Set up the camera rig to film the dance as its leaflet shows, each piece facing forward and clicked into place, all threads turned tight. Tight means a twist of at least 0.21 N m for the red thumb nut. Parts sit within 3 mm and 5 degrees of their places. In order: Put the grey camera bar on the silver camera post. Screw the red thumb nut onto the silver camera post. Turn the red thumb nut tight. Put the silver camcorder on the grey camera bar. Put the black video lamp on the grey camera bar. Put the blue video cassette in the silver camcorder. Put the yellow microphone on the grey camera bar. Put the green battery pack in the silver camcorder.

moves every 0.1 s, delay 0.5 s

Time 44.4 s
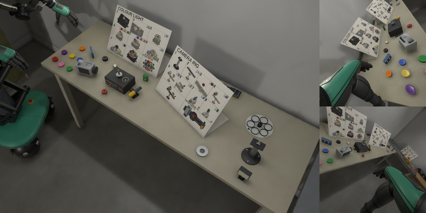C554 R317750495500600501599500490096t515488623i521606624m504606625r487607622l472604602e247742437 L352776612501600500400501510096t515512623i521394624m504394625r487393622l472396602e269780649

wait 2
Ri501500500r500489501l500498501
Ri502500500m501500500r500458494l502476507
Rm502500500r502436467l506446496
Rm502500500r503448447l507438468
Ri501500500r502475456l504461454
Rl502488462
hold
Ri500498501r500501495l501500494
R501498493500501500500t500506501i500491501m500494500 L496501507500498500500
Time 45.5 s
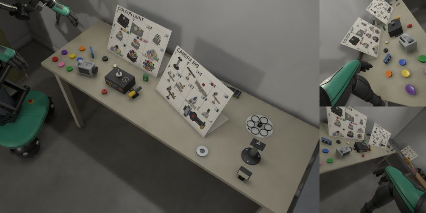C554 R317750495500600501599500490096t515488623i523605624m505606625r488564615l474579609e247742437 L352776612501600500400501509096t515512623i521394624m504394625r487393622l472396602e269780649

R503495481501503500500t500511501i500487501m500488500 L490502518500496500500
R505491467501506500500t500508501i500493500m500488500 L483504533500493500500
R506488455502508500500t500506500i500497500m500495500 L477506544500490500500
R507487448502509500500t500502500 L474508551500488501500
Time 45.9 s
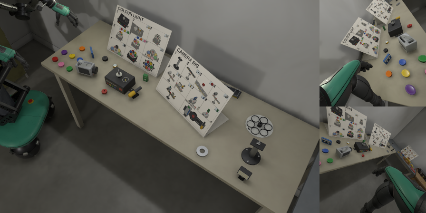C554 R317750495500600500599500490096t515488623i524605624m506606625r490539571l479539562e247742437 L352776612501600500400501509096t515512623i521394624m504394625r487393622l472396602e269780649

R507486445502509500500t500510501i500495500m500496500r500500498l500500499 L472508553500488501500
R508486445501509500500t500503500i500498500m500497500r500500499l500501500 L475507547500489501500
R508487446501509499500t500510501i500497500m500495500r500500499l500500499 L480506538501491501500
R507488452501509499500t500498500i500501500m501500500r500500501l500500501 L488504524501494501500
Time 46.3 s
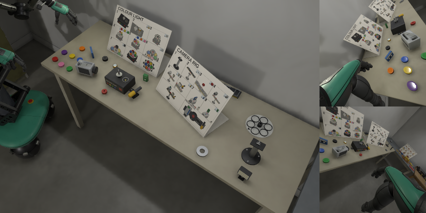C554 R318749491500600501599500487086t515496624i524594626m506598625r490540567l479539560e243740435 L349777617501600500400501506096t515512623i521394624m504394625r487393622l472396602e264781653

R505491461501507499500m500501500 L495502511
R504494475500504500500t500495499 L499500503
R502497488500502500500
hold
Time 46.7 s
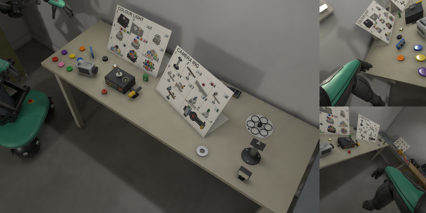C554 R321743470500600504597501475075t515502625i524591626m506593625r490540566l479539559e234736432 L339780636501600500400501490096t515512623i521394624m504394625r487393622l472396602e249783660

hold
hold
R500499501
R499495501e504503502 L500495500e499497499
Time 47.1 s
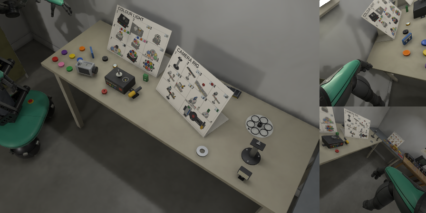C554 R324739451501600506594501465075t515502625i524592626m506592625r490540566l478539560e231734431 L335781645500600500401500483096t515512623i521394624m504394625r487393622l472396602e245784661

R499491501e509507504 L500491500e499492499
R500492500e511511506 L500491500e498491499
Re511513505 Le498496500
hold
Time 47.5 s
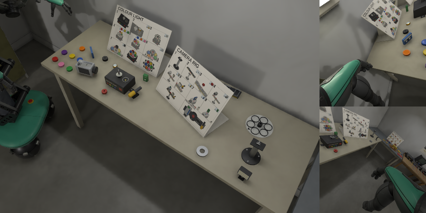C554 R324739451502600506593501464076t515501624i524592626m506592625r490540567l478539560e231734431 L335781645500600500401500483096t515512623i521394624m504394625r487393622l472396602e245783661

L500501500
hold
hold
hold
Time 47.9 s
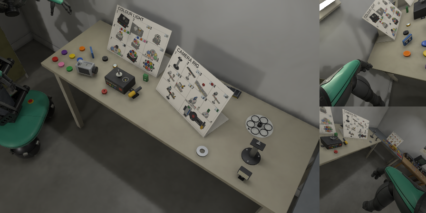C554 R324736451502600506593500464076t515501624i524592626m506592625r490540567l478539560e234736433 L335778645500600500401500483096t515512623i521394624m504394625r487393622l472396602e245781661

B501498502
R500500500 B503494505
B507489510
B510484514
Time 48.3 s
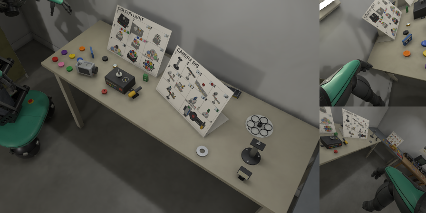C554 R324736451501600506593501464076t515501624i524592626m506592625r490540567l478539560e236739433 L335779645500600500401500483096t515512623i521394624m504394625r487393622l472396602e245781661

B513478519
B516473524
B519468529
B522464533
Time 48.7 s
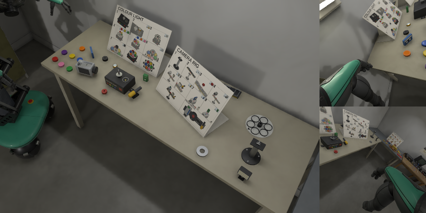C554 R325736451502600506594501465076t515501624i524592626m506592625r490540567l478539560e237739433 L334779645500600500402500483096t515512623i521394624m504394625r487393622l472396602e245781660

L501500499 B525459536
B528455540
B530451544
B532448547
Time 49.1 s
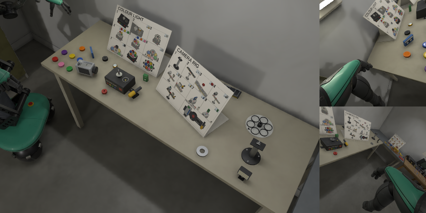C554 R334736448501600506595501470076t515501624i524592626m506592625r490540567l478539560e247739426 L334779642500600500402500478096t515512623i521394624m504394625r487393622l472396602e244781653

B535444550
B537441553
B539439555
B540437557
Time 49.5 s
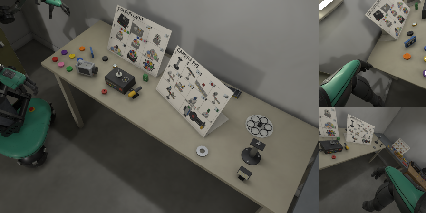C554 R353736444501600506598501479076t515501624i524592626m506592625r490540567l478539560e269739413 L334779638500600500405500468096t515512623i521394624m504394625r487393622l472396602e243781639

B542435559
B542434560
B543433560
B543432561
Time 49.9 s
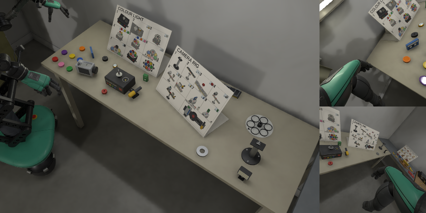C554 R379736442500600506600501493076t515501624i524592626m506592625r490540567l478539560e300739400 L334779631500600500410500456096t515512623i521394624m504394625r487393622l472396602e244781620

B544432562
B543432562
B543433561
B542434560
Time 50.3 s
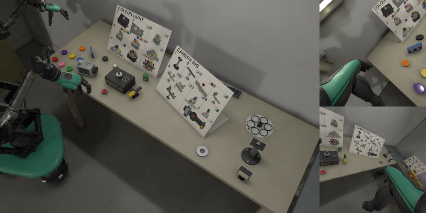C554 R407736443499600506600501507076t515501624i524592626m506592625r490540567l478539560e340739390 L336779624500600500418500443096t515512623i521394624m504394625r487393622l472396602e248781598

B542436558
B540437557
B539439555
B536442553
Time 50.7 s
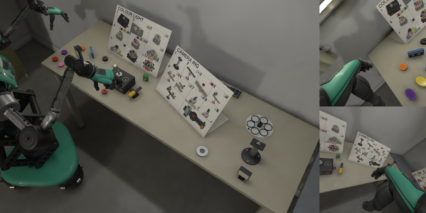C554 R444736451498600506597501526076t515501624i524592626m506592625r490540567l478539560e383739386 L339779615500600500430500429096t515512623i521394624m504394625r487393622l472396602e257781576

B535445549
B532448546
B530452543
B527456540
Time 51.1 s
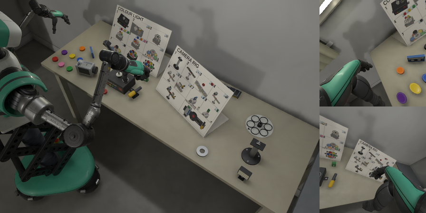C554 R473736464497600505591501541076t515501624i524592626m506592625r490540567l478539560e424739389 L343779608500600500442500418096t515512623i521394624m504394625r487393622l472396602e268781556

B525460536
B522464532
B519469528
B515474523
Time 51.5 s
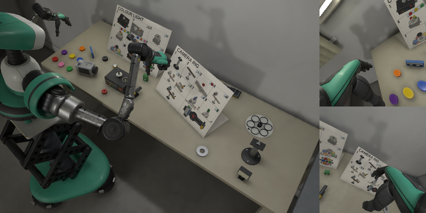C554 R497736478496600505584501554076t515501624i524592626m506592625r490540567l478539560e458739397 L348779603500600500454500411096t515512623i521394624m504394625r487393622l472396602e281781541

B512479518
B509484514
B506489510
hold
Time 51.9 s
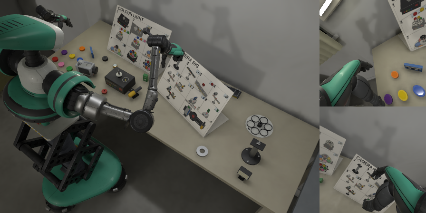C554 R513736491495600504578501562076t515501624i524592626m506592625r490540567l478539560e482739407 L351779600500600500464500407096t515512623i521394624m504394625r487393622l472396602e291781531

B500498502
B498497503
B496494506
B494491508
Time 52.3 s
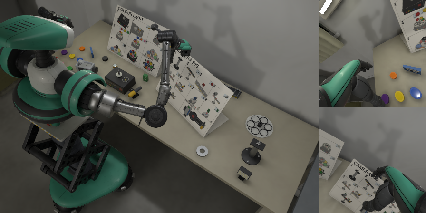C554 R520736499495600504575501566076t515501624i524592626m506592625r490540567l478539560e495739412 L354779598500600500469500405096t515512623i521394624m504394625r487393622l472396602e297781526

B492488510
B491484513
B489482516
B487479519
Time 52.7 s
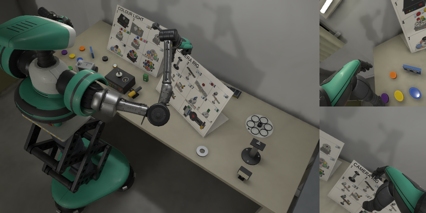C554 R521736500495600504574501567076t515501624i524592626m506592625r490540567l478539560e497739413 L353779597500600500470500405096t515512623i521394624m504394625r487393622l472396602e298781524

B485476522
B483473524
B482471527
B480468529
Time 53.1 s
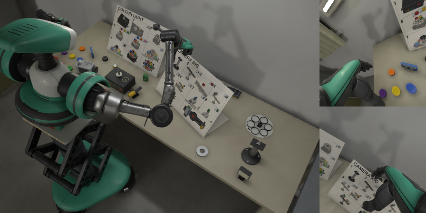C554 R522736499495600504572501569076t515501624i524592626m506592625r490540567l478539560e500739412 L352779592500600500473500404096t515512623i521394624m504394625r487393622l472396602e299781517

B479465531
B478463532
B477461534
B476459537
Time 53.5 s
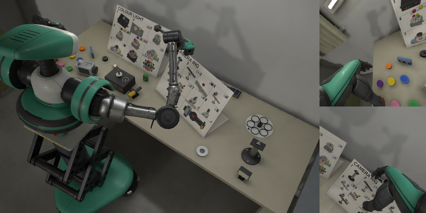C554 R524736498495600504568501573076t515501624i524592626m506592625r490540567l478539560e507739410 L348779581500600500479500402096t515512623i521394624m504394625r487393622l472396602e299781503

B474457538
B474455540
B472454541
B472453543
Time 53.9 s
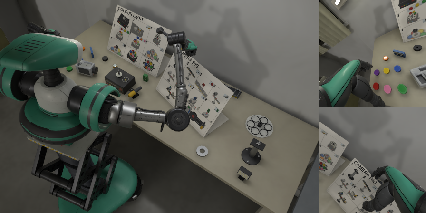C554 R526736496495600503562501579076t515501624i524592626m506592625r490540567l478539560e517739407 L344779564500600500487500401096t515512623i521394624m504394625r487393622l472396602e302781483

B471451543
B471450544
B470449545
B470448546
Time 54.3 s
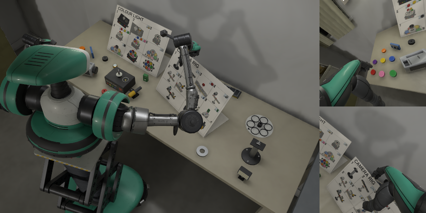C554 R530736495494600503553501585076t515501624i524592626m506592625r490540567l478539560e530739405 L342779543500600500497500400096t515512623i521394624m504394625r487393622l472396602e309781458

B469447546
B469448547
B469448547
B469447547
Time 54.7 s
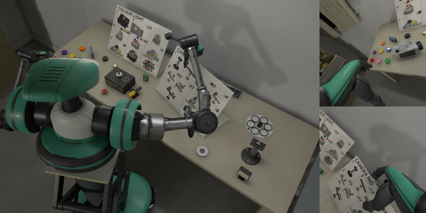C554 R533736493494600502542501591076t515501624i524592626m506592625r490540567l478539560e545739404 L341779519500600500509500400096t515512623i521394624m504394625r487393622l472396602e319781430

B469447546
B470448546
B470449545
B470449545
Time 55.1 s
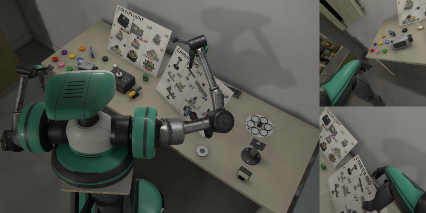C554 R538736492494600501530501595076t515501624i524592626m506592625r490540567l478539560e561739405 L344779493500600500522500402096t515512623i521394624m504394625r487393622l472396602e333781402

B470450544
B471451544
B472453542
B473454541
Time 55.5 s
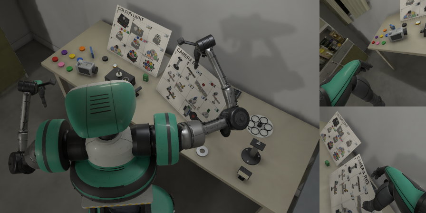C554 R543736492494600500518501598076t515501624i524592626m506592625r490540567l478539560e576739409 L350779467500600500535500406096t515512623i521394624m504394625r487393622l472396602e351781376

B474456539
B475457538
B476460536
B477462534
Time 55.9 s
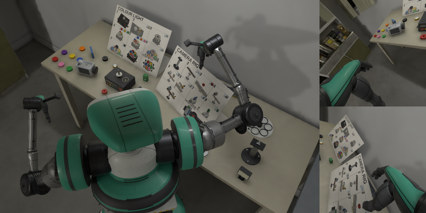C554 R547736492494600500505501600076t515501624i524592626m506592625r490540567l478539560e591739413 L359779443500600500546500411096t515512623i521394624m504394625r487393622l472396602e371781353

B478464532
B479466530
B481469528
B483471526
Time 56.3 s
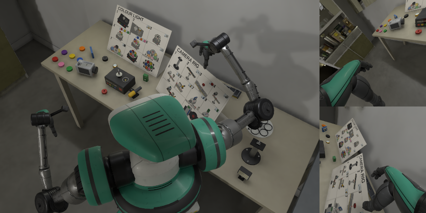C554 R551736493494600499494501600076t515501624i524592626m506592625r490540567l478539560e603739420 L370779424500600500555500417096t515512623i521394624m504394625r487393622l472396602e392781335

B484473523
B485477521
B487480518
B489483516
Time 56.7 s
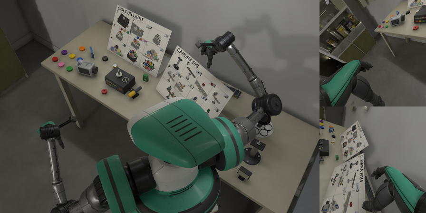C554 R554736494494600498486501599076t515501624i524592626m506592625r490540567l478539560e613739425 L379779410500600500562500422096t515512623i521394624m504394625r487393622l472396602e410781322

B491485513
B493488511
B495491508
B497495505
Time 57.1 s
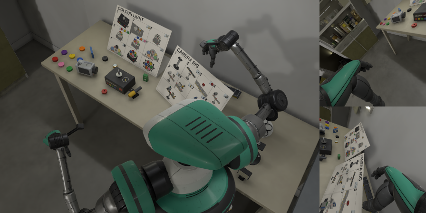C554 R557736495494600498479501598076t515501624i524592626m506592625r490540567l478539560e619739430 L389779398500600500568500427096t515512623i521394624m504394625r487393622l472396602e424781314

B498498502
hold
hold
hold
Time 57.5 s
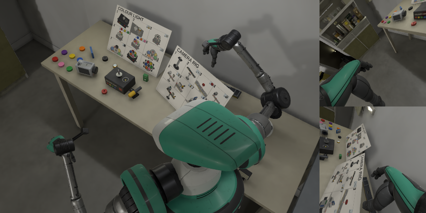C554 R558736495494600498475501597076t515501624i524592626m506592625r490540567l478539560e623739433 L394779392500600500571500429096t515512623i521394624m504394625r487393622l472396602e432781309

hold
R506504504500504500500
R512509509500509500500
R519520515500515501500
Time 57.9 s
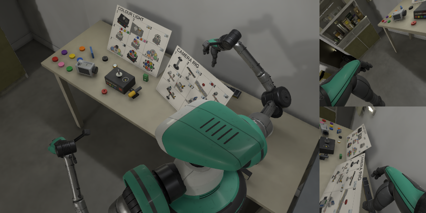C554 R558736495494600498474501597076t515501624i524592626m506592625r490540567l478539560e624739434 L395779390500600500571500430096t515512623i521394624m504394625r487393622l472396602e434781308

R523531518500518501500
R526539520500520501500
R527541520500520501500
R527544520500520501500
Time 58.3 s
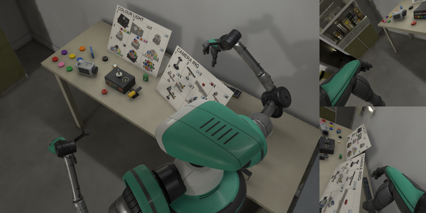C554 R559737496494600498475501597076t515501624i524592626m506592625r490540567l478539560e624738434 L395779390500600500571500430096t515512623i521394624m504394625r487393622l472396602e434781308

R526545520500520501500
R525546520501520501500
R525546520501520501500
R525548520501520501500
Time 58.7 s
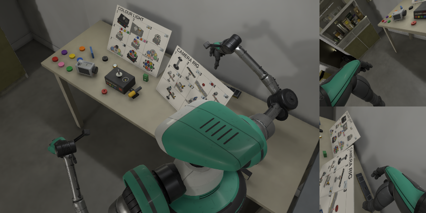C554 R567748503492600499498501600076t515501624i524592626m506592625r490540567l478539560e630737429 L395779390500600500571500430096t515512623i521394624m504394625r487393622l472396602e434781308

R524548518501519501500
R519545514501515501500
R514538510501511500500
R508528506500506500500
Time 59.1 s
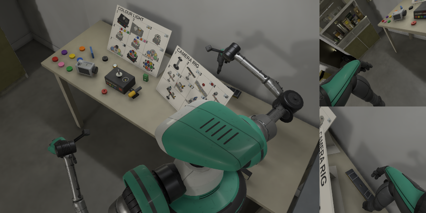C554 R577766511490600501526502597076t515501624i524592626m506593625r490540567l478539560e633736425 L395779390500600500571500430096t515512623i521394624m504394625r487393622l472396602e434781308

R504520503500503500500
R501511501
hold
hold
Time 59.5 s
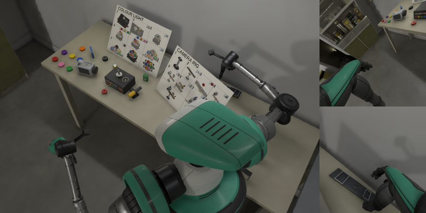C554 R587784518489599504549502587076t515501624i524592626m506593625r490540567l478539560e631743426 L395779390500600500571500430096t515512623i521394624m504394625r487393622l472396602e434781308

hold
hold
hold
R500499500
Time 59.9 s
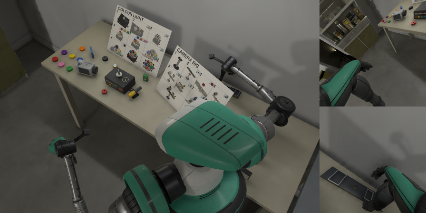C554 R589794520489599505555502584076t515501624i524592626m506593625r490540567l478539560e630747426 L395779390500600500571500430096t515512623i521394624m504394625r487393622l472396602e434781308

hold
hold
R500499500
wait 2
R500507500
R501514501
R501524502500501500500e496507501
R501529503e495510501
R500534503e493513501
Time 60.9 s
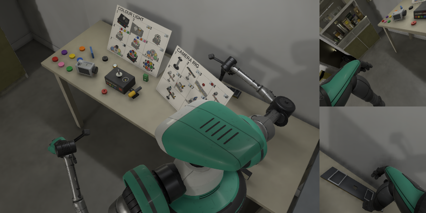C554 R589793520489599505555502584076t515501624i524592626m506593625r490540567l478539560e630747426 L395779390500600500571500430096t515512623i521394624m504394625r487393622l472396602e434781308

R501534502500500499500
R500527501
R500520500
R500513500
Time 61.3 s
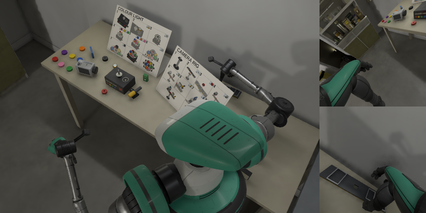C554 R589800521490599505555502583076t515501624i524592626m506593625r490540567l478539560e629749426 L395779390500600500571500430096t515512623i521394624m504394625r487393622l472396602e434781308

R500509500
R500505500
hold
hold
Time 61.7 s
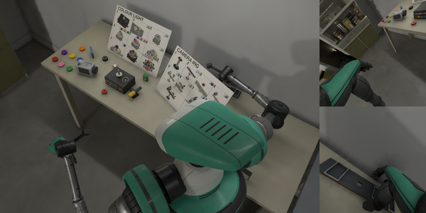C554 R589812522490599505555501583076t515501624i524592626m506593625r490540567l478539560e626754426 L395779390500600500571500430096t515512623i521394624m504394625r487393622l472396602e434781308

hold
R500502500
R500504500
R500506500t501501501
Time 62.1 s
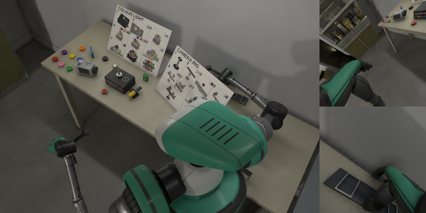C554 R589815522490599505555501583076t515501624i524592626m506593625r490540567l478539560e625756426 L395779390500600500571500430096t515512623i521394624m504394625r487393622l472396602e434781308

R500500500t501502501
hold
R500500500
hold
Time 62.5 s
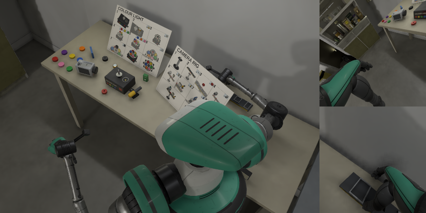C554 R589815522490599505555501583077t515500624i524592626m506593625r490540567l478539560e625756426 L395779390500600500571500430096t515512623i521394624m504394625r487393622l472396602e434781308

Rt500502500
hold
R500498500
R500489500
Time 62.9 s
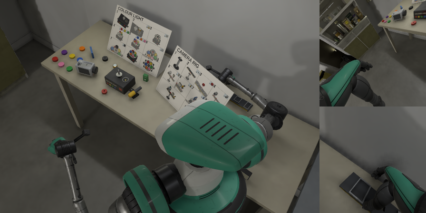C554 R589816522490599505555502583076t515501625i524592626m506593625r490540567l478539560e625756426 L395779390500600500571500430096t515512623i521394624m504394625r487393622l472396602e434781308

R502480498
R508476490501503500500t500500499
R515479479500505500500t500499500
R522486470500507500500
R525493465500507501500
R522499466500506501500
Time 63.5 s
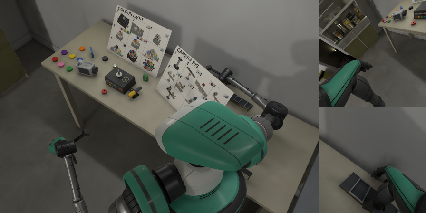C554 R589814522490599505555501583075t515502625i524592626m506593625r490540567l478539560e626756426 L395779390500600500571500430096t515512623i521394624m504394625r487393622l472396602e434781308

R517500472499505500500
R513501479498504500500
R510502486499503500500
R506502493
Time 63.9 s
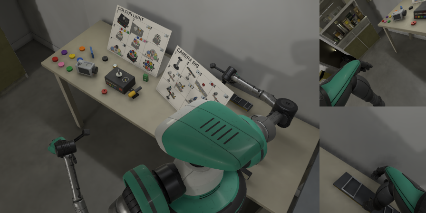C554 R593807517491599506559500581075t515502624i524592626m506593625r490540567l478539560e634744422 L395779390500600500571500430096t515512623i521394624m504394625r487393622l472396602e434781308

hold
R501500500
hold
hold
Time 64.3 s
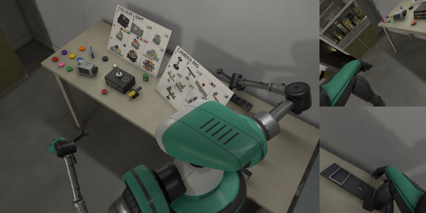C554 R602806504491599507566500575076t515501625i524592626m506593625r490540567l478539560e636717422 L395779390500600500571500430096t515512623i521394624m504394625r487393622l472396602e434781308

R500500500
R501506500499501501500
R502513500
R501518500
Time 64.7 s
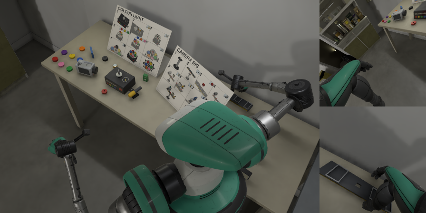C554 R604807502491599507567501574076t515501625i524592626m506593625r490540567l478539560e636715421 L395779390500600500571500430096t515512623i521394624m504394625r487393622l472396602e434781308

R501517500
R500514500
R500509500
R500505500
hold
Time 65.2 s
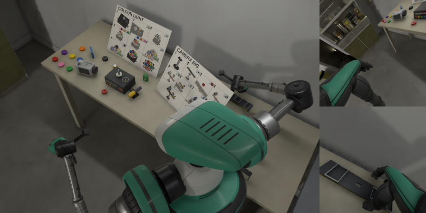C554 R604809502490599506567502574076t515501625i524592626m506593625r490540567l478539560e636717422 L395779390500600500571500430096t515512623i521394624m504394625r487393622l472396602e434781308

hold
hold
R500501500
R500502500
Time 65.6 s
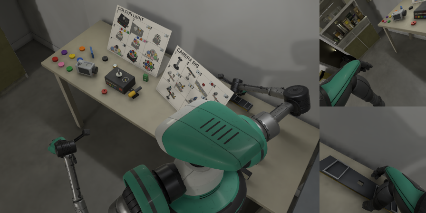C554 R604815502490599506567502574076t515501625i524592626m506593625r490540567l478539560e637724422 L395779390500600500571500430096t515512623i521394624m504394625r487393622l472396602e434781308

R500504500
R500505500
R500506499
R500500500
R500499499
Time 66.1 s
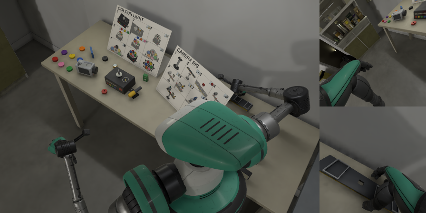C554 R604816502490599506567502574076t515501625i524592626m506593625r490540567l478539560e637725421 L395779390500600500571500430096t515512623i521394624m504394625r487393622l472396602e434781308

hold
hold
hold
hold
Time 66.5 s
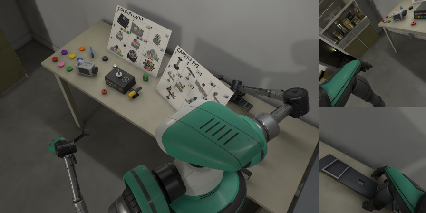C554 R604817502491599507567501574076t515501625i524592626m506592625r490540567l478539560e637727421 L395779390500600500571500430096t515512623i521394624m504394625r487393622l472396602e434781308

Rt500501500i500499500m500498500
Rt500504500i500496500m500495500
hold
Rt500504500i500496500m500495500
Rt500504500i500496500m500495500
Rt500504500i500496500m500495500
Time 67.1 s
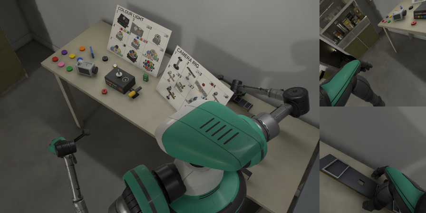C554 R604817502490599506567502574076t515501625i524592626m506593625r490540567l478539560e637726421 L395779390500600500571500430096t515512623i521394624m504394625r487393622l472396602e434781308

Rt500504500i500496500m500495500
Rt500504500i500496500m500495500
Rt500504500i500496500m500495500
Rt500504500i500495500m500495500
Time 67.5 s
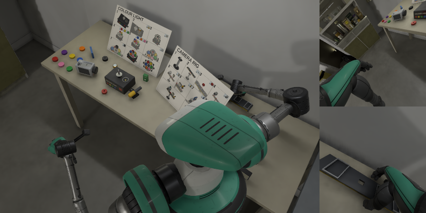C554 R604817502490599506567502574067t515505625i523587626m506587625r490540567l478539560e637726421 L395779390500600500571500430096t515512623i521394624m504394625r487393622l472396602e434781308

Rt500504500i500495500m501500500
Rt500499500i500495500m500501500
Rt500512499i500495499m500494499r500500499l501500499
Rt501527495i499488498m499486497r500500497l501500497
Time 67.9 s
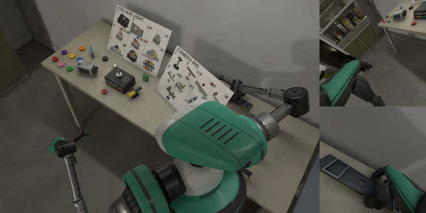C554 R604817502490599506567502574057t515510625i523582626m506581625r490540567l478539560e637726421 L395779390500600500571500430096t515512623i521394624m504394625r487393622l472396602e434781308

Rt503540489i498482496m500481494
Rr500500497
Rt503540489i498479496m500479494r500500497l501500497
Rt503538489
Rt503535489i499481496r500500497
Rr500500497l500500498
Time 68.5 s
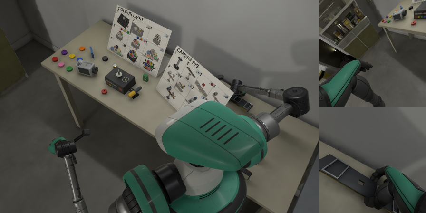C554 R604817502490599506567502574051t515512624i524578625m506578625r490540566l479539559e637726421 L395779390500600500571500430096t515512623i521394624m504394625r487393622l472396602e434781308

R500502499t501521495i499490498m499490497r500500499l500500499
R499500499t500502500i499500500m500499500r500500501l500500501
R499498500500501500500t500499500i499501500m500501500
Rt500499500i500502500m500502500
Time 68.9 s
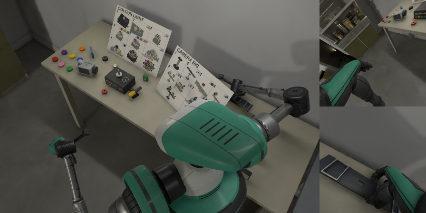C554 R604816502490599506568502574042t516519624i523575625m507575624r490540562l479539556e637725421 L395779390500600500571500430096t515512623i521394624m504394625r487393622l472396602e434781308

Rt500498500i500503500m500503500
Rt500497500i500504500m500504500
Rt500491500i500508500m500508500r500500502l500500502
Rt500488500i500513500m500513500
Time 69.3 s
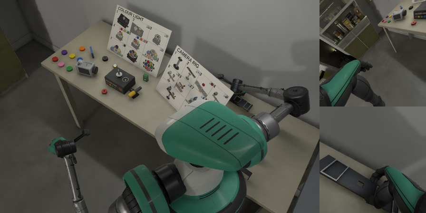C554 R604816502490599506568502574043t515517624i523575625m507575625r490540561l479539554e637725421 L395779390500600500571500430096t515512623i521394624m504394625r487393622l472396602e434781308

Rt500487500i501513500m500513500r500501503l500500503
Ri501508500m500508500r500500502
Rt500496500r500500502
Rl500500502
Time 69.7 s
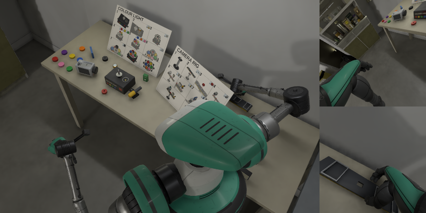C554 R604815502490599506568502573049t515515624i523579625m507579625r490540561l479539555e637725421 L395779390500600500571500430096t515512623i521394624m504394625r487393622l472396602e434781308

R500500499
R498499497501499499500r500500501
R497499497
hold
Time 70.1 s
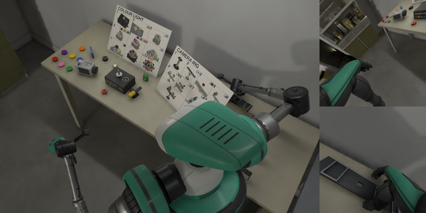C554 R604815502490599506568502573076t515501624i524592625m507592625r490540565l479539558e637725421 L395779390500600500571500430096t515512623i521394624m504394625r487393622l472396602e434781308

hold
hold
R500501499
R500503499
R499504499
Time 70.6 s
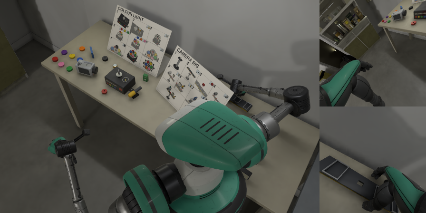C554 R603815502491599507568501574076t515501624i524592625m507592625r490540566l478539560e637724421 L395779390500600500571500430096t515512623i521394624m504394625r487393622l472396602e434781308

R499504500
R500504500
R500505499
R499505499
R500500500m499501501
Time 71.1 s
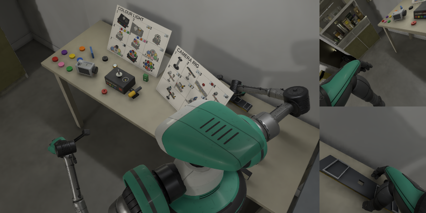C554 R603816501491599507568501574076t515501624i524592625m507592625r490540566l478539560e637725421 L395779390500600500571500430096t515512623i521394624m504394625r487393622l472396602e434781308

hold
hold
hold
hold
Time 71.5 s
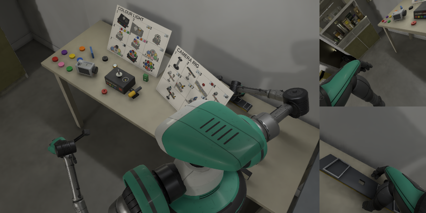C554 R603817501491599508568500574076t515501624i524592625m507592624r490540566l478539560e637727421 L395779390500600500571500430096t515512623i521394624m504394625r487393622l472396602e434781308

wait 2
R500500499499499499500m501500500
R499499498499499497500
R499500498499500497500
R499502499
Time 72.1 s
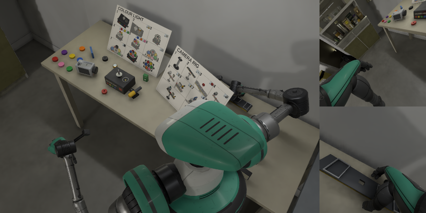C554 R603817501491599507568501574076t515501624i524592625m506593625r490540566l478539560e637727421 L395779390500600500571500430096t515512623i521394624m504394625r487393622l472396602e434781308

R500504500
R500500500m499500500
hold
hold
hold
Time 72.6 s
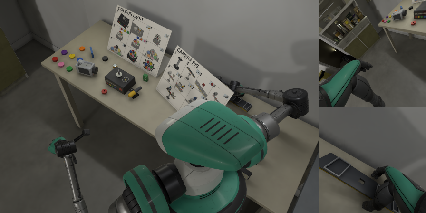C554 R603817501494600506567499574076t515501624i524592625m507593625r490540566l478539560e637728421 L395779390500600500571500430096t515512623i521394624m504394625r487393622l472396602e434781308

hold
hold
Ri500499500m501499500
Rt500505500i500494500m500495500
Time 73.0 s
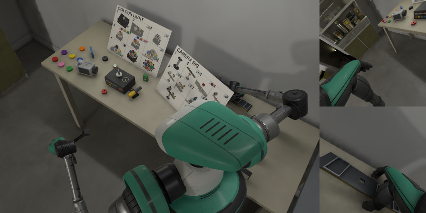C554 R603817501494600506567499574076t515501624i524592625m506593625r490540566l478539560e637729421 L395779390500600500571500430096t515512623i521394624m504394625r487393622l472396602e434781308

hold
Rt500505500i500494500m500495500
Rt500505500i500494500m500495500
Rt500505500i500495500m500495500
Ri500495500m500495500
Rt500504500i499500500m500495500
Rt500504500i500501500m500495500
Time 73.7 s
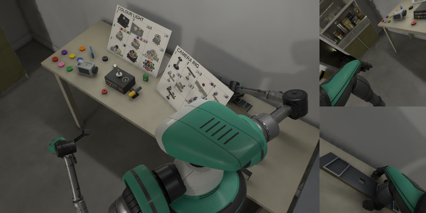C554 R603817501494600506567499574069t515504624i524587625m506589625r490540566l478539560e637729421 L395779390500600500571500430096t515512623i521394624m504394625r487393622l472396602e434781308

Rt500504500m500495500
Rt500504500m500495500
Rt500508500i500495500m500497500r500500499l501500499
Rt501522496i499488499m500490498r500500497l501500497
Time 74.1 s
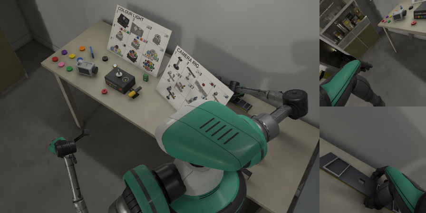C554 R603817501494600506567499574060t515509624i524583625m506585625r490540566l478539560e637729421 L395779390500600500571500430096t515512623i521394624m504394625r487393622l472396602e434781308

Rt503536491i499482498m500483496
Rt503538489i498482497m499481495r500500497
Rt503538488i498479496m499478494r500500497l501500497
hold
Rr500500497
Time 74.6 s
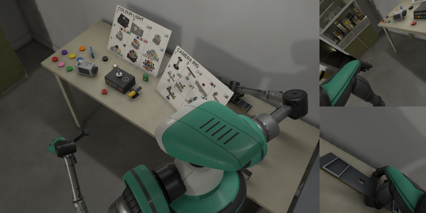C554 R603817501494600506567499574054t515512624i524583625m506581625r490540566l478539560e637729421 L395779390500600500571500430096t515512623i521394624m504394625r487393622l472396602e434781308

Rr500500497l500500498
hold
hold
Rr499501498l500501498
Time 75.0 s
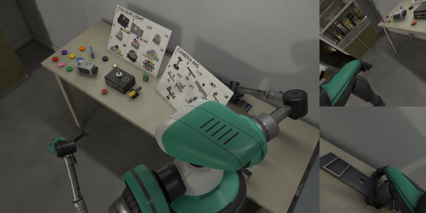C554 R603817501494600506567499574050t515516624i523580625m506580625r491540562l479539556e637729421 L395779390500600500571500430096t515512623i521394624m504394625r487393622l472396602e434781308

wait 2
R501493500500498500500
R503484500500497500500r500502499l500501499
R507474499500495500500
R510468496500492500500
R512461494500489500500
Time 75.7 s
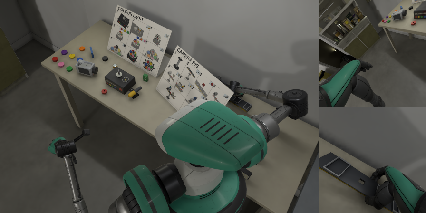C554 R603817501494600506567499574050t515515624i523580625m506580625r490540557l479540552e637729421 L395779390500600500571500430096t515512623i521394624m504394625r487393622l472396602e434781308

R511456493500488500500
R505449496499490500500
R497445501499492500500
R489443507500493501500e487464483
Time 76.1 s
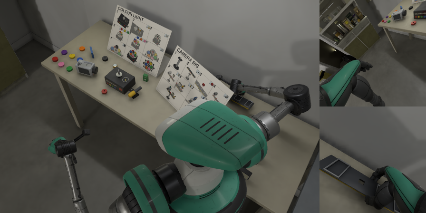C554 R604812501494600506564499577050t515515624i523580625m506580625r490542556l478541551e636719422 L395779391500600500571500430096t515512623i521394624m504394625r487393622l472396602e434781308

R483444510500495501500e487472487
R480445513500497500500e489480491
R478447514500498500500e492486495
R477447514500498500500e493490497
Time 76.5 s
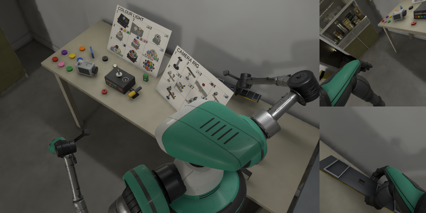C554 R608796498494600505552499585050t515515624i523580625m506580625r490542556l478541551e632696416 L395779390500600500571500430096t515512623i521394624m504394625r487393622l472396602e434781308

R477447514500498500500e493492500
R477448514500498500500e491494502
R476448514500498500500e490493504
R473450512500497500500
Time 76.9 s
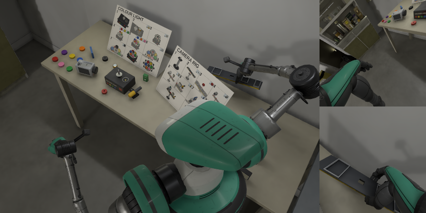C554 R603776501493600505546499589050t515515624i523580625m506580625r490542556l478541551e627684411 L395779390500600500571500430096t515512623i521394624m504394625r487393622l472396602e434781308

R469451509500495501500e494500509
R463458503500492501500e495501508
R458465496500489501500
R452475488501486500500
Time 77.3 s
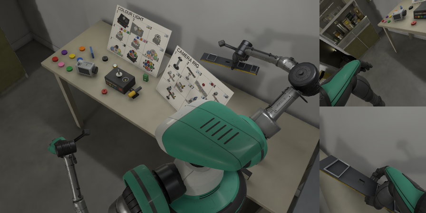C554 R593753507493600504544499590050t515515624i523580625m506580625r490542556l478541551e624680410 L395779390500600500571500430096t515512623i521394624m504394625r487393622l472396602e434781308

R449484482501483500500
R448495477500481500500
R449502474500481501500
R451508472500481501500
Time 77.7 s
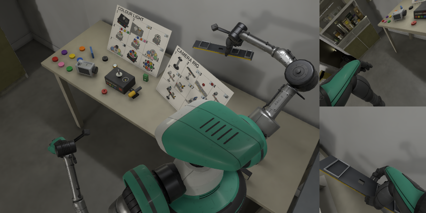C554 R581734510493600503537500593050t515515624i523580625m506580625r490542556l478541551e620679413 L395779390500600500571500430096t515512623i521394624m504394625r487393622l472396602e434781308

R451509471500480501500e500506508
R451510470499480501500e498507511
R451510470499480501500
R451510471500481501500
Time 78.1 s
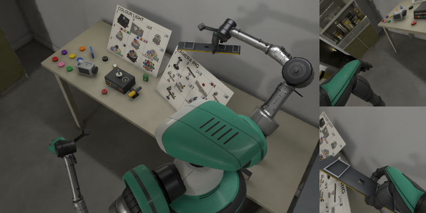C554 R561727504493600502516499599050t515515624i523580625m506580625r490542556l478541551e617677414 L395779390500600500571500430096t515512623i521394624m504394625r487393622l472396602e434781308

R451509471500481501500
R450509471500480501500e485504516
R452510471499481501500e484505517
R460509476499484501500e485505516
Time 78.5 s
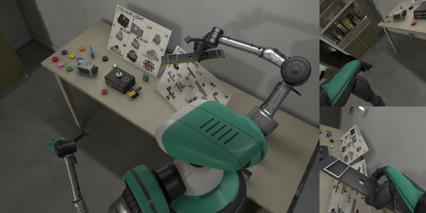C554 R541731493493600500489499599050t515515624i523580625m506580625r490542556l478541551e616678417 L395779390500600500571500430096t515512623i521394624m504394625r487393622l472396602e434781308

R469506482500488501500e489507514
R483502490500493501500e496508511
Re500506505
R500498500
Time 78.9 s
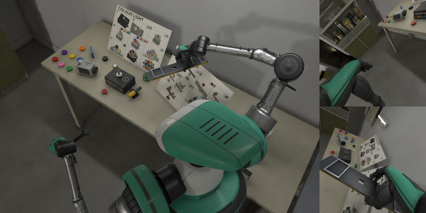C554 R521735481493600498463499593050t515515624i523580625m506580625r490542556l478541551e610677422 L395779390500600500571500430096t515512623i521394624m504394625r487393622l472396602e434781308

R501500500500500501500
R500499500500500501500
hold
R500498499 L500499500
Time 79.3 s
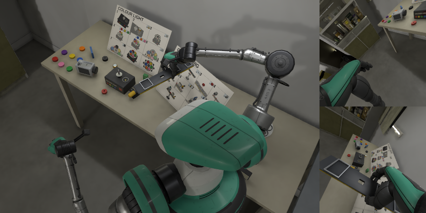C554 R508738473494600497447500585050t515515624i523580625m506580625r490542556l478541551e605680427 L394779390500600500571500430096t515512623i521394624m504394625r487393622l472396602e434781308

R501495499e500496499 L500496500e501496499
Re500494499
R500496500 L500497499
L501500499
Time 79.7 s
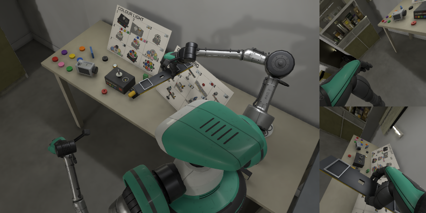C554 R508738473493600497447499585050t515515624i523580625m506580625r490542556l478541551e605680427 L395779390500600500571500430096t515512623i521394624m504394625r487393622l472396602e434781308

R500498500
R500496500 L500497500
R500495500e500496499 L500496500e500496500
R500494499e499494499 L500494499e500495500
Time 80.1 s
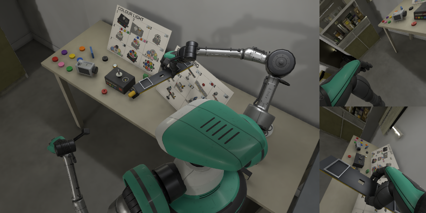C554 R508737473493600497447499585050t515515624i523580625m506580625r490542556l478541551e606679427 L394778391500600500571500430096t515512623i521394624m504394625r487393622l472396602e434779308

R500494499e500493499 L500494499e501494499
R501495499e500495499 L500496499e501495499
R500494500e500494499 L500495500e501495499
R500494500e500494499 L500495500e500495500
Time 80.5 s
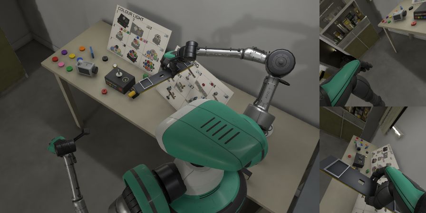C554 R508736473493600496447499585050t515515624i523580625m506580625r490542556l478541551e605679427 L395777390500600500571500430096t515512623i521394624m504394625r487393622l472396602e434779308

R500494500e500494499 L500495500e500495500
R500494500e500495499 L500495500e500495500
R500495500e500495499 L500495500e500495500
R500496500e500496499 L501496500e501496499
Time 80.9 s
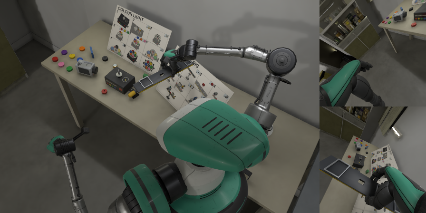C554 R508734473493600497447499585050t515515624i523580625m506580625r490542556l478541551e605676427 L395775390500600500571500430096t515512623i521394624m504394625r487393622l472396602e434777308

R501497500e500497499
R501497499e500498500 L501498500
R500498499 L500499500
hold
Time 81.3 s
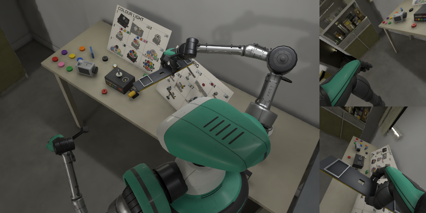C554 R508732473493600497447499585050t515515624i523580625m506580625r490542556l478541551e605674426 L394773390500600500571500430096t515512623i521394624m504394625r487393622l472396602e435775308

R500499500
hold
hold
B500500498
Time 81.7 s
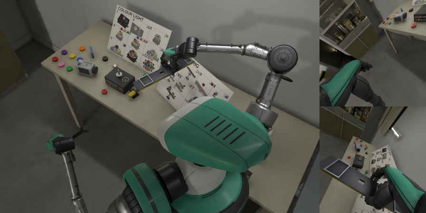C554 R508731473493600496447499585050t515515624i523580625m506580625r490542556l478541551e605673426 L395772390500600500571500430096t515512623i521394624m504394625r487393622l472396602e435774308

B500501492
B499502483
Rt502538489r500501499l500501500 B498504474
B497505465
B497507456
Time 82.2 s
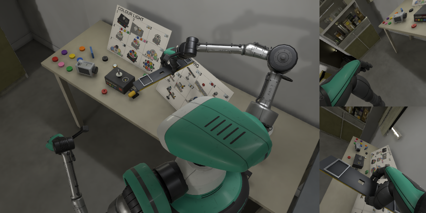C554 R508731473493600496447499585050t515515624i523580625m506580625r490542556l478541551e605673426 L395772390500600500571500430096t515512623i521394624m504394625r487393622l472396602e435774308

B497507447
B497508440
B497509433
B496511427
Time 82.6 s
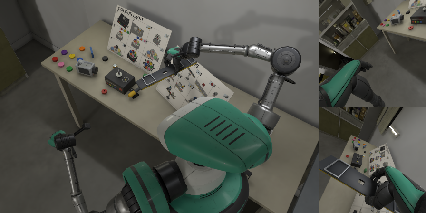C554 R513731474493600497451499587050t515515624i523580625m506580625r490542556l478541551e608673423 L396772396500600500568500427096t515512623i521394624m504394625r487393622l472396602e433774311

B496511421
B495512417
B495512414
B495513412
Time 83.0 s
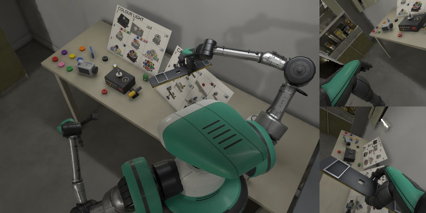C554 R530731473492600498463499593050t514515624i523580625m506580625r490543556l478542551e617673409 L403772412500600500558500418096t515512623i521394624m504394625r487393622l472396602e428773323

B496513411
B495513410
B495512411
B495512413
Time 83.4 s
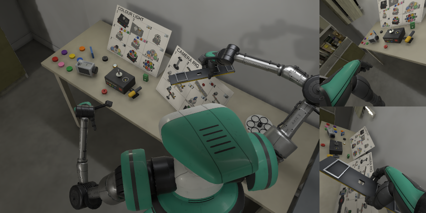C554 R555731468492600500484499599050t514515624i523580625m506580625r490543556l478542551e627673387 L419772435500600500539500408096t515512623i521394624m504394625r487393622l472396602e424773343

B496512416
B496512419
B496511424
B496510430
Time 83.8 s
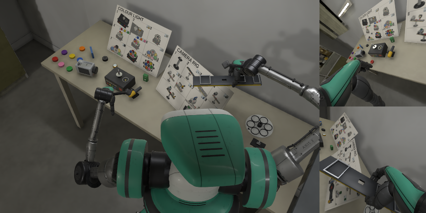C554 R582731455492600501508499600050t514515624i523580625m506580625r490543556l478542551e632673359 L442772457500600500515500401096t515512623i521394624m504394625r487393622l472396602e425773367

B497509437
B497508444
B497507452
Rt504539488 B497505460
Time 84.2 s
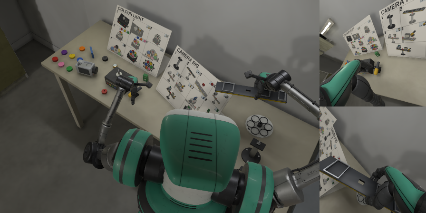C554 R605731437493600503532499595050t514515624i523580625m506580625r490543556l478542551e630673333 L469772472500600500491500400096t515512623i521394624m504394625r487393622l472396602e431773388

B498504469
B499503479
B500502489
hold
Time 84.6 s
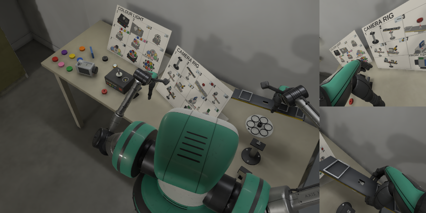C554 R619731420493600505548499588050t514515624i523580625m506580625r490543556l478542551e625673313 L491772479500600500474500404096t515512623i521394624m504394625r487393622l472396602e438773403

hold
hold
hold
R499496499 L500496499
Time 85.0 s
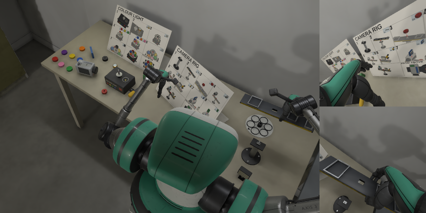C554 R624731411494600505556499583050t514515624i523580625m506580625r490543556l478542551e621673303 L502772480500600500465500406096t515512623i521394624m504394625r487393622l472396602e443773410

R499488499e498489499 L500489500e500490499
R499479499e496479498 L499480500e499480498
R499473499e495472499 L499474500e499473497
R499478499e496474501 L499478498e499475497
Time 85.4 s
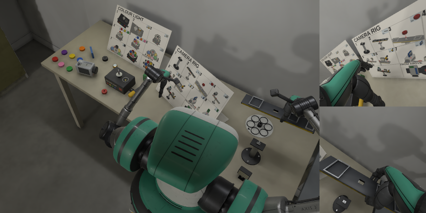C554 R625731410494600505557499582050t514515624i523580625m506580625r490543556l478542551e620673302 L504772481500600500464500407096t515512623i521394624m504394625r487393622l472396602e444773411

R500483500e498480501 L500484500e500481497
R501493501 Le500490498
hold
R501501501
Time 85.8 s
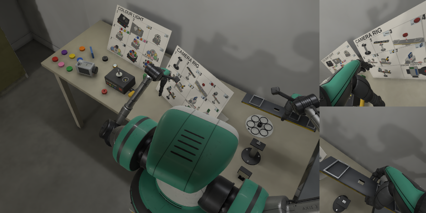C554 R625727410494600505556499583050t514515624i523580625m506580625r490543556l478542551e619669302 L504768481500600500464500407096t515512623i521394624m504394625r487393622l472396602e444770411

hold
hold
hold
R499510499e506507500
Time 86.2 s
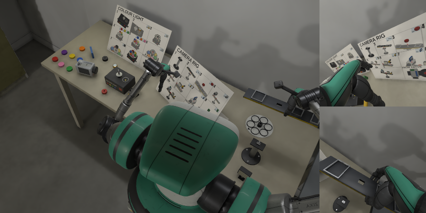C554 R624720409494600505556499583050t514515624i523580625m506580625r490543556l478542551e618661302 L503761481500600500464500407096t515512623i521394624m504394625r487393622l472396602e444762410

R499524499e511513502
R500541499e511514505
R500549499t505539488m500479493e512517507
R499555498e514521509
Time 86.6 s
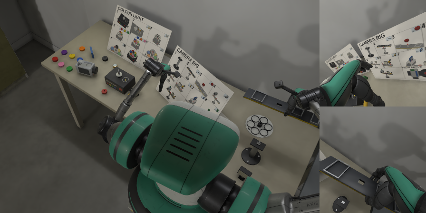C554 R625721410494600505557499582050t514515624i523580625m506580625r490543556l478542551e618661303 L504762481500600500464500407096t515512623i521394624m504394625r487393622l472396602e444762410

R499555498e513520511
R499555498e510518515
R499554499
R498547499
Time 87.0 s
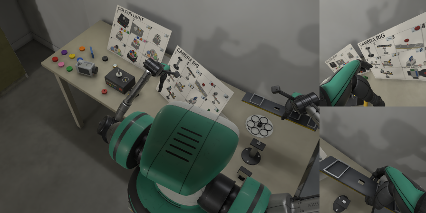C554 R625729410494600505557499582050t514515624i523580625m506580625r490543556l478542551e621665304 L503761481500600500464500407096t515512623i521394624m504394625r487393622l472396602e444762410

R499539499
R499528499
R499519499
R500509499
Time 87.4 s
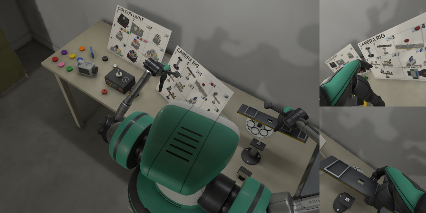C554 R625749410494600505557499582050t516515624i523580625m506579625r490543556l478542551e626672308 L504761481500600500464500407096t515512623i521394624m504394625r487393622l472396602e444762410

R500502499t502539488m499480494
hold
hold
hold
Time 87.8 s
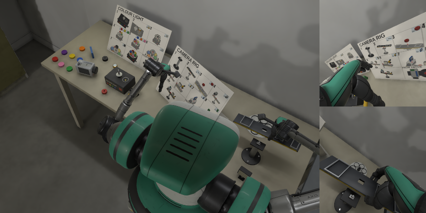C554 R625769409494600505557499582050t516515624i523580625m506579625r490543556l478542551e629678314 L504762481500600500464500407096t515512623i521394624m504394625r487393622l472396602e444762410

hold
hold
hold
hold
hold
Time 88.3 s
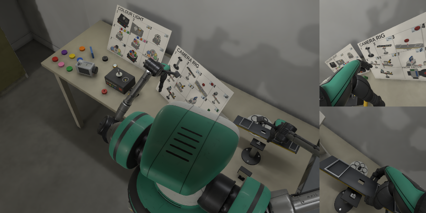C554 R625771409494600505557499582050t516515624i523580625m505579625r490543556l478542551e629680315 L504761481500600500464500407096t515512623i521394624m504394625r487393622l472396602e444762410

hold
R497498494502501502500t501539488
R494499487503501504500
R492503479505502506500
R491508476505503506500
R493511483
R496512493501501502500
R499511500
R501509502
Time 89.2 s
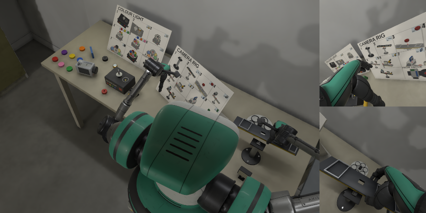C554 R623771406491599508558499582050t515515624i523580625m505579625r490543556l478542551e630681311 L503762481500600500464500407096t515512623i521394624m504394625r487393622l472396602e444762410

R502506502
R502505501
R501504501
R500503500
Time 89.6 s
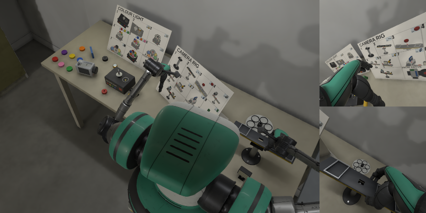C554 R621776401487598512560498580050t514515624i523580625m505579625r490543556l478542551e632686304 L504761481500600500464500407096t515512623i521394624m504394625r487393622l472396602e444762410

hold
hold
hold
R499503500
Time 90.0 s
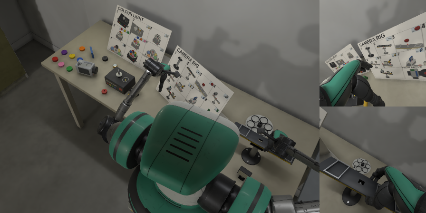C554 R621779401487598512560498580050t514515624i523580625m505579625r490543556l478542551e633687306 L504761481500600500464500407096t515512623i521394624m504394625r487393622l472396602e444762410

R499507500
R500508499e500502505
R500506499e499500506
R500504500e499497505
R500504500e499498505
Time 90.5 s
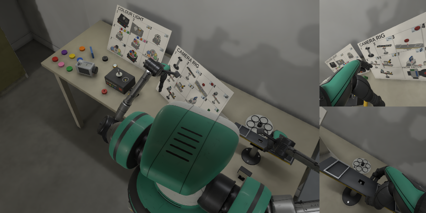C554 R621779402487598512560498580050t514515624i523580625m505579625r490543556l478542551e633688306 L504761481500600500464500407096t515512623i521394624m504394625r487393622l472396602e444762410

R500503500e499499505
R500503499e500501502
R500502500
R500502500
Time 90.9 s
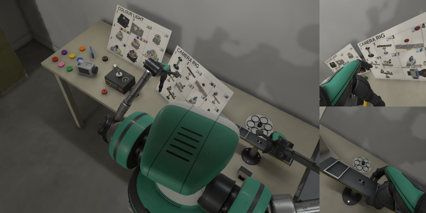C554 R621783402487598512560498580050t514515624i523580625m505579625r490543556l478542551e633689308 L504761481500600500464500407096t515512623i521394624m504394625r487393622l472396602e444762410

hold
hold
L500500500
hold
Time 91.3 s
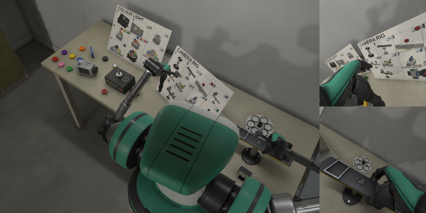C554 R621784402487598512560498580050t514515624i523580625m505579625r490543556l478542551e633688309 L504761481500600500464500407096t515512623i521394624m504394625r487393622l472396602e444762410

hold
Lm500501500
Li498500500m500515500r500508501l500501501
Li496500500m500547485r500538496l502520507
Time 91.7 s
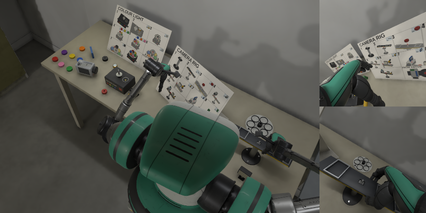C554 R621785402487598512560498580050t514515624i523580625m505579625r490543556l478542551e633688310 L503761481500600500464500407096t515512623i521394624m504394625r487393622l472396602e444762410

Li495500500m501555465r502563471l505552499
Lm502543453r502555450l507563472
Li498500500m502519463r502528451l505543452
Lr501505472
Rt504539488 Ll500500481
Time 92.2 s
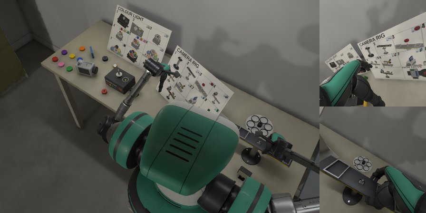C554 R621785402487598512560498580050t514515624i523580625m505579625r490543556l478542551e633688310 L503761481500600500464500407096t515512623i521394624m504397625r487395622l472396602e444762410

Lr500500497
R500501499t502520497i500490499m500489498 L494502502t500495501i499505501r500500498l501500498
R500502500t499500500i500499500m500499500 L484506505500499500500t500489501i499511501
Rt500499500i500501500m500501500 L471512509500497500500t500488501i500511501
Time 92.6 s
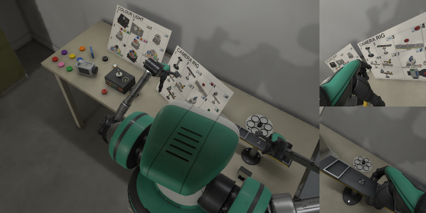C554 R621785402487598512560498580050t514515624i523580625m505579625r490543556l478542551e633688310 L503761481500600500464500407072t515512623i516396624m506455580r489460577l479462580e444762410

R499501500t500499500i500502500m500502500 L460517513500496500500t500487500i500512500
R499500499t500499500i500502500m500502500 L453520515500496500500t500488500i500513500
R500498499t500498500i500503500m500502500 L450520516500496500500t500487500i500513500
R500492500t500491499i500509500m500509500r500499504l501498502 L450520516500495500500t500494500i500505500
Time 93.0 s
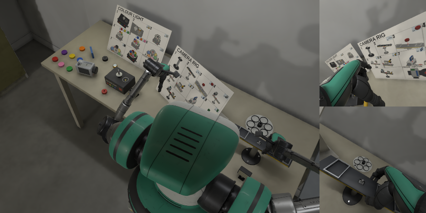C554 R622785402487598512560498580050t515514624i523580625m506580625r490543556l478542551e633688310 L502762481500600500464500407068t515510624i515398625m506457575r490460567l479461561e443762410

R500482500t500492500i500509500m500510500r500499503l500499503 L450520516500495501500t501480498i502517498m500500498r500500498l500499498
R502473501499497499500i500505500m501506500r500498507l501498506 L450521516500496501500t500497500i500503500m500499500r501500500l500500499
R506469501497493497500t501499500i500499500m501500500r500499504l500499504 L451521516500496501500i500503500r500500501
R508472501496490495500m501497500 L451521516500495500500t499505501i499494501m500500501r500500501l500500501
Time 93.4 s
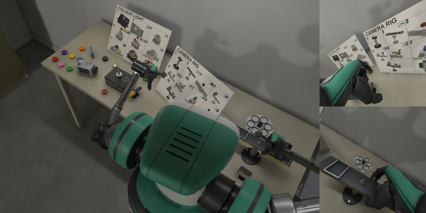C554 R621785402487598512560498580055t514512624i523582625m506582625r490543556l478542551e633689310 L489768486500600500468500405046t515495624i515412625m506457575r490460566l479461560e438763403

R509478500496490495500r500500502l500500502 L451520516500495500500
R507487500497493496500e494488498 L451520516501496500500
Rr500500502e498496499 L451520516501496501500
R501499500r500500502l500500501 L451521516500496501500
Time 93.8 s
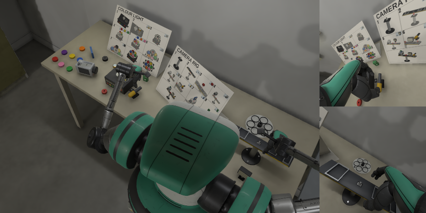C554 R622777401487599511558498582072t514504624i523591625m506591625r490541561l478540555e632685308 L466777493500600500475500403025t516481624i516426625m506456574r490460565l479461559e434764398

Rl500500501 L451519516500495501500
Rr500500502 L451522516501495501500
L453524516501496501500
Rl501499501 L459526514501496500500
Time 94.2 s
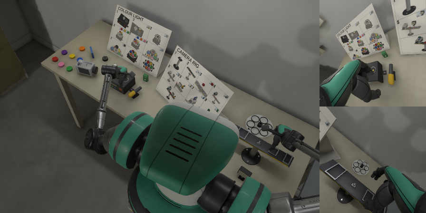C554 R625770401492600505548499588069t515505624i523589625m507588625r490541564l478540558e628675307 L446786500501600500481500402031t515485625i515421625m506456574r490460566l478461560e432763396

L467525511
L478523507500498501500
L488518505
L495513502
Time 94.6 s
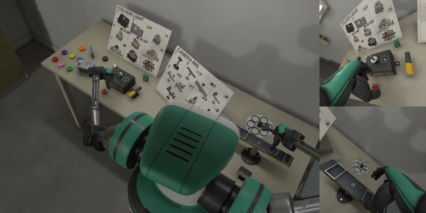C554 R625770401492600505548499588069t515505624i523589625m507588625r490541566l478540559e628675307 L427794506500600500487500401031t515485625i515421625m506456574r490460566l478461560e430760399

hold
L500502500
hold
hold
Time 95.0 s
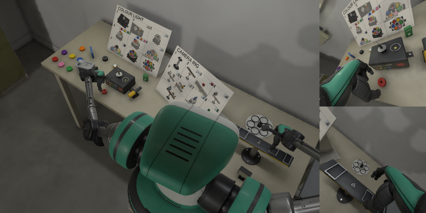C554 R625770401492600505548499588069t515505624i523589625m507588625r490541566l479539560e628675307 L414804510500600499490499400031t515485625i515421625m506456574r490460566l478461560e430757404

hold
hold
hold
L501499500
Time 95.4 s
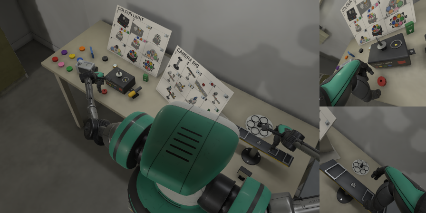C554 R625770401492600505548499588069t515505624i523589625m507588625r490541566l479539560e628675307 L414807510500600500490500400031t515485625i515421625m506456574r490460566l478461560e431756405

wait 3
L506503499501499499500
L512508498
L510514498
L504516500
L501516500
L500512500
L500505500
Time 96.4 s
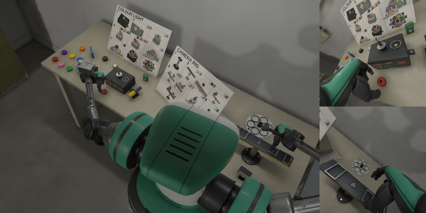C554 R625770401492600505548499588069t515505624i523589625m507588625r490541566l479539560e628675307 L415807510500600500491500400031t515485625i515421625m506456574r490460566l478461560e431757405

hold
hold
hold
hold
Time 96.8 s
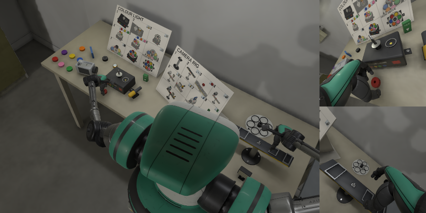C554 R625770401492600505548499588069t515505624i523589625m507588625r490541566l479539560e628675307 L417813510500600500491500400031t515485625i515421625m506456574r490460566l478461560e433759405

L500501500
L500503500
L500504500
L500504500
L500504500
L500504500
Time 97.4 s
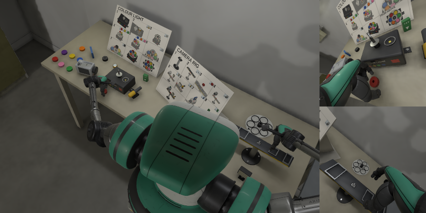C554 R625770401492600505548499588069t515505624i523589625m507588625r490541566l479539560e628675307 L417814510500600500491501400031t515485625i515421625m506456574r490460566l478461560e433759405

L500503500
hold
hold
hold
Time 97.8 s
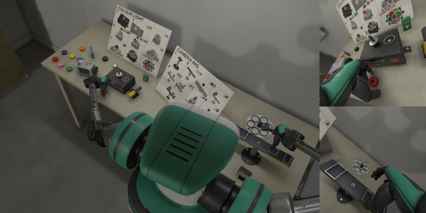C554 R625770401492600505548499588069t515505624i523589625m507588625r490541566l479539560e628675307 L417816510501600500491500400031t515485625i515421625m506456574r490460566l478461560e434759405

L500501499
L500502499
L500504499
L499505499i500501500
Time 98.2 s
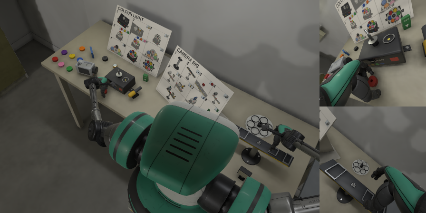C554 R625770401492600505548499588069t515505624i523589625m507588625r490541566l479539560e628675307 L417817510500600500491501400031t515485625i515421625m506456574r490460566l478461560e434759405

L500500500
hold
hold
hold
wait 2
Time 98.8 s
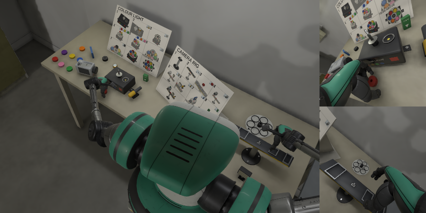C554 R625770401492600505548499588069t515505624i523589625m507588625r490541566l479539560e628675307 L417817510501600501491501400031t515485625i515421625m506456574r490460566l478461560e434759405

Lt500495500i500505500
hold
L500500500t500495500
Lt500495500i500505500
Lt500495500i500505500
Lt500495500i500505500
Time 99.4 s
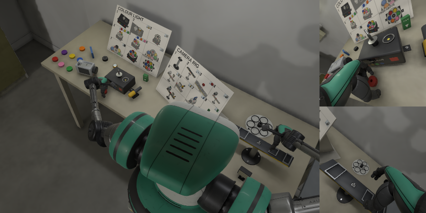C554 R625770401492600505548499588069t515505624i523589625m507588625r490541566l479539560e628675307 L417817510500600501491501400030t515485625i515422625m506456574r490460566l478461560e434759405

Lt500495500i500505500
Lt500495500i500505500
Lt500495500i500506500
Lt500497499i500503499
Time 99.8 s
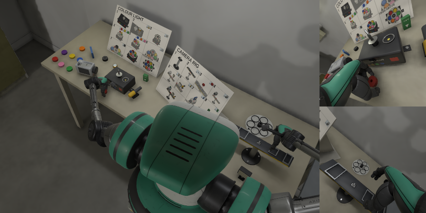C554 R625770401492600505548499588069t515505624i523589625m507588625r490541566l479539560e628675307 L417817510500600501491501400022t515478625i515427625m506457574r490460566l478461560e434759405

Lt500491497i501510497m500500498r500500498l500500498
Lt501485495i502515495m500500497r500500497l501500497
Lt501491498i501510498
Lt501493499i501507499m500500497r500500497l501499497
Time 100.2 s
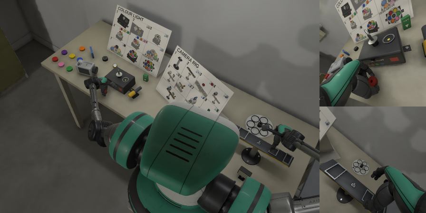C554 R625770401492600505548499588069t515505624i523589625m507588625r490541566l479539560e628675307 L417817510500600501491501400015t515473625i515431626m506457574r490460566l478461560e434759405

Lm500500497r500500497
Lm500500497l500500498
Lm500500497r500500497l500500498
hold
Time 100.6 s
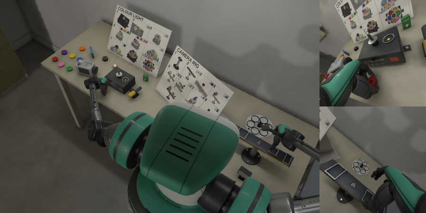C554 R625770401492600505548499588069t515505624i523589625m507588625r490541566l479539560e628675307 L417817510500600501491501400012t515472624i515433625m506456572r490460564l479461558e434759405

Lm500500497r500499497l500499498
hold
hold
Lm500499498r500499499l500499499
hold
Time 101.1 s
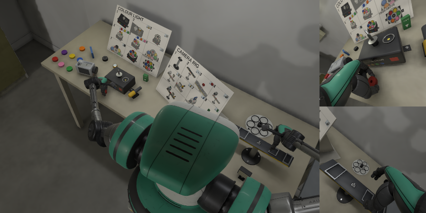C554 R625770401492600505548499588069t515505624i523589625m507588625r490541566l479539560e628675307 L417817510500600501491501400013t515473625i515433625m506456568r490460560l479460554e434759405

hold
Lr499499499
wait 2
L500501500
hold
Lt501491497
Lt501489497i501509498m500500499r500499499l500500499
Lt501488497i502511497
Lt500493499i500506499
Lt500499500i500501500m500500501r500501501l500500501
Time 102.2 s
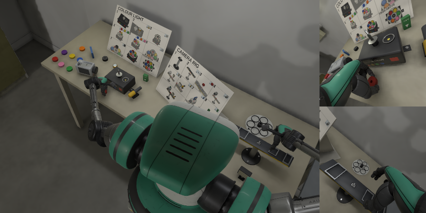C554 R625770401492600505548499588069t515505624i523589625m507588625r490541566l479539560e628675307 L417817510500600501491501400014t515473625i515433625m506455564r490458557l478458552e434759405

Lt500501500i500499500m500500501
Lt500502500i500498500
Lt500502500i500497500
Lt500502500i500496500
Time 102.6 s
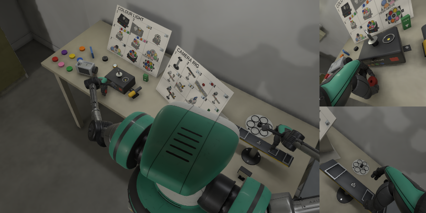C554 R625770401492600505548499588069t515505624i523589625m507588625r490541566l479539560e628675307 L417817510500600501491501400013t515472624i516433625m506455563r490457556l478458551e434759405

Lt500509500i500490500m500501503r500500502l500500501
Lt500512499i500488500m500500506l501503503
Lt500512499i500488500m500500506r500501506l501502504
Lt500505500i500491500m500500506
Lt500499500m500501505r500500504
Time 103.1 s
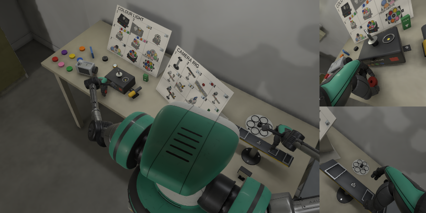C554 R625770401492600505548499588069t515505624i523589625m507588625r490541566l479539560e628675307 L417817510500600501491501400017t515475625i515431625m506455564r490458557l478458552e434759405

Lr500500502l501500502
Lt500497500i499500500r500500502
hold
Li499502500l500500502
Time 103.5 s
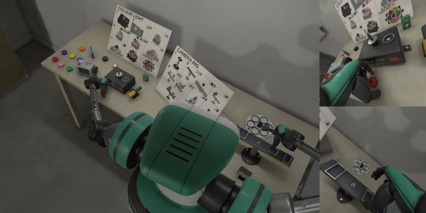C554 R625770401492600505548499588069t515505624i523589625m507588625r490541566l479539560e628675307 L417817510500600501491501400034t515487624i515420625m506456570r490459561l478461555e434759405

Li500503500r500501501
hold
Li500504500
L499500499i500504501
L498501498499501500500
L497503497i501503500
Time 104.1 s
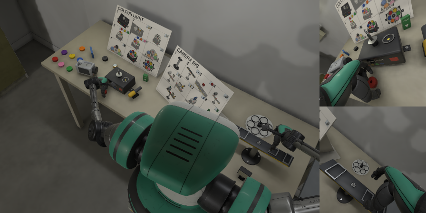C554 R625770401492600505548499588069t515505624i523589625m507588625r490541566l479539560e628675307 L417817510500600501491501400032t515484624i514418625m506457574r490459565l478461559e434759405

L498503498499501501500i501503500
L500500500500500500500i501504500
L501501501
hold
hold
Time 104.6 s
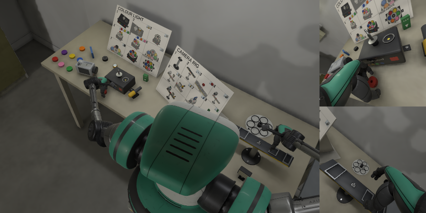C554 R625770401492600505548499588069t515505624i523589625m507588625r490541566l479539560e628675307 L417817510501600500491501400030t515484624i514420626m506457574r490460566l478461559e434759405

hold
Li500500499
Li500503499
Lt500496500i500506500
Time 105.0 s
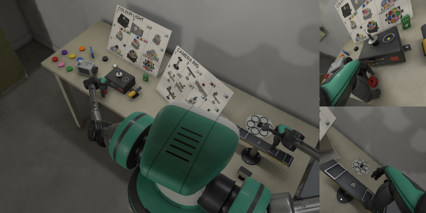C554 R625770401492600505548499588069t515505624i523589625m507588625r490541566l479539560e628675307 L417817510501600501491501400029t515484624i515423626m506457574r490460566l478461559e434759405

Lt500495500i500504500
Li500504500
Lt500496500i500505500
Lt500496500
Li500505500
Lt500496500i500506500
Lt500496500i500506500
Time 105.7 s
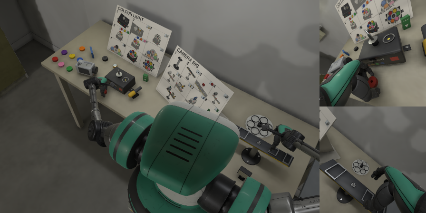C554 R625770401492600505548499588069t515505624i523589625m507588625r490541566l479539560e628675307 L417817510501600501491501400024t515480624i515427625m506457574r490460566l478461559e434759405

Lt500496500i500506500
Lt500499500i500503499
L500502499t500494498i501509497m500500499r500500499l501500499
Lt501487496i502515495m500500497r500500497l501500497
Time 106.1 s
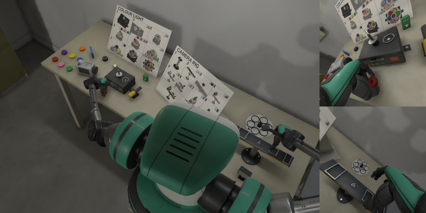C554 R625770401492600505548499588069t515505624i523589625m507588625r490541566l479539560e628675307 L417817510501600501491501400018t515476624i515430626m506457574r490460566l478461559e434759405

Lt501483495i503518495
Lm500500497r500500497
Lm500500497r500500497l501500498
Lm500500497l501500498
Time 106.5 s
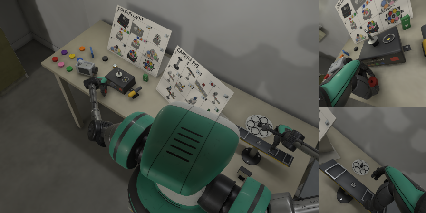C554 R625770401492600505548499588069t515505624i523589625m507588625r490541566l479539560e628675307 L417817510501600501491501400015t515475625i515432626m507457574r490460566l478461559e434759405

Li502516495m500500497r500500497l500500498
Lm500500497r500500497l500500498
hold
R502500501 L500498500m500500497r500499498l500499498
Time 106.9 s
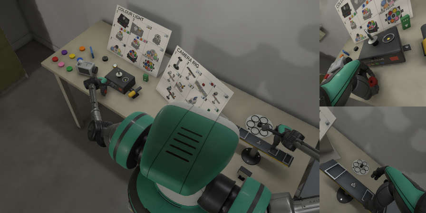C554 R625770401492600505548499588069t515505624i523589625m507588625r490541566l479539560e628675307 L417817510501600501491501400013t515473624i515434625m507457571r490460563l479461556e434759405

R510503504500499500500 L500487500
R521507509500498500500 L503475499t501487497i502513497m500499498r500499498l500499498
R533512513500496500500e505512511 L516466492500501501500t501492498i501508498m500499498r500499498
R542515516500495500500e506516515 L532467484500503500500t501494499i501506499l500499499
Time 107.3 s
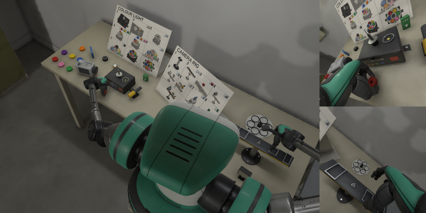C554 R625770401492600505548499588069t515505624i523589625m507588625r490541566l479539560e628675307 L417817510501600501491501400013t515473624i515435625m507457567r490460559l479460554e434759405

R546516517500495500500e506519518 L543472478499505500500t501492498i501508498m500499499r499498499
R547516518501496499500e507524518 L547477476499505500500t501490498i502510497
R546516519501496499500 L549481475499505500500t501488497i502512497
R545515518501496499500 L550483475500505499500t501486496i502513496
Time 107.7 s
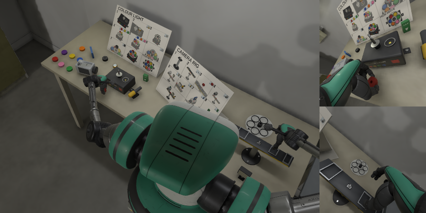C554 R630772404492600505546499589069t515505624i523589625m507588625r490541566l479539560e628676309 L418811509501600501490501400013t515473624i515434625m507456564r490459557l478459552e433759404

R538513514501496500500e506533513 L550484474500506499500t502484496i502515496
R529510509501497500500e500516518 L550484474499506499500
R515504506e497502514 L550484475499506499500t501483496i502516495
Re499500507 L550484475499505499500t501484496
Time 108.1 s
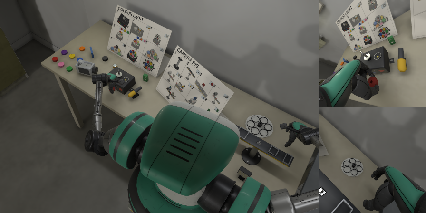C554 R648778411492600504540500591069t515505624i523589625m507588625r490541566l479539560e631683316 L435800501499600501484500401014t515474624i515434625m507455563r490458556l478459551e432764395

L550483475499505500500
R500500499 L550483474499506500500
L550484475500506499500
L551484475500506499500
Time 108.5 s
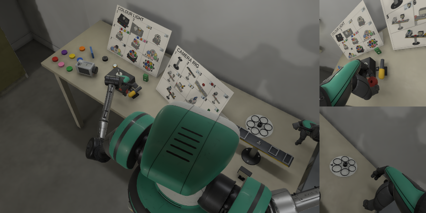C554 R662783416491600504535500594069t515505624i523589625m507588625r490541566l479539560e633695321 L455794491500600501477501403013t516473624i516434625m507455563r490458556l478458551e433767387

L550484475499505500500
L549483475499505500500
L549483475499505499500
L550483475500506499500
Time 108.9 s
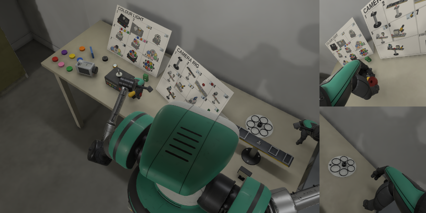C554 R662783416491600504535499594069t515505624i523589625m507588625r490541566l479539560e633695322 L474787480499600500470500405013t516473624i515434625m507455563r490458556l478459551e435769385

L550483475500506500500
L550483475500506500500
L549484475499505499500
L549484475499505499500
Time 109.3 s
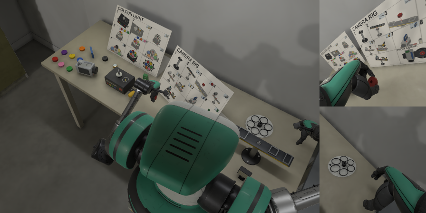C554 R662783416492600504535499593069t515505624i523589625m507588625r490541566l479539560e633695322 L492782472499600500464500407013t516473624i515434625m507455563r490458556l478459551e439771387

L549483475499505500500
L550483475500506500500
L550483475500506499500
L549484475500506499500
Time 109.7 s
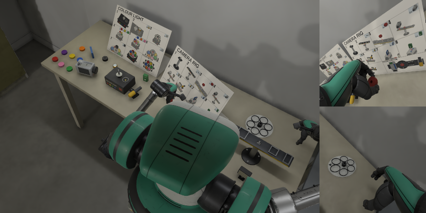C554 R662783416492600504535499593069t515505624i523589625m507588625r490541566l479539560e633695322 L514774460499600501456500410013t516473624i515434625m507455563r490458556l478459551e446772393

L549483475499505500500
L550484474499505500500
L550485474500505500500
L550487474500505499500t501486496i502514496e541489511
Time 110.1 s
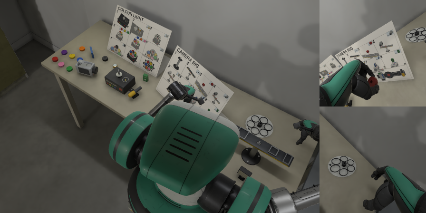C554 R662783416492600504535499593069t515505624i523589625m507588625r490541566l479539560e633695322 L534768450499600500450500414013t516473624i515434625m507455563r490458556l478459551e459772402

L551491474500505499500t501485496i502515496e534482519
L551496475500504499500t501484495i503516495e529476524
L551501475500503499500e527473522
L551506475499503499500e527472518
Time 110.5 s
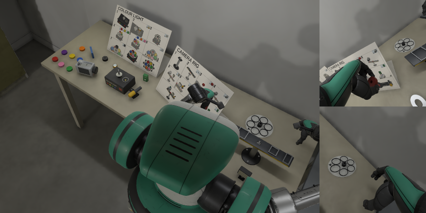C554 R662783416492600504535499593069t515505624i523589625m507588625r490541566l479539560e633695322 L554762440499600500444499417013t516473624i515434625m507455563r490458556l478459551e476771408

L551512475e528472513
L550516475e529472510
L550519476e530472505
L548520478500500499500e532477497
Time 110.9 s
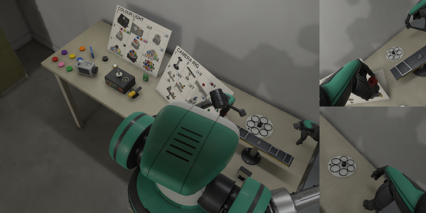C554 R662783416492600504535499593069t515505624i523589625m507588625r490541566l479539560e633695322 L574759430499600500439500421013t516473624i516434625m507455563r490458556l478459551e491764414

L541517481e529486489
L533515483
L525511488
L517508492e512495493
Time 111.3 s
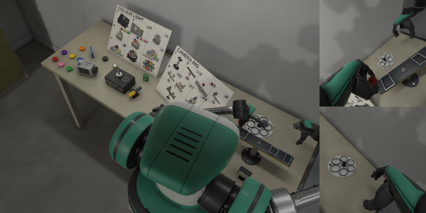C554 R662783416492600504535499593069t515505624i523589625m507588625r490541566l479539560e633695322 L595764420499600500438499422013t515473624i516434625m507455563r490458556l478459551e503753420

L508504496e505495499
hold
Lt502489498i500511497
Lt501494499i499507498
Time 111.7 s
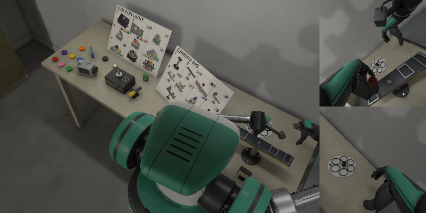C554 R662783416491600504535499593069t515505624i523589625m507588625r490541566l479539560e633695322 L610771413498600500438499422013t515473624i516434625m507455563r490458556l478459551e515746417

L500499500
Lt501492498
Lm500500501
hold
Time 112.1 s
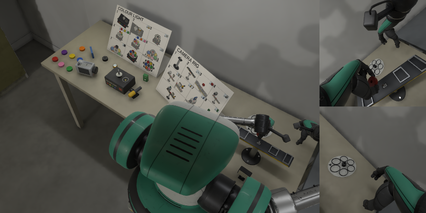C554 R662783416492600504535499594069t515505624i523589625m507588625r490541566l479539560e633695322 L614772412499600500438500422013t515473624i516434625m507455563r490458556l478459551e518744415

hold
L501500495
L503501490e504495500
L504505486e506492501
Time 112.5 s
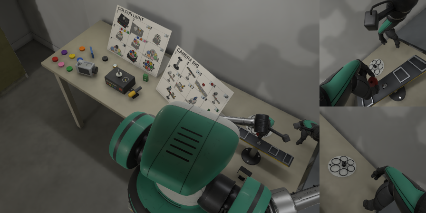C554 R662783416491600504535499593069t515505624i523589625m507588625r490541566l479539560e633695322 L614772412499600500438500422014t516474624i515434625m507455563r490458556l478459551e518744415

L504508486t499493498r500500501e505490502
L503511490e503493502
L501509496e500495503
L499509501e498497504
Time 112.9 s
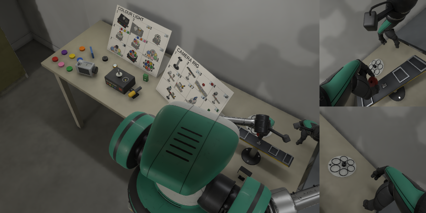C554 R662783416492600504535499593069t515505624i523589625m507588625r490541566l479539560e633695322 L614772411499600500438500422014t516473624i515434625m507455563r490458556l478459551e518744415

L499507503e498496504
L499507503e498496505
L499506503e498496504
L500505502e499498503
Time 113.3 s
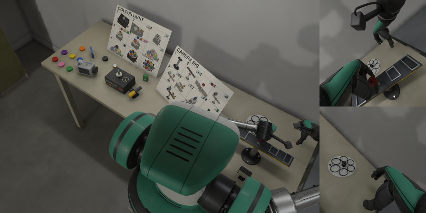C554 R662783416491600504535499593069t515505624i523589625m507588625r490541566l479539560e633695322 L616775406499600500438500422014t516474624i515434625m507455563r490458557l478458551e520741415

L500503501
hold
hold
hold
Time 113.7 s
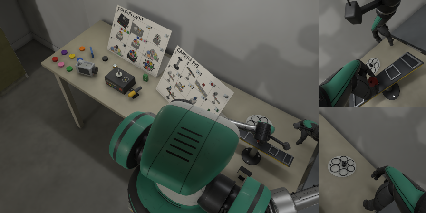C554 R662783416492600504535499593069t515505624i523589625m507588625r490541566l479539560e633695322 L615779407500600500438500422014t515474624i515434625m507455563r490458557l478458551e520739417

hold
hold
L500502499
L500504499
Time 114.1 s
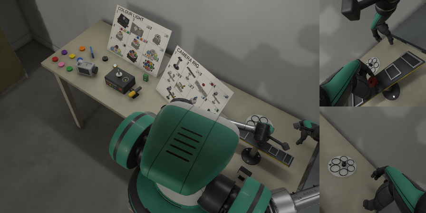C554 R662783416492600504535499593069t515505624i523589625m507588625r490541566l479539560e633695322 L615780407499600500438500422014t515474624i515434625m507455563r490458557l478458551e519739417

L500505499
L500503500
L500502500
hold
Lt501491499
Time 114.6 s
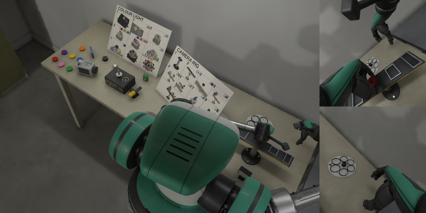C554 R662783416492600504535499593069t515505624i523589625m507588625r490541566l479539560e633695322 L615781407499600500438500422014t515474624i515434625m507455564r490458557l478458551e519739417

Lt501490498i501509498r500499499
Lt502488497i502511497m500500499
L497500501t501494499i501505499
L492497503t500501500i500499500m500500501r500501501
L488496504t499502500m500500501
L483497505500500500500t498503500i499500500
L482499500t499503500i500501500
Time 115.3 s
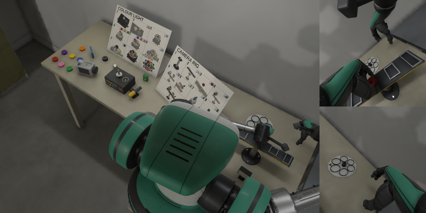C554 R662783416492600504535499593069t515505624i523589625m507588625r490541566l479539560e633695322 L615782407500600500438500422014t515473624i515434625m507455563r490457557l478458551e519740417

L484500492t500503500i500501499
L493499488t500504500i501498499m500501504r500500502l500500502
L504499489m500500506r500500504l500501503
L512499490m500500506r500501503l501502506
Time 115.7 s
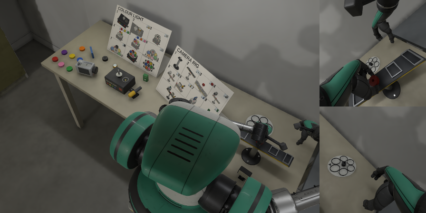C554 R662783416491600504535499593069t515505624i523589625m507588625r490541566l479539560e633695322 L613781408500600500438500422017t516475624i515430626m507455564r490458557l478459551e518740419

L517499487i503507499m499500506r500503504
L516499483i503510499m499501504r500502504l500500503e516494489
L512499480i503513499m500501503l500500502e513492492
L513499493t500501500i502514499r500500502l500500502e512484497
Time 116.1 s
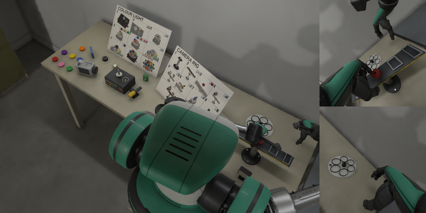C554 R662783417492600504535499594069t515505624i523589625m507588625r490541566l479539560e633695322 L608781407500600500438500422025t515478624i513421626m507456566r490458558l478459552e514742421

L522500516i501511499m500500501r500500502e514474501
L521499530i500500501e510471505
L506500522i499496501r500499501e501481509
L491499512i499495501e491491513
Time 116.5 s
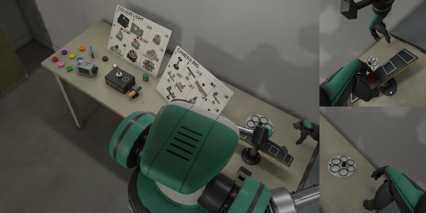C554 R662783417491600504535499593069t515505624i523589625m507588625r490541566l479539560e633695322 L614781403500600500438500422027t515479624i515420625m506456573r490461563l478460557e519741417

L485499509i499497500
L485499512
L487500516t494498500
L484500507t493495500
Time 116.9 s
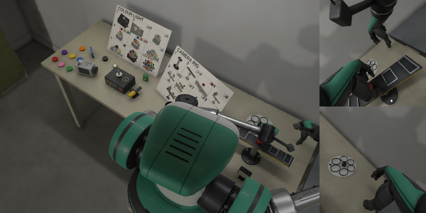C554 R662783416492600504536499593069t515505624i523589625m507588625r490541566l479539560e633695322 L620781408499600500438500422022t515480624i516431625m506456574r490460566l478460559e524732417

L476500486t493491500
L479500474t496492499
L494500479t501498500e503500498
L509500487t502501500
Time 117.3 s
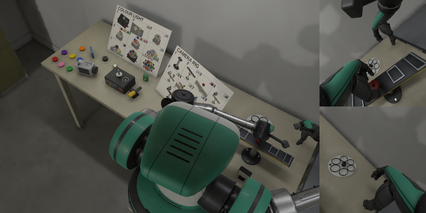C554 R662783416491600505536499593069t515505624i523589625m507588625r490541566l479539560e633695322 L616781411500600500438500422030t520486625i515427625m506456574r490460566l478460559e520730421

L516500486i501507500
L516500483i502510500
L512500481i503513500
L514500493i503515499
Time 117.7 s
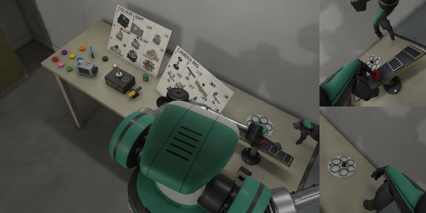C554 R662783417491600504535499594069t515505624i523589625m507588625r490541566l479539560e633695322 L608781407500600500438500422025t512478624i514421626m506456574r490460566l478460559e515732425

L522500516i502513499
L520499529i500502500
L506499521i499496500
L491500511i499494500
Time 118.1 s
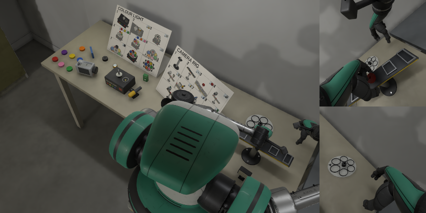C554 R662783417491600504535499593069t515505624i523589625m507588625r490541566l479539560e633695322 L614781403500600500438500422027t515480624i514419626m506456574r490460566l478460559e520731421

L485500509e486499514
L485500513
L488500516t494499499
L484500507t493495499
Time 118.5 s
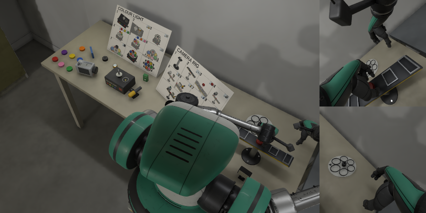C554 R662783416492600504536499593069t515505624i523589625m507588625r490541566l479539560e633695322 L620781408499600500438499422021t515480624i516431625m506456574r490460566l478460559e524730417

L476500486t493491499
L479500474t496491499
L494500479t500498500
L509500487t502501500
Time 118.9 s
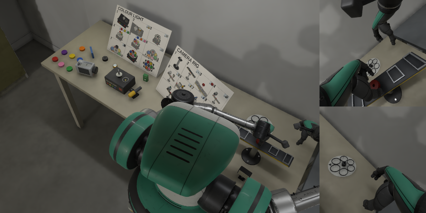C554 R662783416491600505536499593069t515505624i523589625m507588625r490541566l479539560e633695322 L616781411500600500438500422030t520486625i515426625m506456574r490460566l478460559e520730421

L516500486i501508500e515496488
L515500483i502510500
L511499481i503513500
L513500493i503515499
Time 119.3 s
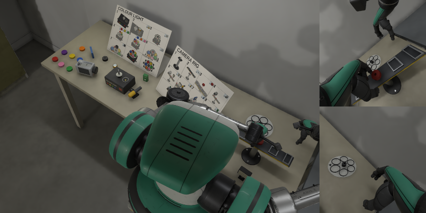C554 R662783417491600504535499594069t515505624i523589625m507588625r490541566l479539560e633695322 L608781407500600500438500422025t512478624i514421625m506456574r490460566l478460559e515732425

L523500516i502513499
L521500529i500502500
L506500521i499496500
L491500511i498494500
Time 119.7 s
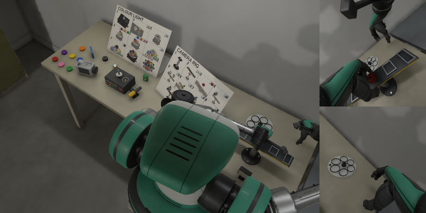C554 R662783417491600504535499593069t515505624i523589625m507588625r490541566l479539560e633695322 L614781403500600500438500422028t515480624i514419626m506456574r490460566l478460559e520731421

L484500509i499496500
L484500513e486499514
L488500516t494499500
L485500507t493495500
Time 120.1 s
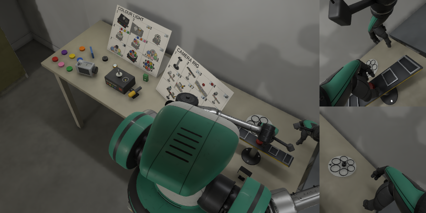C554 R662783416492600504536499593069t515505624i523589625m507588625r490541566l479539560e633695322 L620781408499600500438499422021t515480624i516431625m506456574r490460566l478460559e524730417

L477500486t493491500
L479500473t496491499
L494500479t501498500
L508500487t502501500
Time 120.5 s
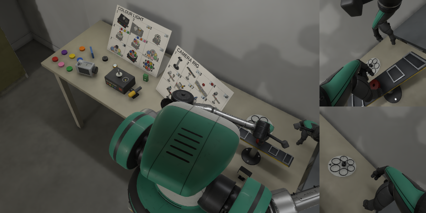C554 R662783416491600505536499593069t515505624i523589625m507588625r490541566l479539560e633695322 L616781410500600500438500422028t520484624i515427625m506456574r490460566l478460559e520731421

R500499499 L515500486i502508499
L516500482i502510500e515497488
L512500480t501501500i503513500
L506499484i502515499
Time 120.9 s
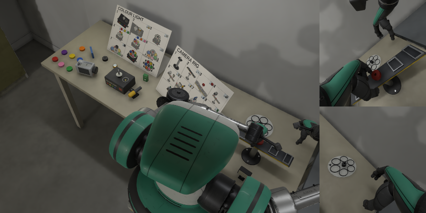C554 R662783417491600504535499594069t515505624i523589625m507588625r490541566l479539560e633695322 L608781407500600500438500421025t512478624i514421626m506456574r490460566l478460559e515732425

Li501512499
Li500501500
L500500501i499496500
Li499494500
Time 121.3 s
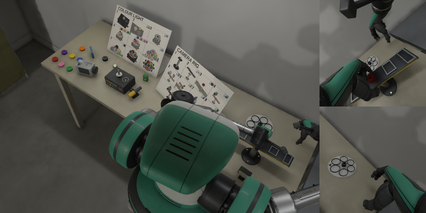C554 R662783417492600504535499594069t515505624i523589625m507588625r490541566l479539560e633695322 L613781404500600500438500421028t514480624i514418625m506456574r490460566l478460559e520732421

L503500502
L514500516
L523500530
L514500527
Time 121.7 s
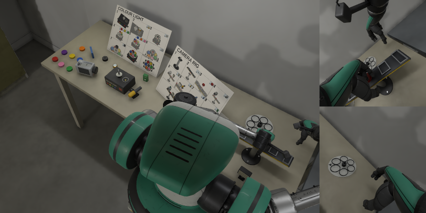C554 R662783416492600504535499593069t515505624i523589625m507588625r490541566l479539560e633695322 L614781400500600500438500422022t515480624i516431625m506456574r490460566l478460559e522732419

L497500514
L486500508
L484499511e486498514
L487499515t496499500
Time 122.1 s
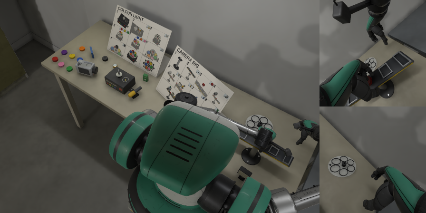C554 R662783416492600504535499593069t515505624i523589625m507588625r490541566l479539560e633695322 L618781404500600500438500422024t515480624i515426625m506456574r490460566l478460559e523731418

L488500514t493497499
L481500496t492492499
L475500478t494490499
L485500474
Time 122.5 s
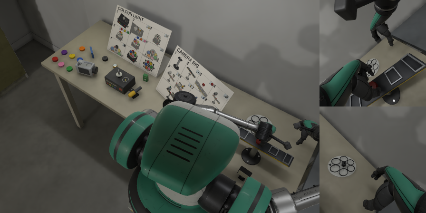C554 R662783416491600504535499593069t515505624i523589625m507588625r490541566l479539560e633695322 L618781409500600500438500422025t519481625i515426625m506456574r490460566l478460559e522731419

L502499484t502500500
L513500487i501506500
L516500484i502508500
L514500481i503512500e514497488
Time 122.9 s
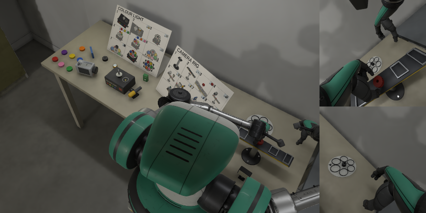C554 R662783416491600504535499593069t515505624i523589625m507588625r490541566l479539560e633695322 L612781412500600500438500422027t515483624i515426625m506456574r490460566l478460559e517731424

L511500484i503514499
L517500505i502514499
L524500525i500506499
L515500527i499498500
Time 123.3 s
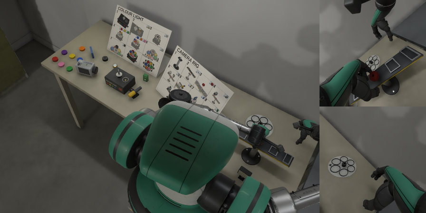C554 R662783417492600504535499594069t515505624i523589625m507588625r490541566l479539560e633695322 L611781405500600500439500421028t514480624i513417625m506456574r490460566l478460559e518732423

L498499515i499495500
L486500509
L484499511
L486500515
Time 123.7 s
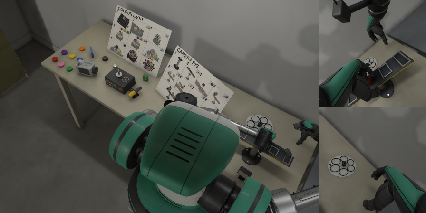C554 R662783416492600505536499593069t515505624i523589625m507588625r490541566l479539560e633695322 L618782404499600500438500422021t515480624i516431625m506456574r490460566l478460559e523731418

L488500514t493497500e489498511
L481500497t493493500e488499511
L476500478t494491499e489502508
L486500474t499495499
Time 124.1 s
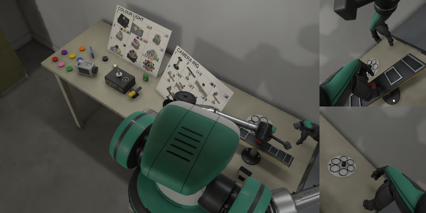C554 R662783416491600504535499593069t515505624i523589625m507588625r490541566l479539560e633695322 L618782409500600499437500422025t520481624i515427625m506456574r490460566l478460559e522731419

L502499484t501500500i500500501
L513500487t502501500i501506500
L516499484t502502500i502508500
L514500481t501501500i503512499
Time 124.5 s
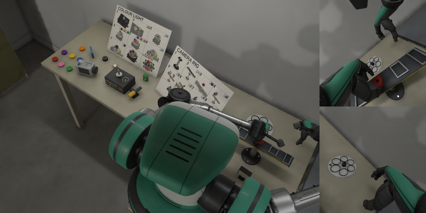C554 R662783417491600504535499594069t515505624i523589625m507588625r490541566l479539560e633695322 L611782410500600500438500422025t514481625i515427625m506456574r490460566l478460559e517731424

L512500484i503514499
L518500505i502514499
L524500525i500505500
L514500527i499498500
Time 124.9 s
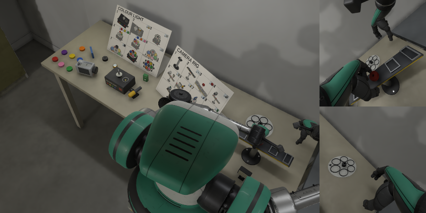C554 R662783417492600504535499594069t515505624i523589625m507588625r490541566l479539560e633695323 L610781406500600500439500421027t514479624i513418626m506456574r490460566l478460559e518732423

L498500515i499495500e494497508
L487499510i499496500e487498514
L484499511
L486500514
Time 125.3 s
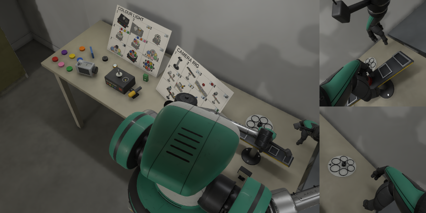C554 R662783416492600504536499593069t515505624i523589625m507588625r490541566l479539560e633695322 L618782404499600500438500422022t515480624i516431625m506456574r490460566l478460559e523732418

L487500514t493496499
L481500497t492493499
L475500478t493491499
L486500474t498495500
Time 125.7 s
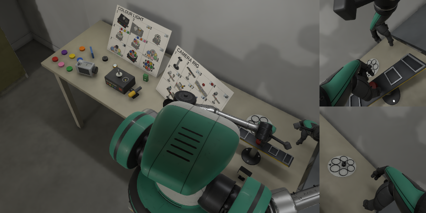C554 R662783416491600504535499593069t515505624i523589625m507588625r490541566l479539560e633695322 L618782410500600500437500422026t520482625i515427625m506456574r490460566l478460559e522731420

L502499484t502500500
L513500487i501506500e514496490
L516500484i502508500
L514500481i503512500
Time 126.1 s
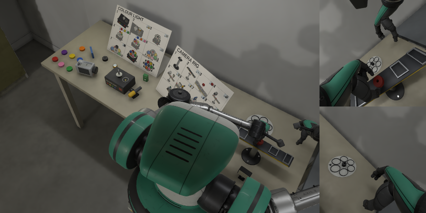C554 R662783417492600504535499594069t515505624i523589625m507588625r490541566l479539560e633695322 L611782410500600500438500422025t514481624i515427625m506456574r490460566l478460559e517731424

L512500484i503514499
L518500504i502515499
L524500525i501507499
L514500528i499498500
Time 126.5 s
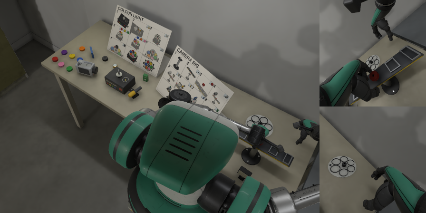C554 R662783417492600504535499594069t515505624i523589625m507588625r490541566l479539560e633695322 L611782405500600500439500421028t514480624i513417625m506456574r490460566l478460559e517732423

L498499516i499495500
L487499509
L484499511i499497500
L486500515e487498513
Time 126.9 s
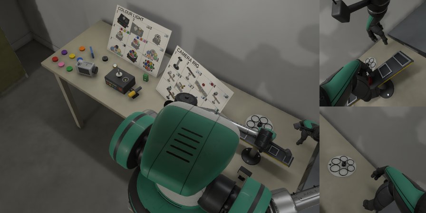C554 R662783416492600504536499593069t515505624i523589625m507588625r490541566l479539560e633695322 L618782403499600500438500422021t515480624i516431625m506456574r490460566l478460559e523732418

L487500514t493497500
L481500497t492493500
L476500478t494491499
L486500474t499496500
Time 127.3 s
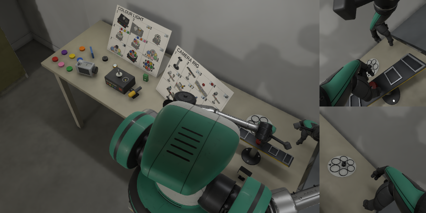C554 R662783416491600504535499593069t515505624i523589625m507588625r490541566l479539560e633695322 L618782409500600500437500422025t520481624i515427625m506456574r490460566l478460559e522731419

L501499485t502500500
L507500492i501506500
Li502508500
Li503510500
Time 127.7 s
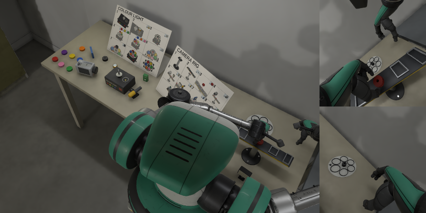C554 R662783417491600504535499594069t515505624i523589625m507588625r490541566l479539560e633695322 L611782410500600500438500422025t513481625i515426625m506456574r490460566l478460559e517731424

Li503512500
Li504514500
Li503515499
L505500494i503516498
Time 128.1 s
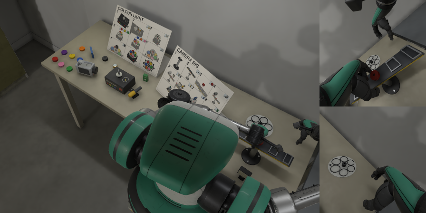C554 R662783417492600504535499594069t515505624i523589625m507588625r490541566l479539560e633695322 L610782406500600500438500421027t514480624i513419625m506456574r490460566l478460559e517733423

L511500492i503517498
L513500494i503517498
L510500499i503517498
L504500504i502516497
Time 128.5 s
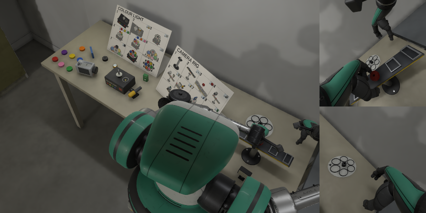C554 R662783417492600504535499594069t515505624i523589625m507588625r490541566l479539560e633695322 L610782406500600500439500421027t515480624i514419626m506456574r490460566l478460559e517733423

hold
Li501508498
Li500506498
Li499504499
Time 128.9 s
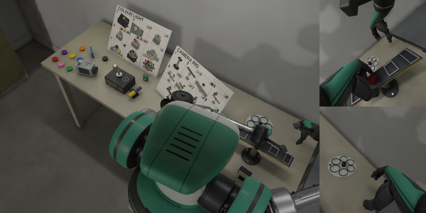C554 R662783417491600504535499593069t515505624i523589625m507588625r490541566l479539560e633695322 L614782406500600500438500421024t515480624i516426626m506456574r490460566l478460559e519732421

Lt500496500i498501500
Lt500494500i498498501
L499499499i499498500
Lt500495500i499498500
Lt501495500
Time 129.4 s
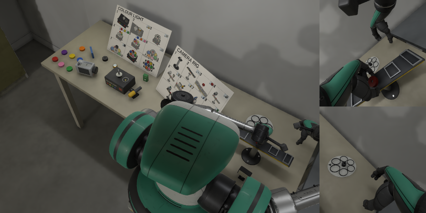C554 R662783416491600504535499593069t515505624i523589625m507588625r490541566l479539560e633695322 L614782407500600500438500422021t515480624i517432625m506456574r490460566l478460559e520732421

Lt500495500
Lt500498500
Lt501488496i502513497m500500499r500500499l501500499
Lt502481494i503520495m500500497r500500497l501500497
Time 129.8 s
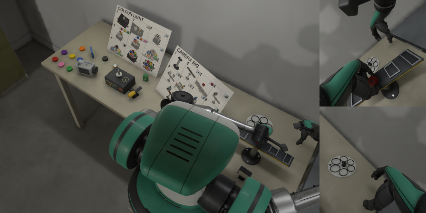C554 R662783416491600504535499593069t515505624i523589625m507588625r490541566l479539560e633695322 L614782407500600500438500422018t515475624i515429626m506456574r490460566l478460559e519732421

hold
Lm500500497r500500497
Lt501482494m500500497r500500497l500500498
Lm500500497l500500498
Lm500500497r500500497l500499498
hold
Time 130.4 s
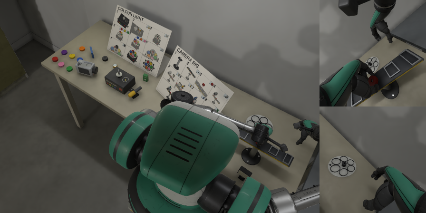C554 R662783416491600504535499593069t515505624i523589625m507588625r490541566l479539560e633695322 L614782407500600500438500422012t515470624i516430625m506456573r490460565l479460558e519732421

Lm500500497r500499497l500499498
hold
hold
L500499500m500499497r500499498l500499498e501496501
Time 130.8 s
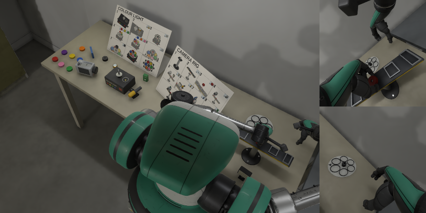C554 R662783416491600504535499593069t515505624i523589625m507588625r490541566l479539560e633695322 L614782407500600500438500422012t516470624i516431625m506456569r490460561l479460555e520732421

hold
hold
L500499500500501500500t502482494r499498499
L500499500500509500500
L500499500500517500500
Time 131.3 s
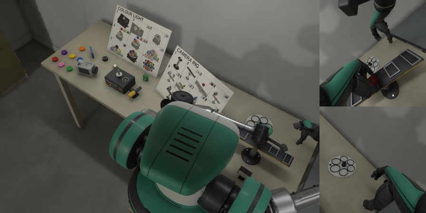C554 R662783416491600504535499593069t515505624i523589625m507588625r490541566l479539560e633695322 L614782407500600500438500422012t516470624i516431625m506456565r490459558l478459553e520732421

L500499500500522499500t502480493i502519494
L500499500499523499500
L501499500499524500500t501481494i502518495
L501499500500524500500t501478492i503521494
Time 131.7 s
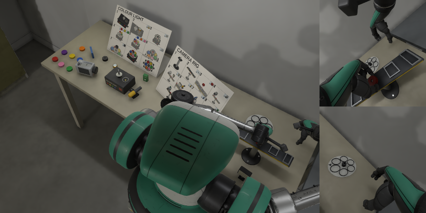C554 R662783416491600504535499593069t515505624i523589625m507588625r490541566l479539560e633695322 L614782407500600500437500422012t516470624i516431625m506455563r490458556l478458551e520731421

L501499500500523500500t502474490i504524492e490494509
L501499500499523499500t503469487i505527490
L501499500499523499500t503465484i505530487
L501499500499524499500t504461482i505533485
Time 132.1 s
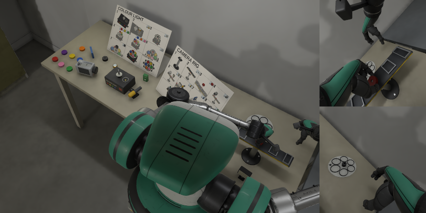C554 R662783416492600504535499594069t515505624i523589625m507588625r490541566l479539560e633695322 L614782407500600500422500438012t516470624i515431625m506455563r490457556l478458551e515731425

L502499500500524500500t505460480i503534484
L502499500500523500500
L502499500500523500500
L502499500499524499500t501460480
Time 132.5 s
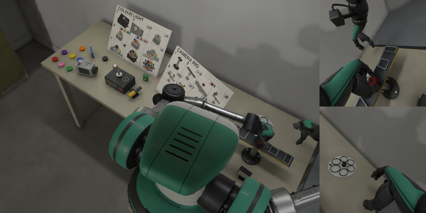C554 R662783416492600504535499594069t515505624i523589625m507588625r490541566l479539560e633695322 L614782407499600500405499469012t516471624i517433625m506455563r490457556l478458551e511730429

L502499500499524499500
L502499500499524499500
L503499499500523500500
L503499499499523500500
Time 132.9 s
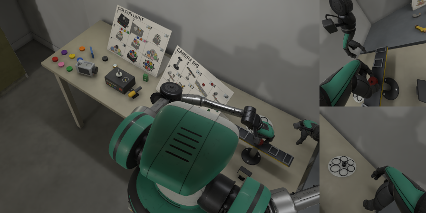C554 R662783416492600504535499593069t515505624i523589625m507588625r490541566l479539560e633695322 L614782407499600500400499501011t519470624i515435624m506455563r490457556l478458551e509729430

L503499499499524499500t498461481
L503499499499524499500
L504499499500524499500
L504499499500524500500
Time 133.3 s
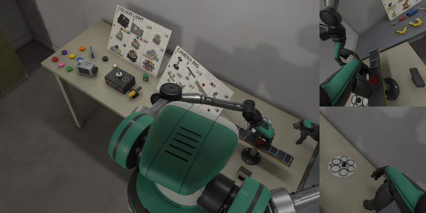C554 R662783416492600504535499593069t515505624i523589625m507588625r490541566l479539560e633695322 L613782407500600500406500533011t520470624i515435624m506455563r490457556l478458551e509730429

L504499498499524500500t496461480
L504499498499522500500e522490484
L504499498499515499500e515490490
Lt494460481
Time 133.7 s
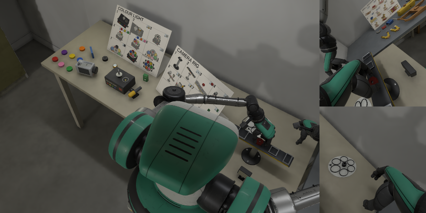C554 R662783417492600504535499594069t515505624i523589625m507588625r490541566l479539560e633695322 L613782407500600500418500557011t521471624i515435624m506455563r490457556l478458551e513732426

hold
hold
L502498498t495469488i504525490
L500498499500500500500t497489497i501509497
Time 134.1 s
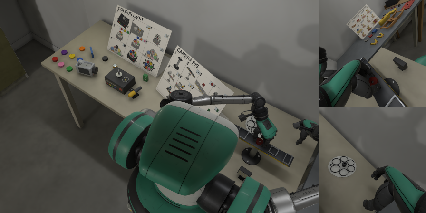C554 R662783416492600504535499594069t515505624i523589625m507588625r490541566l479539560e633695322 L613782407499600500440499580011t521471624i515436624m506455563r490457556l478458551e521730421

Lt500501500i500499500
L501497499500497500500t501501500
L501497499500482500500t500501500i500499500
L501499500500466500500t500501499i500498500
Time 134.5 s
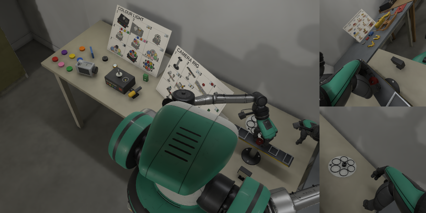C554 R662783416492600504535499594069t515505624i523589625m507588625r490541566l479539560e633695322 L613782408500600500448500585011t521471624i515436624m506455563r490457556l478458551e522729420

L500500499500456500500t499505499i500494500m500500502r500501501l500501501
L500500499500454500500t496510499i500487500m500501506r500501502l500500503e475490520
L500500498500454500500t495508500i500490501m500502507r500502506l500501504
L501500499500455500500t495504501i500495501m500501507r500501504l501503504
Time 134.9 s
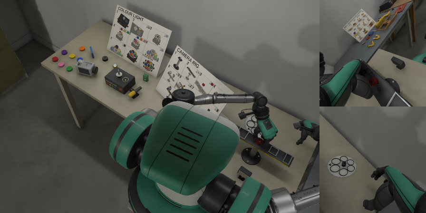C554 R662783416491600504536499593069t515505624i523589625m507588625r490541566l479539560e633695322 L613781407500600501447499585015t521475625i515434624m506455563r490457556l478458551e521729421

L501500499500455500500t497500500i500501500m500500506r500501507l501502505
L501500500500454500500i500502500r500501505l500500503
L502499500500453500500l500499503
L502500499500452500500m500500501r500500502l501500502
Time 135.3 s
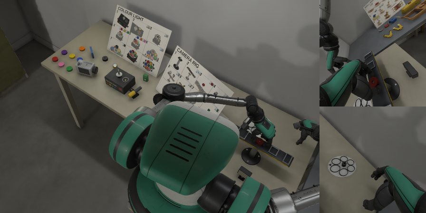C554 R662783416491600504535499593069t515505624i523589625m507588625r490541566l479539560e633695322 L613781407499600501411499546023t520480624i515428625m506456565r490458557l478459552e511728429

L502499499501452500500l501500501e526502481
L501500499501455501500l501501501
L500500500501469501500
hold
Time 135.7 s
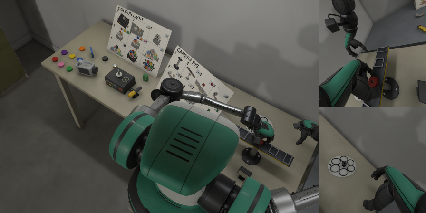C554 R662783416491600504535499593069t515505624i523589625m507588625r490541566l479539560e633695322 L614781407500600500401499486028t515483624i515423625m506457573r490459564l478461558e509725431

L499500501
hold
hold
L497500502i500501500
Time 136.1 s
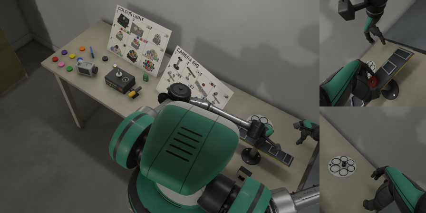C554 R662783416492600504535499593069t515505624i523589625m507588625r490541566l479539560e633695322 L614781407501600499428500430028t515483624i515423625m506457574r490460566l479460559e518726425

L493500504t500492499i501509499m500500499r500500499l500500499
L488500505t500498500i500502500m500500501r500501500l500500499
L485499503t500492499i501507499m500500499r500500499
L485499496t500502501i500499500m500500501r500500501l500500501
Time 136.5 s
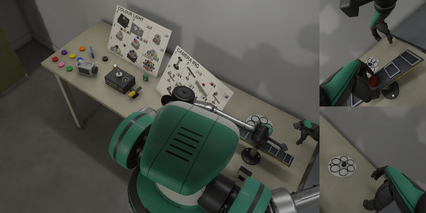C554 R662783416492600504535499594069t515505624i523589625m507588625r490541566l479539560e633695322 L614781407500600500437500422028t515483624i515423625m506457574r490460566l479461560e520727422

L489500489
L499500488
L508500490t500501500i500505500e510497493
L514500488i501508500
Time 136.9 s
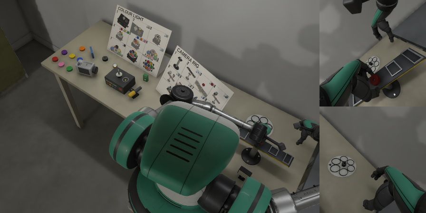C554 R662783416491600504535499593069t515505624i523589625m507588625r490541566l479539560e633695322 L612781408500600500437500422022t515479624i515427625m506457573r490460566l479461559e518727424

L517500484i502510500
L514501481i503513500
L511500484i503516499
L517500504500500500500i503515498
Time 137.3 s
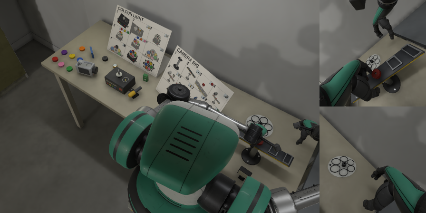C554 R662783417492600504535499594069t515505624i523589625m507588625r490541566l479539560e633695322 L608781407500600500438500422027t515480624i514420625m506457574r490460567l478461560e516727426

L524499526i501506499
L514500528i500497500
L498500516i499494501
L487500509e488498513
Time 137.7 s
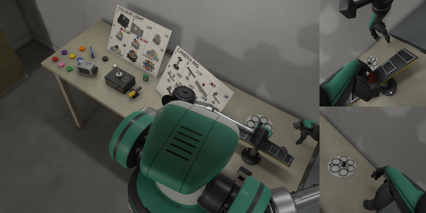C554 R662783417491600504535499593069t515505624i523589625m507588625r490541566l479539560e633695322 L614781403500600500438500422027t515480624i514419626m506457574r490460567l478461560e521727421

L484499510i499497500e487497514
L486499514t495500500
L487500514t491499500
L480500498t489496500
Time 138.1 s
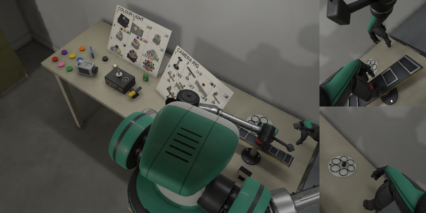C554 R662783416492600504536499593069t515505624i523589625m507588625r490541566l479539560e633695322 L620781408499600500438499422021t515480624i516432625m506457574r490460567l478461560e525727418

L474500479t490492499
L485500475t497495499
L502500484t502499500
L514501487
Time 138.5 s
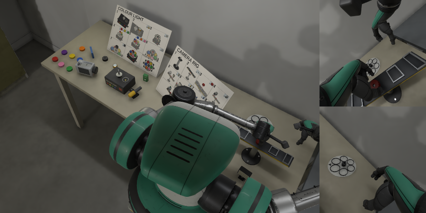C554 R662783416491600505536499593069t515505624i523589625m507588625r490541566l479539560e633695322 L616781410500600500438500422027t523484625i515427625m506457574r490460567l478461560e520726423

L517500484t503501500i502508500e516497487
L515499481i503511500
L512499484i503515500
L517500504i502514499
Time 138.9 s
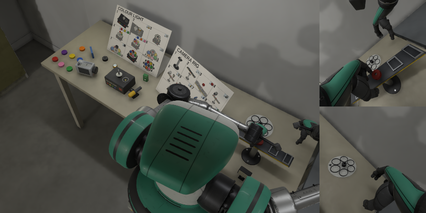C554 R662783417491600504535499594069t515505624i523589625m507588625r490541566l479539560e633695322 L608781407501600500438500422026t512480624i515422625m506457574r490460567l478461560e516727426

L524500525
L514500527i499498500
L498500515i499495500
L487499509
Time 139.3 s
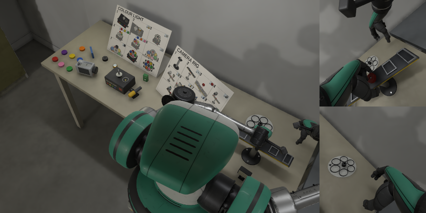C554 R662783417491600504535499594069t515505624i523589625m507588625r490541566l479539560e633695322 L614781403500600500438500421027t515480624i514419626m506457574r490460567l478461560e521727421

L485499511i500497500e486498514
L486500515e487497513
L486500514t490501500
L478500498t486500500
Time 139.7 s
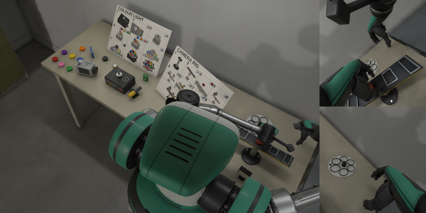C554 R662783416492600504536499593069t515505624i523589625m507588625r490541566l479539560e633695322 L620782407499600500438500422021t515480624i516432625m506457574r490460567l478461560e525727418

L471500481t483498500
L483500477t491496499
L502500485t500498500
L515500491t503499500i500506500
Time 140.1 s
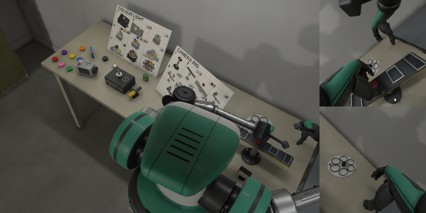C554 R662783416491600505536499593069t515505624i523589625m507588625r490541566l479539560e633695322 L616781410501600500438500422024t527481624i515427625m506457574r490460567l478461560e520726423

R501500498500500500500 L518500492i501508500
L514500497i502510500
L507500504i503511499e503496499
L502499506i502509499
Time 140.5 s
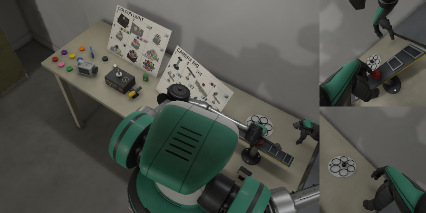C554 R662783417492600504535499594069t515505624i523589625m507588625r490541566l479539560e633695323 L608781407501600500438500421027t513481624i515422625m506457574r490460567l478461560e516727426

hold
hold
Li500502500
Li500501500
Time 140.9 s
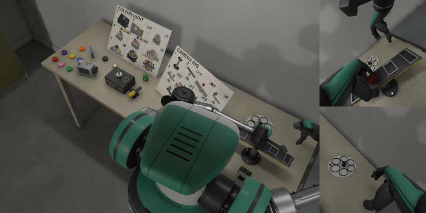C554 R662783416492600504535499593069t515505624i523589625m507588625r490541566l479539560e633695322 L614782405500600500438500421025t514480624i514423626m506457574r490460567l478461560e520728422

Lt500496500i499499500
Li499499500
Lt500495500i499499500
Lt500496500
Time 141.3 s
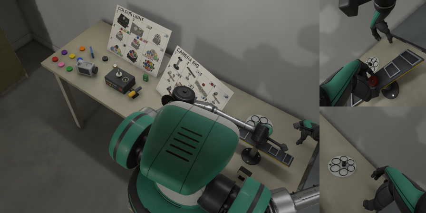C554 R662783416492600504535499593069t515505624i523589625m507588625r490541566l479539560e633695322 L614782407500600500438500422022t514480624i516429625m506457574r490460567l478461560e521726422

Lt501496500
Lt501496500
Lt500497500
Lt500497500
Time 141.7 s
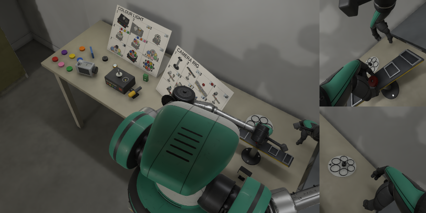C554 R662783416492600504535499593069t515505624i523589625m507588625r490541566l479539560e633695322 L614781407500600500438500422020t515477624i516428625m506457574r490460567l478461560e520726422

Lt500495499i500506499r500500499l501500499
Lt501483494i502519495m500500497r500500497l501500497
Lt502482494i503520495
Li502518495m500500497r500500497l501500497
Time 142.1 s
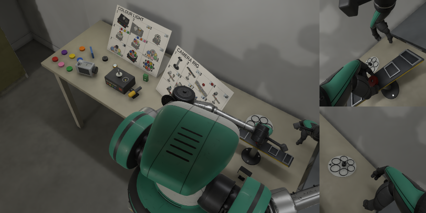C554 R662783416492600504535499593069t515505624i523589625m507588625r490541566l479539560e633695322 L614782407500600500438500422015t515472624i515428625m506457574r490460567l478461560e520726422

Lt501482494i502519495m500500497r500500497l501500497
Lm500500497r500500497
Lm500500497r500500497l500500498
Lt501483495i503517496m500500497r500500497l500500498
hold
L500499500500502500500i502517495m500500497r500499497l500499498
L500500500500509500500
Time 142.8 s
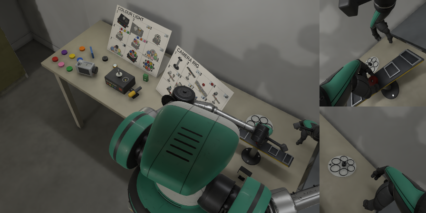C554 R662783416492600504535499593069t515505624i523589625m507588625r490541566l479539560e633695322 L614782407500600500438500422011t516470624i515431625m506457570r490460562l479461556e520727422

L500500500500517500500t501481494i502520494m500500497
L500500500500522500500t501479492i503521493m500499498r500499499l500499499
L500499500499523500500t500474490i504525491
L500500500499523499500t500471488i505529489m500499499r500499499l500499499
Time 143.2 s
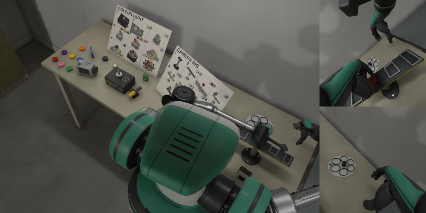C554 R662783416492600504535499593069t515505624i523589625m507588625r490541566l479539560e633695322 L614782407500600500438500422011t516470624i516431625m506457567r490460559l479461554e520726422

L500500500500523499500t499468486i506532487m500499499r499499499l500499499e488496510
L500499501500518500500t500465483i506533485
L500499501500512500500t499464482i506534484r499499499
L499499503500508500500t499463481i506535483r500499499
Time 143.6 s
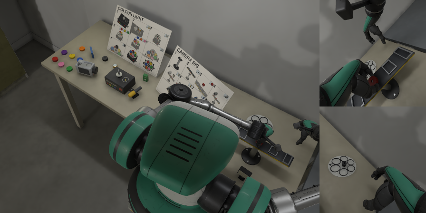C554 R662783416492600504535499594069t515505624i523589625m507588625r490541566l479539560e633695322 L614782407499600500422500438011t518470624i515431625m506456564r490459557l478459552e517726425

L499499505500507500500i504532484
L498499509500506500500t500475487i503523488
L498499509500507500500
L498499509500512500500t495508505i497491505m500502512r500502511l501503509
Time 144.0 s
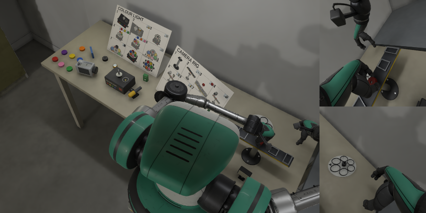C554 R662783416492600504535499593069t515505624i523589625m507588625r490541566l479539560e633695322 L614782406500600500408500460008t519467623i515435624m506455563r490458556l478458551e513725429

L499500509501518500500t495505504i498493504
L498501509501521500500t495504504i498496503
L498502508500522500500t494501502
R500500502 L498502507500523500500t494497499i501508498m500499500r500500499
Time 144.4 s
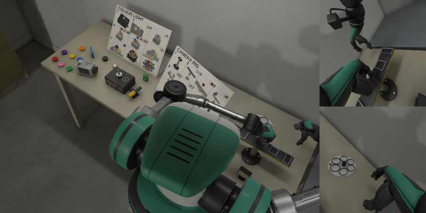C554 R662783416492600504536499593069t515505624i523589625m507588625r490541566l479539560e633695322 L615782404500600500404500471000t520455620i518447621m506455563r490457556l478458551e512725429

L499502507500523500500t495483491i504522490m500500497r500500497l500499498
L499502507500523500500t497471482i507534481l501500497
L500501507500523501500t498470480i508535478m500500497r500500497
L499501506500523501500t497475483i507534479m500500497r500500497l501499497
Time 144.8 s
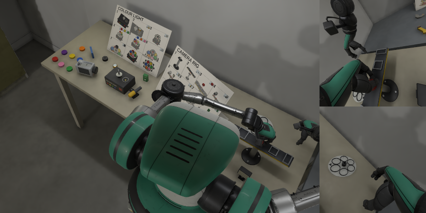C554 R662783416492600504535499593069t515505624i523589625m507588625r490541566l479539560e633695322 L615781405500600500400500498000t523456623i516440626m506457574r490459566l479461559e510725431

L498501505500522500500t496477485i507533480m500500497l501500497
L497500505500522500500t490513506i499495502m500500504r500500504l500500503
L497500505500523500500t491507503i500502499m500500504r500500504e512501491
L497501505500523501500t493493496i503518492m500500501r500500501l500500502
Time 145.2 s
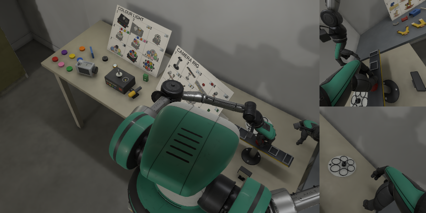C554 R662783416492600504535499593069t515505624i523589625m507588625r490541566l479539560e633695322 L615781405500600500403501526000t524449620i516444624m506457572r490459564l479461558e510726430

L498501506500523500500t491510505i500501500m500500501r500500501l500500501
L498501506500523500500t493498500i503515495m500500499r500500499l500500499
L498501505500519500500t495485492i506528486m500500498r500499498l500499498
L498502505500510501500t491512505i500503500m500500501r500500501l500500501
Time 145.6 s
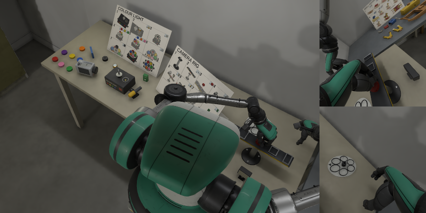C554 R662783416492600504535499593069t515505624i523589625m507588625r490541566l479539560e633695322 L615781405500600500418500558000t524446619i516442625m507457572r490460564l479461557e513729428

hold
Lt492500500i502513495m500500501r500500501l500500501
Lt495484491i506531485m500500497r500500497l500500498
L500500501500500500500t497475482i509540476r500500497l501500497
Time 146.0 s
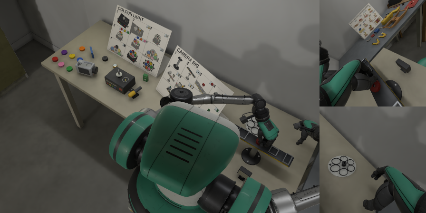C554 R662783416492600504535499593069t515505624i523589625m507588625r490541566l479539560e633695322 L615781406501600500441501580000t524444619i516441625m507457573r490460565l479461558e519729423

Li508538477m500500497r500500497l501499497
Lt496476483m500500497r500500497l501499498
Lt494479486i507533479m500500497l500499498
Lt494480486i507532479m500500497r500500497l500500498
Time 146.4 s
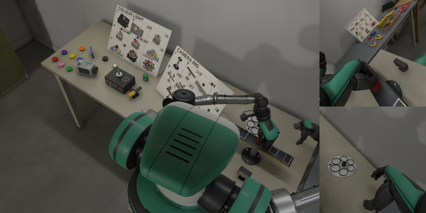C554 R662783416492600504535499594069t515505624i523589625m507588625r490541566l479539560e633695323 L615781406500600500445501583000t524444620i516442626m507457573r490459565l479461559e522728420

Lt498481486i506531480
Lt497489491i505525486r500500499
L498498503t492513501i500503498m500500502r500500502l500500502
Lt489539507i497480503m500502504r500500506l500501504
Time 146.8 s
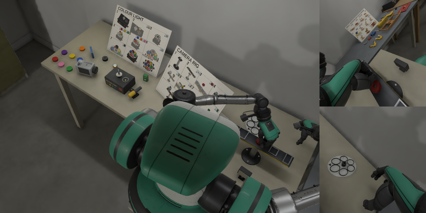C554 R662783416491600504535499594069t515505624i523589625m507588625r490541566l479539560e633695323 L615781405501600499445501584000t527441617i517447624m507456569r490459561l479460555e522729420

L498497503t490537507i496474503m499500507l500501503
L498497503500487500500t491536506i497476503
L498501507501470501500t490535505r500500502l500500502
L497504509501457502500t488535505i499497501
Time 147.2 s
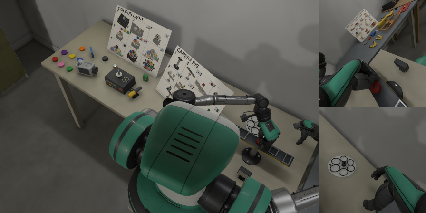C554 R662783416492600504535499593069t515505624i523589625m507588625r490541566l479539560e633695322 L615781405501600499445501584000t528440616i517449623m507456567r490460559l479460554e522729420

L497507505500454501500t490530502i499500500e473492522
L497507504500453501500t492526502l501500501
L498504501499454500500t499506501
L499499500500454500500t504490501
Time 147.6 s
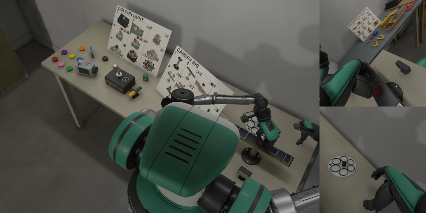C554 R662783416492600504535499593069t515505624i523589625m507588625r490541566l479539560e633695322 L615779404501600500437501577009t522464619i514424626m506457573r490460565l478461557e521728421

L499499500501454500500t505486501
L500499501501454500500t503489500
L500500502501454500500e517501489
L500500502501454500500
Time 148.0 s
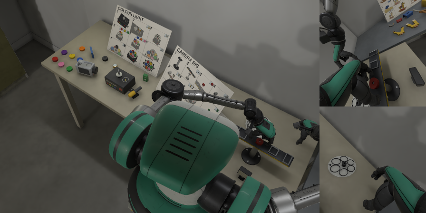C554 R662783417492600504535499594069t515505624i523589625m507588625r490541566l479539560e633695323 L614781407500600500403500526043t510498623i513422627m506457574r490460566l479461559e510726430

L500500501501454501500
L499499500501466501500
L499499500501483501500
hold
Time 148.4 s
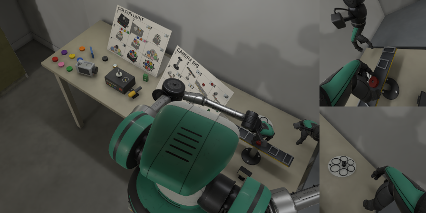C554 R662783416492600504535499593069t515505624i523589625m507588625r490541566l479539560e633695323 L614781407500600499407500464030t515484624i513422627m506457574r490460566l479461559e511724430

hold
hold
L498501501t500497500i500503500
L496502502
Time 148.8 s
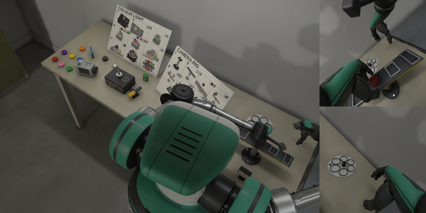C554 R662783416492600504535499593069t515505624i523589625m507588625r490541566l479539560e633695323 L614781408501600500437500422029t515483624i513422627m506457574r490460566l479461559e519725424

L491502503
L486501502500501500500e490497509
L485500496
L488499490
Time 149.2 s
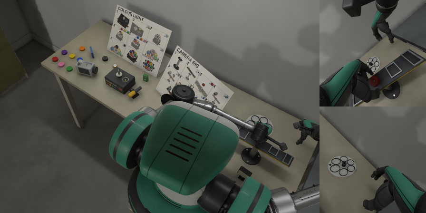C554 R662783417492600504535499594069t515505624i523589625m507588625r490541566l479539560e633695323 L614781408500600500438500421029t515483624i513422627m506457574r490460566l479461559e520725423

L498500489
L509500491
L515500489i501507499
L517500484i501508499
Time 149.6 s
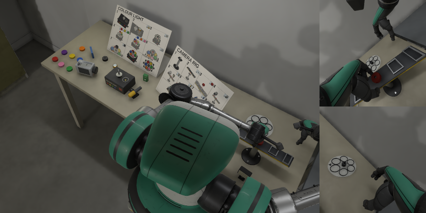C554 R662783416492600504535499593069t515505624i523589625m507588625r490541566l479539560e633695322 L610781409500600500438500422025t515480624i514424627m506457574r490460566l479461559e517725425

L514500481i502511498
L512499484i502514498
L518499504i502515497
L524500525i501509498e511496491
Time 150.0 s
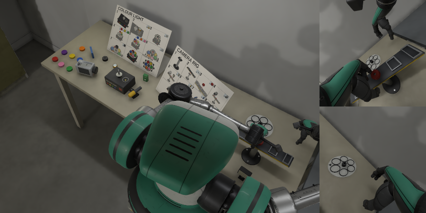C554 R662783417492600504535499594069t515505624i523589625m507588625r490541566l479539560e633695323 L609781407500600501438500421027t515480624i513420627m506457574r490460566l479461559e517725425

L514500527i499498502
L498500516i498495503
L487499509i498495502
L484499511
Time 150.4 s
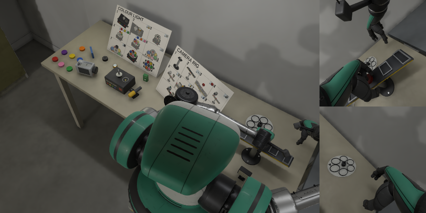C554 R662783416491600504536499593069t515505624i523589625m507588625r490541566l479539560e633695323 L615782401500600500438500422025t515480624i514424625m506457574r490460566l479461559e523726420

L486500515t495499500
L487500514t491499500
L481500497t490494500
L475500479t491491499e490500508
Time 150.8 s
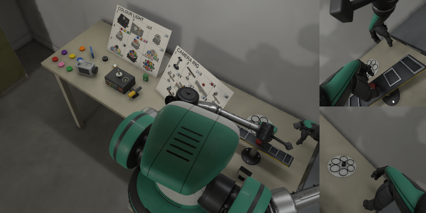C554 R662783417492600504535499593069t515505624i523589625m507588625r490541566l479539560e633695322 L619782409500600500437500422025t518481624i514426626m506457574r490460566l479461559e524725419

L485500475t498495500
L502499485t502500500
L514500488
L517500484i501506500
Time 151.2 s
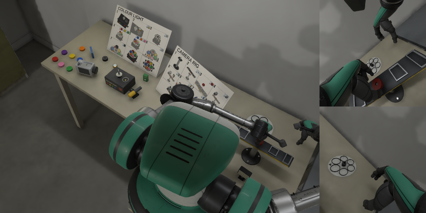C554 R662783416492600504535499593069t515505624i523589625m507588625r490541566l479539560e633695322 L614781412500600500438500422030t516486625i514425626m506457574r490460566l479461559e519725424

L514500481t501501500i501510499
L512500485i502513499
L518500505i502514498
L523500525
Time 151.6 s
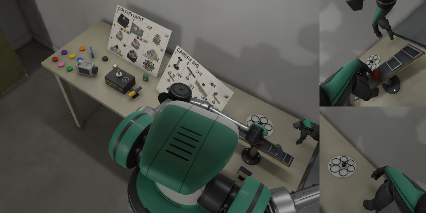C554 R662783417492600504535499594069t515505624i523589625m507588625r490541566l479539560e633695323 L609782407500600501438500421026t513479624i513420627m506457574r490460566l479461559e517725425

L514500526i499499501e503495499
L498500515i498496502
L487500509i498496502
L484499511
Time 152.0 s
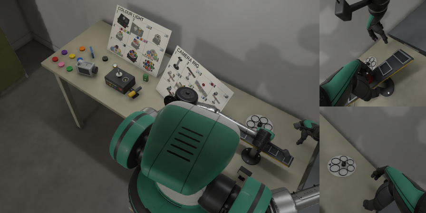C554 R662783416492600504536499593069t515505624i523589625m507588625r490541566l479539560e633695323 L615782401500600500437500422024t515480624i514426626m506457574r490460566l479461559e523726420

L486500515
L487500514t492498500
L480500497t490494499
L475499479t492490499
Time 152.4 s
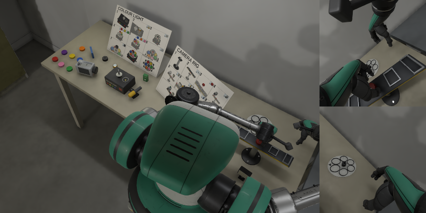C554 R662783416492600504535499593069t515505624i523589625m507588625r490541566l479539560e633695322 L620782409500600500437500422024t516481624i514426626m506457574r490460566l479461559e524725419

L486500475t498495499
L503499484t502499500
L513500488t503501500i501504499e514497489
L517500484i501506498
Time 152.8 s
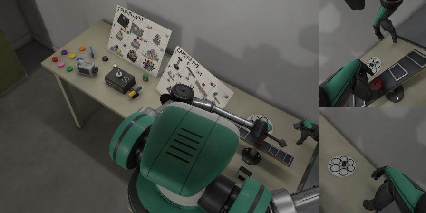C554 R662783416492600504535499593069t515505624i523589625m507588625r490541566l479539560e633695322 L614782412500600500438500422031t517486625i513424627m506457574r490460566l479461559e519725424

L515500481t501501500i502510498
L512500484i502513497
L517500504i502513497
L523500525i501507498
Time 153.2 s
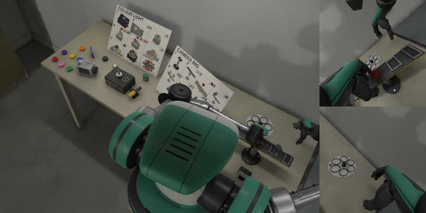C554 R662783417492600504535499594069t515505624i523589625m507588625r490541566l479539560e633695323 L609782407500600501438500421026t513479624i513420627m506457574r490460566l479461559e517726425

L514500527i499499502
L498500515i498496503
L487499509
L485499511t498500500i499499501e488497513
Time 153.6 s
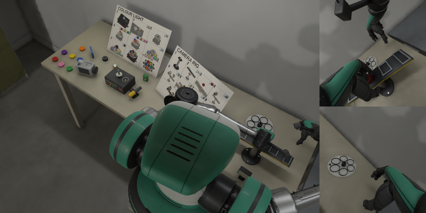C554 R662783416491600504536499593069t515505624i523589625m507588625r490541566l479539560e633695323 L615782401500600500437500422023t515480624i515427625m506457574r490460566l479461559e523726420

L487500515
L487500514t491499500
L478500498t489498500
L472500481t488494500
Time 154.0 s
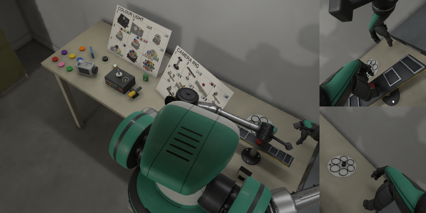C554 R662783416492600504535499593069t515505624i523589625m507588625r490541566l479539560e632695322 L619782409500600500437500422024t518480624i514425626m506457574r490460566l479461559e524726419

L484500476t494495499
L502500485t499499500
L514500491t501500500
L518499493t502501500i501506499e514495490
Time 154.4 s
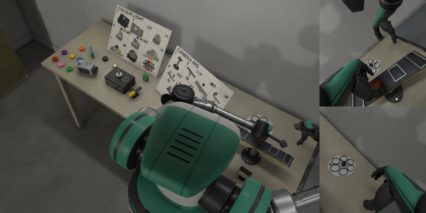C554 R662783416491600504536499593069t515505624i523589625m507588625r490541566l479539560e633695322 L614782412500600500438500422031t522486625i513424627m506457574r490460566l479461559e520725423

L514499498i502509499e510496493
L508499504t501500500i502510498
L502500506i501507498
hold
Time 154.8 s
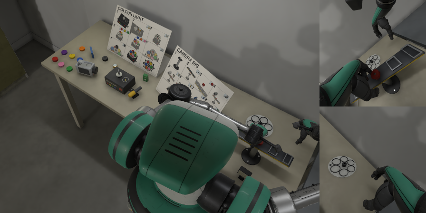C554 R662783417492600504535499594069t515505624i523589625m507588625r490541566l479539560e632695323 L609782407500600501438500421026t513480624i513420627m506457574r490460566l479461559e517726425

L500499501
Li500501500
Li499500500
Lt500495500i498497502
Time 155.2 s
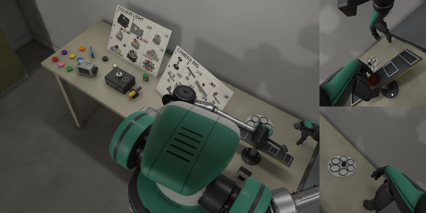C554 R662783416492600504535499593069t515505624i523589625m507588625r490541566l479539560e633695322 L614782406500600500438500422024t515480624i515427626m506457574r490460566l479461559e521725422

hold
Lt500495500
L500500500t500495500
Lt500495500i500501500
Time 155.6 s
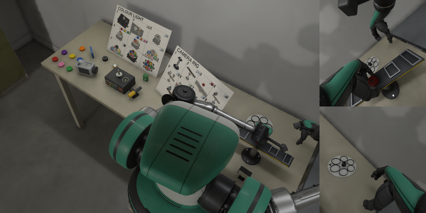C554 R662783416492600504535499593069t515505624i523589625m507588625r490541566l479539560e633695322 L614782407500600500438500422023t515480624i515429625m506457574r490460566l479461559e521725422

Lt500496500
Lt500500499i500504500
Lt501491497i501518497m500500499r500500499
Lt502477492i503531491m500500497r500500497l500500498
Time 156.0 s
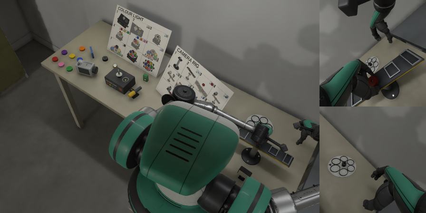C554 R662783416492600504535499593069t515505624i523589625m507588625r490541566l479539560e633695323 L614782407500600500437500422020t515475624i513424627m506457574r490460566l479461559e521725422

Lt504464485i506540483l500500497
Lt505461481i507541480m500500497r500500497
Lm500500497r500500497l501500497
Lt504461481m500500497
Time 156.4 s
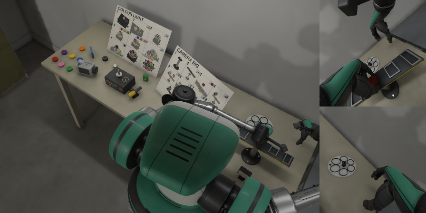C554 R662783416492600504535499593069t515505624i523589625m507588625r490541566l479539560e633695323 L614782407500600500437500422016t515472624i514426627m506457574r490460566l479461559e521725422

Li504540479m500500497r500500497l501499498
Li505540479m500500497r499500497l500500498
hold
Li506540479m501500497r500499498l500500498
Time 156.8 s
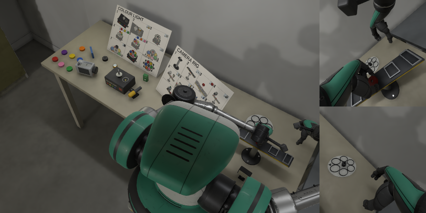C554 R662783416492600504535499593069t515505624i523589625m507588625r490541566l479539560e633695323 L614782407500600500438500422010t517470624i517433626m506457570r491460562l479461556e521725422

L499499500500501500500
L499499500500509500500
L499499500500517500500m500499499r499499499l500499499
L498499500500522500500
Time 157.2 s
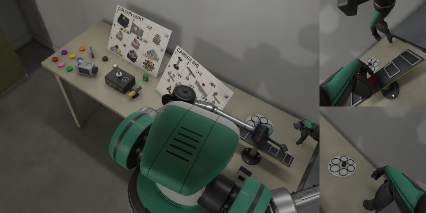C554 R662783416492600504535499593069t515505624i523589625m507588625r490541566l479539560e633695323 L614782407500600500438500422010t516469624i516433626m506457566r490460559l479460554e521725422

L499499500500523500500
L499499500500524500500i508540480m500499499r500499499l500499499e487496511
L500499499500523499500
L498499503500517500500t497468483r500499499
L496500505500511500500t498475486i507535481r500499499
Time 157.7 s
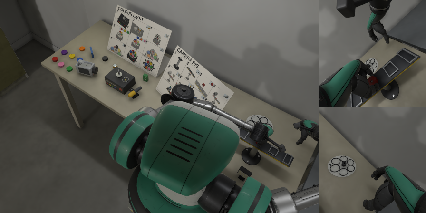C554 R662783416492600504535499593069t515505624i523589625m507588625r490541566l479539560e633695323 L615782407500600500432500427010t517469624i515433626m507457564r491459558l479460552e519725424

L494500504500508500500t497484492
L494501504500507500500t497484491
L494501504500506501500t497483490i507534481
L494501504500507501500t497483489
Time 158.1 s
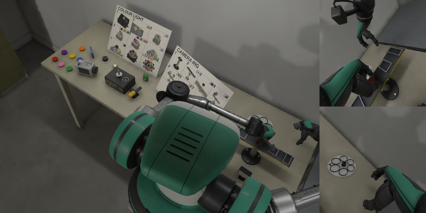C554 R662783416491600504536499593069t515505624i523589625m507588625r490541566l479539560e633695322 L615782406500600501412500452004t522464623i515436625m507455563r490458557l478459551e514724428

L494501504500513501500i507535480
L493501504500519501500t497482489
L493501503500522501500e494496505
L494501503500522500500t496482489i507535479e494497504
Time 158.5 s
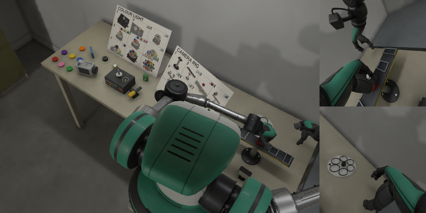C554 R663783416491600504536499593069t515505624i523589625m507588625r490541566l479539560e633695322 L616782406501600501405501468000t523447617i516443623m507455562r490457556l478459551e512724429

L494501503499522500500
L494501503499523501500
L494502502500522501500i508536479
L494502502500515501500
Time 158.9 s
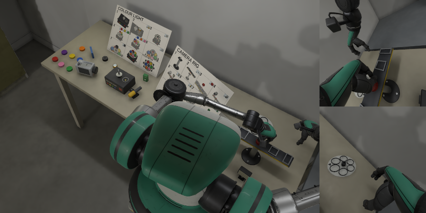C554 R663783416491600504535499593069t515505624i523589625m507588625r490541566l479539560e633695322 L616781406500600501401500486000t524447617i516444624m507455562r490457556l478459551e511724430

hold
Lt495484490i508536478
hold
L498499500500500500500
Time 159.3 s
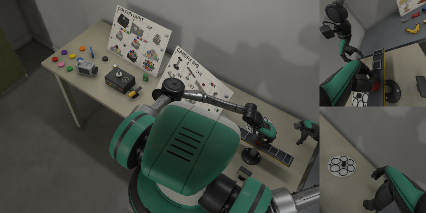C554 R662783416491600504535499593069t515505624i523589625m507588625r490541566l479539560e633695323 L616781407501600500402501517000t525444616i516444624m507455562r490457556l478459551e510724431

Li508537478
Lt495483489
hold
hold
L495498501t497485491i508534480m500500501
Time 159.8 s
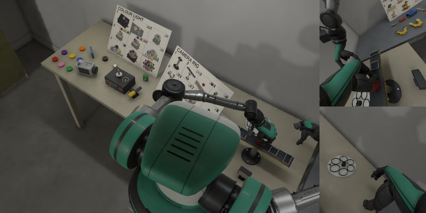C554 R662783416491600504535499594069t515505624i523589625m507588625r490541566l479539560e633695323 L616781407501600500405501530000t525444616i516444624m507455562r490457556l478459551e510725430

L495496501t494500498i503518491m499500503r500501502l500500502
L495493502t490526506i499492501m500503506r500502507l501501503
L495491502t490535507i497477502m500500507r500502506l500501506
L496492502500500501500t489537506i496476502m500500506r500501508l500501504
L497496502500500502500t493530503i497483501m500500506
L498498501t497515500r500501503l500500502
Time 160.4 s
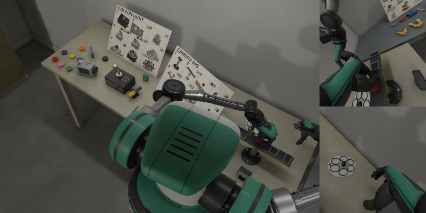C554 R662783416491600504535499594069t515505624i523589625m507588625r490541566l479539560e633695323 L616781406502600500405501531000t526444617i516446624m507455562r490457556l478459551e511725430

L496499501t498503500m500500503r500500501
L494500502t500498500i500500499
L494500502t500496501i501501499l500500501
L495500502
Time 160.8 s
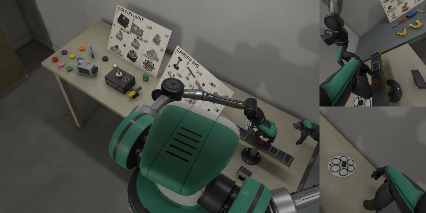C554 R662783416492600504535499594069t515505624i523589625m507588625r490541566l479539560e632695323 L615778407501600501405501531008t519467622i516432626m507456569r490459562l478460555e510724431

L497501501
hold
Ll501501501
hold
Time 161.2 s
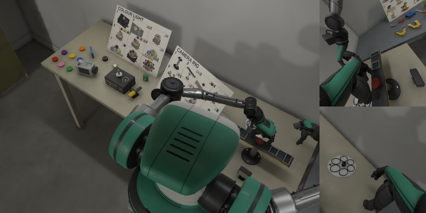C554 R662783416492600504535499594069t515505624i523589625m507588625r490541566l479539560e633695323 L613778407500600500405500531032t515486623i514422626m507456574r490460566l478460558e509723431

hold
hold
L501500500500493500500
L501500500500485500500
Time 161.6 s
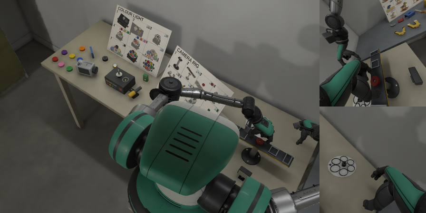C554 R662783416492600504535499593069t515505624i523589625m507588625r490541566l479539560e633695323 L612778408500600500405500531029t515484624i515423626m507456574r490460566l478460558e508723432

L501500500500480500500
L500500500500479500500
L500500500500479500500e502494500
L501500500500480500500
L501500500500480500500
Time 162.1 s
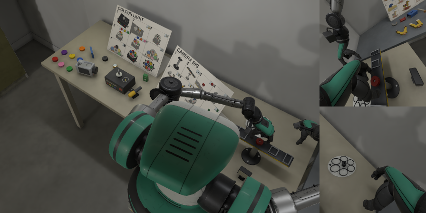C554 R662783416492600504535499593069t515505624i523589625m507588625r490541566l479539560e633695323 L612778408500600500403500525029t515484624i515423626m507456574r490460566l479461559e508723432

L501500499500480500500
L501500500501479500500
L501500500501479500500
L500500500500480500500
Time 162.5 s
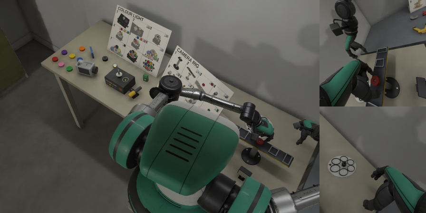C554 R662783416492600504535499593069t515505624i523589625m507588625r490541566l479539560e633695323 L613778408500600500400500497029t515484624i515423626m507456574r490460566l479461559e508722432

L500500499500480500500e510499494
L501500500500480500500
L501500500501480500500
L501500500501480500500
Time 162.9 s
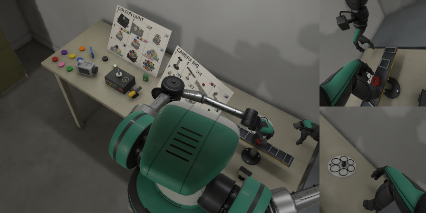C554 R662783416492600504535499593069t515505624i523589625m507588625r490541566l479539560e632695323 L613778408500600500405500469029t515484624i515423626m507456574r490460566l479461559e510721431

L501500499500480500500
L501500500500480500500
L500500500500480501500e515500488
L500500500501480501500
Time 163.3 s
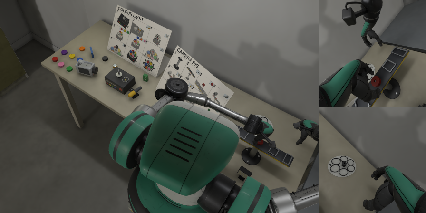C554 R662783416492600504535499594069t515505624i523589625m507588625r490541566l479539560e632695323 L613779408500600499417500444029t515484624i515423626m507456574r490460566l479461559e514722429

L501500499501481500500
L501503499500487500500
L500505500
L499505501
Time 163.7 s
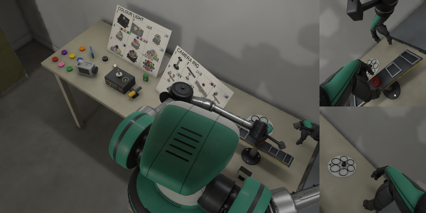C554 R662783416492600504535499593069t515505624i523589625m507588625r490541566l479539560e632695323 L614779408501600499436500423029t515484624i515423626m507456574r490460566l479461559e518723425

L499504500
hold
hold
hold
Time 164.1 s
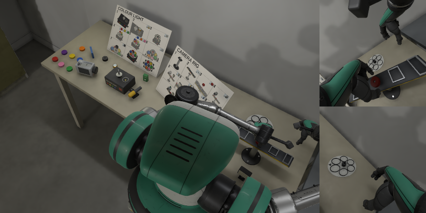C554 R662783416492600504535499593069t515505624i523589625m507588625r490541566l479539560e632695323 L614780408501600500454500411029t515484624i515423626m507456574r490460566l479461559e524724420

L501501500
L501501501501500500500
hold
L500500500
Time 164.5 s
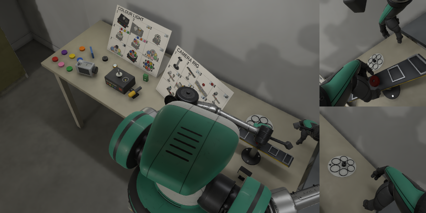C554 R662783416492600504535499593069t515505624i523589625m507588625r490541566l479539560e632695323 L614781408500600500454500411029t515484624i515423626m507456574r490460566l479461559e524725420

hold
hold
hold
Lt500497500i500503500
Lt500495500i500505500
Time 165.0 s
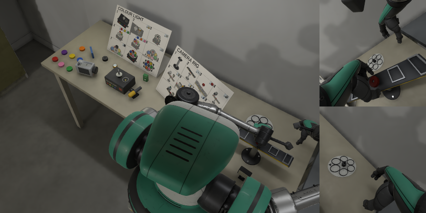C554 R662783416492600504535499593069t515505624i523589625m507588625r490541566l479539560e633695323 L614782408500600500454500411029t515484624i515423626m507456574r490460566l479461559e524725419

Li500505500
Lt500496500i500505500
Lt500496500i500505500
Lt500496500i500506500
Lt500496500i500506500
Lt500496500i500501500
Lt500494499i500508498
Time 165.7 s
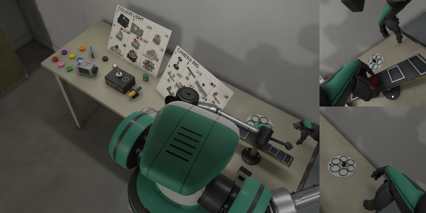C554 R662783416492600504535499593069t515505624i523589625m507588625r490541566l479539560e633695323 L614782408500600500454501411023t515480624i515427626m507456574r490460566l479461559e524725419

Lt501478493i503523492m500500497r500500498l500500498
Lt503465485i506536483r500500497
Lt504461482i507540480m500500497l501500497
Lt504461482m500500497r500500497
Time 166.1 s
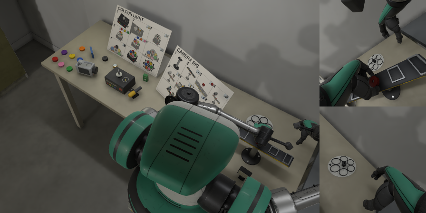C554 R662783416492600504535499593069t515505624i523589625m507588625r490541566l479539560e633695323 L614782408500600500454501411017t515476625i515432626m507456574r490460566l479461559e524725419

Li507540480m500500497r500500497l501499498
Lm500500497l500500498
Lm500500497r500500497l500500498
hold
Lm500500497r500499497l500499498
L499499501500505500500
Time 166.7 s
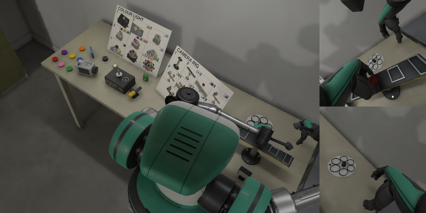C554 R662783416492600504535499593069t515505624i523589625m507588625r490541566l479539560e633695323 L614782408500600500454501411013t516473624i516434625m507456571r490460563l479461556e524725419

L499499501500513500500m500500497r500499498l500499498
L500499501500520500500
L500499501499523500500m500499498r499499498l500499499
L500499500499521500500
L500499500500515500500t498462483r499499499l500499499
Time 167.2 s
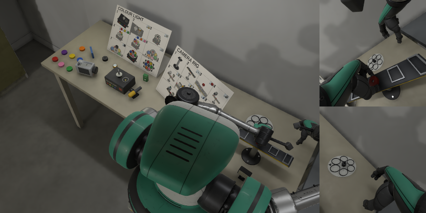C554 R662783416492600504535499593069t515505624i523589625m507588625r490541566l479539560e633695323 L614782408500600501454501411013t516472624i515433625m507456566r490460559l479460553e524725419

L500500500500500500500
Lt495463483i508540479r500499500
hold
hold
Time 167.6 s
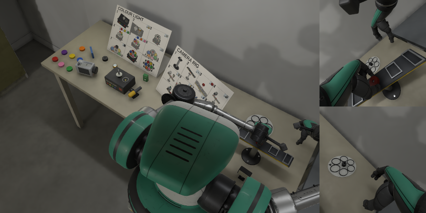C554 R662783416492600504535499594069t515505624i523589625m507588625r490541566l479539560e633695323 L614782408500600500435500424013t520472624i515434625m507456563r490459557l478459552e520724423

hold
L500500500500501500500t495463483
L500500500500506500500
L500500500500512500500
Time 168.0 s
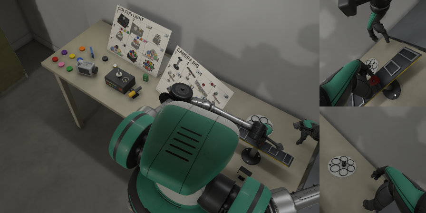C554 R662783416492600504535499593069t515505624i523589625m507588625r490541566l479539560e633695323 L614782408500600500430500428013t521472624i515434625m507455563r490458556l478458551e518725425

L500500500500515500500
L500500500500515500500t494463483i508541479
L500500500500510500500
hold
Lt493463482i508541478
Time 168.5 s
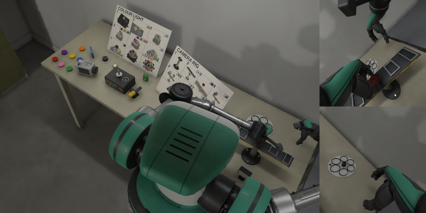C554 R662783416492600504535499593069t515505624i523589625m507588625r490541566l479539560e633695323 L614782408500600500427500431013t521472624i515434625m507455563r490457556l478458551e518725425

hold
hold
R500492500 Lt495480494i504523493
R500483500 L501501500t501500500i500500501
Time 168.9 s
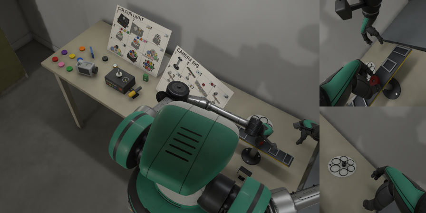C554 R662783416492600504535499594069t515505624i523589625m507588625r490541566l479539560e632695323 L614782408500600501418500443013t521472624i515433625m507455563r490457556l478458551e515725427

R500472500 Lt500501500i500499500
R500469500 L500500500t500501500i500498500
R501470500 Lt499501499i500498499
R500477500 L500497500t499502500i500498500
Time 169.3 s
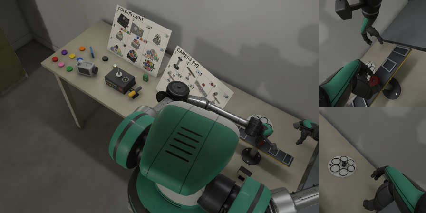C554 R662783416492600504535499594069t515505624i523589625m507588625r490541566l479539560e632695323 L614782408500600501418500443013t520472624i515434625m507455563r490457556l478458551e515725427

R500487500 L500489500t497509500i500492500m500501504r500501502l500501503
L500481500t495509500m500501506r500502506e501488502
L500476500504500503500t496506500i501495500m500500507l501502506
L501475499508500506500t497501500m499500506r500501503l500501504
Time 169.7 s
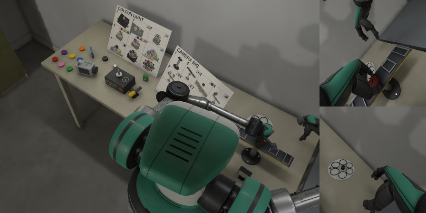C554 R662772416492600504536499593069t515505624i523589625m507588625r490541566l479539560e632690320 L614782408500600501417500444017t521475624i514431626m507455563r490457556l478458551e515725427

L501480498509501507500m499500505r500500502l500500503
L501485498508500505500m500501504r500500502l500500502
L500492499505500503500
R499499500 Lt499500500r500500502
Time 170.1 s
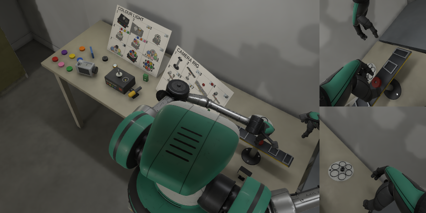C554 R662768416492600504535499593069t515505624i523589625m507588625r490541566l479539560e632688319 L614777408500600501417500444028t518483624i514424626m507456567r490459560l478459553e515723428

Lr500500502l501500501
Lr500500502
hold
Li500499500m500500501
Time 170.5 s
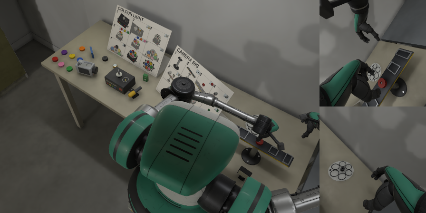C554 R662768416492600504535499593069t515505624i523589625m507588625r490541566l479539560e632688319 L614770408492599512417500444028t516483624i515424626m506457573r490459563l478460558e519716425

Lt500507502i501491502m499499512
Lt500517502i504484502m498486535
Lt500525500i505476499m499463547l500501501
Lt500522497i506480497m501442538
Li505487497m501455517
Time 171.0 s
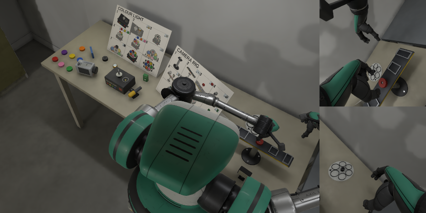C554 R662768416492600504535499594069t515505624i523589625m507588625r490541566l479539560e632688319 L614769408491599513417500444028t515483624i515424626m507457574r490460566l479460559e520716425

Lm501472502
Lm500488499
hold
hold
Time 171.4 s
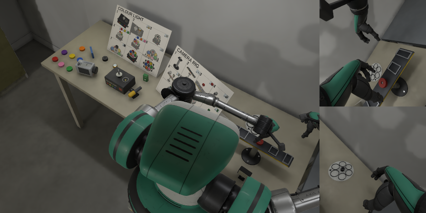C554 R662768416492600504535499594069t515505624i523589625m507588625r490541566l479539560e632688319 L614769408491599513417500444069t515503625i519403627m505435617r490460566l479461559e520716425

B498503497
B494511490
R499499500 B490522480
B485531471
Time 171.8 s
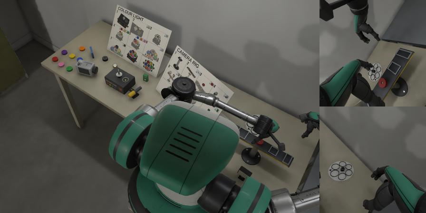C554 R662768416492600504535499594069t515505624i523589625m507588625r490541566l479539560e632688319 L614769408491599513417500444096t515512623i524394624m506396625r490460566l479461560e520716425

B481539463
B478545458
B478550454
B477550454
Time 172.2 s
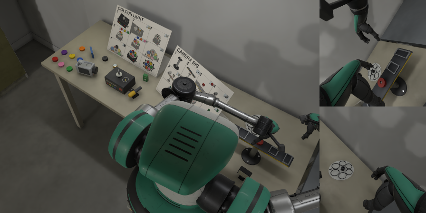C554 R662768414491600504537499593069t515505624i523589625m507588625r490541566l479539560e630688318 L613770407491599513416499446096t515512623i524394624m506394625r490460566l479461560e519716425

B478548455
B480544459
B483538465
B486529473
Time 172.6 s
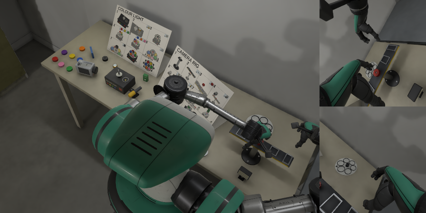C554 R651767402492600505546499589069t515505624i523589625m507588625r490541566l479539560e612688310 L602769400493599514411500455096t515512623i524394624m506394625r490460566l479461560e512716427

B490518483
hold
hold
hold
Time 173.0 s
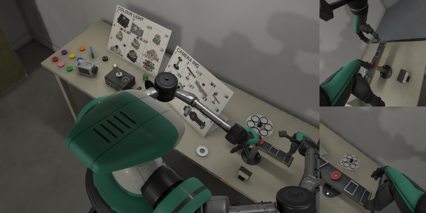C554 R638767390493600506557499582069t515505624i523589625m507588625r490541566l479539560e588688302 L590769393495599515406500466096t515512623i524394624m506394625r490460566l479461560e504716431

hold
hold
hold
hold
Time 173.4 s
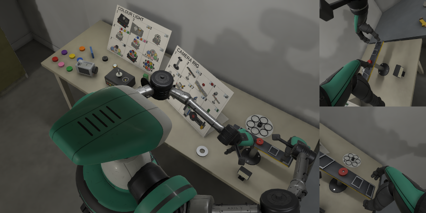C554 R633767386494600506560499580069t515505624i523589625m507588625r490541566l479539560e577688300 L585769391496599515405500470096t515512623i524394624m506394625r490460566l479461560e500716433

hold
hold
hold
hold
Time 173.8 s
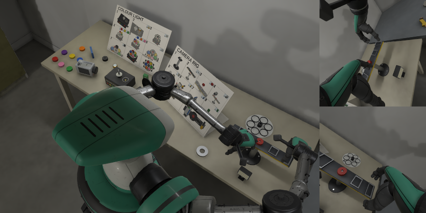C554 R634768386493600506560499580069t515505624i523589625m507588625r490541566l479539560e577688300 L585769391495599515405500469096t515512623i524394624m506394625r490460566l479461560e500716433

hold
hold
hold
hold
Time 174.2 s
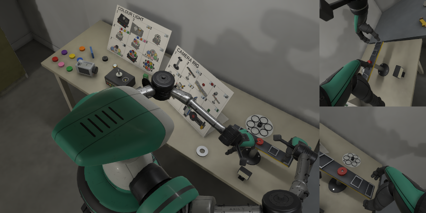C554 R634768385493600506560499580069t515505624i523589625m507588625r490541566l479539560e577688300 L586769391495599515405500469096t515512623i524394624m506394625r490460566l479461560e500716433

L490499508500498501500t500491501i500504501m500505500
L479499517501497503500t500490501i500510501m500510500
L466499528501495505500t500491501i500511501m500512500
L459499534501494506500t500495500i500505500m500505500e475496530
L454499538501492507500e470495532
L453499538501492507500t500492501i500501500m500502500l500500499e468495530
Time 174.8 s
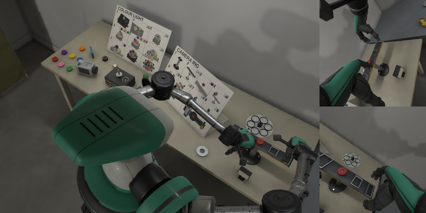C554 R634768386493600506560499580069t515505624i523589625m507588625r490541566l479539560e577688300 L585769391495599515405500469096t515512623i524394624m506394625r490460566l479461560e500716433

L454500537500493507500t500499500l501500500e465496529
L454500537500493507500
L453500538499493507500
L453500538499492507500
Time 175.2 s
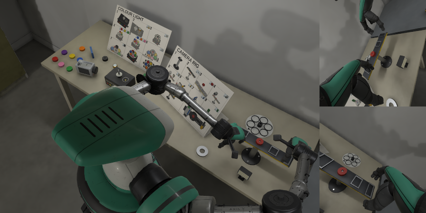C554 R634768386493600506560499580069t515505624i523589625m507588625r490541566l479539560e578688300 L574769400489598515407495464082t515502624i523405626m506405625r490460566l479461560e493715442

L453502539499492506500e454497521
L453502538499493505500e453496517
L453502538499493504500e448496515
L453502538499493503500e445497511
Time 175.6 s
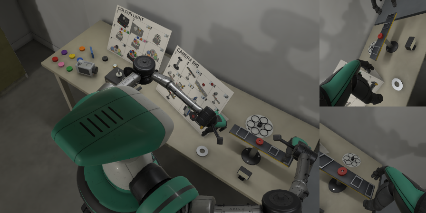C554 R634768386493600506560499580069t515505624i523589625m507588625r490541566l479539560e578688300 L555769415480597514412488454077t515498624i523406626m506407625r490460566l479461559e479714454

L452503538499492501500e440497507
L452503538500492500500
L453502538500492500500
L453502538499493501500
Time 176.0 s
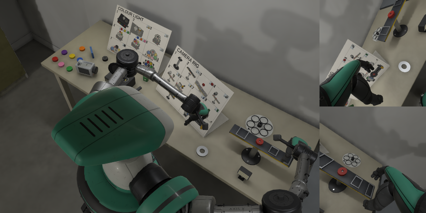C554 R634768386493600506560499580069t515505624i523589625m507588625r490541566l479539560e578688300 L536769430472596510418482446078t515499624i523406626m506407625r490460566l479461560e460713463

L453502537499493500500
L453503537499493500500
L453502537500492500500
L453503538499492500500
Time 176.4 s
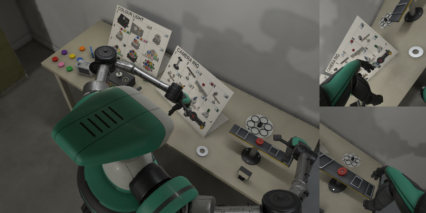C554 R634768386493600506560499580069t515505624i523589625m507588625r490541566l479539560e578688300 L517770445470595505424480438078t515499624i523406626m506407625r490460566l479461560e436712466

L453503538500493499500
L453502538500493499500
L453502537500492499500e465496472
L454502537500492499500e471498473
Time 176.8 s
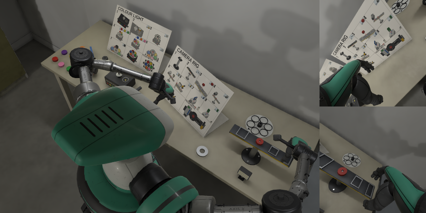C554 R634768386493600506560499580069t515505624i523589625m507588625r490541566l479539560e578688300 L500771458470595502430479432078t515499624i523406626m506407625r490460566l479461560e412711461

L454503537500493499500e475499474
L453503538501493500500e479497477
L453502538501493500500e485498481
L453501538501492500500e488498484
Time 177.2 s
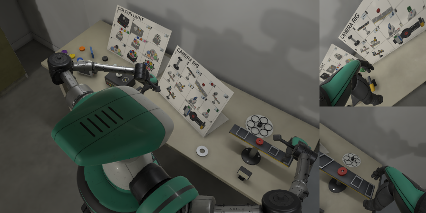C554 R634768386493600506560499580069t515505624i523589625m507588625r490541566l479539560e578688300 L482773473471596498437480425078t515499624i523406626m506407625r490460566l479461560e393708450

L453504537500492500500
L453503537501493500500
L454504537502493500500
L453505537503493501500e497501496
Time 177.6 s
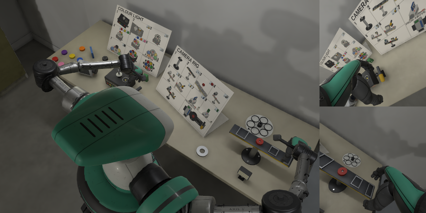C554 R634768385493600506560499580069t515505624i523589625m507588625r490541566l479539560e578688300 L460774490473596494446480418078t515499624i523406626m506407625r490460566l479461560e383707440

L454508536504493501500e499503499
L454510536505494501500e500503500
L455513535506495501500
L455515536506496501500
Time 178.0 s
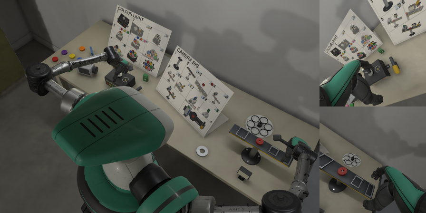C554 R634768386493600506560499580069t515505624i523589625m507588625r490541566l479539560e577688300 L442775505474596492455481413078t515499624i523406626m506407625r490460566l479461560e379706434

L456516535507498501500
L456517535507499501500
L456517535507500501500
L458518535506500501500
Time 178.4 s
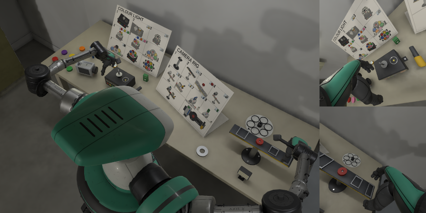C554 R634767386493600506560499580069t515505624i523589625m507588625r490541566l479539560e577688300 L423778519474596494463484408078t515499624i523406626m506407625r490460566l479461560e378707433

L463516530505500501500
L470513525505500501500
L478509519504500501500
L485506513503500501500
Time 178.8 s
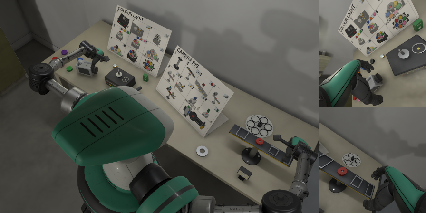C554 R634768386493600506560499580069t515505624i523589625m507588625r490541566l479539560e577688300 L404784533473596501467492406078t515499624i523406626m506407625r490460566l479461560e380707436

L492503507
hold
hold
hold
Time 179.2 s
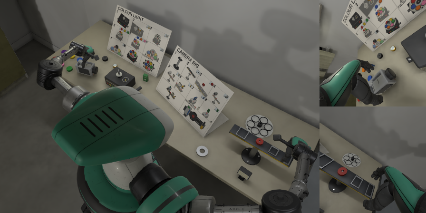C554 R634768386493600506560499580069t515505624i523589625m507588625r490541566l479539560e577688300 L389791546472596507468497405078t515499624i523406626m506407625r490460566l479461560e386710443

L499505503
L498511505501500500500
L498520505
L499525503
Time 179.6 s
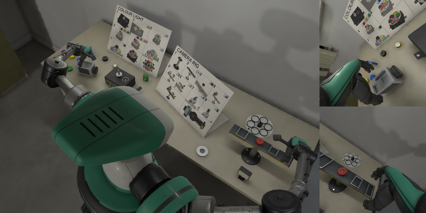C554 R634768386493600506560499580069t515505624i523589625m507588625r490541566l479539560e577688300 L384792549471595509468499405078t515499624i523406626m506407625r490460566l479461560e389711446

L500523502
L499517501
L499511500
L499508499
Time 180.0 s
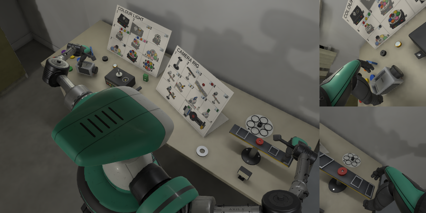C554 R634767385493600506560499580069t515505624i523589625m507588625r490541566l479539560e577688300 L384794550471595510468500405078t515499624i523406626m506407625r490460566l479461560e391712448

hold
hold
hold
Lt500496500i500502500m500503500
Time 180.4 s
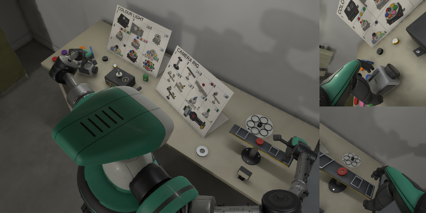C554 R634768386493600506560499580069t515505624i523589625m507588625r490541566l479539560e577688300 L384803552471595510468500405078t515499624i523406626m506407625r490460566l479461560e397714453

Lt500494500i500504500m500505500
L500500500t500494500
Lt500494500i500504500m500505500
Lt500494500i500504500m501505500
Lt500495500i500504500m501505500
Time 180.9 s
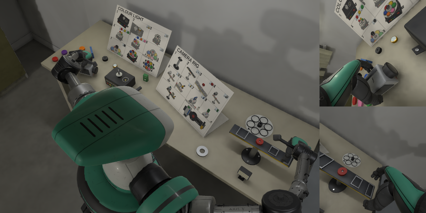C554 R634768386493600506560499580069t515505624i523589625m507588625r490541566l479539560e577688300 L384805552471595510468500405078t515499624i523406626m506407625r490460566l479461560e399715454

Lt500495500i500504500m500505500
Lt500501500i500504500m500505500
Lt500501500i500504500m500505500
Li500504500m500501500
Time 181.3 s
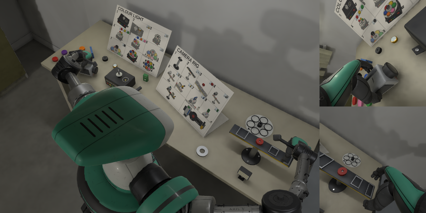C554 R634768386493600506560499580069t515505624i523589625m507588625r490541566l479539560e577688300 L384805552471595511468500405065t515492624i523411626m506413625r490460566l479461560e399715454

Li500505500m500499500
Li500505500m500499500
Li500501500
Lt501485499i500506499m500507498r500500499l500500499
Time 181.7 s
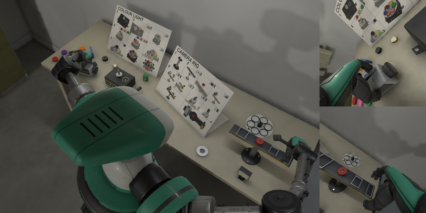C554 R634768386493600506560499580069t515505624i523589625m507588625r490541566l479539560e577688300 L384805551471595511468500405058t515490624i523416626m506418625r490460566l479461560e399715454

Lt502470496i499513498m499514497r500500497l500500497
Lt503460490i499519496m499519495
Lr500500497
Lt503460490i498521496m500520495r500500497l501499497
hold
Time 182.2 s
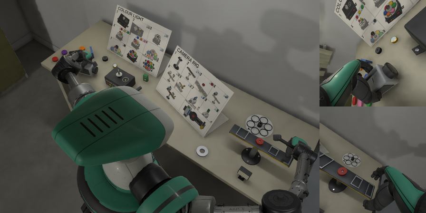C554 R634768386493600506560499580069t515505624i523589625m507588625r490541566l479539560e577688300 L384805552471595511468501405057t515491624i523420626m506418625r490460566l479461560e399715454

Lt503461489r500500497
Lt503460489r500499497l500500498
hold
L501494500r500499497l500500498
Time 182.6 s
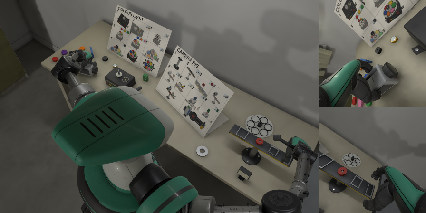C554 R634768386493600506560499580069t515505624i523589625m507588625r490541566l479539560e577688300 L384805551471595510468500405052t515488624i524421625m506421625r490460563l479461557e399715454

L501483500
L502473495499500499500e477489485
Re499498501 L504466485498500499500r499499499l500499499e470483477
L507462476497500499500
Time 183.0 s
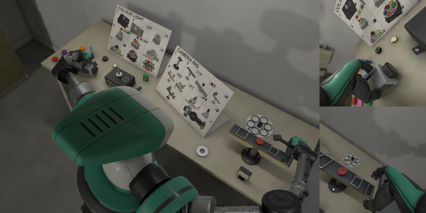C554 R634768386493600506560499580069t515505624i523589625m507588625r490541566l479539560e577688300 L384805552470595510468500405052t515488625i523421625m507421625r490459559l479460554e399715454

L509459470496500500500
L512456466495500499500
L515456463495501498500
L519457461495503498500
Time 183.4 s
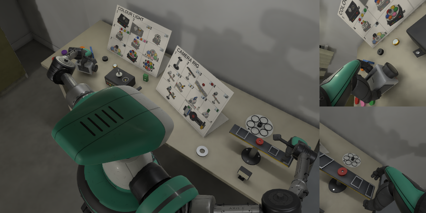C554 R634767386493600506560499580069t515505624i523589625m507588625r490541566l479539560e578688300 L384799550471595509468499405052t515488625i524421625m507421625r490459557l479460552e395713451

L526463460494505498500
L533468460494507498500
L540476462494510497500
L544483463494512497500
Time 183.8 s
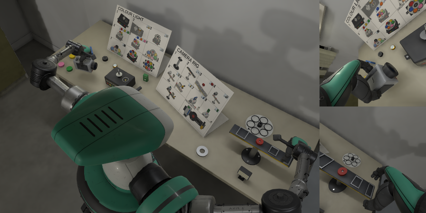C554 R634768386493600506560499580069t515505624i523589625m507588625r490541566l479539560e577688300 L388783538472596504468495405052t515488625i524421625m507421625r490458556l478459551e382704438

L548490465494514497500e496500491
L551494467495515498500
L553497468496516498500
L553498468497516499500
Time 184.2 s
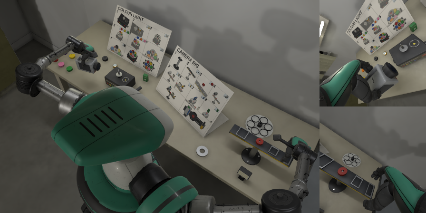C554 R634767386493600506560499580069t515505624i523589625m507588625r490541566l479539560e577688300 L399769523475597501461491408052t515488625i523421625m507421625r490458556l478459551e375697426

L553498468499516499500
L553498468499516499500
L553498468499516499500e504506511
L552497468499515499500
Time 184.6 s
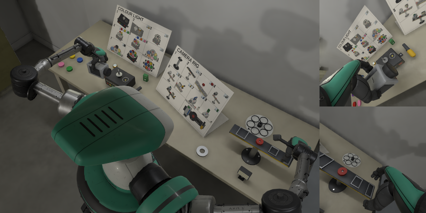C554 R634767386493600506560499580069t515505624i523589625m507588625r490541566l479539560e577688300 L418765510477597500444487418052t515488625i523421625m507421625r490458556l478459551e373696421

L552497469500515499500
L551497469500516499500
L552497469500516500500
L551497469500516500500
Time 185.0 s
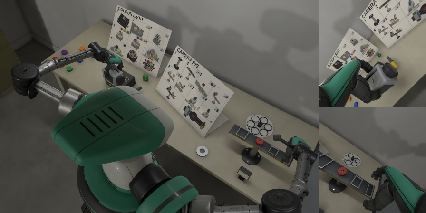C554 R634768386493600506560499580069t515505624i523589625m507588625r490541566l479539560e577688300 L439764498478597504428486432052t515488625i523421625m507421625r490458556l478459551e373695422

L551497469499515500500
L551497469499515500500
L552497469500516500500
L551497469501516500500
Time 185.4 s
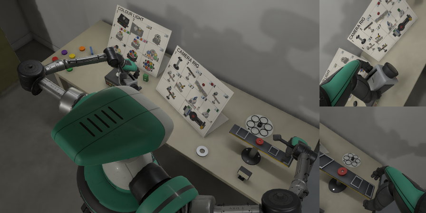C554 R634768386493600506560499580069t515505624i523589625m507588625r490541566l479539560e577687300 L460764486480598509415487450052t515488625i523421625m507421625r490458556l478459551e376697429

L551497470500515500500
L551496470500515500500
L551496470500516499500
L551496469501516499500e550517525
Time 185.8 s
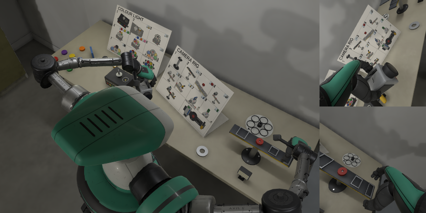C554 R634768386493600506560499580069t515505624i523589625m507588625r490541566l479539560e577687300 L481763474481597512406486469052t515488625i523421625m507421625r490458556l478459551e384701441

L551496469501515499500
L551496469500515499500
L551497469500516499500
L551497470500516499500
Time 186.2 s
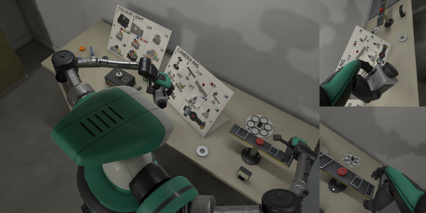C554 R634768386493600506560499580069t515505624i523589625m507588625r490541566l479539560e577687300 L499762463483597516402485487052t515488625i523421625m507421625r490458556l478459551e399708454

L551497469500516498500e555507504
L550497469500515497500
L550496470501515496500
L550496470501515495500
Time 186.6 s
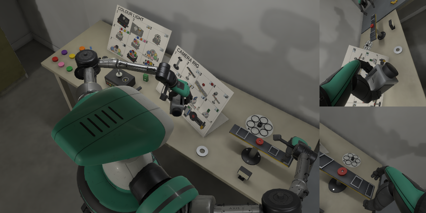C554 R634768386493600506560499580069t515505624i523589625m507588625r490541566l479539560e577687300 L523761450488597520402485511052t515488625i523421625m507421625r490458556l478459551e420715463

L551497472501515494500
L551498474501514494500
L553498478501512494500
L555499481501509493500
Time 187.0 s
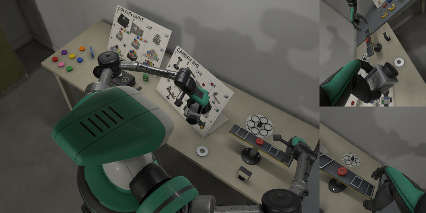C554 R634768386493600506560499580069t515505624i523589625m507588625r490541566l479539560e577688300 L543761438494597523406487532052t515488625i523421625m507421625r490458556l478459551e443719465

L556500486501507493500e542499478
L557501490501506493500
L553501494501504494500
L545502497500502494500
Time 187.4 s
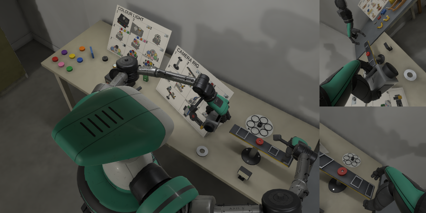C554 R634768386493600506560499580069t515505624i523589625m507588625r490541566l479539560e577687300 L565760427505597525414492550052t515488625i523421625m507421625r490458556l478459551e463721461

L534501500500500495500e522497481
L524500502e516495486
L514498502501500497500e510495492
L506499502
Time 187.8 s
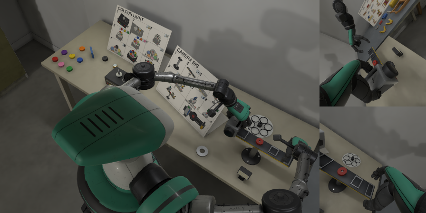C554 R634768386493600506560499580069t515505624i523589625m507588625r490541566l479539560e577687300 L588761422515596525419498558052t515488625i523421625m507421625r490458556l478459551e481722452

L501498501
hold
hold
hold
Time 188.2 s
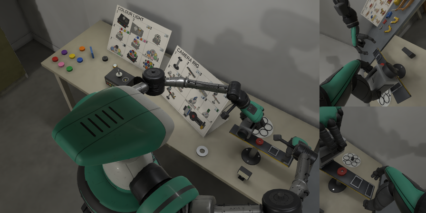C554 R634768386493600506560499580069t515505624i523589625m507588625r490541566l479539560e577687300 L601762421520595525419501559052t515488625i523421625m507421625r490458556l478459551e491721443

hold
hold
hold
hold
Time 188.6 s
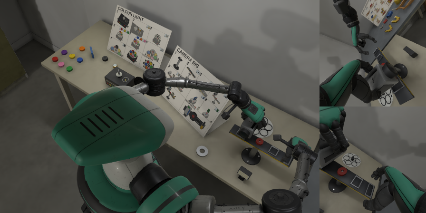C554 R634768386493600506560499580069t515505624i523589625m507588625r490541566l479539560e577687300 L602762422521594526419502559052t515488625i523421625m507421625r490458556l478459551e492721442

hold
L494498499500499501500
L489499498
L484501497500500501500
L483504497500500501500
L488506497
L496507498
L501508500
L503507501
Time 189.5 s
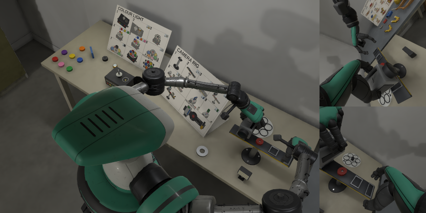C554 R634768386493600506560499580069t515505624i523589625m507588625r490541566l479539560e577687300 L601762421520595526419501559052t515488625i523421625m507421625r490458556l478459551e491721444

L503506502
L503504501
L501503500
L500502499
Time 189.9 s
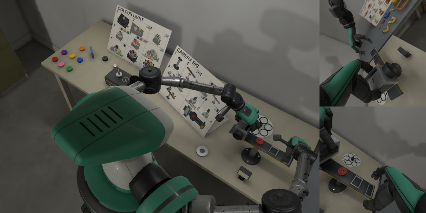C554 R634768386493600506560499580069t515505624i523589625m507588625r490541566l479539560e577688300 L595764420519595526419501559052t515488625i523421625m507421625r490458556l478459551e487722446

L499502499
hold
hold
hold
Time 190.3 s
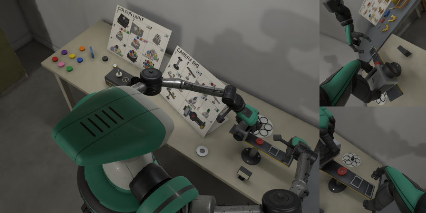C554 R634768386493600506560499580069t515505624i523589625m507588625r490541566l479539560e577687300 L597767421519595526419500559052t515488625i523421625m507421625r490458556l478459551e488724445

L499502500
L499506499500500501500
L498509499
L498512500
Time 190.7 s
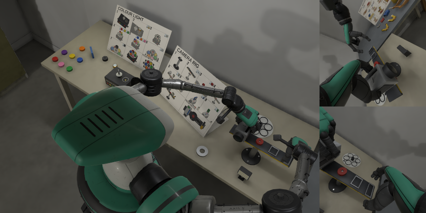C554 R634768386493600506560499580069t515505624i523589625m507588625r490541566l479539560e577687300 L597769421519595526419500559052t515488625i523421625m507421625r490458556l478459551e488724445

L498512500
hold
L499506501
L499500501
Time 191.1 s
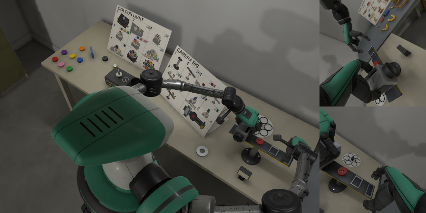C554 R634768386493600506560499580069t515505624i523589625m507588625r490541566l479539560e577687300 L597770421519595526419500559052t514488624i523421625m507421625r490458556l478459551e488725445

L499497501
L498494501
L498494500
hold
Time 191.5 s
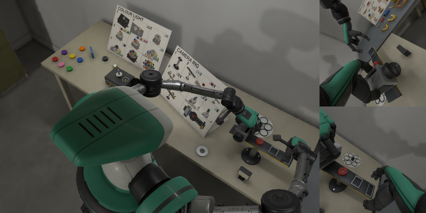C554 R634767385493600506560499580069t515505624i523589625m507588625r490541566l479539560e577687300 L597770421520595526419501558052t513488624i523421625m506421625r490458556l478459551e488725444

hold
hold
hold
L499502500
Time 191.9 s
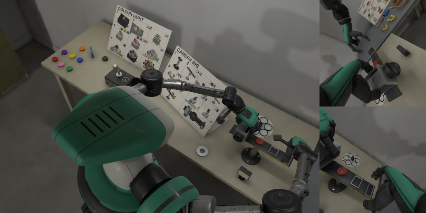C554 R634768386493600506560499580069t515505624i523589625m507588625r490541566l479539560e577688300 L597769421518595526419500559052t515488625i523421625m507421625r490458556l478459551e488725445

L498507499
L498513499e500502500
L498515499
L498516500
L498514500
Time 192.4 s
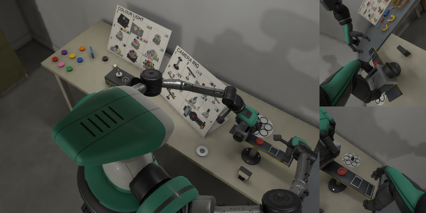C554 R634768386493600506560499580069t515505624i523589625m507588625r490541566l479539560e577687300 L597769421519595526419500559052t515488625i523421625m507421625r490458556l478459551e488724445

L498507500
L498499501
L498495501
L498493500500500501500
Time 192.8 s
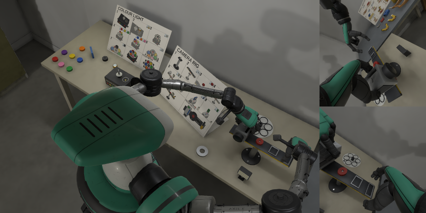C554 R634767386493600506560499580069t515505624i523589625m507588625r490541566l479539560e577688300 L597770421520595526419501559052t513488624i523421625m506421625r490458556l478459551e488724445

L497493500
hold
hold
hold
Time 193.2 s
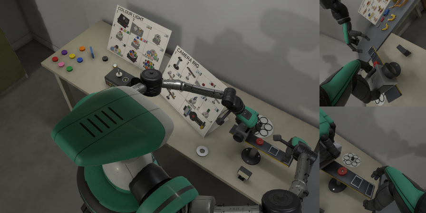C554 R634768386493600506560499580069t515505624i523589625m507588625r490541566l479539560e577688300 L597770421519595526419500558052t513487624i523421625m506420625r490458556l478459551e488724445

R498486500t500507500i500495500m500494500 L498495499t501480497i499511499m499511498
R498472500t500512500i500489500m500489500 L498496499t499500500i500501500m500501500
R498456500t500503500i500499500m500499500 Lt500501500i500499500m500499500
R498449499t500511500i500496500m500496500r500500498l500500499 L497497500t500501500i500499500m500499500
R499443500t500501500i500498500m500498500r500499500l500501500 L498499500t500502500i500499500m500499500
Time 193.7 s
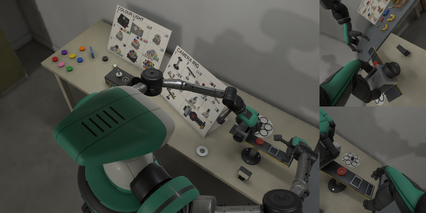C554 R634768386493600506560499580069t515505624i523589625m507588625r490541566l479539560e577688300 L597770421518595526419499558052t514487624i524420626m507420626r490458556l478459551e489724445

R500444500t500504500m500495500l500501500 L499499500t500502500i500498500m500498500
R500452501t500499500i500499500m500499500r500500501l500500501 L499488500t501508499i500492499m500493499r500502502l500500502
R500464500t501515498i500493499m499494499r500501498l500500499 L497475502499499500500t501508500i500489500m500490499r500502506l500501503
R500480500t500501500i500498500m500498500r500501500l500499500 L485471510498496501500t501505500i500493500m500494499l501503504
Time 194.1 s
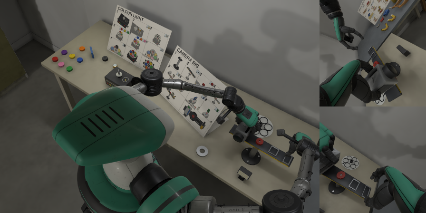C554 R634756386493600507560499580055t515512624i523583626m507582625r490541566l479539560e576684299 L597769421518595526419500558056t514489625i524418626m507418626r490458556l478459551e489724445

R500492500t500508499i500495499m500495499r500500499l500500499 L471476518496492502500i500499500m499500500l501501505
Rt499493501i500501500m500501501r500500501l500500501 L460483525494489502500t500499500i500504500m500503500r500500502e465493528
L455488528493487502500m500502500r500500502l500499503
L453492530493486502500r500500502l500500502
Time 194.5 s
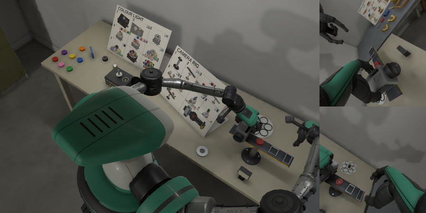C554 R634736386493600507560499580048t515516624i523580626m507579625r490540566l479539560e573678296 L596766421518595526419500558066t514493624i524413625m507413626r490459558l478459552e488723445

L454494528493487503500r500500502
L461495524494489503500r500500502
L470497518495492502500
L483499510
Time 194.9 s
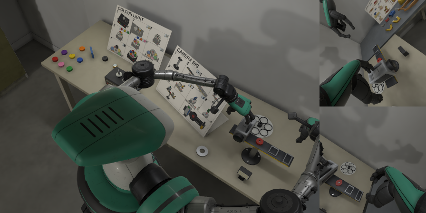C554 R634732385493600506560499580037t515523624i523575625m506575625r490540565l479539559e573676296 L587758426515596523414501551072t515496624i524409626m506410625r490460563l479461557e480720453

L493500504499498501500
hold
hold
hold
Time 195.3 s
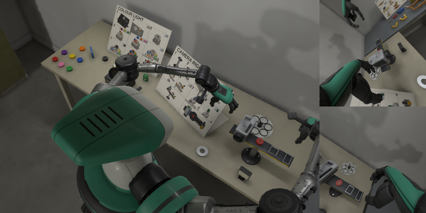C554 R634732386493600506560499580044t515517624i523577625m506576626r490541566l478539560e573676296 L567755438509598515406503533071t515496624i524411626m506411625r490460565l478461559e462720461

hold
hold
R499499501
hold
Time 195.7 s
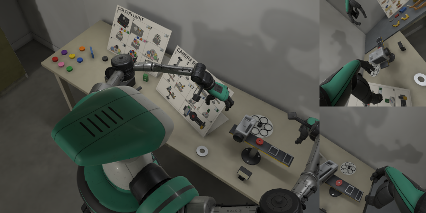C554 R634732386493600506560499580044t515517624i523577625m506576626r490541566l478539560e573676296 L564755439508599514405503530071t515496624i524411626m506411625r490460566l478461559e458720463

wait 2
R500500499
R501498497500501500500
R504496492501503500500
R507492487501505500500
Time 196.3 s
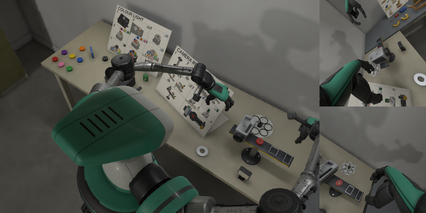C554 R634732386493600506560499580044t515517624i523577625m506576626r490541566l478539560e573676296 L564755439507599514405503530071t515496624i524411626m506411625r490460566l478461559e458720463

R510490480502507500500
R511487475503509499500e493493483 L500499499
R513486469503511500500
R513484465504512500500
R514484460505513501500
R512485457507515502500e488499470
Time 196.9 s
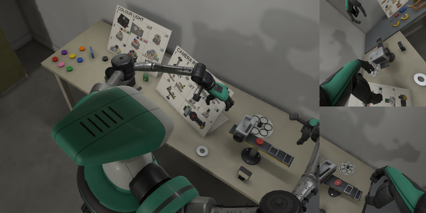C554 R635731383493599507563498578044t515517624i523577625m506576626r490541566l478539560e572676294 L564755439508599514405503531071t515496624i524411626m506411625r490460566l478461559e458720463

R511487455508516503500e486500469
R508490456510517504500e485504467
R506492457511517505500e486509466
R503497460513516506500e486514466
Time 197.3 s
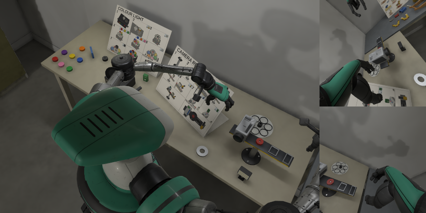C554 R640726374495599512572496570044t515517624i523577625m506576626r490541566l478539560e569674286 L564755439507599514405503530071t515496624i524411626m506411625r490460566l478461559e458720463

R499501465515515508500e486518467
R495506473516514509500e488524470
R493508480516512509500
R492513486513509509500
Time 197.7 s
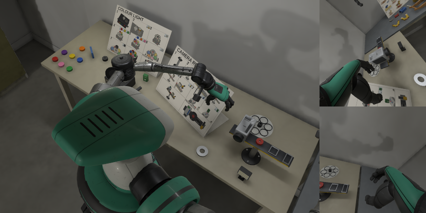C554 R645720355496597526586491550044t515517624i523577625m506576626r490541566l478539560e564674273 L564755439508599514405503531071t515496624i524411626m506411625r490460566l478461559e458720463

R492517488509505508500e495533483
R492522490503500505500e498534488
R491525495499496503500e502537493
R489525502497493502500e505535498
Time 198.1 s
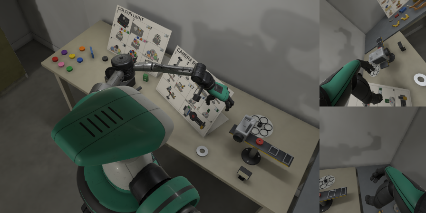C554 R645720341494589546596492528044t515517624i523577625m506576626r490541566l478539560e558682260 L564755439508599514405503531071t515496624i524411626m506411625r490460566l478461559e458720463

R488524511496491502500
R486523521495489501500
R485518528495487500500e515527514
R484512534494486498500e516523518
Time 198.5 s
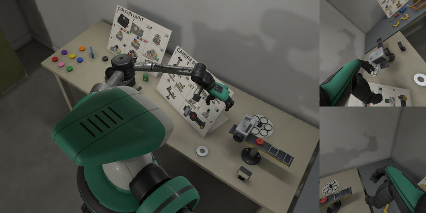C554 R642726337489581558598499519044t515517624i523577625m506576626r490541566l478539560e556695252 L564755439508599514405503531071t515496624i524411626m506411625r490460566l478461559e458720463

R483507538494485497500e517517521
R481504541493485496500e518514524
R482499541492485494500e519508527
R482495540492485493500e518505527
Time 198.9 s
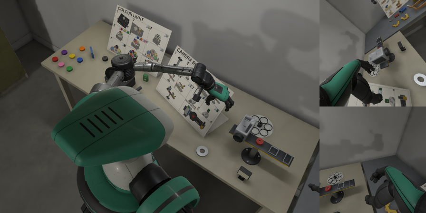C554 R637736340481583552595502531044t515517624i523577625m506576626r490541566l478539560e558708253 L564755439508599514405503530071t515496624i524411626m506411625r490460566l478461559e458720463

R483493537492485492500e516501526
R483491534492487491500e515496525
R484489531491488491500e513494524
R485487527492489491500e512492523
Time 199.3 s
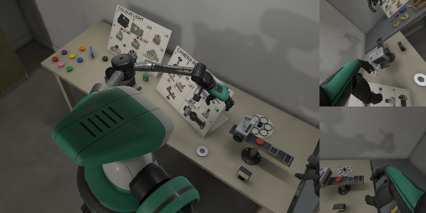C554 R631741352475587542588503547044t515517624i523577625m506576626r490541566l478539560e565716261 L564754439507599514405503530071t515496624i524411626m506411625r490460566l478461559e458720463

R487487524492490491500e510490521
R489488520493492491500e508490518
R491488517494493492500e507489517
R492490513495494493500e505491513
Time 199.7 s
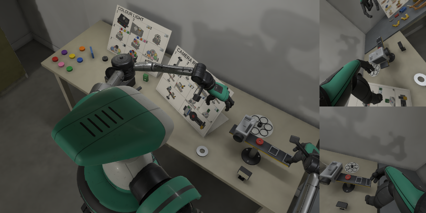C554 R623738369478594525576501565044t515517624i523577625m506576626r490541566l478539560e572717272 L564755439507599514405503530071t515496624i524411626m506411625r490460566l478461559e458720463

R494492510495495494500e504492511
R495494508497497496500
R497495505498498497500
hold
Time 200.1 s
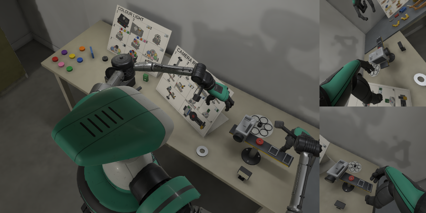C554 R618734378488599511566500575044t515517624i523577625m506576626r490541566l478539560e576713280 L564755439507599514405503530071t515496624i524411626m506411625r490460566l478461559e458720463

hold
hold
R496511499
R492525498
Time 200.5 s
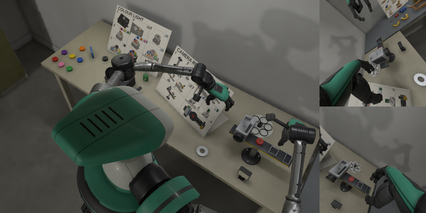C554 R616730383495600504561500579044t515517624i523577625m506576626r490541566l478539560e578710285 L564755439507599514405503530071t515496624i524411626m506411625r490460566l478461559e458720463

R487541497499501500500
R485549496499502499500
R482555497
R483556496499501499500e494511487
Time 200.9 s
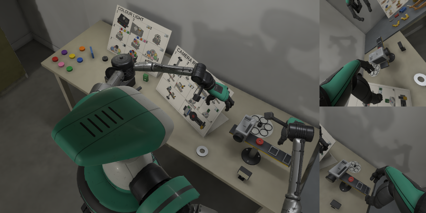C554 R616730383497600503560499580044t515517624i523577625m506576626r490541566l478539560e578710285 L564755439508599514405503530071t515496624i524411626m506411625r490460566l478461559e458720463

R482556497499501499500e495510490
R483555496
R482556497499501499500
R483554496
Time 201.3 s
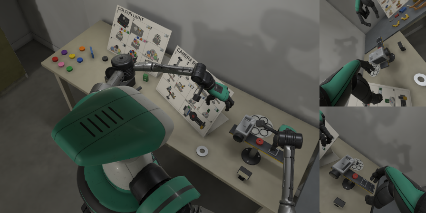C554 R611744382497600502561500579044t515517624i523577625m506576626r490541566l478539560e576714281 L564755439508599514405503530071t515496624i524411626m506411625r490460566l478461559e458720463

R484548497500501499500
R488540497500501500500
R492529498500501500500
R494520499
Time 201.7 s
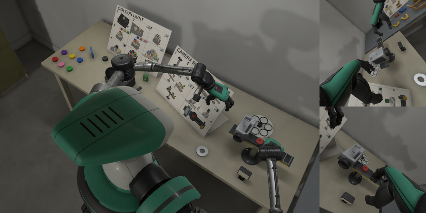C554 R605767381498600501562500578044t515517624i523577625m506576626r490541566l478539560e574719277 L564755439507599514405503530071t515496624i524411626m506411625r490460566l478461559e458720463

R497510500
hold
hold
hold
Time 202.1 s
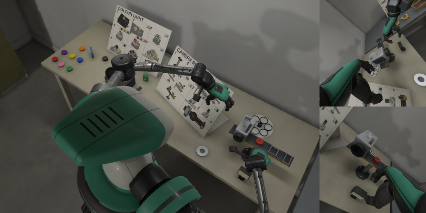C554 R599786380499600500563500577044t515517624i523577625m506576626r490541566l478539560e573725276 L564755439508599514405503530071t515496624i524411626m506411625r490460566l478461559e458720463

hold
hold
R501499499
hold
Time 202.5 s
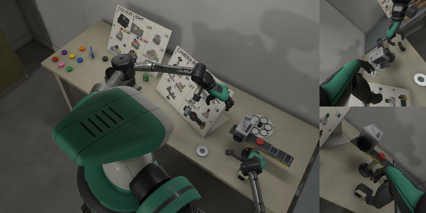C554 R597792379499600500564500577044t515517624i523577625m506576626r490541566l478539560e572727277 L564755439508599514405503530071t515496624i524411626m506411625r490460566l478461559e458720463

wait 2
R500505501499501499500
R500512502
R500520501
R500524500500501500500e500506505
R500522500
R500516500
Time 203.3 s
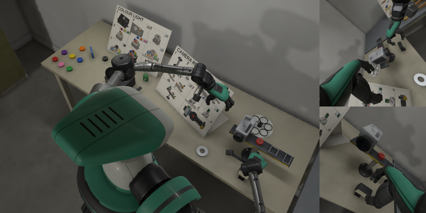C554 R598792379499600500564500577044t515517624i523577625m506576626r490541566l478539560e572727277 L564755439508599514405503530071t515496624i524411626m506411625r490460566l478461559e458720463

R499512500
R499508500
hold
hold
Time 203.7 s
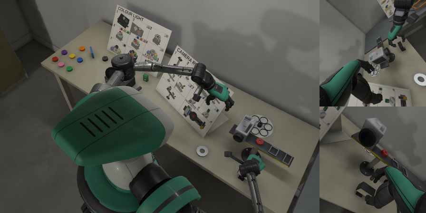C554 R598797379500600499565500576044t515517624i523577625m506576626r490541566l478539560e572729279 L564755439508599514405503530071t515496624i524411626m506411625r490460566l478461559e458720463

hold
Rt500504500i500498500m500497500
Rt500506500i500496500m500495500
Rm500495500
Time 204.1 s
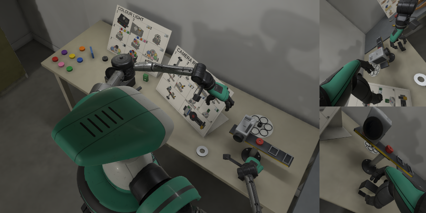C554 R598804380500600499565500576044t515517624i523577625m506576626r490541566l478539560e572731280 L564755439508599514405503530071t515496624i524411626m506411625r490460566l478461559e458720463

Rt500505500i500496501m500495500
Rt500504500i500496501m500495500
Rt500504500i500496500m500495500
Rt500504500i500493500m500494500
Rt500504500i500493500m500494500
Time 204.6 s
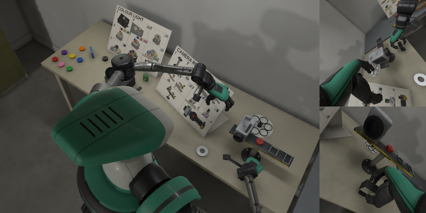C554 R598804380500600499565500576037t515521624i523574625m506573626r490541566l478539560e572731280 L564755439508599514405503530071t515496624i524411626m506411625r490460566l478461559e458720463

Rt500504500m500494500
Rt500499500i500493500m500499500
Rt500505499i500496499m500497499l500500499
Rt502517495i499492497m500492496r500500498l500500498
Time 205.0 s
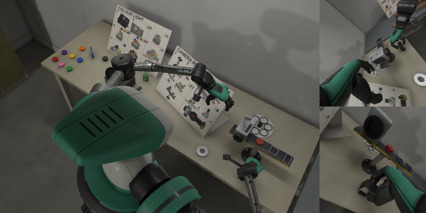C554 R598804380500600499565500576027t515526624i523569626m506567626r490541566l478539560e572731280 L564755439508599514405503530071t515496624i524411626m506411625r490460566l478461559e458720463

Rt503529490i498489495m499487494r500500497l501500497
Rt504531488i498486495m499486493
Rm499486494r500500497l501501497
Rt503529489i498485495r500500497
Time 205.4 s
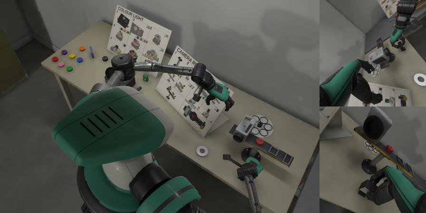C554 R598804380500600499565500576022t515526625i524563626m506563626r490541566l478539560e572731280 L564755439508599514405503530071t515496624i524411626m506411625r490460566l478461559e458720463

Rl500500498
Rr499500497l500500498
hold
Rr500501497l500501498
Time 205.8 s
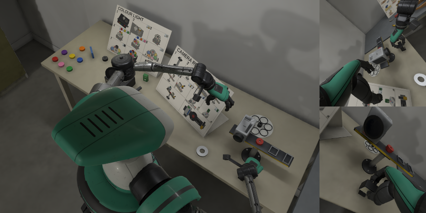C554 R598804380500600499565500576018t515529624i524562625m506562625r490541563l479539557e572731280 L564755439507599514405503530071t515496624i524411626m506411625r490460566l478461559e458720463

R500494500
R500483500r500501498l500501498
R503469501
R507459502500499500500
R513452502500498499500r500501499l500501499
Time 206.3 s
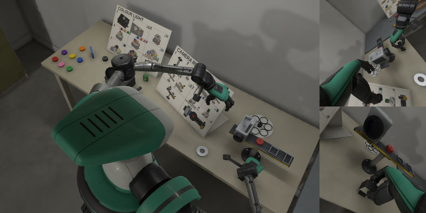C554 R598804380500600499565500576018t515529624i524562626m506562625r490540559l479540554e572731280 L564755439508599514405503530071t515496624i524411626m506411625r490460566l478461559e458720463

R517451503
R520452505500498500500
R522454506500498500500e505485504
R525456509500497500500e507486511
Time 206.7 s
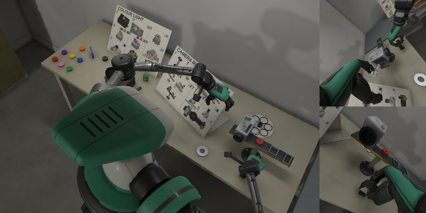C554 R599796380500600500565500576018t515529624i524562626m506562625r490541557l478541552e572729279 L564755439507599514405503530071t515496624i524411626m506411625r490460566l478461559e458720463

R529460513e508489516
R533469519500498500500e509494525
R538477524501499499500
R537487526
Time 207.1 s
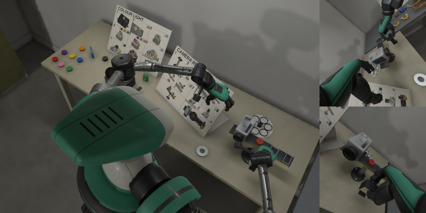C554 R605777381501600500563500578018t515529624i524562626m506562625r490542556l478542551e574723278 L564755439508599514405503530071t515496624i524411626m506411625r490460566l478461559e458720463

R532494524
R524500519
R517501514500500499500
R510501508
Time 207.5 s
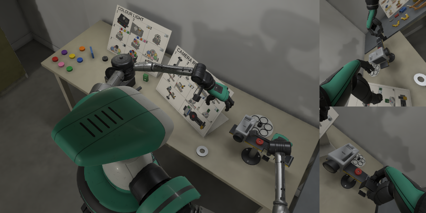C554 R615764386501600500561499579018t515529624i524562626m506562625r490542556l478542551e577719285 L564755439507599514405503530071t515496624i524411626m506411625r490460566l478461559e458720463

R505500504
hold
hold
hold
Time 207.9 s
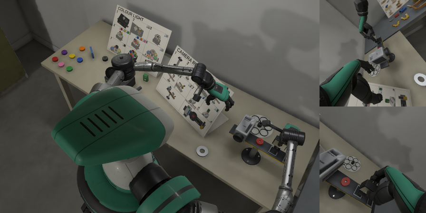C554 R628760395501600500560499580018t515529624i524562626m506562625r490542556l478542551e579719298 L565755439507599514405503530071t515496624i524411626m506411625r490460566l478461559e458720463

hold
hold
hold
R491501497
R485503495
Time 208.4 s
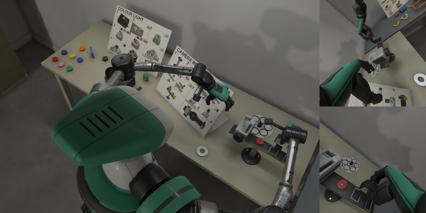C554 R631761398502600500560499580018t515529624i524562626m506562625r490542556l478542551e580719302 L564755439508599514405503530071t515496624i524411626m506411625r490460566l478461559e458720463

R486508496
R493512498500501500500
R499513500
R502510500
R503506501
R502505500
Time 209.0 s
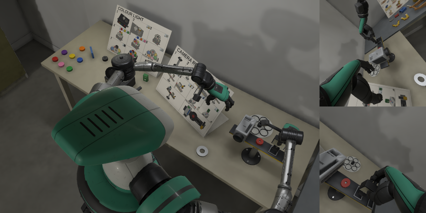C554 R628762397502600500560499580018t515529624i524562626m506562625r490542556l478542551e579720299 L565755439507599514405503531071t515496624i524411626m506411625r490460566l478461559e458720463

R501504500
R500504499
R499503500
hold
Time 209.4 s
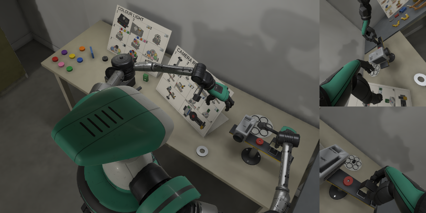C554 R627767396502600500561499579018t515529624i524562626m506562625r490542556l478542551e579721298 L565755439507599514405503530071t515496624i524411626m506411625r490460566l478461559e458720463

R500500500
hold
hold
hold
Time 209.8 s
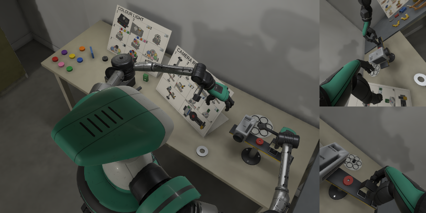C554 R628768396502600500561499579018t515529624i524562626m506562625r490542556l478542551e579722299 L564755439508599514405503530071t515496624i524411626m506411625r490460566l478461559e458720463

R499500500
R499501500
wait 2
R499504500e501498500
R499508500
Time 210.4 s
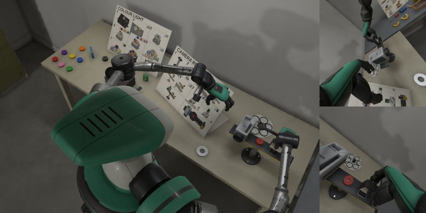C554 R628769396502600500561499579018t515529624i524562625m506562625r490542556l478542551e579722299 L564755439508599514405503530071t515496624i524411626m506411625r490460566l478461559e458720463

R499512499
R499516499
R499517499
R500515499
R499510500
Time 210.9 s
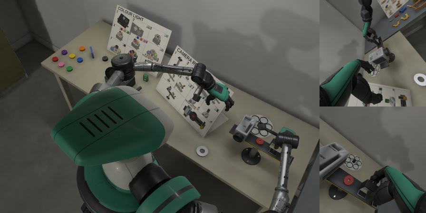C554 R628769397502600501561498579018t515529624i524562625m506562625r490542556l478542551e579722299 L564755439508599514405503530071t515496624i524411626m506411625r490460566l478461559e458720463

R499504500
R499500500
R499498500
R499497500
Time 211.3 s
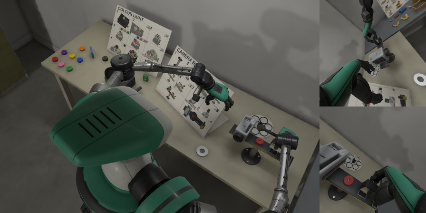C554 R628769397503600502561497579018t514530624i524562625m506562625r490542556l478542551e579722298 L564754439508599514405503531071t515496624i524411626m506411625r490460566l478461559e458720463

hold
hold
R498496500
R499495500
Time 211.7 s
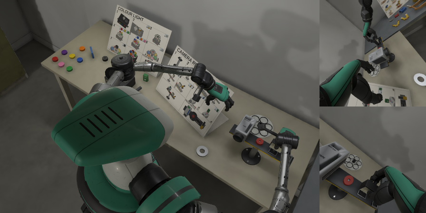C554 R628769397502600501561498579018t514530624i524562625m506563625r490542556l478542551e579722299 L564755439508599514405503530071t515496624i524411626m506411625r490460566l478461559e458720463

hold
Rm500485493r499501499
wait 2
R498496500t501515496i499492498m499492497 L492496509t500494500i500504500m500506500
R498497500t499500500i499500500m499500500r501500500 L484493520499499500500t500489500i500510500m500511500e482494505
Rt500499500i500501500m499501500 L475489532498498500500t500488500i500511500m500512500
R498499500t500499500i500502500m500502500 L469487539498498500500t500489500i500511500m500512500
Rt500499499i500502499m500502499 L466486543498498500500t500490500i500512500m500511500
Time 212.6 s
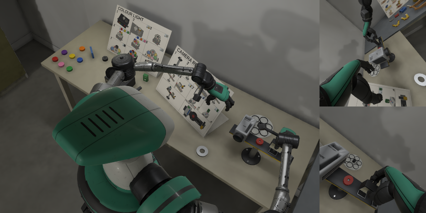C554 R628769396502600500561499579018t515530624i524563626m506563626r490543556l478542551e579722299 L565755439507599514405503530071t515496624i524411626m506411625r490460566l478461559e458720463

R499500499t500498500i500502500m500502500 L467486543498498500500t500492500i500506500m500505500
R500489499t500493500i500508500m500508500r499500503l500498503 L468486543497498501500t500498500i500505500m500504500
R499476499i500507500m500507500r499499504l500499503 L468486543497498501500t500497500
R488466499500505500500r500498507l500499503 L467485543498498501500t500496499i500505499m500504499
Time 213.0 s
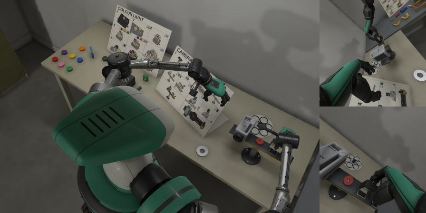C554 R628769397502600501561498579022t515528625i524564626m506564626r490543556l478542551e579722298 L560752446507599513404503529053t515487624i524419626m506420625r490460566l478461559e452718464

R475464498500510500500t501499500r500499504l501498504 L468486542498498500500t500499500i500501500m500501500e477490499
R465465498500515500500r500501503 L473488535498498500500t500499500
R460469497500517501500r500500502l501499503e501486496 L479490527
R458471497500518501500r500500502 L489494515m500499500
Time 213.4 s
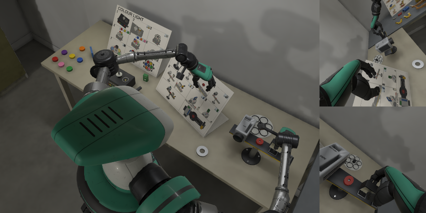C554 R627767396502600500561499579028t514525624i524568626m506568626r490543556l478542551e579721298 L546747463507599510404505526034t515477624i524429626m506429625r490460566l478461559e438716466

R460472496499517501500l500500502 L496498506
R466477497499515501500r500499502
R474482498499511501500l500500502
R485490499499507501500
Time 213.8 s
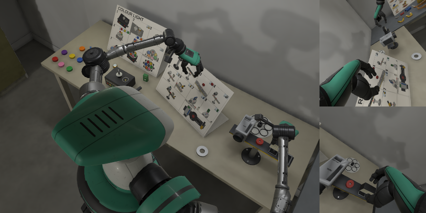C554 R619754396502600501570498572037t515521624i524573626m506573626r490542562l479539556e579717296 L534741479507599507403505524029t515476624i524432626m506432625r490460566l478461559e428713465

hold
hold
hold
hold
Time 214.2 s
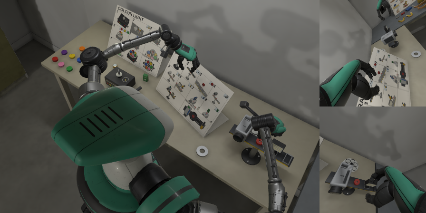C554 R604743394502600501584498554037t515521624i524573626m506573626r490541565l478539559e580713297 L531740483507600507403505523030t515475624i524431626m506431625r490460566l478461559e427713465

B500501500
B500504502
B500511505
B500520509
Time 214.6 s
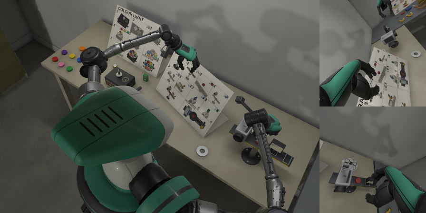C554 R600740394501600500588499548037t515521624i524573626m506573626r490540566l478539560e580712298 L531740483507600507403505523030t515475624i524431626m506431625r490460566l478461559e427713465

B501529513
B501537516
B501544519
B501550522
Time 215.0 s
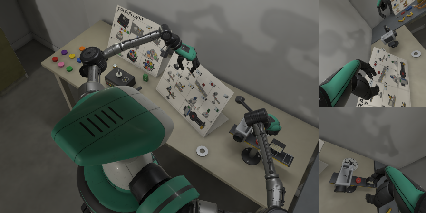C554 R600740394501600500587499549037t515521624i524573626m506573626r490540566l478539560e580712299 L531740483507600507403505523030t515475624i524431626m506431625r490460566l478461559e427713465

B501555525
B501559527
B500562528
B501564529
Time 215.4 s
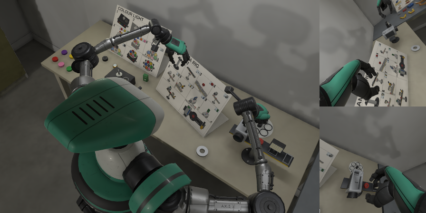C554 R592740407501600500586499552037t515521624i524573626m506573626r490540566l478539560e575712311 L520740494507599508402505520030t515475624i524431626m506431625r490460566l478461559e416713472

B501565529
B501564528
B500561527
B501557526
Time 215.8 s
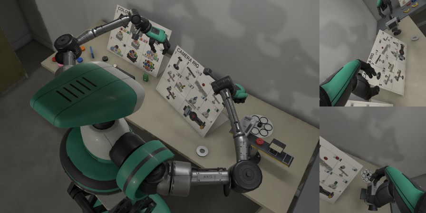C554 R572740436501600500582499558037t515521624i524573626m506573626r490540566l478539560e564712335 L493740517506600508401505512030t515475624i524431626m506431625r490460566l478461559e395713485

B501553524
B501548521
B500541518
B501533515
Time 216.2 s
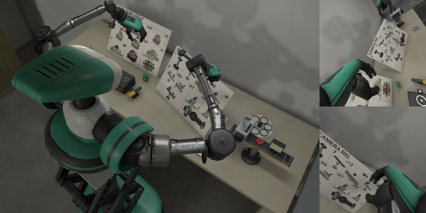C554 R551740461501600500577499563037t515521624i524573626m506573626r490540566l478539560e549712363 L467740536506600508400505505030t515475624i524431626m506431625r490460566l478461559e368713499

B501525511
B501516507
B500508504
hold
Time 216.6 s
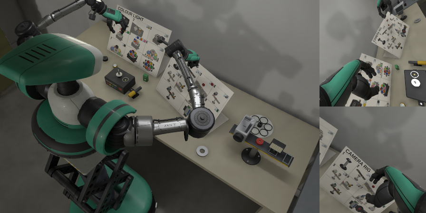C554 R527740486501600500572499569037t515521624i524573626m506573626r490540566l478539560e534712385 L438740554505600508400505498030t515475624i524431626m506431625r490460566l478461559e345713509

hold
hold
hold
hold
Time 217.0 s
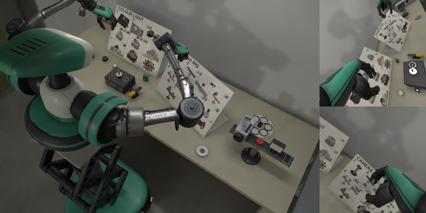C554 R518740495501600500570499571037t515521624i524573626m506573626r490540566l478539560e526712396 L427740561505600508400506495030t515475624i524431626m506431625r490460566l478461559e333713514

L493508505500499500500
L487517509499498500500
L480528515498496500500
L475534519498495499500
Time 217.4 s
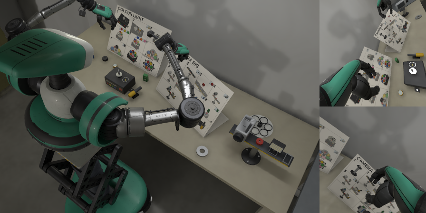C554 R518740494501600500570499571037t515521624i524573626m506573626r490540566l478539560e526712397 L427740560505600509400505495030t515475624i524431626m506431625r490460566l478461559e332713514

L471538522498494499500
L470539522499494499500
L472539522499495499500
L472538522499495499500
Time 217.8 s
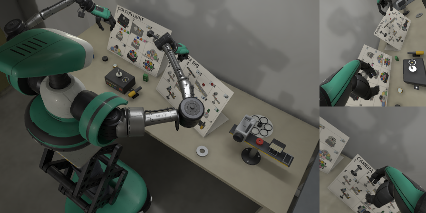C554 R518740494501600500570499571037t515521624i524573626m506573626r490540566l478539560e526712397 L424744563505600508400505493030t515475624i524431626m506431625r490460566l478461559e331713513

L472538521498495500500
L472538521498494500500
L472538521499494499500
L472538522499494499500
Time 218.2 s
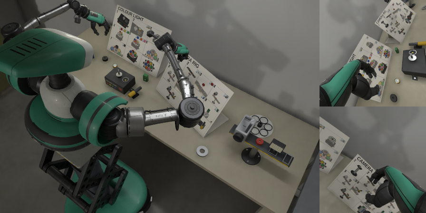C554 R518740495501600500570499571037t515521624i524573626m506573626r490540566l478539560e526712397 L412760571505600506401506485030t515475624i524431626m506431625r490460566l478461559e326716510

L473539521499495499500e508510503
L475539520499495499500
L479536516499496500500
L483531512499497500500
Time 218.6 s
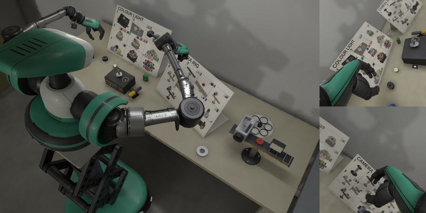C554 R518740494501600500570499571037t515521624i524573626m506573626r490540566l478539560e526712397 L402773579505600504402506479030t515475624i524431626m506431625r490460566l478461559e325719509

L489523508500498500500
L494517504
L498508502
L499503500
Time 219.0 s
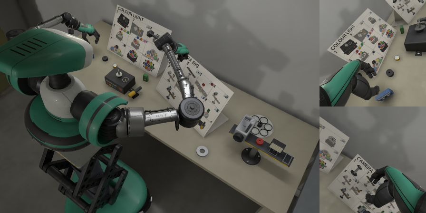C554 R518740494501600500570499571037t515521624i524573626m506573626r490540566l478539560e526712397 L390790588507600502405507471030t515475624i524431626m506431625r490460566l478461559e328724510

hold
hold
hold
hold
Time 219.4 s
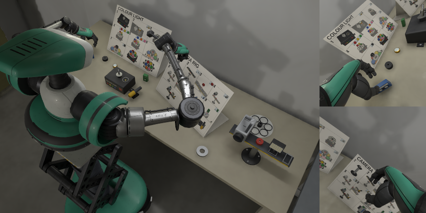C554 R518740494501600500570499571037t515521624i524573626m506573626r490540566l478539560e526712397 L386800591507600502405507469030t515475624i524431626m506431625r490460566l478461559e332729511

hold
L501499501
hold
L501500500
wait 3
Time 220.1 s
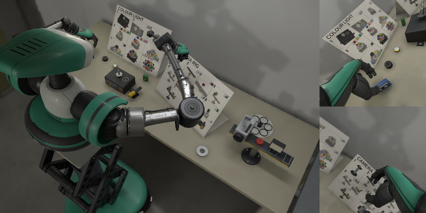C554 R518740494501600500570499571037t515521624i524573626m506573626r490540566l478539560e526712397 L386800591507600502405507469030t515475624i524431626m506431625r490460566l478461559e333729511

L498506500500499500500
L497513499
L497517499
L499516500
L500513500
L501509499
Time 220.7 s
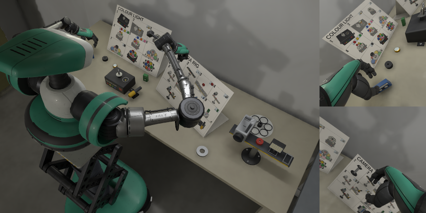C554 R518740494501600500570499571037t515521624i524573626m506573626r490540566l478539560e526712397 L387800591507600502405507469030t515475624i524431626m506431625r490460566l478461559e333729511

L499504500
hold
L500500500
hold
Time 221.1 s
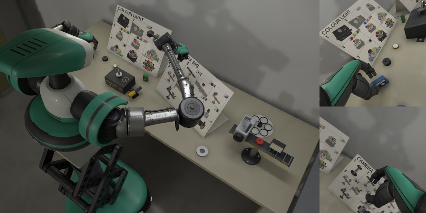C554 R518740494501600500570499571037t515521624i524573626m506573626r490540566l478539560e526712397 L386806591507600502406507468030t515475624i524431626m506431625r490460566l478461559e335732511

hold
Lt500495500i500506500m500505500
hold
Lt500495500i500506500m500505500
Lt500496500i500507500m500505500
Lt500496500i500506500m500505500
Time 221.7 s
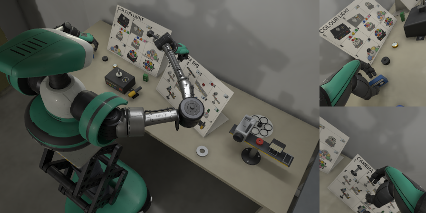C554 R518740494501600500570499571037t515521624i524573626m506573626r490540566l478539560e526712397 L386808591507600502406507468030t515475624i524431626m506431625r490460566l478461559e336733511

Lt500496500i500507500m500505500
Lt500496500i500507499m500505500
Lt500498500i500504499m500505500
Lt500501500i499501499m500505500
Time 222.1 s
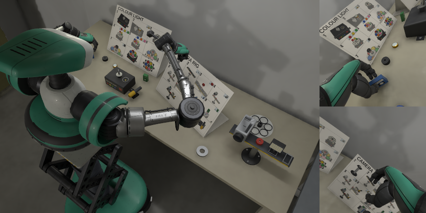C554 R518740494501600500570499571037t515521624i524573626m506573626r490540566l478539560e526712397 L386808591507600502406507468020t515471624i524437626m506435625r490460566l478461559e336733511

Lt500497499i499502499m500501499
Lt501490497i499505498m500502498r500499499
Lt501482495i499508498m499505497r500500497l501500497
Lt502479493i498510497m499508496
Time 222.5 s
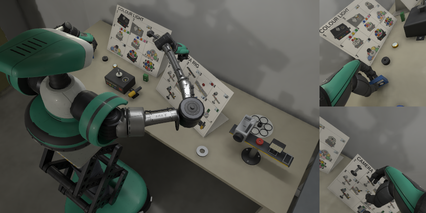C554 R518740494501600500570499571037t515521624i524573626m506573626r490540566l478539560e526712397 L386808591507600502406507468010t515467625i524443626m506441625r490460566l478461559e336733511

Lr500500497
Lt502482494r500500497l501499498
Ll501499498
Lr500500497l500500498
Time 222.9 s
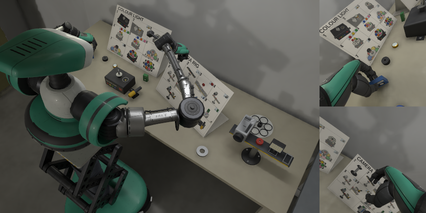C554 R518740494501600500570499571037t515521624i524573626m506573626r490540566l478539560e526712397 L386808591507600502406507468009t515467624i524445625m507443625r490460565l478461559e336733511

Lr500499497l500500498
hold
Lr500499497l500499498
Rt499496501i499505501m500496497
Rt499486502i497515502m499482487
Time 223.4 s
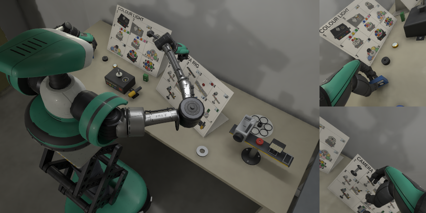C554 R518740494501600500570499571037t515521624i524573626m506573626r490540566l478539560e526712397 L386808591507600502406507468007t515466624i524445626m506443625r490460561l479460555e336733511

Rt500475500i496526500m499473469 Lr500499499l500499499
Rt501472498i495527497m500476460
Rt501479497i494518496m501488466
Lr500498499
Rm501498493
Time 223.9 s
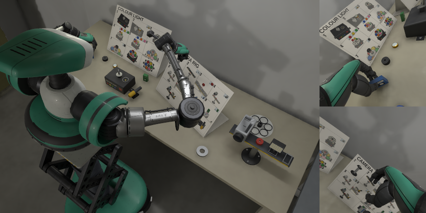C554 R518740494501600500570499571038t515520624i524574626m506572625r490540566l478539560e526712397 L386808591507600502406507468007t515466624i524445626m506443625r490459557l478459552e336733511

Rm500500495
hold
hold
R492507501 L500489500
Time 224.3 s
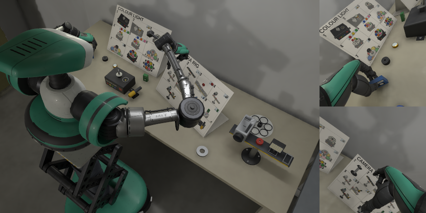C554 R518740494501600500570499571067t515491624i518604625m505544584r490540566l478539560e526712397 L386808591507600502406507468007t515466624i524445626m506443625r490458556l478458551e336733511

R482516503 L502479498500499500500
R471526504 L514475490500496500500
R465531505 L527479479500493500500
R461535506 L537484471499491500500e480481494
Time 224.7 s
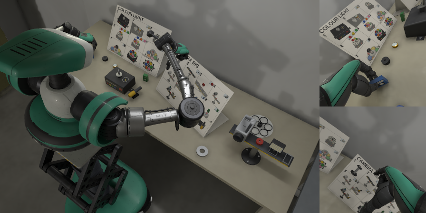C554 R518740494501600500570499571072t515488623i515606624m506543575r490540566l478539560e526712397 L386808591507600502406507468007t515466624i524445626m506443625r490457556l478458551e336733511

R460536507 L538487469499490500500
R461536506 L533490474499492500500
R461536506500500501500e490515521 L525492480500494500500
R460535506 L514495489500496499500
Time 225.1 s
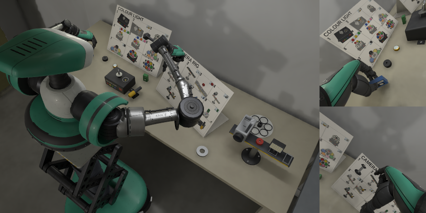C554 R514745495501600500570499571072t515488623i515606624m506543574r490540566l478539560e525714399 L386803591507600502406507467007t515466624i524445626m506443625r490457556l478458551e332730510

R460535507
R461535506 L500500500
R461536506
R462537506e481519521
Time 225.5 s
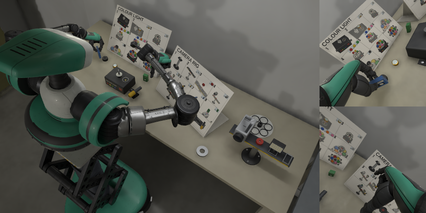C554 R498758498501600500570499571072t515488623i515606624m506543574r490540566l478539560e522721407 L400797580506600503411507456007t515466624i524445626m506443625r490457556l478458551e325724508

R464537505e480518520
R471534504e482516515 Lt503482494i497511496
R478531503e485515510
R487523502
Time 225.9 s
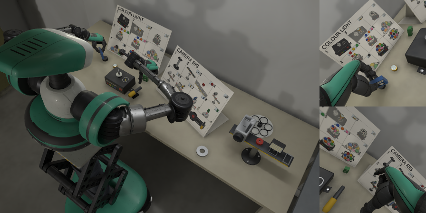C554 R481775501500600500570500571072t515488623i515606624m506543574r490540566l478539560e517728416 L406796576507600503413507452007t515466624i524445626m506443625r490457556l478458551e325723508

R492517501 L500500499500500501500
R497509500
hold
hold
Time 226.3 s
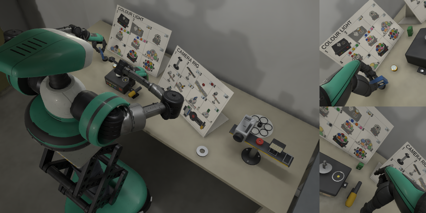C554 R467789503501600500570500571072t515488623i515606624m506543574r490540566l478539560e509735424 L406796576507600503413507452007t515466624i524445626m506443625r490457556l478458551e325723508

hold
hold
hold
R501499500
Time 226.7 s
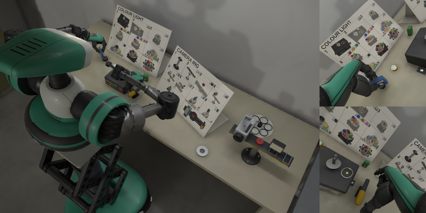C554 R463797504501600500570500571072t515488623i515606624m506543574r490540566l478539560e505739425 L406796576506600503413507452007t515466624i523445626m506443625r490457556l478458551e325723508

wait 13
R499505501500501501500
R498511501
R498519501
R498524500501500500500
R499523500
R499517500
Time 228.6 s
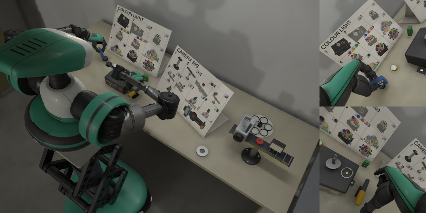C554 R463797504500600500570500571072t515488623i515606624m506543574r490540566l478539560e505739425 L406796576506600503413507452007t515466624i523445626m506443625r490457556l478458551e325723508

R500511500e498501501
R500507500
hold
R500501499 L500500500
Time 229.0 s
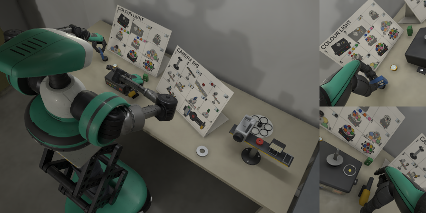C554 R462805504500600500571500570072t515488623i515606624m506543574r490540566l478539560e504742425 L406796576506600503413507452007t515466624i523445626m506443625r490457556l478458551e325723508

hold
hold
hold
hold
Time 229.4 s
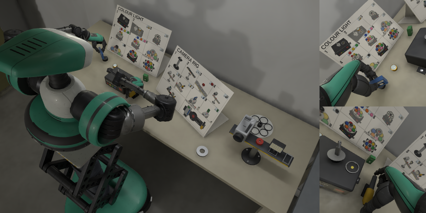C554 R462809504500600501571500570072t515488623i515606624m506543574r490540566l478539560e502743425 L406796576506600503413507452007t515466624i523445626m506443625r490457556l478458551e325723508

Lt502482493m500507497
hold
Rt500503501i500492502
Rt500505502i500489502
hold
Rt500502500i500498500
Rt500513503i500488502m500500499r500500499l500500499
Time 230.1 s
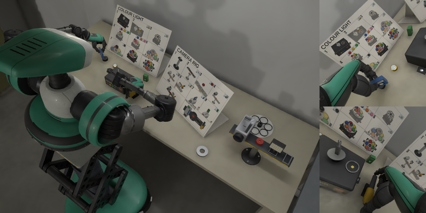C554 R462809504500600501571500570072t515488623i515606624m506543574r490540566l478539560e502743425 L406796576506600503413507452007t515466624i523445626m506443625r490457556l478458551e325723508

Rt500525504i501475501m500500497r500500497l501500497
Rt500535503i501464499
Rm501500497r500500497
Rt501536503i502465499m501500497r500500497l501500497
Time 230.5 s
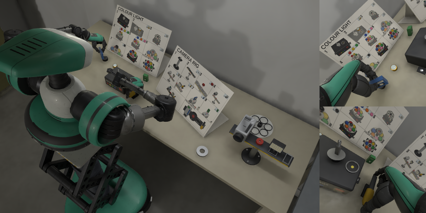C554 R462809504500600501571500570066t516490624i515598625m506543574r490540566l478539560e502743425 L406796576506600503413507452007t514466624i523445626m507443625r490457556l478458551e325723508

Rm500500497
Rm500500497r500500497
Rt500535502m500500497r500500497l500500498
R500493500 L504495497500501500500
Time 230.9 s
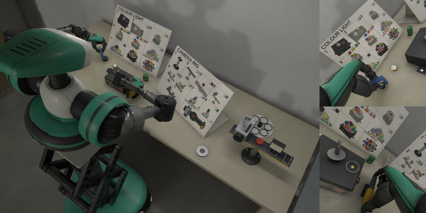C554 R462809504500600501571500570062t515492624i515596625m506543572r490540563l479539557e502743425 L406796576506600503413507452007t514466624i523445626m507443625r490457556l478458551e325723508

R501481500i502465498m500500497r500501497l500501498 L510488493500503500500
R506466500 L519477486500505500500t503483495m499508497
R514455498500499500500 L527469481500506500500
R523449496500498500500m500501498r499501499l500501499e523475490 L532463477500508500500
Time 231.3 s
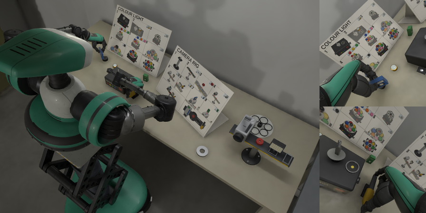C554 R462809504500600501571500570062t516492624i515596625m506543568r490540560l479539555e502743425 L406796576506600503413507452007t514466624i523445626m507443625r490457556l478458551e325723508

R529449495499497500500e525472485 L533461476500508500500
R533451495499496500500e524473482 L533462476500508500500
R534451494499496500500m500501499r500502499l500501499e522474479 L533462476500508500500
R534453493500496500500e520475478 L533463475499509500500
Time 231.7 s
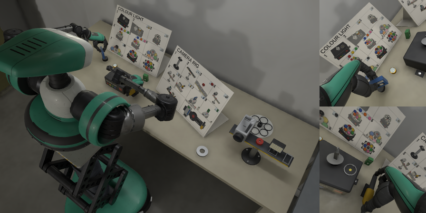C554 R463803504500600501571500570062t515493624i515596625m506544565r491541557l479540552e504741425 L409792574506600502411507455007t514466624i523445626m507443625r490457556l478458551e325722509

R535452494500496500500 L533461476500509500500
R535452494499496500500 L533462476500509500500e519493510
R535452494499496500500 L533462477500508500500e520492510
R535452494500497500500 L533462477499508500500e524492511
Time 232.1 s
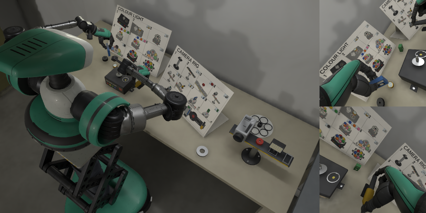C554 R474783503500600500568500573062t515493625i515596625m506545563r490542556l478541551e513731419 L422777564506600502407507464007t514467624i523446626m506444625r490457556l478458551e327720510

R535453494500497500500 L532463476499508500500e524493510
R535452495500496499500 L533462476500508500500
R535452495499496499500 L533462476500508500500
R535453494499496500500 L533463476500509500500
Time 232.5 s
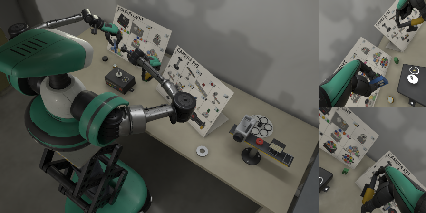C554 R486766500500600500565500576062t515493625i515596625m506545563r490543556l478542551e521721410 L434764556506600501404507474007t514467625i523446626m506444625r490457556l478458551e333718514

R535452494500497500500 L532463476500509500500
R532457494500497500500 L533462476500508499500
R526464495500497499500 L533462476500508499500
R517477497 L529466479500507500500
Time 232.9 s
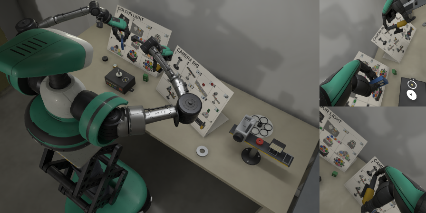C554 R501745497500600500560500580062t515493625i515596625m506545563r490543556l478542551e524713402 L449747545506600500401506487007t514467625i523446626m506444625r490457556l478458551e343715518

R508489499t502534503i502464499 L524472482500506500500e528484500
L516481489500504500500
L507491495
hold
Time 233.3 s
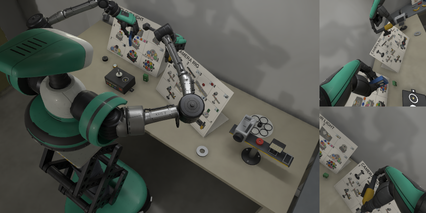C554 R515726495500600499556501583062t515493625i515596625m506545563r490543556l478542551e526707398 L462732535506600499400506499007t514467625i523446626m506444625r490457556l478458551e357711521

hold
L499500500
hold
B500496499
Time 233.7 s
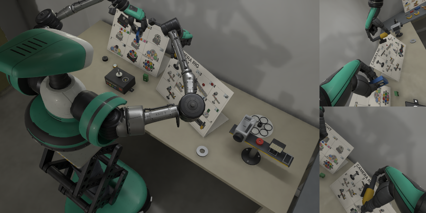C554 R519720494500600499555500584063t515493624i516596625m506545563r490543556l478542551e526705398 L472721528506600499400506507007t514467625i523446626m506444625r490457556l478458551e368705521

B500490496
B500482493
R503500497 B500474490
B499466487
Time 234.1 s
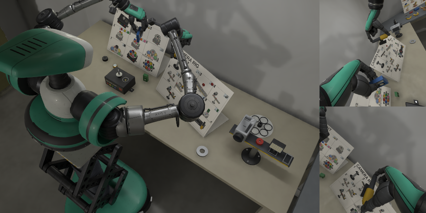C554 R519720494501600499555500584063t516493625i516596625m506545563r490543556l478542551e526705398 L472720528506600499401506508007t514467625i523446626m506444625r490457556l478458551e369705521

B499460485
B499454482
Lt503482494i499509496 B499449480
R501500499500500501500 B499444478
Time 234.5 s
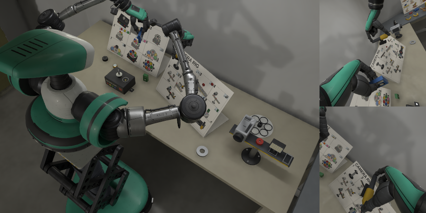C554 R521720493501600499555500583063t516493625i516596625m506545563r490543556l478542551e528705394 L474720527507600498401507508007t514467625i523446626m506444625r490457556l478458551e372705520

B499440477
B498437476
B498435475
Rt501533502i502463498 B498434475
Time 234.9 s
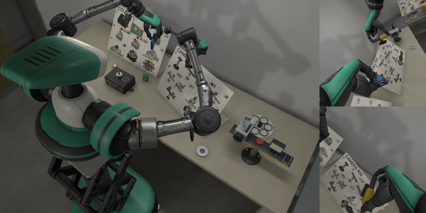C554 R536720479501600499558500581063t516493625i516596625m506545563r490543556l478542551e540705380 L490720515506600498401507512007t514467625i523446626m506444625r490457556l478458551e389705511

B499434475
B498436476
B499439476
B498442478
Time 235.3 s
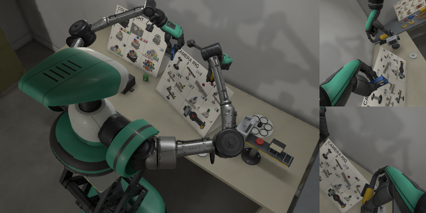C554 R561720454500600499564501577063t516493625i516596625m506545563r490543556l478542551e556705357 L518720493506600498402506519007t515467625i525446625m507444625r490457556l478458551e414705498

B499446479
B499450481
B499456483
B499462486
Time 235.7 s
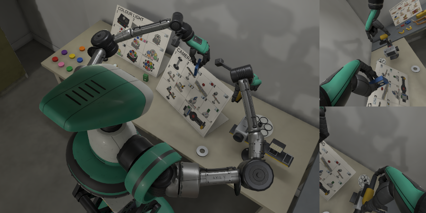C554 R584720427500600499569501572063t516493624i516596625m506545563r490543556l478542551e573705331 L544720468506600498404506526007t515467625i525446625m507444625r490457556l478458551e441705481

B500470488
R497498502 B500478491
B500485494
hold
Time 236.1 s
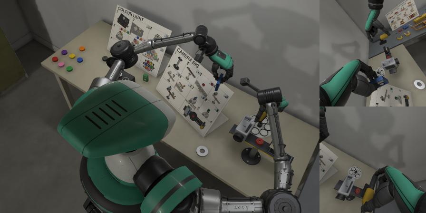C554 R602720403500600499573501568063t516493624i516596625m506545563r490543556l478542551e585705308 L565720446506600497405506531007t515467625i525446625m507444625r490457556l478458551e462705465

hold
Lt504482494m499508496
hold
hold
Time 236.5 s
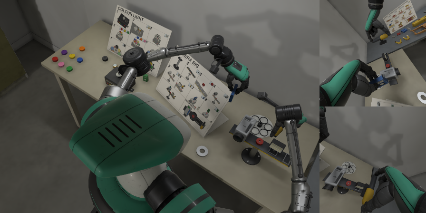C554 R612720389499600499575501566063t516493624i516596625m506545563r490543556l478542551e592705294 L576720434506600497406506534007t515467625i525446625m507444625r490457556l478458551e474705456

hold
hold
hold
hold
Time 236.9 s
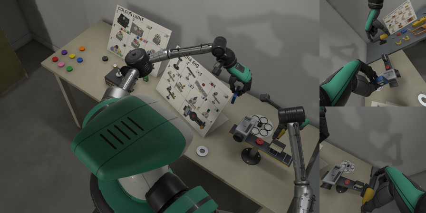C554 R613720386500600499576501565063t516493624i516596625m506545563r490543556l478542551e593705292 L578720432506600497407506535007t515467625i525446626m506444625r490457556l478458551e476705454

R506508498500497500500
R515517496500495500500
R525528493500492500500
R531534491500491499500
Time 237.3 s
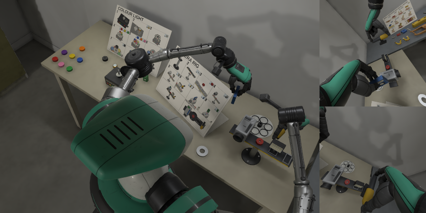C554 R613720386500600499576501565063t516493624i516596625m506545563r490543556l478542551e593705292 L578720432506600497407506535007t515467625i525445626m506444625r490457556l478458551e476705454

R533538490500491499500
R533538491500492499500
R530539496500493500500
R527541501500494500500
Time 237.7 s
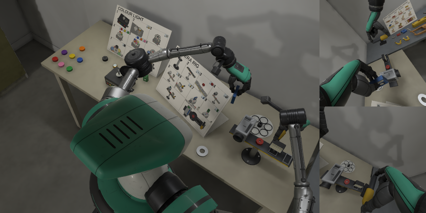C554 R616723386500600499573501568063t516493624i516596625m506545562r490543556l478542551e593707290 L577720432506600497407507535007t515467625i525445626m506444625r490457556l478458551e476705454

R524544506e500512508
R521544510500498499500
R517539511
R513533510
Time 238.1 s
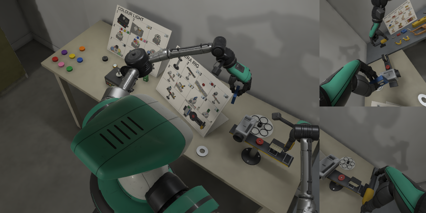C554 R628738383501600498565501576063t516493624i516596625m506545562r490543556l478542551e592713285 L578720432506600497407506535007t515467625i525445626m506444625r490457556l478458551e476705454

R509523507 Lt502482494
R506516505
R503508503
hold
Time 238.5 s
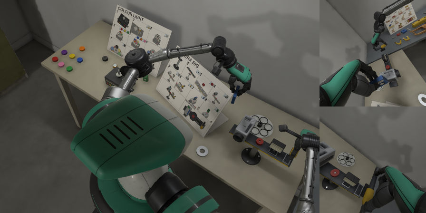C554 R639755384500600498560501580063t516493624i516596625m506545562r490543556l478542551e592718288 L578720432506600497407506535007t515467625i525445626m506444625r490457556l478458551e476705454

hold
hold
hold
hold
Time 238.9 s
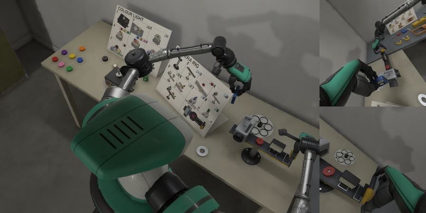C554 R643765387501600498560501580063t516493624i516596625m506545562r490543556l478542551e591722293 L578720432506600497407506535007t515467625i525446626m506444625r490457556l478458551e476705454

hold
R493500498500501500500
R487502497
R489507497499501500500
R496511498
R500512500
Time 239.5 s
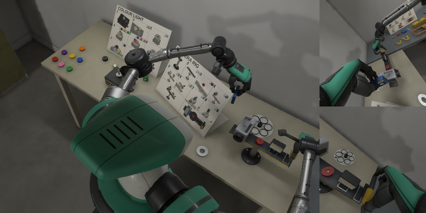C554 R644766388501600498560501580063t516493624i516596625m506545562r490543556l478542551e591722293 L578720432506600497407506535007t515467625i525446626m506444625r490457556l478458551e476705454

R502510500
R503507500
R503505500
R501504500
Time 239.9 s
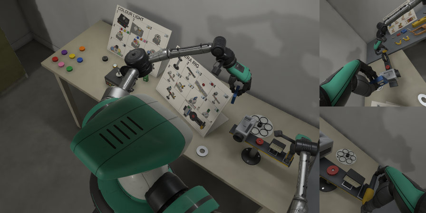C554 R640768387501600498561501579063t516493624i516596625m506545562r490543556l478542551e591723291 L577720432506600497407506535007t515467625i525446626m506444625r490457556l478458551e476705454

R500503500
R499503500
hold
hold
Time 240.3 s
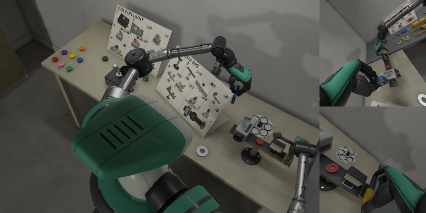C554 R641772387501600497561502579063t516493624i516596625m506545562r490543556l478542551e591724291 L578720432506600497407506535007t515467625i525446626m506444625r490457556l478458551e476705454

R500500500
hold
hold
hold
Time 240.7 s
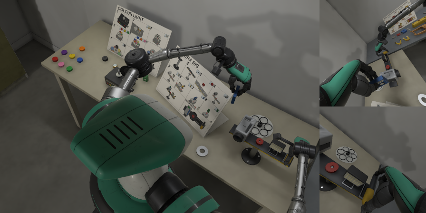C554 R641773387501600497561501579063t516493624i516596625m506545562r490543556l478542551e591725292 L578720432506600497407506535007t515467625i525446626m506444625r490457556l478458551e476705454

R500503500
R500507500
R499511499
R499515499
R500515499
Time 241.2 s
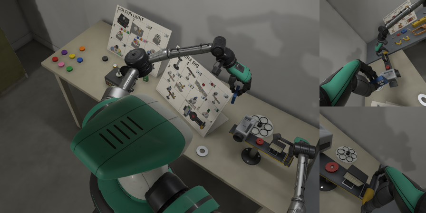C554 R641774387501600497561501579063t516493624i516596625m506545562r490543556l478542551e591725292 L578720432506600497407506535007t515467625i525446626m506444625r490457556l478458551e476705454

R500513499
R500508499t501536503i502465499
R500502499e501496499
R500499499
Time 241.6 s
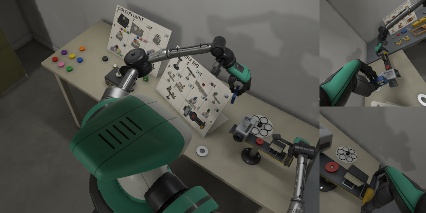C554 R641774387502600498561500579063t515492624i515595625m506545562r490543556l478542551e590725292 L577720432506600497407507535007t515467625i525446626m506444625r490457556l478458551e476705454

R500496500
R500496500
hold
hold
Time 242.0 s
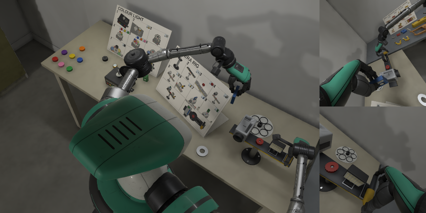C554 R641774387501600498561501579063t514492624i515595625m506545562r490543556l478542551e590726292 L577720432506600497407507535007t515467625i525446626m506444625r490457556l478458551e476705454

R500497500t500526503i501473500 L506508495500502500500
R500498500t500508502i500491501 L515517490500504500500
R500499500t500499500i500501500 L525529484500506500500
Rt500499500i500501500 L531534480500507500500
R499500500t500499500i500502500 L534538478499508500500
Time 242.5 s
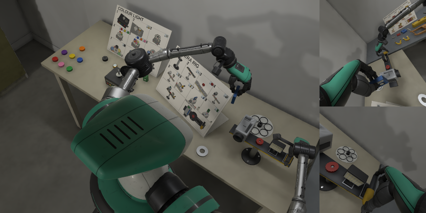C554 R641774387501600497561501579063t515493625i515596625m506545562r490543556l478542551e591724292 L578720432506600497407506535007t515467625i525446626m506444625r490457556l478458551e476705454

R499499500i500502500 L533537479500508500500
R500493500t500499500i500506499m500499502r500499501l500499501 L529534482500507499500
R500483500t500498500i500507499m500499505r500499502 L524529485500506499500
R500474500m500499506r500498506l501498505 L517521490500504499500
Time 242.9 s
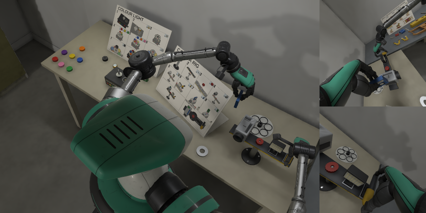C554 R641774387501600498561501579065t515491624i515597625m506545562r490543556l478542551e591724292 L583726429505600497408506539007t515467625i525446626m506444625r490457556l478458551e481707452

R499470500m500500506r500499504l501499504 L510515493500503500500
R499472499m500500506r500498507l501499506 L505508497
R499479500m500500505r500499505
R500489500l500499504 L500500500
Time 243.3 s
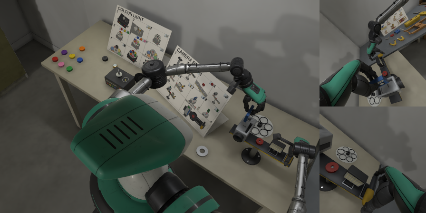C554 R641773387501600498561501579069t515489624i515601625m506545563r490543556l478542551e591724292 L596741421504600496413506549007t515467625i525446626m506444625r490457556l478458551e493713445

Rm500500502r500500502l500500502
R500500500l500500501
hold
hold
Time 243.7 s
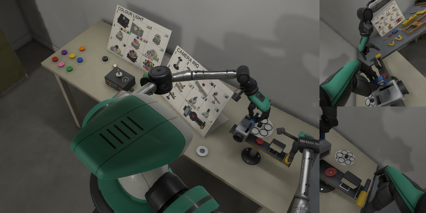C554 R641762387501600498561501579071t515488623i515604624m506544570r490541561l479540556e591721292 L601748417504600495415506553007t515467625i525446626m506444625r490457556l478458551e499716441

hold
hold
hold
hold
hold
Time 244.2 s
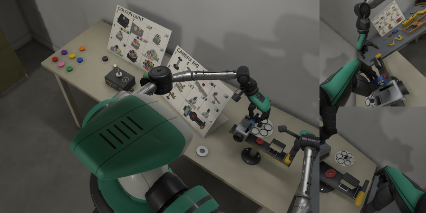C554 R641759387501600497561501579071t515488623i515604624m506544574r490540566l479539559e592720292 L602748417504600496415506553007t515467625i525446626m506444625r490457556l478458551e499716441

L493500499501499500500e493498506
L488502498e488499510
L489506498
L495510499
L501511500500500500500
L503510500
L503507500
L502505500
L501504501
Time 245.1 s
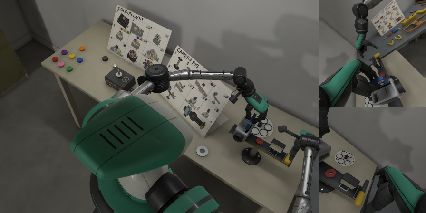C554 R641760387501600497561502579071t515488623i515604624m506544574r490540566l479539559e592720292 L598749417504600497415506552007t515467625i525446626m506444625r490457556l478458551e495716443

L500504500
hold
hold
hold
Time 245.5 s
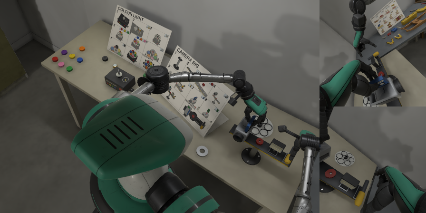C554 R641760387501600497561501579071t515488623i515604624m506544574r490540566l479539559e592720292 L599753417504600497415506552007t515467625i525446626m506444625r490457556l478458551e495718443

hold
hold
hold
hold
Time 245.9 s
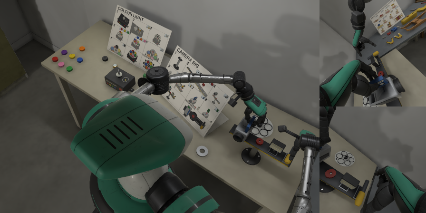C554 R641759387501600497561501579071t515488623i515604624m506544574r490540566l479539559e592720292 L599755417504600497415506552007t515467625i525446626m506444625r490457556l478458551e496719443

L500504500t502475491i496513495m499510495
L500509500t503473489i496513494m499511494
L499513500i496514494
R500500500 L500514501
L501516503
L502518504
L502520505
L502517504
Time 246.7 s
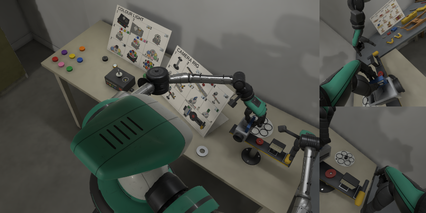C554 R641759387501600497561501579071t515488623i515604624m506544574r490540566l479539559e592720292 L599755417505600497415506552007t515466624i524445626m506444625r490457556l478458551e496719443

L502518504
L502522504
L502522505
L502520505
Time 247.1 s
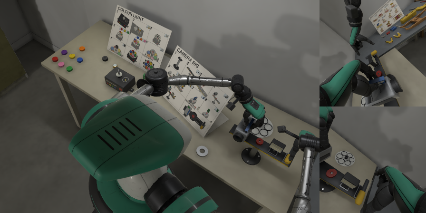C554 R640759387501600498561501579071t515488623i515604624m506544574r490540566l479539559e592720292 L599758416505600497415506553006t515466624i524446626m505444624r490457556l478458551e495721442

L502513504
L502507504
L502503504e499497501
L502500504e499496501
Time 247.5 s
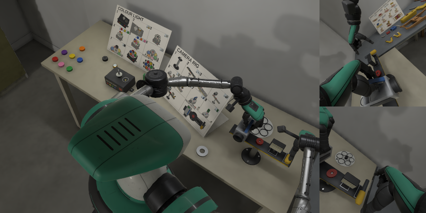C554 R640759387501600498561501579071t515488623i515604624m506544574r490540566l479539559e592720292 L599761416506600497415507552006t515466624i524446625m505444624r490457556l478458551e495723442

Le499497501
hold
L501501503
hold
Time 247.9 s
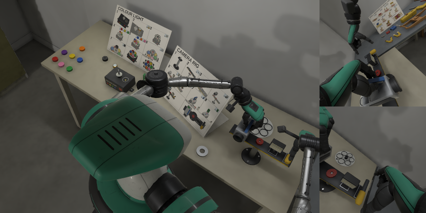C554 R641759387501600498561501579071t515488623i515604624m506544574r490540566l479539559e592720292 L599762416505600497415506552006t515466624i524446625m505444624r490457556l478458551e495723442

hold
hold
hold
hold
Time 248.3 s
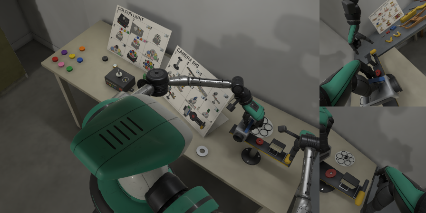C554 R641759387501600498561501579071t515488623i515604624m506544574r490540566l479539559e592720292 L599761416504600497415505552007t516466624i524446625m505444624r490457556l478458551e495722443

L500502502t502478492i498511496m500509496
L500502501t501491498i499504499m500504499
L500501501t500501500i500499500m500499500
L500500501t500501500
L500499501t500501500i500498500m500498500
L500498500t500502500i500498500m500498500
Lt500504500i500494500m500495500r500501501l500500501
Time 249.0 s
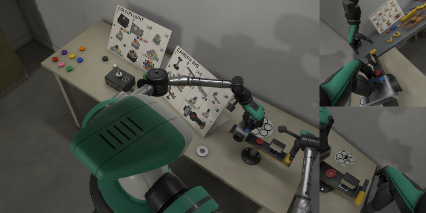C554 R641759387501600498561501579071t515488623i515604624m506544574r490540566l479539559e592720292 L599761416505600497415506552007t515466624i524446626m505444624r490457556l478458551e495721443

L500498500i500493499m500495500r500502504l501502503
Lt500501500r500501503l500501503
Li500497500m501498501r500502506l501502505
Lt500498500r500501504
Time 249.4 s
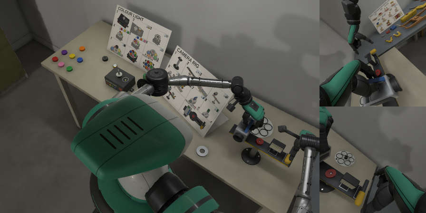C554 R641759387501600497561501579071t515488623i515604624m506544574r490540566l479539559e592720292 L599761416504600497415505552011t516469625i524444626m505442625r490457556l478458551e495721443

Lr500500504l500500503
Lr499500503l500500502
Ll500500502
Lr500500502
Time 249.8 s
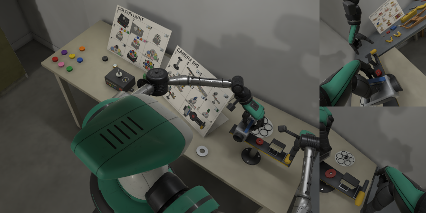C554 R641759387501600497561501579071t515488623i515604624m506544574r490540566l479539559e592720292 L599761417504600497415505552020t516472625i524437625m505437625r490458559l478460554e495721443

Lt499495500i500505500m500505500r500500502
Lt499494500i500506500
Lt500494500i500506500m500506500
Lt500499500i500506500m500506500
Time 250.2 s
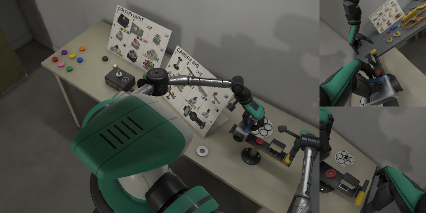C554 R641759387501600497561501579071t515488623i515604624m506544574r490540566l479539559e592720292 L599761417504600497415505552020t516470625i524436626m506436625r490459563l478460557e495721443

Li500506500m500501500
Li500507499
Lt501487496i499504498m500505497r500500499
Lt502476492i498507496m499510495r500500497l501500498
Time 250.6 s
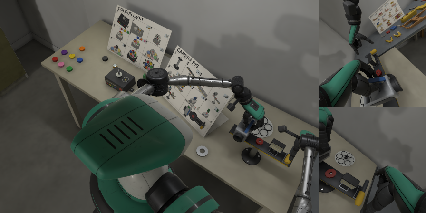C554 R641759387501600497561501579071t515488623i515604624m506544574r490540566l479539559e592720292 L599761417504600497415505552013t515467625i524440626m506439626r490459566l478461559e495721443

Lt504468487i496511495m499513494
Lt504471488i497513495m499513494r500500497l501499497
Lr500500497
Li497514494m499514493l501500498
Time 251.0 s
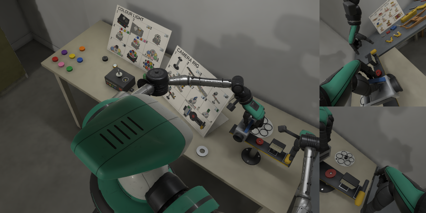C554 R641759387501600497561501579071t515488623i515604624m506544574r490540566l479539559e592720292 L599761416504600497415506552010t515468625i525445626m506442626r490459566l478461559e495721443

Lr500500497l500500498
hold
Lr500499497l500500498
hold
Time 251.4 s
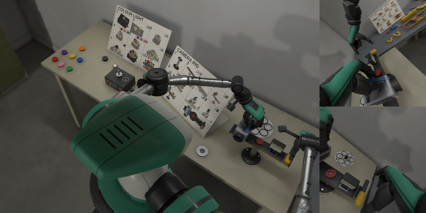C554 R641759387501600497561501579071t515488623i515604624m506544574r490540566l479539559e592720292 L599761417504600497415505552006t515464625i524444626m507442625r490459563l479460556e495721443

Lr500499497l500499498
L500499499
hold
Lr500499499l500499499
L500500499
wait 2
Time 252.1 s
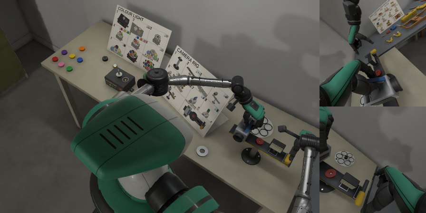C554 R641759387501600497561501579071t515488623i515604624m506544574r490540566l479539559e592720292 L599761417504600497415505552006t515465625i523444626m508443625r490459559l479460553e495721443

hold
L500504499
L500509500
L499514500
L500518499
L500519500
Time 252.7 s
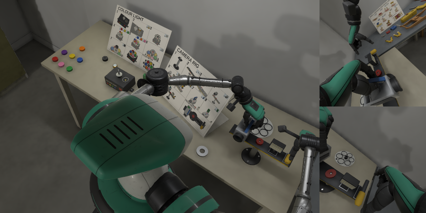C554 R641759387501600497561501579071t515488623i515604624m506544574r490540566l479539559e592720292 L599761416504600497415505552006t515465625i523444626m508443625r490458556l478458551e495721443

L500518500
L500512500
L500505500
L500501500
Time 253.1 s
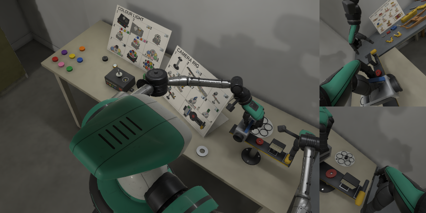C554 R641759387501600498561501579071t515488623i515604624m506544574r490540566l479539559e592720292 L599761416506600496415507552006t514465625i523445625m508443625r490458556l478458551e495722443

L500499500
L500498500
hold
hold
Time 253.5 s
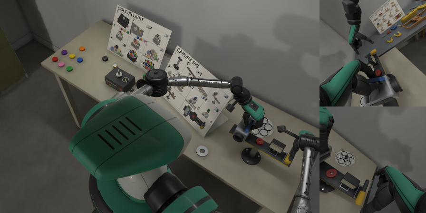C554 R641759387501600497561501579071t515488623i515604624m506544574r490540566l479539559e592720292 L599761416506600497415506552006t514465625i523445625m508444624r490458556l478458551e495722443

hold
hold
L500498500
L500497500
hold
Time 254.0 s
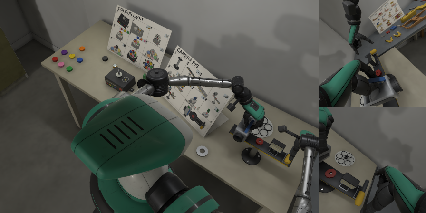C554 R641759387501600497561501579071t515488623i515604624m506544574r490540566l479539559e592720292 L599761416504600497415505552006t515465625i523445625m508443625r490458556l478458551e495722443

hold
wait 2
L500498500
L499497500
L499497499
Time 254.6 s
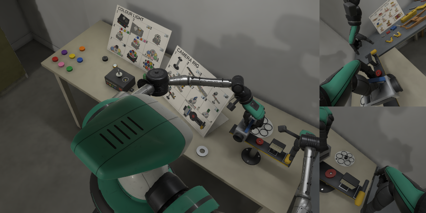C554 R641759387501600497561501579071t515488623i515604624m506544574r490540566l479539559e592720292 L599760416504600497415505552006t515465625i523445625m508443625r490458556l478458551e495721443

hold
L500499500
hold
hold
hold
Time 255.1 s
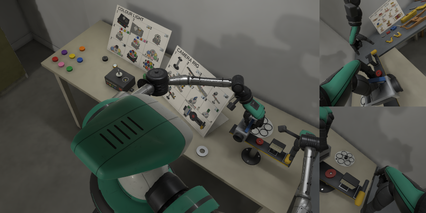C554 R641759387501600497561501579071t515488623i515604624m506544574r490540566l479539559e592720292 L599760416504600497415506552006t515465625i523445625m508443625r490458556l478458551e495721443

hold
Lt503472488r499499499
Lt502477491i498510496m498511495r500499499
L500501500t501491497i499504498m499504498
Lt500501500i500499500m500499500r500501500
Lt500501500i500499500
L500499500t500502500i500498500m501498500
L500498500t500502500i500498500m500498500
L500497500t501504500i500494500m500495500r500500501l500500501
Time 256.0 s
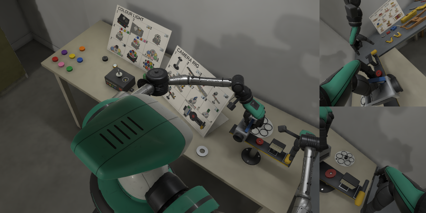C554 R641759387501600497561501579071t515488623i515604624m506544574r490540566l479539559e592720292 L599759416504600497415505552006t514465625i523445625m508443625r490457556l478458551e495721443

L499492499t501507500i500491500m499492500r500502503l501502503
L499487499t501505500i500492500r500501506l501503504
L500483500m499496500r500501504l500501504
L500483500r500500503l500501503
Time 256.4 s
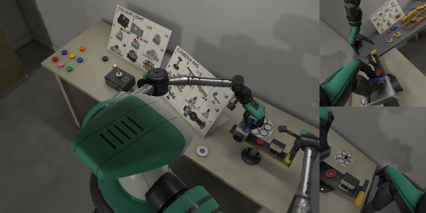C554 R641759387501600497561501579071t515488623i515604624m506544574r490540566l479539559e592720292 L599760416504600497415505552011t514468625i523443625m508441625r490458556l478458551e495721443

L500488500r500500502
Lr500500502l501500502
Lr500500502l501500502
Lt500499500r500500502
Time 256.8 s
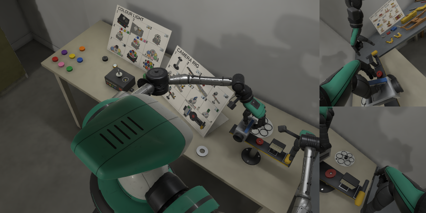C554 R641759387501600497561501579071t515488623i515604624m506544574r490540566l479539559e592720292 L599757416504600497415506552024t515474625i523435625m507434625r490459559l479460554e495720443

Lr500500502l500500502
Lr500500502
Ll500500501
hold
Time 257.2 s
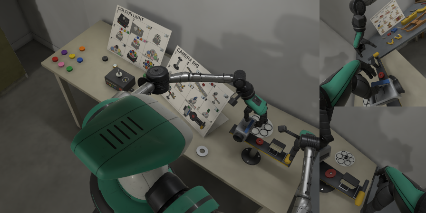C554 R641759387501600497561501579071t515488623i515604624m506544574r490540566l479539559e592720292 L599752416504600497415505552027t515474625i523433625m507433625r490459563l478461557e496718443

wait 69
L498500498506501496500t500502500i500498500m500498500e494496505
L496502496511502492500
L494502495514502489500
L494503495514502489500
L495503495515503489500
L496504495515503490500
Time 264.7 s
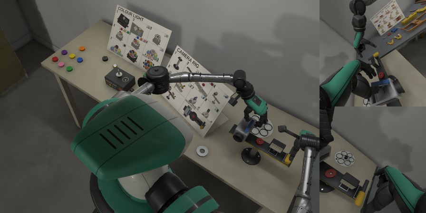C554 R641759387501600497561501579071t515488623i515604624m506544574r490540566l479539559e592720292 L599752416504600497415506552026t515473625i523433625m507433625r490459566l479461560e496718443

L496503494514503490500
L495503495514502490500
L494503495514503489500
L495505496513503490500e492500504
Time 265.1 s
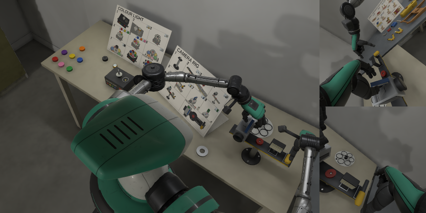C554 R641759387501600497561501579071t515488623i515604624m506544574r490540566l479539559e592720292 L598753415517598513417507555030t515475625i523431625m507431625r490459566l479461560e491717446

L498509498509502493500
L502511501
L503511503
L503506503
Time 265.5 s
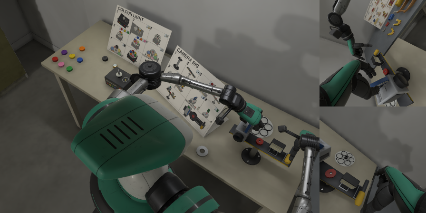C554 R641760387501600497561501579071t515488623i515604624m506544574r490540566l479539559e592720292 L597754414531590532420507560030t515475625i523431625m507431625r490459566l479461560e487717449

hold
L500501500
hold
hold
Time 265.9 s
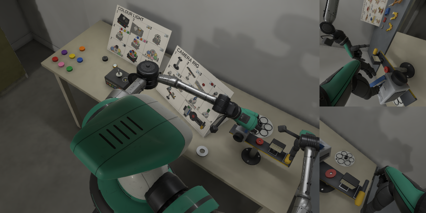C554 R641759387501600497561501579071t515488623i515604624m506544574r490540566l479539559e592720292 L596757414541581542422506563030t515475625i523431625m507431625r490459566l479461560e485718450

hold
hold
hold
hold
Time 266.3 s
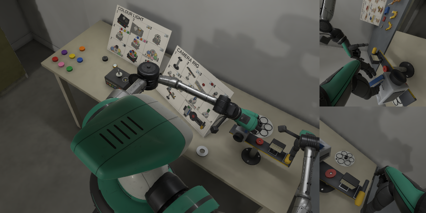C554 R641759387501600497561501579071t515488623i515604624m506544574r490540566l479539559e592720292 L597759414540581542422506563030t515475625i523431625m507431625r490459566l479461560e485719449

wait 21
L499501500
hold
hold
L500500500
hold
hold
Lt500496500i500502500m500502500
Lt500493500i500505500m500505500
hold
Lt500494500i500505500m500505500
Lt500494500i500505500m500505500
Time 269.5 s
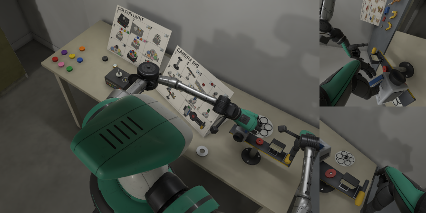C554 R641759387501600497561501579071t515488623i515604624m506544574r490540566l479539559e592720292 L597759414540581542422506563030t515475625i523431625m507431625r490459566l479461560e485719449

Lt500495500i500505500m500505500
Lt500494500i500505500m500505500
Lt500499500i500505500m500505500
Lt500498499i500502500m499501500
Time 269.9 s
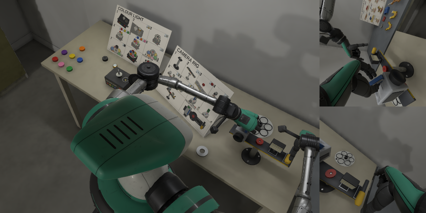C554 R641759387501600497561501579071t515488623i515604624m506544574r490540566l479539559e592720292 L597759414540581542422506563019t515469625i523435625m507435625r490459566l479461560e485719449

Lt500491497i500503499m499503498r500500499l500500499
Lt501483494i499505498m499505497r500500497l501500497
Lt502479492i498508496m500508495
Lm500509496r500500497
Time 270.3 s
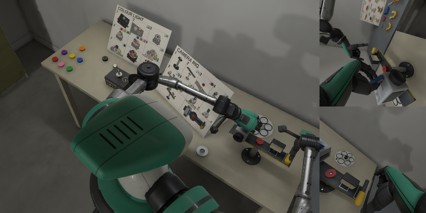C554 R641759387501600497561501579071t515488623i515604624m506544574r490540566l479539559e592720292 L597759414540581542422506563010t515465625i524441626m507440626r490459566l479461560e485719449

Lt502481493i498509496r500500497l501500498
Li499509497l501500498
Lr500500497l500500498
Lr500500497l500500498
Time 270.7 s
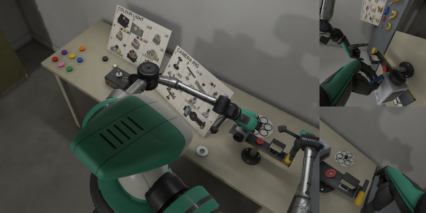C554 R641759387501600497561501579071t515488623i515604624m506544574r490540566l479539559e592720292 L597760414540581542422506563008t515464625i524441626m506441625r490459564l479461558e485719449

hold
Lr500499497l500499498
L500498499
L500496500
L500492500r499499499l500499499
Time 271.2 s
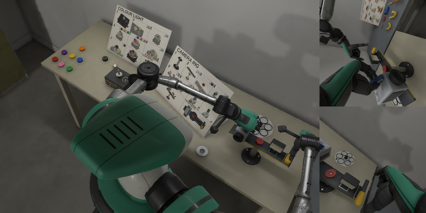C554 R641759387501600497561501579071t515488623i515604624m506544574r490540566l479539559e592720292 L597759414540581542422506563007t515463624i524441625m507441625r490460561l479461555e485719449

L500488500
L501485501498500502500
L502482503495499504500r500499499l500499499
L502482504491498507500
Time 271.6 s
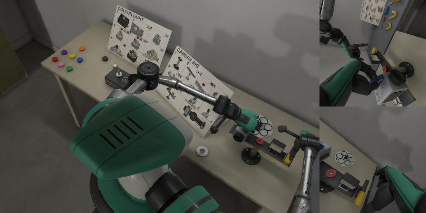C554 R641759387501600497561501579071t515488623i515604624m506544574r490540566l479539559e592720292 L597759414540581542422506563007t515463624i524441625m507441625r490459557l479460553e485719449

L502485504488499509500
L503489504486500511500
L503493504485500511500
L503497504485500511500
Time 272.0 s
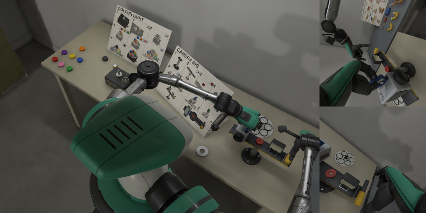C554 R641759387501600497561501579071t515488623i515604624m506544574r490540566l479539559e592720292 L597755414540582541422506563007t515463624i524441625m507441625r490458557l478459552e485718449

L503499504485500511500
L503502504485500511500
L503503504487500510500
L503504503489500508500
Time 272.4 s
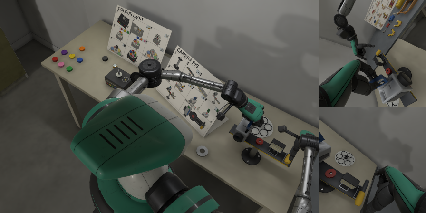C554 R641759387501600497561501579071t515488623i515604624m506544574r490540566l479539559e592720292 L598749416527593526421507560007t515463624i524441625m507441625r490458556l478458551e488714448

L502505503493500506500
L501504501496500503500
hold
hold
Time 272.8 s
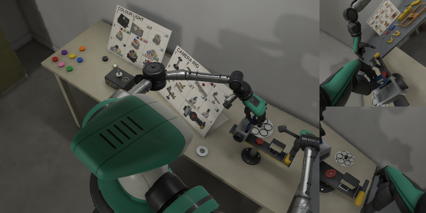C554 R641759387501600497561501579071t515488623i515604624m506544574r490540566l479539559e592720292 L598750417513599506420507559007t515463624i524441625m507441625r490458556l478458551e492716446

hold
hold
Lt503482494r500499500
hold
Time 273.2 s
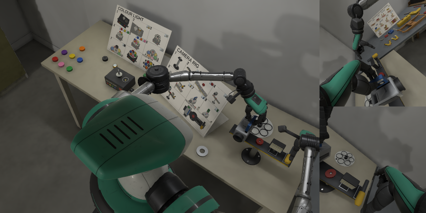C554 R641760387501600497561501579071t515488623i515604624m506544574r490540566l479539559e592720292 L599752417506600497419507559007t515463624i524441625m507441625r490458556l478458551e496717443

hold
hold
hold
hold
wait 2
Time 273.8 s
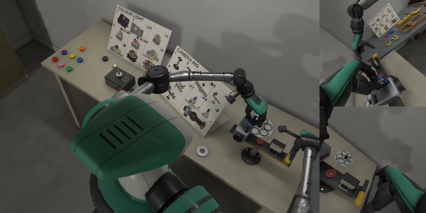C554 R641759387501600497561501579071t515488623i515604624m506544574r490540566l479539559e592720292 L599752417506600497419507558007t516463625i524441625m507441625r490457556l478458551e496717443

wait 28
L500501501500501500500
L500503502
L500504501500501500500
L499503500t501482493i498510496
L499502500
L499502500
L500503500
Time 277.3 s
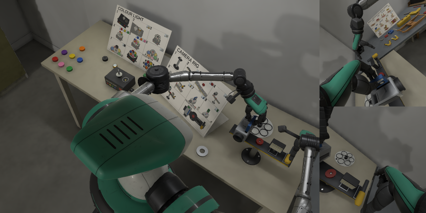C554 R641759387501600497561501579071t515488623i515604624m506544574r490540566l479539559e592720292 L599752417506600497420507559007t516463625i524441625m507441625r490457556l478458551e496717443

L500503500e500496501
L500503500e500496501
L500503500
L500504500
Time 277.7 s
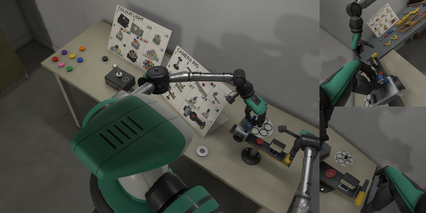C554 R641759387501600497561501579071t515488623i515604624m506544574r490540566l479539559e592720292 L599753418506600497420507559007t515463625i524442625m507441625r490457556l478458551e496718443

L500504501
hold
hold
hold
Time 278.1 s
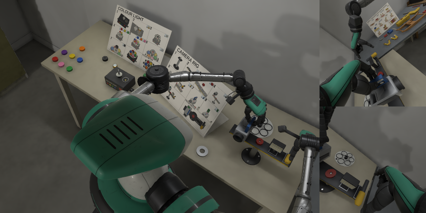C554 R641759387501600497561501579071t515488623i515604624m506544574r490540566l479539559e592720292 L599754417506600497420507559007t515463624i524442625m507441625r490457556l478458551e496717443

hold
L500500500
hold
hold
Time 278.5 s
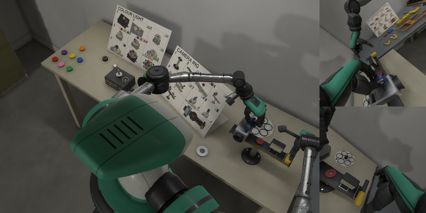C554 R641760387501600497561501579071t515488623i515604624m506544574r490540566l479539559e592720292 L599756418506600497420507559007t515463624i524442625m507441625r490457556l478458551e496718443

hold
hold
hold
hold
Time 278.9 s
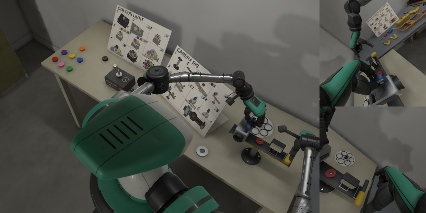C554 R641759387501600497561501579071t515488623i515604624m506544574r490540566l479539559e592720292 L599756418506600497420507559007t515463624i524442625m507441625r490457556l478458551e496718443

L499503499t502479492i498511496m499511495
L499507499t503475489i497513495m499513493
L499510499t503474489i497514495
L499510500
L499510500
L500510500
L500511499
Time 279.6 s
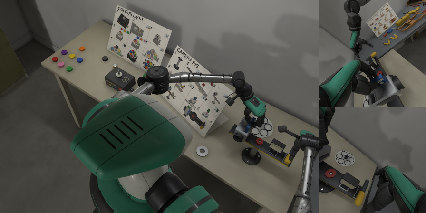C554 R641759387501600497561501579071t515488623i515604624m506544574r490540566l479539559e592720292 L599756418506600497420507559007t515463624i524442625m507441625r490457556l478458551e496718443

L500511499
L499512500
L499516500
L499516500
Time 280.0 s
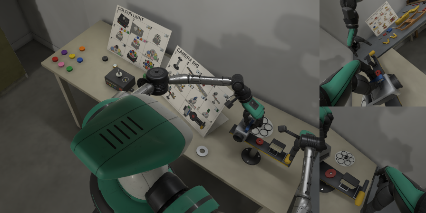C554 R641759387501600497561501579071t515488623i515604624m506544574r490540566l479539559e592720292 L599761417506600497420507560006t515463624i523442625m508442625r490457556l478458551e495720443

L500515500t503473488i499513495m498512495
L500510500
L500504500
L500500500
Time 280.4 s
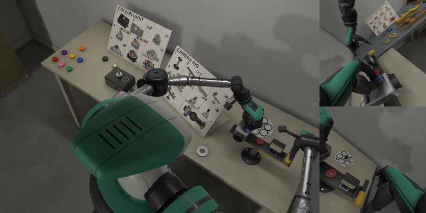C554 R641759387501600498561501579071t515488623i515604624m506544574r490540566l479539559e592720292 L599763417507600497420508559006t515463624i523442625m508442624r490457556l478458551e495722443

L499498500
L499497499
hold
hold
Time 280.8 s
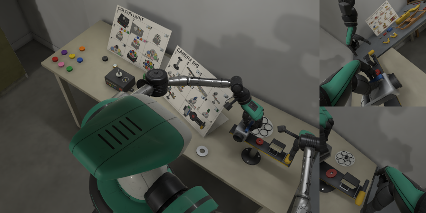C554 R641759387501600497561501579071t515488623i515604624m506544574r490540566l479539559e592720292 L599763417507600497420508559006t515463624i524442625m507441625r490457556l478458551e495722442

L499496499
L499495499
hold
hold
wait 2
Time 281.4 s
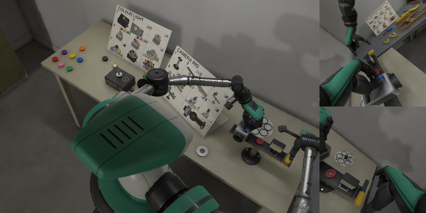C554 R641760387501600497561502579071t515488623i515604624m506544574r490540566l479539559e592720292 L599762417506600497420507559006t516463624i525442625m507441625r490457556l478458551e495722443

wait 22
Lm498513493
hold
hold
hold
hold
hold
hold
hold
hold
hold
hold
hold
hold
hold
Lt501482493i498509497m500509496
L499497500t500496499i499502499m500502499
Lt500501500i500499500m500499500
L499498500t500501500i500498500m500498500
L499500500t500501500i500498500m500498500
L499501500t500502500i500498500m500498500
L499489500t500508500i500494500m500494500r500501502l500501501
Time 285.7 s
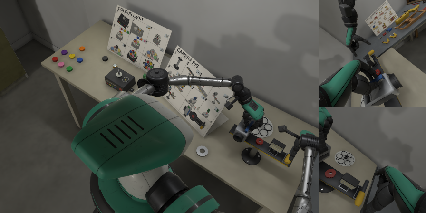C554 R641760387501600497561502579071t515488623i515604624m506544574r490540566l479539559e592720292 L599762417506600497420507559007t515463624i525442625m506441625r490457556l478458551e495721443

L495477503501499500500r500500504l501503503
L481478513501493500500i499496500m500496500r500501505l500501504
L465490525500486501500r500503505l500501503e459492527
L455502532500481501500r500503504l500499504
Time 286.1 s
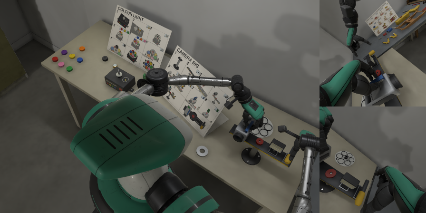C554 R641759387501600497561501579071t515488623i515604624m506544574r490540566l479539559e592720292 L599761417507600497420507559012t515466625i525439626m506439626r490457556l478458551e495721443

L453508533500481500500r500502503l501501504
L454512532500481500500r500499503l501501504
L455514531499481501500r500500502
L455514531500481501500t500499500r500500502
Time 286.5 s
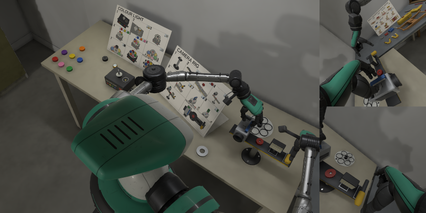C554 R641760387501600498561501579071t515488623i515604624m506544574r490540566l479539559e592720292 L596755419507600498418507557024t515473625i524434626m506434626r490457559l478460553e492719445

L455514531500482501500m501500500r500500501e450497505
L455513532500482501500e450494502
L455513532500482501500
L455514532500481501500
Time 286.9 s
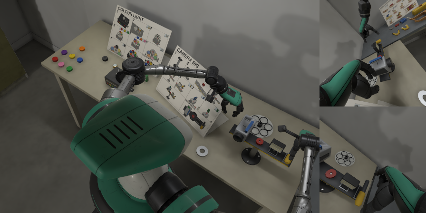C554 R641759387501600497561501579071t515488623i515604624m506544574r490540566l479539559e592720292 L576758434507600500405507530025t515473625i524434626m506433626r490460565l479461559e470718455

L455513531500481501500
L455513531500481501500
L455513531500482501500
L455514532500482501500
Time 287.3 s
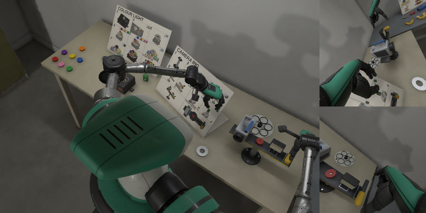C554 R641759387501600498561501579071t515488623i515604624m506544574r490540566l479539559e592720292 L560763444507600501401507508024t515472625i524434626m506433626r490460566l479461559e449717458

L455514532500481501500
L456514532500481500500
L456513532500481500500
L455514531500482501500
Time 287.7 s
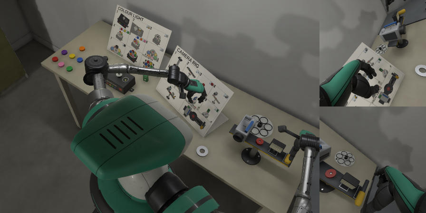C554 R641759387501600497561501579071t515488623i515604624m506544574r490540566l479539559e592720292 L539769459506600502402506479024t515472625i524434626m507433626r490460566l479461559e431716455

L455513531500481501500
L455514532500481501500
L456514532500481500500
L457514534500482500500
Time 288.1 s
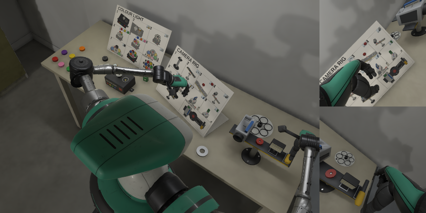C554 R641759387501600498561501579071t515488623i515604624m506544574r490540566l479539559e592720292 L524774470505600503410506457024t515472625i524434626m507433626r490460566l479461559e416712449

L459514536500483500500e489499492
L463515539500485501500e495503496
L468516543500487501500e503504502
L473518546500490501500
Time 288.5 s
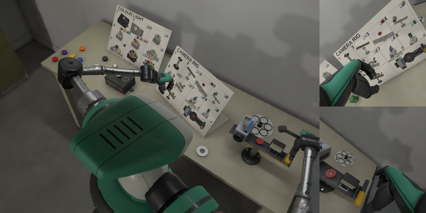C554 R641759387501600498561501579071t515488623i515604624m506544574r490540566l479539559e592720292 L503781484504600504426505433024t515472625i524434626m507433626r490460566l479461559e407707443

L479518549500493500500
L485517551501496500500
L490517551501498500500
L494514546501499500500
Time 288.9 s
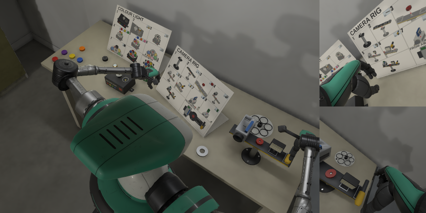C554 R641759387501600498561501579071t515488623i515604624m506544574r490540566l479539559e592720292 L487786499503600504443505418024t515472625i524434626m507433626r490460566l479461559e403706440

L496512539
L498508529
L499506520
L499502510
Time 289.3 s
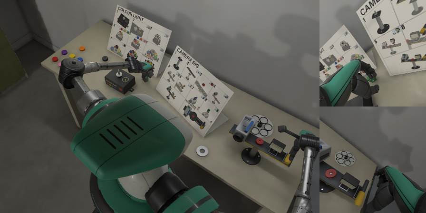C554 R641759387501600497561501579071t515488623i515604624m506544574r490540566l479539559e592720292 L479794519502600504450505413024t515472625i524434626m507433626r490460566l479461559e408709444

hold
L500499500
hold
hold
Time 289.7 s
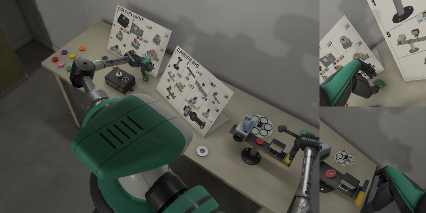C554 R641759387501600497561501579071t515488623i515604624m506544574r490540566l479539559e592720292 L477798533502600504451505413024t515472625i524434626m507433626r490460566l479461559e417715450

Lt500501500
Lt500505500i500495500m500495500
hold
hold
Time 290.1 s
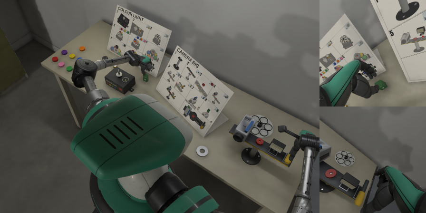C554 R641759387501600497561501579071t515488623i515604624m506544574r490540566l479539559e592720292 L477799535502600505451505413024t515472625i524434626m507433626r490460566l479461559e418716450

hold
hold
hold
hold
hold
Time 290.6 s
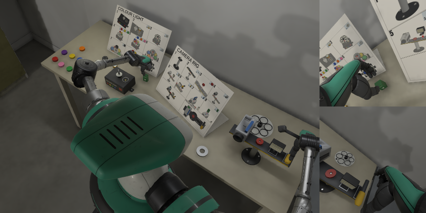C554 R641759387501600497561501579071t515488623i515604624m506544574r490540566l479539559e592720292 L477799535502600505451505413032t515476625i524429626m507429626r490460566l479461559e418716450

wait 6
L499506502499498499500
L498513503499497499500
L498518503
L498518501500499500500
L500515500
L500510500
L500505500
hold
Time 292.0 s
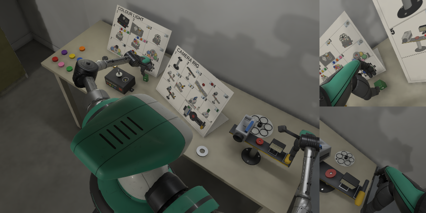C554 R641759387501600497561501579071t515488623i515604624m506544574r490540566l479539559e592720292 L477801535503600504453505412034t515477625i524429626m507429626r490460566l479461559e420717451

hold
hold
hold
hold
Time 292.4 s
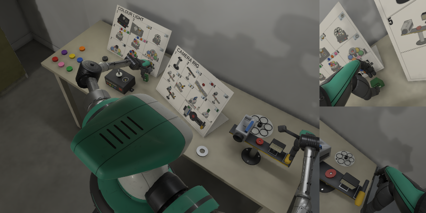C554 R641759387501600497561501579071t515488623i515604624m506544574r490540566l479539559e592720292 L477807536503600504453505412034t515477625i524429626m507429626r490460566l479461559e422719452

hold
Lt500494500i500504500m500504500
Lt500492500i500506500m500506500
Li500506500
Lt500494500i500506500m500506500
Lt500494500i500506500m500506500
Lt500494500i500506500m500506500
Lt500499500m500503500
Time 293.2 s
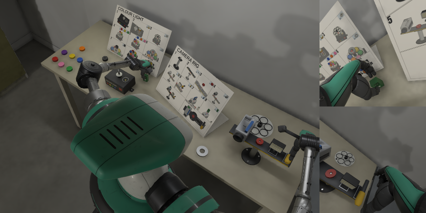C554 R641759387501600497561501579071t515488623i515604624m506544574r490540566l479539559e592720292 L477808536503600504453505412032t515476625i524429626m507429626r490460566l479461559e422720452

Lt501490497i499504499m499504498r500500499
Lt501482493i499507497m499506496r500500497l500500498
Lt502476491i498509496m499509495l501500497
Lt502479492r500500497
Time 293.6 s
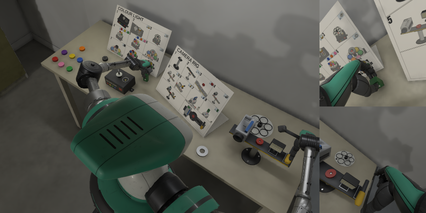C554 R641759387501600497561501579071t515488623i515604624m506544574r490540566l479539559e592720292 L477808536503600504453505412017t515468625i524437626m507437626r490460566l479461559e422720452

Lt502479492i498511496m500511496r500500497l501499497
Lr500500497
Lr500500497l500500498
Lr500500497l500500498
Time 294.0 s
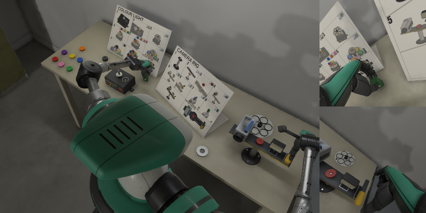C554 R641759387501600497561501579071t515488623i515604624m506544574r490540566l479539559e592720292 L477808536503600504453505412014t515467625i524439626m506438625r490460565l479461559e422720452

hold
Lr500499498l500499498
hold
hold
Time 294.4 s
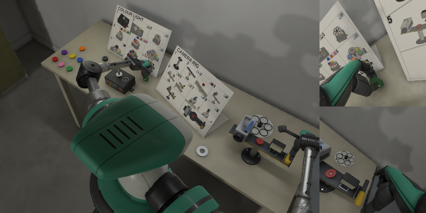C554 R641759387501600497561501579071t515488623i515604624m506544574r490540566l479539559e592720292 L477808536503600504453505412013t515466624i523439625m507438625r490460561l479460556e422720452

Lr499499499l500499499
hold
hold
Lr500499499l500499499
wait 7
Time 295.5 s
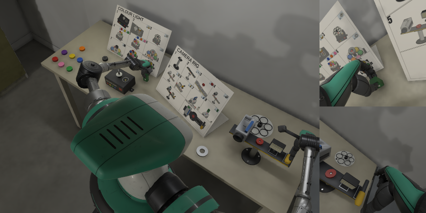C554 R641759387501600497561501579071t515488623i515604624m506544574r490540566l479539559e592720292 L477808536503600504453505412013t515466624i524439625m507438625r490458556l478458551e422720452

R502494495 L500487500
R505489489 L501474498
R508481482 L509461491
R509479479 L519458480
R509479480 L528458473
R507485485 L531463469
R503492492 L533467467
R501497498 L534468467500500500500
L534468466
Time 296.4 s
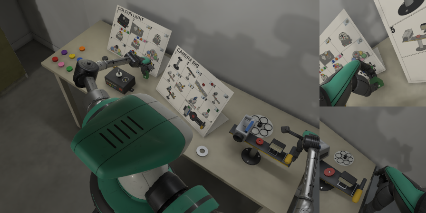C554 R643756384501600497561501579071t515488623i515604624m506544574r490540566l479539559e592719289 L478799535503600504453505412013t515466624i524439625m507438625r490458556l478458551e419716450

L534468466t503479492m498511495r500499500
L534468465
L534469465
L534468466
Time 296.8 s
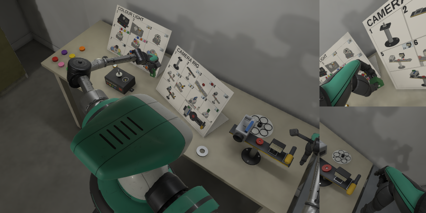C554 R645749377501600498561501579071t515488623i515604624m506544574r490540566l479539559e591717286 L489784523503600504454505412013t515466624i524439625m507438625r490458556l478458551e414711448

L534469466
L535470466e521498511
L536471465e524499511
L537472466501501500500e530498512
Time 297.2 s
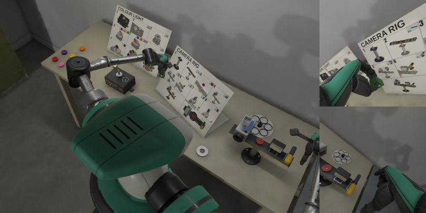C554 R645749377501600497561501579071t515488623i515604624m506544574r490540566l479539559e591717286 L503772509503600505454505412013t515466624i523439625m506439625r490457556l478458551e414710448

Re500496499 L538477464e533502512
L539479465500502500500
L540481465500502500500
L541485465500503500500
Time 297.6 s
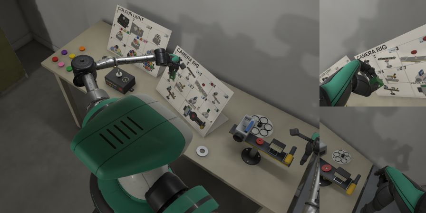C554 R645749377501600497561501579071t515488623i515604624m506544574r490540566l479539559e591717286 L517760496503600504454505412013t515466624i523439625m506439625r490457556l478458551e420711452

L543487464501503500500
L544489464501503500500e548498503
L544490464501503500500e551496499
L544491465501503500500t502479493m500510496e550496496
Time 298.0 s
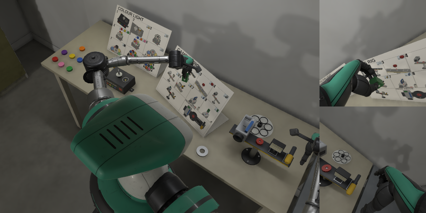C554 R646749378501600498561501579071t515488623i515604624m506544574r490540566l479539559e591716286 L532749482503600505452506412013t515466624i523439625m506439625r490457556l478458551e433711456

L544491465e551496492
L545494465500502500500e552497488
L546494466500503500500e549496485
L546497467
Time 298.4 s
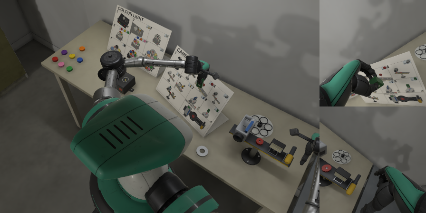C554 R645749377501600497561501579071t515488623i515604624m506544574r490540566l479539559e591716286 L549744468503600506449506414013t515466624i523439625m506439625r490457556l478458551e451711458

L547498468501502499500
L548500469
L546503470501502499500
L539509474e535499473
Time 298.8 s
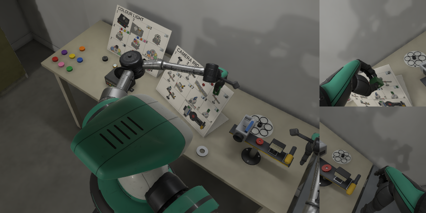C554 R645749377501600497561501579071t515488623i515604624m506544574r490540566l479539559e591716286 L567741454503600506446507416013t515466625i523439625m506439625r490457556l478458551e472710456

L531513480
L519515489
L509515495
L502510499
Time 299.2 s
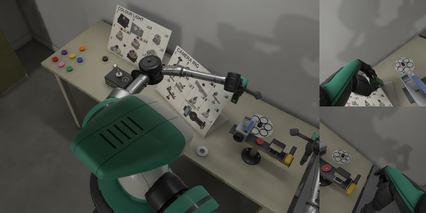C554 R645749377501600497561501579071t515488623i515604624m506544574r490540566l479539559e591716286 L586740441503600507444507417013t515466625i523439625m506439625r490457556l478458551e491709447

hold
Lt501479493
hold
hold
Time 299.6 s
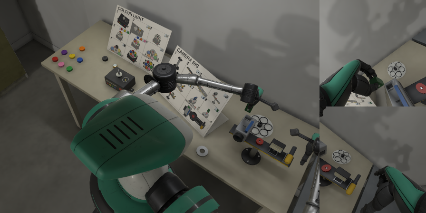C554 R646749377501600498561501579071t515488623i515604624m506544574r490540566l479539559e591716286 L599745432502600507443507418013t515466625i523439625m506439625r490457556l478458551e503709437

hold
hold
hold
hold
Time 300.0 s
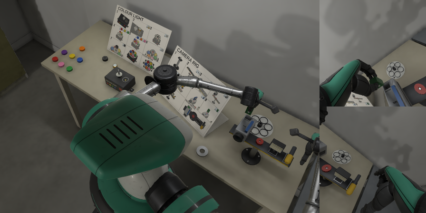C554 R645749378501600497561501579071t515488623i515604624m506544574r490540566l479539559e591716286 L600747432503600507443508418013t515466625i523439625m506439625r490457556l478458551e504711437

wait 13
L500500499
L502502495498502500500
L504504492496503500500
L503509493497503500500
L501512496
L500511499
L500507500
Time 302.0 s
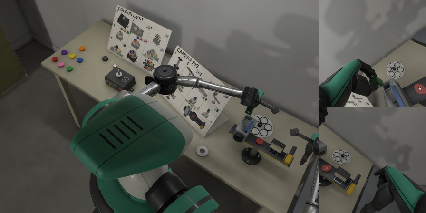C554 R645749377501600497561501579071t515488623i515604624m506544574r490540566l479539559e591716286 L600748432503600507443508418013t515466625i523439625m506439625r490457556l478458551e503711437

L500503500
L500502500
L499502500
L499502500
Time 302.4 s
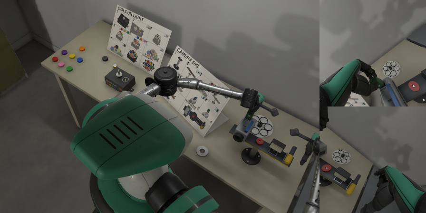C554 R646749377501600498561501579071t515488623i515604624m506544574r490540566l479539559e591716286 L601751429503600504440505420013t515466625i523439625m506439625r490457556l478458551e504713436

L500502500
L500502500
L500503500
hold
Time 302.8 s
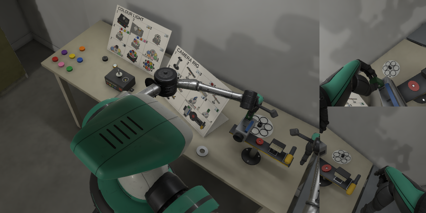C554 R645749377501600497561501579071t515488623i515604624m506544574r490540566l479539559e591716286 L601753429503600504440505420013t515466625i523439625m506439625r490457556l478458551e504714436

L500501500
hold
hold
hold
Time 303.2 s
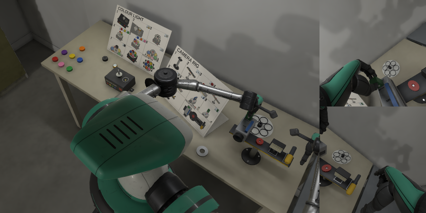C554 R645749377501600497561501579071t515488623i515604624m506544574r490540566l479539559e591716286 L601754430503600504440505420013t515466625i523439625m506439625r490457556l478458551e504714436

hold
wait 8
L499504500
L499508500t502474489i498514495m500512495
L499511500t502472488m500513494
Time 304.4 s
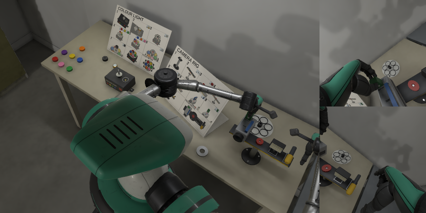C554 R645749377501600497561501579071t515488623i515604624m506544574r490540566l479539559e591716286 L601755430503600504440505420013t515466625i523439625m506439625r490457556l478458551e504715436

L499511500
L499512500i498514495
L499514500e499503501
L500514500
L499517500
L500520500
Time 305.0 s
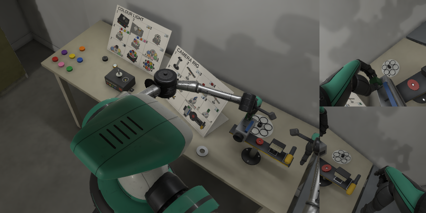C554 R645749377501600498561501579071t515488623i515604624m506544574r490540566l479539559e591716286 L601757430503600504440505420012t514466625i523439625m507439625r490457556l478458551e503716436

L500518500
L499515500t504473488
hold
L500509500
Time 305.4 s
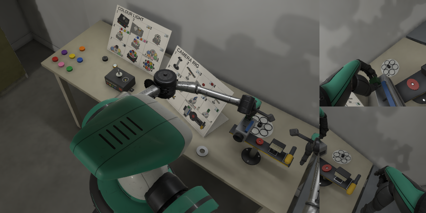C554 R645749377501600498561501579071t515488623i515604624m506544574r490540566l479539559e591716286 L601760430504600504440506420012t514466624i524439625m507439625r490457556l478458551e503717436

L500503500
L500499500
L500496500
hold
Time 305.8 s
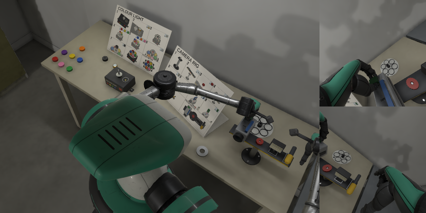C554 R645749377501600498561501579071t515488623i515604624m506544574r490540566l479539559e591716286 L601763429505600504440506420012t514465624i524438625m507438625r490457556l478458551e503718436

hold
hold
hold
hold
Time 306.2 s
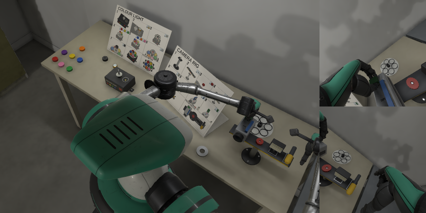C554 R645750377501600497561502579071t515488623i515604624m506544574r490540566l479539559e591716286 L601763430504600504440505420012t515466624i524439625m507438625r490457556l478458551e503718436

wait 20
R493494494 Lt502481494i499509498m499509497
R485488488 L500498499t500496499i500502500m500502500
R476481481 L499499499t500501500i500499500m500499500
R471478477 L499500499i500498499m500498499
R468476475 L499501499t500501499i500498499m500498499
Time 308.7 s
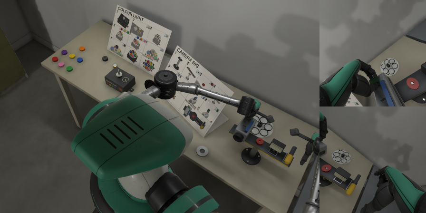C554 R646749378501600497561501579071t515488623i515604624m506544574r490540566l479539559e591716286 L601763430503600504440505420012t515466624i524439625m507438625r490457556l478458551e503718436

R468476475 L499499499t500502500i500498500m500498500
R468476475500499501500 L499488500t500507500i499493500m500493500r500501502l500501501
R469476476 L497475501t500507500r500502504l501502505
R473479479 L484467505i500496500m499496500r500501503l500502503e488484513
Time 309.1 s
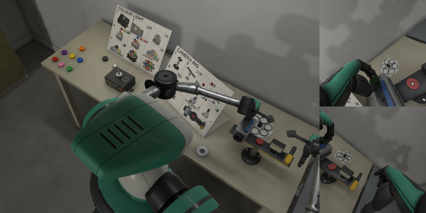C554 R639744372501600498561501579071t515488623i515604624m506544574r490540566l479539559e590715280 L601762430504600504440505420016t515468625i524438626m507437626r490457556l478458551e503718436

R479484484 L469467509i500499500m499500500r500501506l501502506
R488490491 L458470513
L454475514r500501505l501501504
L453478515r500500502
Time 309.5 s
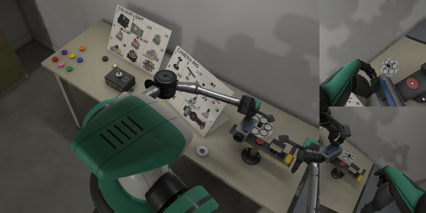C554 R626735362502600498560501580071t515488623i515604624m506544574r490540566l479539559e586712268 L601760430503600504440505420025t514472624i524433625m507432625r490458557l478458551e503718436

L453479515r500500502l500500501e459492523
R500500500 L452479514l500500501
L451479513
L451480513
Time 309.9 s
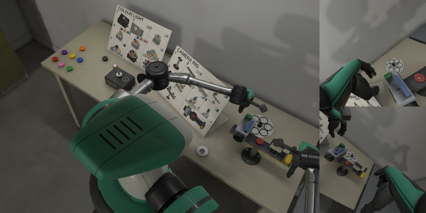C554 R619730357501600498560501580071t515488623i515604624m506544574r490540566l479539559e583709261 L588747433504600504440506420030t514476624i524431625m506431625r490459563l479461558e495712444

L453480514
L461483512
L470487509
L483494505
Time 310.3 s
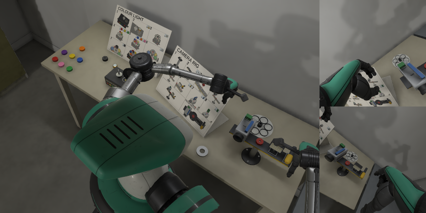C554 R620730357501600498560501580071t515488623i515604624m506544574r490540566l479539559e583709261 L570739438504600504440506420030t514476624i524431625m506431625r490459566l479461559e479710453

hold
L499500500
hold
hold
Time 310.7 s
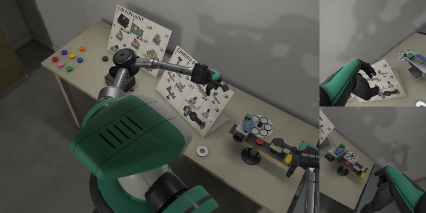C554 R619730357501600498560501580071t515488623i515604624m506544574r490540566l479539559e583709261 L553731443504600504440506420030t514476624i524431625m506431625r490459566l479461560e463708458

hold
hold
hold
hold
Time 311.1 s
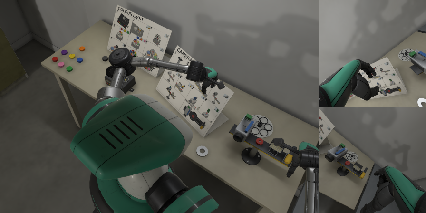C554 R619730357501600498560501580071t515488623i515604624m506544574r490540566l479539559e583709261 L550730444504600504440505420030t514476624i524431625m506431625r490459566l479461560e459708458

hold
hold
hold
hold
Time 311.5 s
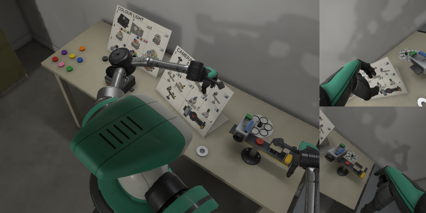C554 R619730357501600498560501580071t515488623i515604624m506544574r490540566l479539559e583709261 L550730444503600504440505420030t514476624i524431625m506431625r490459566l479461560e459708458

hold
hold
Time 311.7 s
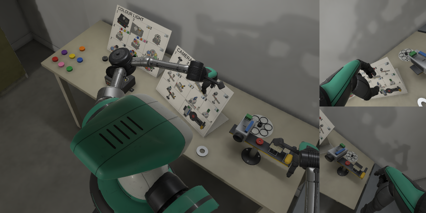C554 R619730357501600498560501580071t515488623i515604624m506544574r490540566l479539559e583709261 L550730444503600504440505420030t514476624i524431625m506431625r490459566l479461560e459708458

hold
hold
hold
hold
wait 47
done
